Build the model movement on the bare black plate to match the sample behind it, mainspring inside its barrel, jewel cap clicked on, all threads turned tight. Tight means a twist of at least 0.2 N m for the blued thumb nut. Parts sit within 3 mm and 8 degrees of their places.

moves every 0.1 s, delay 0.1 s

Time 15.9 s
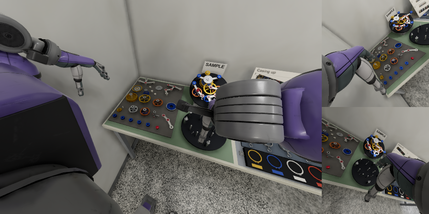C549 R536577297500600500550500587096t515488623i521606624m504606625r487607622e597525257 L434565336500600500450500413096t515512623i521394624m504394625r487393622e395574277

hold
B505498505
B516494517
B531488534
B544484547
B552482555
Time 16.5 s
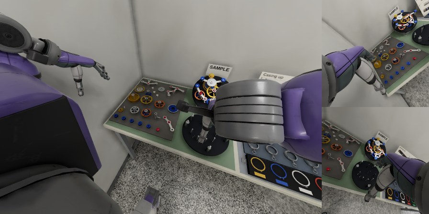C549 R536577297500600500550500587096t515488623i521606624m504606625r487607622e596525254 L434565336500600500450500413096t515512623i521394624m504394625r487393622e395574278

B551483553
B543485546
B529489532
B513495516
hold
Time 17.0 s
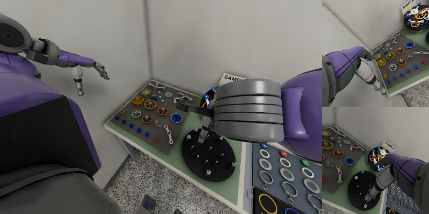C549 R535577297500600500550500587096t515488623i521606624m504606625r487607622e596525256 L433565336500600500450500413096t515512623i521394624m504394625r487393622e394574276

hold
hold
hold
hold
hold
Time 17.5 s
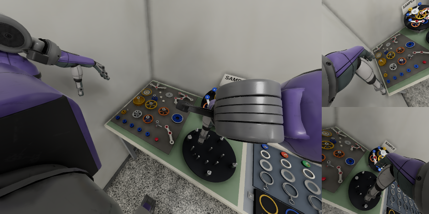C549 R536577297500600500550500587096t515488623i521606624m504606625r487607622e596525257 L433565336500600500450500413096t515512623i521394624m504394625r487393622e395574277

hold
hold
hold
R500501500
R500507500499500500500e501509503 L500507500499500500500e500504500
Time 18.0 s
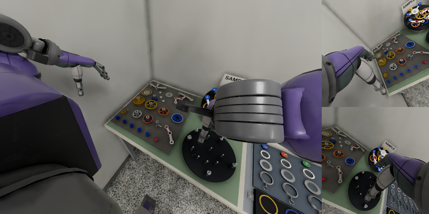C549 R536577297500600500550500587096t515488623i521606624m504606625r487607622e596525257 L433565336500600500450500413096t515512623i521394624m504394625r487393622e395574277

R500516500499500501500e502521507 L500515500499500501500e500512500
R500520500e503528510 L500520500e500518501
R500514500e502522510 L500515500e500517502
R500504500501500499500e500510506 L500505500501500499500e500509501
L500499500e499502500
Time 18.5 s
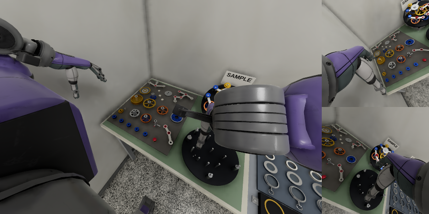C549 R533577293499600499550501587096t515488623i521606624m504606625r487607622e595527256 L431565332499600499450499413096t515512623i521394624m504394625r487393622e393572273

R500498500
L500501500500500500500
hold
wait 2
Li501500500r500513502
Li502500500m501500500r501546492
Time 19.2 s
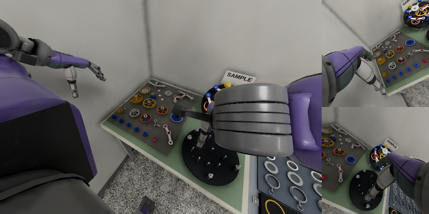C549 R533576293500600500550500587096t515488623i521606624m504606625r487607622e595527257 L431564332500600500450500413096t515512623i521394624m504394625r487393622e393573273

Li502500500m502500500r502561468
Lr502549450
Lr502521458
hold
Lr501501493
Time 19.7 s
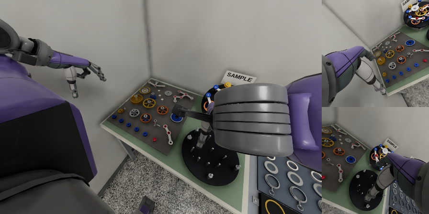C549 R533576293500600500550500587096t515488623i521606624m504606625r487607622e595527257 L431564332500600500450500413096t515512623i523394624m506394625r490460571e393573273

Lt500499500i500503501m500501500r500499495
R505500501e504494496 L502504505t500494501i500510501m500507500r500499496e497497498
R513500502500502500500e509487489 L505511512500499500500t500489501i500514501m500512500e494493495
R524500502500504500500e516487480 L510521524500498500500t500485501i501512500m500512500e494492498
R534500502501505500500 L515529536500497500500t500487500i501511500m500512500
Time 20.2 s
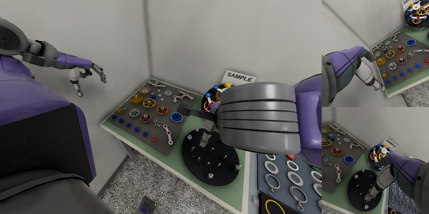C549 R537576293500600500551500586096t515488623i521606624m504606625r487607622e597525255 L433567336500600500451500413083t515504624i523407626m506403625r490460566e391571272

R543500502500506500500 L518537544500496500500t500488500i500511500m500512500
R550500501500507500500 L520540549501495500500t500487500i500511500m500512500e506498519
R553500499500508500500 L521542551501495499500t500487500i500511500m500512500e509498524
R553500497500508500500 L521541550501496499500t500489500i500505500m500511500e510495527
R553499494500508500500 L520542549502496500500t500498500i500506500m500505500e513494529
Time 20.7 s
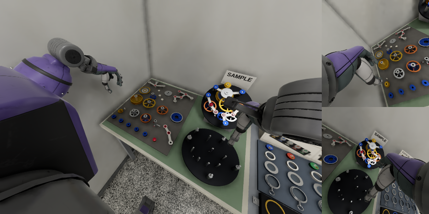C549 R561576293500600500561500579096t515488623i521606624m504606625r487607622e609524236 L442587359500600498458498409045t515483624i524424626m506422625r490460566e392568280

R553500490500508499500 L519542549502495500500t500498500m500504500e520501530
R553500487500509499500 L518543547502495499500t500500499i500502500m500501500e527512528
R551500484500509500500 L518544543502496499500t500492499i500503499m500505499r500500498e533520524
R550500481500509500500 L516546536502497500500t500498500i500500499m501501500r500500499
R549500478500509500500 L513545528502498500500t500497500i500502500m500502500
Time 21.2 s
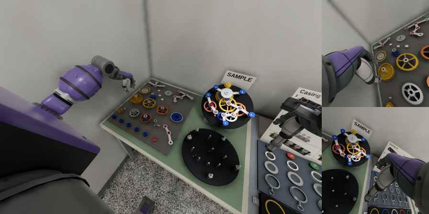C549 R588576287500600500573501569096t515488623i521606624m504606625r487607622e616526212 L451609383500600499464499407033t515477624i524429625m506429625r490460565e404570295

R547500474500509500500 L508541518t500502501i500499501m500499501r500500501
R545499471500509499500 L505531509501499500500m500499500
R543500467500509499500 L502519504i500499500
R541500465500509500500
R538500463500509500500
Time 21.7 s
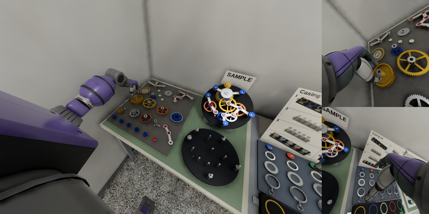C549 R612576273500600500583500556096t515488623i521606624m504606625r487607622e615528189 L454625389500600500466500406035t515479625i524428626m506428625r490460566e415577299

R536500461500509500500
R534500458500509499500
R532500456500509499500
R529500455500508500500
R528500454500508500500
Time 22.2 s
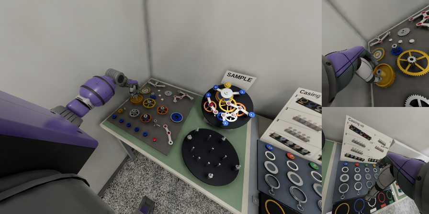C549 R630576252500600500590500543096t515488623i521606624m504606625r487607622e608530167 L454625390500600500466500406035t515479625i524428625m506428625r490460566e415578299

R526500452500508500500e476507465
R523500452500507500500
R520500454500507500500
R517500460500506500500
R513500468499505500500
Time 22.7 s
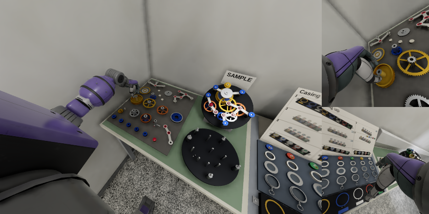C549 R642576228500600500595500531096t515488623i521606624m504606625r487607622e595533149 L454625390500600500466500406035t515479625i524428625m506428625r490460566e415578299

R508500477499503500500
R505500486500502500500
R502500494
hold
hold
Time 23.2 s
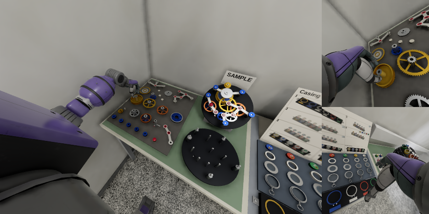C549 R645576219500600500596500527096t515488623i521606624m504606625r487607622e589533144 L454625390500600500466500406035t515479625i524428625m506428625r490460566e415578299

L500509501
L500517502
L500520501
L501516501
L500510500
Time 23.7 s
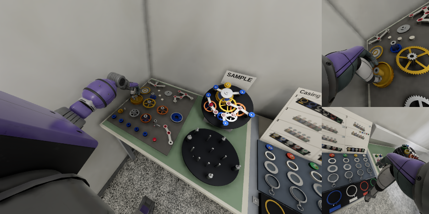C549 R645576219500600500596500527096t515488623i521606624m504606625r487607622e589533143 L454631390500600500466500406036t515479625i524428625m506428625r490460566e417579299

hold
hold
L500500500
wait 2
Lt500493500i500506500m500505500
Lt500488500i500511500m500511500
Lt500488500i500512500m500512500
Lt500496499i500502500m500502500
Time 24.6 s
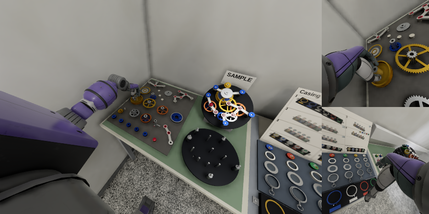C549 R645576219500600500596500527096t515488623i521606624m504606625r487607622e589533144 L454633390500600500466500406025t515473625i524433626m506432625r490460566e417580299

Lt501492497i499502498m500501498r500500498
Lt501486495i499504498m500503497r500500497
L500495500t501485495i499507497m500506497
L500485501i499508498r500500497
L501471500m499506498r500500497
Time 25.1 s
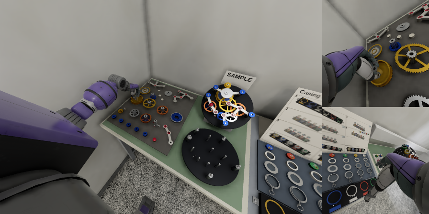C549 R645576219500600500596500527096t515488623i521606624m504606625r487607622e589533144 L454632390500600500466500406014t515467623i524437625m506437624r490460563e417580299

L503457498
L511452491500502500500t502486496r500500497
L524458481499506500500m500506498
L536471472499509500500
L543480467500511500500i498508498r500499498
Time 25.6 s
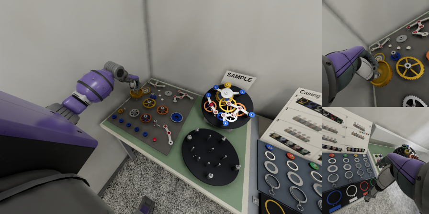C549 R645576219500600500596500527096t515488623i521606624m504606625r487607622e589533144 L459613386500600500463500407013t515466624i524438625m506437624r490460559e413575300

L545488465500511499500
L547492464499511499500
L547496465499511500500i499509497m500507498r500499499
L548497464499512500500
L547498464500512500500
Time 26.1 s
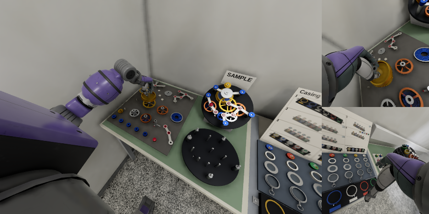C549 R645576219500600500596500527096t515488623i521606624m504606625r487607622e589533144 L482607369500600500446500416013t515466624i523437625m506437624r490458557e415578299

L546499465500511500500r500499499
L546500465499511499500
L546500465499511499500
L547500464500511500500
L546499464500511500500
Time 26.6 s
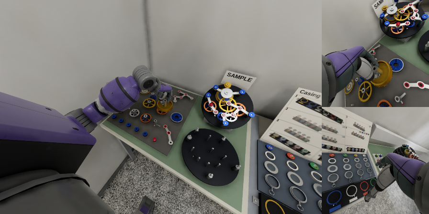C549 R645576219500600500596500527096t515488623i521606624m504606625r487607622e589533144 L508607349500600500429500430013t515467624i524438625m506438625r490457556e429585301

L547499464500512500500
L545500465500511499500
L545500466499511499500
L544500466499511500500
L543500467500511500500
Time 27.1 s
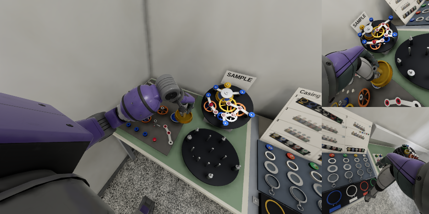C549 R645576219500600500596500527096t515488623i521606624m504606625r487607622e589533144 L530607332500600500417500444013t515467624i524438625m506438625r490457556e443589302

L542502468500510500500
L541503469500510499500
L539504470500509499500
L533506474500508500500
L525507480500506500500
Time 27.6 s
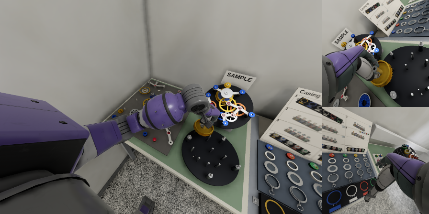C549 R645576219500600500596500527096t515488623i521606624m504606625r487607622e589533144 L551608316500600500409500460013t515467624i524438625m506438625r490457556e461591300

L515506489
L506503495500501499500
L501501499
hold
hold
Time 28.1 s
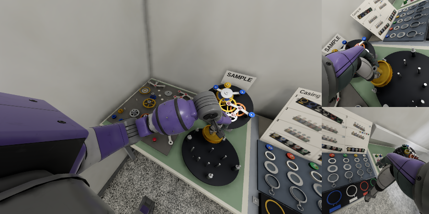C549 R645576219500600500596500527096t515488623i521606624m504606625r487607622e589533144 L559610310500600500406500465013t515467624i524438625m506438625r490457556e467591298

hold
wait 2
L498503499501500499500m500507496
L497507498502500498500
L497509498
L499509499
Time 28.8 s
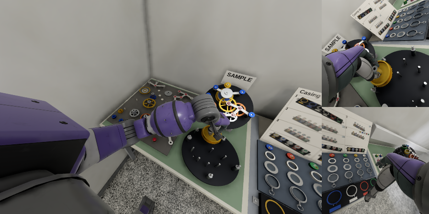C549 R645576219500600500596500527096t515488623i521606624m504606625r487607622e589533144 L558612310502600502406503465013t515467624i524438625m506438624r490457556e466592297

L500506500
hold
hold
hold
L500506500
L500513500
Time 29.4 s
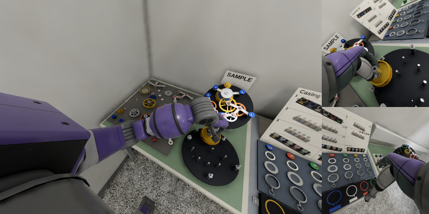C549 R645576219500600500596500527096t515488623i521606624m504606625r487607622e589533144 L558615310502600502406503465013t515467624i524438625m506438624r490457556e464593297

L500518500
L500520500
L500521500
L500521500
L500518500
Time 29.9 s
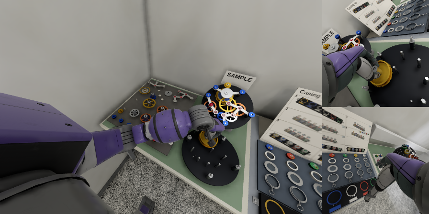C549 R645576219500600500596500527096t515488623i521606624m504606625r487607622e589533144 L558625310502600502406503465013t515467624i524438625m506438624r490457556e462595294

L500514500
L500508500
hold
hold
hold
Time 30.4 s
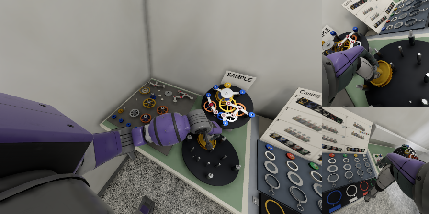C549 R645576219500600500596500527096t515488623i521606624m504606625r487607622e589533144 L558630310502600502406503465016t515469624i524437625m506437624r490457556e461597292

Lt501493498i499504499m500503499
Lt500501500i500501500m500501500
Li500499500m500499500
Lt500501500i500498500m500498500
Lt500501500i500497500m500498500
Lt500502500i500497500m500497500
Lt500509500i500494500m500493500r500501504
Li500494500m500494501r500501505
Lt500506500r500501505
Lr500501505
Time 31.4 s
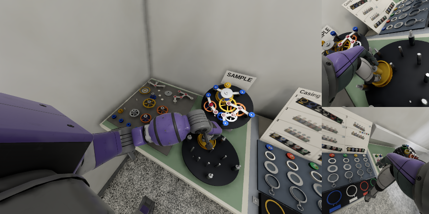C549 R645576219500600500596500527096t515488623i521606624m504606625r487607622e589533144 L558630310502600502406503465032t514477624i524430625m506430625r490458560e461597292

L500496500r500501505
L500488500r500501504
L500476500
L500464500
L500461500
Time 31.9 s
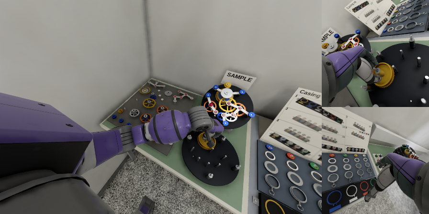C549 R645576219500600500596500527096t515488623i521606624m504606625r487607622e589533144 L558620310503600502406503465034t514478624i524429625m506429625r490459566e463595294

L500470499
L500481500
L500492500
hold
hold
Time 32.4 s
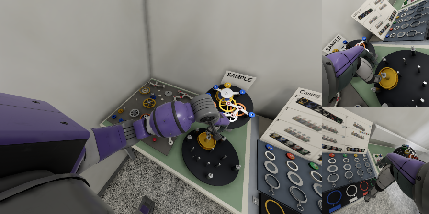C549 R645576219500600500596500527096t515488623i521606624m504606625r487607622e589533144 L558612310502600502406503465034t514478624i524429625m506429625r490459566e465593297

L495500506t501503500i500497500m500497500
L488500514500501500500t501508500i500492500m500491500
L477500526t500513500i500487500m500486500
L469501535t500517500i500484500m500483500
L463501541t500518500i500482500m500483500
L460500545t500514500i500486500m500487500
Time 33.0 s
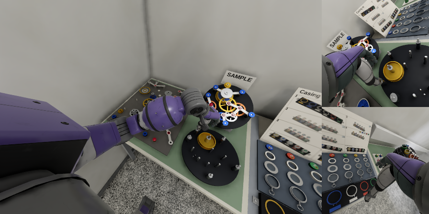C549 R645576219500600500596500527096t515488623i521606624m504606625r487607622e589533143 L548612321502600502406503466066t515493624i524413626m506412626r490459566e453590301

L459501546499500501500
L459504546499500502500
L463511543
L469520537499500501500
L479532524499500501500
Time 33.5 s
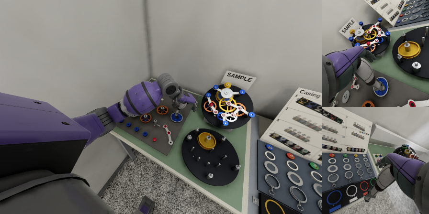C549 R645576219500600500596500527096t515488623i521606624m504606625r487607622e589533143 L529614342501600501406501466087t515504624i524401626m506402626r490459566e441585305

L488538513
L495534505
L499524501
L500513500
L500505500
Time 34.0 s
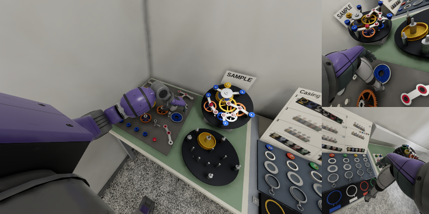C549 R645576219500600500596500527096t515488623i521606624m504606625r487607622e589533144 L523630349500600500406500466087t515504624i524401626m506402626r490459566e438587302

hold
hold
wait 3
L501507500
L502515500
L502518499
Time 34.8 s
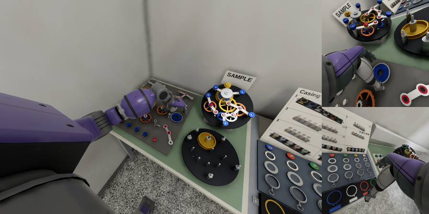C549 R645576219500600500596500527096t515488623i521606624m504606625r487607622e589533144 L523631349500600500406500466087t515504624i524401626m506402626r490459566e438587302

L501515500
L500509500
hold
hold
hold
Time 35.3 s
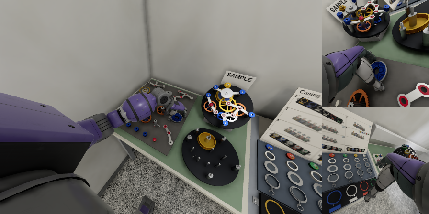C549 R645576219500600500596500527096t515488623i521606624m504606625r487607622e589533144 L523638349500600500406500466087t515504624i524401626m506402626r490459566e439589301

hold
Lt500494500i500505500m500505500
Lt500489500i500511500m500510500
Lt500497501i500501500m500501500
Lt500492500i500503500m500504499r500500498
Lt500502500i500503500m500504500r500500501
Lt500504499i500503500m500505500r500500501
Li500503499m500500501
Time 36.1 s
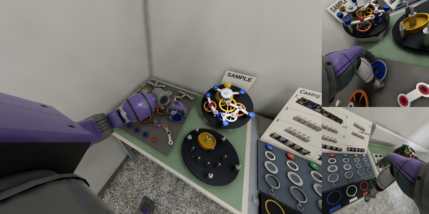C549 R645576219500600500596500527096t515488623i521606624m504606625r487607622e589533144 L523638349500600500406500466071t515496625i524409626m506409625r490459565e439589301

Lt500495500i500501500m500502500r500500499
Lt501487500i499503500m500504499r500500497
Lt501483500i499505501m500507499
Lr500500497
Lt500485500i500508500m500509499r500500497
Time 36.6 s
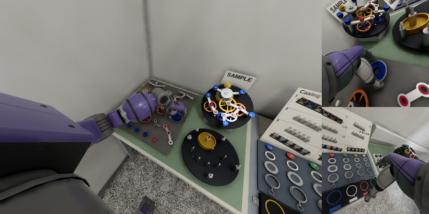C549 R645576219500600500596500527096t515488623i521606624m504606625r487607622e589533144 L523638349500600500406500466069t515495624i523411626m506411625r490459563e439589301

L500495500
L500487500r500500497
L501474500
L501461500t500486500i499506500r500499497
L505453495r500499497
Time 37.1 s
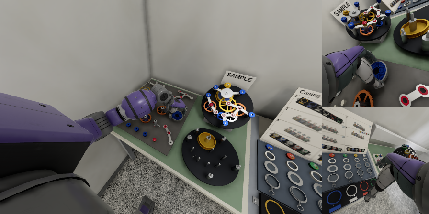C549 R645576219500600500596500527096t515488623i521606624m504606625r487607622e589533143 L523628349500600500406500466068t515496625i524412626m506411625r490459559e438587303

L512454487t500487500i499505500m500508500
L522462475r500499498
L530476467i500505500m500507499
L535487461
L537494459
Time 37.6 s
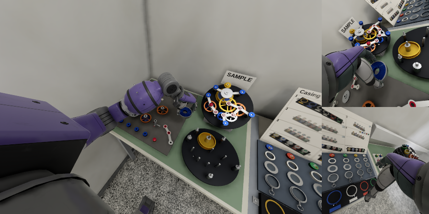C549 R645576219500600500596500527096t515488623i521606624m504606625r487607622e589533144 L533612338500600500406500466068t515496625i524412625m506412625r490458556e443585306

L536499459
L536500460
L535501461
L534503462
L527507469
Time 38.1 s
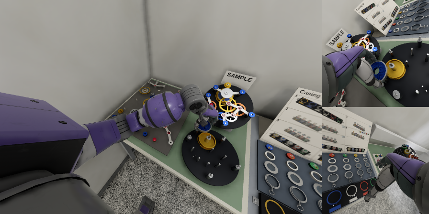C549 R645576219500600500596500527096t515488623i521606624m504606625r487607622e589533144 L552612318500600500406500466068t515496625i524412625m506411625r490458556e459590301

L519510479e515504493
L510509489
L504505495
hold
hold
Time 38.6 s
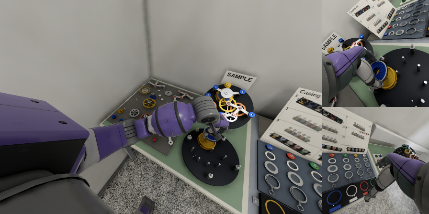C549 R645576219500600500596500527096t515488623i521606624m504606625r487607622e589533143 L559615310500600500406500466068t515496625i524412625m506411625r490458556e466592298

hold
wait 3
L500507500
L500514500t501488500m500507500r500499500
L500519500499500501500
L500518500
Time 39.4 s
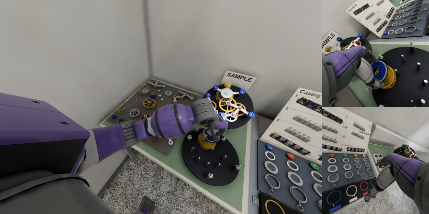C549 R645576219500600500596500527096t515488623i521606624m504606625r487607622e589533143 L559619310500600500406500466069t515496625i524412625m506411625r490457556e465593297

L500515500
L500511500
L500505500
L500502500
hold
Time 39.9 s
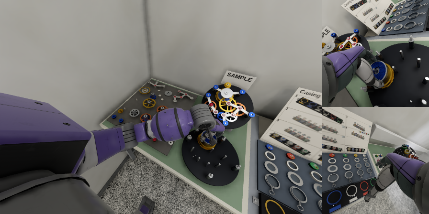C549 R645576219500600500596500527096t515488623i521606624m504606625r487607622e589533143 L559625310499600499406499466069t515496625i524412625m506411626r490457556e464594295

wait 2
L500505500
L500510500
L500512500
L500509500
L500506500
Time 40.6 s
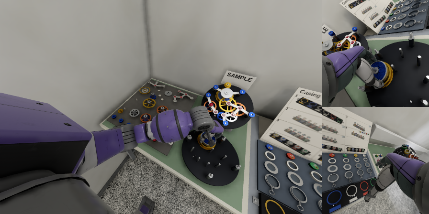C549 R645576219500600500596500527096t515488623i521606624m504606625r487607622e589533143 L559628310499600499406499466069t515496625i524412625m506411626r490457556e463595294

hold
hold
hold
Lt500494500i500503500m500504500
Lt500501500i500501500m500501500
Li500499500m500499500
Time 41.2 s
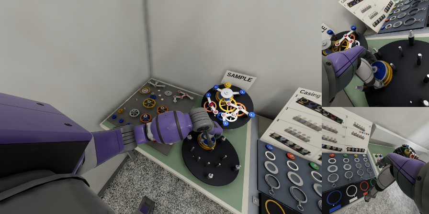C549 R645576219500600500596500527096t515488623i521606624m504606625r487607622e589533143 L559630310499600499406499466069t515496624i524412625m506411626r490457556e463595294

Lt500501500i500498500m500498500
Lt500501500i500497500m500497500
Lt500505500i500494500m500494500r500501503
Li500494500m500494500r500502506
Lr500503507
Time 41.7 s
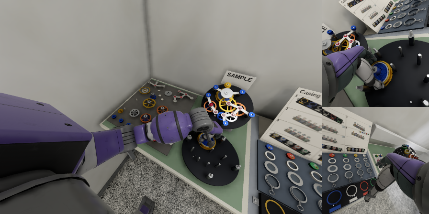C549 R645576219500600500596500527096t515488623i521606624m504606625r487607622e589533143 L559630310499600499406499466079t515501624i524407626m506406626r490457557e463595294

Lr500502506
Lr500501504
L500496500r500500503
L500488500
L500476500
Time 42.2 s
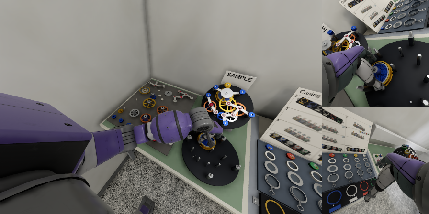C549 R645576219500600500596500527096t515488623i521606624m504606625r487607622e589533143 L559628310499600499406499466083t515503624i524404626m506404626r490460566e464595294

L500463500
L500461500
L500468500
L500480500
hold
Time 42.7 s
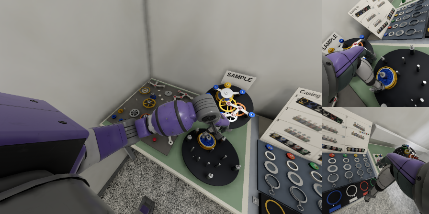C549 R645576219500600500596500527096t515488623i521606624m504606625r487607622e589533143 L559612310499600499406499466083t515503624i524404626m506404626r490460566e467591299

hold
hold
L494500507500497500500t500506500i499494500m500494500
L487500515500495500500t500507499i499496500m500493499
L476500528500491500500t500505499i500495499
L468500537500488500500
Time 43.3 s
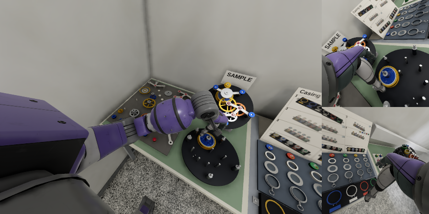C549 R645576219500600500596500527096t515488623i521606624m504606625r487607622e589533144 L556612313499600499407499463093t515508624i524399626m506399626r490460566e465591299

L460500546500485500500i500497500
L457501549500483500500
L457500549500483500500
L457500550500483500500e471491507
L456500550500483501500
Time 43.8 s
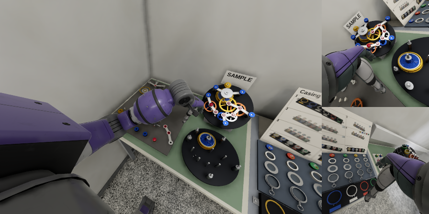C549 R645576219500600500596500527096t515488623i521606624m504606625r487607622e589533143 L537612335500600499420499440096t515509624i524396625m506397625r490460566e450590302

L456500550500483501500
L457500549501484500500
L457500550501483500500
L457500550501483500500
L458500549500484500500
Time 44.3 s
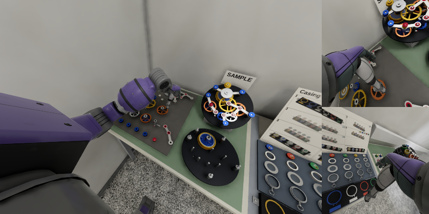C549 R645576219500600500596500527096t515488623i521606624m504606625r487607622e589533143 L514612361500600499442499419096t515509624i524397625m506397625r490460566e438585305

L457500550500483501500
L458501549501483501500
L457502548501484501500
L458503547501484500500
L460505545501485500500
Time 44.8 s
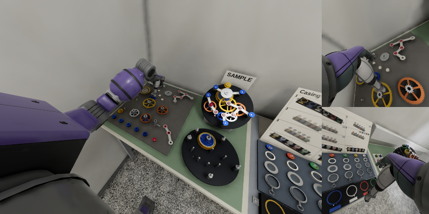C549 R645576219500600500596500527096t515488623i521606624m504606625r487607622e589533143 L492612386500600498468499405096t515509624i524397625m506397625r490460566e435580309

L463508544501485500500
L465511542501486501500
L468516539501487501500
L473525532502489501500
L480533524502492501500
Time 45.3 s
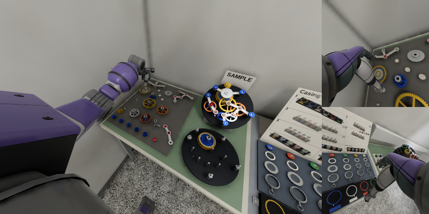C549 R645576219500600500596500527096t515488623i521606624m504606625r487607622e589533143 L472617408500600498493498400096t515509624i524397625m506397625r490460566e441572316

L490532512501496501500
L498524504
L501515500
hold
hold
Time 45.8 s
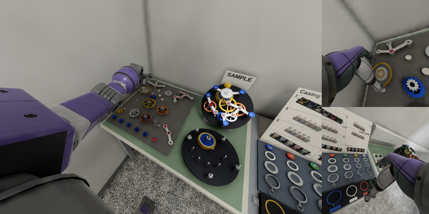C549 R645576219500600500596500527096t515488623i521606624m504606625r487607622e589533143 L467630415500600499501499400096t515509624i524397625m506397625r490460566e449569319

hold
hold
hold
hold
L500508500
L500515500
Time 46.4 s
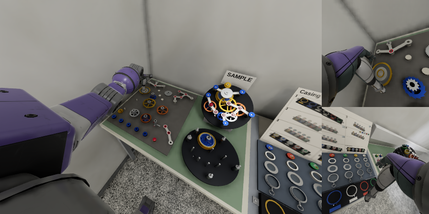C549 R645576219500600500596500527096t515488623i521606624m504606625r487607622e589533144 L467630415500600500501500400096t515509624i524397625m506397625r490460566e449569319

L500518500
L500514501
L500509500501500500500
hold
hold
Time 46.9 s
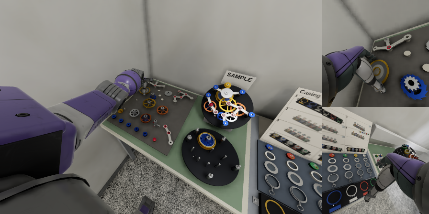C549 R645576219500600500596500527096t515488623i521606624m504606625r487607622e589533144 L467637415500600500500500400096t515509624i524397625m506397625r490460566e453568320

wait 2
Lt500492501i500506501m500506501
Li500511501
Li500507500m500506500
Lt500496500m500504500
Lt500501500i500496500m500504500
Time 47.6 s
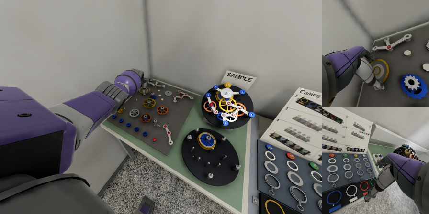C549 R645576219500600500596500527096t515488623i521606624m504606625r487607622e589533143 L467637415500600500500500400083t515502624i524405626m506402626r490460566e453568320

Lt500499500i500501500m500501500
Lt500494501i500504500m500502500r500500498
Lt500488501i500507500m500504500r500500497
L500495500t500488501m500505500
L500487500t500488501i500506501m500506500r500500497
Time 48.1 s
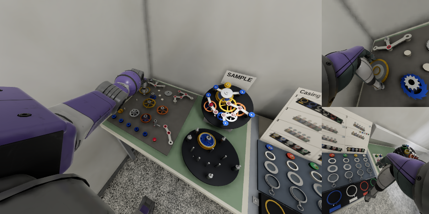C549 R645576219500600500596500527096t515488623i521606624m504606625r487607622e589533143 L467637415500600500500500400080t515501625i524405625m506405625r490460564e453568320

L501474499i499507501m500507500r500500497
L504460495500501500500t501489501
L511456487r500500497e474507492
L521462475499502499500e476511489
L530474465499504499500r500499497e482514487
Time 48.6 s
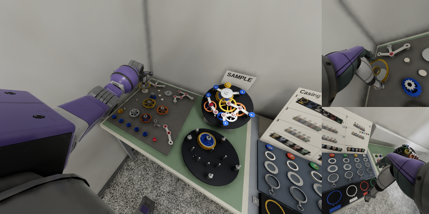C549 R645576219500600500596500527096t515488623i521606624m504606625r487607622e589533143 L469622413500600501500501400079t515500625i524406626m506406626r490460560e444572317

L535483460499504500500e488516486
L537488459499504500500
L538493457499504500500r500499499
L538495457499505500500
L538498456499505500500
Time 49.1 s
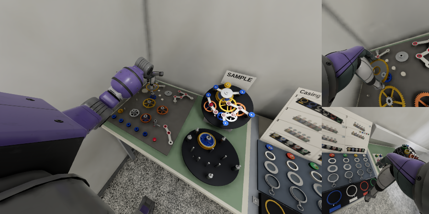C549 R645576219500600500596500527096t515488623i521606624m504606625r487607622e589533144 L486613393500600501493501400079t515500625i524406626m506406626r490459557e438579310

L537499458499504500500r500499499
L538500457499504500500
L539500457499504500500
L538500458499504500500
L538500458499504500500e517509493
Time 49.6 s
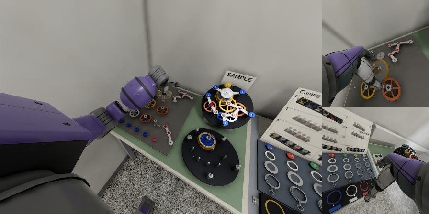C549 R645576219500600500596500527096t515488623i521606624m504606625r487607622e589533144 L508612368500600501485501401079t515500625i524406626m506406626r490457556e445588303

L537500458500505500500
L538500457500505500500
L537500458499504500500
L537500458499504500500
L537500458500504500500
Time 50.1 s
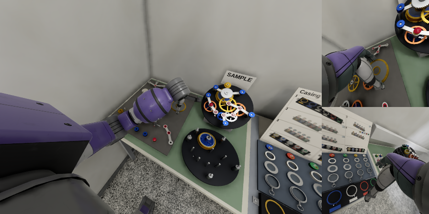C549 R645576219500600500596500527096t515488623i521606624m504606625r487607622e589533144 L525612349500600500478500402079t515500625i524406626m506406626r490457556e454592300

L535501460500504500500
L535501460499504500500e526504490
L535502461499504500500e527503490
L533503463500504500500e526503488
L532505463500504500500e526503486
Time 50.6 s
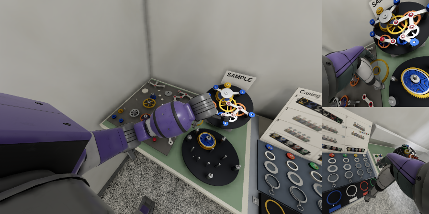C549 R645576219500600500596500527096t515488623i521606624m504606625r487607622e589533144 L545613326500600500471500404079t515500625i524406626m506406626r490457556e471595292

L531505465500503500500t499489501e524501485
L526507471499503500500e520501486
L519510478e513502488
L510510487500501499500e505503493
hold
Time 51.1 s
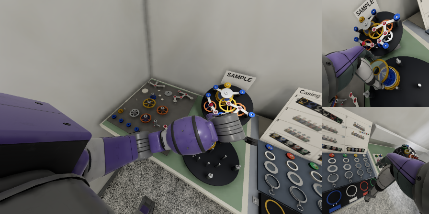C549 R645576219500600500596500527096t515488623i521606624m504606625r487607622e589533144 L557616312500600500466500406079t514501625i524406626m506406626r490457556e479596287

L501501499
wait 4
Lt501488501m500505500
hold
hold
L500507500500500501500
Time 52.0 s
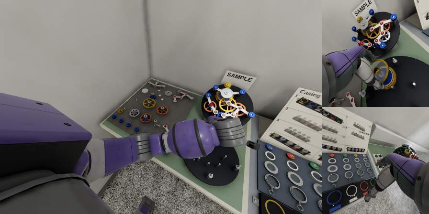C549 R645576219500600500596500527096t515488623i521606624m504606625r487607622e589533143 L559617310501600500466500406079t515501625i524406626m506406626r490457556e479596286

L500514500
L500519500499500500500
L500519500499500500500
L500517500
L500510500
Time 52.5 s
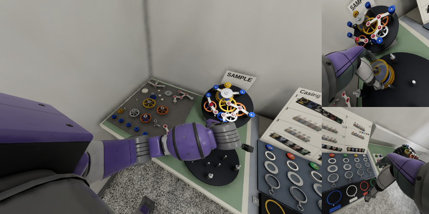C549 R645576219500600500596500527096t515488623i521606624m504606625r487607622e589533143 L559625310500600499466499406079t515501625i524406626m506406626r490457556e478597284

L500505500
hold
hold
hold
L500505499
L500510499
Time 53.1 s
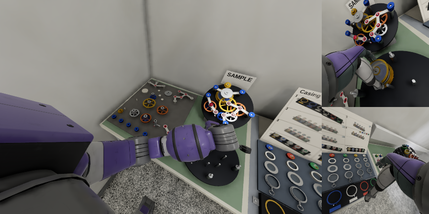C549 R645576219500600500596500527096t515488623i521606624m504606625r487607622e589533143 L559628310500600499466499406079t515501625i524406626m506406626r490457556e477598284

L500512500
L500510501
L500506500
L500502500
hold
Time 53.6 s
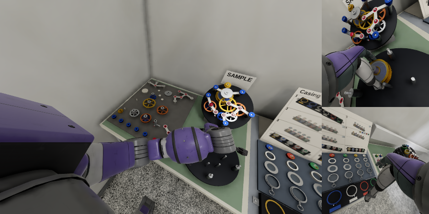C549 R645576219500600500596500527096t515488623i521606624m504606625r487607622e589533144 L559632310500600499466499406079t515501625i524406626m506406626r490457556e476599283

hold
Lt501494501i500503501m500503500
Lt500499500i500499500m500500501
Lt500501500m500499500
Lt500502500i500498500m500498500
Lt500502500i500498500m500498499
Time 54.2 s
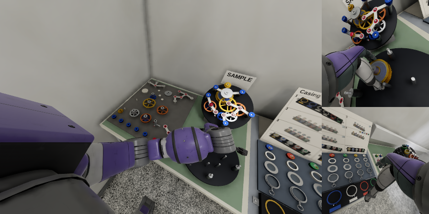C549 R645576219500600500596500527096t515488623i521606624m504606625r487607622e589533144 L559632310500600499466499406082t515502625i524405626m506405626r490457556e476599283

Lt500502500i500497500m500497500
Lt500504500i500495500m500494500r500501504
Lt500504500r500503506
Lr500503507
Lt500501500r500501505
L500495500r500500504
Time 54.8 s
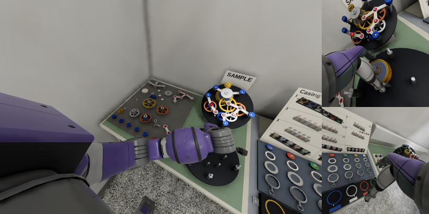C549 R645576219500600500596500527096t515488623i521606624m504606625r487607622e589533143 L559632310500600499466499406094t515508624i524398626m506398626r490460562e476599283

L500486500i500499500
L500473500r500500502
L500460500e510491511
L500458500
L500466500
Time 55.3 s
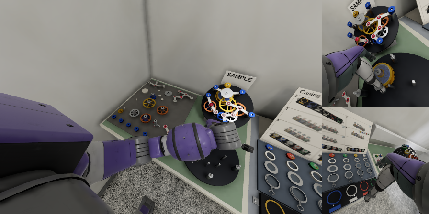C549 R645576219500600500596500527096t515488623i521606624m504606625r487607622e589533144 L559622310500600499466499406095t515508624i524399626m506398626r490460566e478597285

L500478500
hold
L500498500
hold
hold
L495500506500501500500t500494500i500503499m500505499
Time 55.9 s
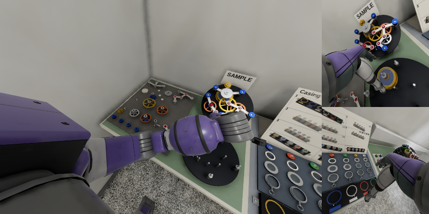C549 R645576219500600500596500527096t515488623i521606624m504606625r487607622e589533143 L559612310500600499466499406095t515508624i524399626m506398626r490460566e481595287

L488500515500503500500t500489500i500508499m500510499
L477500527500505500500t500489500i500510499m500512500
L469500536500506500500t500489500i500511500m500513501e464497522
L462500543500507500500t500488500i500513500m500512500e455493527
L459500547500508500500t500488500i500513500m500512500e452491525
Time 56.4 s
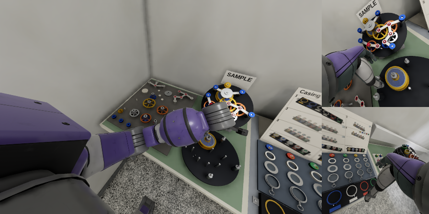C549 R645576219500600500596500527096t515488623i521606624m504606625r487607622e589533144 L550612320500600499460499408070t515496625i524410625m506411625r490460566e472595293

L458500549500508500500t500489500i500512500m500512500e452490520
L459500548500508500500t500490500i500506500m500510500e455488516
L459500547500508500500t500497500i500505500m500505500e457486514
L458500547500508500500t500497500i500504500m500503500
L457500549500509500500i500501500
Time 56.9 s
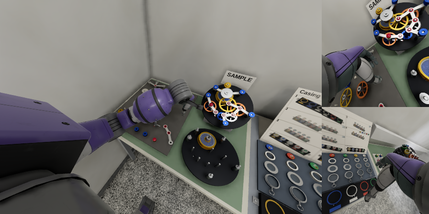C549 R645576219500600500596500527096t515488623i521606624m504606625r487607622e589533143 L529612344499600499447499415038t515480625i524426625m506428625r490460566e449589303

L458500549500509499500t501491499i500504500m500505499r500500498
L459500548500508499500t500498500i500501500m500501500r500499500
L459501547501507500500m500499500r500500501
L459502547501508500500r500500501
L460504546501508500500
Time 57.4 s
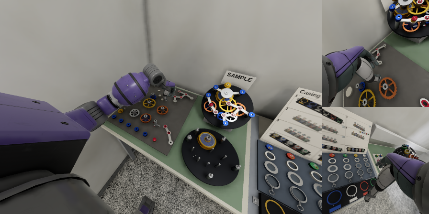C549 R645576219500600500596500527096t515488623i521606624m504606625r487607622e589533143 L508612369499600499435499424031t515476624i524429625m506430625r490459566e433580308

L462507544500507500500
L464512541501507500500
L468518536501506500500
L473524531501505500500
L483524519501504500500
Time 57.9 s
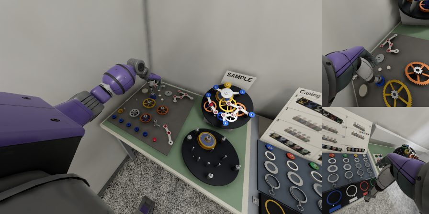C549 R645576219500600500596500527096t515488623i521606624m504606625r487607622e589533143 L488617391500600500426500433033t515477625i524429625m506429625r490460566e432573313

L492521509
L498512503
L500505501500500501500
hold
hold
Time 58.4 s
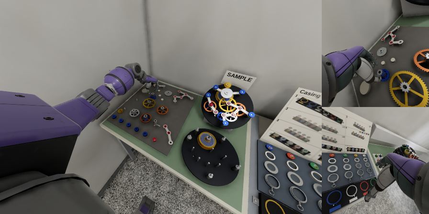C549 R645576219500600500596500527096t515488623i521606624m504606625r487607622e589533144 L483625397500600500423500436033t515477625i524429625m506429625r490460566e437572315

hold
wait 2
L500508499
L500516499500499499500
L501519499
L500516500
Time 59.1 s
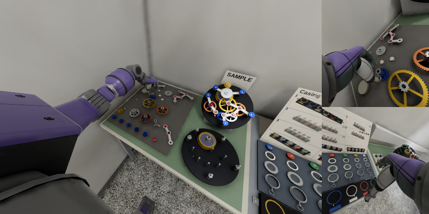C549 R645576219500600500596500527096t515488623i521606624m504606625r487607622e589533144 L484628396500600500424500435033t515477625i524429625m506429625r490460566e438573314

L501510500
hold
L500500500
hold
hold
Lt500493500i500505500m500506500
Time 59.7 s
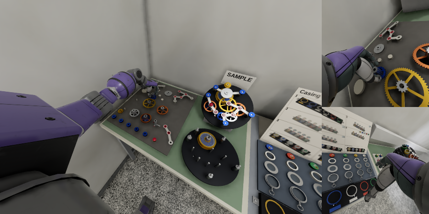C549 R645576219500600500596500527096t515488623i521606624m504606625r487607622e589533144 L484633396500600500424500435033t515477625i524429625m506429625r490460566e439574314

Lt500488500i500511500m500511500
Lt500496499i500501500m500501500
Lt501491498i499504499m500504499r500500498
Lt501485495i499507498m500506497r500500497
Lt502484495i499509498m500509497r500500497
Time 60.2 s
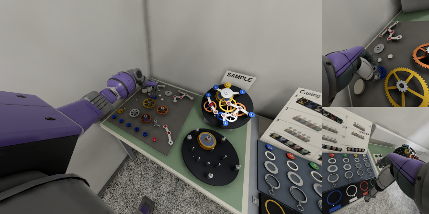C549 R645576219500600500596500527096t515488623i521606624m504606625r487607622e589533144 L484633396500600500424500435017t515467624i523435625m506435625r490460565e439574314

Lt501487496r500500497
Lt501487496i499507498r500500497
L500495500r500500497
L500486500t501486496r500500497
L500473499r500499497
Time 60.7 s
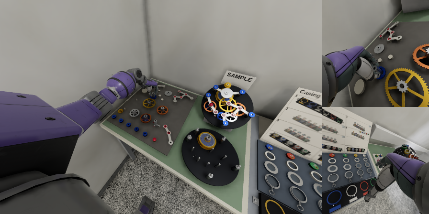C549 R645576219500600500596500527096t515488623i521606624m504606625r487607622e589533143 L484631396500600500424500435014t515466624i524437625m507437625r490460560e439574314

L501460498t501485495i499507498m499507497
L506456489r500499498
L514459475r500499498
L521470462
L524480456
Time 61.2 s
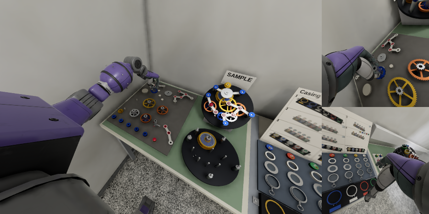C549 R645576219500600500596500527096t515488623i521606624m504606625r487607622e589533143 L487612390500600501424501435013t515466624i524437625m506437625r490458556e431572313

L527487452
L528492451
L528495451e494507492
L528497450
L527499450
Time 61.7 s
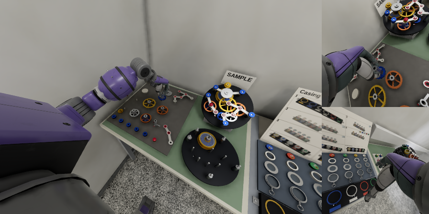C549 R645576219500600500596500527096t515488623i521606624m504606625r487607622e589533143 L501606365500600501424501435013t515466624i524437625m506437625r490458556e424575307

L528500451
L528500450
L528500451
L527500452
L528500451
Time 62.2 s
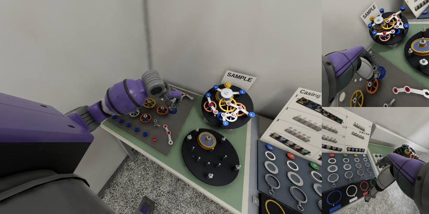C549 R645576219500600500596500527096t515488623i521606624m504606625r487607622e589533143 L516606340500600501424501435013t515466624i524437625m506437625r490458556e428582304

L528500450
L528500451
L528500452
L527500452
L527501452
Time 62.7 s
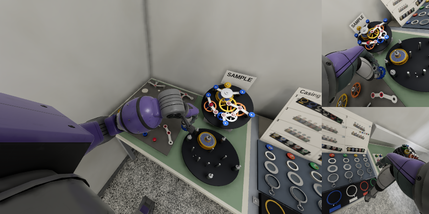C549 R645576219500600500596500527096t515488623i521606624m504606625r487607622e589533143 L531606312500600500424501435013t515466624i524437625m506437625r490458556e445592298

L526501454
L526502455
L524503458
L523505458e531507484
L522507460e527505484
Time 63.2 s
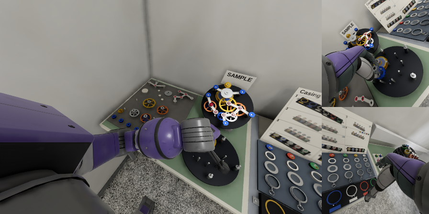C549 R645576219500600500596500527096t515488623i521606624m504606625r487607622e589533143 L543607291500600500424501435013t515466624i524437625m506437625r490458556e460597291

L517511470
L511516481
L504515493
hold
hold
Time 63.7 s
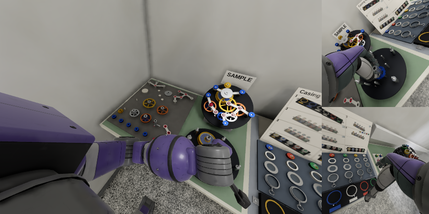C549 R645576219500600500596500527096t515488623i521606624m504606625r487607622e589533144 L549614280500600500424500435013t515466624i524437625m506437625r490458556e467600285

hold
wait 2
Li498508497m500506498r500499500
hold
hold
L499502499500500499500
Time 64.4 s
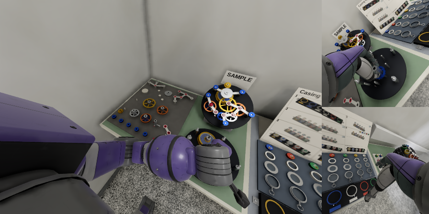C549 R645576219500600500596500527096t515488623i521606624m504606625r487607622e589533144 L549614280500600500424500435013t515466624i523437625m506437625r490457556e466600285

L498504499500500497500
L498506499501500496500
L498507499501500497500
L499507499500500498500
L500507500
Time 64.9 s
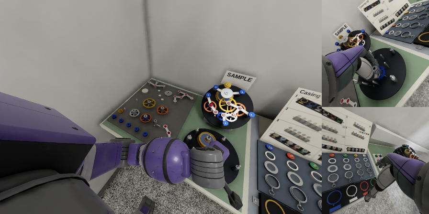C549 R645576219500600500596500527096t515488623i521606624m504606625r487607622e589533144 L549616280505600501424504435013t515466624i523437625m506437625r490457556e463601284

hold
L500502500
hold
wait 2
L500507500
L500515500
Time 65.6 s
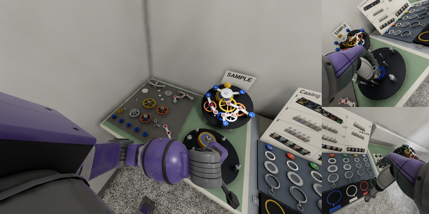C549 R645576219500600500596500527096t515488623i521606624m504606625r487607622e589533144 L549618280505600501424505435013t515466624i523437625m506437625r490457556e461601284

L500520500
L500521500
L500520500
L500516500e494501500
L500509500t500486495i499508498e497500502
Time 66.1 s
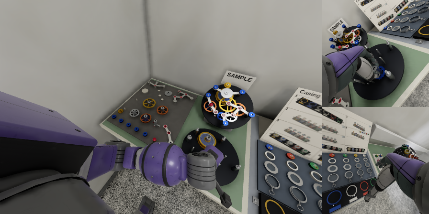C549 R645576219500600500596500527096t515488623i521606624m504606625r487607622e589533144 L549627280505600501424504435013t515466624i523437625m506437625r490457556e457603281

hold
hold
hold
Lt500493498i500504499m500503499
Lt501500500i500499500m500501500
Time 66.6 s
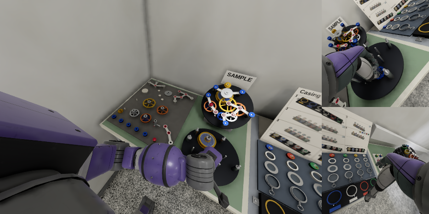C549 R645576219500600500596500527096t515488623i521606624m504606625r487607622e589533143 L549629280505600501424505435013t514466624i523437625m506436625r490457556e456602282

Lt500501500m500499500
Lt500501500i500498500m500498500
Lt500501500i500498500m500497500
Lt500502500i500497500m500497500
Lt500509500i500493500m500494500r500502504
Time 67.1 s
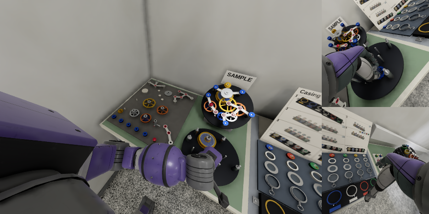C549 R645576219500600500596500527096t515488623i521606624m504606625r487607622e589533143 L549629280505600501424505435019t514468624i523434625m506434625r490457556e456602282

Li500495500m500496500r500501505
Lr500501505
Lr500501505
L500495500t501501500r500501505
L500486500r500501504
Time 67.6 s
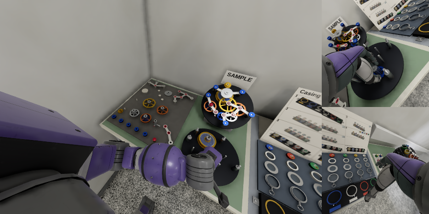C549 R645576219500600500596500527096t515488623i521606624m504606625r487607622e589533143 L549629280505600501424504435032t514477624i523429625m506429625r490459564e457602282

L498473502500501500500
L494461505500504500500
L482462515500510500500
L465475530500519500500e457477538
L452489540500526501500
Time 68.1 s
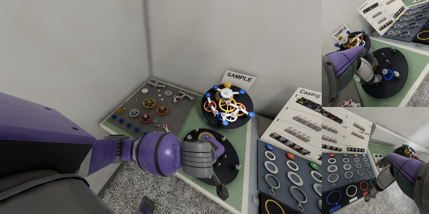C549 R645576219500600500596500527096t515488623i521606624m504606625r487607622e589533144 L541613286506600500416505447033t515477624i523429625m506429625r490460566e451597292

L447495544500528500500
L448497543500528500500
L448498543499528500500
L448500543499528500500
L447500546500528500500
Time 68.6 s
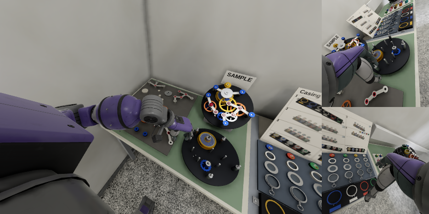C549 R645576219500600500596500527096t515488623i521606624m504606625r487607622e589533143 L517612305504600498401504489033t515477624i523429625m506429625r490460566e420577304

L447500547500528500500
L448500547500527500500
L448500546500527500500
L448501544501528501500
L449501543501528501500
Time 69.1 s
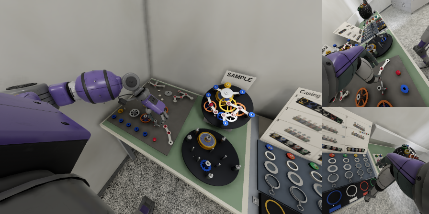C549 R645576219500600500596500527096t515488623i521606624m504606625r487607622e589533143 L488612330503600498409504542033t515477624i523429625m506429625r490460566e405556305

L450503542501527502500
L452507541502526502500
L453511539502525502500
L456516536502523502500
L462522531501521502500
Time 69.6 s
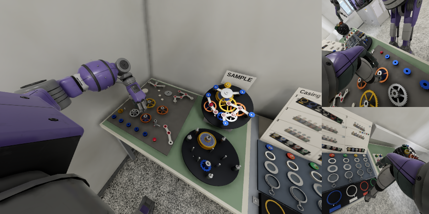C549 R645576219500600500596500527096t515488623i521606624m504606625r487607622e589533143 L466614349502600499434502575033t515477624i523429625m506429625r490460566e411558310

L471525523501516503500
L483525513501509503500
L492519506501504502500
L497511502
hold
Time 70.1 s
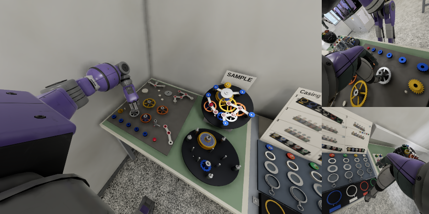C549 R645576219500600500596500527096t515488623i521606624m504606625r487607622e589533143 L455625357501600500450500587033t515477624i523429625m506429625r490460566e422562315

hold
hold
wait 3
L499508499
L499516499
L500519499499500500500
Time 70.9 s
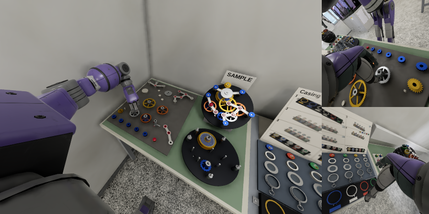C549 R645576219500600500596500527096t515488623i521606624m504606625r487607622e589533144 L455627357500600500450500586033t515477624i523429625m506429625r490460566e423563315

L500516500
L500510500
hold
hold
hold
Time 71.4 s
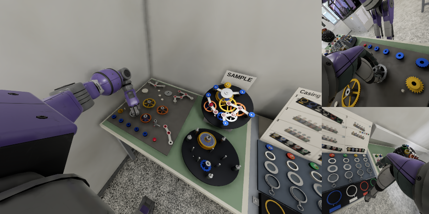C549 R645576219500600500596500527096t515488623i521606624m504606625r487607622e589533143 L455633357500600500450500587033t515477624i523429625m506429625r490460566e425565315

hold
Lt500496500i500505500m500505500
Lt500490500i500510500m500511500
Lt500489500i500511500
Lt500496499i500501499m500501499
Lt500491498i500502499m500503498r500500497
Lt501486495i499504498m500506497
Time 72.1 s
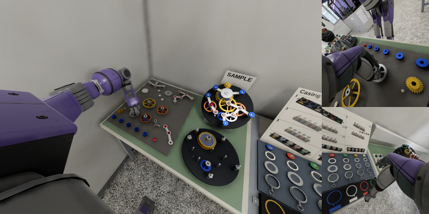C549 R645576219500600500596500527096t515488623i521606624m504606625r487607622e589533143 L455632357500600500450500587016t515470624i523439625m506437625r490460566e425564315

L500495500i499506498m500508497r500500497
L500487500t501487496i499506499m500509497r500500497
L501474499t500493498i500503499m500507497e487487500
L502461499r500500497
L509455493t500492498r500500497
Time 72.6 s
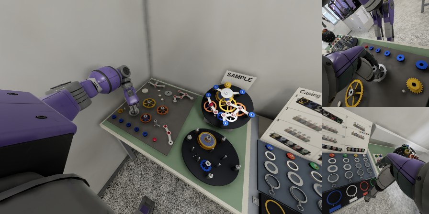C549 R645576219500600500596500527096t515488623i521606624m504606625r487607622e589533143 L455627357500600500450500587014t516467623i523439625m506437625r490460561e423562315

L521460484500499499500t500489497i499504499m500507498
L532470475t500487496m500508497r500499497
L540478470499498500500i499505499
L544486468499498500500t500486496m499509497
L544492468499497499500r500499499
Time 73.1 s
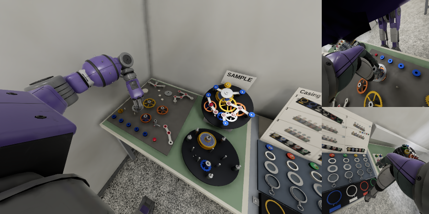C549 R645576219500600500596500527096t515488623i521606624m504606625r487607622e589533144 L467609348500600500449499586013t516467624i523439624m506437625r490459557e416557313

L545495466t500489497i499504499m500508497e506506501
L544497467500498499500t499491497i500503499m500507497r499498499
L545498467500498500500t499489497i500504499m500508497
L544499468499497500500t500487496i499505499m500509497
L545500467t500489497i499504499m500508497
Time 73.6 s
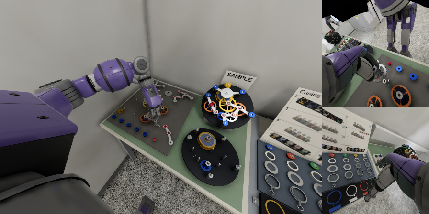C549 R645576219500600500596500527096t515488623i521606624m504606625r487607622e589533144 L492606329499600500445499583013t515467624i524440625m506437625r489457555e422563314

L546500466500498499500t500491497i499503499m500507497
L545500467500498499500
L544500468500498499500
L545500467500498499500i500502499e532510504
L544499467500497499500t500489497i500503499
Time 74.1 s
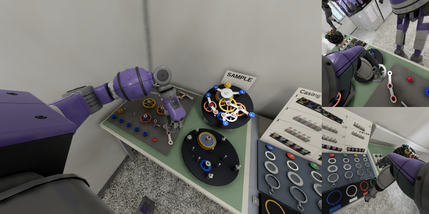C549 R645576219500600500596500527096t515488623i521606624m504606625r487607622e589533143 L513606314500600500442500582014t515468624i523440625m506437625r489456555e433569316

L544499467t500487496i499504499m500508497
L543500467499498500500t500486495
L542501469500498500500i499505498m500509496
L541501470500498499500
L539502471500498499500m499509496
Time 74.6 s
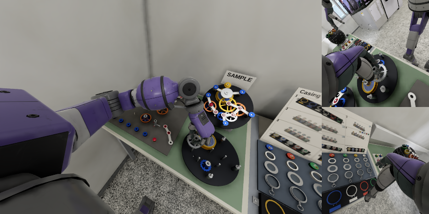C549 R645576219500600500596500527096t515488623i521606624m504606625r487607622e589533144 L536607297499600500439500579013t516467624i523440625m506437625r489456555e453574316

L539502471500498499500
L537505472500498500500
L535507473500498500500
L528511479
L515515489
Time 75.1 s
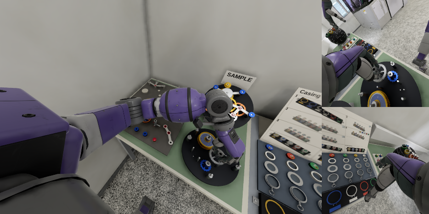C549 R645576219500600500596500527096t515488623i521606624m504606625r487607622e589533144 L556609282499600500436500577013t515467623i523440624m506438625r489456555e473577311

L505514496
L501508499t500489497i500503499m500508497
Lt499492498i500502500m500506498
hold
hold
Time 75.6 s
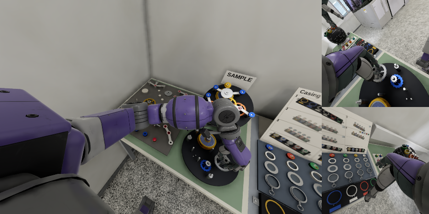C549 R645576219500600500596500527096t515488623i521606624m504606625r487607622e589533143 L560614279500600500436500577013t515468624i524440624m506437625r489456555e476579309

Lt500490497i499503499m500507497
hold
hold
L499501500498500499500
L498503500497500499500
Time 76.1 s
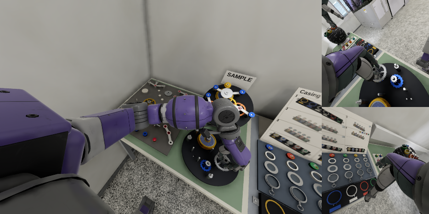C549 R645576219500600500596500527096t515488623i521606624m504606625r487607622e589533143 L560614279500600500436500577014t515468624i523440625m506437625r489456555e476579309

L498506500497500499500
L499507500
L500507500499500500500
L500507500
hold
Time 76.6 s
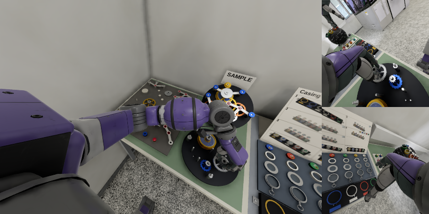C549 R645576219500600500596500527096t515488623i521606624m504606625r487607622e589533143 L560617279501600496436504577014t515468624i523440625m506437625r489456555e474581308

hold
hold
L500507500
L500515500
L500521500
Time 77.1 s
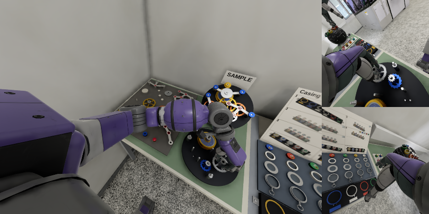C549 R645576219500600500596500527096t515488623i521606624m504606625r487607622e589533143 L559621279501600496436504577014t515468624i523440625m506437625r489456555e474582307

L500521501
L500519500
L500515500
L500509500
hold
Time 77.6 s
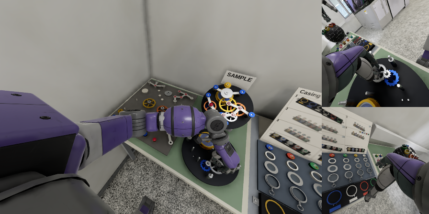C549 R645576219500600500596500527096t515488623i521606624m504606625r487607622e589533143 L559629279501600496436504577013t515468624i523440625m506437625r489456555e473585304

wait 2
Lt500495499i500502500m500504499
Lt500501500i500501500m500501500
Li500499500m500499500
Lt500501500i500498500m500498500
Lt500501500i500497500m500497500
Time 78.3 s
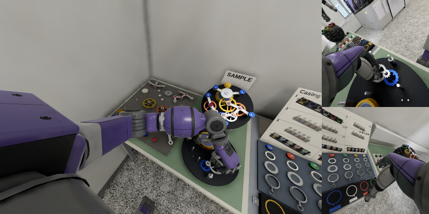C549 R645576219500600500596500527096t515488623i521606624m504606625r487607622e589533144 L560629279501600496436504577016t515470624i524440625m506436625r489456555e473585304

Lt500502500i500497500m500497500
Lt500507500i500492500m500494500r500502504
Li500492500r500501505
Lt500505500r501501505
Lr501501505
Li500499501r500501505
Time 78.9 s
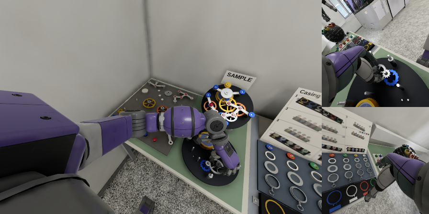C549 R645576219500600500596500527096t515488623i521606624m504606625r487607622e589533143 L559629279501600496436504577032t515477624i524430625m506429625r490458561e473585304

Lr500501504
L500496500r500501503
L500487500
L499474502500499500500
L497461504
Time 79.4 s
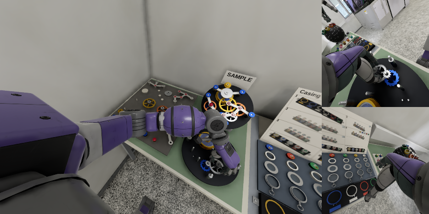C549 R645576219500600500596500527096t515488623i521606624m504606625r487607622e589533144 L559627279501600496436504577033t515477624i524429626m506429625r490460566e473584305

L489461516500496500500e488484518
L476474534500492500500
L466487548499488500500
L463494552499487500500
L462497553500487500500
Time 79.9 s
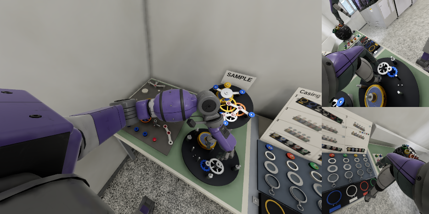C549 R645576219500600500596500527096t515488623i521606624m504606625r487607622e589533143 L551612291502600496428504569033t515477624i524429626m506429625r490460566e463578312

L463499552500488501500
L464500552500488501500
L464501553500487501500
L462501553501487501500
L463501551501488501500
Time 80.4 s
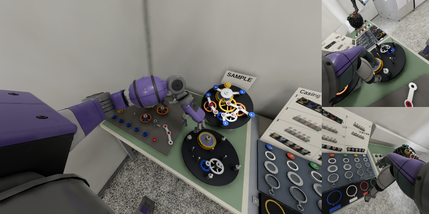C549 R645576219500600500596500527096t515488623i521606624m504606625r487607622e589533143 L530612322502600496413504549033t515477624i524429626m506429625r490460566e439573315

L464501551501488501500
L464502551501487501500
L466505548502488501500
L467509548502488501500e488491501
L471515542501490501500
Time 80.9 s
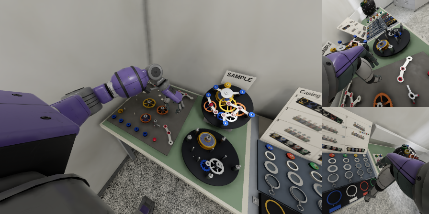C549 R645576219500600500596500527096t515488623i521606624m504606625r487607622e589533143 L511613348502600499404502529033t515477624i524429626m506429625r490460566e429568315

L474521537501491501500
L481525527501493501500
L490524515501496501500
L496517505
L499508501
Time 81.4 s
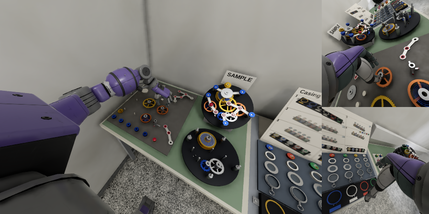C549 R645576219500600500596500527096t515488623i521606624m504606625r487607622e589533143 L501623362501600499401501517033t515477624i524429626m506429625r490460566e430569314

hold
hold
hold
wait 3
L500508500
L500515500
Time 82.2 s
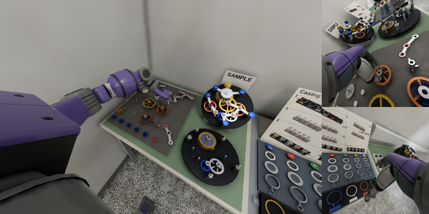C549 R645576219500600500596500527096t515488623i521606624m504606625r487607622e589533143 L501625362500600500401500517033t515477624i524429626m506429625r490460566e431570314

L500518500
L500515500
L500510499
hold
hold
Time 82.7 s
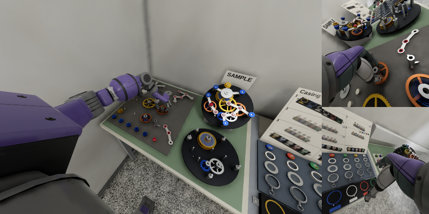C549 R645576219500600500596500527096t515488623i521606624m504606625r487607622e589533143 L501632362500600500401500517033t515477624i524429626m506429625r490460566e432572313

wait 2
Lt500495501i500507500m500506500
Lt500490501m500511500
Lt500489500i500507500m500508500
Lt500494499i500506499m500506499
Lt500497499i500503499m500502499
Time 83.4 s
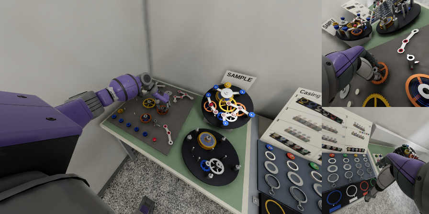C549 R645576219500600500596500527096t515488623i521606624m504606625r487607622e589533143 L501632362500600500401500517018t515470625i524436626m506437626r490460566e432572313

Lt501492498i499504499m500505498r500500498
Lt501486496i499505498m500507497r500500497
Lt501485495i499506498
L501495500t500488496m500507497r500500497
L501486500r500500497
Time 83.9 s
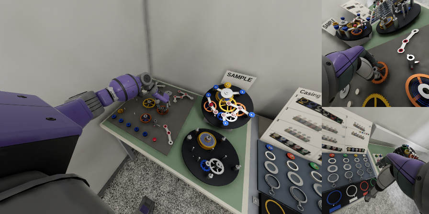C549 R645576219500600500596500527096t515488623i521606624m504606625r487607622e589533143 L501632362500600500401500517014t515468624i523439625m506438625r490460564e432572313

L501472500
L501458499r500500497
L508453491
L519457479t501488497m500508497r500499497e492486505
L529469467
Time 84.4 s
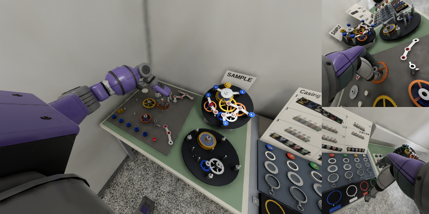C549 R645576219500600500596500527096t515488623i521606624m504606625r487607622e589533143 L503614360500600500401500517014t515468624i524439625m506438625r490460559e428566315

L535479462t501486496i499506499m500509497r500499498
L538487459500500500500t501484495i499507498m499509496r500499499
L539493458t500483495r500499499
L539496457t500485495r500499499
L539498458i499506498m500508497r500499499
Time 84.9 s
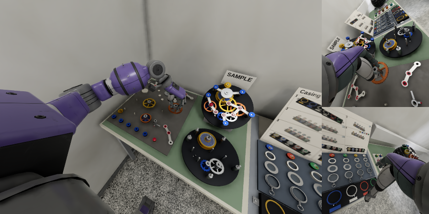C549 R645576219500600500596500527096t515488623i521606624m504606625r487607622e589533143 L520606342500600501401500517013t515468624i524440625m506439625r490458557e431567316

L540499457t500486496i499505498m500507497
L540500457t500489497i499504499m500506498
L538500458t500491498i499503499m500505498
L539500457
L538500458
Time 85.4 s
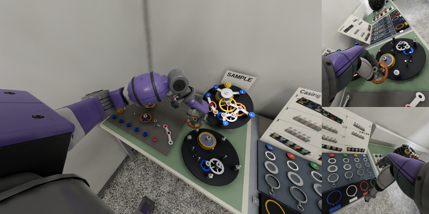C549 R645576219500600500596500527096t515488623i521606624m504606625r487607622e589533143 L542606318500600501401500517014t515468625i523439625m506439626r490457556e449574315

L537501459i500503499
L537501460
L536502461t500492497
L533504464t500491497
L532508465t500492498e533505487
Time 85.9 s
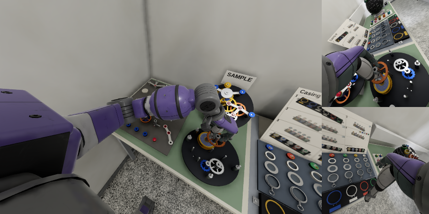C549 R645576219500600500596500527096t515488623i521606624m504606625r487607622e589533143 L559606299500600500401500517014t515468625i524439625m506438626r490457556e465578312

L525512472t500489497i499504499m500506497
L515516484t500486496i499506499m500508497
L505515494t501484495i499506498m500508496
L501508498t500489497i499504499m500506498
Lt500490498i499503499
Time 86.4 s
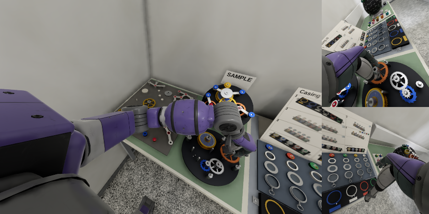C549 R645576219500600500596500527096t515488623i521606624m504606625r487607622e589533144 L570613287500600501401500517013t515468624i524440625m506439625r490457556e476581307

hold
Lt500491498
hold
Lt500493498i500502499m500505498
Lm500504498r500500501
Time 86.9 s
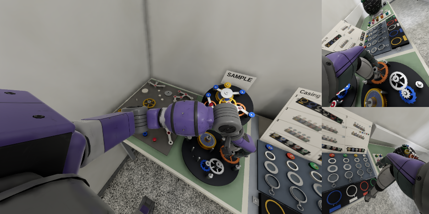C549 R645576219500600500596500527096t515488623i521606624m504606625r487607622e589533143 L570613287500600501401500517014t515468625i524439625m506438626r490457556e476582306

Lt500494498r500500502
Lr500501502
Lt500493498m500505498
L500502501t500490497i499503499m500506498
L499506501t501489497i499504499r500499499
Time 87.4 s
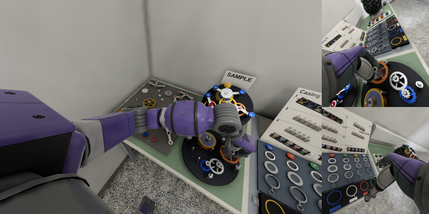C549 R645576219500600500596500527096t515488623i521606624m504606625r487607622e589533144 L570613287500600501401500517014t515469625i524439625m506438625r490458558e476582306

L499509500500500499500
L499509500m500507497r500499498
L499506500
L500503499
hold
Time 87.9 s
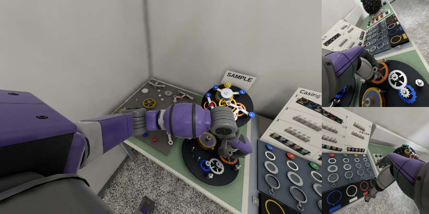C549 R645576219500600500596500527096t515488623i521606624m504606625r487607622e589533144 L570617287501600501401501517014t515468624i524439625m507438625r490457556e474583305

hold
hold
L500507500
L500515500
L500520500
L500521501
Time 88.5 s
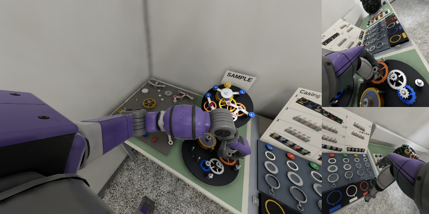C549 R645576219500600500596500527096t515488623i521606624m504606625r487607622e589533144 L570620287501600500401501517014t515468624i524439625m507438625r490457556e474584304

L500520500
L500516500
L500509500
hold
L500500500
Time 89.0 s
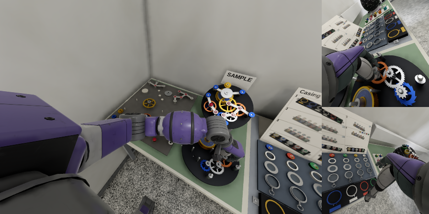C549 R645576219500600500596500527096t515488623i521606624m504606625r487607622e589533144 L570629287501600500401501517014t515468624i524439625m507438625r490457556e473587302

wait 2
Lt500495499i500502500m500503499
Lt500499500i500500501m500501500
Lt500501500i500499500m500499500
Lt500501500i500498500m500498500
Lt500502499i500497499m500498499
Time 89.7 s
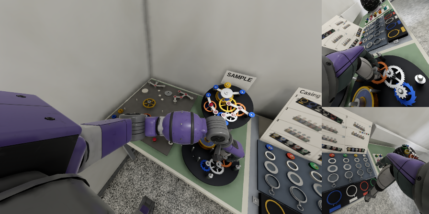C549 R645576219500600500596500527096t515488623i521606624m504606625r487607622e589533144 L570629287501600501401501517016t515470625i524439626m507438626r490457556e473587302

Lt500503500i500497500m500497500
Lt500508500i500492500m500492500r500502504
Lr500501505
Lt500504500r500501506
Li500498500r500501506
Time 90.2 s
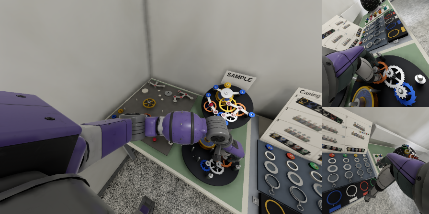C549 R645576219500600500596500527096t515488623i521606624m504606625r487607622e589533144 L570629287501600501401501517031t515477625i524431626m507430625r490458559e473587302

hold
Lr500501503
L500495500
L500486500r500500501
L497473503r500500501
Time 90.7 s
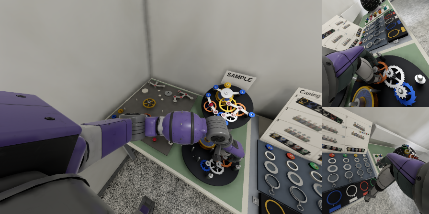C549 R645576219500600500596500527096t515488623i521606624m504606625r487607622e589533144 L570628287501600501401501517034t515478625i524429626m507428625r490460565e473587302

L491462509
L479463521
L465477534
L455489544
L450495548
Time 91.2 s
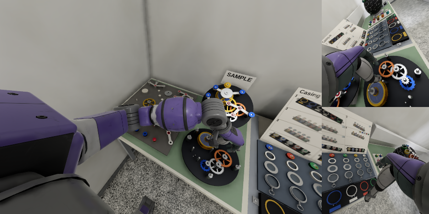C549 R645576219500600500596500527096t515488623i521606624m504606625r487607622e589533144 L559613298501600501401501517034t515478625i524429626m507428625r490460566e460580311

L450498549e448483513
L451499548
L452500548
L450501548
L451501548
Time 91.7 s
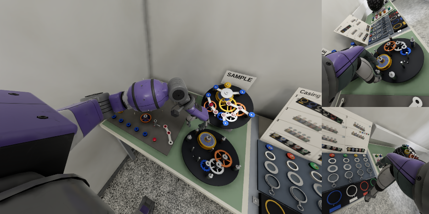C549 R645576219500600500596500527096t515488623i521606624m504606625r487607622e589533143 L536611320501600501401501517034t515478625i524429626m507428625r490460566e440573315

L451500548
L451500549
L452501547
L451502548500500501500
L454502545
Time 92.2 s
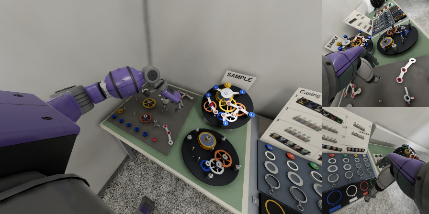C549 R645576219500600500596500527096t515488623i521606624m504606625r487607622e589533143 L510612345501600500401501517034t515478625i524429626m507428625r490460566e424566314

L455504544500500501500
L455507544
L459512541
L462518538500500501500
L471521529
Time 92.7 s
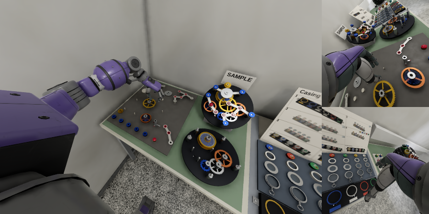C549 R645576219500600500596500527096t515488623i521606624m504606625r487607622e589533143 L487615367501600500401501517034t515478625i524429626m507428625r490460566e423563315

L482522517
L492517508
L498509502
L500503500
hold
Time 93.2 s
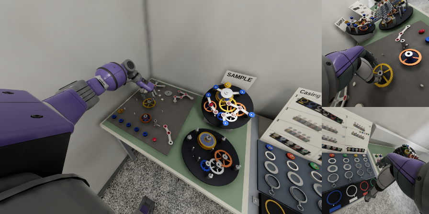C549 R645576219500600500596500527096t515488623i521606624m504606625r487607622e589533143 L478623376501600500401501517034t515478625i524429626m507428625r490460566e429564317

hold
hold
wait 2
L501508500
L501515500
L500517500
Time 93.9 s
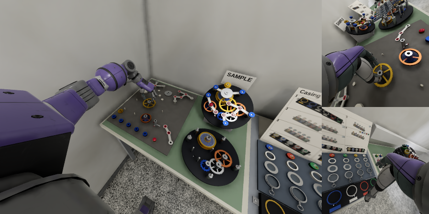C549 R645576219500600500596500527096t515488623i521606624m504606625r487607622e589533144 L478625376500600500401500517034t515478625i524429626m507428625r490460566e430565317

L500514501
L500509500
hold
hold
hold
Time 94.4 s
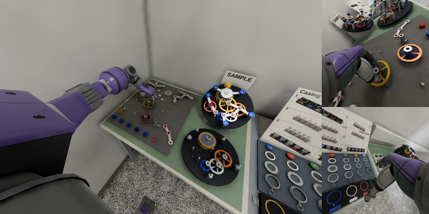C549 R645576219500600500596500527096t515488623i521606624m504606625r487607622e589533143 L478630376500600500401500517034t515478625i524429626m507428625r490460566e432567317

hold
Lt500494500i500506500m500506500
Lt500488500i500512500m500512500
Lt500496499i500502499m500502499
Lt501490497i499505498m499504498r500500498
Lt501485495i499506498m499506497r500500497
Lt502483495i499509498m499509497r500500497
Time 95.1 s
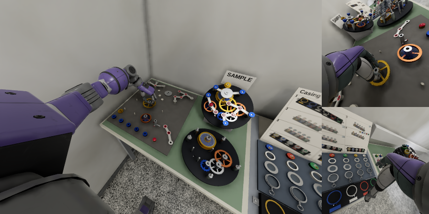C549 R645576219500600500596500527096t515488623i521606624m504606625r487607622e589533143 L478630376500600500401500517016t515468623i524437624m506435624r490460565e432567317

Lt501486496m500508498r500500497
Lm500507498r500500497
L500495500r500500497e497495502
L500487500r500500497
L501472500r500499497
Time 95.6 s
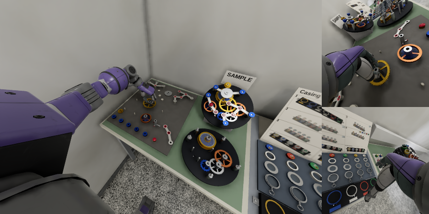C549 R645576219500600500596500527096t515488623i521606624m504606625r487607622e589533143 L478630376500600500401500517013t515466623i524438625m506437625r490460561e431566317

L502459498
L509453492
L520459479r500499498
L531469468
L536480463e489497496
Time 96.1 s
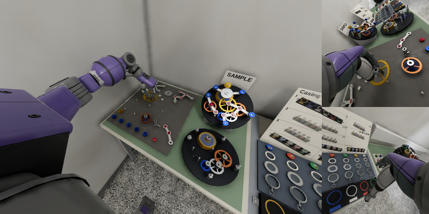C549 R645576219500600500596500527096t515488623i521606624m504606625r487607622e589533144 L484609370500600500401500517013t515466623i524438625m506437625r490458557e422560316

L540487460e494499498
L539492460
L540496460
L541498458
L540500459
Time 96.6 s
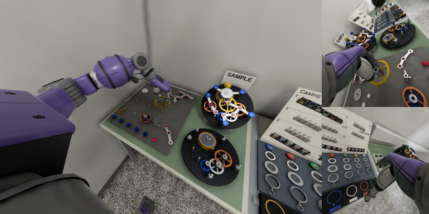C549 R645575219500600500596500527096t515488623i521606624m504606625r487607622e589533143 L502604352500600500401500517013t515466623i524438625m506437625r490458556e421561315

L541500459
L541500459
L541499460
L540500459
L540500459
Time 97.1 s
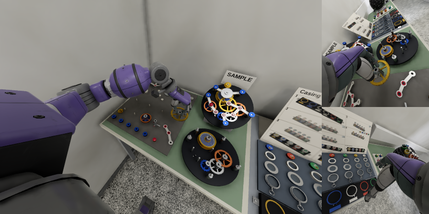C549 R645576219500600500596500527096t515488623i521606624m504606625r487607622e589533143 L523604331500600500401500517013t515466623i524438625m506437625r490458556e431567316

L539500460
L539500461e536509501
L538501462
L537503464
L535506464
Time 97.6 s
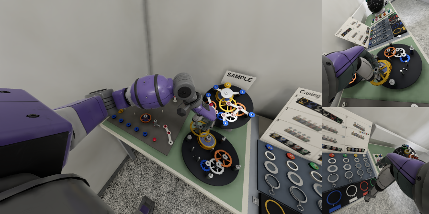C549 R645576219500600500596500527096t515488623i521606624m504606625r487607622e589533144 L544604311500600500401500517013t515466623i524438625m506437625r490458556e448572317

L533507466
L525511474
L514516485
L506515494
hold
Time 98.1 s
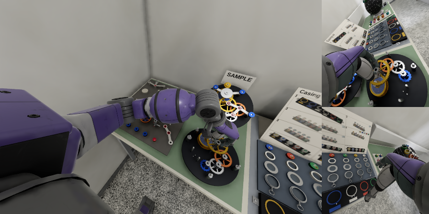C549 R645576219500600500596500527096t515488623i521606624m504606625r487607622e589533144 L558609296500600500401500517013t515466623i524438625m506437625r490458556e463578313

hold
hold
hold
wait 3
L499502500500500498500
L497504500501500497500
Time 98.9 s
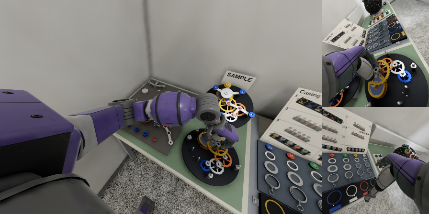C549 R645576219500600500596500527096t515488623i521606624m504606625r487607622e589533144 L559611296500600500401500517013t515466623i524438625m506437625r490458556e463579312

L497506500501500496500
L498506500500500497500
L499507501500500498500
L499507500
L500505500
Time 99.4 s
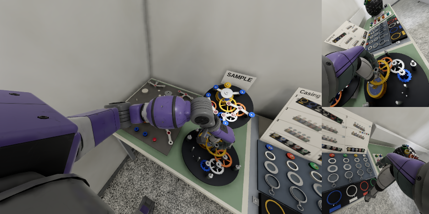C549 R645576219500600500596500527096t515488623i521606624m504606625r487607622e589533144 L558615296505600501402505517013t515466623i524438625m506437625r490458556e460581311

hold
hold
hold
L500507500t500487496i498508498m500507497r500499500
L500514500
L500520500
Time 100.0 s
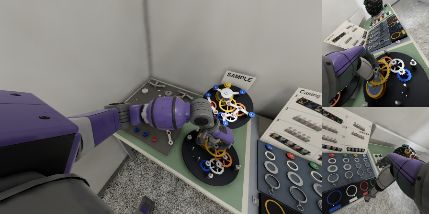C549 R645576219500600500596500527096t515488623i521606624m504606625r487607622e589533144 L558616296505600501402505517013t515466623i524438625m506437625r490458556e459582310

L500521500
L500520500
L500516500
L500509500
L500503500
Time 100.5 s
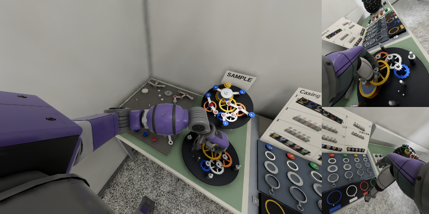C549 R645576219500600500596500527096t515488623i521606624m504606625r487607622e589533144 L558626296505600501402505517014t515467624i523438625m506437625r490457556e458585307

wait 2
Lt500493498i500503499m500503499
Lt501500500i500500501m500501500
Lt500501500i500499500m500499500
Lt500502500i500498500m500498500
Lt500502500m500498500
Lt500503500i500497500m500497500
Lt500509500i500493500m500494500r500502504
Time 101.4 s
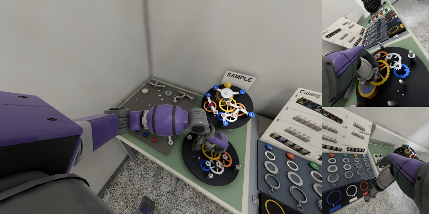C549 R645576219500600500596500527096t515488623i521606624m504606625r487607622e589533144 L558627296505600501402505517018t515469624i524436625m506435625r490457556e458585307

Lt500510500r500501505
Lt500509500r500501505
Lt500502500i500498500r500501505
L500495500r500501505
L500487500r500501504
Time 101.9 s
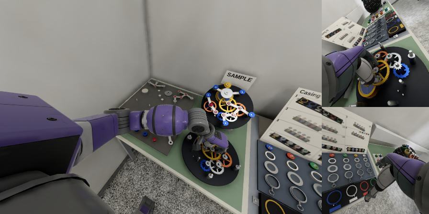C549 R645576219500600500596500527096t515488623i521606624m504606625r487607622e589533144 L558627296505600501402505517035t515479624i524429625m506429625r490459562e458585307

L496475503500502500500
L489465507500507500500
L476466515500515500500
L459478526500524500500
L448490533499530500500
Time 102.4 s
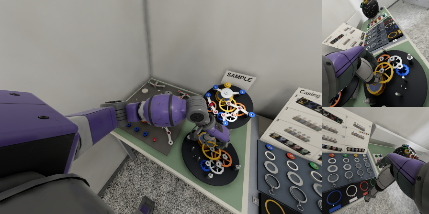C549 R645576219500600500596500527096t515488623i521606624m504606625r487607622e589533144 L553615299505600501404505527034t515478624i524429625m506429625r490460566e455579312

L444496536499533500500
L444499536500534501500
L445500535500534501500
L445500535500534501500
L444501536501534502500
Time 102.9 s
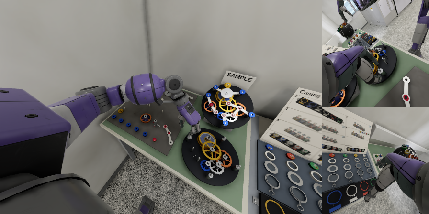C549 R645576219500600500596500527096t515488623i521606624m504606625r487607622e589533144 L525612316505600498433505574034t515478624i524429625m506429625r490460566e439568318

L447504534502532503500
L449507532502531503500
L453515528502528502500
L459524525502525502500e500495503
L470528519502518502500
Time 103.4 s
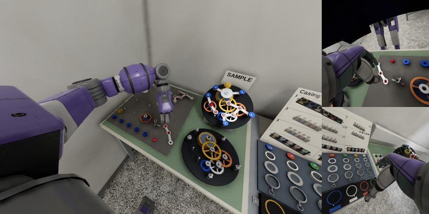C549 R645576219500600500596500527096t515488623i521606624m504606625r487607622e589533144 L499614332502600499483501598034t515478624i524429625m506429625r490460566e436563320

L484526511501510502500
L493519504501504501500
hold
hold
hold
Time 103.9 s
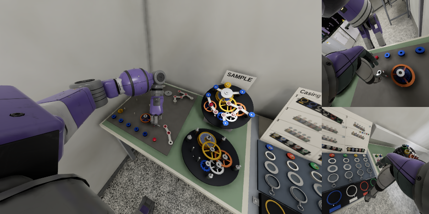C549 R645575219500600500596500527096t515488623i521606624m504606625r487607622e589533143 L490625337500600500500500600034t515478624i524429625m506429625r490460566e437564320

hold
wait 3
L500505500t500497500i500503500m500503500
L500510499499501500500t501494499r500500499
L500516499t500499500i500502500m500501500r500500501
L500517500t500498500i500502500m500501500r499500500
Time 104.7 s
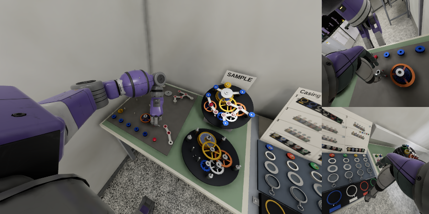C549 R645575219500600500596500527096t515488623i521606624m504606625r487607622e589533143 L490627337500600500501500600028t515474623i524431625m506431625r490460566e438564319

L500514500t501490498i499506498m500506498r500500498
L500510500t500501501i500501500m500500501r500500499
L500506500t500495499i500503499m500503499r500500499
Lt499505501i501497501m500497501r500500501
hold
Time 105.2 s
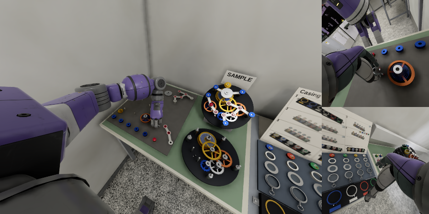C549 R645575219500600500596500527096t515488623i521606624m504606625r487607622e589533143 L490633337500600500501500600021t515471623i523435625m506434624r490460565e440567319

Li500497501r500500501
Lt500502501
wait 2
Lt500495500i500506500m500505500
Lt500489500i500511500m500511500
Lt500496499i500502499m500501499
Lt501491498i499504499m500503499r500500498
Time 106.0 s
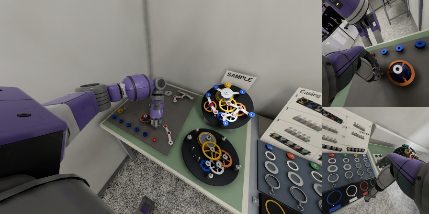C549 R645575219500600500596500527096t515488623i521606624m504606625r487607622e589533143 L490633337500600500501500600018t515470625i524437626m506437625r490460566e440567319

Lt500497500i500504500m500504500r500500501
Lt500498501i500503501m500503501r500500501
Lt500505501i500503500
Lt500497498i500500499m500499499r500500499
Lt501492497i500502498m500502498r500500497
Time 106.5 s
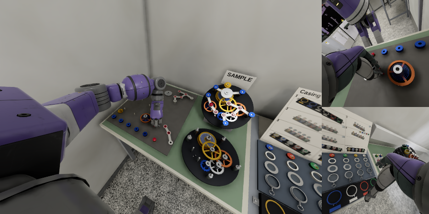C549 R645575219500600500596500527096t515488623i521606624m504606625r487607622e589533143 L490633337500600500501500600011t515467625i523441626m506440625r490460566e440567319

Lt501489498i500504499m500505499
L500495500t500494499m500504499r500500497
L500486500m500504499r500500497
L501472500
L501459499500499500500r500500497
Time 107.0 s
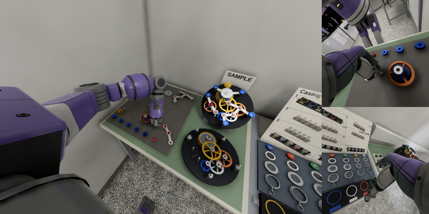C549 R645575219500600500596500527096t515488623i521606624m504606625r487607622e589533143 L490631337500600500501500600007t515465624i524443625m506441625r490460562e439566319

L504452496500494500500t500493498i499503499
L509454490499486500500t501492498i499504499m500504499r500499497e486484503
L514465485499479500500t501491497i499504498m500505498
L518478482499475500500r500499498
L519491480499473500500r500499498
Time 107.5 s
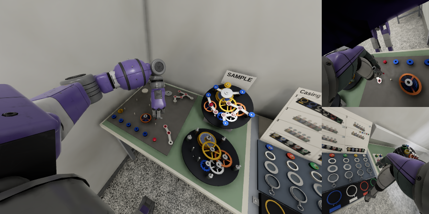C549 R645576219500600500596500527096t515488623i521606624m504606625r487607622e589533143 L494609334500600500484500599007t515464624i524443625m507441625r490459558e433559320

L519497480499472500500
L519499480499472500500
L520500480499472499500
L519500480500472499500
L519501480500472499500
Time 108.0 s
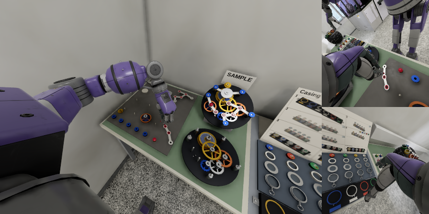C549 R645576219500600500596500527096t515488623i521606624m504606625r487607622e589533143 L504607322500600500436500577007t515464624i524443625m507441625r490458556e424561316

L519501480500472500500
L519501480500473500500e492500496
L519501481500473500500
L520500481500472499500
L520500479500472499500
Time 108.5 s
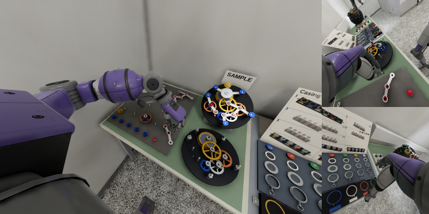C549 R645576219500600500596500527096t515488623i521606624m504606625r487607622e589533143 L514607312499600500407499537007t515464624i524443625m507441625r490458556e421562314

L519500480500473499500
L519500480500473499500
L519500480500473500500
L519500480500473500500
L520500480500472500500
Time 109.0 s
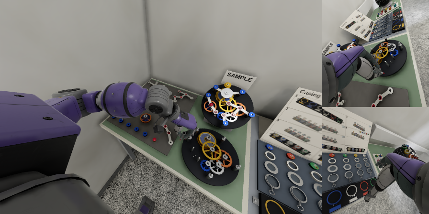C549 R645576219500600500596500527096t515488623i521606624m504606625r487607622e589533143 L523607303500600500400500495007t515464624i524443625m507441625r490458556e426569313

L520499481500472499500
L519500481500473500500
L518501481500473500500
L518502481500474500500
L518504482501475500500
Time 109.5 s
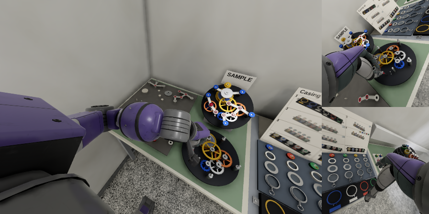C549 R645576219500600500596500527096t515488623i521606624m504606625r487607622e589533143 L534607292501600499417500444007t515464624i524443625m507441625r490458556e450587305

L517508483501476501500
L513513486500481501500e531513481
L507518492500489501500e512507488
L503517497
hold
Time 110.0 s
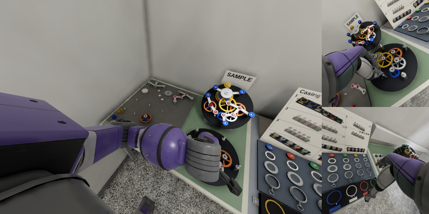C549 R645576219500600500596500527096t515488623i521606624m504606625r487607622e589533144 L540613286500600500439500421007t515464624i524443625m507441625r490458556e462593297

hold
hold
hold
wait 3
L499501500502501499500
L499502499504503499500
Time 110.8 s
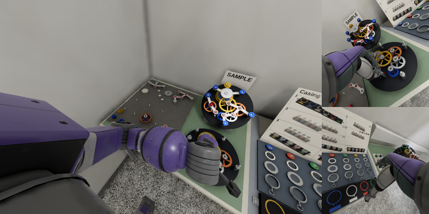C549 R645576219500600500596500527096t515488623i521606624m504606625r487607622e589533144 L541614285500600500439500421007t515464624i524443625m507441625r490458556e462593297

L499503498505505499500
L500503498506505499500
L499504498506505499500
L499505499505505499500
L499507500
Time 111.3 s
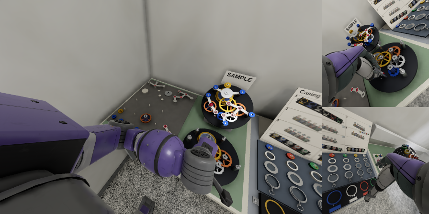C549 R645576219500600500596500527096t515488623i521606624m504606625r487607622e589533144 L540616285503599510433509427007t515464624i524443625m507441625r490458556e460593298

L500508500
L500506500t502491497m499506497r500499500
hold
hold
hold
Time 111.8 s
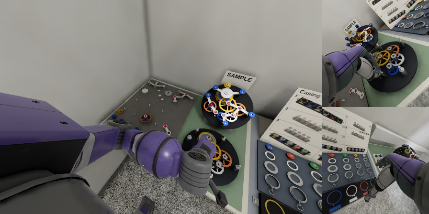C549 R645576219500600500596500527096t515488623i521606624m504606625r487607622e589533144 L540619285503599511431510428006t517464624i524443625m506442624r490457556e458593297

L500507500
L500515500
L500521500t500491497i499504499m500504498
L500521500e494502499
L500519500
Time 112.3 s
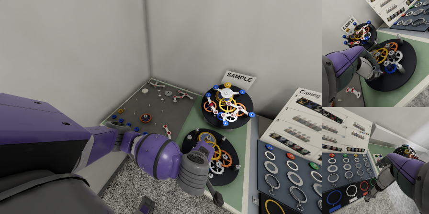C549 R645576219500600500596500527096t515488623i521606624m504606625r487607622e589533144 L540626285503599511431510428006t517464624i524443625m506442624r490457556e455594296

L500515500t499492498
L500509500
hold
hold
hold
L500500500500500500500
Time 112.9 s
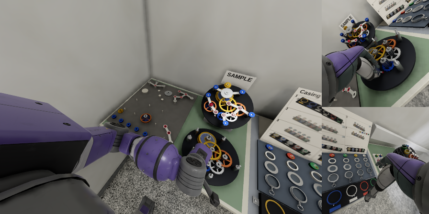C549 R645576219500600500596500527096t515488623i521606624m504606625r487607622e589533144 L540629285503599511432510428006t516464624i524443625m506442624r490457556e454595296

L500497500
L500497500
hold
hold
hold
hold
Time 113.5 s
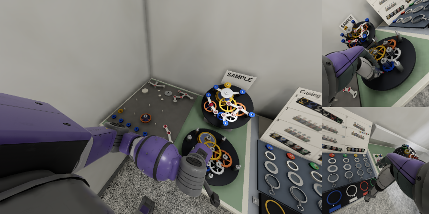C549 R645575219500600500596500527096t515488623i521606624m504606625r487607622e589533143 L540628285503599511432510428006t516464624i524443625m506442624r490457556e454595296

Lt499491497m500503499
hold
hold
L500499500499501500500
L500499500498502500500
L500498501498503500500
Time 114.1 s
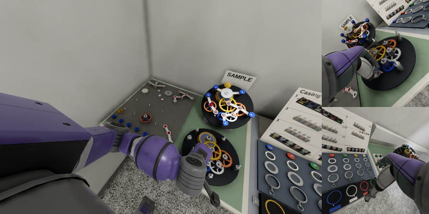C549 R645576219500600500596500527096t515488623i521606624m504606625r487607622e589533143 L540628285503599510431510428006t515464624i524443625m506441624r490457556e454594296

L500499501498503500500
L500499501498503500500
L500499500498503500500
hold
hold
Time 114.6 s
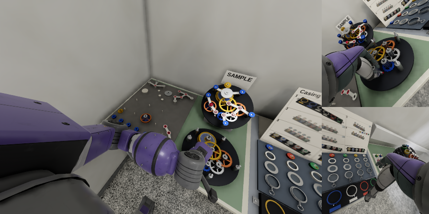C549 R645576219500600500596500527096t515488623i521606624m504606625r487607622e589533143 L540628285504600507427508432006t515464624i524443625m506441624r490457556e453593298

hold
L500504500
L500507500
L500508500
L500507500
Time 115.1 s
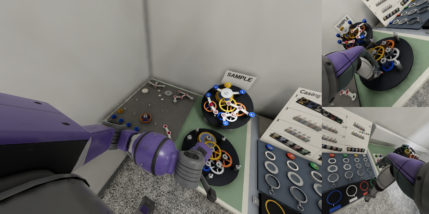C549 R645576219500600500596500527096t515488623i521606624m504606625r487607622e589533143 L540629285504600507427507432006t515464624i524443625m506441624r490457556e452594297

hold
hold
hold
Lt501496499i499502499m500502499
Lt499500500i500501500m500501500
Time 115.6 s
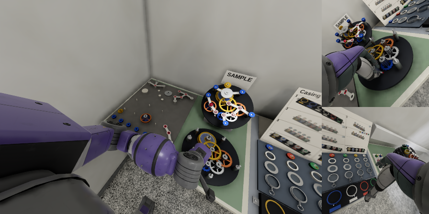C549 R645576219500600500596500527096t515488623i521606624m504606625r487607622e589533143 L540631285504600507427507432006t515464624i524443625m506441624r490457556e452594297

Lt500501500i500499500m500499500
Lt500501500i500498500m500498500
Lt500502500i500497500m500497500
Lt500503500i500497500m500497500
Lt500508500i500491500m500491500r500501504
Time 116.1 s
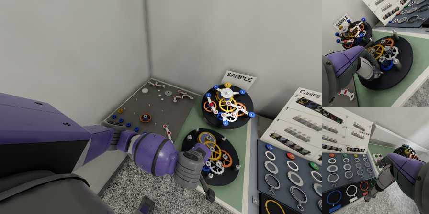C549 R645576219500600500596500527096t515488623i521606624m504606625r487607622e589533143 L540631285504600507427507432012t515467624i524440625m506439625r490457556e452594297

Lt500510500i500489500m500491500r500501505
Lr500501505
Lm500497501r500501505
Lr500501504
Lr500501504
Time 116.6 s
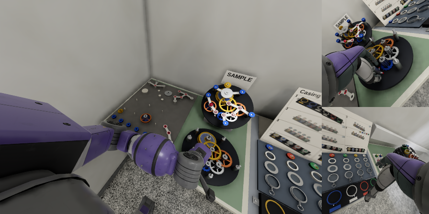C549 R645576219500600500596500527096t515488623i521606624m504606625r487607622e589533143 L540631285504600507427507432033t515477624i524429625m506429625r490459563e452594297

L500495500
L500486500e505496505
L499472501500501500500e507492510
L496458503500503501500e508488514
L486458514500511501500
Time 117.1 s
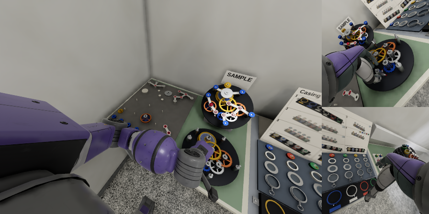C549 R645576219500600500596500527096t515488623i521606624m504606625r487607622e589533144 L540620286504600507426507433033t515477624i524429625m506429626r490459566e454591300

L470471529500524501500
L456486541500534500500
L450494545500538500500
L453497542499536500500
L460498537499531500500e447438504
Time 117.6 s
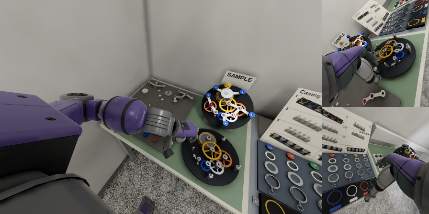C549 R645576219500600500596500527096t515488623i521606624m504606625r487607622e589533143 L522612302505600505403506476033t515477624i524429625m506429626r490459566e427572311

L465499535499527500500e465450501
L466500536499526500500
L467500534499526500500
L466500534500527501500
L462500538500530502500
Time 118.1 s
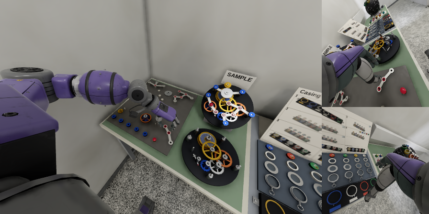C549 R645575219500600500596500527096t515488623i521606624m504606625r487607622e589533143 L502612321506600501405505529033t515477624i524429625m506429626r490459566e408548311

L458501542500534503500
L456505542500535503500
L458510540500534503500
L462519536501531503500e524507514
L468526531501526503500
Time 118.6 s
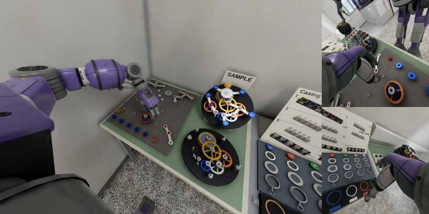C549 R645575219500600500596500527096t515488623i521606624m504606625r487607622e589533143 L483614339503600499433503574033t515477624i524429625m506429626r490459566e412549314

L478528520501517503500
L489525510500508503500
L495516503
hold
L499501500501500501500
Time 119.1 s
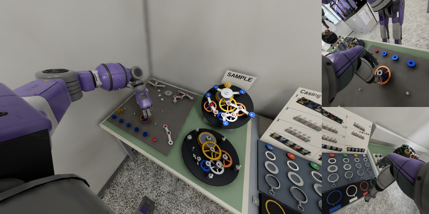C549 R645575219500600500596500527096t515488623i521606624m504606625r487607622e589533143 L475624346501600499449501586033t515477624i524429625m506429626r490459566e421553318

hold
hold
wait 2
L500508500
L500515499500501500500
L500518499
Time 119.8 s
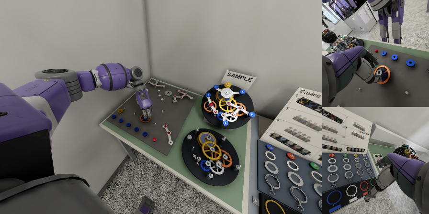C549 R645575219500600500596500527096t515488623i521606624m504606625r487607622e589533143 L475625346500600500449500586033t515477624i524429625m506429626r490459566e421554318

L500515500
L500510500
hold
hold
hold
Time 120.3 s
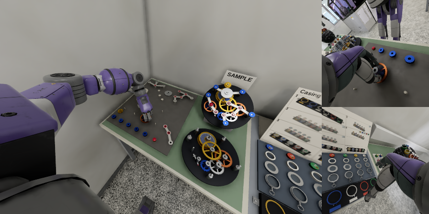C549 R645575219500600500596500527096t515488623i521606624m504606625r487607622e589533143 L475632346500600500450500587033t515477624i524429625m506429626r490459566e423557318

hold
Lt500495500i500505500m500506500
Lt500489500i500511500m500512500
Lt500492500i500509500m500508500
Lt501495499i499502500m500502499r500500499
Lt501491497i499501499m500503497r500500497
Lt501485495i499504498m500506496
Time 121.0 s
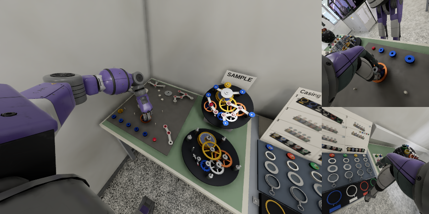C549 R645575219500600500596500527096t515488623i521606624m504606625r487607622e589533143 L475632346500600500450500587017t515470624i524438625m506437626r490459566e423556318

L500495500i499506498m500508497r500500497
L500486500i499507498m500509497r500500497
L501472500t500490498i499505499m500507498
L501458499500499500500t500493498i500503499m500506498r500500497
L508453493500497500500t500492498e486479499
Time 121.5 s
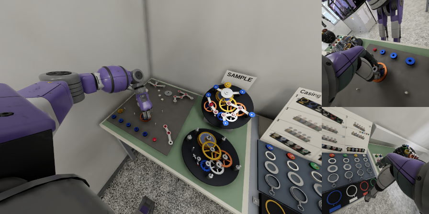C549 R645575219500600500596500527096t515488623i521606624m504606625r487607622e589533143 L475626346500600500450500587014t516467624i523438625m506437625r490459561e421554318

L519456484500494500500t500490497i500504499r500499497e488481498
L531466475500490500500t500488496m500507497e491487498
L538479468499487500500t500486496i499505499m500508497r500499498
L541489465499486500500i499505498r500499498
L544494464499486499500t500485496i499506498m499509497
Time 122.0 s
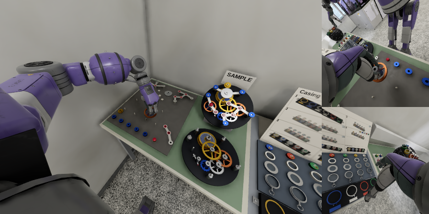C549 R645576219500600500596500527096t515488623i521606624m504606625r487607622e589533144 L486607337499600501439499579014t516467624i524438625m507437625r490458557e416547317

L545498463500485499500r500499499
L546500463500485499500e512504505
L546500463500485499500
L544500465499486499500
L543501464499486499500
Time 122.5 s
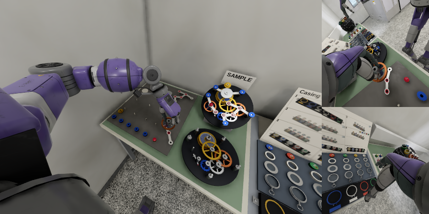C549 R645576219500600500596500527096t515488623i521606624m504606625r487607622e589533144 L509606318499600501421499561014t515467624i524439625m506437625r490457556e421549319

L542502465500486499500
L541503466500486499500
L539506468500487500500e534512507
L531510475500490500500e530512504
L520514484500493499500e519512500
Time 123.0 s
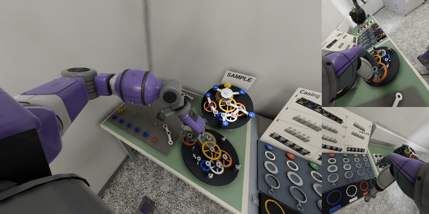C549 R645576219500600500596500527096t515488623i521606624m504606625r487607622e589533144 L530607301499600500408499540013t515467624i524439625m506437625r490457556e437555323

L510513492
hold
L500502500t499488496i499505499m500508497
Lt499491497i499503499m500507497
hold
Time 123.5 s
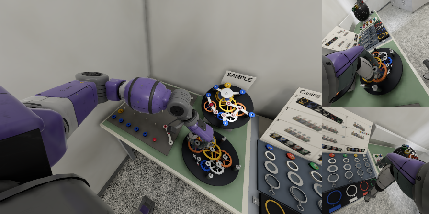C549 R645576219500600500596500527096t515488623i521606624m504606625r487607622e589533143 L536612296500600500406500534014t515467624i524439625m506437625r490457556e442559323

hold
hold
hold
L499503501499500499500
L498507501499500498500
L498510501
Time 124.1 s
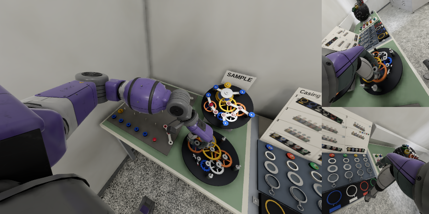C549 R645576219500600500596500527096t515488623i521606624m504606625r487607622e589533143 L536612296501600499406501534014t515468624i523439625m506437625r490457556e441559323

L500509500
L501506500499500500500
L500502500
hold
hold
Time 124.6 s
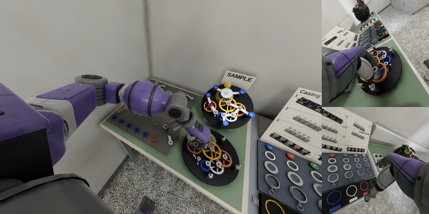C549 R645576219500600500596500527096t515488623i521606624m504606625r487607622e589533143 L536616296502600498406502534014t515468624i523439625m506437625r490457556e440561322

hold
L501505500
L500511500
L500517499
L500519500
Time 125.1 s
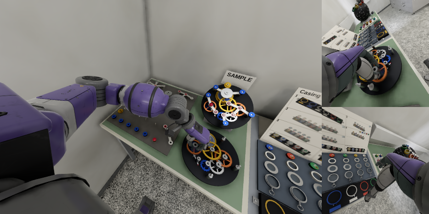C549 R645576219500600500596500527096t515488623i521606624m504606625r487607622e589533143 L535619296502600498406503534014t515468624i523439625m506437625r490457556e440562321

L500518500
L500518500
L500516500
L500512500
L500507500
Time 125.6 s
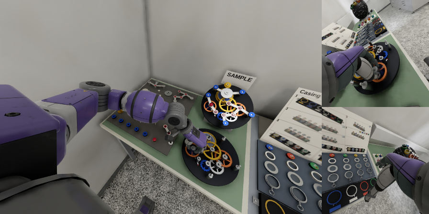C549 R645576219500600500596500527096t515488623i521606624m504606625r487607622e589533143 L536628296502600498406503534014t515468624i523439625m506437625r490457556e441566319

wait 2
Lt499492498i500502500m500505499
Lt500497500i500501500m500502500
Lt500501500i500499500m500499500
Lt500501500
Lt500502500i500498500m500498500
Lt500502500i500497500m500498500
Lt500506500i500494500m500494500r500501502
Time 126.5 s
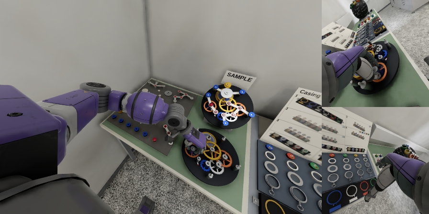C549 R645576219500600500596500527096t515488623i521606624m504606625r487607622e589533143 L536629296502600498406502534019t515470625i524436625m506435626r490457556e441567319

Lt500507500i500493501m500494500r500501505
Lr500503506
Lt500503500r500502506
Lt500502500i500499500r500501505
Lr500500504
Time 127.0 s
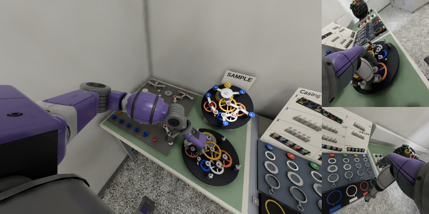C549 R645576219500600500596500527096t515488623i521606624m504606625r487607622e589533143 L536629296502600498406503534032t515476624i524429626m506429626r490460564e441567319

L500498500t500502500
L500491500
L500481500
L500467500
L500458500
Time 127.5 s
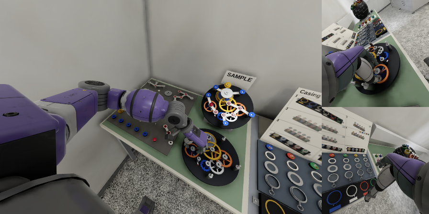C549 R645576219500600500596500527096t515488623i521606624m504606625r487607622e589533143 L536624296502600498406503534034t515478624i524429626m506429626r490460566e441565320

L500461500e500480509
L500473500
L500486500
L500495500
hold
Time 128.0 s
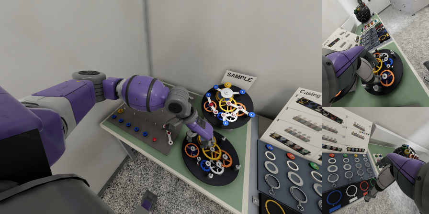C549 R645575219500600500596500527096t515488623i521606624m504606625r487607622e589533143 L535609296502600498406503534034t515478624i524429626m506429626r490460566e440558323

hold
B501500500
B509500500
B524501500
B541502500
R503501505499500500500 B550502500
R502501504 B550501500
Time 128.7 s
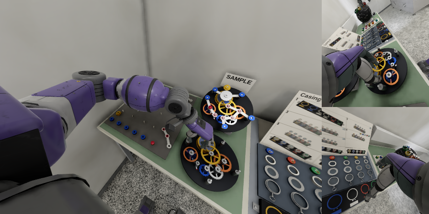C549 R645575219500600501596500527096t515488623i521606624m504606625r487607622e590533145 L536609297502600499406503534034t515478624i524429626m506429626r490460566e441558324

B541501500
B526501500
hold
hold
R498499497
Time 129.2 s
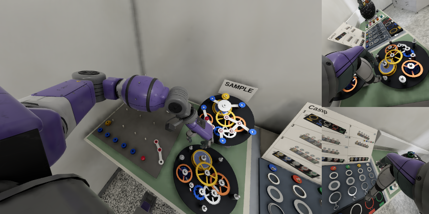C549 R645575219500600500596500527096t515488623i521606624m504606625r487607622e589533143 L535609296502600498406503534034t515478624i524429626m506429626r490460566e440558322

hold
hold
hold
hold
hold
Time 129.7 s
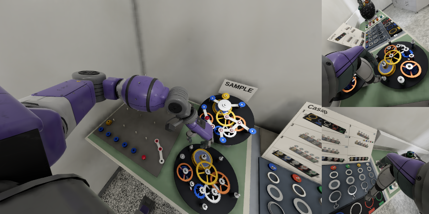C549 R645575219500600500596500527096t515488623i521606624m504606625r487607622e589533143 L535609296502600498406503534034t515478624i524429626m506429626r490460566e440558323

hold
hold
L496500509500496500500t500499500i500502500m500501500
L490500519500491500500t501493499i500504499m500504499r500500499
L483501535500483500500t500497500i500503500m500503500r500500501
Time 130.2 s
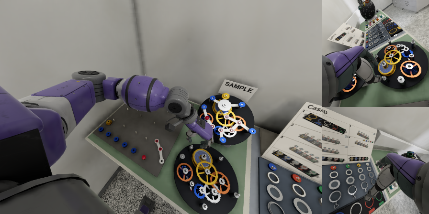C549 R645576219500600500596500527096t515488623i521606624m504606625r487607622e589533143 L534609299502600498405502531033t515478624i524430626m506430626r490460566e437557322

L477501547500477500500t500495499i500503499m500503499r500499500
L473501556500473500500t501490498i499506499m500505498r500499498
L471502560500472500500t500500501i500500501m501500500r501500500
L470502563500471500500t500503501i500498501m500498501r500501501
L470502563500470500500
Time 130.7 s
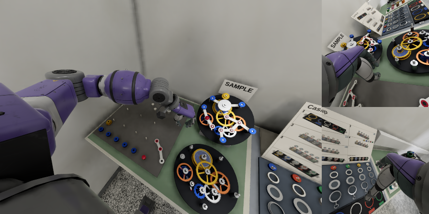C549 R645575219500600500596500527096t515488623i521606624m504606625r487607622e589533143 L522610325503600499401503488021t515470624i523434625m506434624r490459565e421553318

L471502561501471500500e484491494
L471501560501471500500
L471501561500471501500
L470502562500470501500
L471502563500470501500
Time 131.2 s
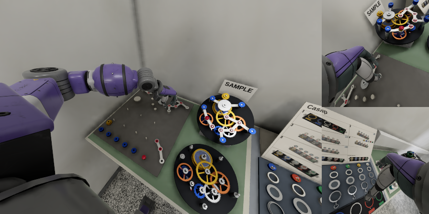C549 R645576219500600500596500527096t515488623i521606624m504606625r487607622e589533144 L506611357502600500420502440026t515474624i523432626m506432625r490460566e416551316

L471502561500471501500
L472504560500471501500
L473506558500472501500e518503509
L475511555500474501500e523504510
L476515552500475501500
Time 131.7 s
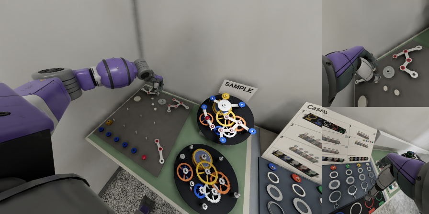C549 R645576219500600500596500527096t515488623i521606624m504606625r487607622e589533143 L491612387501600499460500408026t515474624i523432626m506432625r490460566e424553319

L479523545501478501500
L483530536501483502500
L491531521501490501500
L498525509501496501500
L501515502
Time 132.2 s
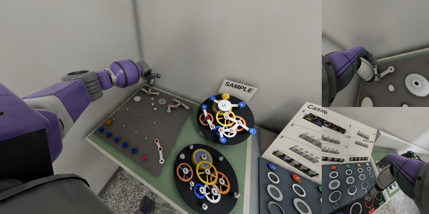C549 R645576219500600500596500527096t515488623i521606624m504606625r487607622e589533143 L482624405501600499488499401026t515474624i523432626m506432625r490460566e436557322

L501506500
L500501499500500500500
hold
L500500500
hold
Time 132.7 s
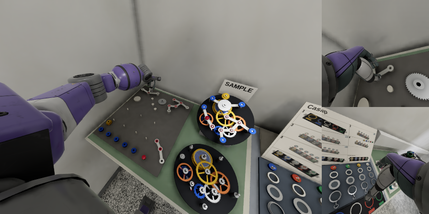C549 R645576219500600500596500527096t515488623i521606624m504606625r487607622e589533143 L482628406500600500489500401026t515474624i523432626m506432625r490460566e438559322

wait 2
L501505500
L501511500
L501517500501499500500
L501518500
L501516499
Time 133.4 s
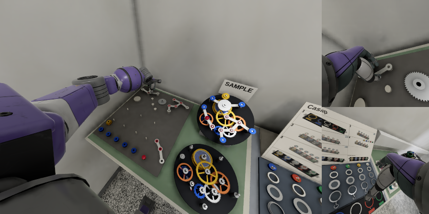C549 R645576219500600500596500527096t515488623i521606624m504606625r487607622e589533143 L483633406500600500490500401026t515474624i523432626m506432625r490460566e440561321

L500512500
L500506500
hold
hold
hold
hold
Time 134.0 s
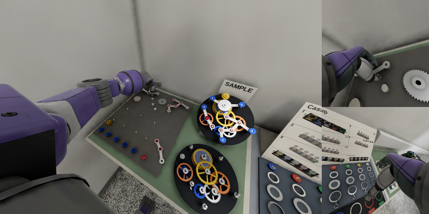C549 R645576219500600500596500527096t515488623i521606624m504606625r487607622e589533143 L483637406500600501490501400026t515474624i523432626m506432625r490460566e442564321

Lt500495500i500506500m500505500
hold
Lt500495500i500506500m500505500
Lt500496500i500506500m500505500
Lt500496500i500506500m500505500
Lt500496500i500507500m500505500
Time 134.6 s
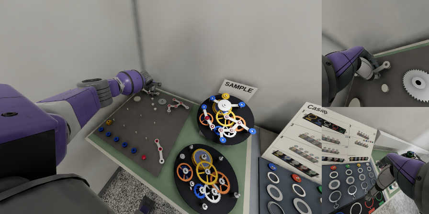C549 R645576219500600500596500527096t515488623i521606624m504606625r487607622e589533143 L483637406500600501490501400013t515468624i524440626m506439626r490460566e442563321

Lt500501500i500502499m500505500
Lt500499500i500503499m500501500
Lt500492497i499505498m500502498r500500499
Lt501486496i499507498m500504497r500500497
Lt502483494i498508497m500506497
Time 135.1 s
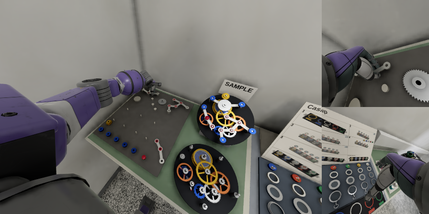C549 R645576219500600500596500527096t515488623i521606624m504606625r487607622e589533143 L483637406500600501490501400009t515467624i524444626m506442625r490460566e442563321

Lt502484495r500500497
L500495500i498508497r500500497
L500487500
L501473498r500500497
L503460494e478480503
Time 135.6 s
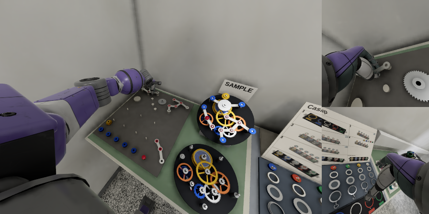C549 R645576219500600500596500527096t515488623i521606624m504606625r487607622e589533143 L482633405500600501490501400008t515466624i524444626m506442625r490460561e441563321

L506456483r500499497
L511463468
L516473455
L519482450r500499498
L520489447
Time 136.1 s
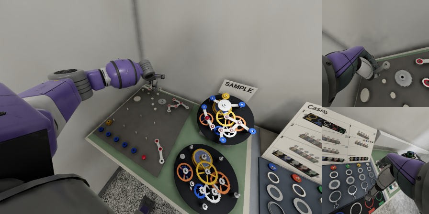C549 R645575219500600500596500527096t515488623i521606624m504606625r487607622e589533143 L489614389500600502490502400006t514465624i524443626m506444625r490459557e426555319

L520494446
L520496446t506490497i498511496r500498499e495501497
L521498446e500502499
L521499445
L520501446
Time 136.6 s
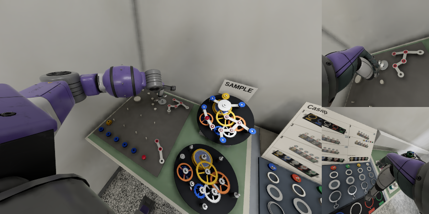C549 R645576219500600500596500527096t515488623i521606624m504606625r487607622e589533144 L498612364500600502490502400002t513463623i525443626m506448623r490457555e423555318

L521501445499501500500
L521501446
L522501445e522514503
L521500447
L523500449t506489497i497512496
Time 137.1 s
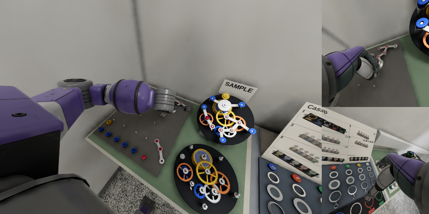C549 R645575219500600500596500527096t515488623i521606624m504606625r487607622e589533143 L509612336501600501490501401002t514463623i525443626m506448623r490456555e429562318

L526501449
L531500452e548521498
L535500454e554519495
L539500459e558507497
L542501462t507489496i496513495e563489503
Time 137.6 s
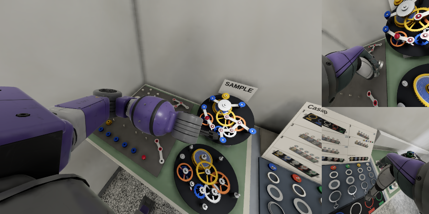C549 R645575219500600500596500527096t515488623i521606624m504606625r487607622e589533143 L524612311500600501490501401002t514463624i525443626m506448623r490456555e451572317

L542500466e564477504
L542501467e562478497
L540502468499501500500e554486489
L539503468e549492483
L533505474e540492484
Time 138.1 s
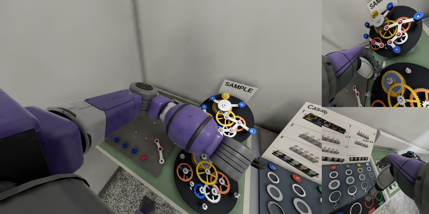C549 R645575219500600500596500527096t515488623i521606624m504606625r487607622e589533143 L546613293500600501489501401003t516464624i525443626m506448623r490456555e482565316

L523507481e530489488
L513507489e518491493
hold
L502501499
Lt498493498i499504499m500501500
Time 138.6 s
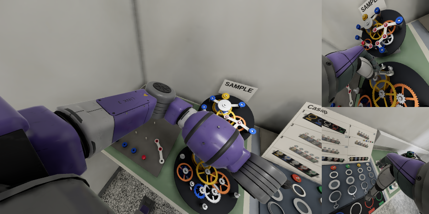C549 R645575219500600500596500527096t515488623i521606624m504606625r487607622e589533143 L555615286500600500489500401000t518459622i523449624m506448623r490456555e496561310

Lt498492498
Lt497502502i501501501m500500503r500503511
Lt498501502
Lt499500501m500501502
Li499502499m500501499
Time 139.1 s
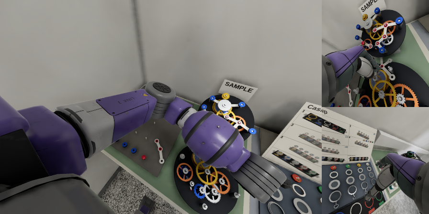C549 R645575219500600500596500527096t515488623i521606624m504606625r487607622e589533143 L555615286500600500489500401000t515460624i524449626m506448625r490460565e496561310

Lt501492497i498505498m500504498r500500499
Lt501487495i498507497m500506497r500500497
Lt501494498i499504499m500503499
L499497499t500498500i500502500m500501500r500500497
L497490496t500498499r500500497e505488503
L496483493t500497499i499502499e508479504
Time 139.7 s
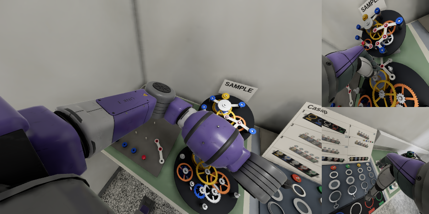C549 R645575219500600500596500527096t515488623i521606624m504606625r487607622e589533143 L554615286500600500489500401000t515458624i524450626m506450625r490459563e496561310

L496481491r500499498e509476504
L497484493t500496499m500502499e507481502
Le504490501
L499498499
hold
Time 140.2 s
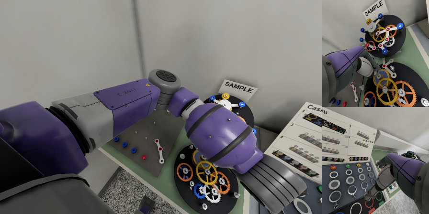C549 R645575219500600500596500527096t515488623i521606624m504606625r487607622e589533144 L553608283501600500489500401000t515458624i524450625m507450625r490458560e499552312

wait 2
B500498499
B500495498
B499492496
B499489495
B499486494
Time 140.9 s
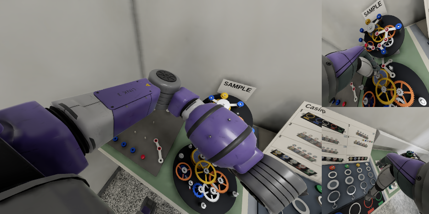C549 R645575219500600500596500527096t515488623i521606624m504606625r487607622e590533143 L553608283500600500489500401000t515458624i524450625m507450625r490458560e500552311

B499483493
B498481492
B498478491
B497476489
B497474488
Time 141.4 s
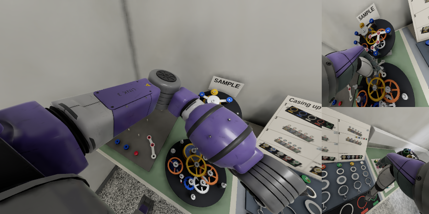C549 R645575219500600500596500527096t515488623i521606624m504606625r487607622e589533143 L553608283500600500489500401000t515458624i524450625m507450625r490458560e499552312

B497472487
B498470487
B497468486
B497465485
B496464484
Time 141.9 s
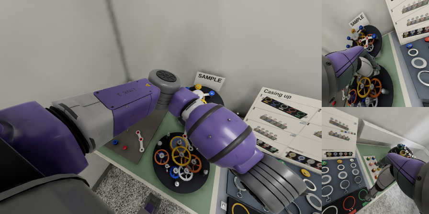C549 R645575219500600500596500527096t515488623i521606624m504606625r487607622e589533143 L553608283500600500489500401000t515458624i524450625m507450625r490458560e499552311

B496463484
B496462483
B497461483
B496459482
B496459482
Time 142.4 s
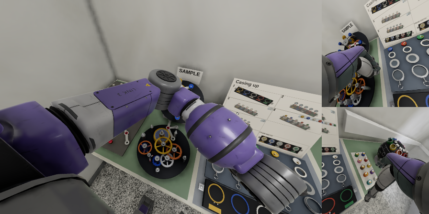C549 R645575219500600500596500527096t515488623i521606624m504606625r487607622e589533143 L553608283500600500489500401000t515458624i524450625m507450625r490458560e499552312

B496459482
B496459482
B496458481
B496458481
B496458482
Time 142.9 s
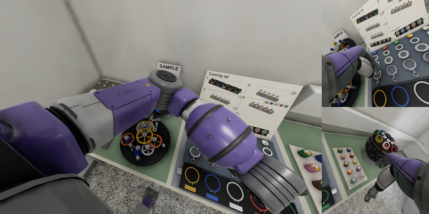C549 R645575219500600500596500527096t515488623i521606624m504606625r487607622e589533143 L553608283500600500489500401000t515458624i524450625m507450625r490458560e499552312

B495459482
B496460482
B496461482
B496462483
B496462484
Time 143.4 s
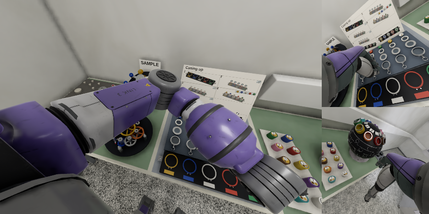C549 R645575219500600500596500527096t515488623i521606624m504606625r487607622e590533141 L553608283500600500489500401000t515458624i524450625m507450625r490458560e501552310

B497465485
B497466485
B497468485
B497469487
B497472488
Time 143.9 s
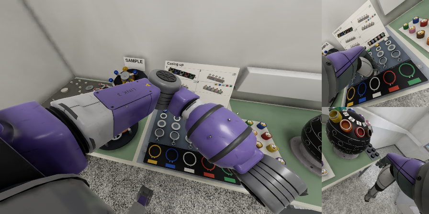C549 R645576219500600500596500527096t515488623i521606624m504606625r487607622e590533142 L553608283500600500489500401000t515458624i524450625m507450625r490458560e501552311

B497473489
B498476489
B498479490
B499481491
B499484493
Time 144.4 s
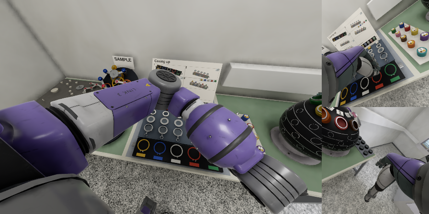C549 R645576219500600500596500527096t515488623i521606624m504606625r487607622e589533144 L553608283500600500489500401000t515458624i524450625m507450625r490458560e499552312

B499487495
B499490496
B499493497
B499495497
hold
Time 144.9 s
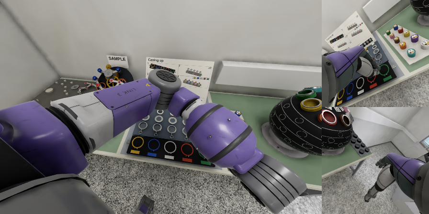C549 R645575219500600500596500527096t515488623i521606624m504606625r487607622e589533144 L553608283500600500489500401000t515458624i524450625m507450625r490458560e499552312

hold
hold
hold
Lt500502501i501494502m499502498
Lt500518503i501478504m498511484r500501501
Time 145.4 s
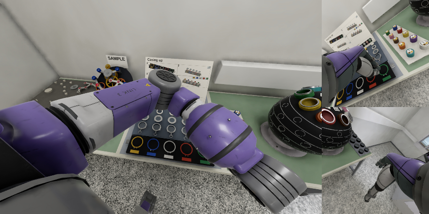C549 R645575219500600500596500527096t515488623i521606624m504606625r487607622e589533143 L553608283500600500489500401000t515458624i524450625m507450625r490458560e499552312

Lt498539502i497459502m498513467r500501503
Lt499538500i492457497m500505458r500501505
Lt501535496i492468495m501497470r500501505
Lt501521496i494482495r500500503
Lt501513497m501498496
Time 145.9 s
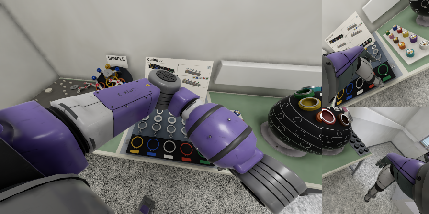C549 R645575219500600500596500527096t515488623i521606624m504606625r487607622e589533143 L553608283500600500489500401052t514500626i518404627m505460581r490460565e499552312

Lm501498497
hold
Lt500497501i500501500m500499498
L495500502500499500500t500489501i500506501e498496503
L487500507500497500500t500485501i500511501e494490507
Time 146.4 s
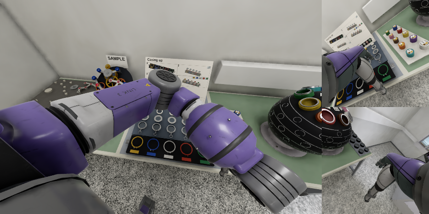C549 R645575219500600500596500527096t515488623i521606624m504606625r487607622e589533143 L553608283500600500489500401068t515511623i515398625m506456575r490460566e499552312

L474500513500493500500t500487499i500510500e487481514
L463500519500490500500t500490494e481473519
L454501524500488500500t500489487i500508490e473477521
L450500526500486500500t500490484i500511483
L449500526500486500500t501491488i501510484
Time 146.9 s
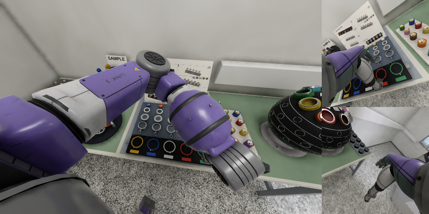C549 R645575219500600500596500527096t515488623i521606624m504606625r487607622e589533143 L533608293501600501507501400034t516487613i515418617m506456574r490460566e487542321

L449500526500486500500t500495494i501509491
L450501526500487501500i500503497
L449501526500486501500t500497499i500503499
L450501525500487500500t500497499i500502499m500500499e446495507
L448500526501486500500t501495499i501504499m500500497r500500498e442492504
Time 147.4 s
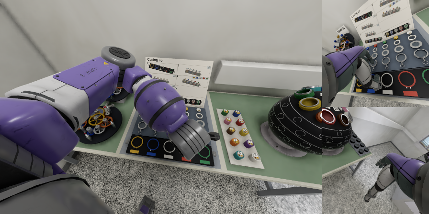C549 R645575219500600500596500527096t515488623i521606624m504606625r487607622e589533143 L510608305501600501528500404025t516481606i516425607m506456574r490460566e465543327

L449500527501486500500t500501500i500501500m500500501r501500500e441491499
L449501526500486501500t500498500i500503500m500500499r500500499e440491494
L449501526500487501500t500501501i500499501m500500502r500500501e439491489
L450500526500487500500e440490484
L451500525501487500500m500500501e443491480
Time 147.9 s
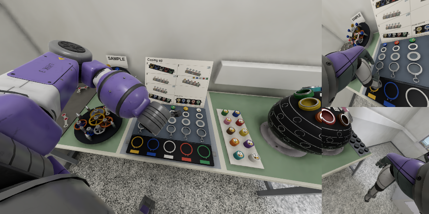C549 R645576219500600500596500527096t515488623i521606624m504606625r487607622e589533143 L480608320502600501552500415021t517479607i517428608m506456574r490460566e428537324

L449500526501486500500t500501500e445492474
L450500526501486500500e449494471
L450500526500487500500e453495468
L449501526500487500500e459496467
L449500526501487500500
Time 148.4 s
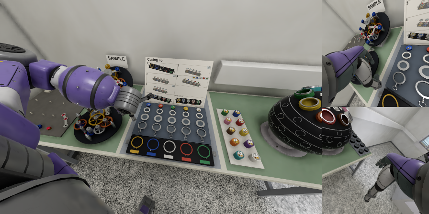C549 R645575219500600500596500527096t515488623i521606624m504606625r487607622e589533143 L457608332502600502570500428022t517480607i517427608m506456574r490460566e406534312

L450500525501486500500
L450500526501486500500
L451500526500487500500
L451501526500487500500
L453502525501488500500
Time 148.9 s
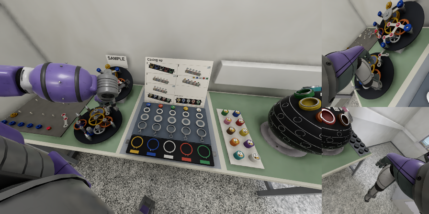C549 R645575219500600500596500527096t515488623i521606624m504606625r487607622e589533143 L430608345502600502585500447022t517480607i517427608m506456574r490460566e391533297

L455504525501488500500
L458506526501489500500
L461509527501490500500
L470515526501493501500
L481522526500495501500
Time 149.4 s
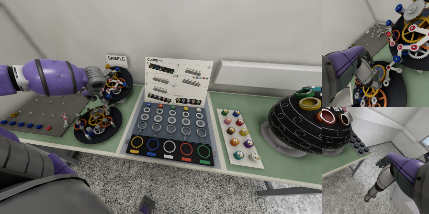C549 R645575219500600500596500527096t515488623i521606624m504606625r487607622e589533143 L408612359502600503594500465022t517480607i517427608m506456574r490460566e389533293

L492524522500498500500
L497522518
L499514510
L500506504
hold
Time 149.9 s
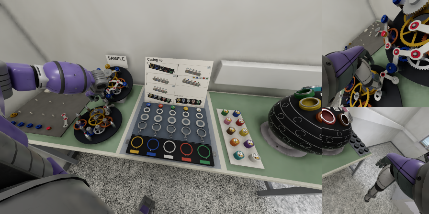C549 R645575219500600500596500527096t515488623i521606624m504606625r487607622e589533143 L405622368501600503595500468022t517480607i517427608m506456574r490460566e395535301

L500500500
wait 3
L500507500e504499505
L500515499e507500508
L500522500
L500526499
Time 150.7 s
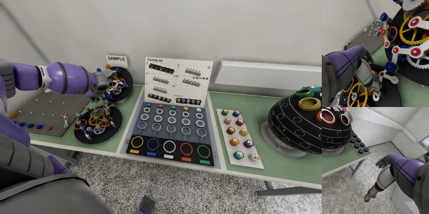C549 R645575219500600500596500527096t515488623i521606624m504606625r487607622e589533144 L405625368501600503595500468022t517480607i517427608m506456574r490460566e397535303

L500525499
L500523499
L500519500
L500515500
L500507500
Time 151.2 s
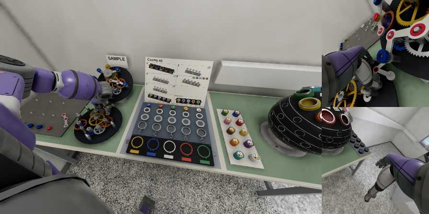C549 R645576219500600500596500527096t515488623i521606624m504606625r487607622e589533143 L405638367501600503595500467022t517480607i517427608m506456574r490460566e402540308

hold
hold
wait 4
Lt500495500i500505500
hold
Li501505500
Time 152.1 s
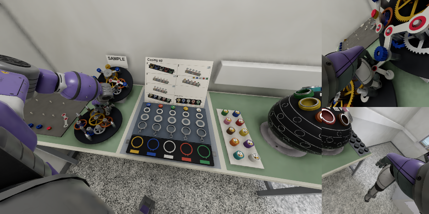C549 R645576219500600500596500527096t515488623i521606624m504606625r487607622e589533144 L404639368501600503595500467017t517476607i517431608m506456574r490460566e403540309

Lt501497500i501505500
Li501505500
Lt500498500i500505500
Lt500500499i500503499
Lt500493497i501508496m500500497r500500498
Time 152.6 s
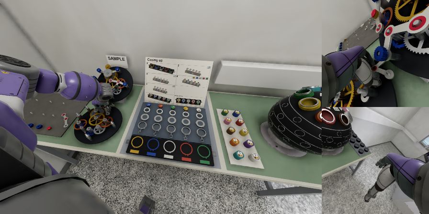C549 R645576219500600500596500527096t515488623i521606624m504606625r487607622e589533144 L405639368501600503595500467013t517475607i518436608m506456574r490460566e403540309

Lt501486494i502513493r500500497
Lt502484494i503513493m500500497
Lt502483493i503515493m500500497r500500497
L500502500m500500497r500500497
Lm500500497
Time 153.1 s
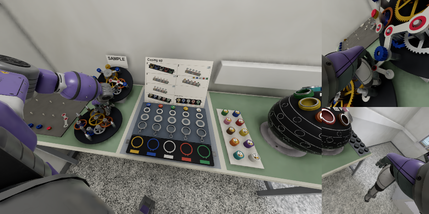C549 R645576219500600500596500527096t515488623i521606624m504606625r487607622e589533144 L405639367501600503595500467010t517472606i519437607m506456570r490459562e402540309

Lm500500497r500500497
hold
Lm500500497r500499497
hold
Lm500500497r500499498
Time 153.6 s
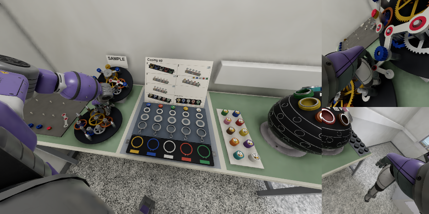C549 R645576219500600500596500527096t515488623i521606624m504606625r487607622e589533144 L405639368501600503595500468010t517472607i519437607m506456565r490459558e402540309

hold
L500501500499500500500
L501500500496501499500m500499499r500499499
L502498500493503498500
L502498501492504498500
L502497501491503497500
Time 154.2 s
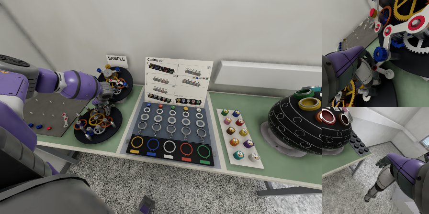C549 R645576219500600500596500527096t515488623i521606624m504606625r487607622e589533143 L405638367503600498594497466010t517472607i519437607m506456563r490457556e403539309

L502497501491503497500
L502497501491503497500
L502497501491503497500
L503497501491503497500
L503498500491503497500
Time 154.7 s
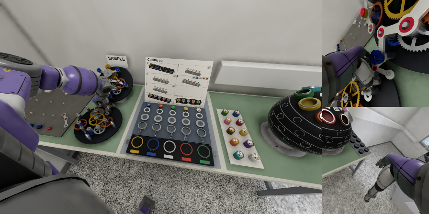C549 R645575219500600500596500527096t515488623i521606624m504606625r487607622e589533144 L406637367508598482592486463010t518472608i519438607m506455562r490457556e404539310

L500498500492502499500
L494497500494498502500
L491497500496494504500
L490497500497492505500t502484490
L490497500498492505500
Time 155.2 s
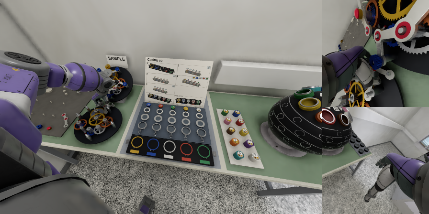C549 R645576219500600500596500527096t515488623i521606624m504606625r487607622e589533143 L405636366508595470592482466010t518472608i519438607m506455562r490457556e408540313

L490496499498493505500
L489496499499493505500
L490497500499492505500
L492498499501491505500
L495498499504491504500
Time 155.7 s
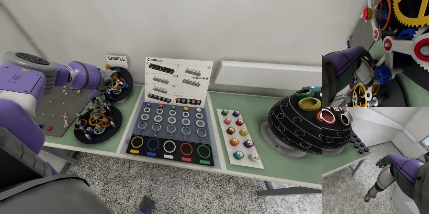C549 R645576219500600500596500527096t515488623i521606624m504606625r487607622e589533144 L399634366504595468598490481010t518472608i519437607m506455562r490457556e412542315

L496498498508492502500
L498499498509492502500
L498499498509491502500
L498500498509491502500
L497499498509491502500
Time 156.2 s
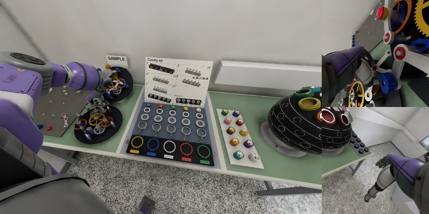C549 R645576219500600500596500527096t515488623i521606624m504606625r487607622e589533144 L398633366503598480600495494010t518472608i519437607m506455562r490457556e409541313

L498500498509491502500i501514494
L498495498508493502500
L499487498508496501500
L500478499507499501500
L501473499506502501500
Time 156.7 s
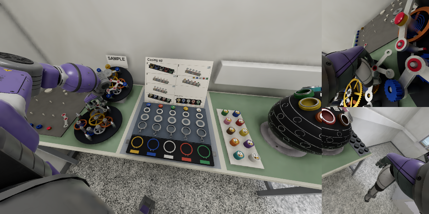C549 R645576219500600500596500527096t515488623i521606624m504606625r487607622e589533143 L396631365502600496600499507010t518471607i518437607m506455562r490457556e404539310

L501474498504500501500
L501478496503496501500
L502486495502490501500
L502494493501485501500
L503499493500483500500
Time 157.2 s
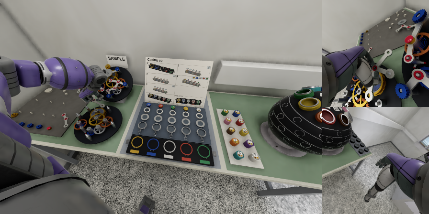C549 R645576219500600500596500527096t515488623i521606624m504606625r487607622e589533144 L397619364499600504599500515010t518471607i518437607m506455562r490457556e398535305

L503501492500482500500
L502501492501482500500
L502500492501483500500
L503500492500482500500
L503501492500482500500
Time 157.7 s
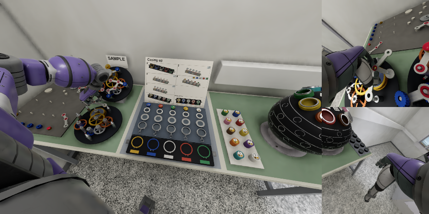C549 R645576219500600500596500527096t515488623i521606624m504606625r487607622e589533143 L398619360498600505591500542010t518471607i518437607m506455562r490457556e400536307

L502501492501482500500
L502500492501482500500e504498504
L503500492500483500500
L503500493500483500500
L502501493500485500500
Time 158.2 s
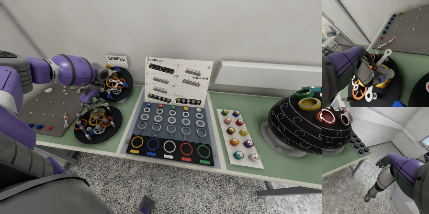C549 R645576219500600500596500527096t515488623i521606624m504606625r487607622e589533144 L400620356496600505571499571010t518471607i518437607m506455562r490457556e402536309

L501500495501488500500
L501500496501492500500
hold
Lt500484489i503514494
hold
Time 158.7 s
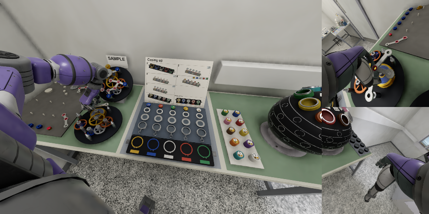C549 R645576219500600500596500527096t515488623i521606624m504606625r487607622e589533144 L400620353495600506558498581010t518471607i518437607m506455562r490457556e402537309

hold
hold
Lt500486491i501513495
Lt500491493i500509497m500499500r500499499
Lt500494495i500507498
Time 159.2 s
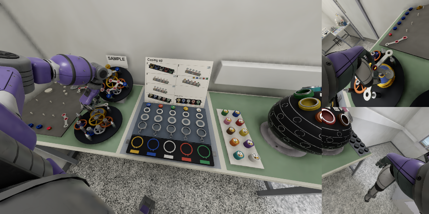C549 R645576219500600500596500527096t515488623i521606624m504606625r487607622e589533144 L400620353495600506559498581010t518471607i519436608m506455562r490457556e402537309

hold
hold
L500502500500500498500
L500504500500500496500
L499506500500499495500
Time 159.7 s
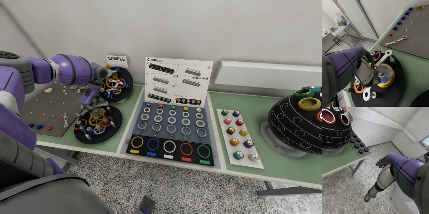C549 R645576219500600500596500527096t515488623i521606624m504606625r487607622e589533144 L400620354497600506559497581011t518471606i518435609m506454562r490456555e402537309

L499507500500499495500
L500508500
L501508499
L500505500500500499500
L500502500i501509496r500501501
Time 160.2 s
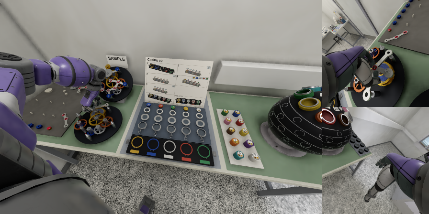C549 R645576219500600500596500527096t515488623i521606624m504606625r487607622e589533144 L400624353502600506558494581011t518471606i518435609m506454562r490456555e403538309

hold
hold
hold
L500505500
L500510500
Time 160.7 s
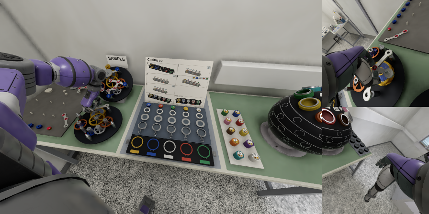C549 R645576219500600500596500527096t515488623i521606624m504606625r487607622e589533143 L401624353503600506558494581011t518471606i518435609m506454562r490457556e403538309

L500512500
L500509500
L500505500
L500503500500500500500i501509497
Lt500492496i501510497
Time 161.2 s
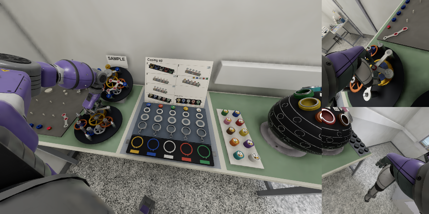C549 R645576219500600500596500527096t515488623i521606624m504606625r487607622e589533144 L400629353503600505558494582010t517471606i518436608m506454562r490457556e404540310

Lt501490494i502512496
Lt501488494i502513496
Lt501486493i502514495
Lt501489495i501511496
Lt501496498i501504499
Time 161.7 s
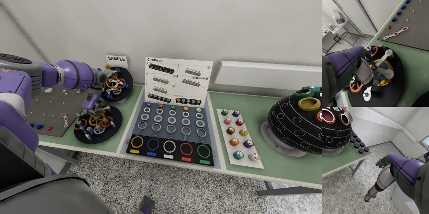C549 R645576219500600500596500527096t515488623i521606624m504606625r487607622e589533144 L400629353503600505558494582010t517471607i518436607m506454562r490457556e404540310

Lt501501500i501500500
Li500499500
Lt500502500i500498500
Lt499503500i499497500
Lt499506500i499493501m500501502r500501502
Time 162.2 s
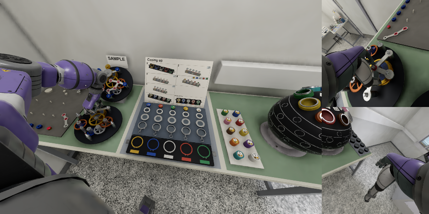C549 R645576219500600500596500527096t515488623i521606624m504606625r487607622e589533144 L400629353503600505558494582013t518473607i518435607m506454562r490457556e405540310

Lt499506500m500502506r500501505
Lt499503500m500502507r500501505
Lm500501507r500501506
L500498500t500499499m500500506r500501505
L500490500r500501504
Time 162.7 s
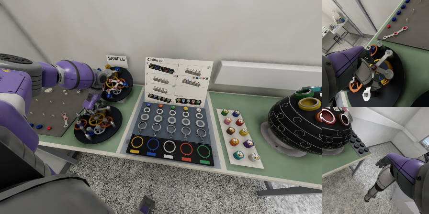C549 R645576219500600500596500527096t515488623i521606624m504606625r487607622e589533144 L400629353503600505558494582021t516479607i517428608m506457570r490459562e405540310

L500479500t500499500
L502465499500502500500m500500501
L507454497500507501500
L519458493500517501500
L531470488499527501500
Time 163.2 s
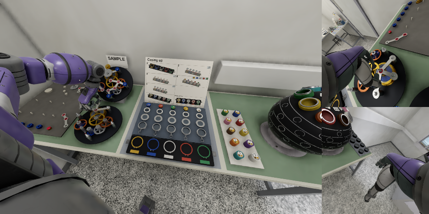C549 R645576219500600500596500527096t515488623i521606624m504606625r487607622e589533143 L402616353503600506561494579020t516478607i517428608m506457574r490460566e399535306

L538483485499534501500
L540493485499537502500
L540498485499537502500
L541499485499537501500
L541498484500536501500
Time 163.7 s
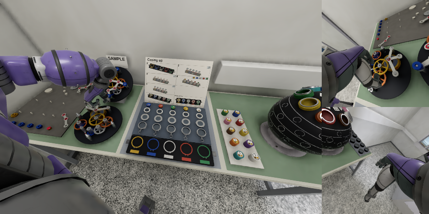C549 R645576219500600500596500527096t515488623i521606624m504606625r487607622e589533144 L420607346502600503594497533020t516478607i517428608m506457574r490460566e396534302

L541498484500536501500e504498506
L540499484499537501500e507497508
L540499485499537501500
L541499484499536501500
L540499484499536501500
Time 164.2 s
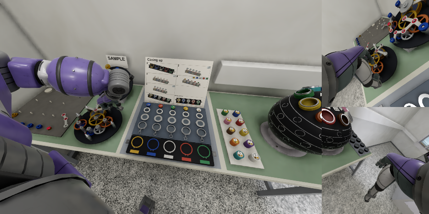C549 R645575219500600500596500527096t515488623i521606624m504606625r487607622e589533144 L441606338501600501595499468020t516478607i517428608m506457574r490460566e398533305

L538498486500534501500
L534499487500531500500
L526499490500524500500
L518500493500517500500
L509500496
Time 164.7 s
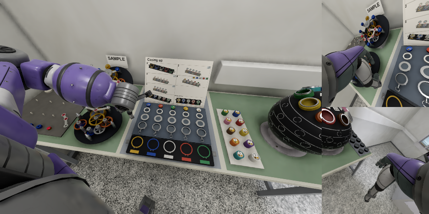C549 R645576219500600500596500527096t515488623i521606624m504606625r487607622e589533143 L459605331500600501563501422020t516478607i517428608m506457574r490460566e404534310

L503500499
L500500500499500500500
hold
hold
Li499500500
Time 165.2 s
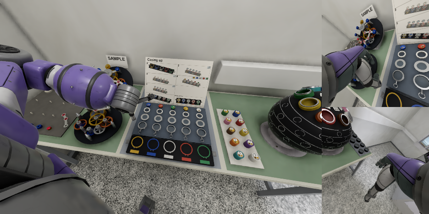C549 R645576219500600500596500527096t515488623i521606624m504606625r487607622e589533143 L461605330500600500557500418020t516478607i517428608m506457574r490460566e405534311

Lt501502504i499497506m500500505
Lt501511513i500486515m499498521
Lt500523517i503475516m498477542
Lt499530512i505472509m500445544
Lt500522504i505485503m501447528
Lt499510499i505495500m502464508
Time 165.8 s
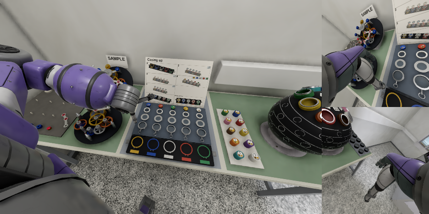C549 R645575219500600500596500527096t515488623i521606624m504606625r487607622e589533143 L461605330500600500557500418081t517505625i520398625m505421624r490460566e405534311

Lt498504499i503498500m501483500
Lm500491499
Lt499502499
B500501500
B500504500
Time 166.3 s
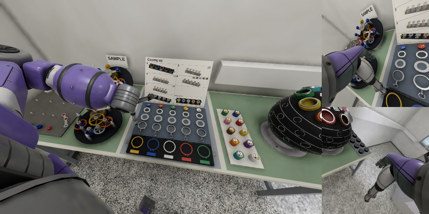C549 R645576219500600500596500527096t515488623i521606624m504606625r487607622e589533143 L461605330500600500557500418096t515512623i523396625m506394625r490460566e404534311

B499507500
B499511500
B498514500
B498517500
B498519500
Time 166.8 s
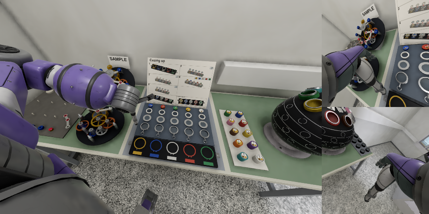C549 R645576219500600500596500527096t515488623i521606624m504606625r487607622e590533143 L461605330500600500557500418096t515512623i523396625m506393625r490460566e405534311

B498522500
B498524500
B497527499
B497529499
B496531500
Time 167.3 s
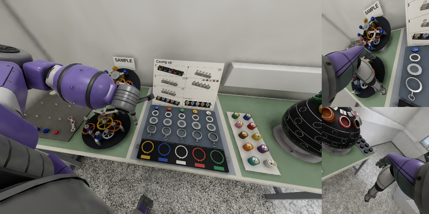C549 R645576219500600500596500527096t515488623i521606624m504606625r487607622e589533144 L461605330500600500557500418096t515512623i523396625m506393625r490460566e404534311

B496534500
B496535500
B497537500
B496538500
B496539500
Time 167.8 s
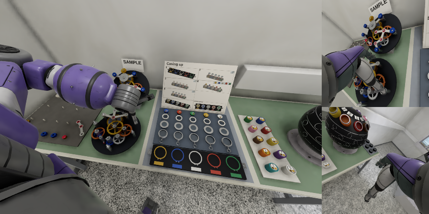C549 R645576219500600500596500527096t515488623i521606624m504606625r487607622e591533143 L461605330500600500557500418096t515512623i523396625m506393625r490460566e406534310

B496540499
B496541499
B496542500
B495542500
B495541500
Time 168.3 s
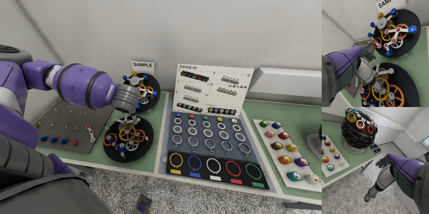C549 R645576219500600500596500527096t515488623i521606624m504606625r487607622e591533142 L461605330500600500557500418096t515512623i523396625m506393625r490460566e407534310

B496541500
B496541500
L500500501 B496540500
B496540499
B496539499
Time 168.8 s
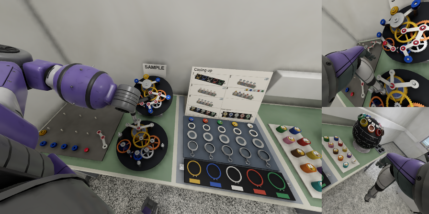C549 R645576219500600500596500527096t515488623i521606624m504606625r487607622e589533143 L461605330500600500557500418096t515512623i523396625m506393625r490460566e404534311

B496536500
B496535500
B497533500
B497532500
B497529500
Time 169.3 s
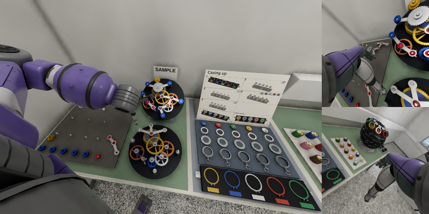C549 R645576219500600500596500527096t515488623i521606624m504606625r487607622e591533143 L461605330500600500557500418096t515512623i523396625m506393625r490460566e406534310

B497526500
B497524500
B498522500
B498519500
B498517500
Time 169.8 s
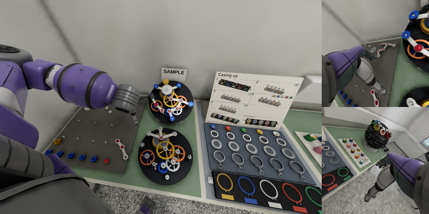C549 R645575219500600500596500527096t515488623i521606624m504606625r487607622e590533143 L461605330500600500557500418096t515512623i523396625m506393625r490460566e406534310

B498514500
B499511499
B500507500
B500504500
hold
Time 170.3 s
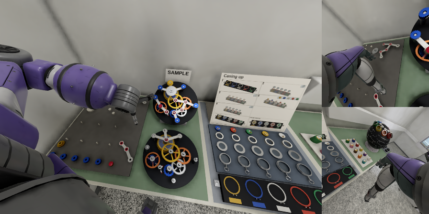C549 R645575219500600500596500527096t515488623i521606624m504606625r487607622e589533143 L461605330500600500557500418096t515512623i523396625m506393625r490460566e405534311

hold
hold
hold
hold
hold
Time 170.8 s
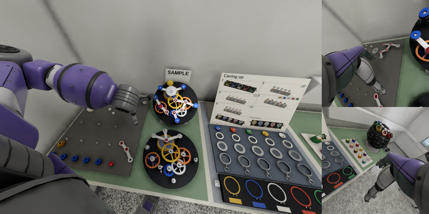C549 R645575219500600500596500527096t515488623i521606624m504606625r487607622e589533143 L461605330500600500557500418096t515512623i523396625m506393625r490460566e405534311

L499501508500498500500t500494501i500501500m500502500
L498502518500495500500t500487502i500507501m500508500
L495504532500492500500t500483501i500511500m500512500
L493506544500489500500t500486501m500512500
L493507555500486500500t500488500m500512500
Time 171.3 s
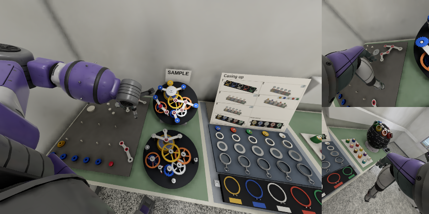C549 R645576219500600500596500527096t515488623i521606624m504606625r487607622e589533144 L460606339500600500563500423077t515498624i523407627m506403625r490460566e405534312

L492507560500484500500t500488500i501505499m500512500
L492508560501484500500t500485500i500511500m500512500e522499515
L492510559501485500500t500488500i500512500m500512500e527500517
L493517554501486500500t500491500i500512500m500512500
L493526546501488500500t500498500i500512500m500512500
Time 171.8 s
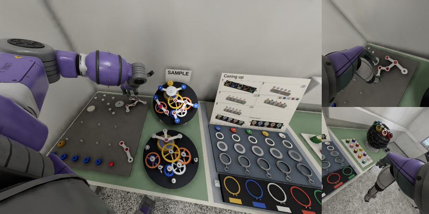C549 R645576219500600500596500527096t515488623i521606624m504606625r487607622e589533143 L456611369500600499582499443042t515479625i523420625m506422625r490460566e415534318

L495534532502492500500t500498500i500511500m500505500
L497538518501496500500t500498500i500505500m500504500
L499534507501498500500t500497499
L500524502t501491498i500503499m500506499r500500499
L500513500t500498500i500502500m500501500r500500501
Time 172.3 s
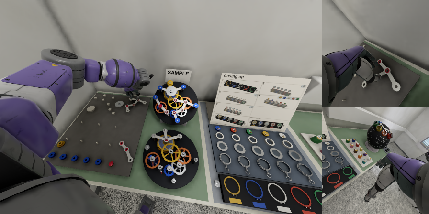C549 R645575219500600500596500527096t515488623i521606624m504606625r487607622e589533143 L454627381500600499588500452028t515474624i524431625m506432625r490460566e428543323

Lt500495499i500504499m500502499r500500499
Lt499504501i500499500m500498500r500500501
hold
Lt500504501
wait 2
L500508499
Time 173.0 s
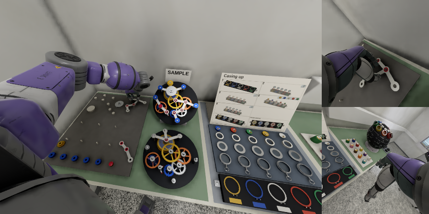C549 R645575219500600500596500527096t515488623i521606624m504606625r487607622e589533143 L454630381500600500588500452027t515474624i524432625m506432625r490460566e429544323

L500515499e507505501
L500517499e507506501
L500514499e506506501
L500510499
hold
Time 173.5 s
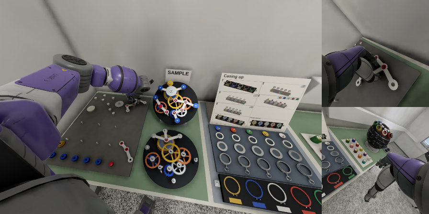C549 R645576219500600500596500527096t515488623i521606624m504606625r487607622e589533143 L454636381500600500588500452027t515474625i524432625m506432625r490460566e431547324

hold
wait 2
Lt500494500i500503501m500504501
hold
Lt500494500i500505500m500505500
Lt500495500i500507500m500506500
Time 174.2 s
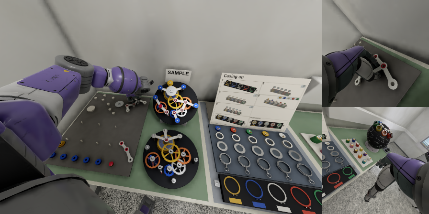C549 R645576219500600500596500527096t515488623i521606624m504606625r487607622e589533144 L454637381500600500588500452018t515469625i524435626m506436626r490460566e432547324

Lt500496500i500506500m500506500
Lt500495500i500506500m500505500
Lt499500500i500507500m500501500
Lt500497499i500503499m500503499
Lt501491497i499504498m500505498r500500498
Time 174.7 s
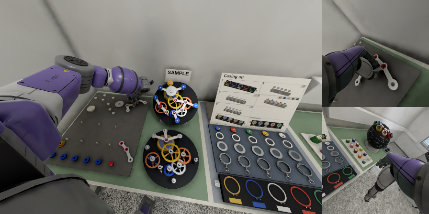C549 R645576219500600500596500527096t515488623i521606624m504606625r487607622e589533144 L454637381500600500588500452010t515467625i524442627m506441626r490460566e432547324

Lt502484495i499505497m500507497r500500497
L500497500t502483494i498506497
L500492500i498508498m500507497r500500497
L500482500t501485495r500500497
L500470500i499509497m499508496
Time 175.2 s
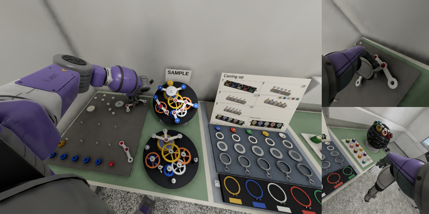C549 R645576219500600500596500527096t515488623i521606624m504606625r487607622e589533143 L454634381500600500588500452008t516464624i523441626m507441626r490460562e431547324

L500461500r500500497
L500458500
L500462500e490481499
L500469500r500499498
L499482500
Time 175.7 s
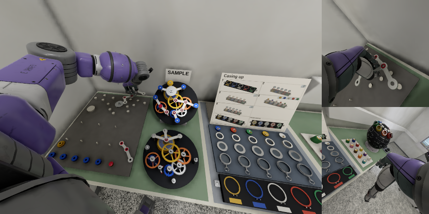C549 R645575219500600500596500527096t515488623i521606624m504606625r487607622e589533143 L454615381500600500588500452008t515465624i524442626m506442626r490460559e424538323

L500491500
Lr500499498
hold
hold
B498500504
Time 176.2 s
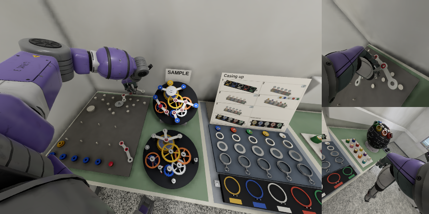C549 R645575219500600500596500527096t515488623i521606624m504606625r487607622e589533143 L454612381500600500588500452008t515465624i524442626m506442626r490458556e423536322

B493499516
B486497532
B479495549
B473493562
B470492570
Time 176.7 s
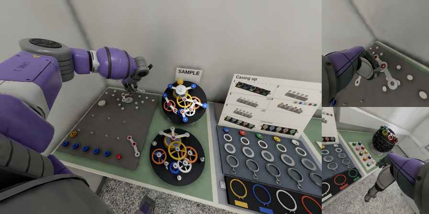C549 R645575219500600500596500527096t515488623i521606624m504606625r487607622e589533143 L454612380500600500588500452008t515465624i524442626m506442626r490458556e423536322

B469492572
B471493569
B475494561
B480495549
B486497534
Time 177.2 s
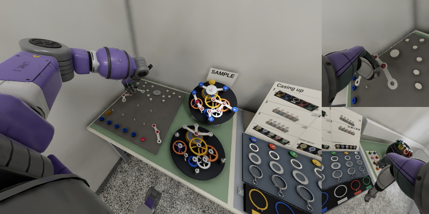C549 R645575219500600500596500526096t515488623i521606624m504606625r487607622e588533143 L454612381500600500588500452008t515465624i524442626m506442626r490458556e426536325

L501500501500500501500 B493499516
hold
hold
hold
hold
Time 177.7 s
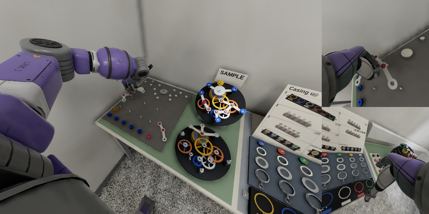C549 R645575219500600500596500527096t515488623i521606624m504606625r487607622e589533143 L454612381500600500588500452008t515465624i524442626m506442626r490458556e423536322

hold
L506500494500501500500
L514500488
L525500478500502500500
L533499470500503500500
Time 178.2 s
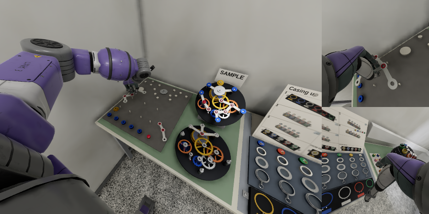C549 R645575219500600500596500527096t515488623i521606624m504606625r487607622e589533143 L459612376500600500587500451008t515465624i524442626m506442626r490458556e424536323

L539499465500504500500e513500505
L540500464500504500500e518500507
L540500464499505500500e521501507
L541500462499505500500e524504507
L540499464500504500500e528504507
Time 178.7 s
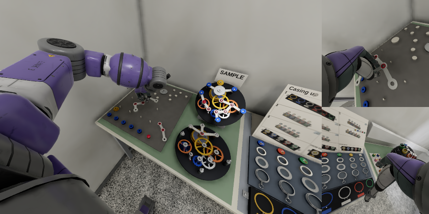C549 R645575219500600500596500527096t515488623i521606624m504606625r487607622e589533143 L480611358500600501583501444008t515465624i524442626m506442626r490458556e433537326

L541501462499504500500e532506507
L540500464499504500500e534506506
L541500463499504500500e537507504
L541500463500504500500e539508502
L541499463500504500500e542506500
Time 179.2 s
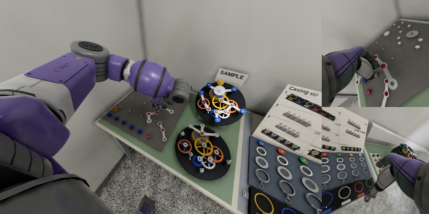C549 R645575219500600500596500527096t515488623i521606624m504606625r487607622e589533143 L501612338500600501578501438008t515465624i524442626m506442626r490458556e451540328

L541500463499504500500e546499499
L541500463499504500500e552491496
L541500463500505500500e552488493
L540499464500504500500e551487489
L540500464499504500500e550493485
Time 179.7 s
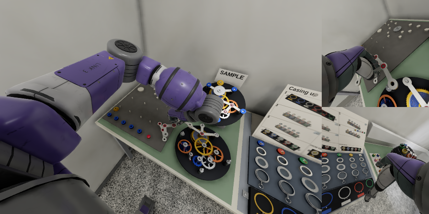C549 R645575219500600500596500527096t515488623i521606624m504606625r487607622e589533143 L520612321500600501574501432008t515465624i524442626m506442626r490458556e472538327

L539500465499504500500e544501483
L538501465500504500500e540506481
L537501466500504499500e539507478
L536501468500504499500e533514477
L536502467499504499500e529526475
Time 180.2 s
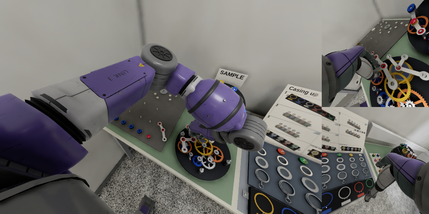C549 R645575219500600500596500527096t515488623i521606624m504606625r487607622e589533143 L540612303500600501569501428008t515465624i524442626m506442626r490458556e495538318

L534504469499504500500e525531474
L532505471500504500500e525524472
L525507477e520514477
L517507485e513510483
L508506493500501499500
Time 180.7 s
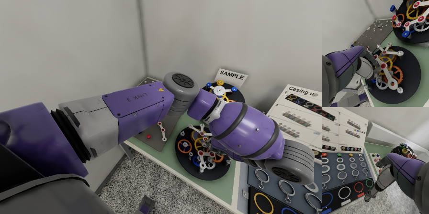C549 R645575219500600500596500527096t515488623i521606624m504606625r487607622e589533143 L555615289499600500565500424008t515465624i524442626m506442626r490458556e509549304

hold
hold
L500500500
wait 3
L499503500501500501500
L499507500502500503500
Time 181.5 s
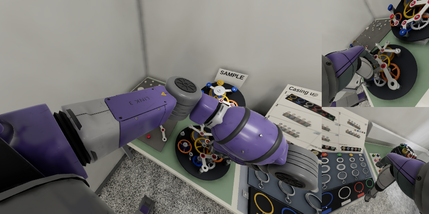C549 R645575219500600500596500527096t515488623i521606624m504606625r487607622e589533143 L557616288500600500564500423008t515465624i524442626m506442626r490458556e510551302

L499510499
L500510499501499502500
L500509500
L500507500
hold
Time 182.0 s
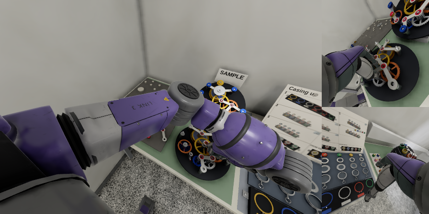C549 R645575219500600500596500527096t515488623i521606624m504606625r487607622e589533143 L556620288496600502565504424008t515465624i524442626m506442626r490458556e512554299

hold
hold
L500504500e498507499
L500509500e497512497
L499511500e497512497
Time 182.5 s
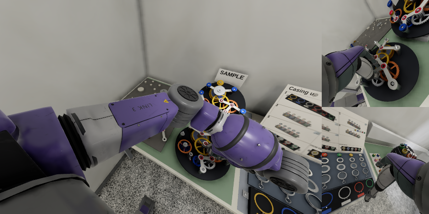C549 R645575219500600500596500527096t515488623i521606624m504606625r487607622e589533143 L556622288496600502565504424008t515465624i524442626m506442626r490458556e511555299

L500508500e498508497
L500505500
L500502500
hold
hold
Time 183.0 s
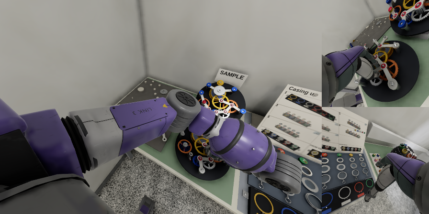C549 R645575219500600500596500527096t515488623i521606624m504606625r487607622e589533143 L556625288496600502565504424008t515465624i524442626m506442626r490457556e511559298

Lt501489497i498507498m500505498r500499500
Lt500496499i499502499m500502499
Lt500501500i500499500m500499500r500501500
Lt500501500i501499500m500499500r500501500
Lt500502500i500498500m500498500
Lt500502500i500498500m500498500
Lt500505500i500494500m500495500r500500502
Lt500506500i500493500m500493500r500501505
Lr500501505
Lr500501506
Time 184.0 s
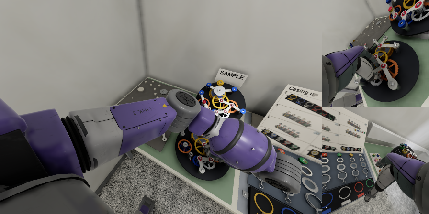C549 R645575219500600500596500527096t515488623i521606624m504606625r487607622e589533143 L556625288496600502565504424023t515472625i524434626m506434626r490459559e511559298

Lr500501505
Lr500501504
L500499500
L500491500r500500501e502492503
L500481500e503482506
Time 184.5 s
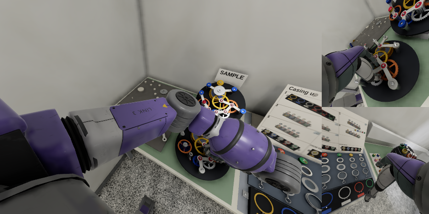C549 R645575219500600500596500527096t515488623i521606624m504606625r487607622e589533143 L556625288496600502565504424026t515474625i524433626m506432626r490460565e511559298

L500468500e505468510
L500460500e506461510
L500462500e504464508
L500473500e502475504
L500486501e501487502
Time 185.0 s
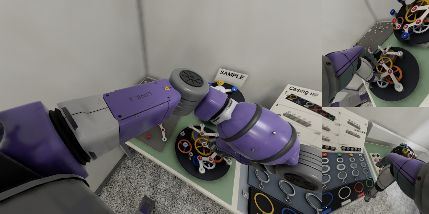C549 R645575219500600500596500527096t515488623i521606624m504606625r487607622e589533143 L556610288497600502565504424026t515474625i524433626m506432626r490460566e513544302

Le501495500
L500500500
hold
hold
Lt500504501i500494501m500504497
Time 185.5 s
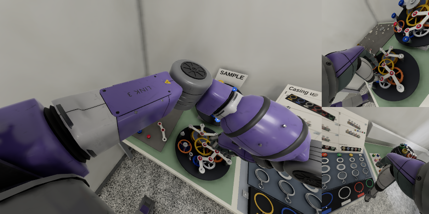C549 R645575219500600500596500527096t515488623i521606624m504606625r487607622e589533143 L556606288497600502565504424026t515474625i524433626m506432626r490460566e513541302

Lt500516502i498482502m499517486
Lt500528501i495472501m499522469
Lt500531498i492470497m500518459
Lt500523496i494480496m501507466
Li496491497m501502484
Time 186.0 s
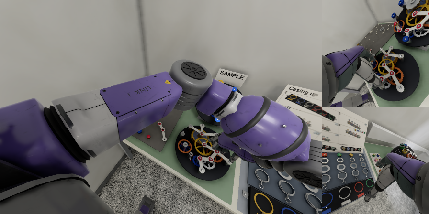C549 R645575219500600500596500527096t515488623i521606624m504606625r487607622e589533143 L556606288496600502565504424060t515504625i518400626m505456587r490460566e513541302

Lm501501494
Lm500500497
hold
B500499500
B501493501
B501484502
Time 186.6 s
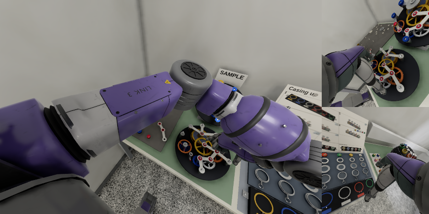C549 R645575219500600500596500527096t515488623i521606624m504606625r487607622e589533143 L556606288497600502565504424071t515512623i515395624m506457575r490460566e513541302

B501477502
B500476502
B500480502
B500489502
hold
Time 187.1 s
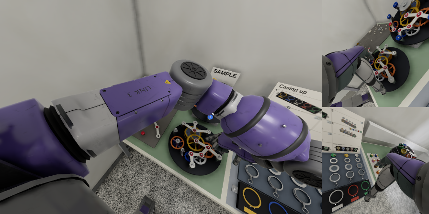C549 R645576219500600500596500527096t515488623i521606624m504606625r487607622e588533144 L556606288496600502565504424071t515512623i515395624m506457575r490460566e512541303

hold
hold
hold
hold
hold
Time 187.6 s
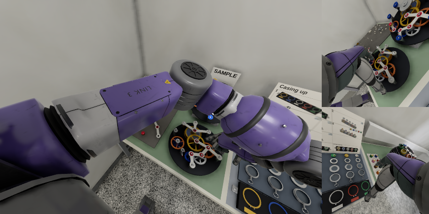C549 R645575219500600500596500527096t515488623i521606624m504606625r487607622e589533144 L556606288496600502565504424071t515512623i515395624m506457575r490460566e513541302

hold
hold
hold
L492500505500505500500t500491501i500503501
L483501512500511500500t500485501i500509501e481502519
L469501523500520500500t500485499i500511501e465503532
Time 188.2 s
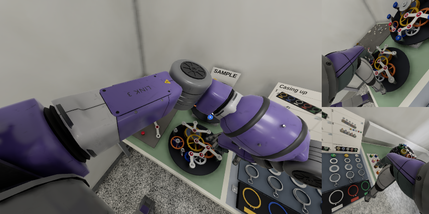C549 R645575219500600500596500527096t515488623i521606624m504606625r487607622e589533144 L555606288496600502563504423068t515510623i515395624m506457575r490460566e512541303

L458502531500528500500t500488493i500512499
L450502536500533500500t501487484i500512490
L447502538500535500500t501490485i500514484
L446502538500536500500t501490490i501511485e421472534
L445502538499536500500t500496496i501509492e411470524
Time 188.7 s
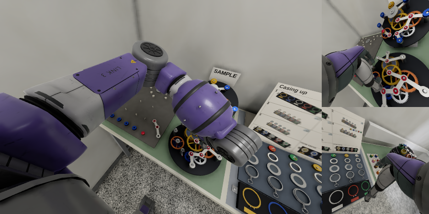C549 R645576219500600500596500527096t515488623i521606624m504606625r487607622e589533143 L531607306499600504512504401031t516485609i515420613m506457575r490460566e477533326

L445502538498536500500t500497498i501503497e398472513
L445504537497536499500t500498499i500503499
L448510535497535498500t500497499i500502499m500500499e380501480
L452516533497532498500t500499500i500501500e389519465
L459527530498526499500t500499500i500502500e419526464
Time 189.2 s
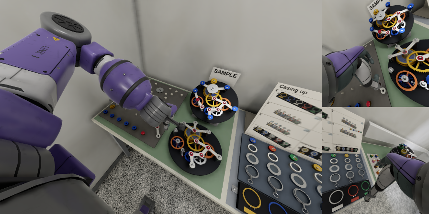C549 R645575219500600500596500527096t515488623i521606624m504606625r487607622e589533143 L504611325502600499450500413022t516479606i517427607m506457574r490460566e422529322

L469536524499520499500t500496500i500505499m500500497r500499498e454526473
L482543515500512499500t500501500i500501500m500500501r500500501e482525487
L492545508t501501500i500498500m500500501r500500501
L498539503
L500528501
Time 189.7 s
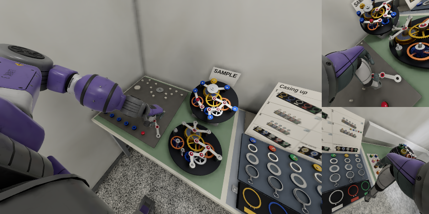C549 R645575219500600500596500527096t515488623i521606624m504606625r487607622e589533143 L493628333502600498430500429021t516479606i517429607m506457574r490460566e411539315

L500516500500500500500
hold
hold
hold
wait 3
L500508500
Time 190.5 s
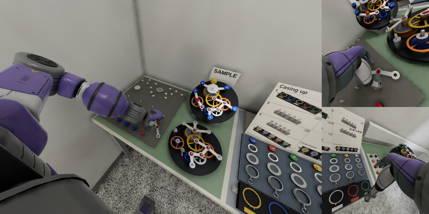C549 R645575219500600500596500527096t515488623i521606624m504606625r487607622e589533143 L493635333502600498430500429022t517479606i517427607m506457574r490460566e413543316

L499516501500499499500
L499519501
L500515500
L500508500
L500503500
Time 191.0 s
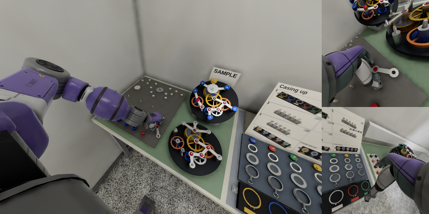C549 R645575219500600500596500527096t515488623i521606624m504606625r487607622e589533143 L493642333503600497431500428022t517479606i517427607m506457574r490460566e415547316

Li500500501
Lt499500501
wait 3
Lt500495500i500505500
hold
hold
Lt500497500i500505500
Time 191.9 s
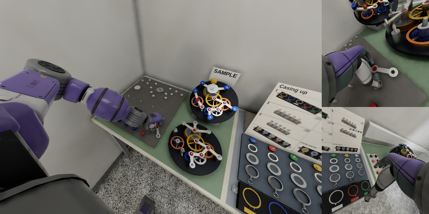C549 R645575219500600500596500527096t515488623i521606624m504606625r487607622e589533143 L493642333503600498431501428018t517477607i517431608m506457574r490460566e415547316

hold
Lt501497500i501505500
Lt501497500i501505500
Lt501496500i501505500
Lt500496500i500505500
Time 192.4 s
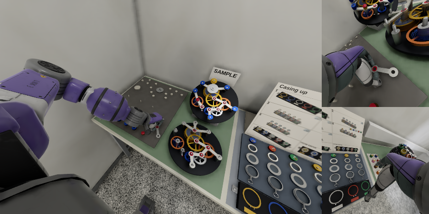C549 R645575219500600500596500527096t515488623i521606624m504606625r487607622e589533143 L493642333503600498431500428011t517473607i518437608m506457574r490460566e415547316

Lt500499500i500501500
Lt500494497i501506497m500500499r500500499
Lt501488495i502511494m500500497r500500497
Lt502484493i503515491
Lm500500497r500500497
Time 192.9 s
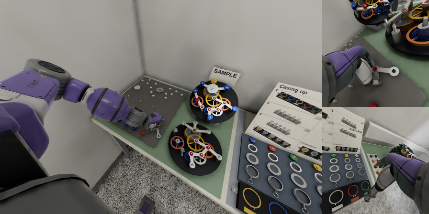C549 R645575219500600500596500527096t515488623i521606624m504606625r487607622e589533143 L493642333503600498431501428008t517471606i518438608m506457573r490460565e415547316

L500499500t501484493i503517491m500500497r500500497
L501495499m500500497
L500491500t501484492i502517490m500500497r500500497
L500489500
L500487500m500500497r500499497e498490501
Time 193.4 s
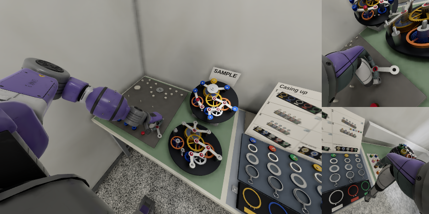C549 R645575219500600500596500527096t515488623i521606624m504606625r487607622e589533143 L493640333503600498431501428008t518471608i518438609m506457568r490460560e414546316

L500484500
L500474500m500500497r500499498
L500463500
L501454500500503501500m500499498r500499499
L502452498500507501500
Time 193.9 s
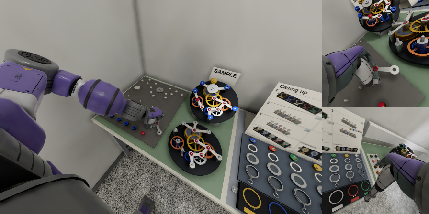C549 R645575219500600500596500527096t515488623i521606624m504606625r487607622e589533143 L493626333503600498431501428008t518471607i518438609m506456564r490458557e409537314

L504459496500513500500
L505474494499518500500
L507488493499522500500e497495498
L507496494500524500500e502498501
L507499493500524500500e504499503
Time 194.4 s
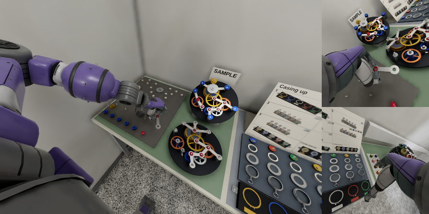C549 R645575219500600500596500527096t515488623i521606624m504606625r487607622e589533143 L495612330502600497413500451008t518471607i518438609m506456563r490458556e405532312

L507500493500524500500e507499505
L507501493500524500500e507499506
L507500493500524500500e510501507
L507500493500524500500e510503507
L507500492500524500500
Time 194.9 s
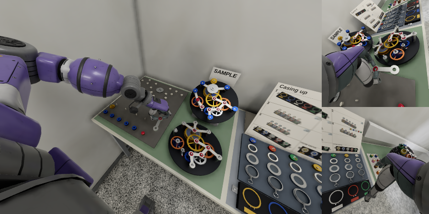C549 R645575219500600500596500527096t515488623i521606624m504606625r487607622e589533143 L498612327500600497401500487008t518471608i518438609m506456563r490458556e408532314

L507500492500524500500
L508500492500525500500
L507500492499524500500
L507500493499524500500
L507500493500524500500
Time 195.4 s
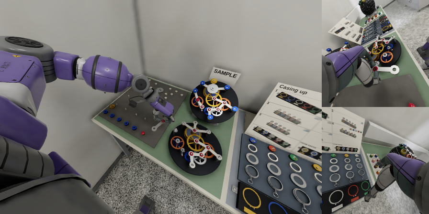C549 R645575219500600500596500527096t515488623i521606624m504606625r487607622e589533143 L502612323499600496405500530008t518471608i518438609m506456563r490458556e415534318

L507500493500524500500e520502510
L507500493500523500500e521501510
L507500493500524500500e523501510
L507500493500524500500t499484491m500499500r500499499
L507499493500523500500
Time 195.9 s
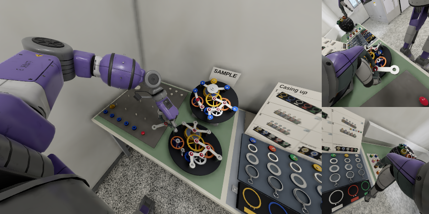C549 R645575219500600500596500527096t515488623i521606624m504606625r487607622e589533143 L505612319498600497426500567008t518471608i518438609m506456563r490458556e426535323

L507500492500524500500
L507500492500524500500
L507500493500523500500
L507500493500523500500e527500506
L507500493500524500500e528499505
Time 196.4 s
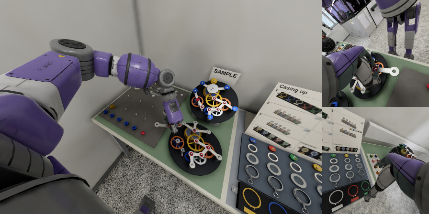C549 R645575219500600500596500527096t515488623i521606624m504606625r487607622e589533143 L509612315497600498464501593009t517471607i518438609m506455563r490457556e441537328

L507500493501523501500e528499504
L507500492501524501500e528501502
L507501493500523500500e528501502
L507500493500523500500
L507500492500524500500
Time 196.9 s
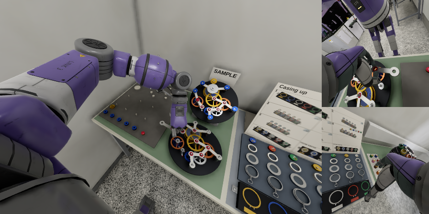C549 R645575219500600500596500527096t515488623i521606624m504606625r487607622e589533143 L513612312497600500506501600009t517471607i518438609m506455563r490457556e454538329

L507499493500524500500
L507500492500524500500
L507500492500524500500e526498497
L507500493501524500500e526497496
L507503494501523501500e525499495
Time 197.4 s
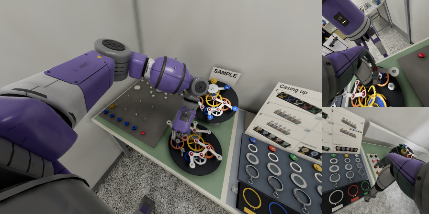C549 R645575219500600500596500527096t515488623i521606624m504606625r487607622e589533143 L516612308497600501543500590009t517471607i518438609m506455563r490457556e465538328

L506508493500522501500e523503495
L505514494500517500500
L503519496500510500500
L501516499
L500509500
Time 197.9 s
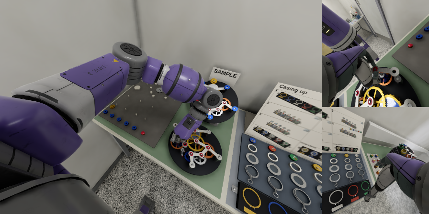C549 R645575219500600500596500527096t515488623i521606624m504606625r487607622e589533144 L519617305497600502570500571009t517471607i518438609m506455563r490457556e475540326

hold
hold
hold
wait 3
L500503499502502500500
L501505499503504500500
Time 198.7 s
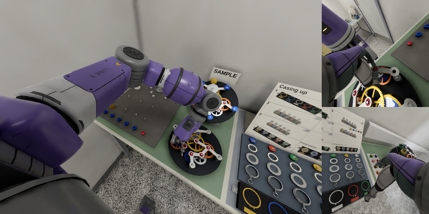C549 R645575219500600500596500527096t515488623i521606624m504606625r487607622e589533143 L519620305497600503571500570009t517471607i518438609m506455563r490457556e476542325

L501508498504505500500
L501509498503505501500
L500509499502503501500
L500508500
L500505500
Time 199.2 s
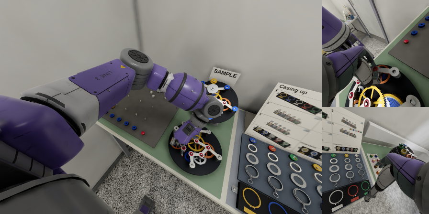C549 R645575219500600500596500527096t515488623i521606624m504606625r487607622e589533143 L519623305496600508575498566009t517471607i518438609m506455563r490457556e479543324

L500502500
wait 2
L500505500
L500509500
L500510500e503503498
L500508500e503501499
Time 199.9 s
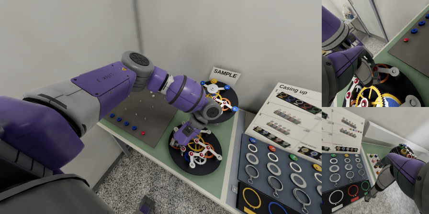C549 R645575219500600500596500527096t515488623i521606624m504606625r487607622e589533143 L519626305496600508575498566009t517471607i518438609m506455563r490457556e479545324

L500505500
hold
Lt502484491i503517490
hold
hold
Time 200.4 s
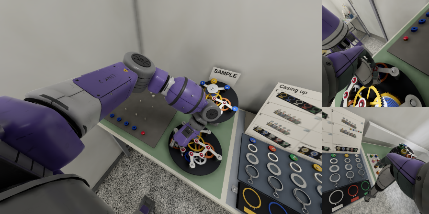C549 R645575219500600500596500527096t515488623i521606624m504606625r487607622e589533143 L519628305496600508575497566009t517470607i519438609m506455563r490457556e480545324

Lt500486493i501515491
Lt500494497i500507497
Lt500501500i500500501
Li501499500
Lt500503500i500498500
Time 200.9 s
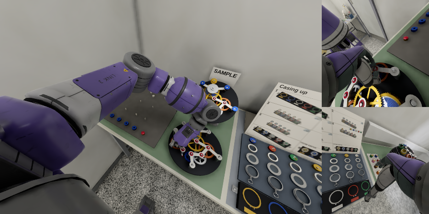C549 R645575219500600500596500527096t515488623i521606624m504606625r487607622e589533143 L520628305496600508575497566009t518471607i519438609m506455563r490457556e480546324

L500501500t500503500i500497499
Lt500506502i500495500m500500501
Lt499507501i499492500m500501505r500502505
Lt499503499i498494499m500500506r500501505
Lm500500506r500501506
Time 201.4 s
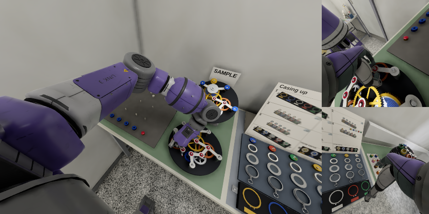C549 R645575219500600500596500527096t515488623i521606624m504606625r487607622e589533143 L519628305496600508575497566019t518477608i519432609m506455564r490457557e480546323

Li498499499m500500505r500501505
L500494500m500501504r500501505
L500485500m500501504r500501503
L500473500r500501502
L500464500
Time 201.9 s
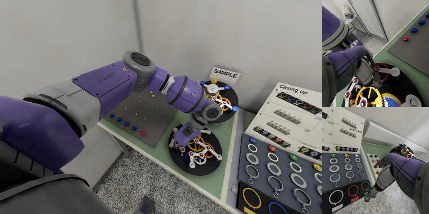C549 R645575219500600500596500527096t515488623i521606624m504606625r487607622e589533143 L520626305497600508575497566020t517478607i517428607m506456573r490459565e479544324

L500465500e495478504
L500474500
L500486500
L500495500
hold
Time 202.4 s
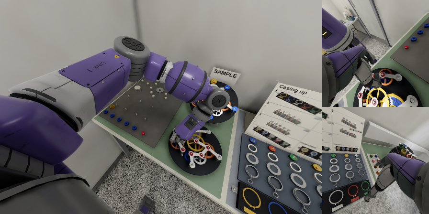C549 R645576219500600500596500527096t515488623i521606624m504606625r487607622e589533144 L520612305497600508575497566020t517478607i517428607m506456574r490460566e477536326

hold
hold
Lt500501502i500498504m500500502
Lt500508511i500489513m499498517
Lt502520517i501476517m499481539
Lt499529514i506474512m500449546
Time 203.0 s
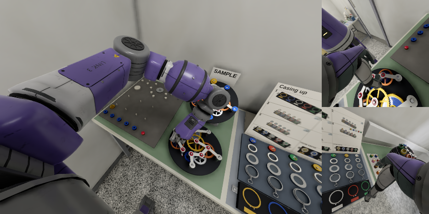C549 R645575219500600500596500527096t515488623i521606624m504606625r487607622e589533143 L520611305496600508575497566029t517483614i516420618m505456585r490460566e477536326

Lt498524506i506482504m501446532
Lt497515499m501458511
Li503496499m501480500
hold
hold
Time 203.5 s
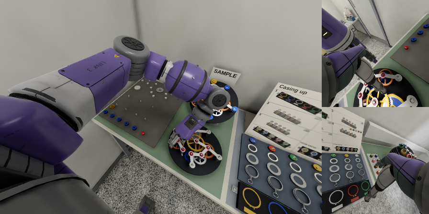C549 R645575219500600500596500527096t515488623i521606624m504606625r487607622e589533143 L520611305496600508575497566096t515512623i524395625m506394625r490460566e477536326

L495500502500495500500t500493501i500503501m500503500
L490500505500489500500t500487501i500509501m500509500
L482500510500481500500t500484501i500512501m500512500
L476500513500474500500t500487500i500511499m500512500
L470500515500469500500t500487500i500510499m500512500e451497507
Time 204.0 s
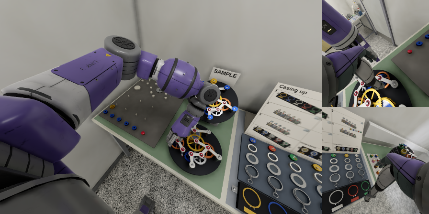C549 R645576219500600500596500527096t515488623i521606624m504606625r487607622e589533143 L514611308495600507561497579077t515498624i524406626m506404625r490460566e471536327

L468500516500466500500t500486500i500511500m500512500e447496504
L467500517500464500500t500487500i500513500m500512500e443497500
L467500517500464500500t500495500i500513500m500512500e443498495
L467500517500464500500t500498500i500505500m500507500e444498491
L467500516500465500500t500498500i500504500m500505500e446498487
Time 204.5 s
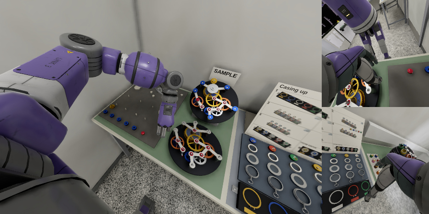C549 R645575219500600500596500527096t515488623i521606624m504606625r487607622e589533143 L498611316492600504503497600043t515482624i524424625m506423625r490460566e443535328

L467500516500465500500m500503500e447499483
L466500517499465500500e448499479
L467500517499465500500t500491499i499506500m500505499r500499498e452497477
L467501517500465500500t500499500i500501500m500501500r500499500
L467500516500465500500r500500501
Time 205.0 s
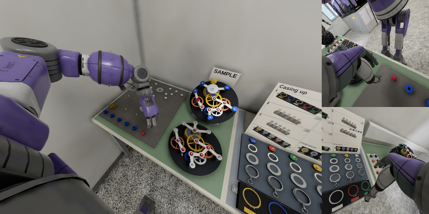C549 R645575219500600500596500527096t515488623i521606624m504606625r487607622e589533143 L480611324491600497443497582032t515476624i523429625m506429625r490460565e417534319

L467499516500465500500
L467500517501465500500m500499500
L467501517501465500500
L467500516501465500500
L466500516501465501500
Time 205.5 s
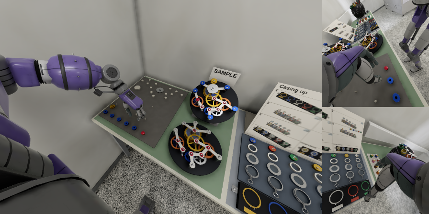C549 R645575219500600500596500527096t515488623i521606624m504606625r487607622e589533143 L462611333495600493403497526036t515479624i524427625m506427625r490460566e393534300

L467500516502465501500
L467500516502465501500
L467500516502465500500
L467500516502465500500e484500471
L467500516502465501500e487500472
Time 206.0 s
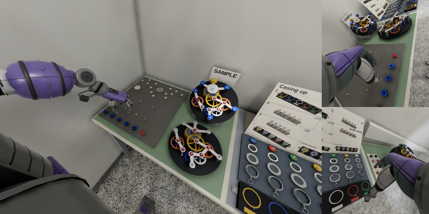C549 R645575219500600500596500527096t515488623i521606624m504606625r487607622e589533143 L446611341498600493405496470036t515479624i524427625m506427625r490460566e385532286

L467500516502465501500
L467500516502464501500
L467501516502464501500
L467500516502465501500e496497488
L468501516502466501500e497500491
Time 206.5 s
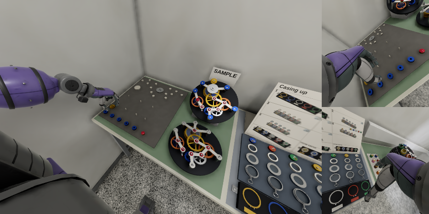C549 R645575219500600500596500527096t515488623i521606624m504606625r487607622e589533143 L429611349500600496442497419036t515479624i524427625m506427625r490460566e380531275

L469504515501467501500e498504494
L469508514501467501500
L471512514502468501500
L473517514502470501500
L477528512501475501500
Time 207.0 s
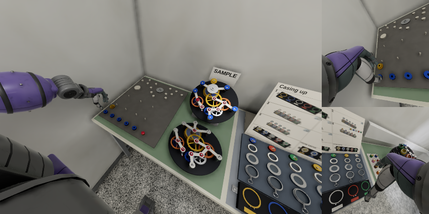C549 R645575219500600500596500527096t515488623i521606624m504606625r487607622e589533144 L412616357501600499500499400036t515479624i524427625m506427625r490460566e380533274

L483536509501482502500
L491534505500490501500
L497525501
L500515499
hold
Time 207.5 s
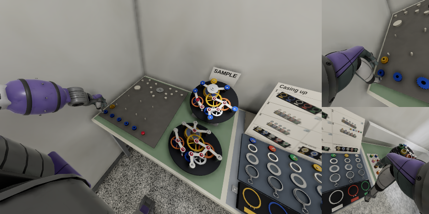C549 R645575219500600500596500527096t515488623i521606624m504606625r487607622e589533143 L408630359501600499517499402036t515479624i524427625m506427625r490460566e383535282

hold
hold
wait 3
L499508502501500501500e503497509
L499515503e508498516
L500518502
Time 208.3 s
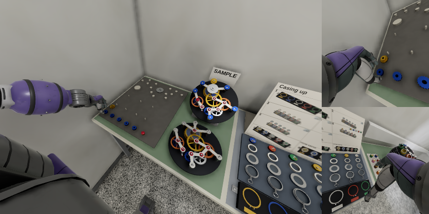C549 R645575219500600500596500527096t515488623i521606624m504606625r487607622e589533144 L407632360500600500517500401036t515479624i524427625m506427625r490460566e384535285

L500514501
L500509499
hold
hold
hold
hold
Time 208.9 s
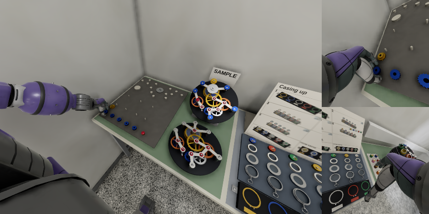C549 R645576219500600500596500527096t515488623i521606624m504606625r487607622e589533143 L407637360499600500517500401036t515479624i524427625m506427625r490460566e387535290

Lt500495500i500505500m500505500
Lt500489500i500511500m500511500
Lt500488500i500512500m500512500
Lt500498500i500501500m500501500r500500499
Lt501494498i499502499m500501499r500500498
L500501500t501487496i499505498m500504498r500500497
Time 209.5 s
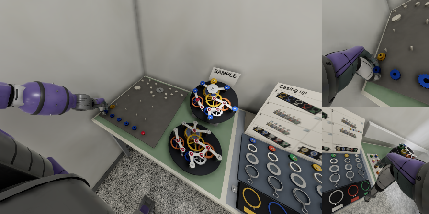C549 R645576219500600500596500527096t515488623i521606624m504606625r487607622e589533144 L407637360499600500517500402021t515472625i524435626m506435625r490460566e387535290

L500496500t501492498i499504499m500503499r500500497
L500487500t501493498i499506498m500504498r500500497
Re499500500 L501472500t501492498r500500497e491492483
L502458499500501500500t501490497i499507498m500505498r500500497e489488475
L511454495500505500500t501488497r500500497
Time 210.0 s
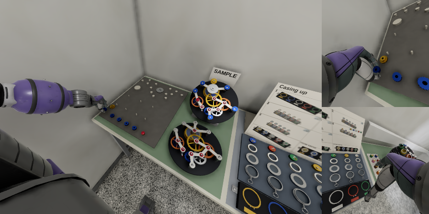C549 R645576219500600500596500527096t515488623i521606624m504606625r487607622e589533143 L408627360499600500517500401018t515470624i523436625m506437624r490460561e384533284

L527459490500511500500t501487496i499508498m500505498r500499497
L541469485500517500500t501485496m499506498r500499497
L549480482500520500500i499509498m499507498
L552488481500522499500r500499498
L555493480499522499500t501488496i499508497m500505498
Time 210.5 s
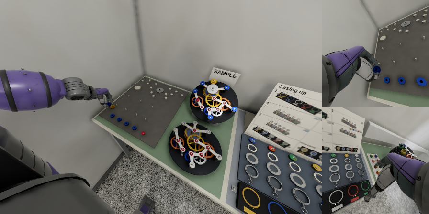C549 R645576219500600500596500527096t515488623i521606624m504606625r487607622e589533144 L425613354499600501492501400017t515469624i524436625m506437625r490459557e381530277

L554496480499522500500t501486496i499509498m500506498r499499499
L554498480500522500500t501487496i499508498m500505498r499499500
L554499480500523499500t501489497i499506499m500504499
L555500480500523499500t501490497i499506498r500499500
L554500480500522500500
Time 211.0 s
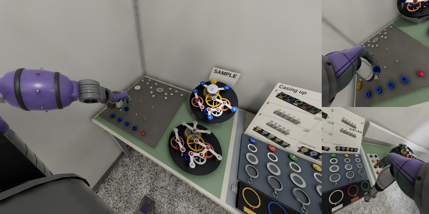C549 R645576219500600500596500527096t515488623i521606624m504606625r487607622e589533144 L453611343500600501453501411017t515469624i524436626m506437625r489457556e384530284

L554500480500522500500
L554500480499522500500
L554500480499522499500
L554500480500522499500
L553501481500522500500e529510533
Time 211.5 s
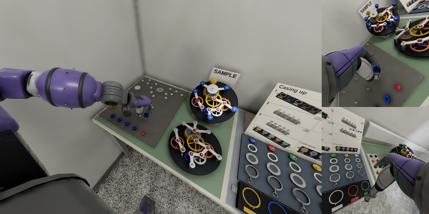C549 R645576219500600500596500527096t515488623i521606624m504606625r487607622e589533144 L482612333500600500423500436017t515470624i524436625m506437625r490457556e393535299

L550502482500521500500e534508533
L549501483500520500500t501489497i499507498
L547502482500519499500i499506498
L545505483500518499500
L539508485500516500500m500504498
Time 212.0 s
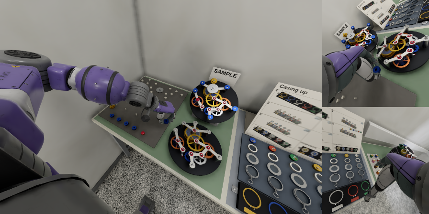C549 R645575219500600500596500527096t515488623i521606624m504606625r487607622e589533143 L507612324500600501405500468017t515469624i524436625m506437625r490457556e410540315

L529509489500512500500i499507498
L516508494500507500500t502487497m500505498
L506504497t501490497i499506498m500504498
L501501499
L500500500
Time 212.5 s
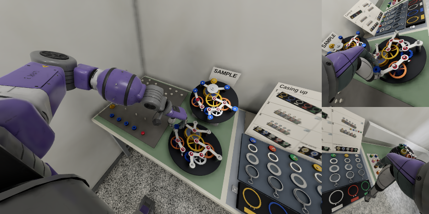C549 R645575219500600500596500527096t515488623i521606624m504606625r487607622e589533143 L517615320500600501402500483017t515470624i524436625m506437625r490457556e423543321

Lm500504499
hold
hold
hold
L500504500499500500500
L500508501
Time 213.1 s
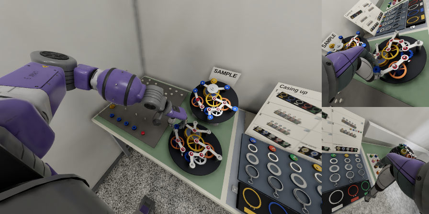C549 R645575219500600500596500527096t515488623i521606624m504606625r487607622e589533143 L517615320500600501402500483018t515470624i524436625m506437625r490457556e423543321

L500509501
L500507500
L500504499
L500502500
hold
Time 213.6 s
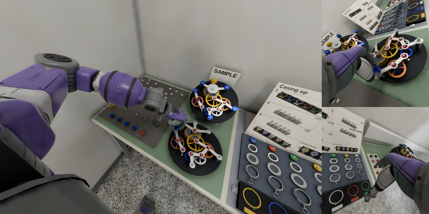C549 R645575219500600500596500527096t515488623i521606624m504606625r487607622e589533143 L517619320500600500402500483018t515470624i524436625m506437625r490457556e423544321

hold
hold
L500503500
L500506500500502500500
L500505499500512500500t502489497e507490504
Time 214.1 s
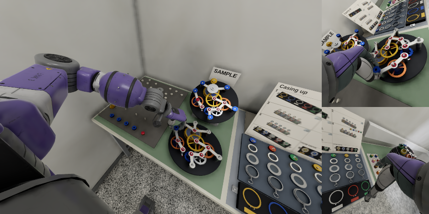C549 R645575219500600500596500527096t515488623i521606624m504606625r487607622e589533143 L517619320500600500402500483018t515470624i524436625m506437625r490457556e424545321

L500502499499524500500e514476509
L499500499499530500500t503489497i499507498m500505498
L499500500500530500500t503487496i499508498m500506497
L500500500500530500500t503485495i498509497m500507497
L499500499500533500500
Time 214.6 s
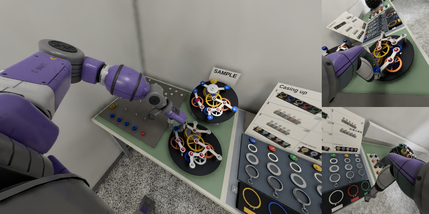C549 R645576219500600500596500527096t515488623i521606624m504606625r487607622e589533143 L517621320500600500403500526017t515469624i524436625m506437625r490457556e431538325

L499500499500536500500t502485496
L500499498500525500500
L500499498500511500500
hold
hold
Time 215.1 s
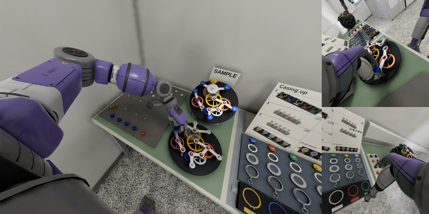C549 R645576219500600500596500527096t515488623i521606624m504606625r487607622e589533143 L518621320500600500421500562017t516469624i523436625m506438624r490457556e435542326

Lt501487496i499507498m500505498
L500500498t500495499i500503500m500502500
L501500496t500501500i500499500m500499500
L503500495t500501500m500499500
L505500494t501501500i500497500m500498500
L508500494t501500499i500497500m500497500
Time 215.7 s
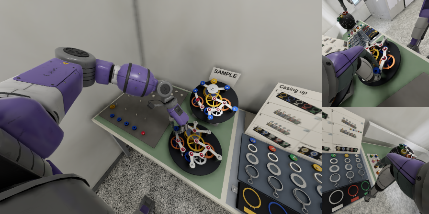C549 R645575219500600500596500527096t515488623i521606624m504606625r487607622e589533143 L518621319500600500421500562023t514475625i523436625m506437625r490457556e436542326

L513500498t502501499i500494500m500494500r500501501
L518500501t502503499i500491500m500490500r500502505
L521500497r501503506
L519500490t499495499m500494500r501502506
L512499483t500490499r500501505e509497502
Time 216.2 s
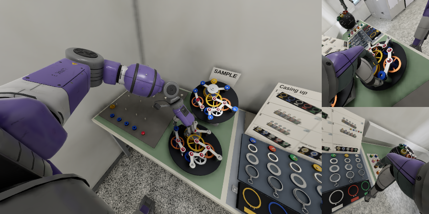C549 R645575219500600500596500527096t515488623i521606624m504606625r487607622e589533143 L525621318499600500421500562050t514492624i523426625m506426625r490459561e441543327

L502499479t504487499r500500504e501495501
L491500482t507489500e492495500
L482501488t510494500
L481500501t505499501
L485499510t501503501
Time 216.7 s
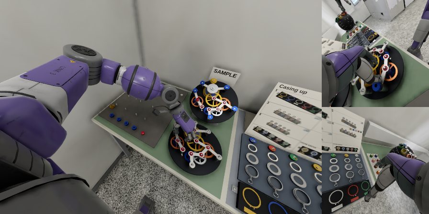C549 R645575219500600500596500527096t515488623i521606624m504606625r487607622e589533143 L522621311500600500421500562037t517477623i523425625m506425625r490460566e439541327

L492500516t498504501
L500500518t498504500
L509500516t496505500
L517500512t493504500
L520500502t491500500
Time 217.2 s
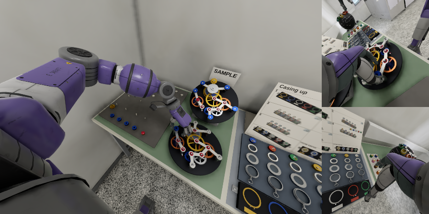C549 R645575219500600500596500527096t515488623i521606624m504606625r487607622e589533144 L522621318500600500421500561046t521486624i523425625m506425625r490460566e438542327

L519499492t491494500e517498503
L512499483t495490500e510496502
L503499479t500489500e502496501
L492500482t505490500e492497499
L483501488t509494500e486497498
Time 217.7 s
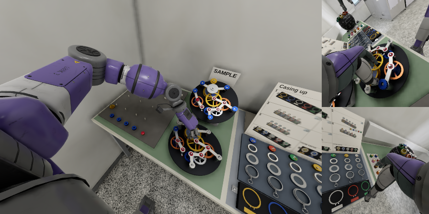C549 R645575219500600500596500527096t515488623i521606624m504606625r487607622e589533143 L527621313500600500421500562040t506480624i523425625m506425625r490460566e443542327

L481501499t509499500e483498497
L483501509t508503500e484500497
L491500516t504505500e491501498
L499501519t501508501e500502500
L509500516t498507501
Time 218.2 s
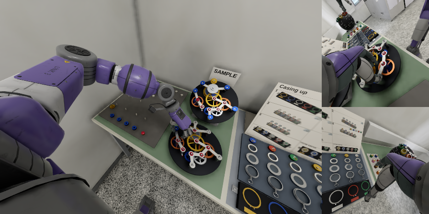C549 R645575219500600500596500527096t515488623i521606624m504606625r487607622e589533144 L520621316500600499421500561037t522477623i523425625m506425625r490460566e437541326

L517500511t494507501
L521500502t492503501
L519500492t491495500
L512499483t492489500
L503499478t497485499
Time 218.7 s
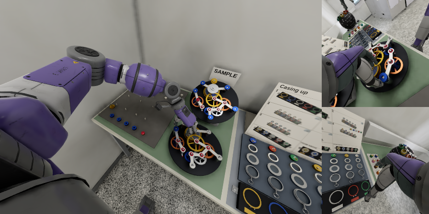C549 R645575219500600500596500527096t515488623i521606624m504606625r487607622e589533143 L526621317500600500421500561053t511493625i523425625m506425625r490460566e442542327

L492500480t504485499
L484501487t509489500e487495498
L480501499t510497500
L483500509t507501501
L490501515t504505501
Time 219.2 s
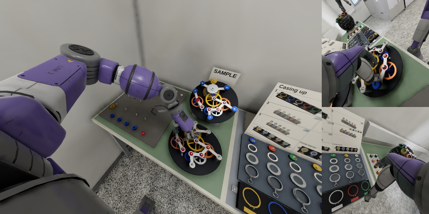C549 R645575219500600500596500527096t515488623i521606624m504606625r487607622e589533144 L522621312500600500421500562031t515472623i523425625m506425625r490460566e439541327

L499500519t501507501
L509500516t498508501
L517500511t493508501
L522500502t491505501
L521500492t491497500e518499504
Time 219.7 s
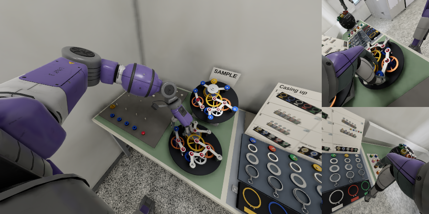C549 R645575219500600500596500527096t515488623i521606624m504606625r487607622e589533144 L523621319499600500421500561049t522490625i523425625m506425625r490460566e440542327

L514500482t491490499e512497503
L504500477t497485499e503496501
L492499479t504485499
L483500487t508490500
L479501498t508496501
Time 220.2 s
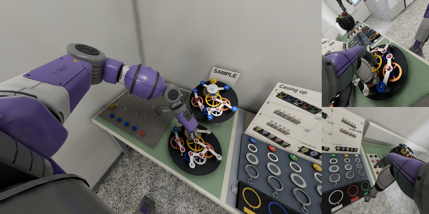C549 R645575219500600500596500527096t515488623i521606624m504606625r487607622e589533144 L525621311500600500421500562038t508478623i523425625m506425625r490460566e443541328

L482501508t507499501
L491500516t504503501
L500500520t501506501
L510500518t499506501
L517500512t493507500
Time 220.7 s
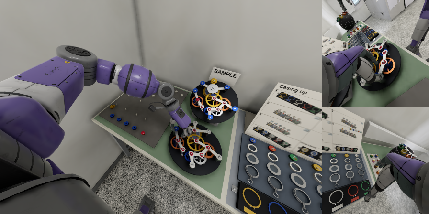C549 R645575219500600500596500527096t515488623i521606624m504606625r487607622e589533144 L521621317499600499421500561040t524480625i523425625m506425625r490460566e438542327

L522500502t491503500e520499504
L522500491t490496499e519497504
L514499482t492489499
L505499477t496484499
L494498478t501478500
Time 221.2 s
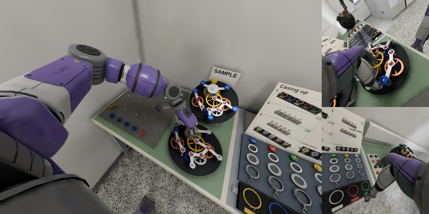C549 R645575219500600500596500527096t515488623i521606624m504606625r487607622e589533143 L527621314500600501421499561059t504499623i523425625m506425625r490460566e443541327

L487498482t509474500
L483499490t515470500
L482500499t520468500
L488504509t521473498
L495504513t524478498
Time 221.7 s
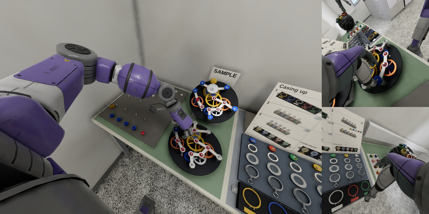C549 R645575219500600500596500527096t515488623i521606624m504606625r487607622e589533143 L520620315501600502421500562038t499478622i523425625m506425625r490460566e437540326

L496505510t524484498e501502500
L496506503t522490499
L496506498t522496500
L496506495t522500501
Lt522503501
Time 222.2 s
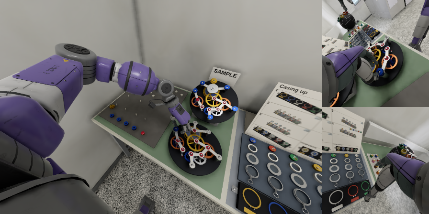C549 R645575219500600500596500527096t515488623i521606624m504606625r487607622e589533143 L520620320501600502421500562027t512468621i523425625m506425625r490460566e437540326

Lt521505501
Lt518506501
L499509493t511507501
L508503493t499508502
L514496489t486507501
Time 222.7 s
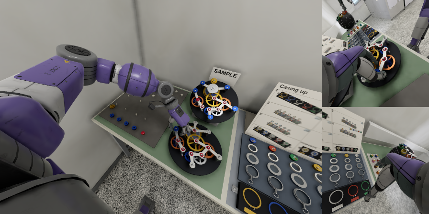C549 R645575219500600500596500527096t515488623i521606624m504606625r487607622e589533143 L519621318500600500421500562036t533476623i523425625m506425625r490460566e437541326

L517490487t483504501
L512487491t492502500
L500485503t491495500
L488491513t489494499
L482500516t492497499e486498497
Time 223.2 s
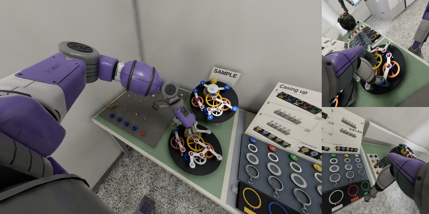C549 R645575219500600500596500527096t515488623i521606624m504606625r487607622e589533143 L523616316500600500421500561043t520483625i523425625m506425625r490460566e439539327

L484508512t497499500
L491513507
L497515502
hold
hold
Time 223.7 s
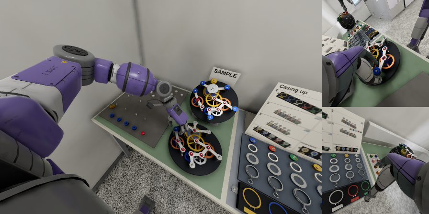C549 R645575219500600500596500527096t515488623i521606624m504606625r487607622e589533143 L517621320500600500421500561041t515482624i523425625m506425625r490460566e435541326

L500500500
hold
Lt500497500i501503501m500503501
Lt501494499i500502500m500502500
L501499501t500499500i500501500m500501500
Lt500497500i500503500m500502500
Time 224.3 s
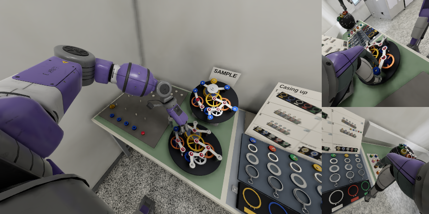C549 R645575219500600500596500527096t515488623i521606624m504606625r487607622e589533143 L517621320500600500421500561036t515478624i524427625m506427625r490460566e435541326

Lt500491498i500506499m500505499r500500498
Lt500501500i500501500m500501500r500500501
Li500498500r500500501
hold
hold
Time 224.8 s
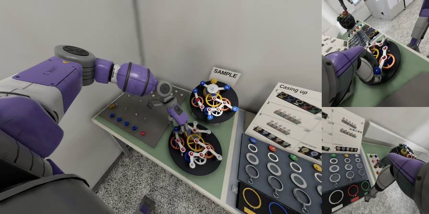C549 R645575219500600500596500527096t515488623i521606624m504606625r487607622e589533143 L518621320500600500421500561034t515478624i524428625m506428625r490460566e436541326

Lt500499500i500501500m500501500
L500501500t500493500i500507500m500507500
Lt500488500i500511500m500511500
L500500500500503500500t500489500i500511500m500511500
L500500500500518500500t501493498i500503499m500503499r500500499
L500500500500534500500t502482493i499507497m499506496r500500497
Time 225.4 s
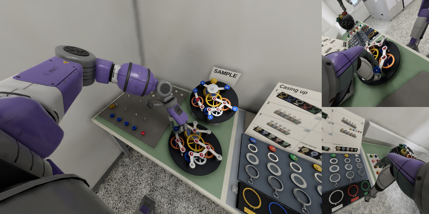C549 R645575219500600500596500527096t515488623i521606624m504606625r487607622e589533143 L518621320500600500423500564019t515471625i524437626m506437626r490460566e436542326

L500501500500544500500t503471487i498513494m499511493e536506505
L500500499500546500500t503471488i498514495m499512494r500500497
L500499499500546500500t502471488i497515495r500500497
L500499498500543501500t502470487i497517494m500514494r500500497e541501500
L500499498500528501500r500500497
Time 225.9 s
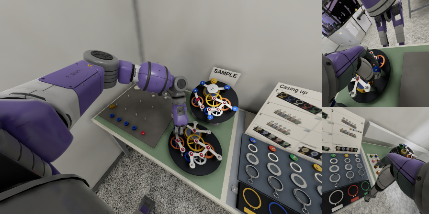C549 R645575219500600500596500527096t515488623i521606624m504606625r487607622e589533143 L518622320501600500489500599016t516468623i524436625m505438624r490460562e452545328

L500499499m500513495r500500497
hold
Li497515495m500511495r500499498
L500499499500503500500t501472488i497514495r500499498
L500499499500518500500
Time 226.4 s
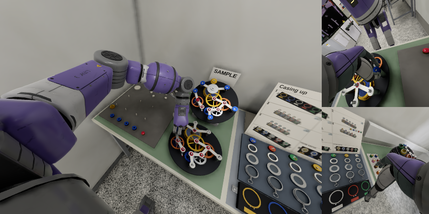C549 R645576219500600500596500527096t515488623i521606624m504606625r487607622e589533143 L518622320500600500507500600016t516469624i524437625m505439624r490459558e459545328

L500500499500535500500t501473489m500510495r500499499e528498498
L500500499501544501500
L500499499501545501500
L499499499501546500500t500474490r499499499e527493495
L499499499500543500500
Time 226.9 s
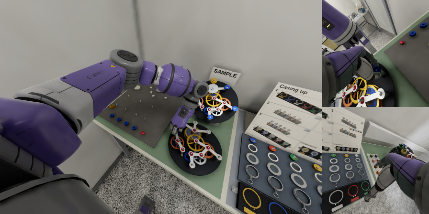C549 R645575219500600500596500527096t515488623i521606624m504606625r487607622e589533143 L518621320500600500565500576015t518469624i523437625m505439624r490458556e471544326

L499499500500528501500t496474489m501508496
L499499500501511501500
hold
Lt493474490
L498499501500503500500t493472488i499516494m501509496
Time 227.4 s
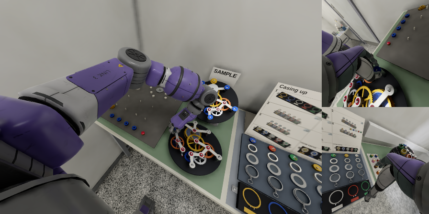C549 R645575219500600500596500527096t515488623i521606624m504606625r487607622e589533143 L518622320500600500586500551015t520468624i523436625m505440624r489457555e477543325

L498499501500514500500t492470487i498517494m501510496
L498499501500524500500
L498499501501519500500t492470486m500510495
Le503494500
L498500501501503500500
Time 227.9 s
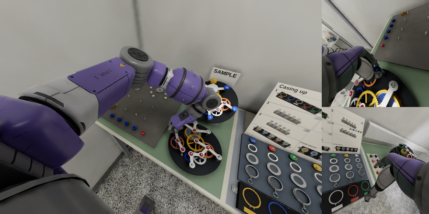C549 R645575219500600500596500527096t515488623i521606624m504606625r487607622e589533144 L518622320500600500596500529015t520468624i523436625m505440624r489457555e478542325

Lt491470486
L498499501501503501500
L498499501501514500500
L498499501500524500500t489470486
L498499502500520500500
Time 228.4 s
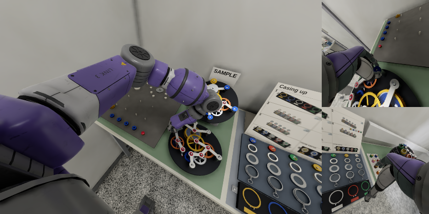C549 R645576219500600500596500527096t515488623i521606624m504606625r487607622e589533143 L518622320500600500599500517014t520468624i523436625m505440624r489457555e480541324

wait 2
Lt495477491i499514495m500507497
Lt496492498i500505499m500502499
Lt500501500i500499500m500499500
Lt499501500i499498500m501498500
L499500502t499501500i499498500m501497500
Lt498501500i500498500m500497500
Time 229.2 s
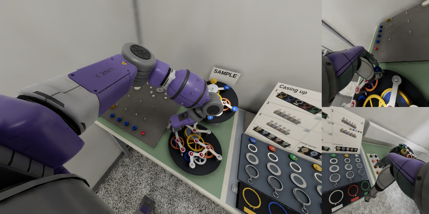C549 R645575219500600500596500527096t515488623i521606624m504606625r487607622e589533144 L518622320500600499600500504018t521471624i523434625m505440624r489457555e480540324

Lt498505500i500494500m500494500r500501502
Lt496509500i501493500m500489501r500501505
Lt496508500i501496500m501491501r501502507
Lt497504500i501498500r501502506
L500498500t498501500r500501505
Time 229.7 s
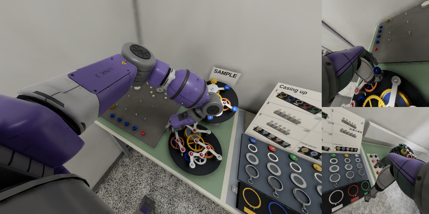C549 R645575219500600500596500527096t515488623i521606624m504606625r487607622e589533143 L518622320500600500600500504036t517479624i523428625m505428625r490459561e480540324

L500491500
L498483501500498500500r500500502
L490478504500489500500
L481479506500479500500r500500501e476487508
L474486509500471500500e469491509
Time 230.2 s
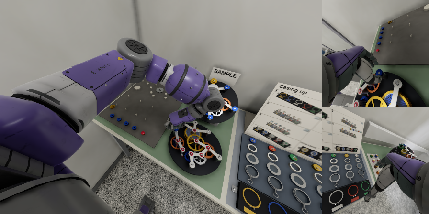C549 R645576219500600500596500527096t515488623i521606624m504606625r487607622e589533144 L516616321500600500600500510037t515480624i524427625m506427625r490460565e477537326

L470493510500467500500e464497508
L468497511500465501500e459501506
L468497511500464500500e456500503
L469500511499464500500e457501501
L468500511499464500500e456500499
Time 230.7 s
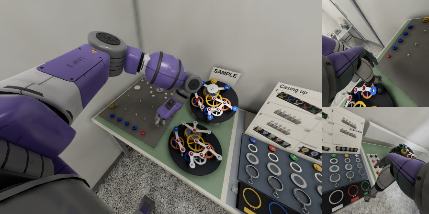C549 R645575219500600500596500527096t515488623i521606624m504606625r487607622e589533143 L501611325500600501578500562037t515480624i524427625m506427625r490460566e458534329

L468501510499465500500
L469499511500465500500
L469500511500465500500
L468500511500465500500
L468500510500465500500e456497485
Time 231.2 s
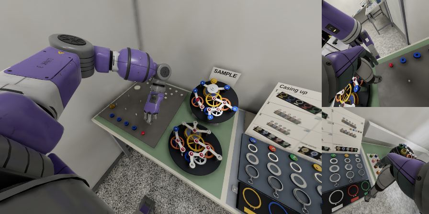C549 R645575219500600500596500527096t515488623i521606624m504606625r487607622e589533143 L485611331500600500525500597037t515480624i524427625m506427625r490460566e435535327

L469500510500466500500e460496484
L468500511500464500500e460497481
L469500510500465500500
L469500510500466500500
L468501510500465500500
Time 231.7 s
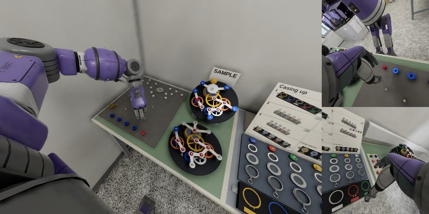C549 R645575219500600500596500527096t515488623i521606624m504606625r487607622e589533143 L469611337500600500462500593037t515480624i524427625m506427625r490460566e413534317

L469500511500465500500
L469500511500465500500
L469500510500466500500
L468500511500464500500
L469500511500465500500
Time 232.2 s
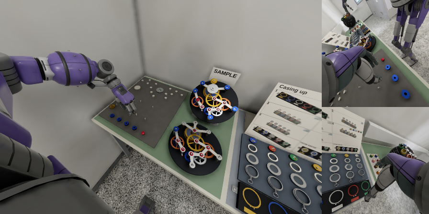C549 R645575219500600500596500527096t515488623i521606624m504606625r487607622e589533143 L452612342500600499415500552037t515480624i524427625m506427625r490460566e396534303

L468500511500465500500
L468500510501465500500
L469500510501465500500e483498469
L470503510500466500500e485500473
L471506510500467500500e488501477
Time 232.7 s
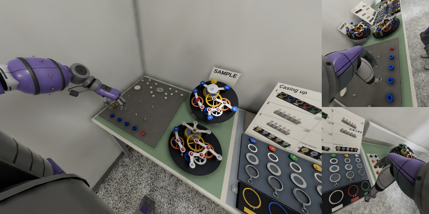C549 R645575219500600500596500527096t515488623i521606624m504606625r487607622e589533143 L436611347500600500400500491037t515480624i524427625m506427625r490460566e386532288

L472511510501469500500
L474517509501471500500
L479529506500476500500
L485537504500483500500
L493535503
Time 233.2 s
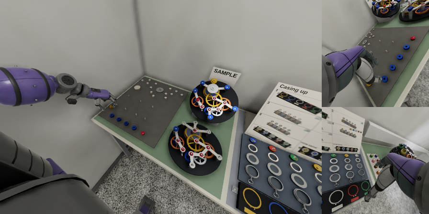C549 R645575219500600500596500527096t515488623i521606624m504606625r487607622e589533143 L422621352501600499421500439037t515480624i524427625m506427625r490460566e383533282

L498526502
L500514500501500500500
hold
hold
hold
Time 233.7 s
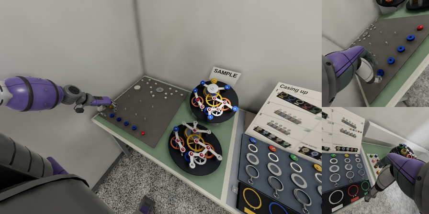C549 R645575219500600500596500527096t515488623i521606624m504606625r487607622e589533143 L420630352501600500423501436037t515480624i524427625m506427625r490460566e384534285

hold
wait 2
L500507500500499501500
L500515500
L501518500
L500515501
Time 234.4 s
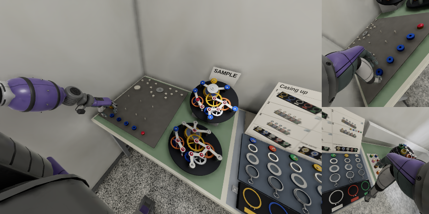C549 R645575219500600500596500527096t515488623i521606624m504606625r487607622e589533143 L420633352500600500424500435037t515480624i524427625m506427625r490460566e385535287

L500508500
L499503500
hold
hold
hold
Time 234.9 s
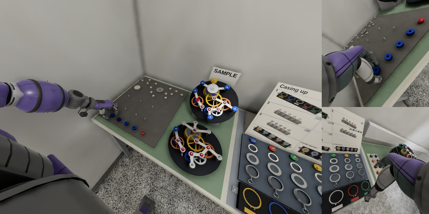C549 R645575219500600500596500527096t515488623i521606624m504606625r487607622e589533143 L420637352500600500424500435037t515480624i524427625m506427625r490460566e387536290

Lt500495500i500505500m500505500
Lt500489500i500511500m500511500
Lt500489500i500512500m500512500
Lt500491500i500505500m500505500
Lt500501500m500502500
Lt500495498i499504498m500502498r500500499
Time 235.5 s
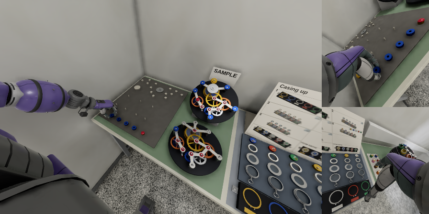C549 R645575219500600500596500527096t515488623i521606624m504606625r487607622e589533143 L420637352500600500424500435019t515471625i524436626m506437626r490460566e387536290

Lt501488496i499508497m500506497r500500497
Lt501483495i499509498m500507497
L501495500r500500497
L501487500i498509498r500500497
L501475499499501500500i498509497m500507497
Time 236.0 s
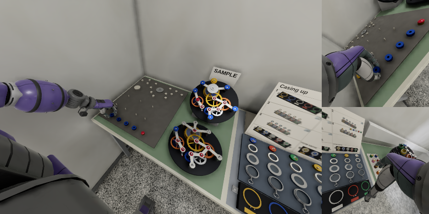C549 R645575219500600500596500527096t515488623i521606624m504606625r487607622e589533143 L421635352500600500424500435017t515470624i525437626m506438625r490460562e387535289

L501461499t502484495r500500497
L509455498500504500500
L523458495500509500500m500507498r500499497
L538468492500514500500
L547478490500517500500
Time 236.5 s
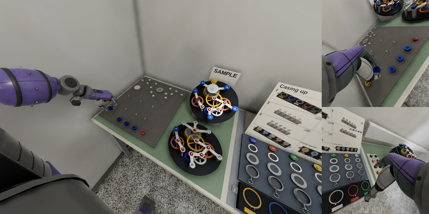C549 R645575219500600500596500527096t515488623i521606624m504606625r487607622e589533143 L429615350500600500417500445017t515470624i524438625m506438625r490459558e382531281

L552487489500519500500r500499498
L553492489499519500500
L555495489499520500500
L554497489500520500500
L553499489500520499500
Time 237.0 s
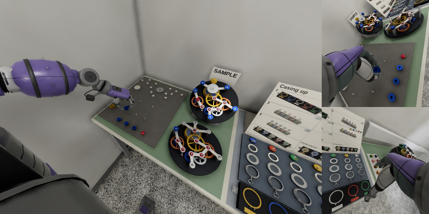C549 R645575219500600500596500527096t515488623i521606624m504606625r487607622e589533143 L454611345499600500404499473017t515470624i524438626m506438625r490458556e386532289

L555500488500521499500
L554500489500520500500e527503534
L555500489500520500500
L555499489500520499500
L554501487499520500500
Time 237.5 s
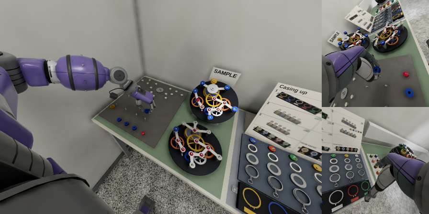C549 R645575219500600500596500527096t515488623i521606624m504606625r487607622e589533143 L482611340499600500400499509017t515470624i524438626m506438625r490458556e400535306

L553499489500519500500
L553500489500519500500
L550502489500518499500e547505525
L550502489500518499500
L548502491501518499500
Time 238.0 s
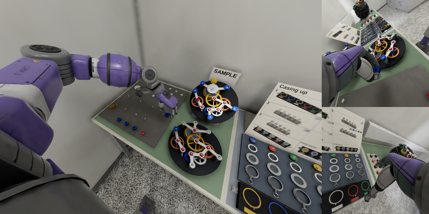C549 R645575219500600500596500527096t515488623i521606624m504606625r487607622e589532143 L509611334500600500409500542016t515469624i524438625m506438625r490458556e422539321

L546504491500517500500
L539507492500514500500
L528510493500510500500
L516508496501506499500t503485496i498509497r500499500
hold
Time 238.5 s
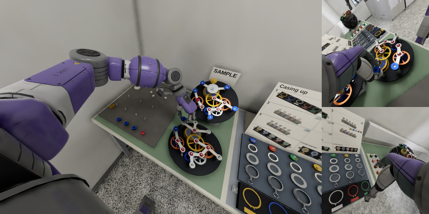C549 R645575219500600500596500527096t515488623i521606624m504606625r487607622e589533143 L529615330500600500423500564016t516470624i524438625m506438625r490458556e446544327

hold
hold
L500500500
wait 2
L500500500
hold
Lt500485495
hold
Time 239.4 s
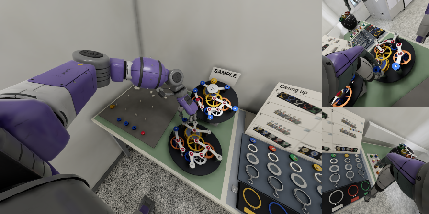C549 R645575219500600500596500527096t515488623i521606624m504606625r487607622e589533143 L529615330500600501423500564016t517470624i524438625m506439625r490457556e446544327

L500502501499500501500
L501505502498500503500
L502508502498500503500e511501500
L501509501
L500508500
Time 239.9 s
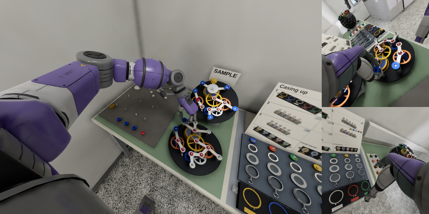C549 R645575219500600500596500527096t515488623i521606624m504606625r487607622e589533143 L530617330497600498423499564016t516470624i524438625m506438625r490457556e449545328

hold
hold
hold
L500503500
L500506500500503500500
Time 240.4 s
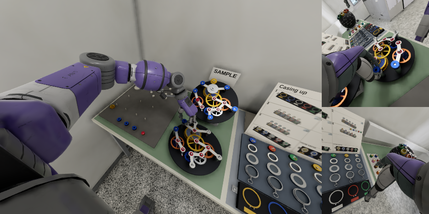C549 R645576219500600500596500527096t515488623i521606624m504606625r487607622e589533144 L530620330497600498423499564016t516470624i524438625m506438625r490457556e449546327

L500505500500516500500
L500501500499529500500
L500501500499537500500e536504498
L500501500499539500500
L500500500500539500500
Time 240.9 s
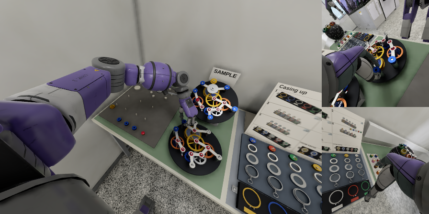C549 R645576219500600500596500527096t515488623i521606624m504606625r487607622e589533143 L530621330497600498449500586016t516470624i524438625m506439625r490457556e459549327

L500500500499537500500
L500500500500523500500
L499500500500509500500
hold
hold
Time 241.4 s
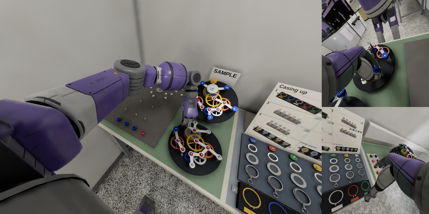C549 R645575219500600500596500527096t515488623i521606624m504606625r487607622e589533143 L530621330497600498496501600016t516470624i524438625m506439625r490457556e473550324

L499500500501500499500t500488497i499506498m500505498
L499500499502500498500t500496499i499502499m500502499
L499500497t500501500i500499500m500499500e494496503
L499500495t500501500i500499500m500499500e495496502
L499500492t500501500i500498500m500497500e495498502
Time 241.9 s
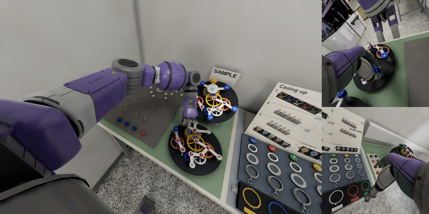C549 R645575219500600500596500527096t515488623i521606624m504606625r487607622e589533143 L530621330499600500496500600018t516472624i524438625m506438625r490457556e471549325

L500500490t501500499i500497500m500497500e496499501
L507501488t501502499i500493500m500493500r500501502
L513501486t501504499i500489500m500489500r500501505
L512501481t500502499r500503506
L506500478t498497499r500502506
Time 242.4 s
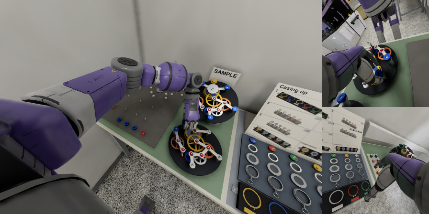C549 R645575219500600500596500527096t515488623i521606624m504606625r487607622e589533143 L532621326499600501496499600041t517487625i524430625m506430625r490458558e472549325

L495500480t499491499r500501505
L486500485t503488500
L480500496t507488500r500500502
L480501506t510493501
L486501515t509499501
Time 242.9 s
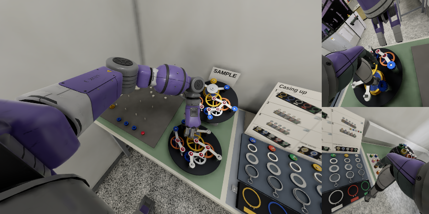C549 R645575219500600500596500527096t515488623i521606624m504606625r487607622e589533144 L529621319499600501497499600039t510479623i524425625m506425625r490460565e466549326

L496501519t506503501e502497500
L507500517t500504501
L514499511t497504500
L518500503
L519500494t492503500
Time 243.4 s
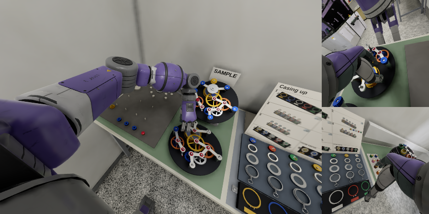C549 R645575219500600500596500527096t515488623i521606624m504606625r487607622e589533144 L528621326499600500496500600040t521480624i524425625m506425625r490460566e468549326

L514500485t491498500
L507499479t491493500
L495499480t496489499
L486500485t501488499
L481501496t504492500e481496505
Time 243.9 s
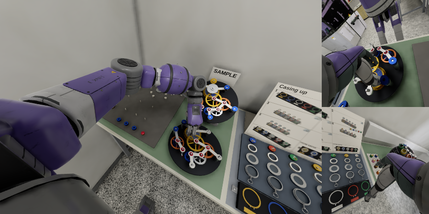C549 R645576219500600500596500527096t515488623i521606624m504606625r487607622e589533143 L532621320499600500496500600045t508485624i524425625m506425625r490460566e470549325

L481501506t506496500
L488500514t505501501
L496500519t504505501
L506500517t502507501
L514500513t500510501
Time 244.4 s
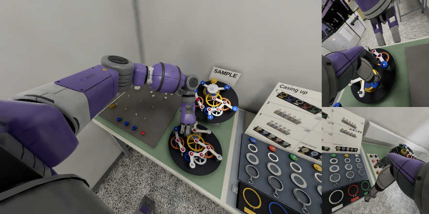C549 R645575219500600500596500527096t515488623i521606624m504606625r487607622e589533143 L526621323499600500496500600033t516473623i524425625m506425625r490460566e465548327

L520500504t497510501
L520500494t494507500
L514500485t492502500
L506500480t492496499
L495500480t496491500e489496503
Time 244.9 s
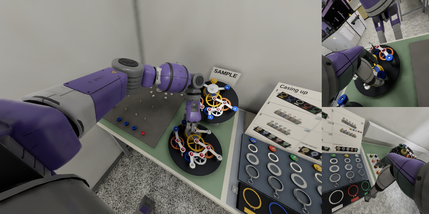C549 R645575219500600500596500527096t515488623i521606624m504606625r487607622e589533143 L533621324499600500496500600052t516492625i524425625m506425625r490460566e472549325

L487500485t501488500
L481500495t505488500
L480501505t510491500
L486501514t510497500
L495501519t508502501
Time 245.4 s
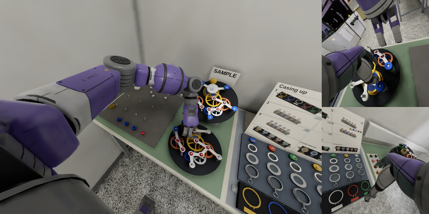C549 R645575219500600500596500527096t515488623i521606624m504606625r487607622e589533144 L526621320499600500496500600034t512475623i524425625m506425625r490460566e464548327

L506500517t504504501
L514500512t501507501
L519500504t497508501
L519500494t494507501
L515500484t492504500
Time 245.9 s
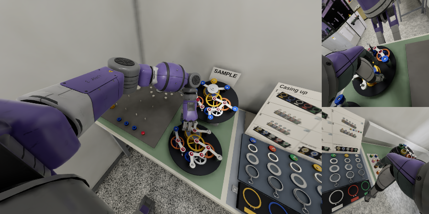C549 R645575219500600500596500527096t515488623i521606624m504606625r487607622e589533143 L529621326499600500496500600041t524481624i524425625m506425625r490460566e470549325

L507500478t491496500e499497501
L496500477t492489499
L487500482t497483500
L480500493t504484500
L479500505t507489500
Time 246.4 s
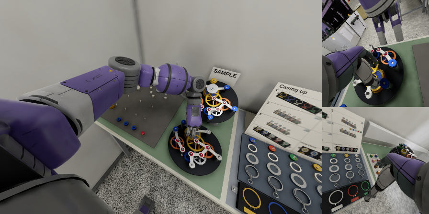C549 R645575219500600500596500527096t515488623i521606624m504606625r487607622e589533143 L531621319499600501496499600045t507486624i524425625m506425625r490460566e468548326

L487500514t505498500
L497500519t503503500
L507500518t502505500
L515500514t499508501
L520501504t497507501
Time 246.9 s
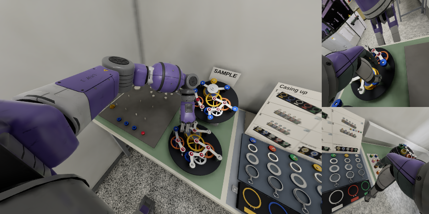C549 R645575219500600500596500527096t515488623i521606624m504606625r487607622e589533143 L526621325499600500496500600036t518477624i524425625m506425625r490460566e466549326

L521500494t493506500e519499496
L515500483t492501500e508497499
L506499477t492495499e498498501
L495500478t495490499e487499503
L486500484t501488499e481498504
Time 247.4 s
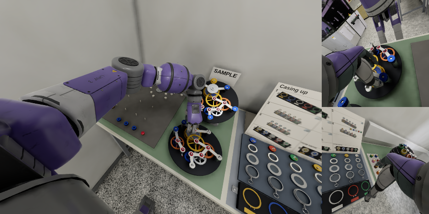C549 R645575219500600500596500527096t515488623i521606624m504606625r487607622e589533143 L533621320499600500496500600050t509490624i524425625m506425625r490460566e470548325

L480501495t504491500
L480500506t506496501
L487500515t504500501
L497500519t503502500
L507500518t501504500
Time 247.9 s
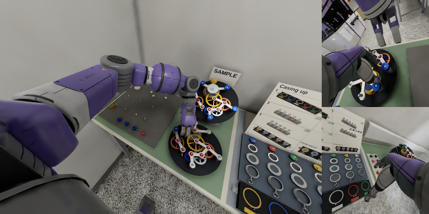C549 R645575219500600500596500527096t515488623i521606624m504606625r487607622e589533143 L526621321499600500496500600037t514477624i524425625m506425625r490460566e464548327

L514501514t499505500
L513501510t497505500
L508502508t495504500
Lt495502500
Lt499500500
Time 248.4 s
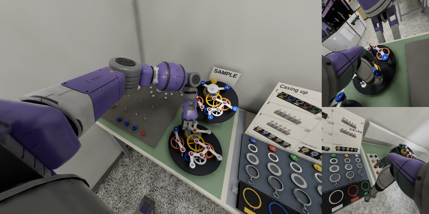C549 R645575219500600500596500527096t515488623i521606624m504606625r487607622e589533143 L529621328499600500496500600043t516483624i524425625m506425625r490460566e470549325

L500500500t500499500
Lt501498500
L500500501t501497500i500502500m500502500
L501499503t501497500i499501500m500501500
L501499506500497500500t501489499i499505500m500505499r500500499
L501500505500479500500t500500501i499500500m501500500r500500501e483497503
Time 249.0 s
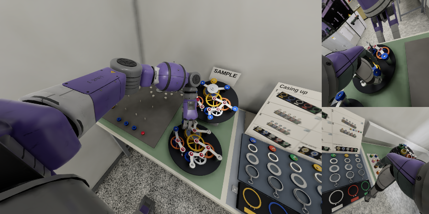C549 R645575219500600500596500527096t515488623i521606624m504606625r487607622e589533143 L529621329499600500496500600039t515481624i524426625m506426625r490460566e471549325

L500500503500459500500t500493499i500504499m500504499r500500499e460496506
L499499501500449500500t499503500i501500500m500499500r500500501
L499500500500445499500
L500500499500446499500m500499501e451490501
L500500499500448499500
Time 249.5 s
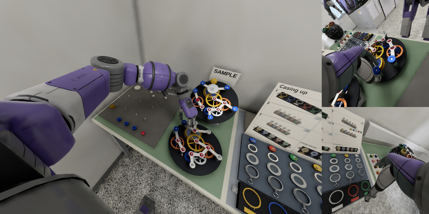C549 R645575219500600500596500527096t515488623i521606624m504606625r487607622e589533143 L530622330498600501436499577033t515477624i524428625m506428624r490460566e454548327

L500499499500458499500e477477501
L500499499500466499500
L500499500500471499500
L500501498499473499500e494490501
L500500498499473499500e488509497
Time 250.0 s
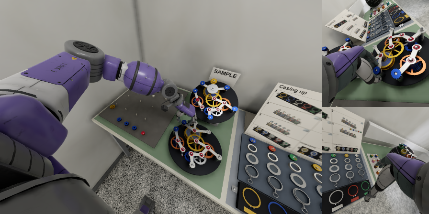C549 R645576219500600500596500527096t515488623i521606624m504606625r487607622e589533144 L530622331499600500401499514035t515479624i524428625m506428625r490460566e442538328

L500500498499471500500e483527493
L500499501500468500500e484535490
L500501502501473500500
L501499502501486499500
hold
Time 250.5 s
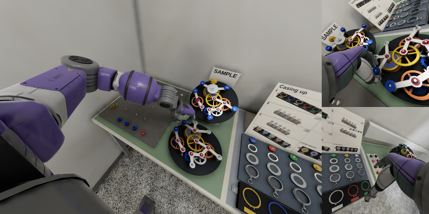C549 R645575219500600500596500527096t515488623i521606624m504606625r487607622e589533143 L530622330499600499406499465035t515479624i524428625m506428625r490460566e436548325

hold
L499501500500500500500
hold
L500500500
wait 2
L499500500t500496500i500504500m500505500
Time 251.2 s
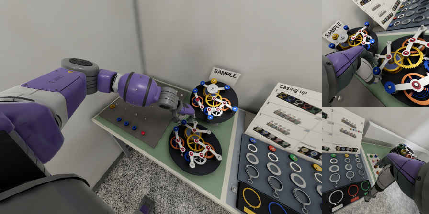C549 R645575219500600500596500527096t515488623i521606624m504606625r487607622e589533143 L530622330500600499407500462035t515479624i524428625m506428625r490460566e436549325

L499500501501499501500t500490500i500510500m500511500
L499500501t500489500i500511500m500512500
L500500500501502500500t500491500i499505500m500505500
L499501499500515500500t500501500i499501500
L499501499499527500500t501489497i498506498m500506497r500500498
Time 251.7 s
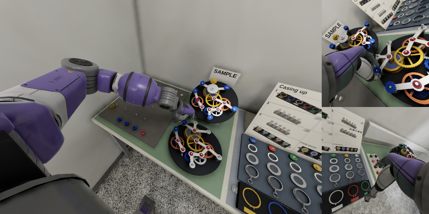C549 R645575219500600500596500527096t515488623i521606624m504606625r487607622e589533143 L529622330500600501406500465019t515471625i524436626m506437626r490460566e436549325

L500501500499532500500t502478492i498513496m500513494r500500497e511474508
L500500500500531500500t503473489i498516494m500515492
L500500500501530500500t501477491i498513495m500513494r500500497
L500500499500532500500t499477491r500500497e507515499
L500499499500538500500t498475489i498515494m499513494e511527497
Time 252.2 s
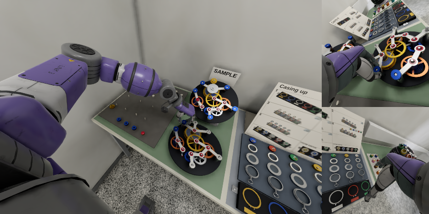C549 R645575219500600500596500527096t515488623i521606624m504606625r487607622e589533143 L529621331500600501402499518016t519469624i524437625m506438625r490460562e440541327

L500499498499538499500t497474489r500499497
L500499498499523499500t496474489
L500499498500508500500t494474489r500499497
Li497515495r500499497
Lt493475489m501511495
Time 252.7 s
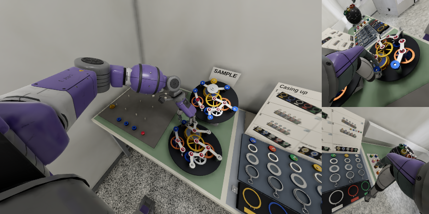C549 R645575219500600500596500527096t515488623i521606624m504606625r487607622e589533143 L529622330500600500416500555015t521468624i524437625m505440624r490459558e445549326

L499499499500506500500t493472487i497516494m501513494r500499498
L499499499500518500500t493471487r500499499
L500499499501524500500t492471487i498517494
L500499499501517500500
hold
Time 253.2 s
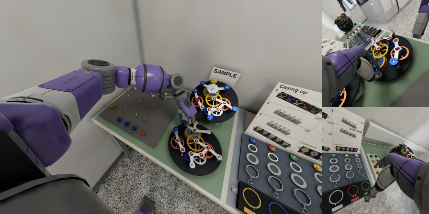C549 R645575219500600500596500527096t515488623i521606624m504606625r487607622e589533143 L529622330501600500430500572015t521469624i523437625m505440625r490457556e449551326

Lt491470487
hold
Lt496482494i499511497m500508497
Lt505497500i500502500m500501500
L498499498t507501500i500499500m500499500
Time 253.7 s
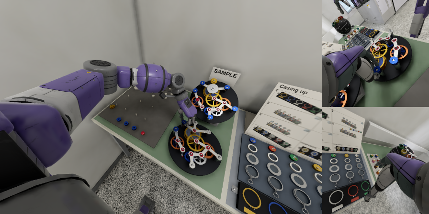C549 R645575219500600500596500527096t515488623i521606624m504606625r487607622e589533143 L530621331501600500432500573015t513469623i524436625m506440625r490457556e450551326

L498500498500501501500t506501500i500498500m500498500
Lt505501500i500498500m500497500
Lt503501500i500497500m500497500
L499500500t500506500i500493500m500491500r500501503
Lt497508500m500489500r500501505
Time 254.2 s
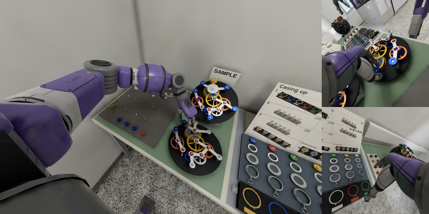C549 R645575219500600500596500527096t515488623i521606624m504606625r487607622e589533143 L529621330500600500433500574025t520474624i524432626m506434625r490457556e450551326

Lt496506500m501492500r500501505
Lm501497500r500501506
L500497501t498500500r500501505
L500488501r500501504
L492480501500499500500e488486502
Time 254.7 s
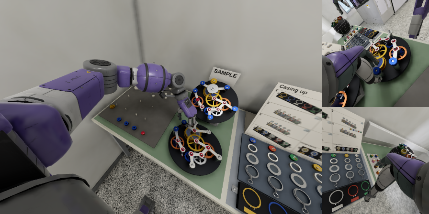C549 R645575219500600500596500527096t515488623i521606624m504606625r487607622e589533143 L529620330500600500432500574037t516479624i524427626m507427625r490459564e450551326

L473478504500495500500e468483500
L453481507500491500500r500500501e449484495
L440488510500488500500e438488488
L434494510500487500500e437490481
L432498511499487500500e439491475
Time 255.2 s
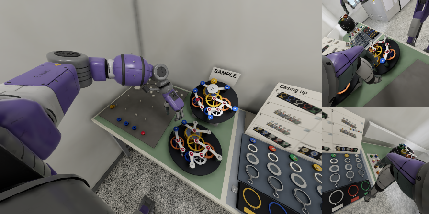C549 R645575219500600500596500527096t515488623i521606624m504606625r487607622e589532143 L509611333500600501423500564037t515479624i524427626m507427625r490460566e432543325

L434499510499487500500e446490472
L432501511499486501500e450491469
L433501510500487501500e456489468
L432500511500487500500
L433501511500487500500
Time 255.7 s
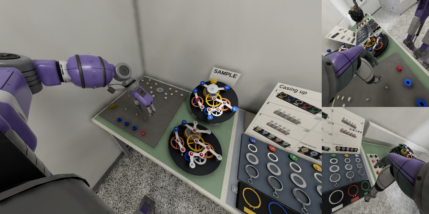C549 R645576219500600500596500527096t515488623i521606624m504606625r487607622e589533143 L475612339500600501410500544037t515479624i524427626m507427625r490460566e404539310

L434504511499487500500
L437508510499488501500
L441513509500488501500
L449521508500490501500
L462531506500493500500
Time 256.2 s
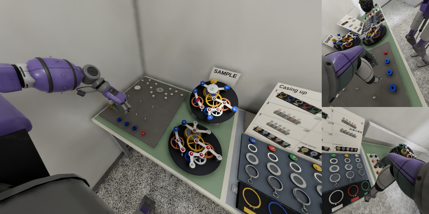C549 R645576219500600500596500527096t515488623i521606624m504606625r487607622e589533143 L442615344500600500403500523037t515479624i524427626m507427625r490460566e391534296

L477536504500495500500
L489533502
L497523500
L500512500
hold
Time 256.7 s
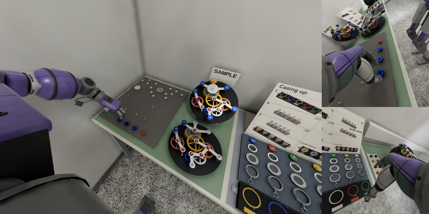C549 R645576219500600500596500527096t515488623i521606624m504606625r487607622e589533143 L433630345500600500401500517037t515479624i524427626m507427625r490460566e392537298

hold
hold
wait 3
L500507500
L500515499
L500518499
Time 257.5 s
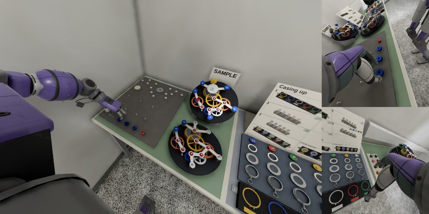C549 R645576219500600500596500527096t515488623i521606624m504606625r487607622e589533144 L433632345500600500401500517037t515479624i524427626m507427625r490460566e393538298

L500515500
L500508500
L500503500
hold
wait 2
Lt500495500i500506500m500505500
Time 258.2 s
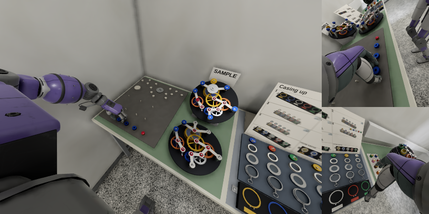C549 R645576219500600500596500527096t515488623i521606624m504606625r487607622e589533144 L433637345500600500401500517037t515479624i524427626m507427625r490460566e395541300

Lt500489500i500512500m500511500
Lt500489500i500512500m500512500
Lt500491500i500506500m500505500
Lt500500499
Lt500494498i499504498m499503498r500500499
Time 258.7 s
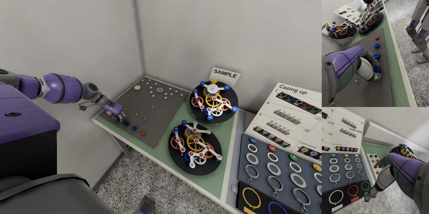C549 R645576219500600500596500527096t515488623i521606624m504606625r487607622e589533144 L433637345500600500401500517019t515471625i524438626m507435626r490460566e395541300

Lt501487496i498508497m499507497r500500497
Lt501483495i498508497m499508497
L500495500t501489497i499505499m500505499r500500497
L500486500m500504498r500500497
L501472500
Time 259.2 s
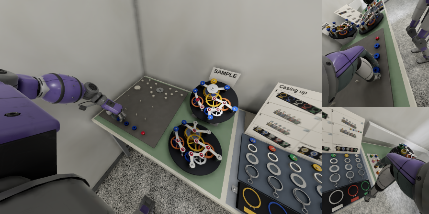C549 R645576219500600500596500527096t515488623i521606624m504606625r487607622e589533143 L433636345500600500401500517017t515470624i524438626m506436625r490459563e395541300

L503459499i499506498m500505498r500500497
L513455497
L529460493t501489497r500499497
L544469490t501488497i499506498m500506498r500499497
L551480489t500490497m500505498
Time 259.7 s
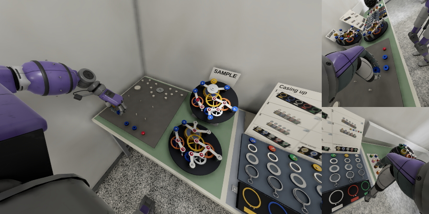C549 R645576219500600500596500527096t515488623i521606624m504606625r487607622e589533144 L442617343500600501401500517017t515470624i524439626m506436625r490459558e390533294

L554488488r500499498
L556492488i499505498
L557495487r500498499
L556497487t501489497r500499500e518507522
L557498487e523507525
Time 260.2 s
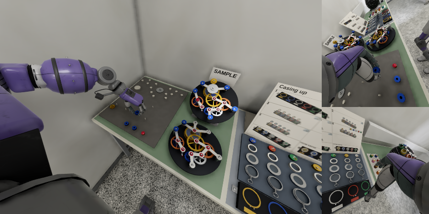C549 R645576219500600500596500527096t515488623i521606624m504606625r487607622e589533144 L473612336500600500401500517017t515470624i523439625m506436625r490457556e396537302

L557498488t501488497i499506499m500506498e527507527
L556500487t501486496i499507498
L555500487500500500500t501485495i499508497m500507497
L557499487i499508497
L556500487
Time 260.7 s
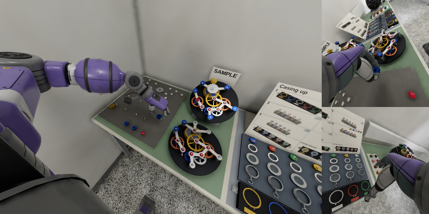C549 R645575219500600500596500527096t515488623i521606624m504606625r487607622e589533143 L499611330499600500401499517017t515470624i524439625m506436625r490457556e408540313

L555500488e543505523
L555500488e546504521
L554500488e547505517
L554501487e547507513
L552501488e548506510
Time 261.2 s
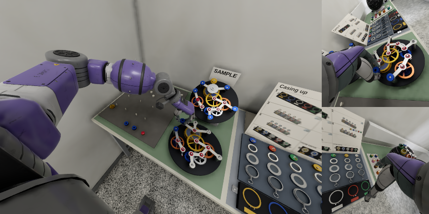C549 R645575219500600500596500527096t515488623i521606624m504606625r487607622e589533143 L528611324499600500401499517017t515470624i524439625m506436625r490457556e431543324

L549502489e547506507
L548503489e547506504
L547505490e545507500
L540507491e539507497
L529509493e528507496
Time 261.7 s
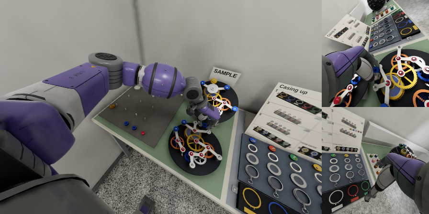C549 R645575219500600500596500527096t515488623i521606624m504606625r487607622e589533143 L553613319499600500401499517017t515470624i524439625m506436625r490457556e456546328

L516508497
L506505499
L501501500
hold
hold
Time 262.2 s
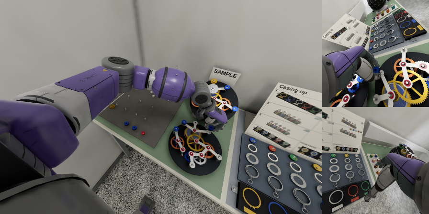C549 R645575219500600500596500527096t515488623i521606624m504606625r487607622e589533143 L559616317500600500401500517017t515470624i524439625m506436625r490457556e465549326

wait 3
L500504500500500499500
L500508500
L499510500
L500508500
hold
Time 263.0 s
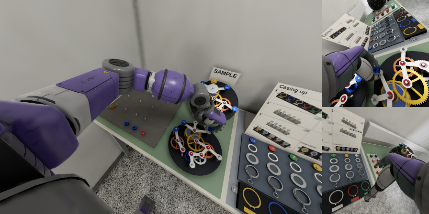C549 R645575219500600500596500527096t515488623i521606624m504606625r487607622e589533143 L559618317501600500401501517017t515470624i524439625m506436625r490457556e464550326

L500502500
Lt502485496m500508497
hold
hold
L500503500
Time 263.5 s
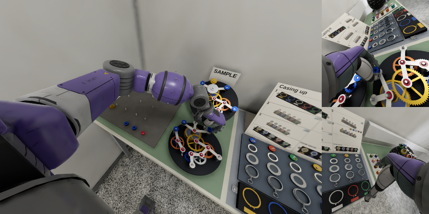C549 R645575219500600500596500527096t515488623i521606624m504606625r487607622e589533143 L559619317501600500401501517017t515470624i524439625m506436625r490457556e464551326

L500506500500503500500
L500505500500515500500
L500502500500528500500
L499500500500536500500
L499500500500538500500
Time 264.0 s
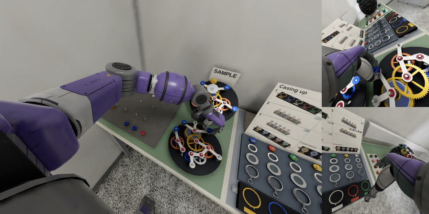C549 R645575219500600500596500527096t515488623i521606624m504606625r487607622e589533143 L559621317500600500407500536017t516470624i524439625m506436625r490457556e467553325

L500500500500540500500
L500500499500538500500
L500499499500525500500
L500499499501511500500
L500499499501502500500
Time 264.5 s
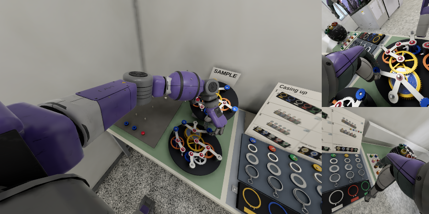C549 R645576219500600500596500527096t515488623i521606624m504606625r487607622e589533143 L559621317501600499445501584016t516470624i524440625m506437625r490457556e480557320

hold
Lt500487497i499505499m500506498
L500500499t500495499i500502500m500502499
Lt500501500i500499500m500499500
L501500498i500498500
L503500496t500501500i500497500m500498500
L504500495t501501500i500497500m500497500e504496501
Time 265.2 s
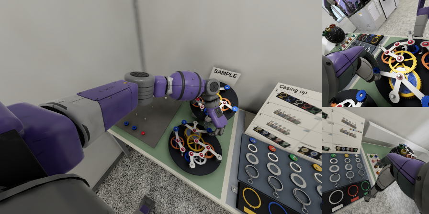C549 R645575219500600500596500527096t515488623i521606624m504606625r487607622e589533143 L559621317501600500447501585020t515473625i524439625m506436625r490457556e481557320

L505500494t501502499i500494500m500494500r500501501
L511500495500500500500t500506499i500489500m500490500r500502505
L518501495t499505499i500490500r500501505
L519500491i500493500r500501505
L515500485t497497499r500501505
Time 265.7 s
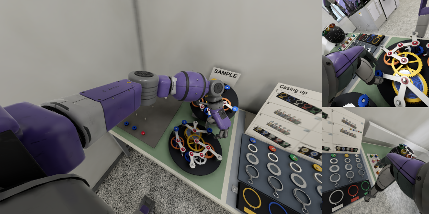C549 R645575219500600500596500527096t515488623i521606624m504606625r487607622e589533143 L563621315500600500447500585045t517487624i524428625m506426625r490459560e486556318

L506500481t498491499r500501505
L497500480t502488499
L487500485t507488500
L481500493t510491501
L480501506t510497501
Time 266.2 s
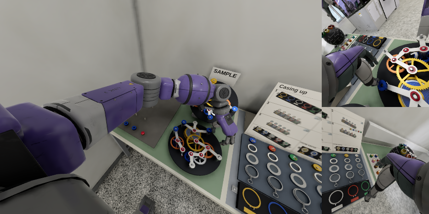C549 R645576219500600500596500527096t515488623i521606624m504606625r487607622e589533143 L565621307501600500448501585040t508480622i524425625m507425625r490459566e485557318

L486501515t505500501
L496500518t500503501
L505500518t498504501
L513500512t496505500
L519500506t493504500e524495492
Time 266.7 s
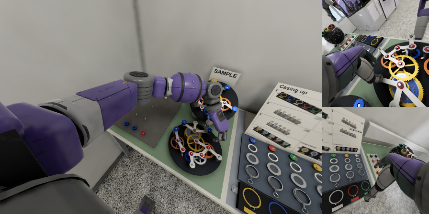C549 R645575219500600500596500527096t515488623i521606624m504606625r487607622e589533144 L561621314500600499447501585040t522480624i524425625m507425625r490459566e483557319

L520500495t491501500
L517499486t491495499
L507499480t495491499
L496499479t500489499
L486500486t504490500
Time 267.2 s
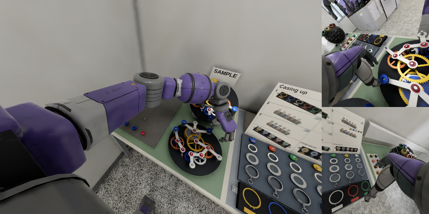C549 R645576219500600500596500527096t515488623i521606624m504606625r487607622e589533143 L567621310500600500447500585045t507486624i524425625m507425625r490459566e486556318

L481501495t507494500
L482501506t506498501
L486501513t506503501
L495501518t504507502
L504501519t502511502
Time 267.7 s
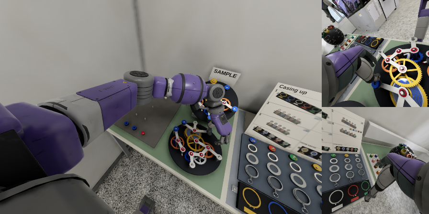C549 R645575219500600500596500527096t515488623i521606624m504606625r487607622e589533144 L559621310500600500447500585031t517471623i524425625m507425625r490459566e480557321

L513501515t497512502
L519501507t493511501
L520500496t491506500
L516500486t490498499e513497495
L507500481t493492499
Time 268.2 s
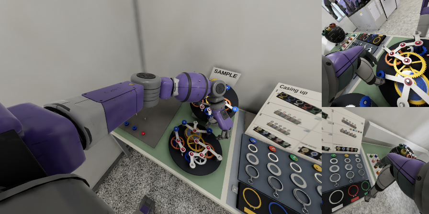C549 R645575219500600500596500527096t515488623i521606624m504606625r487607622e589533143 L565621314500600500447500585052t519492625i524425625m507425625r490459566e487557317

L497499479t497487499
L487500484t504486500
L481500492t509488500
L480501504t512494501
L485501514t509500501
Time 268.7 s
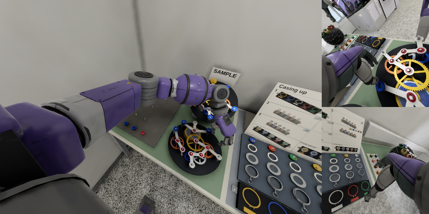C549 R645576219500600500596500527096t515488623i521606624m504606625r487607622e589533144 L563621307501600500447500585036t508477623i524425625m507425625r490459566e483556319

L495501518t505504501
L504501519t503508502
L513501514t499510502
L519501507t494511501
L521500496t492508501
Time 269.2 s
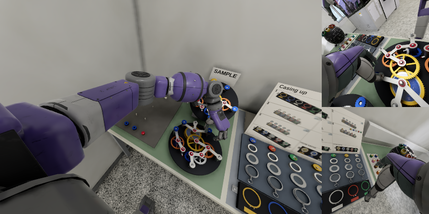C549 R645575219500600500596500527096t515488623i521606624m504606625r487607622e589533144 L561621314500600499447501585037t527477624i524425625m507425625r490459566e483557319

L518500486t490501500
L509500479t490492500e503498500
L499500476t490483499
L489499481t497477500
L482499488t507475500
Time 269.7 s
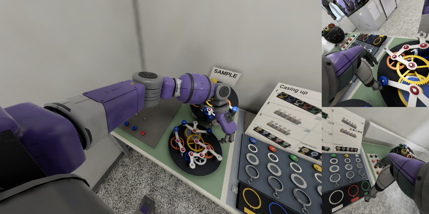C549 R645575219500600500596500527096t515488623i521606624m504606625r487607622e589533143 L566621309500600501447500585059t504499623i524425625m507425625r490459566e486556317

L479501502t512482500
L482502513t513492500
L494501520t508502501
L505501521t506509502
L515500515t502515503
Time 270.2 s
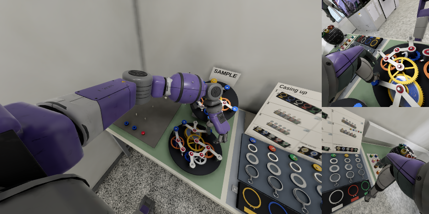C549 R645575219500600500596500527096t515488623i521606624m504606625r487607622e589533144 L560621312500600499447501585025t519465621i524425625m507425625r490459566e481556320

L520500508t495519503
L520501499t489522504
L518501492t484523504
L510501487t475519502e504498499
L501502485t471514501e494498504
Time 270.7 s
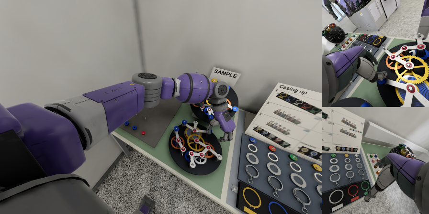C549 R645575219500600500596500527096t515488623i521606624m504606625r487607622e590533144 L566621311499600499446501584040t536480623i524425625m506425625r490459566e488557318

L491502491t470506500
L485501498t473500499
L484501509t479497498
L488501517t483498498
L496501522t487501498
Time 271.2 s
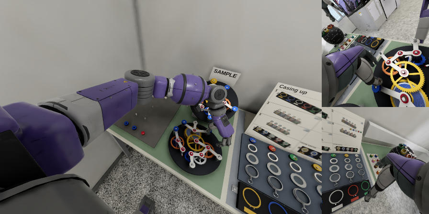C549 R645575219500600500596500527096t515488623i521606624m504606625r487607622e589533144 L561621307500600500446500584044t513485624i524425625m507425625r490459566e480556321

L504501524t488507499
L506502522t487513499
L505503518t483518500
L503503515t480521500
Lt477525500
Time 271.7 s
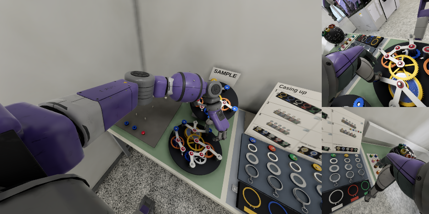C549 R645575219500600500596500527096t515488623i521606624m504606625r487607622e589533144 L560621313500600498447501584028t522469622i524425625m507425625r490459566e482557321

Lt475528499
Lt473531499
L503502511t472533498
L507502506t470535497
L511501500t469535495
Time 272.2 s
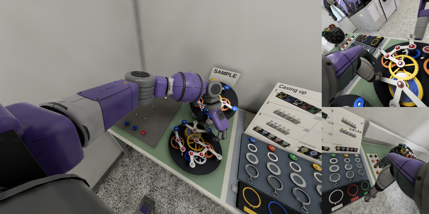C549 R645575219500600500596500527096t515488623i521606624m504606625r487607622e589533144 L560621313500600498447501585031t521471623i524425625m507425625r490459566e482557321

L513497495t469534494
L514492495t468529492e509492499
L508488507t469520492
L499487519t472509492
L489498519t508486503
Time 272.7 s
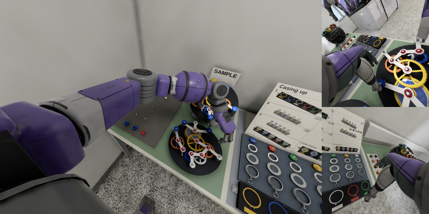C549 R645575219500600500596500527096t515488623i521606624m504606625r487607622e589533144 L564618310500600500446500584064t496505620i524425625m506425625r490459566e483554320

L487503519t520480506
L491511512t519480505
L497515505
L501511500t506494500
hold
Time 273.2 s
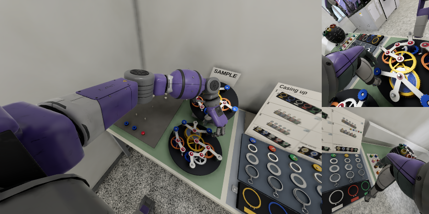C549 R645575219500600500596500527096t515488623i521606624m504606625r487607622e589533143 L559621317500600499447501585044t512484624i524425625m506425625r490459566e481556320

L500501500
hold
Lt500499500i500502500m500501500
L501499500t501498500i500501500
L501499500500498500500t501490498i499505499m500504499r500500498
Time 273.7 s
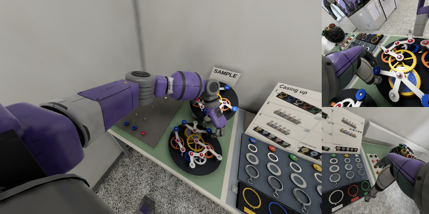C549 R645575219500600500596500527096t515488623i521606624m504606625r487607622e589533143 L559622317500600500447500585041t515481624i524425625m506425625r490459566e482556320

L501499500500484500500t501500500i500500501m500499500r500501500
L500500501500467501500t500493499i500504500m500503500r500500499e469495512
L499500501500458500500t499503501i500499500m500500501r500500501
L499499500500456500500t500498500i500502499m500502500
L500499499500460499500t500504501i500499500m500500501
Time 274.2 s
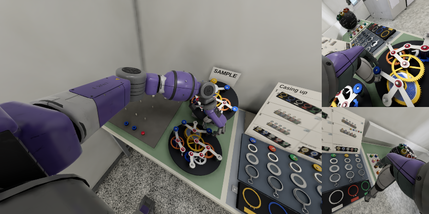C549 R645575219500600500596500527096t515488623i521606624m504606625r487607622e589533143 L560622318499600500419499558031t515475624i524429625m506428625r490460565e472554323

L500500499500463499500e484492505
L500500498499462500500e485511499
L500500499499460500500t500501500
L500500501500463499500
L501499501501477499500
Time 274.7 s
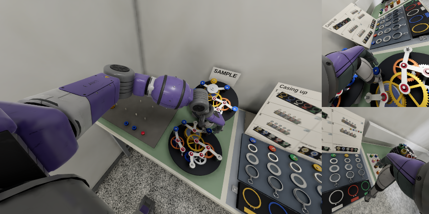C549 R645575219500600500596500527096t515488623i521606624m504606625r487607622e589533143 L559621317499600499401499485035t515479624i524428625m506428626r490460566e463557324

L501500501501491500500
hold
L500500501500500500500
hold
hold
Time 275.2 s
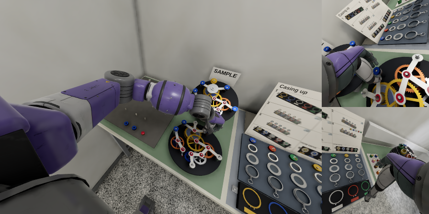C549 R645575219500600500596500527096t515488623i521606624m504606625r487607622e589533143 L560621317500600500404500472035t515479624i524428625m506428626r490460566e463558324

hold
L499501500t500496500i500503500m500505499
L498501500t500490500i500509500m500511499
Lt500488500i500511500m500512500
L499500500499502500500t500497500i500501500m500501500
L500501500499517501500t501489496i499504498m499505497r500500498
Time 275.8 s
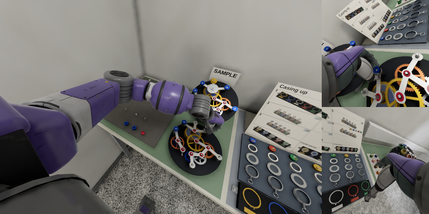C549 R645575219500600500596500527096t515488623i521606624m504606625r487607622e589533143 L559621318500600500404500473019t515471625i524436626m507436626r490460566e463558324

L499501499500533501500t502479492i498508497m499509495r500500497
L500500500500539500500t502478492i499510497m499511495
L500499501500538500500t500481493i499510497r500500497
L501499500500539500500t498483494r500500497
L500499499500541500500t496483493i499512496m501507497
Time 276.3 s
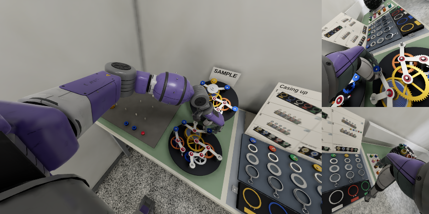C549 R645575219500600500596500527096t515488623i521606624m504606625r487607622e589533143 L559622318499600501404499528016t519467623i523434625m505439624r490460562e465553325

L500499497499537499500t496479491i498516495m501507497r500499497
L500498497499523499500t495476490i498517494m501508496e515503495
Lt494475489i498518494m501509496r500499497
L499498496t493475489
Lt492475489r500499498
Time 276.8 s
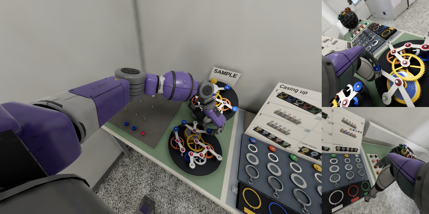C549 R645575219500600500596500527096t515488623i521606624m504606625r487607622e589533143 L559622318500600500423500563013t522466623i524434625m505440624r490458558e473556322

Lt496485495i498511497m500505498
Lt499497499i499502499m500501499r500500501
Lt500501500i500499500m500499500
Lt500501500i500498500m500498500
Lt499502500i500498500m500497500
Lt499502500i500497500m501497500
Lt497508500i500494500m501490500r500501502
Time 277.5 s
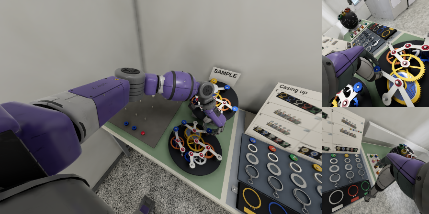C549 R645575219500600500596500527096t515488623i521606624m504606625r487607622e589533143 L559622318500600500423500564019t522469623i524432625m504438624r490458558e473555323

Lt495510500i500496500m502489500r500501505
Lt495508501m501491501r500501506
Lt496503501m501497501r500501505
L500497500
L500489500r500500502
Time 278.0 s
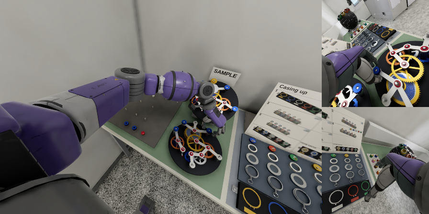C549 R645575219500600500596500527096t515488623i521606624m504606625r487607622e589533143 L559621318500600500423500564037t516479624i524427625m506426625r490460564e473555323

L493482502t499500500
L477479505
L459482507
L446487510e447488508
L440493511e443490504
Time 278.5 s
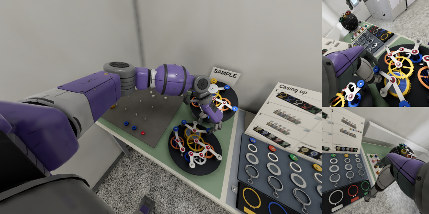C549 R645575219500600500596500527096t515488623i521606624m504606625r487607622e589533143 L550613319500600500423500564036t515479624i524427625m507427625r490460566e463551326

L436497512e441492498
L437500510e444495493
L437499511e446493489
L437501511e448493486
L437500512
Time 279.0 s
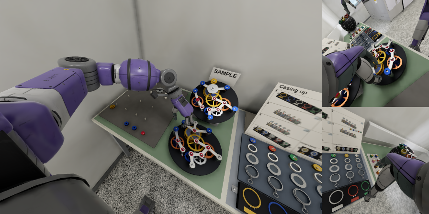C549 R645576219500600500596500527096t515488623i521606624m504606625r487607622e589533143 L519611325500600500423500564037t515479624i524427625m507427625r490460566e433547324

L437501511
L436500511
L437501511
L438502511
L440504511
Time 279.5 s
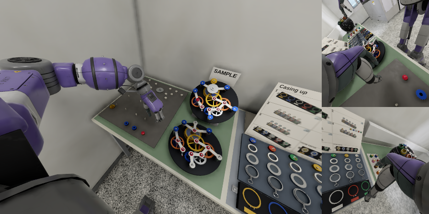C549 R645575219500600500596500527096t515488623i521606624m504606625r487607622e589533143 L486611330500600500423500564037t515479624i524427625m507427625r490460566e409543313

L443506511
L445509510
L447514510
L455521508
L467531506
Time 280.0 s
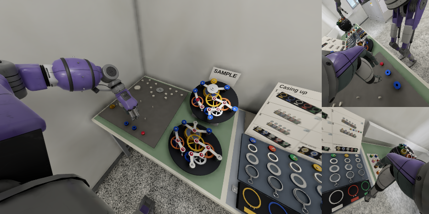C549 R645575219500600500596500527096t515488623i521606624m504606625r487607622e589533143 L456615336500600500423500564037t515479624i524427625m507427625r490460566e397539303

L479535504e506506506
L491530502e507507506
L498520501e506506505
L500511499
hold
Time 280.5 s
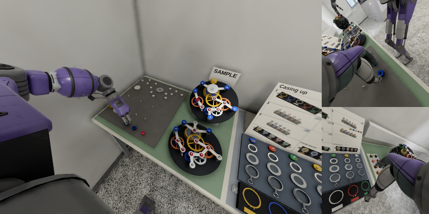C549 R645575219500600500596500527096t515488623i521606624m504606625r487607622e589533143 L446630337500600500423500564037t515479624i524427625m507427625r490460566e399542305

hold
hold
hold
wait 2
L500507500
L500514500
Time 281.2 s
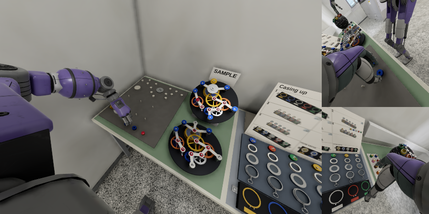C549 R645576219500600500596500527096t515488623i521606624m504606625r487607622e589533143 L446631338500600500423500564037t515479624i524427625m507427625r490460566e399542305

L500517500
L500515500
L500509500
hold
hold
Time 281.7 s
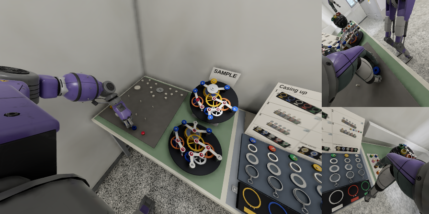C549 R645575219500600500596500527096t515488623i521606624m504606625r487607622e589533144 L446637337500600500423500564037t515479624i524427625m507427625r490460566e401545306

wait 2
Lt500495500i500505500m500505500
Lt500489500i500510500m500511500
Lt500488500i500511500m500512500
Lt500498500i499501500m500501500
Lt500495498i499501499m499501499r500500499
Lt501489496i499503498m499503497r500500497
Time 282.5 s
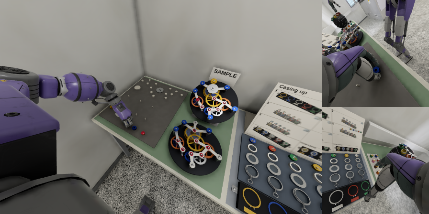C549 R645576219500600500596500527096t515488623i521606624m504606625r487607622e589533144 L446637337500600500423500564020t515471625i524436625m507435626r490460566e401545306

Lt501487496i499506498m500506497
Lm500506498r500500497
L500495500t500492498i499506499r500500497
L500487500m500505499
L500473500r500500497
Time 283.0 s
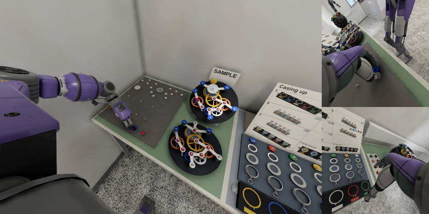C549 R645576219500600500596500527096t515488623i521606624m504606625r487607622e589533143 L446636337500600500423500564018t515469624i523435625m506436624r490460561e400544306

L501459498r500499497
L510454493500501499500
L522457485t501490497r500499498
L535468476500502500500t501489497i499506498m500505498r500499498
L542478471500503500500t501490497i499505498
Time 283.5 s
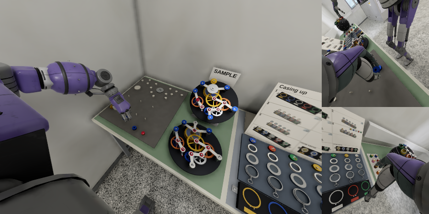C549 R645575219500600500596500527096t515488623i521606624m504606625r487607622e589533144 L452616333500600501424500565018t515469624i523436625m506436625r490458557e395537301

L545487469499503500500t500491498i499505499r500499499
L546492468499503500500m500504499
L546497468
L547499467500503499500t501490497e519507518
L547499467500503499500t501488496i499506498m500506497
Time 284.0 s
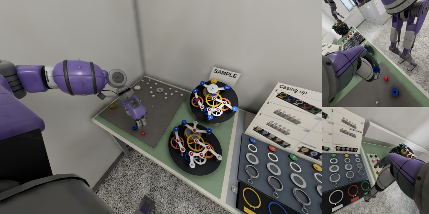C549 R645576219500600500596500527096t515488623i521606624m504606625r487607622e589533143 L473611319499600500427499568018t515469624i523436625m506436625r490457556e398539304

L547499468500503499500t501487496i499507498
L547500467499503499500t501486496m499507497
L546500468
L547500467500502500500
L546500468500503500500e543512521
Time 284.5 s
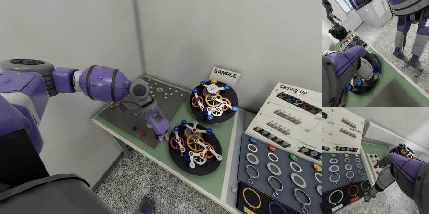C549 R645575219500600500596500527096t515488623i521606624m504606625r487607622e589533143 L500611300500600500431500572017t515469624i523436625m506436624r490457556e417547317

L544500469500503499500e546511518
L543501471500502499500e546511515
L541504471500502500500
L539505472500503500500
L533507477500502499500
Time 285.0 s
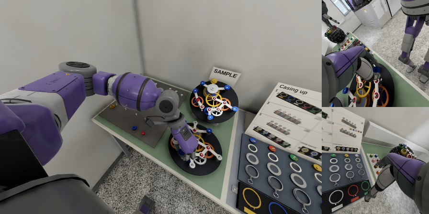C549 R645575219500600500596500527096t515488623i521606624m504606625r487607622e589533143 L520612286499600500434499575017t515469624i523436625m505436624r490457556e437552324

L524509484500501499500
L514508491
L505504496t501490497m501505498
Lt500492498i499505498m501504499
hold
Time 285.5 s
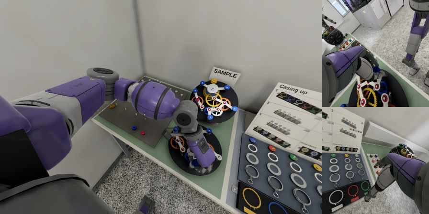C549 R645575219500600500596500527096t515488623i521606624m504606625r487607622e589533143 L531615279500600500435500576017t515469624i523436625m506436624r490457556e450557325

L500500500
hold
hold
hold
L499504501499500499500
L499508501
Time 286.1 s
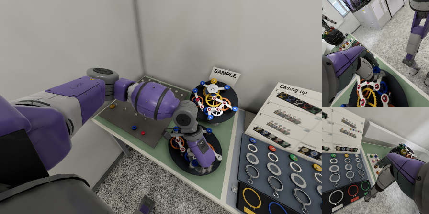C549 R645575219500600500596500527096t515488623i521606624m504606625r487607622e589533143 L531615279500600500435500576018t514470624i523436625m506436625r490457556e449557324

L499510501
L500509500
hold
hold
hold
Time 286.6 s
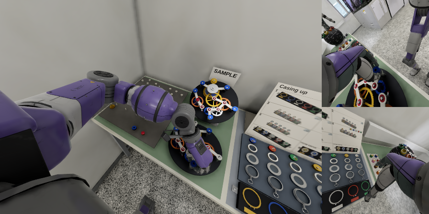C549 R645575219500600500596500527096t515488623i521606624m504606625r487607622e589533143 L531619279501600499435501576018t514470624i523436625m506436625r490457556e449559324

L500503500
L500506500500503500500
L500505500500516500500
L500502500500530500500t502491497i500504499
L500500500500537500500e531496501
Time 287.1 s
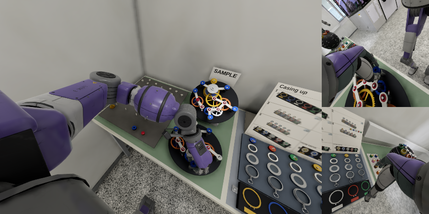C549 R645575219500600500596500527096t515488623i521606624m504606625r487607622e589533143 L531621279501600499447501585018t514470624i523436624m506436625r490457556e451559324

L500500499500539500500t502489497i500505499
L500500499500539500500t501488497i499506499m500505498
L500500499500537500500t501487496
L500500499500524500500t501485496i499506498m500505498
hold
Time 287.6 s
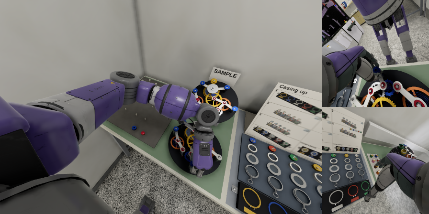C549 R645575219500600500596500527096t515488623i521606624m504606625r487607622e589533143 L531621279501600498510501599018t515470624i523437625m506437624r490457556e467559323

hold
L499500499501500500500
hold
hold
Lt500489497i499504499m500504499
L499500498501500501500t500496499i500501500m500501500
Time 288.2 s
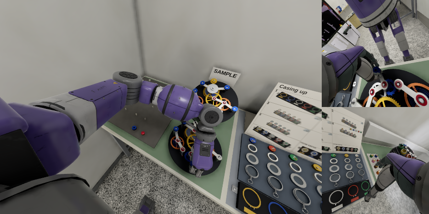C549 R645575219500600500596500527096t515488623i521606624m504606625r487607622e589533143 L531621279501600499514501599018t515470624i524437625m506437624r490457556e470559322

L499500496t500501500i500499500m500499500
L499501494t500501500i500499500
L498501492t500501500i500497500m500497500
L499500490i500497500m500497500e501499500
L505501487500499500500t501501499i500494500m500494500r500501501e507499499
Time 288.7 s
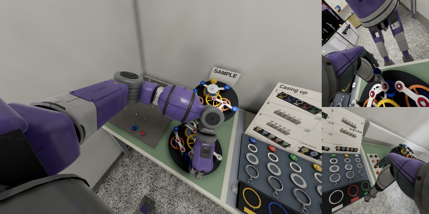C549 R645575219500600500596500527096t515488623i521606624m504606625r487607622e589533143 L531621277500600500515500599026t515477625i523436625m506436625r490457556e471559322

L511501484t501502499i500491501m500491501r500501505
L509501480r500501505
L502500478t498494499r500501506
L491500482t500490499m500498500r500501505
L483500488t503490499i500499500r500501504
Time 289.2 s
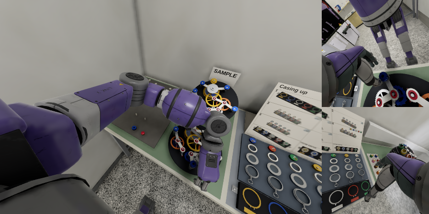C549 R645575219500600500596500527096t515488623i521606624m504606625r487607622e589533143 L534621270500600500515500599048t512489624i524426626m506426626r490459561e475559321

L480500499t506491500
L482501509t507496500r500500501
L490501517t504500500r500500501
L500500519t502503501
L510500515t499505501
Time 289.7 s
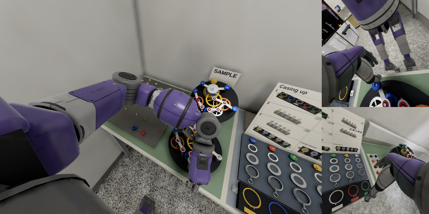C549 R645575219500600500596500527096t515488623i521606624m504606625r487607622e589533143 L526621272500600500514500599036t517476623i524425626m506425625r490460566e468559323

L516500509t497505501
L518500500t495505501e517498497
L518500491t491505501e518499496
L512500482t491500500e514501496
L502500478t492494499e507503497
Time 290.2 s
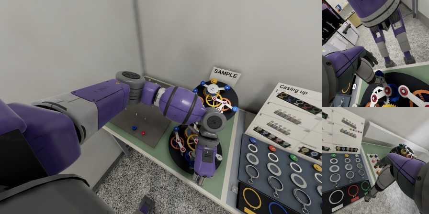C549 R645575219500600500596500527096t515488623i521606624m504606625r487607622e589533143 L533621274500600500514500599048t519488625i524425626m506425625r490460566e473558321

L491500482t496491499
L484500488t501490499
L481500498t505491499
L482501508t508494500
L489501516t508500501
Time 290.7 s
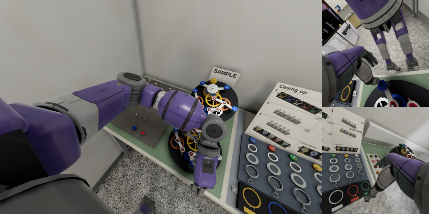C549 R645575219500600500596500527096t515488623i521606624m504606625r487607622e589533144 L529621268500600500514500599038t507478623i524425626m506425625r490460566e472559322

L498501519t508504501
L509501517t505507501
L516501511t501510501
L519501501t497511502
L518500492t493509501e518499496
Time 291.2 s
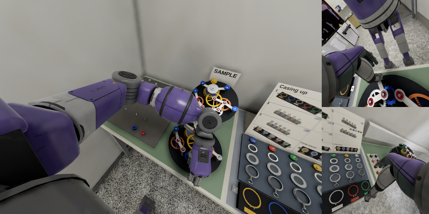C549 R645575219500600500596500527096t515488623i521606624m504606625r487607622e589533143 L529621275499600500514500599036t523476623i524425626m506425625r490460566e470559322

L512500483t492504501
L503500479t491497500
L491500481t493491500
L483500486t497486499
L480500497t504485500
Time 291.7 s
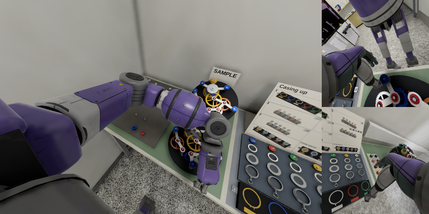C549 R645576219500600500596500527096t515488623i521606624m504606625r487607622e589533143 L532621268500600500514500599052t506492624i524425626m506425625r490460566e473559321

L481500507t510488500
L488501515t512494501
L497501520t512502501
L508501517t507505501
L516500511t504509501
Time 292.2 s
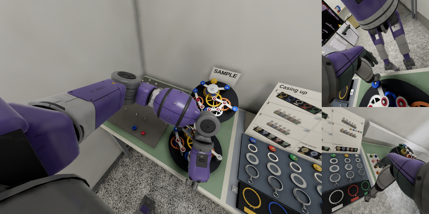C549 R645575219500600500596500527096t515488623i521606624m504606625r487607622e589533143 L527621272500600500515500599031t516471623i524425626m506425625r490460566e468559323

L520500501t499510501e517498497
L518500492t494510501e519499496
L511500483t493506501e514501496
L503500477t492499500
L492500479t491491500
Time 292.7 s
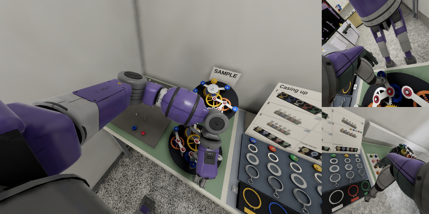C549 R645575219500600500596500527096t515488623i521606624m504606625r487607622e589533143 L534621272500600500514500599052t522493625i524425626m506425625r490460566e474558321

L483500484t494483500
L478500494t501479500
L479501505t509481500
L486501515t514486500
L496502521t515495500
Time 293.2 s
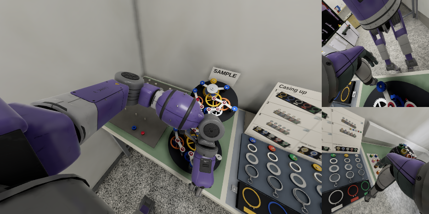C549 R645576219500600500596500527096t515488623i521606624m504606625r487607622e589533144 L528621268501600500515500599037t502477623i524425626m506425625r490460566e470559322

L509501518t509501500
L517500511t505506501
L520500500t501508502e518498497
L519500491t495511502
L514500484t492514503
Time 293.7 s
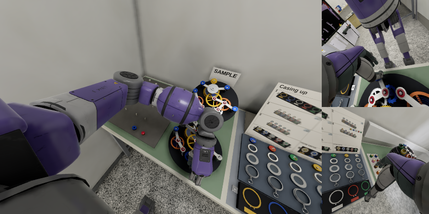C549 R645575219500600500596500527096t515488623i521606624m504606625r487607622e590533144 L531621274499600500514500599031t531471622i524425626m506425625r490460566e473558322

L507500480t485513503
L497501481t481510502
L490502486t477503501
L486502497t476496501
L486501506t478490500
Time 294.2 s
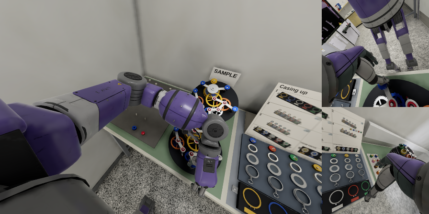C549 R645575219500600500596500527096t515488623i521606624m504606625r487607622e589533143 L530621268499600501513499599054t531494624i524425626m506425625r490460566e473559321

L492501514t480488499
L500500518t482488498e495495503
L511500516t487492498e506495501
L518500512
L518501509t488505499
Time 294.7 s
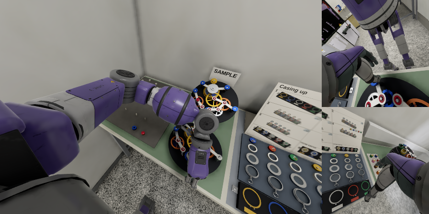C549 R645575219500600500596500527096t515488623i521606624m504606625r487607622e590533144 L527621274499600500514500599031t516472623i524425626m506425625r490460566e469558323

L515502508t484510499
L511502506t480515500
Lt478520500
Lt476524501
Lt474527500
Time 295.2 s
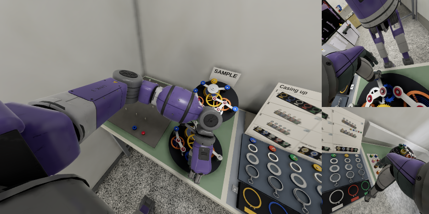C549 R645575219500600500596500527096t515488623i521606624m504606625r487607622e590533144 L529621276498600500514501599025t521465621i524425626m506425625r490460566e470558323

Lt473529499
L510501502t471531498
L509501495t470533497
L508498488t470533496
L508493483t469531494
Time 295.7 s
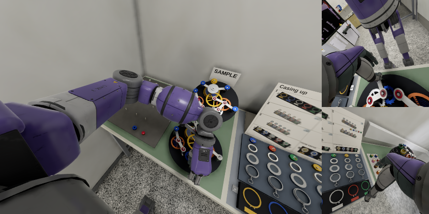C549 R645575219500600500596500527096t515488623i521606624m504606625r487607622e590533144 L529621274498600500513500599038t520478624i524425626m506425625r490460566e471558323

L509489488t471526493
L511487505t476517494
L506493517t501492501
L503499524t517481505
L501508519t518478504e498499501
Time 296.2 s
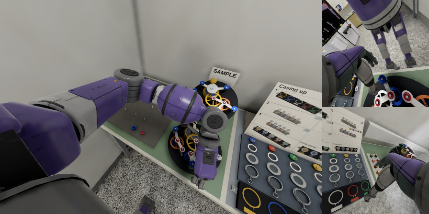C549 R645575219500600500596500527096t515488623i521606624m504606625r487607622e589533144 L531617274500600500514500599064t496504620i524425626m506425625r490460566e471556323

L501514511t513486502e500502499
L501514503t506493500
hold
hold
hold
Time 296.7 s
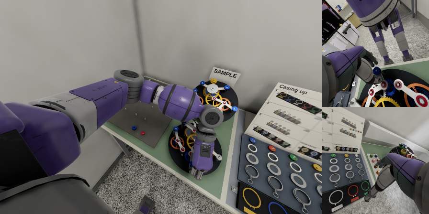C549 R645575219500600500596500527096t515488623i521606624m504606625r487607622e589533143 L531622279500600500514500599042t515482624i524425626m506425625r490460566e471558323

L501500500t500497500i500503500m500503500
L501499500t501495499i500504499m500503499r500500499
Lt500499500i500502500m500502500r500501500
Lt500497500i500503500m500502500r500500499
L500500500t501491499i500505499m500505499r500500498
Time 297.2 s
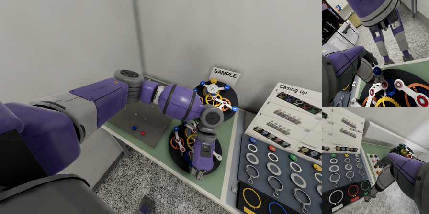C549 R645575219500600500596500527096t515488623i521606624m504606625r487607622e589533143 L532621279500600500514500599035t515478624i524428625m506427625r490460566e471557323

Lt500499500i500501500m500501500r500499500
Lt500502500i500498500m500499500r500500501
Lm500497501
hold
hold
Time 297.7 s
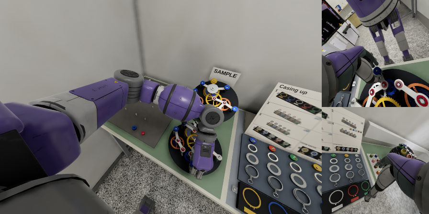C549 R645575219500600500596500527096t515488623i521606624m504606625r487607622e589533143 L532621279500600500514500599034t515478624i524428625m506428625r490460566e471557323

Lt500495500i500505500m500506500
L500501500500499500500t500490500i500511500m500511500
Lt500489500i500511500m500512499
L500500500500503500500t500498500i500501500m500502499
L500500499500518500500t501488496i499503498m500503497r500500498
L500500499500535500500t503475491i498509496m499509495r500500497
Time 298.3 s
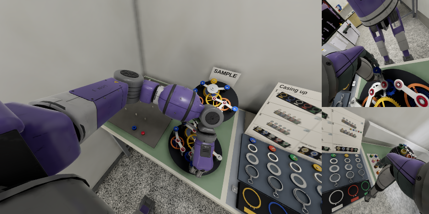C549 R645575219500600500596500527096t515488623i521606624m504606625r487607622e589533143 L532621279500600500515500599020t515472625i524437626m507437625r490460566e471558322

L501500499500544500500t503469487i498514495m499513494e539494489
L500500499500545500500r500500497
L499499499500546500500t498470487i498516495m500513495r500500497
L499499500500544500500t495471487i498516494e532492487
L499499500501529500500t492471487r500499497
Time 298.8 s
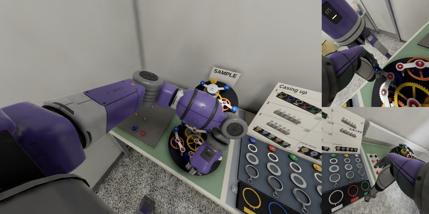C549 R645575219500600500596500527096t515488623i521606624m504606625r487607622e589533143 L532622279500600499575500566014t523467623i523437625m505440623r490460561e488556317

L499499500501512501500t490472488
Lt488473488m500510495r500499497
Lt487474489i498514495m500509496
L500499500500503500500t487473488i498515495r500499498
L500499500500514500500t486472487m501510495
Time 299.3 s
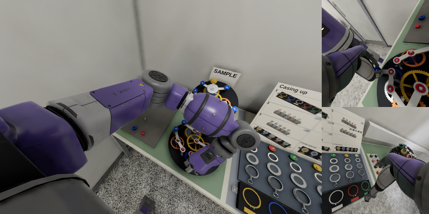C549 R645575219500600500596500527096t515488623i521606624m504606625r487607622e589533143 L532622279500600500589500545013t524467623i523437625m505441624r490459557e493554315

L500500500500525500500t486471487i499516494r500499499
L500500500500520500500t485471487r500499499
L500499500500509500500
Lt484472487i498515495m500512495
hold
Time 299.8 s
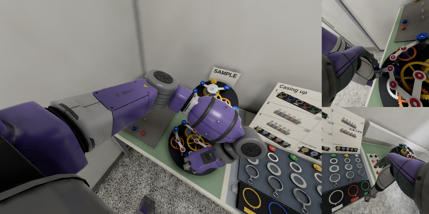C549 R645575219500600500596500527096t515488623i521606624m504606625r487607622e589533143 L532622279499600500597501522012t524466623i524439624m505439624r490457556e496553313

Lt491478491i498509497m500510496
L500500498t495493498i499503499m501504499
Lt500501500i500499500m501500500
Lt500501500i500498500m501499500
Lt499502500i500498500m500498500
Lt498502500i500498500m500497500
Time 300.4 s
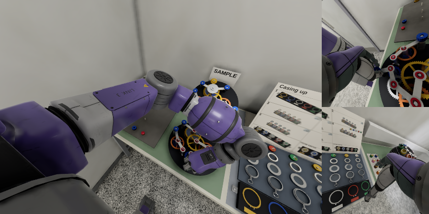C549 R645575219500600500596500527096t515488623i521606624m504606625r487607622e589533143 L532622279499600500598501522015t526468623i525437625m505438625r490457556e497553313

Lt496507500i500494500m500494500r500501502
Lt492511501i500489500m501490500r500501505
Lt490512500i499492500m501492500r500503506
Lt494505501i499497501r500502507
L500498500r500501505
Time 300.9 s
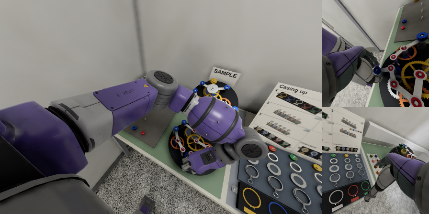C549 R645575219500600500596500527096t515488623i521606624m504606625r487607622e589533143 L532622279500600499598501522038t516481624i524427625m506427625r490460562e497553313

L500491500r500500504
L498483502500499500500t499499500
L488479509500490500500e483487515
L477479516500480500500e466487523
L468485523500471500500e450491527
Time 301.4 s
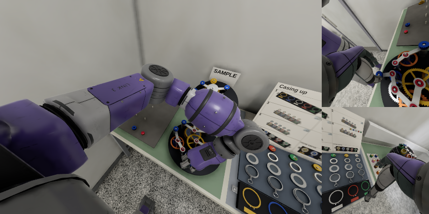C549 R645575219500600500596500527096t515488623i521606624m504606625r487607622e589533144 L528615281500600500595500531037t515479624i524428626m506427625r490460566e494550316

L463492526500467500500e439495524
L460497528500465500500e433497520
L461499528500465500500e431497513
L460500528499465501500e430497507
L461500528499466500500e432495501
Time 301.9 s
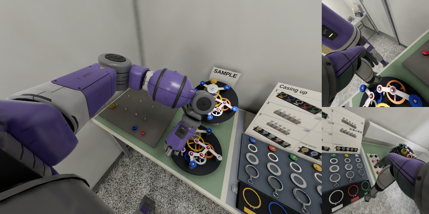C549 R645575219500600500596500527096t515488623i521606624m504606625r487607622e589533143 L507611296500600500557500582037t515479624i524428626m506427625r490460566e456547328

L460501528500465500500e432494495
L461500528500465500500
L461499528500465500500
L460500528499465501500
L460500528500465501500
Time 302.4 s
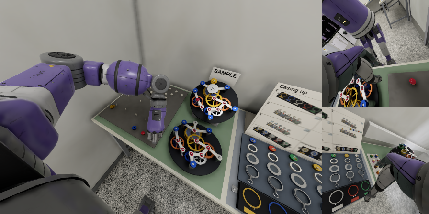C549 R645575219500600500596500527096t515488623i521606624m504606625r487607622e589533143 L489611309501600500503500600037t515479624i524428626m506427625r490460566e428544323

L460501528500465500500
L462503528500466500500
L463505526500468500500
L465511525500469500500
L467519524500470500500
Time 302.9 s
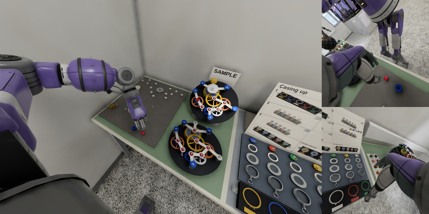C549 R645575219500600500596500527096t515488623i521606624m504606625r487607622e589533143 L469613323500600500445500584037t515479624i524428626m506427625r490460566e404540310

L475530518500478500500
L484537511501486500500
L492534505501493500500e505506504
L498525502
L500513501
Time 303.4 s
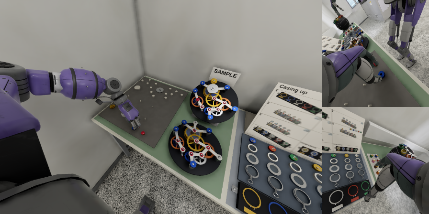C549 R645575219500600500596500527096t515488623i521606624m504606625r487607622e589533143 L459628330500600500423500564037t515479624i524428626m506427625r490460566e399541305

L500505499
hold
hold
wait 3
L500507500
L500515500499500501500
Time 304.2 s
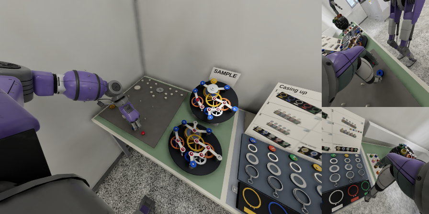C549 R645575219500600500596500527096t515488623i521606624m504606625r487607622e589533143 L459630330500600500423500564037t515479624i524428626m506427625r490460566e400542306

L500518500
L499515500
L499508500
hold
hold
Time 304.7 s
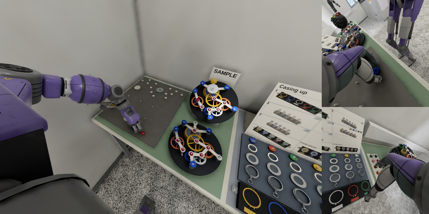C549 R645575219500600500596500527096t515488623i521606624m504606625r487607622e589533143 L459637330500600499423500564037t515479624i524428626m506427625r490460566e403545308

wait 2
Lt500494500i500507500m500505501
Lt500489500i500513500m500510501
Lt500488500i500509500m500512500
Lt500495500i500507500m500506500
Lt500499499i499503499m500501499
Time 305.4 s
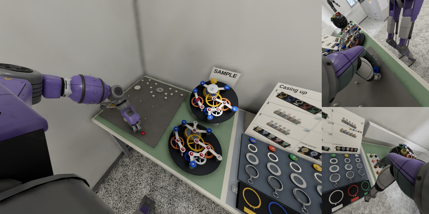C549 R645575219500600500596500527096t515488623i521606624m504606625r487607622e589533143 L459637330500600499423500564020t515471625i524437626m506436626r490460566e403545308

Lt501493498i499506498m500504498r500500499
Lt501485496i498508497m500507497r500500497
Lt501486496i499506498m500506498
L501496500i499507498r500500497
L501487500r500500497
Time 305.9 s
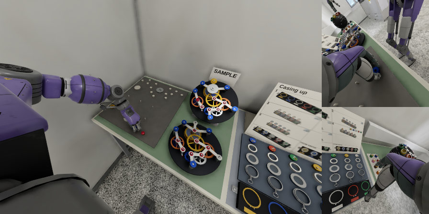C549 R645575219500600500596500527096t515488623i521606624m504606625r487607622e589533143 L459637330499600499423500564018t515471624i524439626m506436625r490460563e403545308

L501474500m500506498
L501460499r500500497
L510455496500496500500
L524459490500489500500t501487497m499507498r500499497
L537468484500482500500t501486496i498508498m499507497
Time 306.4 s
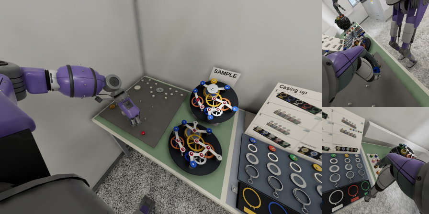C549 R645575219500600500596500527096t515488623i521606624m504606625r487607622e589533144 L462620329499600500421500561017t515470624i525439626m506436626r490460559e398539304

L544478481500478500500r500499498
L548487480500476500500t502484495i498508497m500508496r500499498
L551492479499475499500t502483495i498509497m500508497r500499499
L551495478499475499500r500499499e515503515
L549498478500476499500
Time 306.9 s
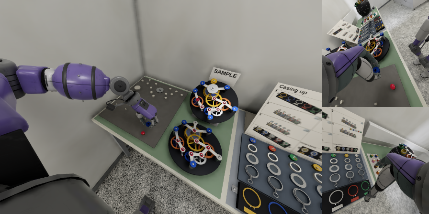C549 R645575219500600500596500527096t515488623i521606624m504606625r487607622e589533143 L488612318499600499402499520017t515470624i524439626m506437625r490458556e400538306

L547499479500477500500t501483495r500499500
L549500478500476499500e531524521
L551500478500475499500e540532522
L552500478500475499500e550536522
L553500479501474499500e561537520
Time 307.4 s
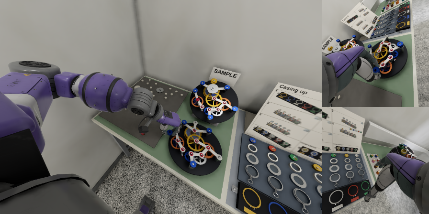C549 R645575219500600500596500527096t515488623i521606624m504606625r487607622e589533143 L514611307499600499402499479017t515470624i524439626m505437625r490457556e418550317

L553500479501474500500e570539515
L551500479500475500500e574536508
L550501478500475500500e577534500
L549502479501475500500e579530492
L547503479501476500500e576522486
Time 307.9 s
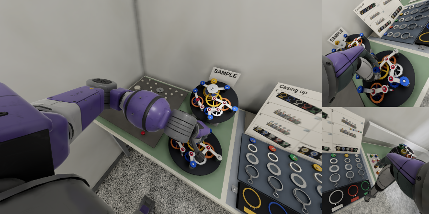C549 R645575219500600500596500527096t515488623i521606624m504606625r487607622e589533143 L538611297501600499419500442017t515470624i524439626m505437625r490457556e447564321

L545505480500477501500e572515482
L545506480500478501500e567512476
L538507483501482500500
L528508487501487500500
L516509493500492500500
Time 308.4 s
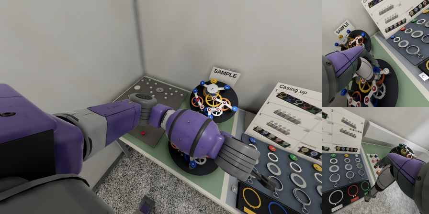C549 R645575219500600500596500527096t515488623i521606624m504606625r487607622e589533144 L559614287500600500445500416017t515470624i524439626m505437625r490457556e482573311

L507506497500496500500t500483495
hold
L500500500
hold
hold
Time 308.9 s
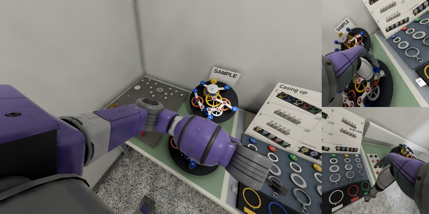C549 R645575219500600500596500527096t515488623i521606624m504606625r487607622e589533143 L562615286500600500450500413016t514470624i524439626m505437625r490457556e487575307

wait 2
L501504500501500500500
L502508500502500500500
L502510499502500500500
L500509499
L500505500
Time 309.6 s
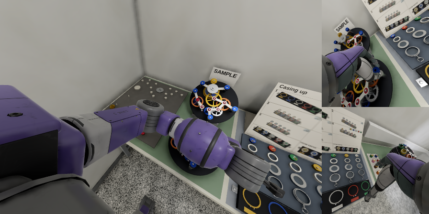C549 R645575219500600500596500527096t515488623i521606624m504606625r487607622e589533143 L563619286500600502450502413016t514470624i524439626m505437625r490457556e487576306

hold
L500500500
hold
hold
L500503500
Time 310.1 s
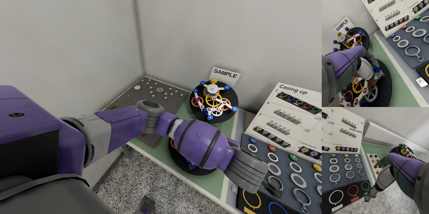C549 R645575219500600500596500527096t515488623i521606624m504606625r487607622e589533143 L563619286500600502450502413016t514470624i524439626m505437625r490457556e487576306

L500506500500503500500
L500505500500515500500e489493511
L500502500500529500500e481485521
L500501501500537501500
L500501501500540501500
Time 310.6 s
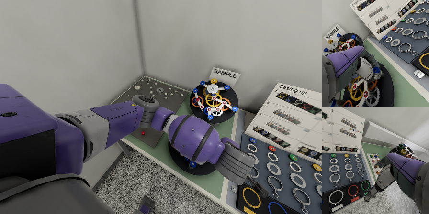C549 R645576219500600500596500527096t515488623i521606624m504606625r487607622e589533144 L563621286500600502429502430016t514470624i524440626m505437625r490457556e484574310

L500500501500540501500e478478522
L500500501500537500500
L500500501499523500500
hold
L501500501500502500500
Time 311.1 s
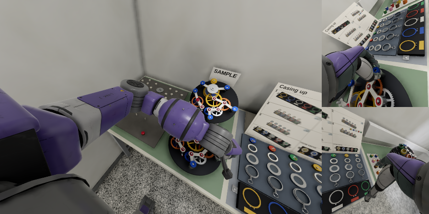C549 R645575219500600500596500527096t515488623i521606624m504606625r487607622e589533143 L563621286500600502402500479016t515470624i524440626m505437625r490457556e474564319

hold
Lt499487496i499507498m501505498
L501500501499500500500t500496499i500502499m500502499
L502501501498500500500t500501500i500499500m500499500
L503501501t500501500i500498500
L504500502t500501500i500497500m500497500
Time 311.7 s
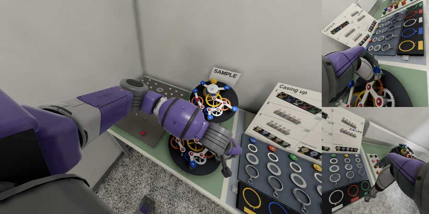C549 R645575219500600500596500527096t515488623i521606624m504606625r487607622e589533143 L563621286500600501402500479019t515473625i524440625m506437625r490457556e474564319

L506500502i500497500m500497500
L508500503t500503499i500493500m500494500r500501501
L508500509t499507499i499488500m500490500r500501505
L510500515t499505499r500503507
L514500515i500493500r500502507e508493501
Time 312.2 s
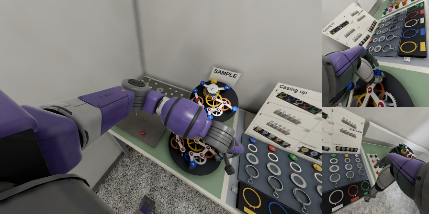C549 R645575219500600500596500527096t515488623i521606624m504606625r487607622e589533144 L566621289500600500402500479042t516486625i524429626m506428625r490458559e476563319

L519500508t499497499m501498500r500501505
L519500497t500494499
L516499488t502491500
L507499481t506491500r500500501
L498500477t510493501
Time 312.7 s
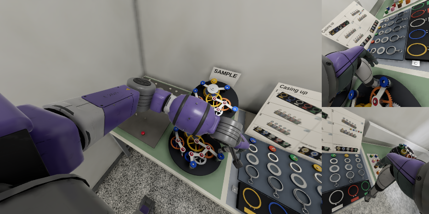C549 R645575219500600500596500527096t515488623i521606624m504606625r487607622e589533143 L573621291500600501402500479047t507487623i524424626m507425625r490460565e481562317

L488501481t511500501
L482502490t508505501
L481501503t502506501
L485501511t498505501e484495508
L494500517t497504501
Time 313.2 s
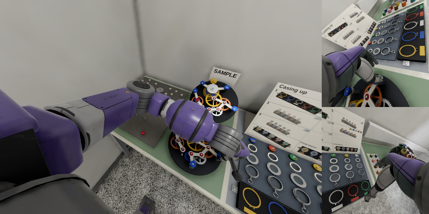C549 R645575219500600500596500527096t515488623i521606624m504606625r487607622e589533144 L568621285500600500402500479040t520480624i524424626m507425625r490460566e479564317

L503500520t494503500
L512500517t493501500
L518500509t492496500
L520499497t495492500
L517499488t500490500
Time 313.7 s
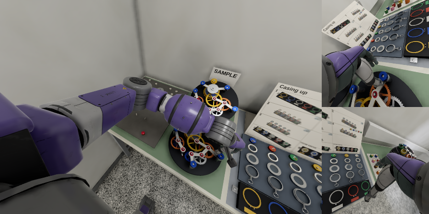C549 R645575219500600500596500527096t515488623i521606624m504606625r487607622e589533143 L570621292500600500402500479051t513491625i524424626m507425625r490460566e478562319

L508499481t504490500
L499499478t509492500
L489500482t510499500
L482501490t509506501e490501504
L481502502t506509501
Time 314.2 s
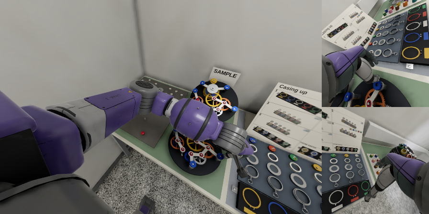C549 R645576219500600500596500527096t515488623i521606624m504606625r487607622e589533143 L572621285500600500402500480033t513473623i524424626m507425625r490460566e482564316

L484501511t501512501
L493501518t497511501
L502500520t494509501
L512500516t493504500
L518499509t492498500
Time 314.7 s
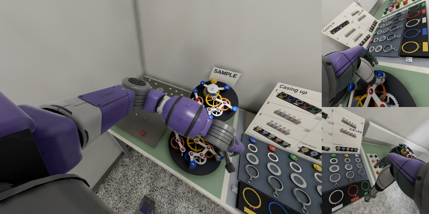C549 R645575219500600500596500527096t515488623i521606624m504606625r487607622e589533143 L567621290500600500402500479050t520490625i524424626m507425625r490460566e477562319

L519499498t494493500
L517499489t498489500
L509499481t503488500
L500500478t509488500e506503496
L490500480t513493501
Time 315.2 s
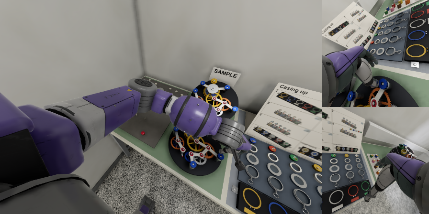C549 R645575219500600500596500527096t515488623i521606624m504606625r487607622e589533143 L573621289500600501402500479045t503485623i524424626m507425625r490460566e482562317

L483500485t517500502
L480500498t513510503
L483501510t507515503
L493501518t501515502
L503501520t497513501
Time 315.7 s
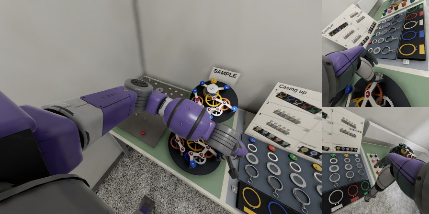C549 R645575219500600500596500527096t515488623i521606624m504606625r487607622e589533144 L566621286500600500402500479038t525478624i524424626m507425625r490460566e476563319

L512500517t496508500
L519500510t495501500
L521500499t494493500e519497495
L519499490t493484501
L513499483t493476500
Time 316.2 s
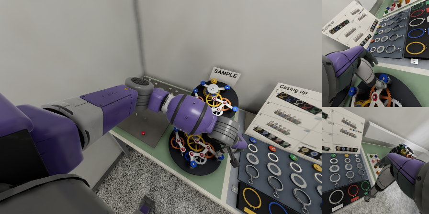C549 R645575219500600500596500527096t515488623i521606624m504606625r487607622e590533143 L571621291499600500402499479064t520504624i524424626m507425625r490460566e480562318

L506498480t499469500
L496499483t505465499
L489499489t512463498
L486499502t511464496
L488499512t505475495
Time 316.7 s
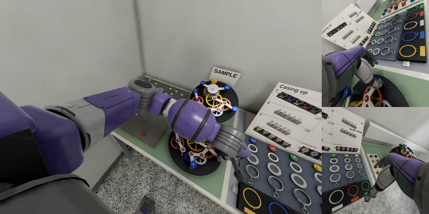C549 R645575219500600500596500527096t515488623i521606624m504606625r487607622e589533144 L568621284500600500402500479040t515480623i524424626m507425625r490460566e479564318

L495499520t501486497
L504499523t495493499e497490505
L514499522t492497500
L520499518t485498500
L520500508t479499500
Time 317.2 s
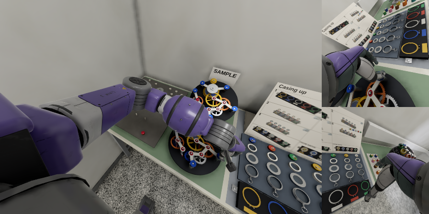C549 R645575219500600500596500527096t515488623i521606624m504606625r487607622e589533144 L570621290500600499402500479030t533470621i524424626m507425625r490460566e479561319

L515500493t483508502
L506499482t496511502
L497500480t501510502
L488501485t503507501
L481501493t502505501
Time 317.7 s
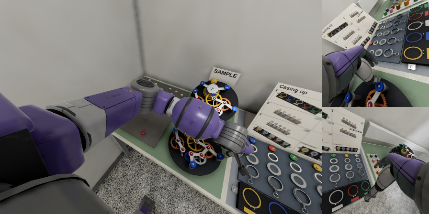C549 R645575219500600500596500527096t515488623i521606624m504606625r487607622e589533144 L574621286500600500402500479037t513477623i524424626m507425625r490460566e483563317

L480501503t501508501
L482501511t499509501e483495509
L486502511t497508501
L491502507t495505501
Lt497500500
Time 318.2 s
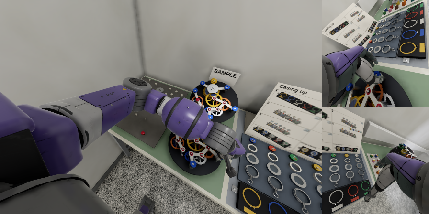C549 R645575219500600500596500527096t515488623i521606624m504606625r487607622e589533143 L565621287500600500402500479045t516485625i524424626m507425625r490460566e475563319

L498501500t499497500
L499500500
hold
hold
hold
L497500500t501497500i500501500m500501500
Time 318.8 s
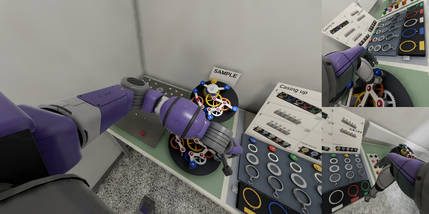C549 R645575219500600500596500527096t515488623i521606624m504606625r487607622e589533143 L564621287500600500402500479042t514482625i524424626m507425625r490460566e475563319

L494499500t501492498i499504499m500503499r500500499
Lt500497500i500503500m500502500r500501500
L498500500t500496499i500502500m500502500r500500499
Lt500491498i500504499m500504499r500500498
Lt500501500i500501500m500501500r500500501
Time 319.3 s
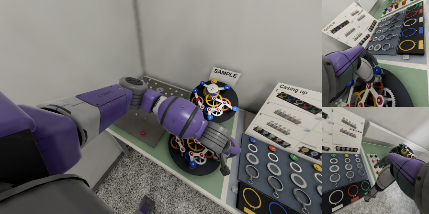C549 R645575219500600500596500527096t515488623i521606624m504606625r487607622e589533143 L562621287500600500402500479034t515477624i524428625m507427625r490460565e473563320

Lr500500501
Li500498501
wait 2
L500500499t500494500i500506500m500505500
Lt500489500i500512500m500511500
Lt500489500i500512500m500512500
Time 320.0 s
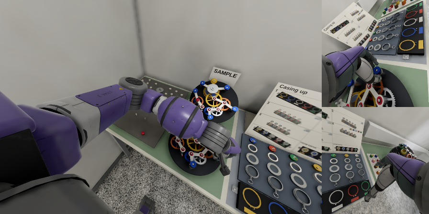C549 R645575219500600500596500527096t515488623i521606624m504606625r487607622e589533143 L562621287500600500402500479029t515475624i524431626m507431625r490460566e473563320

L500499500500503500500t501492499i499505499m500503499
L500500500500519501500t502481493i498508496m499507496r500500497
L499501499500535501500t503470487i498513494m499512493
L499500500499540500500t503473489r500500497e504465511
L500499500499539500500t503471488i498515495m499514494r500500497
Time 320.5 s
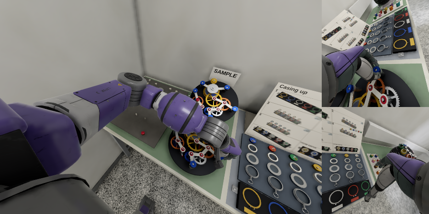C549 R645575219500600500596500527096t515488623i521606624m504606625r487607622e589533143 L562622286499600501400499504016t516468624i523437625m506436624r490460564e473558322

L500499500499536500500t503471487i497516494m499515493
L501499500500535500500t502471487r500500497
L501499500500533499500t502472488i498515495m500514494r500499497
L501498500499522499500
Lt500472488m501512495r500499498
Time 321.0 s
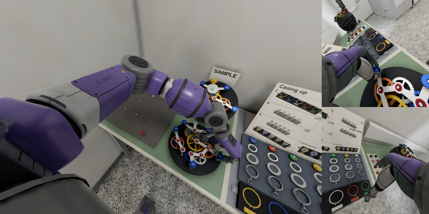C549 R645575219500600500596500527096t515488623i521606624m504606625r487607622e589533143 L562622287500600501422499563016t517468624i523437625m505437624r490459559e479548323

L500499499t499473488i498515495r500499498
L500499499500501500500t498474489i498514495m500511495
hold
Lt498475489i498513495m499510495r500499499
L500499499500502500500t498475490
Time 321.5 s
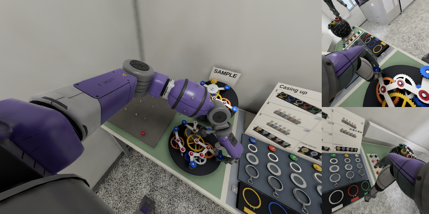C549 R645575219500600500596500527096t515488623i521606624m504606625r487607622e589533143 L562622287500600500428500570016t517468624i523437625m506437624r490458556e479550323

L500499500501516500500
L500499500500533500500
L501499499500544500500t499474489m500512495
L501499499500546500500e537505481
L500499499500546500500
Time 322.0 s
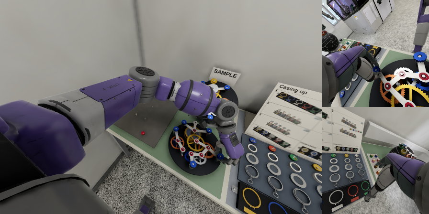C549 R645575219500600500596500527096t515488623i521606624m504606625r487607622e589533143 L562622287500600500459500591016t517468624i523437625m505437624r490457556e486554319

L500499499500545501500t495473488i499515495m501510496
L499498499500530501500
L499498499500513501500t492473488
Lm501508496
L497499498t495475489i497515495m500507496
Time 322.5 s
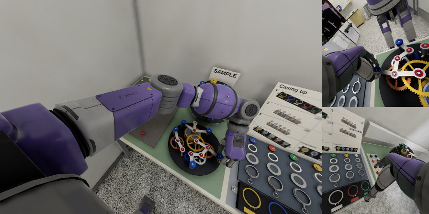C549 R645575219500600500596500527096t515488623i521606624m504606625r487607622e589533143 L563621287500600500517500599015t517468624i525436625m506439624r490457556e500554309

hold
Lt495476490i497514495
L498499499500502500500t496473488i497515494m501508496
L498499499500513500500t497471487i497516494m501509496e509505491
L498499499501524500500t497470487
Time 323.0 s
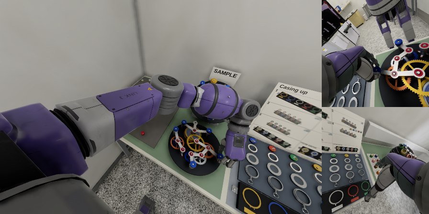C549 R645575219500600500596500527096t515488623i521606624m504606625r487607622e589533143 L563622287501600500519500598015t516468623i524436625m505439624r490457556e502555308

L498499498501521501500t496471487i498517494
hold
hold
hold
Lt498476490i497513495m500506496
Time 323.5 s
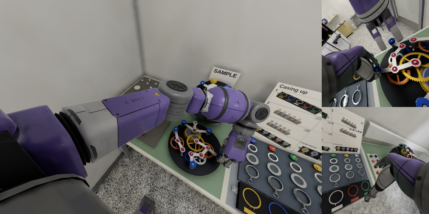C549 R645575219500600500596500527096t515488623i521606624m504606625r487607622e589533143 L563621286501600500540500592014t517468623i525436625m505440624r490457556e506555304

Lt497490497i499505499m500503499
Lt500501500i500499500m500499500
hold
L497499500t499501500i500498500m500497500
Lt499500499i500497500m500497500
Lt499503499i500494500m500494500r500500501
Lt498507500i500494500m501490500r500501505
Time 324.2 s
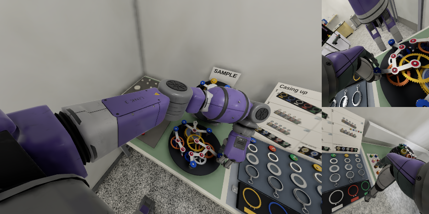C549 R645575219500600500596500527096t515488623i521606624m504606625r487607622e589533143 L562621286500600500541500591022t517473624i524434625m505437624r490457556e506555304

Lm501492501r500503506
Lr500502507
L500499500t499501500i499499500r500501505
L500492500m501500500r500500504
L498483501500499500500
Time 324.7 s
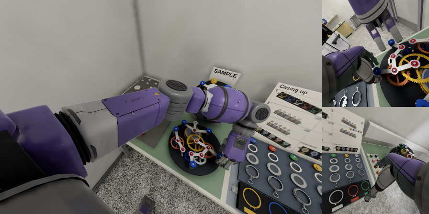C549 R645575219500600500596500527096t515488623i521606624m504606625r487607622e589533143 L562621286500600500541500591036t515479624i524428625m506428625r490460564e506555305

L483478508500493500500
L464479515500485500500
L447486522499478500500e429496544
L439492524499475500500e419497537
L435496526499474500500e413498528
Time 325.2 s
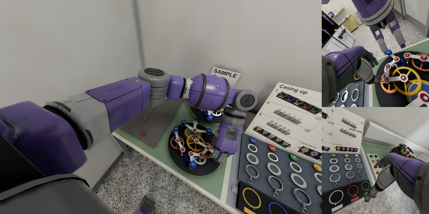C549 R645575219500600500596500527096t515488623i521606624m504606625r487607622e589533143 L550612292500600501524499597036t515479624i523428625m507428625r490460566e488552318

L437499524499474500500e414498517
L436500525499473501500e413496507
L436500525499473501500e416493497
L436500526499474501500e418490488
L438502525499475500500e424488481
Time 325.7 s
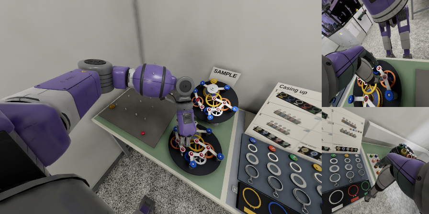C549 R645575219500600500596500527096t515488623i521606624m504606625r487607622e589533143 L517611305500600501476499597036t515479624i523428625m507428625r490460566e443550326

L439503525500475500500
L440506523500475500500
L443510522500476501500
L449517521499479501500
L460527517499484500500
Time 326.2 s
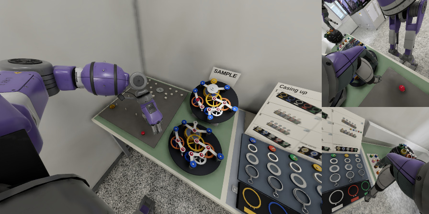C549 R645575219500600500596500527096t515488623i521606624m504606625r487607622e589533143 L486613317500600500436500577036t515479624i523428625m507428625r490460566e408543312

L472536512500488500500
L486535505
L495528502
L500516500
hold
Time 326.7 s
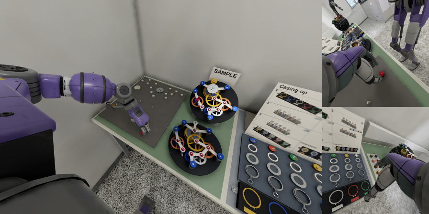C549 R645575219500600500596500527096t515488623i521606624m504606625r487607622e589533143 L473630322500600500424500565036t515479624i523428625m507428625r490460566e403546307

hold
hold
hold
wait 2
L500507501500499500500
L500515501t500495500i500502500m500502500r500500499e505503504
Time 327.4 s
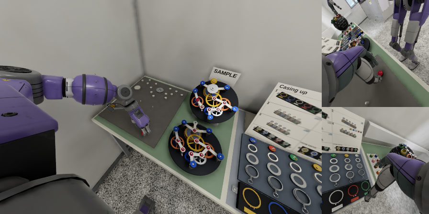C549 R645575219500600500596500527096t515488623i521606624m504606625r487607622e589533143 L473630322500600500424500565036t515479624i523428625m507428625r490460566e403546307

L500518500500499500500t500499500m500501500r500500501
L500515500t500496500m500502500r501500500
L500509499t501492499i500504500m500505499r500500498
Lt500501500i500499500m499500500r499500500
Li500499500m500498500r500500501
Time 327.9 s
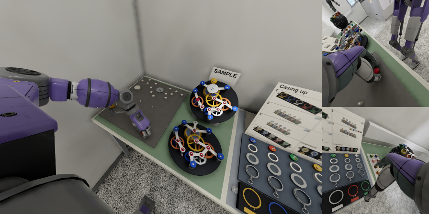C549 R645575219500600500596500527096t515488623i521606624m504606625r487607622e589533143 L473637322500600500423500564025t516472624i523431625m507432625r490460565e405548309

Lm500497501
hold
hold
Lt500495500i500505500m500505500
Lt500490500i500510500m500511499
Lt500489500i500511500m500513499
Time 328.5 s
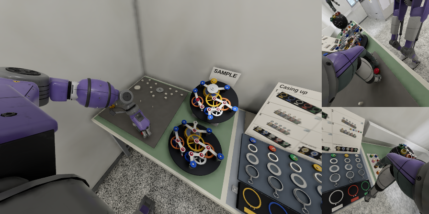C549 R645575219500600500596500527096t515488623i521606624m504606625r487607622e589533143 L473637322500600500423500564028t515475624i523432625m506432626r490460566e405548309

Lt500491500i500505500m500505500
Lt500503500i500505500m500499500
Lt500496498i500502499m500502498r500500499
Lt501490496i499505498m500506497r500500497
Lt501491498i499502499m500505499
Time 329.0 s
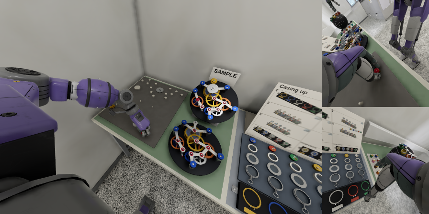C549 R645575219500600500596500527096t515488623i521606624m504606625r487607622e589533143 L473637322500600500423500564013t515468624i524441625m507439624r490460565e405548309

L500496500t501491498i499503499r500500497
L500487500m499505499r500500497
L500474501t501490497i499505498m499506497
L501460500i499506498m499507497r500500497
L507454498500497500500t500490497r500500497
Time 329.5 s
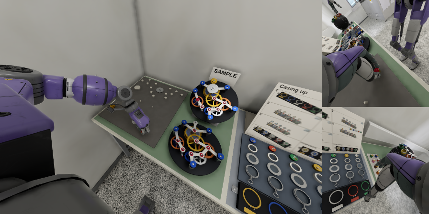C549 R645575219500600500596500527096t515488623i521606624m504606625r487607622e589533143 L473629322500600500423500564012t516468624i523441625m506440625r490460561e403545308

L517454494500491500500t500489497m500506498
L529463489499484500500t500487496i499506498r500499497
L540477485499478500500t500489497i500505499
L546490483500475500500
L548496483500474500500t501487496i499506498m500507497r499499499e516505514
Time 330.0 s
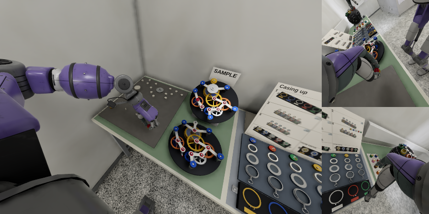C549 R645575219500600500596500527096t515488623i521606624m504606625r487607622e589533143 L486611317499600500409499543012t515468624i524441625m506440625r490459557e400540306

L549499482500473499500t501485496i498507498m500508497
L549500482500473499500t501485495r499498499
L548503481500474499500
L545506484500476499500i499507497m500509496
L536511487500481499500
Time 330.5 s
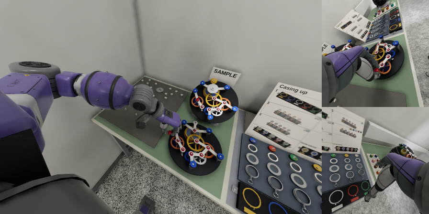C549 R645575219500600500596500527096t515488623i521606624m504606625r487607622e589533143 L511611308499600500400499498012t515467624i523441625m506439625r489456555e412546315

L523515492500487499500
L509514497
L502508499t500488496i499505498m499508497
Lt500490497i499504499m499506497
hold
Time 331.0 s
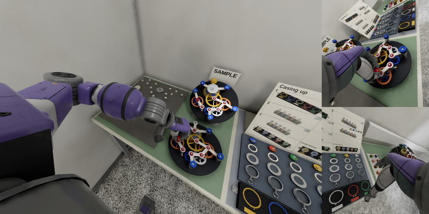C549 R645575219500600500596500527096t515488623i521606624m504606625r487607622e589533143 L519617305500600500402500482012t515468624i524441625m506440625r489456555e423556317

hold
hold
L500500500
hold
L500500500500499500500
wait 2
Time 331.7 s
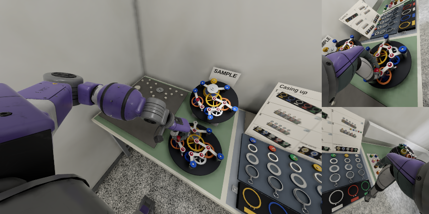C549 R645575219500600500596500527096t515488623i521606624m504606625r487607622e589533143 L519617305500600500402500482012t515468624i524441625m506440625r489456555e422556317

hold
L501504500
L502508501
L501510500
L500508500
L500505500
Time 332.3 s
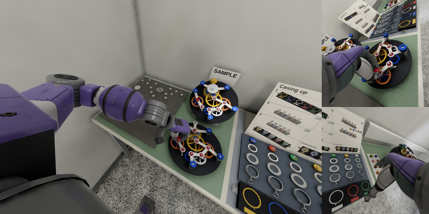C549 R645575219500600500596500527096t515488623i521606624m504606625r487607622e589533143 L519620305500600500402500482012t515468624i524441625m506440625r489456555e423558317

hold
hold
hold
L500503500t501484494i499508497m500509496r500501501
L500505500t501478492i498511496m500512495
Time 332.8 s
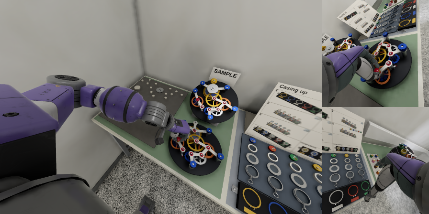C549 R645575219500600500596500527096t515488623i521606624m504606625r487607622e589533143 L519621306500600500402500482012t515468624i524441625m506440625r489457556e423558317

L500507500
L500507500t502476491i498511496m499513494
Lt502472488i498512495m499514493
Lt503469486i497513495m499515493r500499499
L500505501t503467485i497513495m500515493
hold
Lt503468486
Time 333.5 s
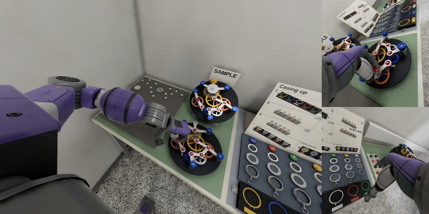C549 R645575219500600500596500527096t515488623i521606624m504606625r487607622e589533144 L520622306500600500402500482010t515467624i523443625m506441624r489457556e423559317

hold
hold
L500503500
L500501500
L500499500
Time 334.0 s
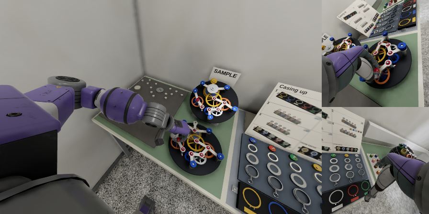C549 R645575219500600500596500527096t515488623i521606624m504606625r487607622e589533144 L520622306500600500402500482010t515467624i524443625m507441624r489456555e423559317

L500498500
hold
Lt502474490i498511496m498513494
hold
Lt503471487i497513494m499515492
L501499501t504468485i496514494m500517491
hold
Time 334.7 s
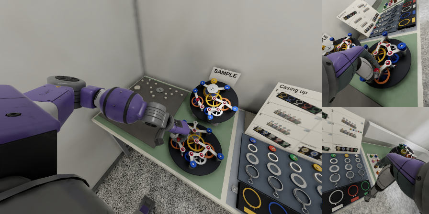C549 R645575219500600500596500527096t515488623i521606624m504606625r487607622e589533143 L519622305500600500402500482010t515467624i524442625m506440625r489456555e423559317

Lt502475490i498511496m498513494
L500499500t500491497i500504499m498505498
Lt499500500i501500500m499500500
Lt500501500i500499500m499499500
Lt500501500i500498500m499498500
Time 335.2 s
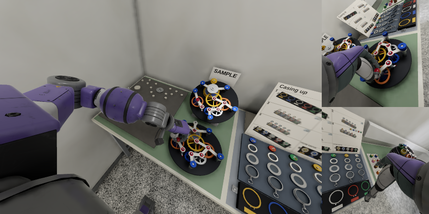C549 R645575219500600500596500527096t515488623i521606624m504606625r487607622e589533143 L519621306500600500402500482013t515469624i524442625m508440625r489456555e423559317

Lt500501499i500497499m499498499
Lt500504500i500493500m500494500r500501502
Lt500508500i500491500m500492500r501502505
Lt500506500r501503506
Lt500503500i499496500r500502507
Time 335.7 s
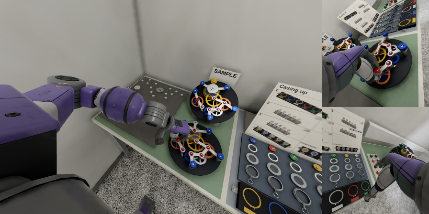C549 R645575219500600500596500527096t515488623i521606624m504606625r487607622e589533143 L519621306500600500402500482025t515474624i524434625m507433625r490458558e423559317

Lr500501505
Lr500500504
L500499500
L500493500e501493503
L500485500
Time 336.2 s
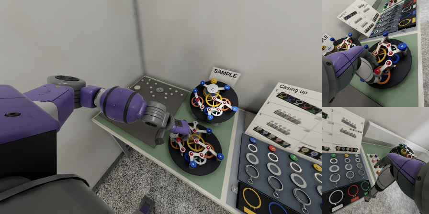C549 R645575219500600500596500527096t515488623i521606624m504606625r487607622e589533143 L519621306500600500402500482031t515477624i523430625m507430625r490460566e423559317

L500475500
L500469499
L500471500
L500478500
L500489500
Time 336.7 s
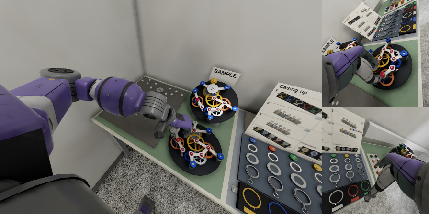C549 R645575219500600500596500527096t515488623i521606624m504606625r487607622e589533143 L519609306500600500402500481031t515477624i523430625m507430625r490460566e423553319

hold
hold
hold
Lt500501501i500498501
Lt500508502i499489503m499508496
Lt499520502i496477502m498519479
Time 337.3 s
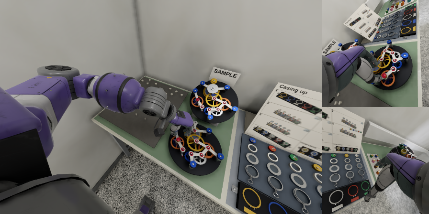C549 R645575219500600500596500527096t515488623i521606624m504606625r487607622e589533143 L519606306500600500402500482033t515478625i524429626m507430625r490460566e422551319

Lt500528499i494472498m499525460
Lt500527497i493476496m501516459
Lm501505476
Lm501502491
Lm500501495
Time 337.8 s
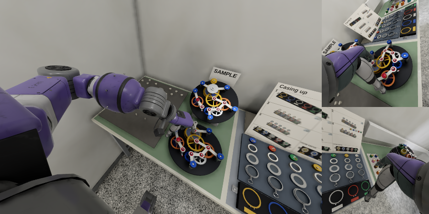C549 R645575219500600500596500527096t515488623i521606624m504606625r487607622e589533143 L519606306500600500402500482071t515512623i516395624m506456578r490460566e422551319

hold
hold
B506505500
B515513500
B525520501
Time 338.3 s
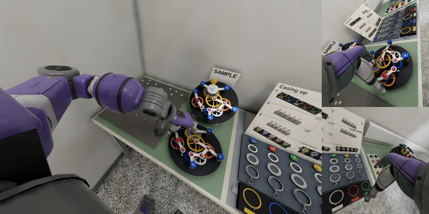C549 R645576219500600500596500527096t515488623i521606624m504606625r487607622e589533144 L519606306500600500402500482071t515512623i515394624m506457575r490460566e422551319

B529523501
B525520501
B515512500
hold
hold
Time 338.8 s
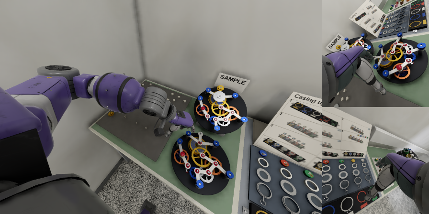C549 R645575218500600499596500527096t515488623i521606624m504606625r487607622e589532142 L520607305500600499402500482071t515512623i515394624m506457575r490460566e423551318

hold
hold
hold
hold
hold
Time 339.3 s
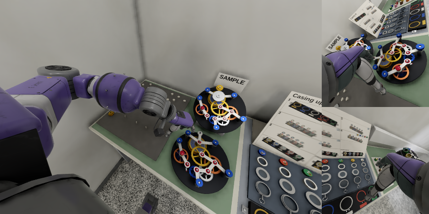C549 R645575219500600500596500527096t515488623i521606624m504606625r487607622e589533143 L519606306500600500402500482071t515512623i515394624m506457575r490460566e423551319

hold
hold
L492500504500497500500t500492502i499509502
L482500509500493500500t500486502i499515502
L467501516500488500500t500485500i500516497
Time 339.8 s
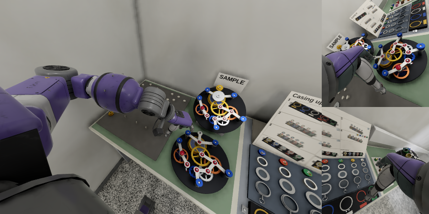C549 R645575219500600500596500527096t515488623i521606624m504606625r487607622e589533143 L517606307500600500402500479065t515508624i515400625m506457575r490460566e421551319

L456502522500483500500t500489496i500511493
L446502527500479500500t500491491i500510486
L444501528500478500500t501489484i501509486
L441501529500477500500t501491486i501504492
L442501529500478500500t500496492i501502496
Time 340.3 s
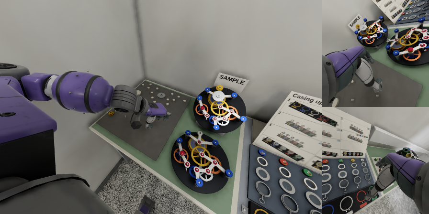C549 R645575219500600500596500527096t515488623i521606624m504606625r487607622e589533143 L492607319501600500415500448033t516487612i516421610m506457575r490460566e400543306

L442502529500478500500t499499500i500501500
L441502530500477500500t500496500i501505498m500500498r500500499
L442502530500477500500t500498499i500501500m500500499r500501500
L442502529499478500500t500496498i500503499m500500498r500500499e486481473
L441502530499477500500t500501499i499498500m500500501r500500501e488486475
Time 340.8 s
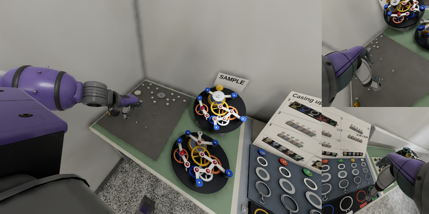C549 R645575219500600500596500527096t515488623i521606624m504606625r487607622e589533143 L462608334501600500442501418026t516482608i516424608m506457573r490460565e386528288

L443502529500478500500e492490480
L444505528500478500500i500498500
L446508527500479500500
L448512527500480499500
L451517524500481499500
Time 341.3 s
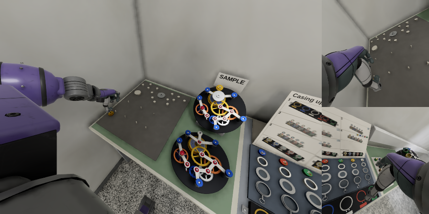C549 R645575219500600500596500527096t515488623i521606624m504606625r487607622e589533143 L433610349503600500478500402028t516483607i516423608m506457574r490460566e382522279

L460525520500484500500
L468532516500488500500
L481540511500493500500
L492541505
L499536501500499501500
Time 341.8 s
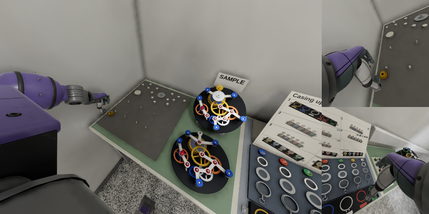C549 R645575219500600500596500527096t515488623i521606624m504606625r487607622e589533143 L416628357504600499499499400028t516483607i516423608m506457574r490460566e385529286

L500526500
L501514500
hold
hold
hold
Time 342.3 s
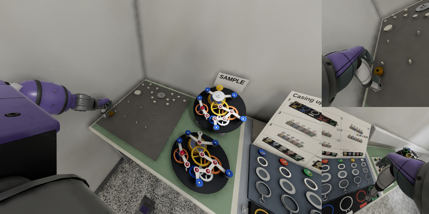C549 R645575219500600500596500527096t515488623i521606624m504606625r487607622e589533143 L416635357503600499500499400028t516483607i516423608m506457574r490460566e387532290

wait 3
L500508501501500499500
L499517502
L500519501
L500515500
L500509500
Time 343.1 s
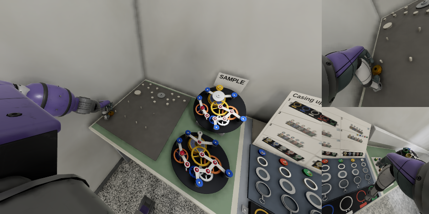C549 R645575219500600500596500527096t515488623i521606624m504606625r487607622e589533143 L416640358504600500500500400028t516483607i516423608m506457574r490460566e388535292

L500503500
hold
hold
Lt500501500
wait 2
L500502500t501495500i500505500
hold
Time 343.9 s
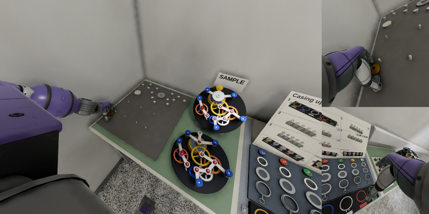C549 R645575219500600500596500527096t515488623i521606624m504606625r487607622e589533143 L416642358504600500500500400028t516483607i516423608m506457574r490460566e389536293

hold
Lt501496500i501505500
L500501500
Li500505500
Lt500498500i500505500
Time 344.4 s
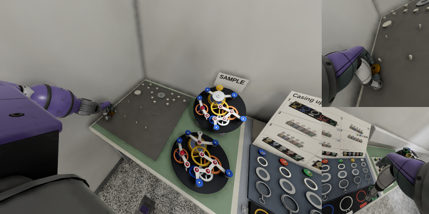C549 R645575219500600500596500527096t515488623i521606624m504606625r487607622e589533143 L416642358504600500500500400020t517479606i517430607m506457574r490460566e389536293

Li500500501
Li500501499
Lt500495498i501505498m500500497r500500497
Lt500492498i501508497
Lt500492498i501509497m500500497r500500497
L501498500t501491498i502510497m500500497r500500497
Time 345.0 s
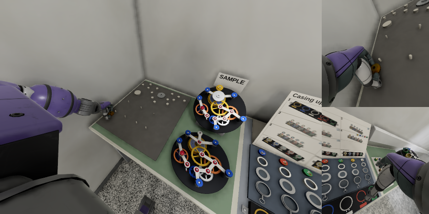C549 R645575219500600500596500527096t515488623i521606624m504606625r487607622e589533143 L416642358504600500500500400017t517477606i517432607m506457571r490460563e389536293

L501495500m500500497r500500497
L500491500t501492497i502508497m500500497r500500497
L500489500t500495498i500505498m500500497r500500497
L499487500t500496498i500504498m501500497
L500484500m501500497r500499498
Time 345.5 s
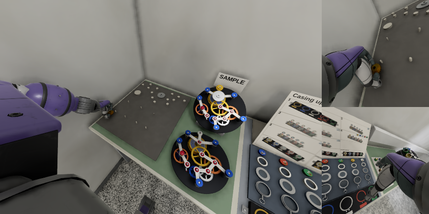C549 R645575219500600500596500527096t515488623i521606624m504606625r487607622e589533143 L416638358504600500500500400017t517476607i517432608m506457567r490460559e388534292

L500476500m500499498
L501464500m500499498r500499499
L507459498500499500500e489485479
L519461494500497500500i501506498r500499499
L532469490500495500500t500496498i501507498
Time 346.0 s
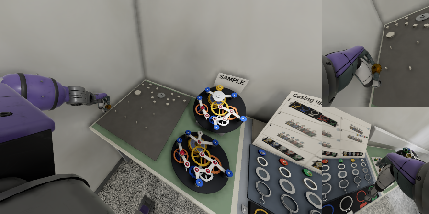C549 R645575219500600500596500527096t515488623i521606624m504606625r487607622e589533144 L418623357504600501501501400017t517476607i517432608m507456564r490458557e384528285

L539479486499494500500t500494498r500499499
L544485486500493500500t500493497i501508497m500499499
L546489485500493500500t500492497i501509496
L547493485500493500500i502510496
L548495485499493500500
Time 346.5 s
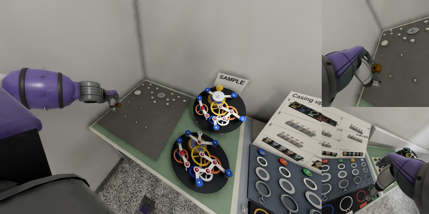C549 R645575219500600500596500527096t515488623i521606624m504606625r487607622e589533144 L442613349504600501514501401017t517476607i517432608m507455563r490457556e386530289

L547497485499493500500
L546498485500493500500
L547499484500493500500
L548500485500493500500
L547501485499493500500
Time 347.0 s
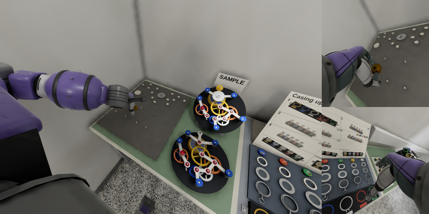C549 R645575219500600500596500527096t515488623i521606624m504606625r487607622e589533144 L464612342504600502526501403017t517476607i517432608m507455563r490457556e396538302

L547501485499493500500e546521534
L546500484500493501500e550519532
L547499485500493501500t501493497i501509497e554518528
L547500485500493500500t501492496i501509496
L547501485500493500500i502510496
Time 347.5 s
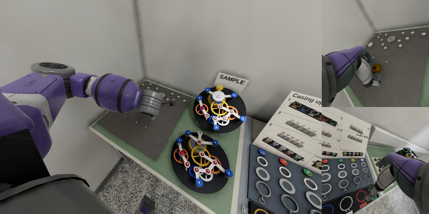C549 R645575219500600500596500527096t515488623i521606624m504606625r487607622e589533143 L488611334503600502538500407017t517476607i517432608m507455563r490457556e420549319

L546501484500493500500e557517512
L546500484500494500500t500492497e558504511
L546500485500494500500e561493510
L545500486500493500500e561485507
L544501486499493500500e559484503
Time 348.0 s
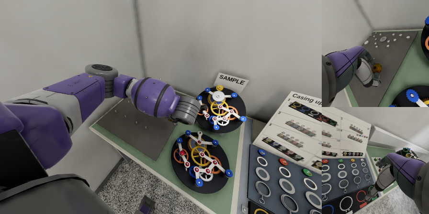C549 R645575219500600500596500527096t515488623i521606624m504606625r487607622e589533143 L512612327503600503549501413017t517476607i518432608m507455563r490457556e450554325

L543501486499494500500e556484498
L542502485500494500500e554485493
L541502486500494500500e552485489
L540504487500494500500e549486486
L539506487500494500500e544494483
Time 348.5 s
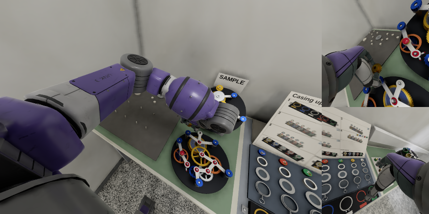C549 R645575219500600500596500527096t515488623i521606624m504606625r487607622e589533143 L534613319502600503559501419017t517476607i518432608m507455563r490457556e479546324

L534507489500495499500e535502482
L524510492499496499500
L514509495
L506505498
Lt501493497i501509496
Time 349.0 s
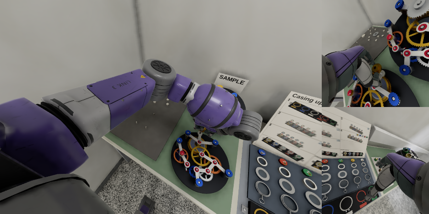C549 R645576219500600500596500527096t515488623i521606624m504606625r487607622e589533143 L547617315503600502564500424017t517476607i518432608m507455563r490457556e495547316

Lt500496498i500506497r500499499
L500500500t500497499i500505498
hold
Lm500500501r500501501
Lt500497498
hold
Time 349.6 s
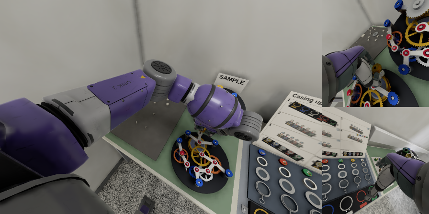C549 R645575219500600500596500527096t515488623i521606624m504606625r487607622e589533143 L547617315503600502564500423017t517476607i517432608m507455563r490457556e495547316

hold
L500505500501500502500
L500510500502500503500
L500513499
L499512499501500502500
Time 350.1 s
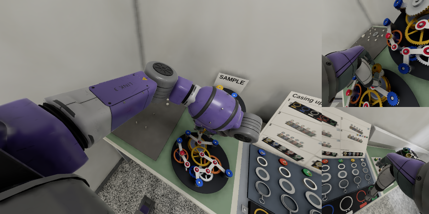C549 R645575219500600500596500527096t515488623i521606624m504606625r487607622e589533143 L547619315501600503564502423017t518476607i517432608m507455564r490457556e497548315

L499510500
L500508500
Li501506497
Li501505498
hold
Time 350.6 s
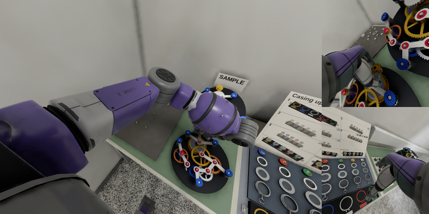C549 R645576219500600500596500527096t515488623i521606624m504606625r487607622e589533144 L547624315499600504564504423017t517476607i517432608m507455564r490457556e498551313

hold
L500503501
L500505501
L500506500i501506497
L500506500t500496498i501507497
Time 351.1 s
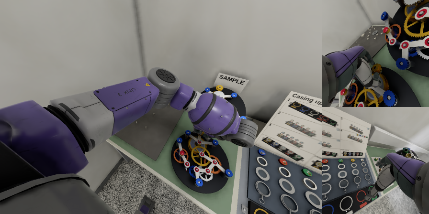C549 R645575219500600500596500527096t515488623i521606624m504606625r487607622e589533144 L547625315499600504564504423017t517476607i517432608m507455564r490457556e498552313

Lt500497499i501506498m500500499r500499499
Li501505498
Li501506497
Lt499496498i501507496
Lt500494498i502508496
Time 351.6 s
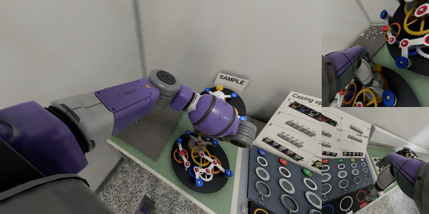C549 R645576219500600500596500527096t515488623i521606624m504606625r487607622e589533144 L547626315499600504564504423017t517476607i517432608m507455563r490456556e498553313

Li502509496
Lt500495498i501507497
Lt500498499i500503499
Lt500501500i500499500
Lt500502500
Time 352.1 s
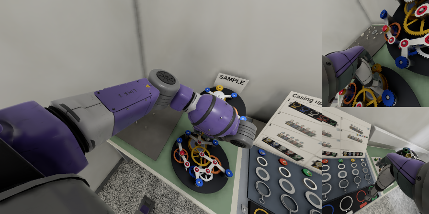C549 R645576219500600500596500527096t515488623i521606624m504606625r487607622e589533144 L547626315499600504564504423017t517476607i517432608m507455563r490456556e498553313

Lt500503500i500498500
Lt499503500i499497500
Lt499505500i499493500m500501502r500501502
L500500500m500501505r500501505
Lm500500506r500501505
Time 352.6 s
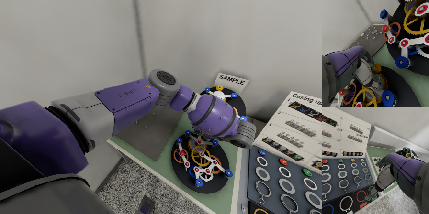C549 R645575219500600500596500527096t515488623i521606624m504606625r487607622e589533143 L547626315499600504564504423025t516481606i516426608m507455564r490457557e498553312

Lm500500506r500501505
L500499500m500500506r500501505
L500491500m500501505r500501504
L499481501r500501503
L495468504500501500500e493479512
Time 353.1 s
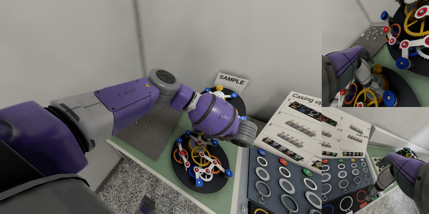C549 R645575219500600500596500527096t515488623i521606624m504606625r487607622e589533143 L547624315499600505564504423027t516482606i516424608m507456573r490459565e498552313

L489460510500504500500r500501501e485472517
L475466524500509500500e467471525
L461479536500514500500e450475528
L452491543500516500500e439479527
L453496544500516500500e437482520
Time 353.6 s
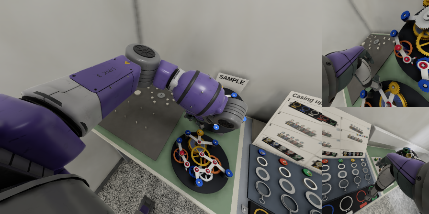C549 R645575219500600500596500527096t515488623i521606624m504606625r487607622e589533143 L532609328501600505549504413027t516482606i516424608m507456574r490460566e478537325

L457499547500515501500e439485514
L462499552500515500500e443486508
L470500555499513500500e451490503
L474500560499511500500e459492500
L478500560499510499500e468495498
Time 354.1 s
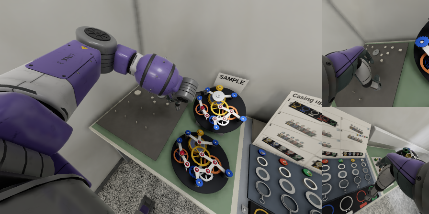C549 R645575219500600500596500527096t515488623i521606624m504606625r487607622e589533143 L515609352501600503528503404027t516482606i516424608m507456574r490460566e454532329

L479500562499510499500e475498498
L480501562500510499500e482500498
L480505560500509499500e490504499
L482508556500509499500e496507499
L484515553500508499500e505512500
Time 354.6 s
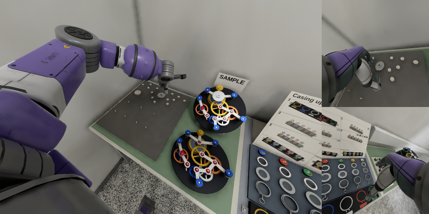C549 R645575219500600500596500527096t515488623i521606624m504606625r487607622e589533143 L504610383502600501511501401027t516482606i516424608m507456574r490460566e443531328

L487524545500507499500
L489531537500506499500
L494538522
L498542511
L501538503
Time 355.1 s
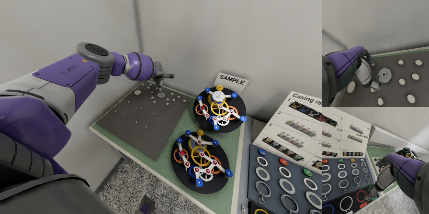C549 R645575219500600500596500527096t515488623i521606624m504606625r487607622e589533143 L498626402503600500500500400027t516482606i516424608m507456574r490460566e451544328

L502528500
L502514499
hold
L501501500
hold
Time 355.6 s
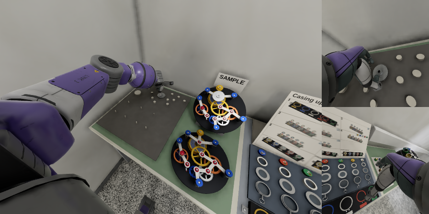C549 R645575219500600500596500527096t515488623i521606624m504606625r487607622e589533143 L498634402503600501501500400027t516482606i516424608m507456574r490460566e454549327

hold
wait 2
L500508500500501500500t501495500i501505500
L501516500499501499500t500495499i500505499r500500499
L500520500499501499500t500499500i500502500r500500501e511512497
L500515500t500500499i500502500r500499500
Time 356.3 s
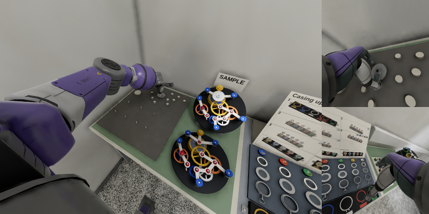C549 R645575219500600500596500527096t515488623i521606624m504606625r487607622e589533143 L498637402504600500500500400022t517479606i517428608m507456574r490460566e455552326

L500508500t500495499i501507498m500500498r500500498
Lt500499500i500501500m500500501r500500499
Lt500496500i500504499m500500499r500500499
L500501500t500502501i499496501m500500501r500500502
Lt501502501
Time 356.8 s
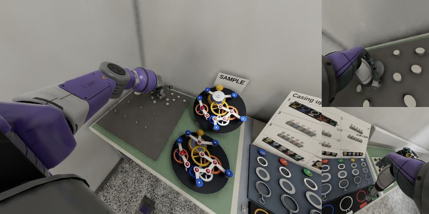C549 R645575219500600500596500527096t515488623i521606624m504606625r487607622e589533143 L498641402504600500499500400016t516476606i517432607m507456573r490460565e458554326

Lr500500501
Lt501502501
Lt500502501i499498501
Lt500499501i500501501
Lt500496500i500504501
hold
Lt501496500i501505501
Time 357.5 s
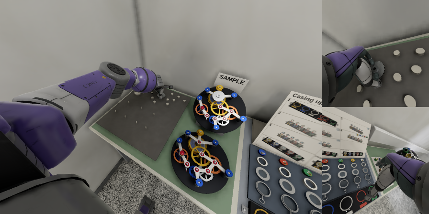C549 R645575219500600500596500527096t515488623i521606624m504606625r487607622e589533143 L498641402504600500499500400015t517475606i517432607m507456574r490460566e458554326

Li501504500
Lt500498500i500505500
Lt500498500i500505500
Lt500497500
Lt500496500i500499500
Lt500499500i500501500
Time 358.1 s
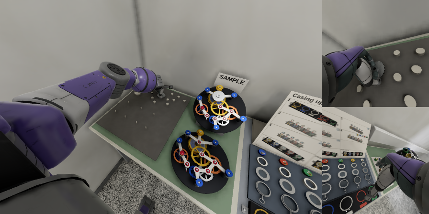C549 R645575219500600500596500527096t515488623i521606624m504606625r487607622e589533143 L498641402504600500499500400008t517471606i518438607m507456574r490460566e458554326

Lt501497498i501505498m500500498r500500498
Lt501494497i502509497m500500497r500500497
L500501499t501492497i502509496m500500497r500500497
L500497499t500491496i501510496m500500497r500500497
L501494500i501510496m500500497r500500497
L500490501t500492496m500500497r500500497
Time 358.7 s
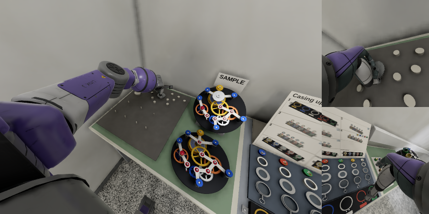C549 R645575219500600500596500527096t515488623i521606624m504606625r487607622e589533143 L498640402504600500499500400007t518469606i518438608m507456570r490460562e457553326

L500489500m500500497r500500497
L499486500
L500483500m500500497r500499497
L500473500
L501462499
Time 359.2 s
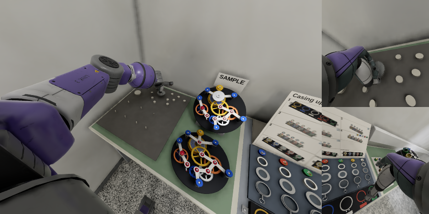C549 R645575219500600500596500527096t515488623i521606624m504606625r487607622e589533143 L498633402504600500499500400007t518469607i518438608m507456565r490459558e454549327

L503458491m500499498r500499499e481469504
L506462480500499500500
L510470469500497501500
L512479462499497501500
L514486457499497500500
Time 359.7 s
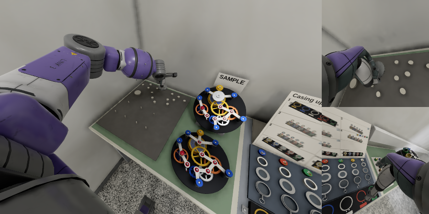C549 R645575219500600500596500527096t515488623i521606624m504606625r487607622e589533143 L501615393504600501502501400007t518469607i518438608m507455563r490458556e444536328

L514490455499496500500
L515495454499496500500e499493500
L516497453499497500500e504494501
L515499454499497500500e507497501
L514500455499496501500e510500501
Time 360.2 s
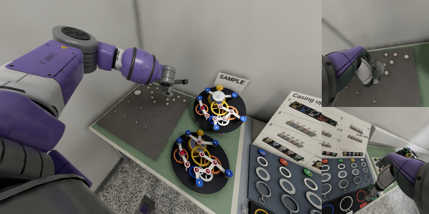C549 R645575219500600500596500527096t515488623i521606624m504606625r487607622e589533143 L509610370504600501508500400007t518469607i518438608m507455563r490458556e441531328

L515501454499496501500e514502502
L516502454499497500500e517503502
L516501455500497500500e520504502
L517499455500496500500e526504501
L518501456499496501500e530506501
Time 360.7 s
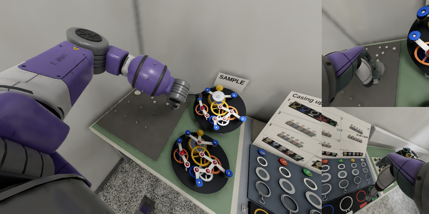C549 R645575219500600500596500527096t515488623i521606624m504606625r487607622e589533143 L517611346504600501514501401007t518469607i518438608m507455563r490458556e448532329

L521500457499496500500e535507499
L524501458499495500500e540509497
L526500460500494500500
L527501461500494501500i502511494r500499499
L526502463500495501500
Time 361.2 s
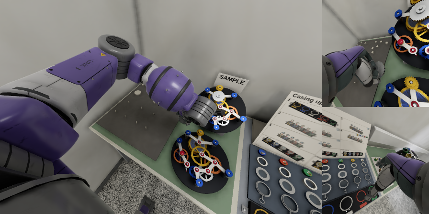C549 R645575219500600500596500527096t515488623i521606624m504606625r487607622e589533143 L529611325504600501523500403007t518469607i518438608m507455563r490458556e466536328

L526502465499495500500e540510488
L525504466499495500500e538510486
L524507468500495500500e536512484
L521511471500496500500
L513515482
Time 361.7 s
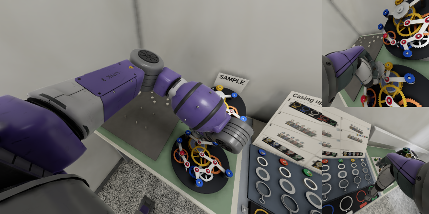C549 R645575219500600500596500527096t515488623i521606624m504606625r487607622e589533143 L541613307503600501532500405007t518469607i518438608m507455563r490457555e487542321

L506517492
L501512498
L500504500
hold
hold
hold
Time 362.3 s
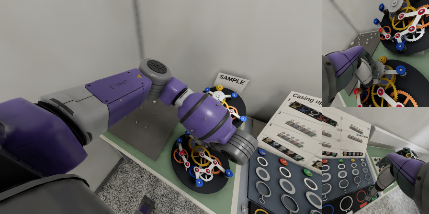C549 R645575219500600500596500527096t515488623i521606624m504606625r487607622e589533143 L544618304504600501533500406007t518469607i518438608m507455563r490457555e492547318

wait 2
L500504500500499499500
L500507500
L500509500
L500508500t499493497
hold
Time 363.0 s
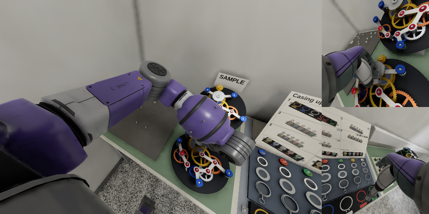C549 R645575219500600500596500527096t515488623i521606624m504606625r487607622e589533143 L544621304504600501534500406007t518469607i518438608m507455563r490457555e492549317

hold
L500500500
L500500500501500500500
hold
hold
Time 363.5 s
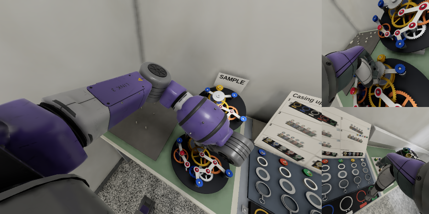C549 R645575219500600500596500527096t515488623i521606624m504606625r487607622e589533143 L544622304504600502534500406007t517469607i518439608m507455563r490457555e492550317

L500503500
L500507500
L500508500
L500507500500499500500
hold
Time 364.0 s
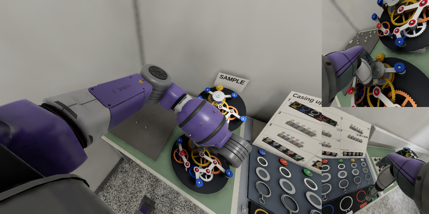C549 R645575219500600500596500527096t515488623i521606624m504606625r487607622e589533143 L544625304504600502534500406007t517469607i518439608m507455563r490457555e492551317

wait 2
Lt500496498i501506497
Lt500499500i500501500
Lt500501500i500499500
Lt500502500i500498500
Lt500503500i500497500
Lt500503500i500497500
Lt499508500i499492499m500501504r500502504
Lt499506500i498491500m500502507r500503506
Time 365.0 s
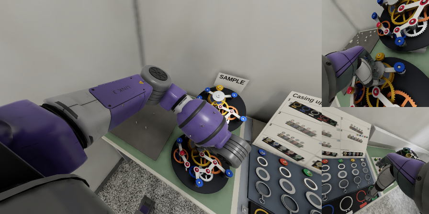C549 R645575219500600500596500527096t515488623i521606624m504606625r487607622e589533143 L544625304504600502535500406013t517473607i518435608m507455563r490457555e492552316

Li499494500m500502507r500503507
Li500499500m499500506r500501506
L500496500m499499505r500500505
L500489500t500497499i500503499m500499503e500491502
L499477500t501494498i501505498m500500498r500499498e499484505
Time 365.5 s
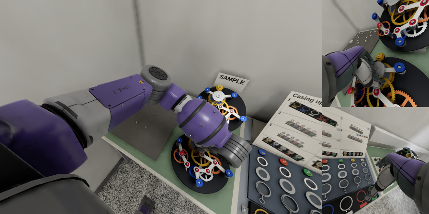C549 R645575219500600500596500527096t515488623i521606624m504606625r487607622e589533143 L544624304504600502535500406020t516478607i517428608m506457573r490460565e492552316

L499464501500501500500r500500497e497478507
L492459505500503500500t501501500i500499501m500500501r500500501e488475512
L483460513500507500500t500503501e476469517
L471469521500511500500e464460520
L464481526499515501500e453464519
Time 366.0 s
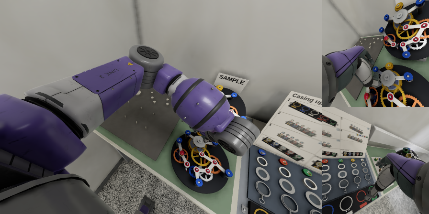C549 R645575219500600500596500527096t515488623i521606624m504606625r487607622e589533144 L539606307505600502528500404017t517476606i517430607m506457574r490460566e487540322

L460491529499517501500e443474517
L458497530500517501500
L458499530500517501500
L458499530500517502500
L459500529500516502500
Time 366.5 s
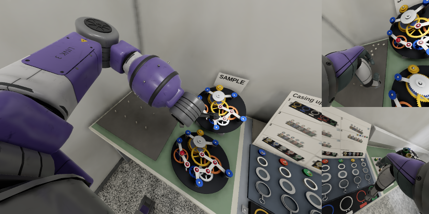C549 R645575219500600500596500527096t515488623i521606624m504606625r487607622e589533143 L518602322504600500498500400018t517476606i517430608m506456574r490460566e457527329

L462500527501515502500
L469500522501513502500
L476500518500510502500
L486500511500506501500
L494500505
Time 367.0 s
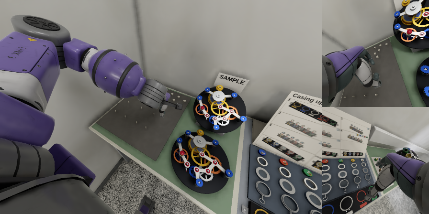C549 R645575219500600500596500527096t515488623i521606624m504606625r487607622e589533143 L502602334500600500475500403018t517476606i517430608m506456574r490460566e428526324

hold
hold
hold
hold
hold
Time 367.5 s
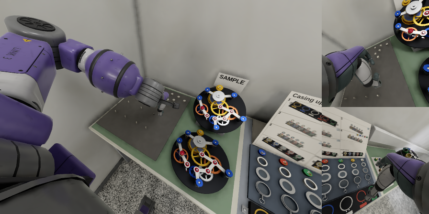C549 R645575219500600500596500527096t515488623i521606624m504606625r487607622e589533143 L501602334500600500474500403018t517476606i517430608m506456574r490460566e425526323

hold
hold
hold
hold
hold
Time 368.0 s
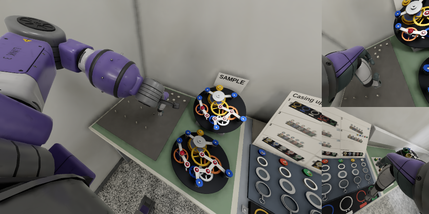C549 R645575219500600500596500527096t515488623i521606624m504606625r487607622e589533143 L501602334500600500475500403018t517476606i517430608m506456574r490460566e425526323

done
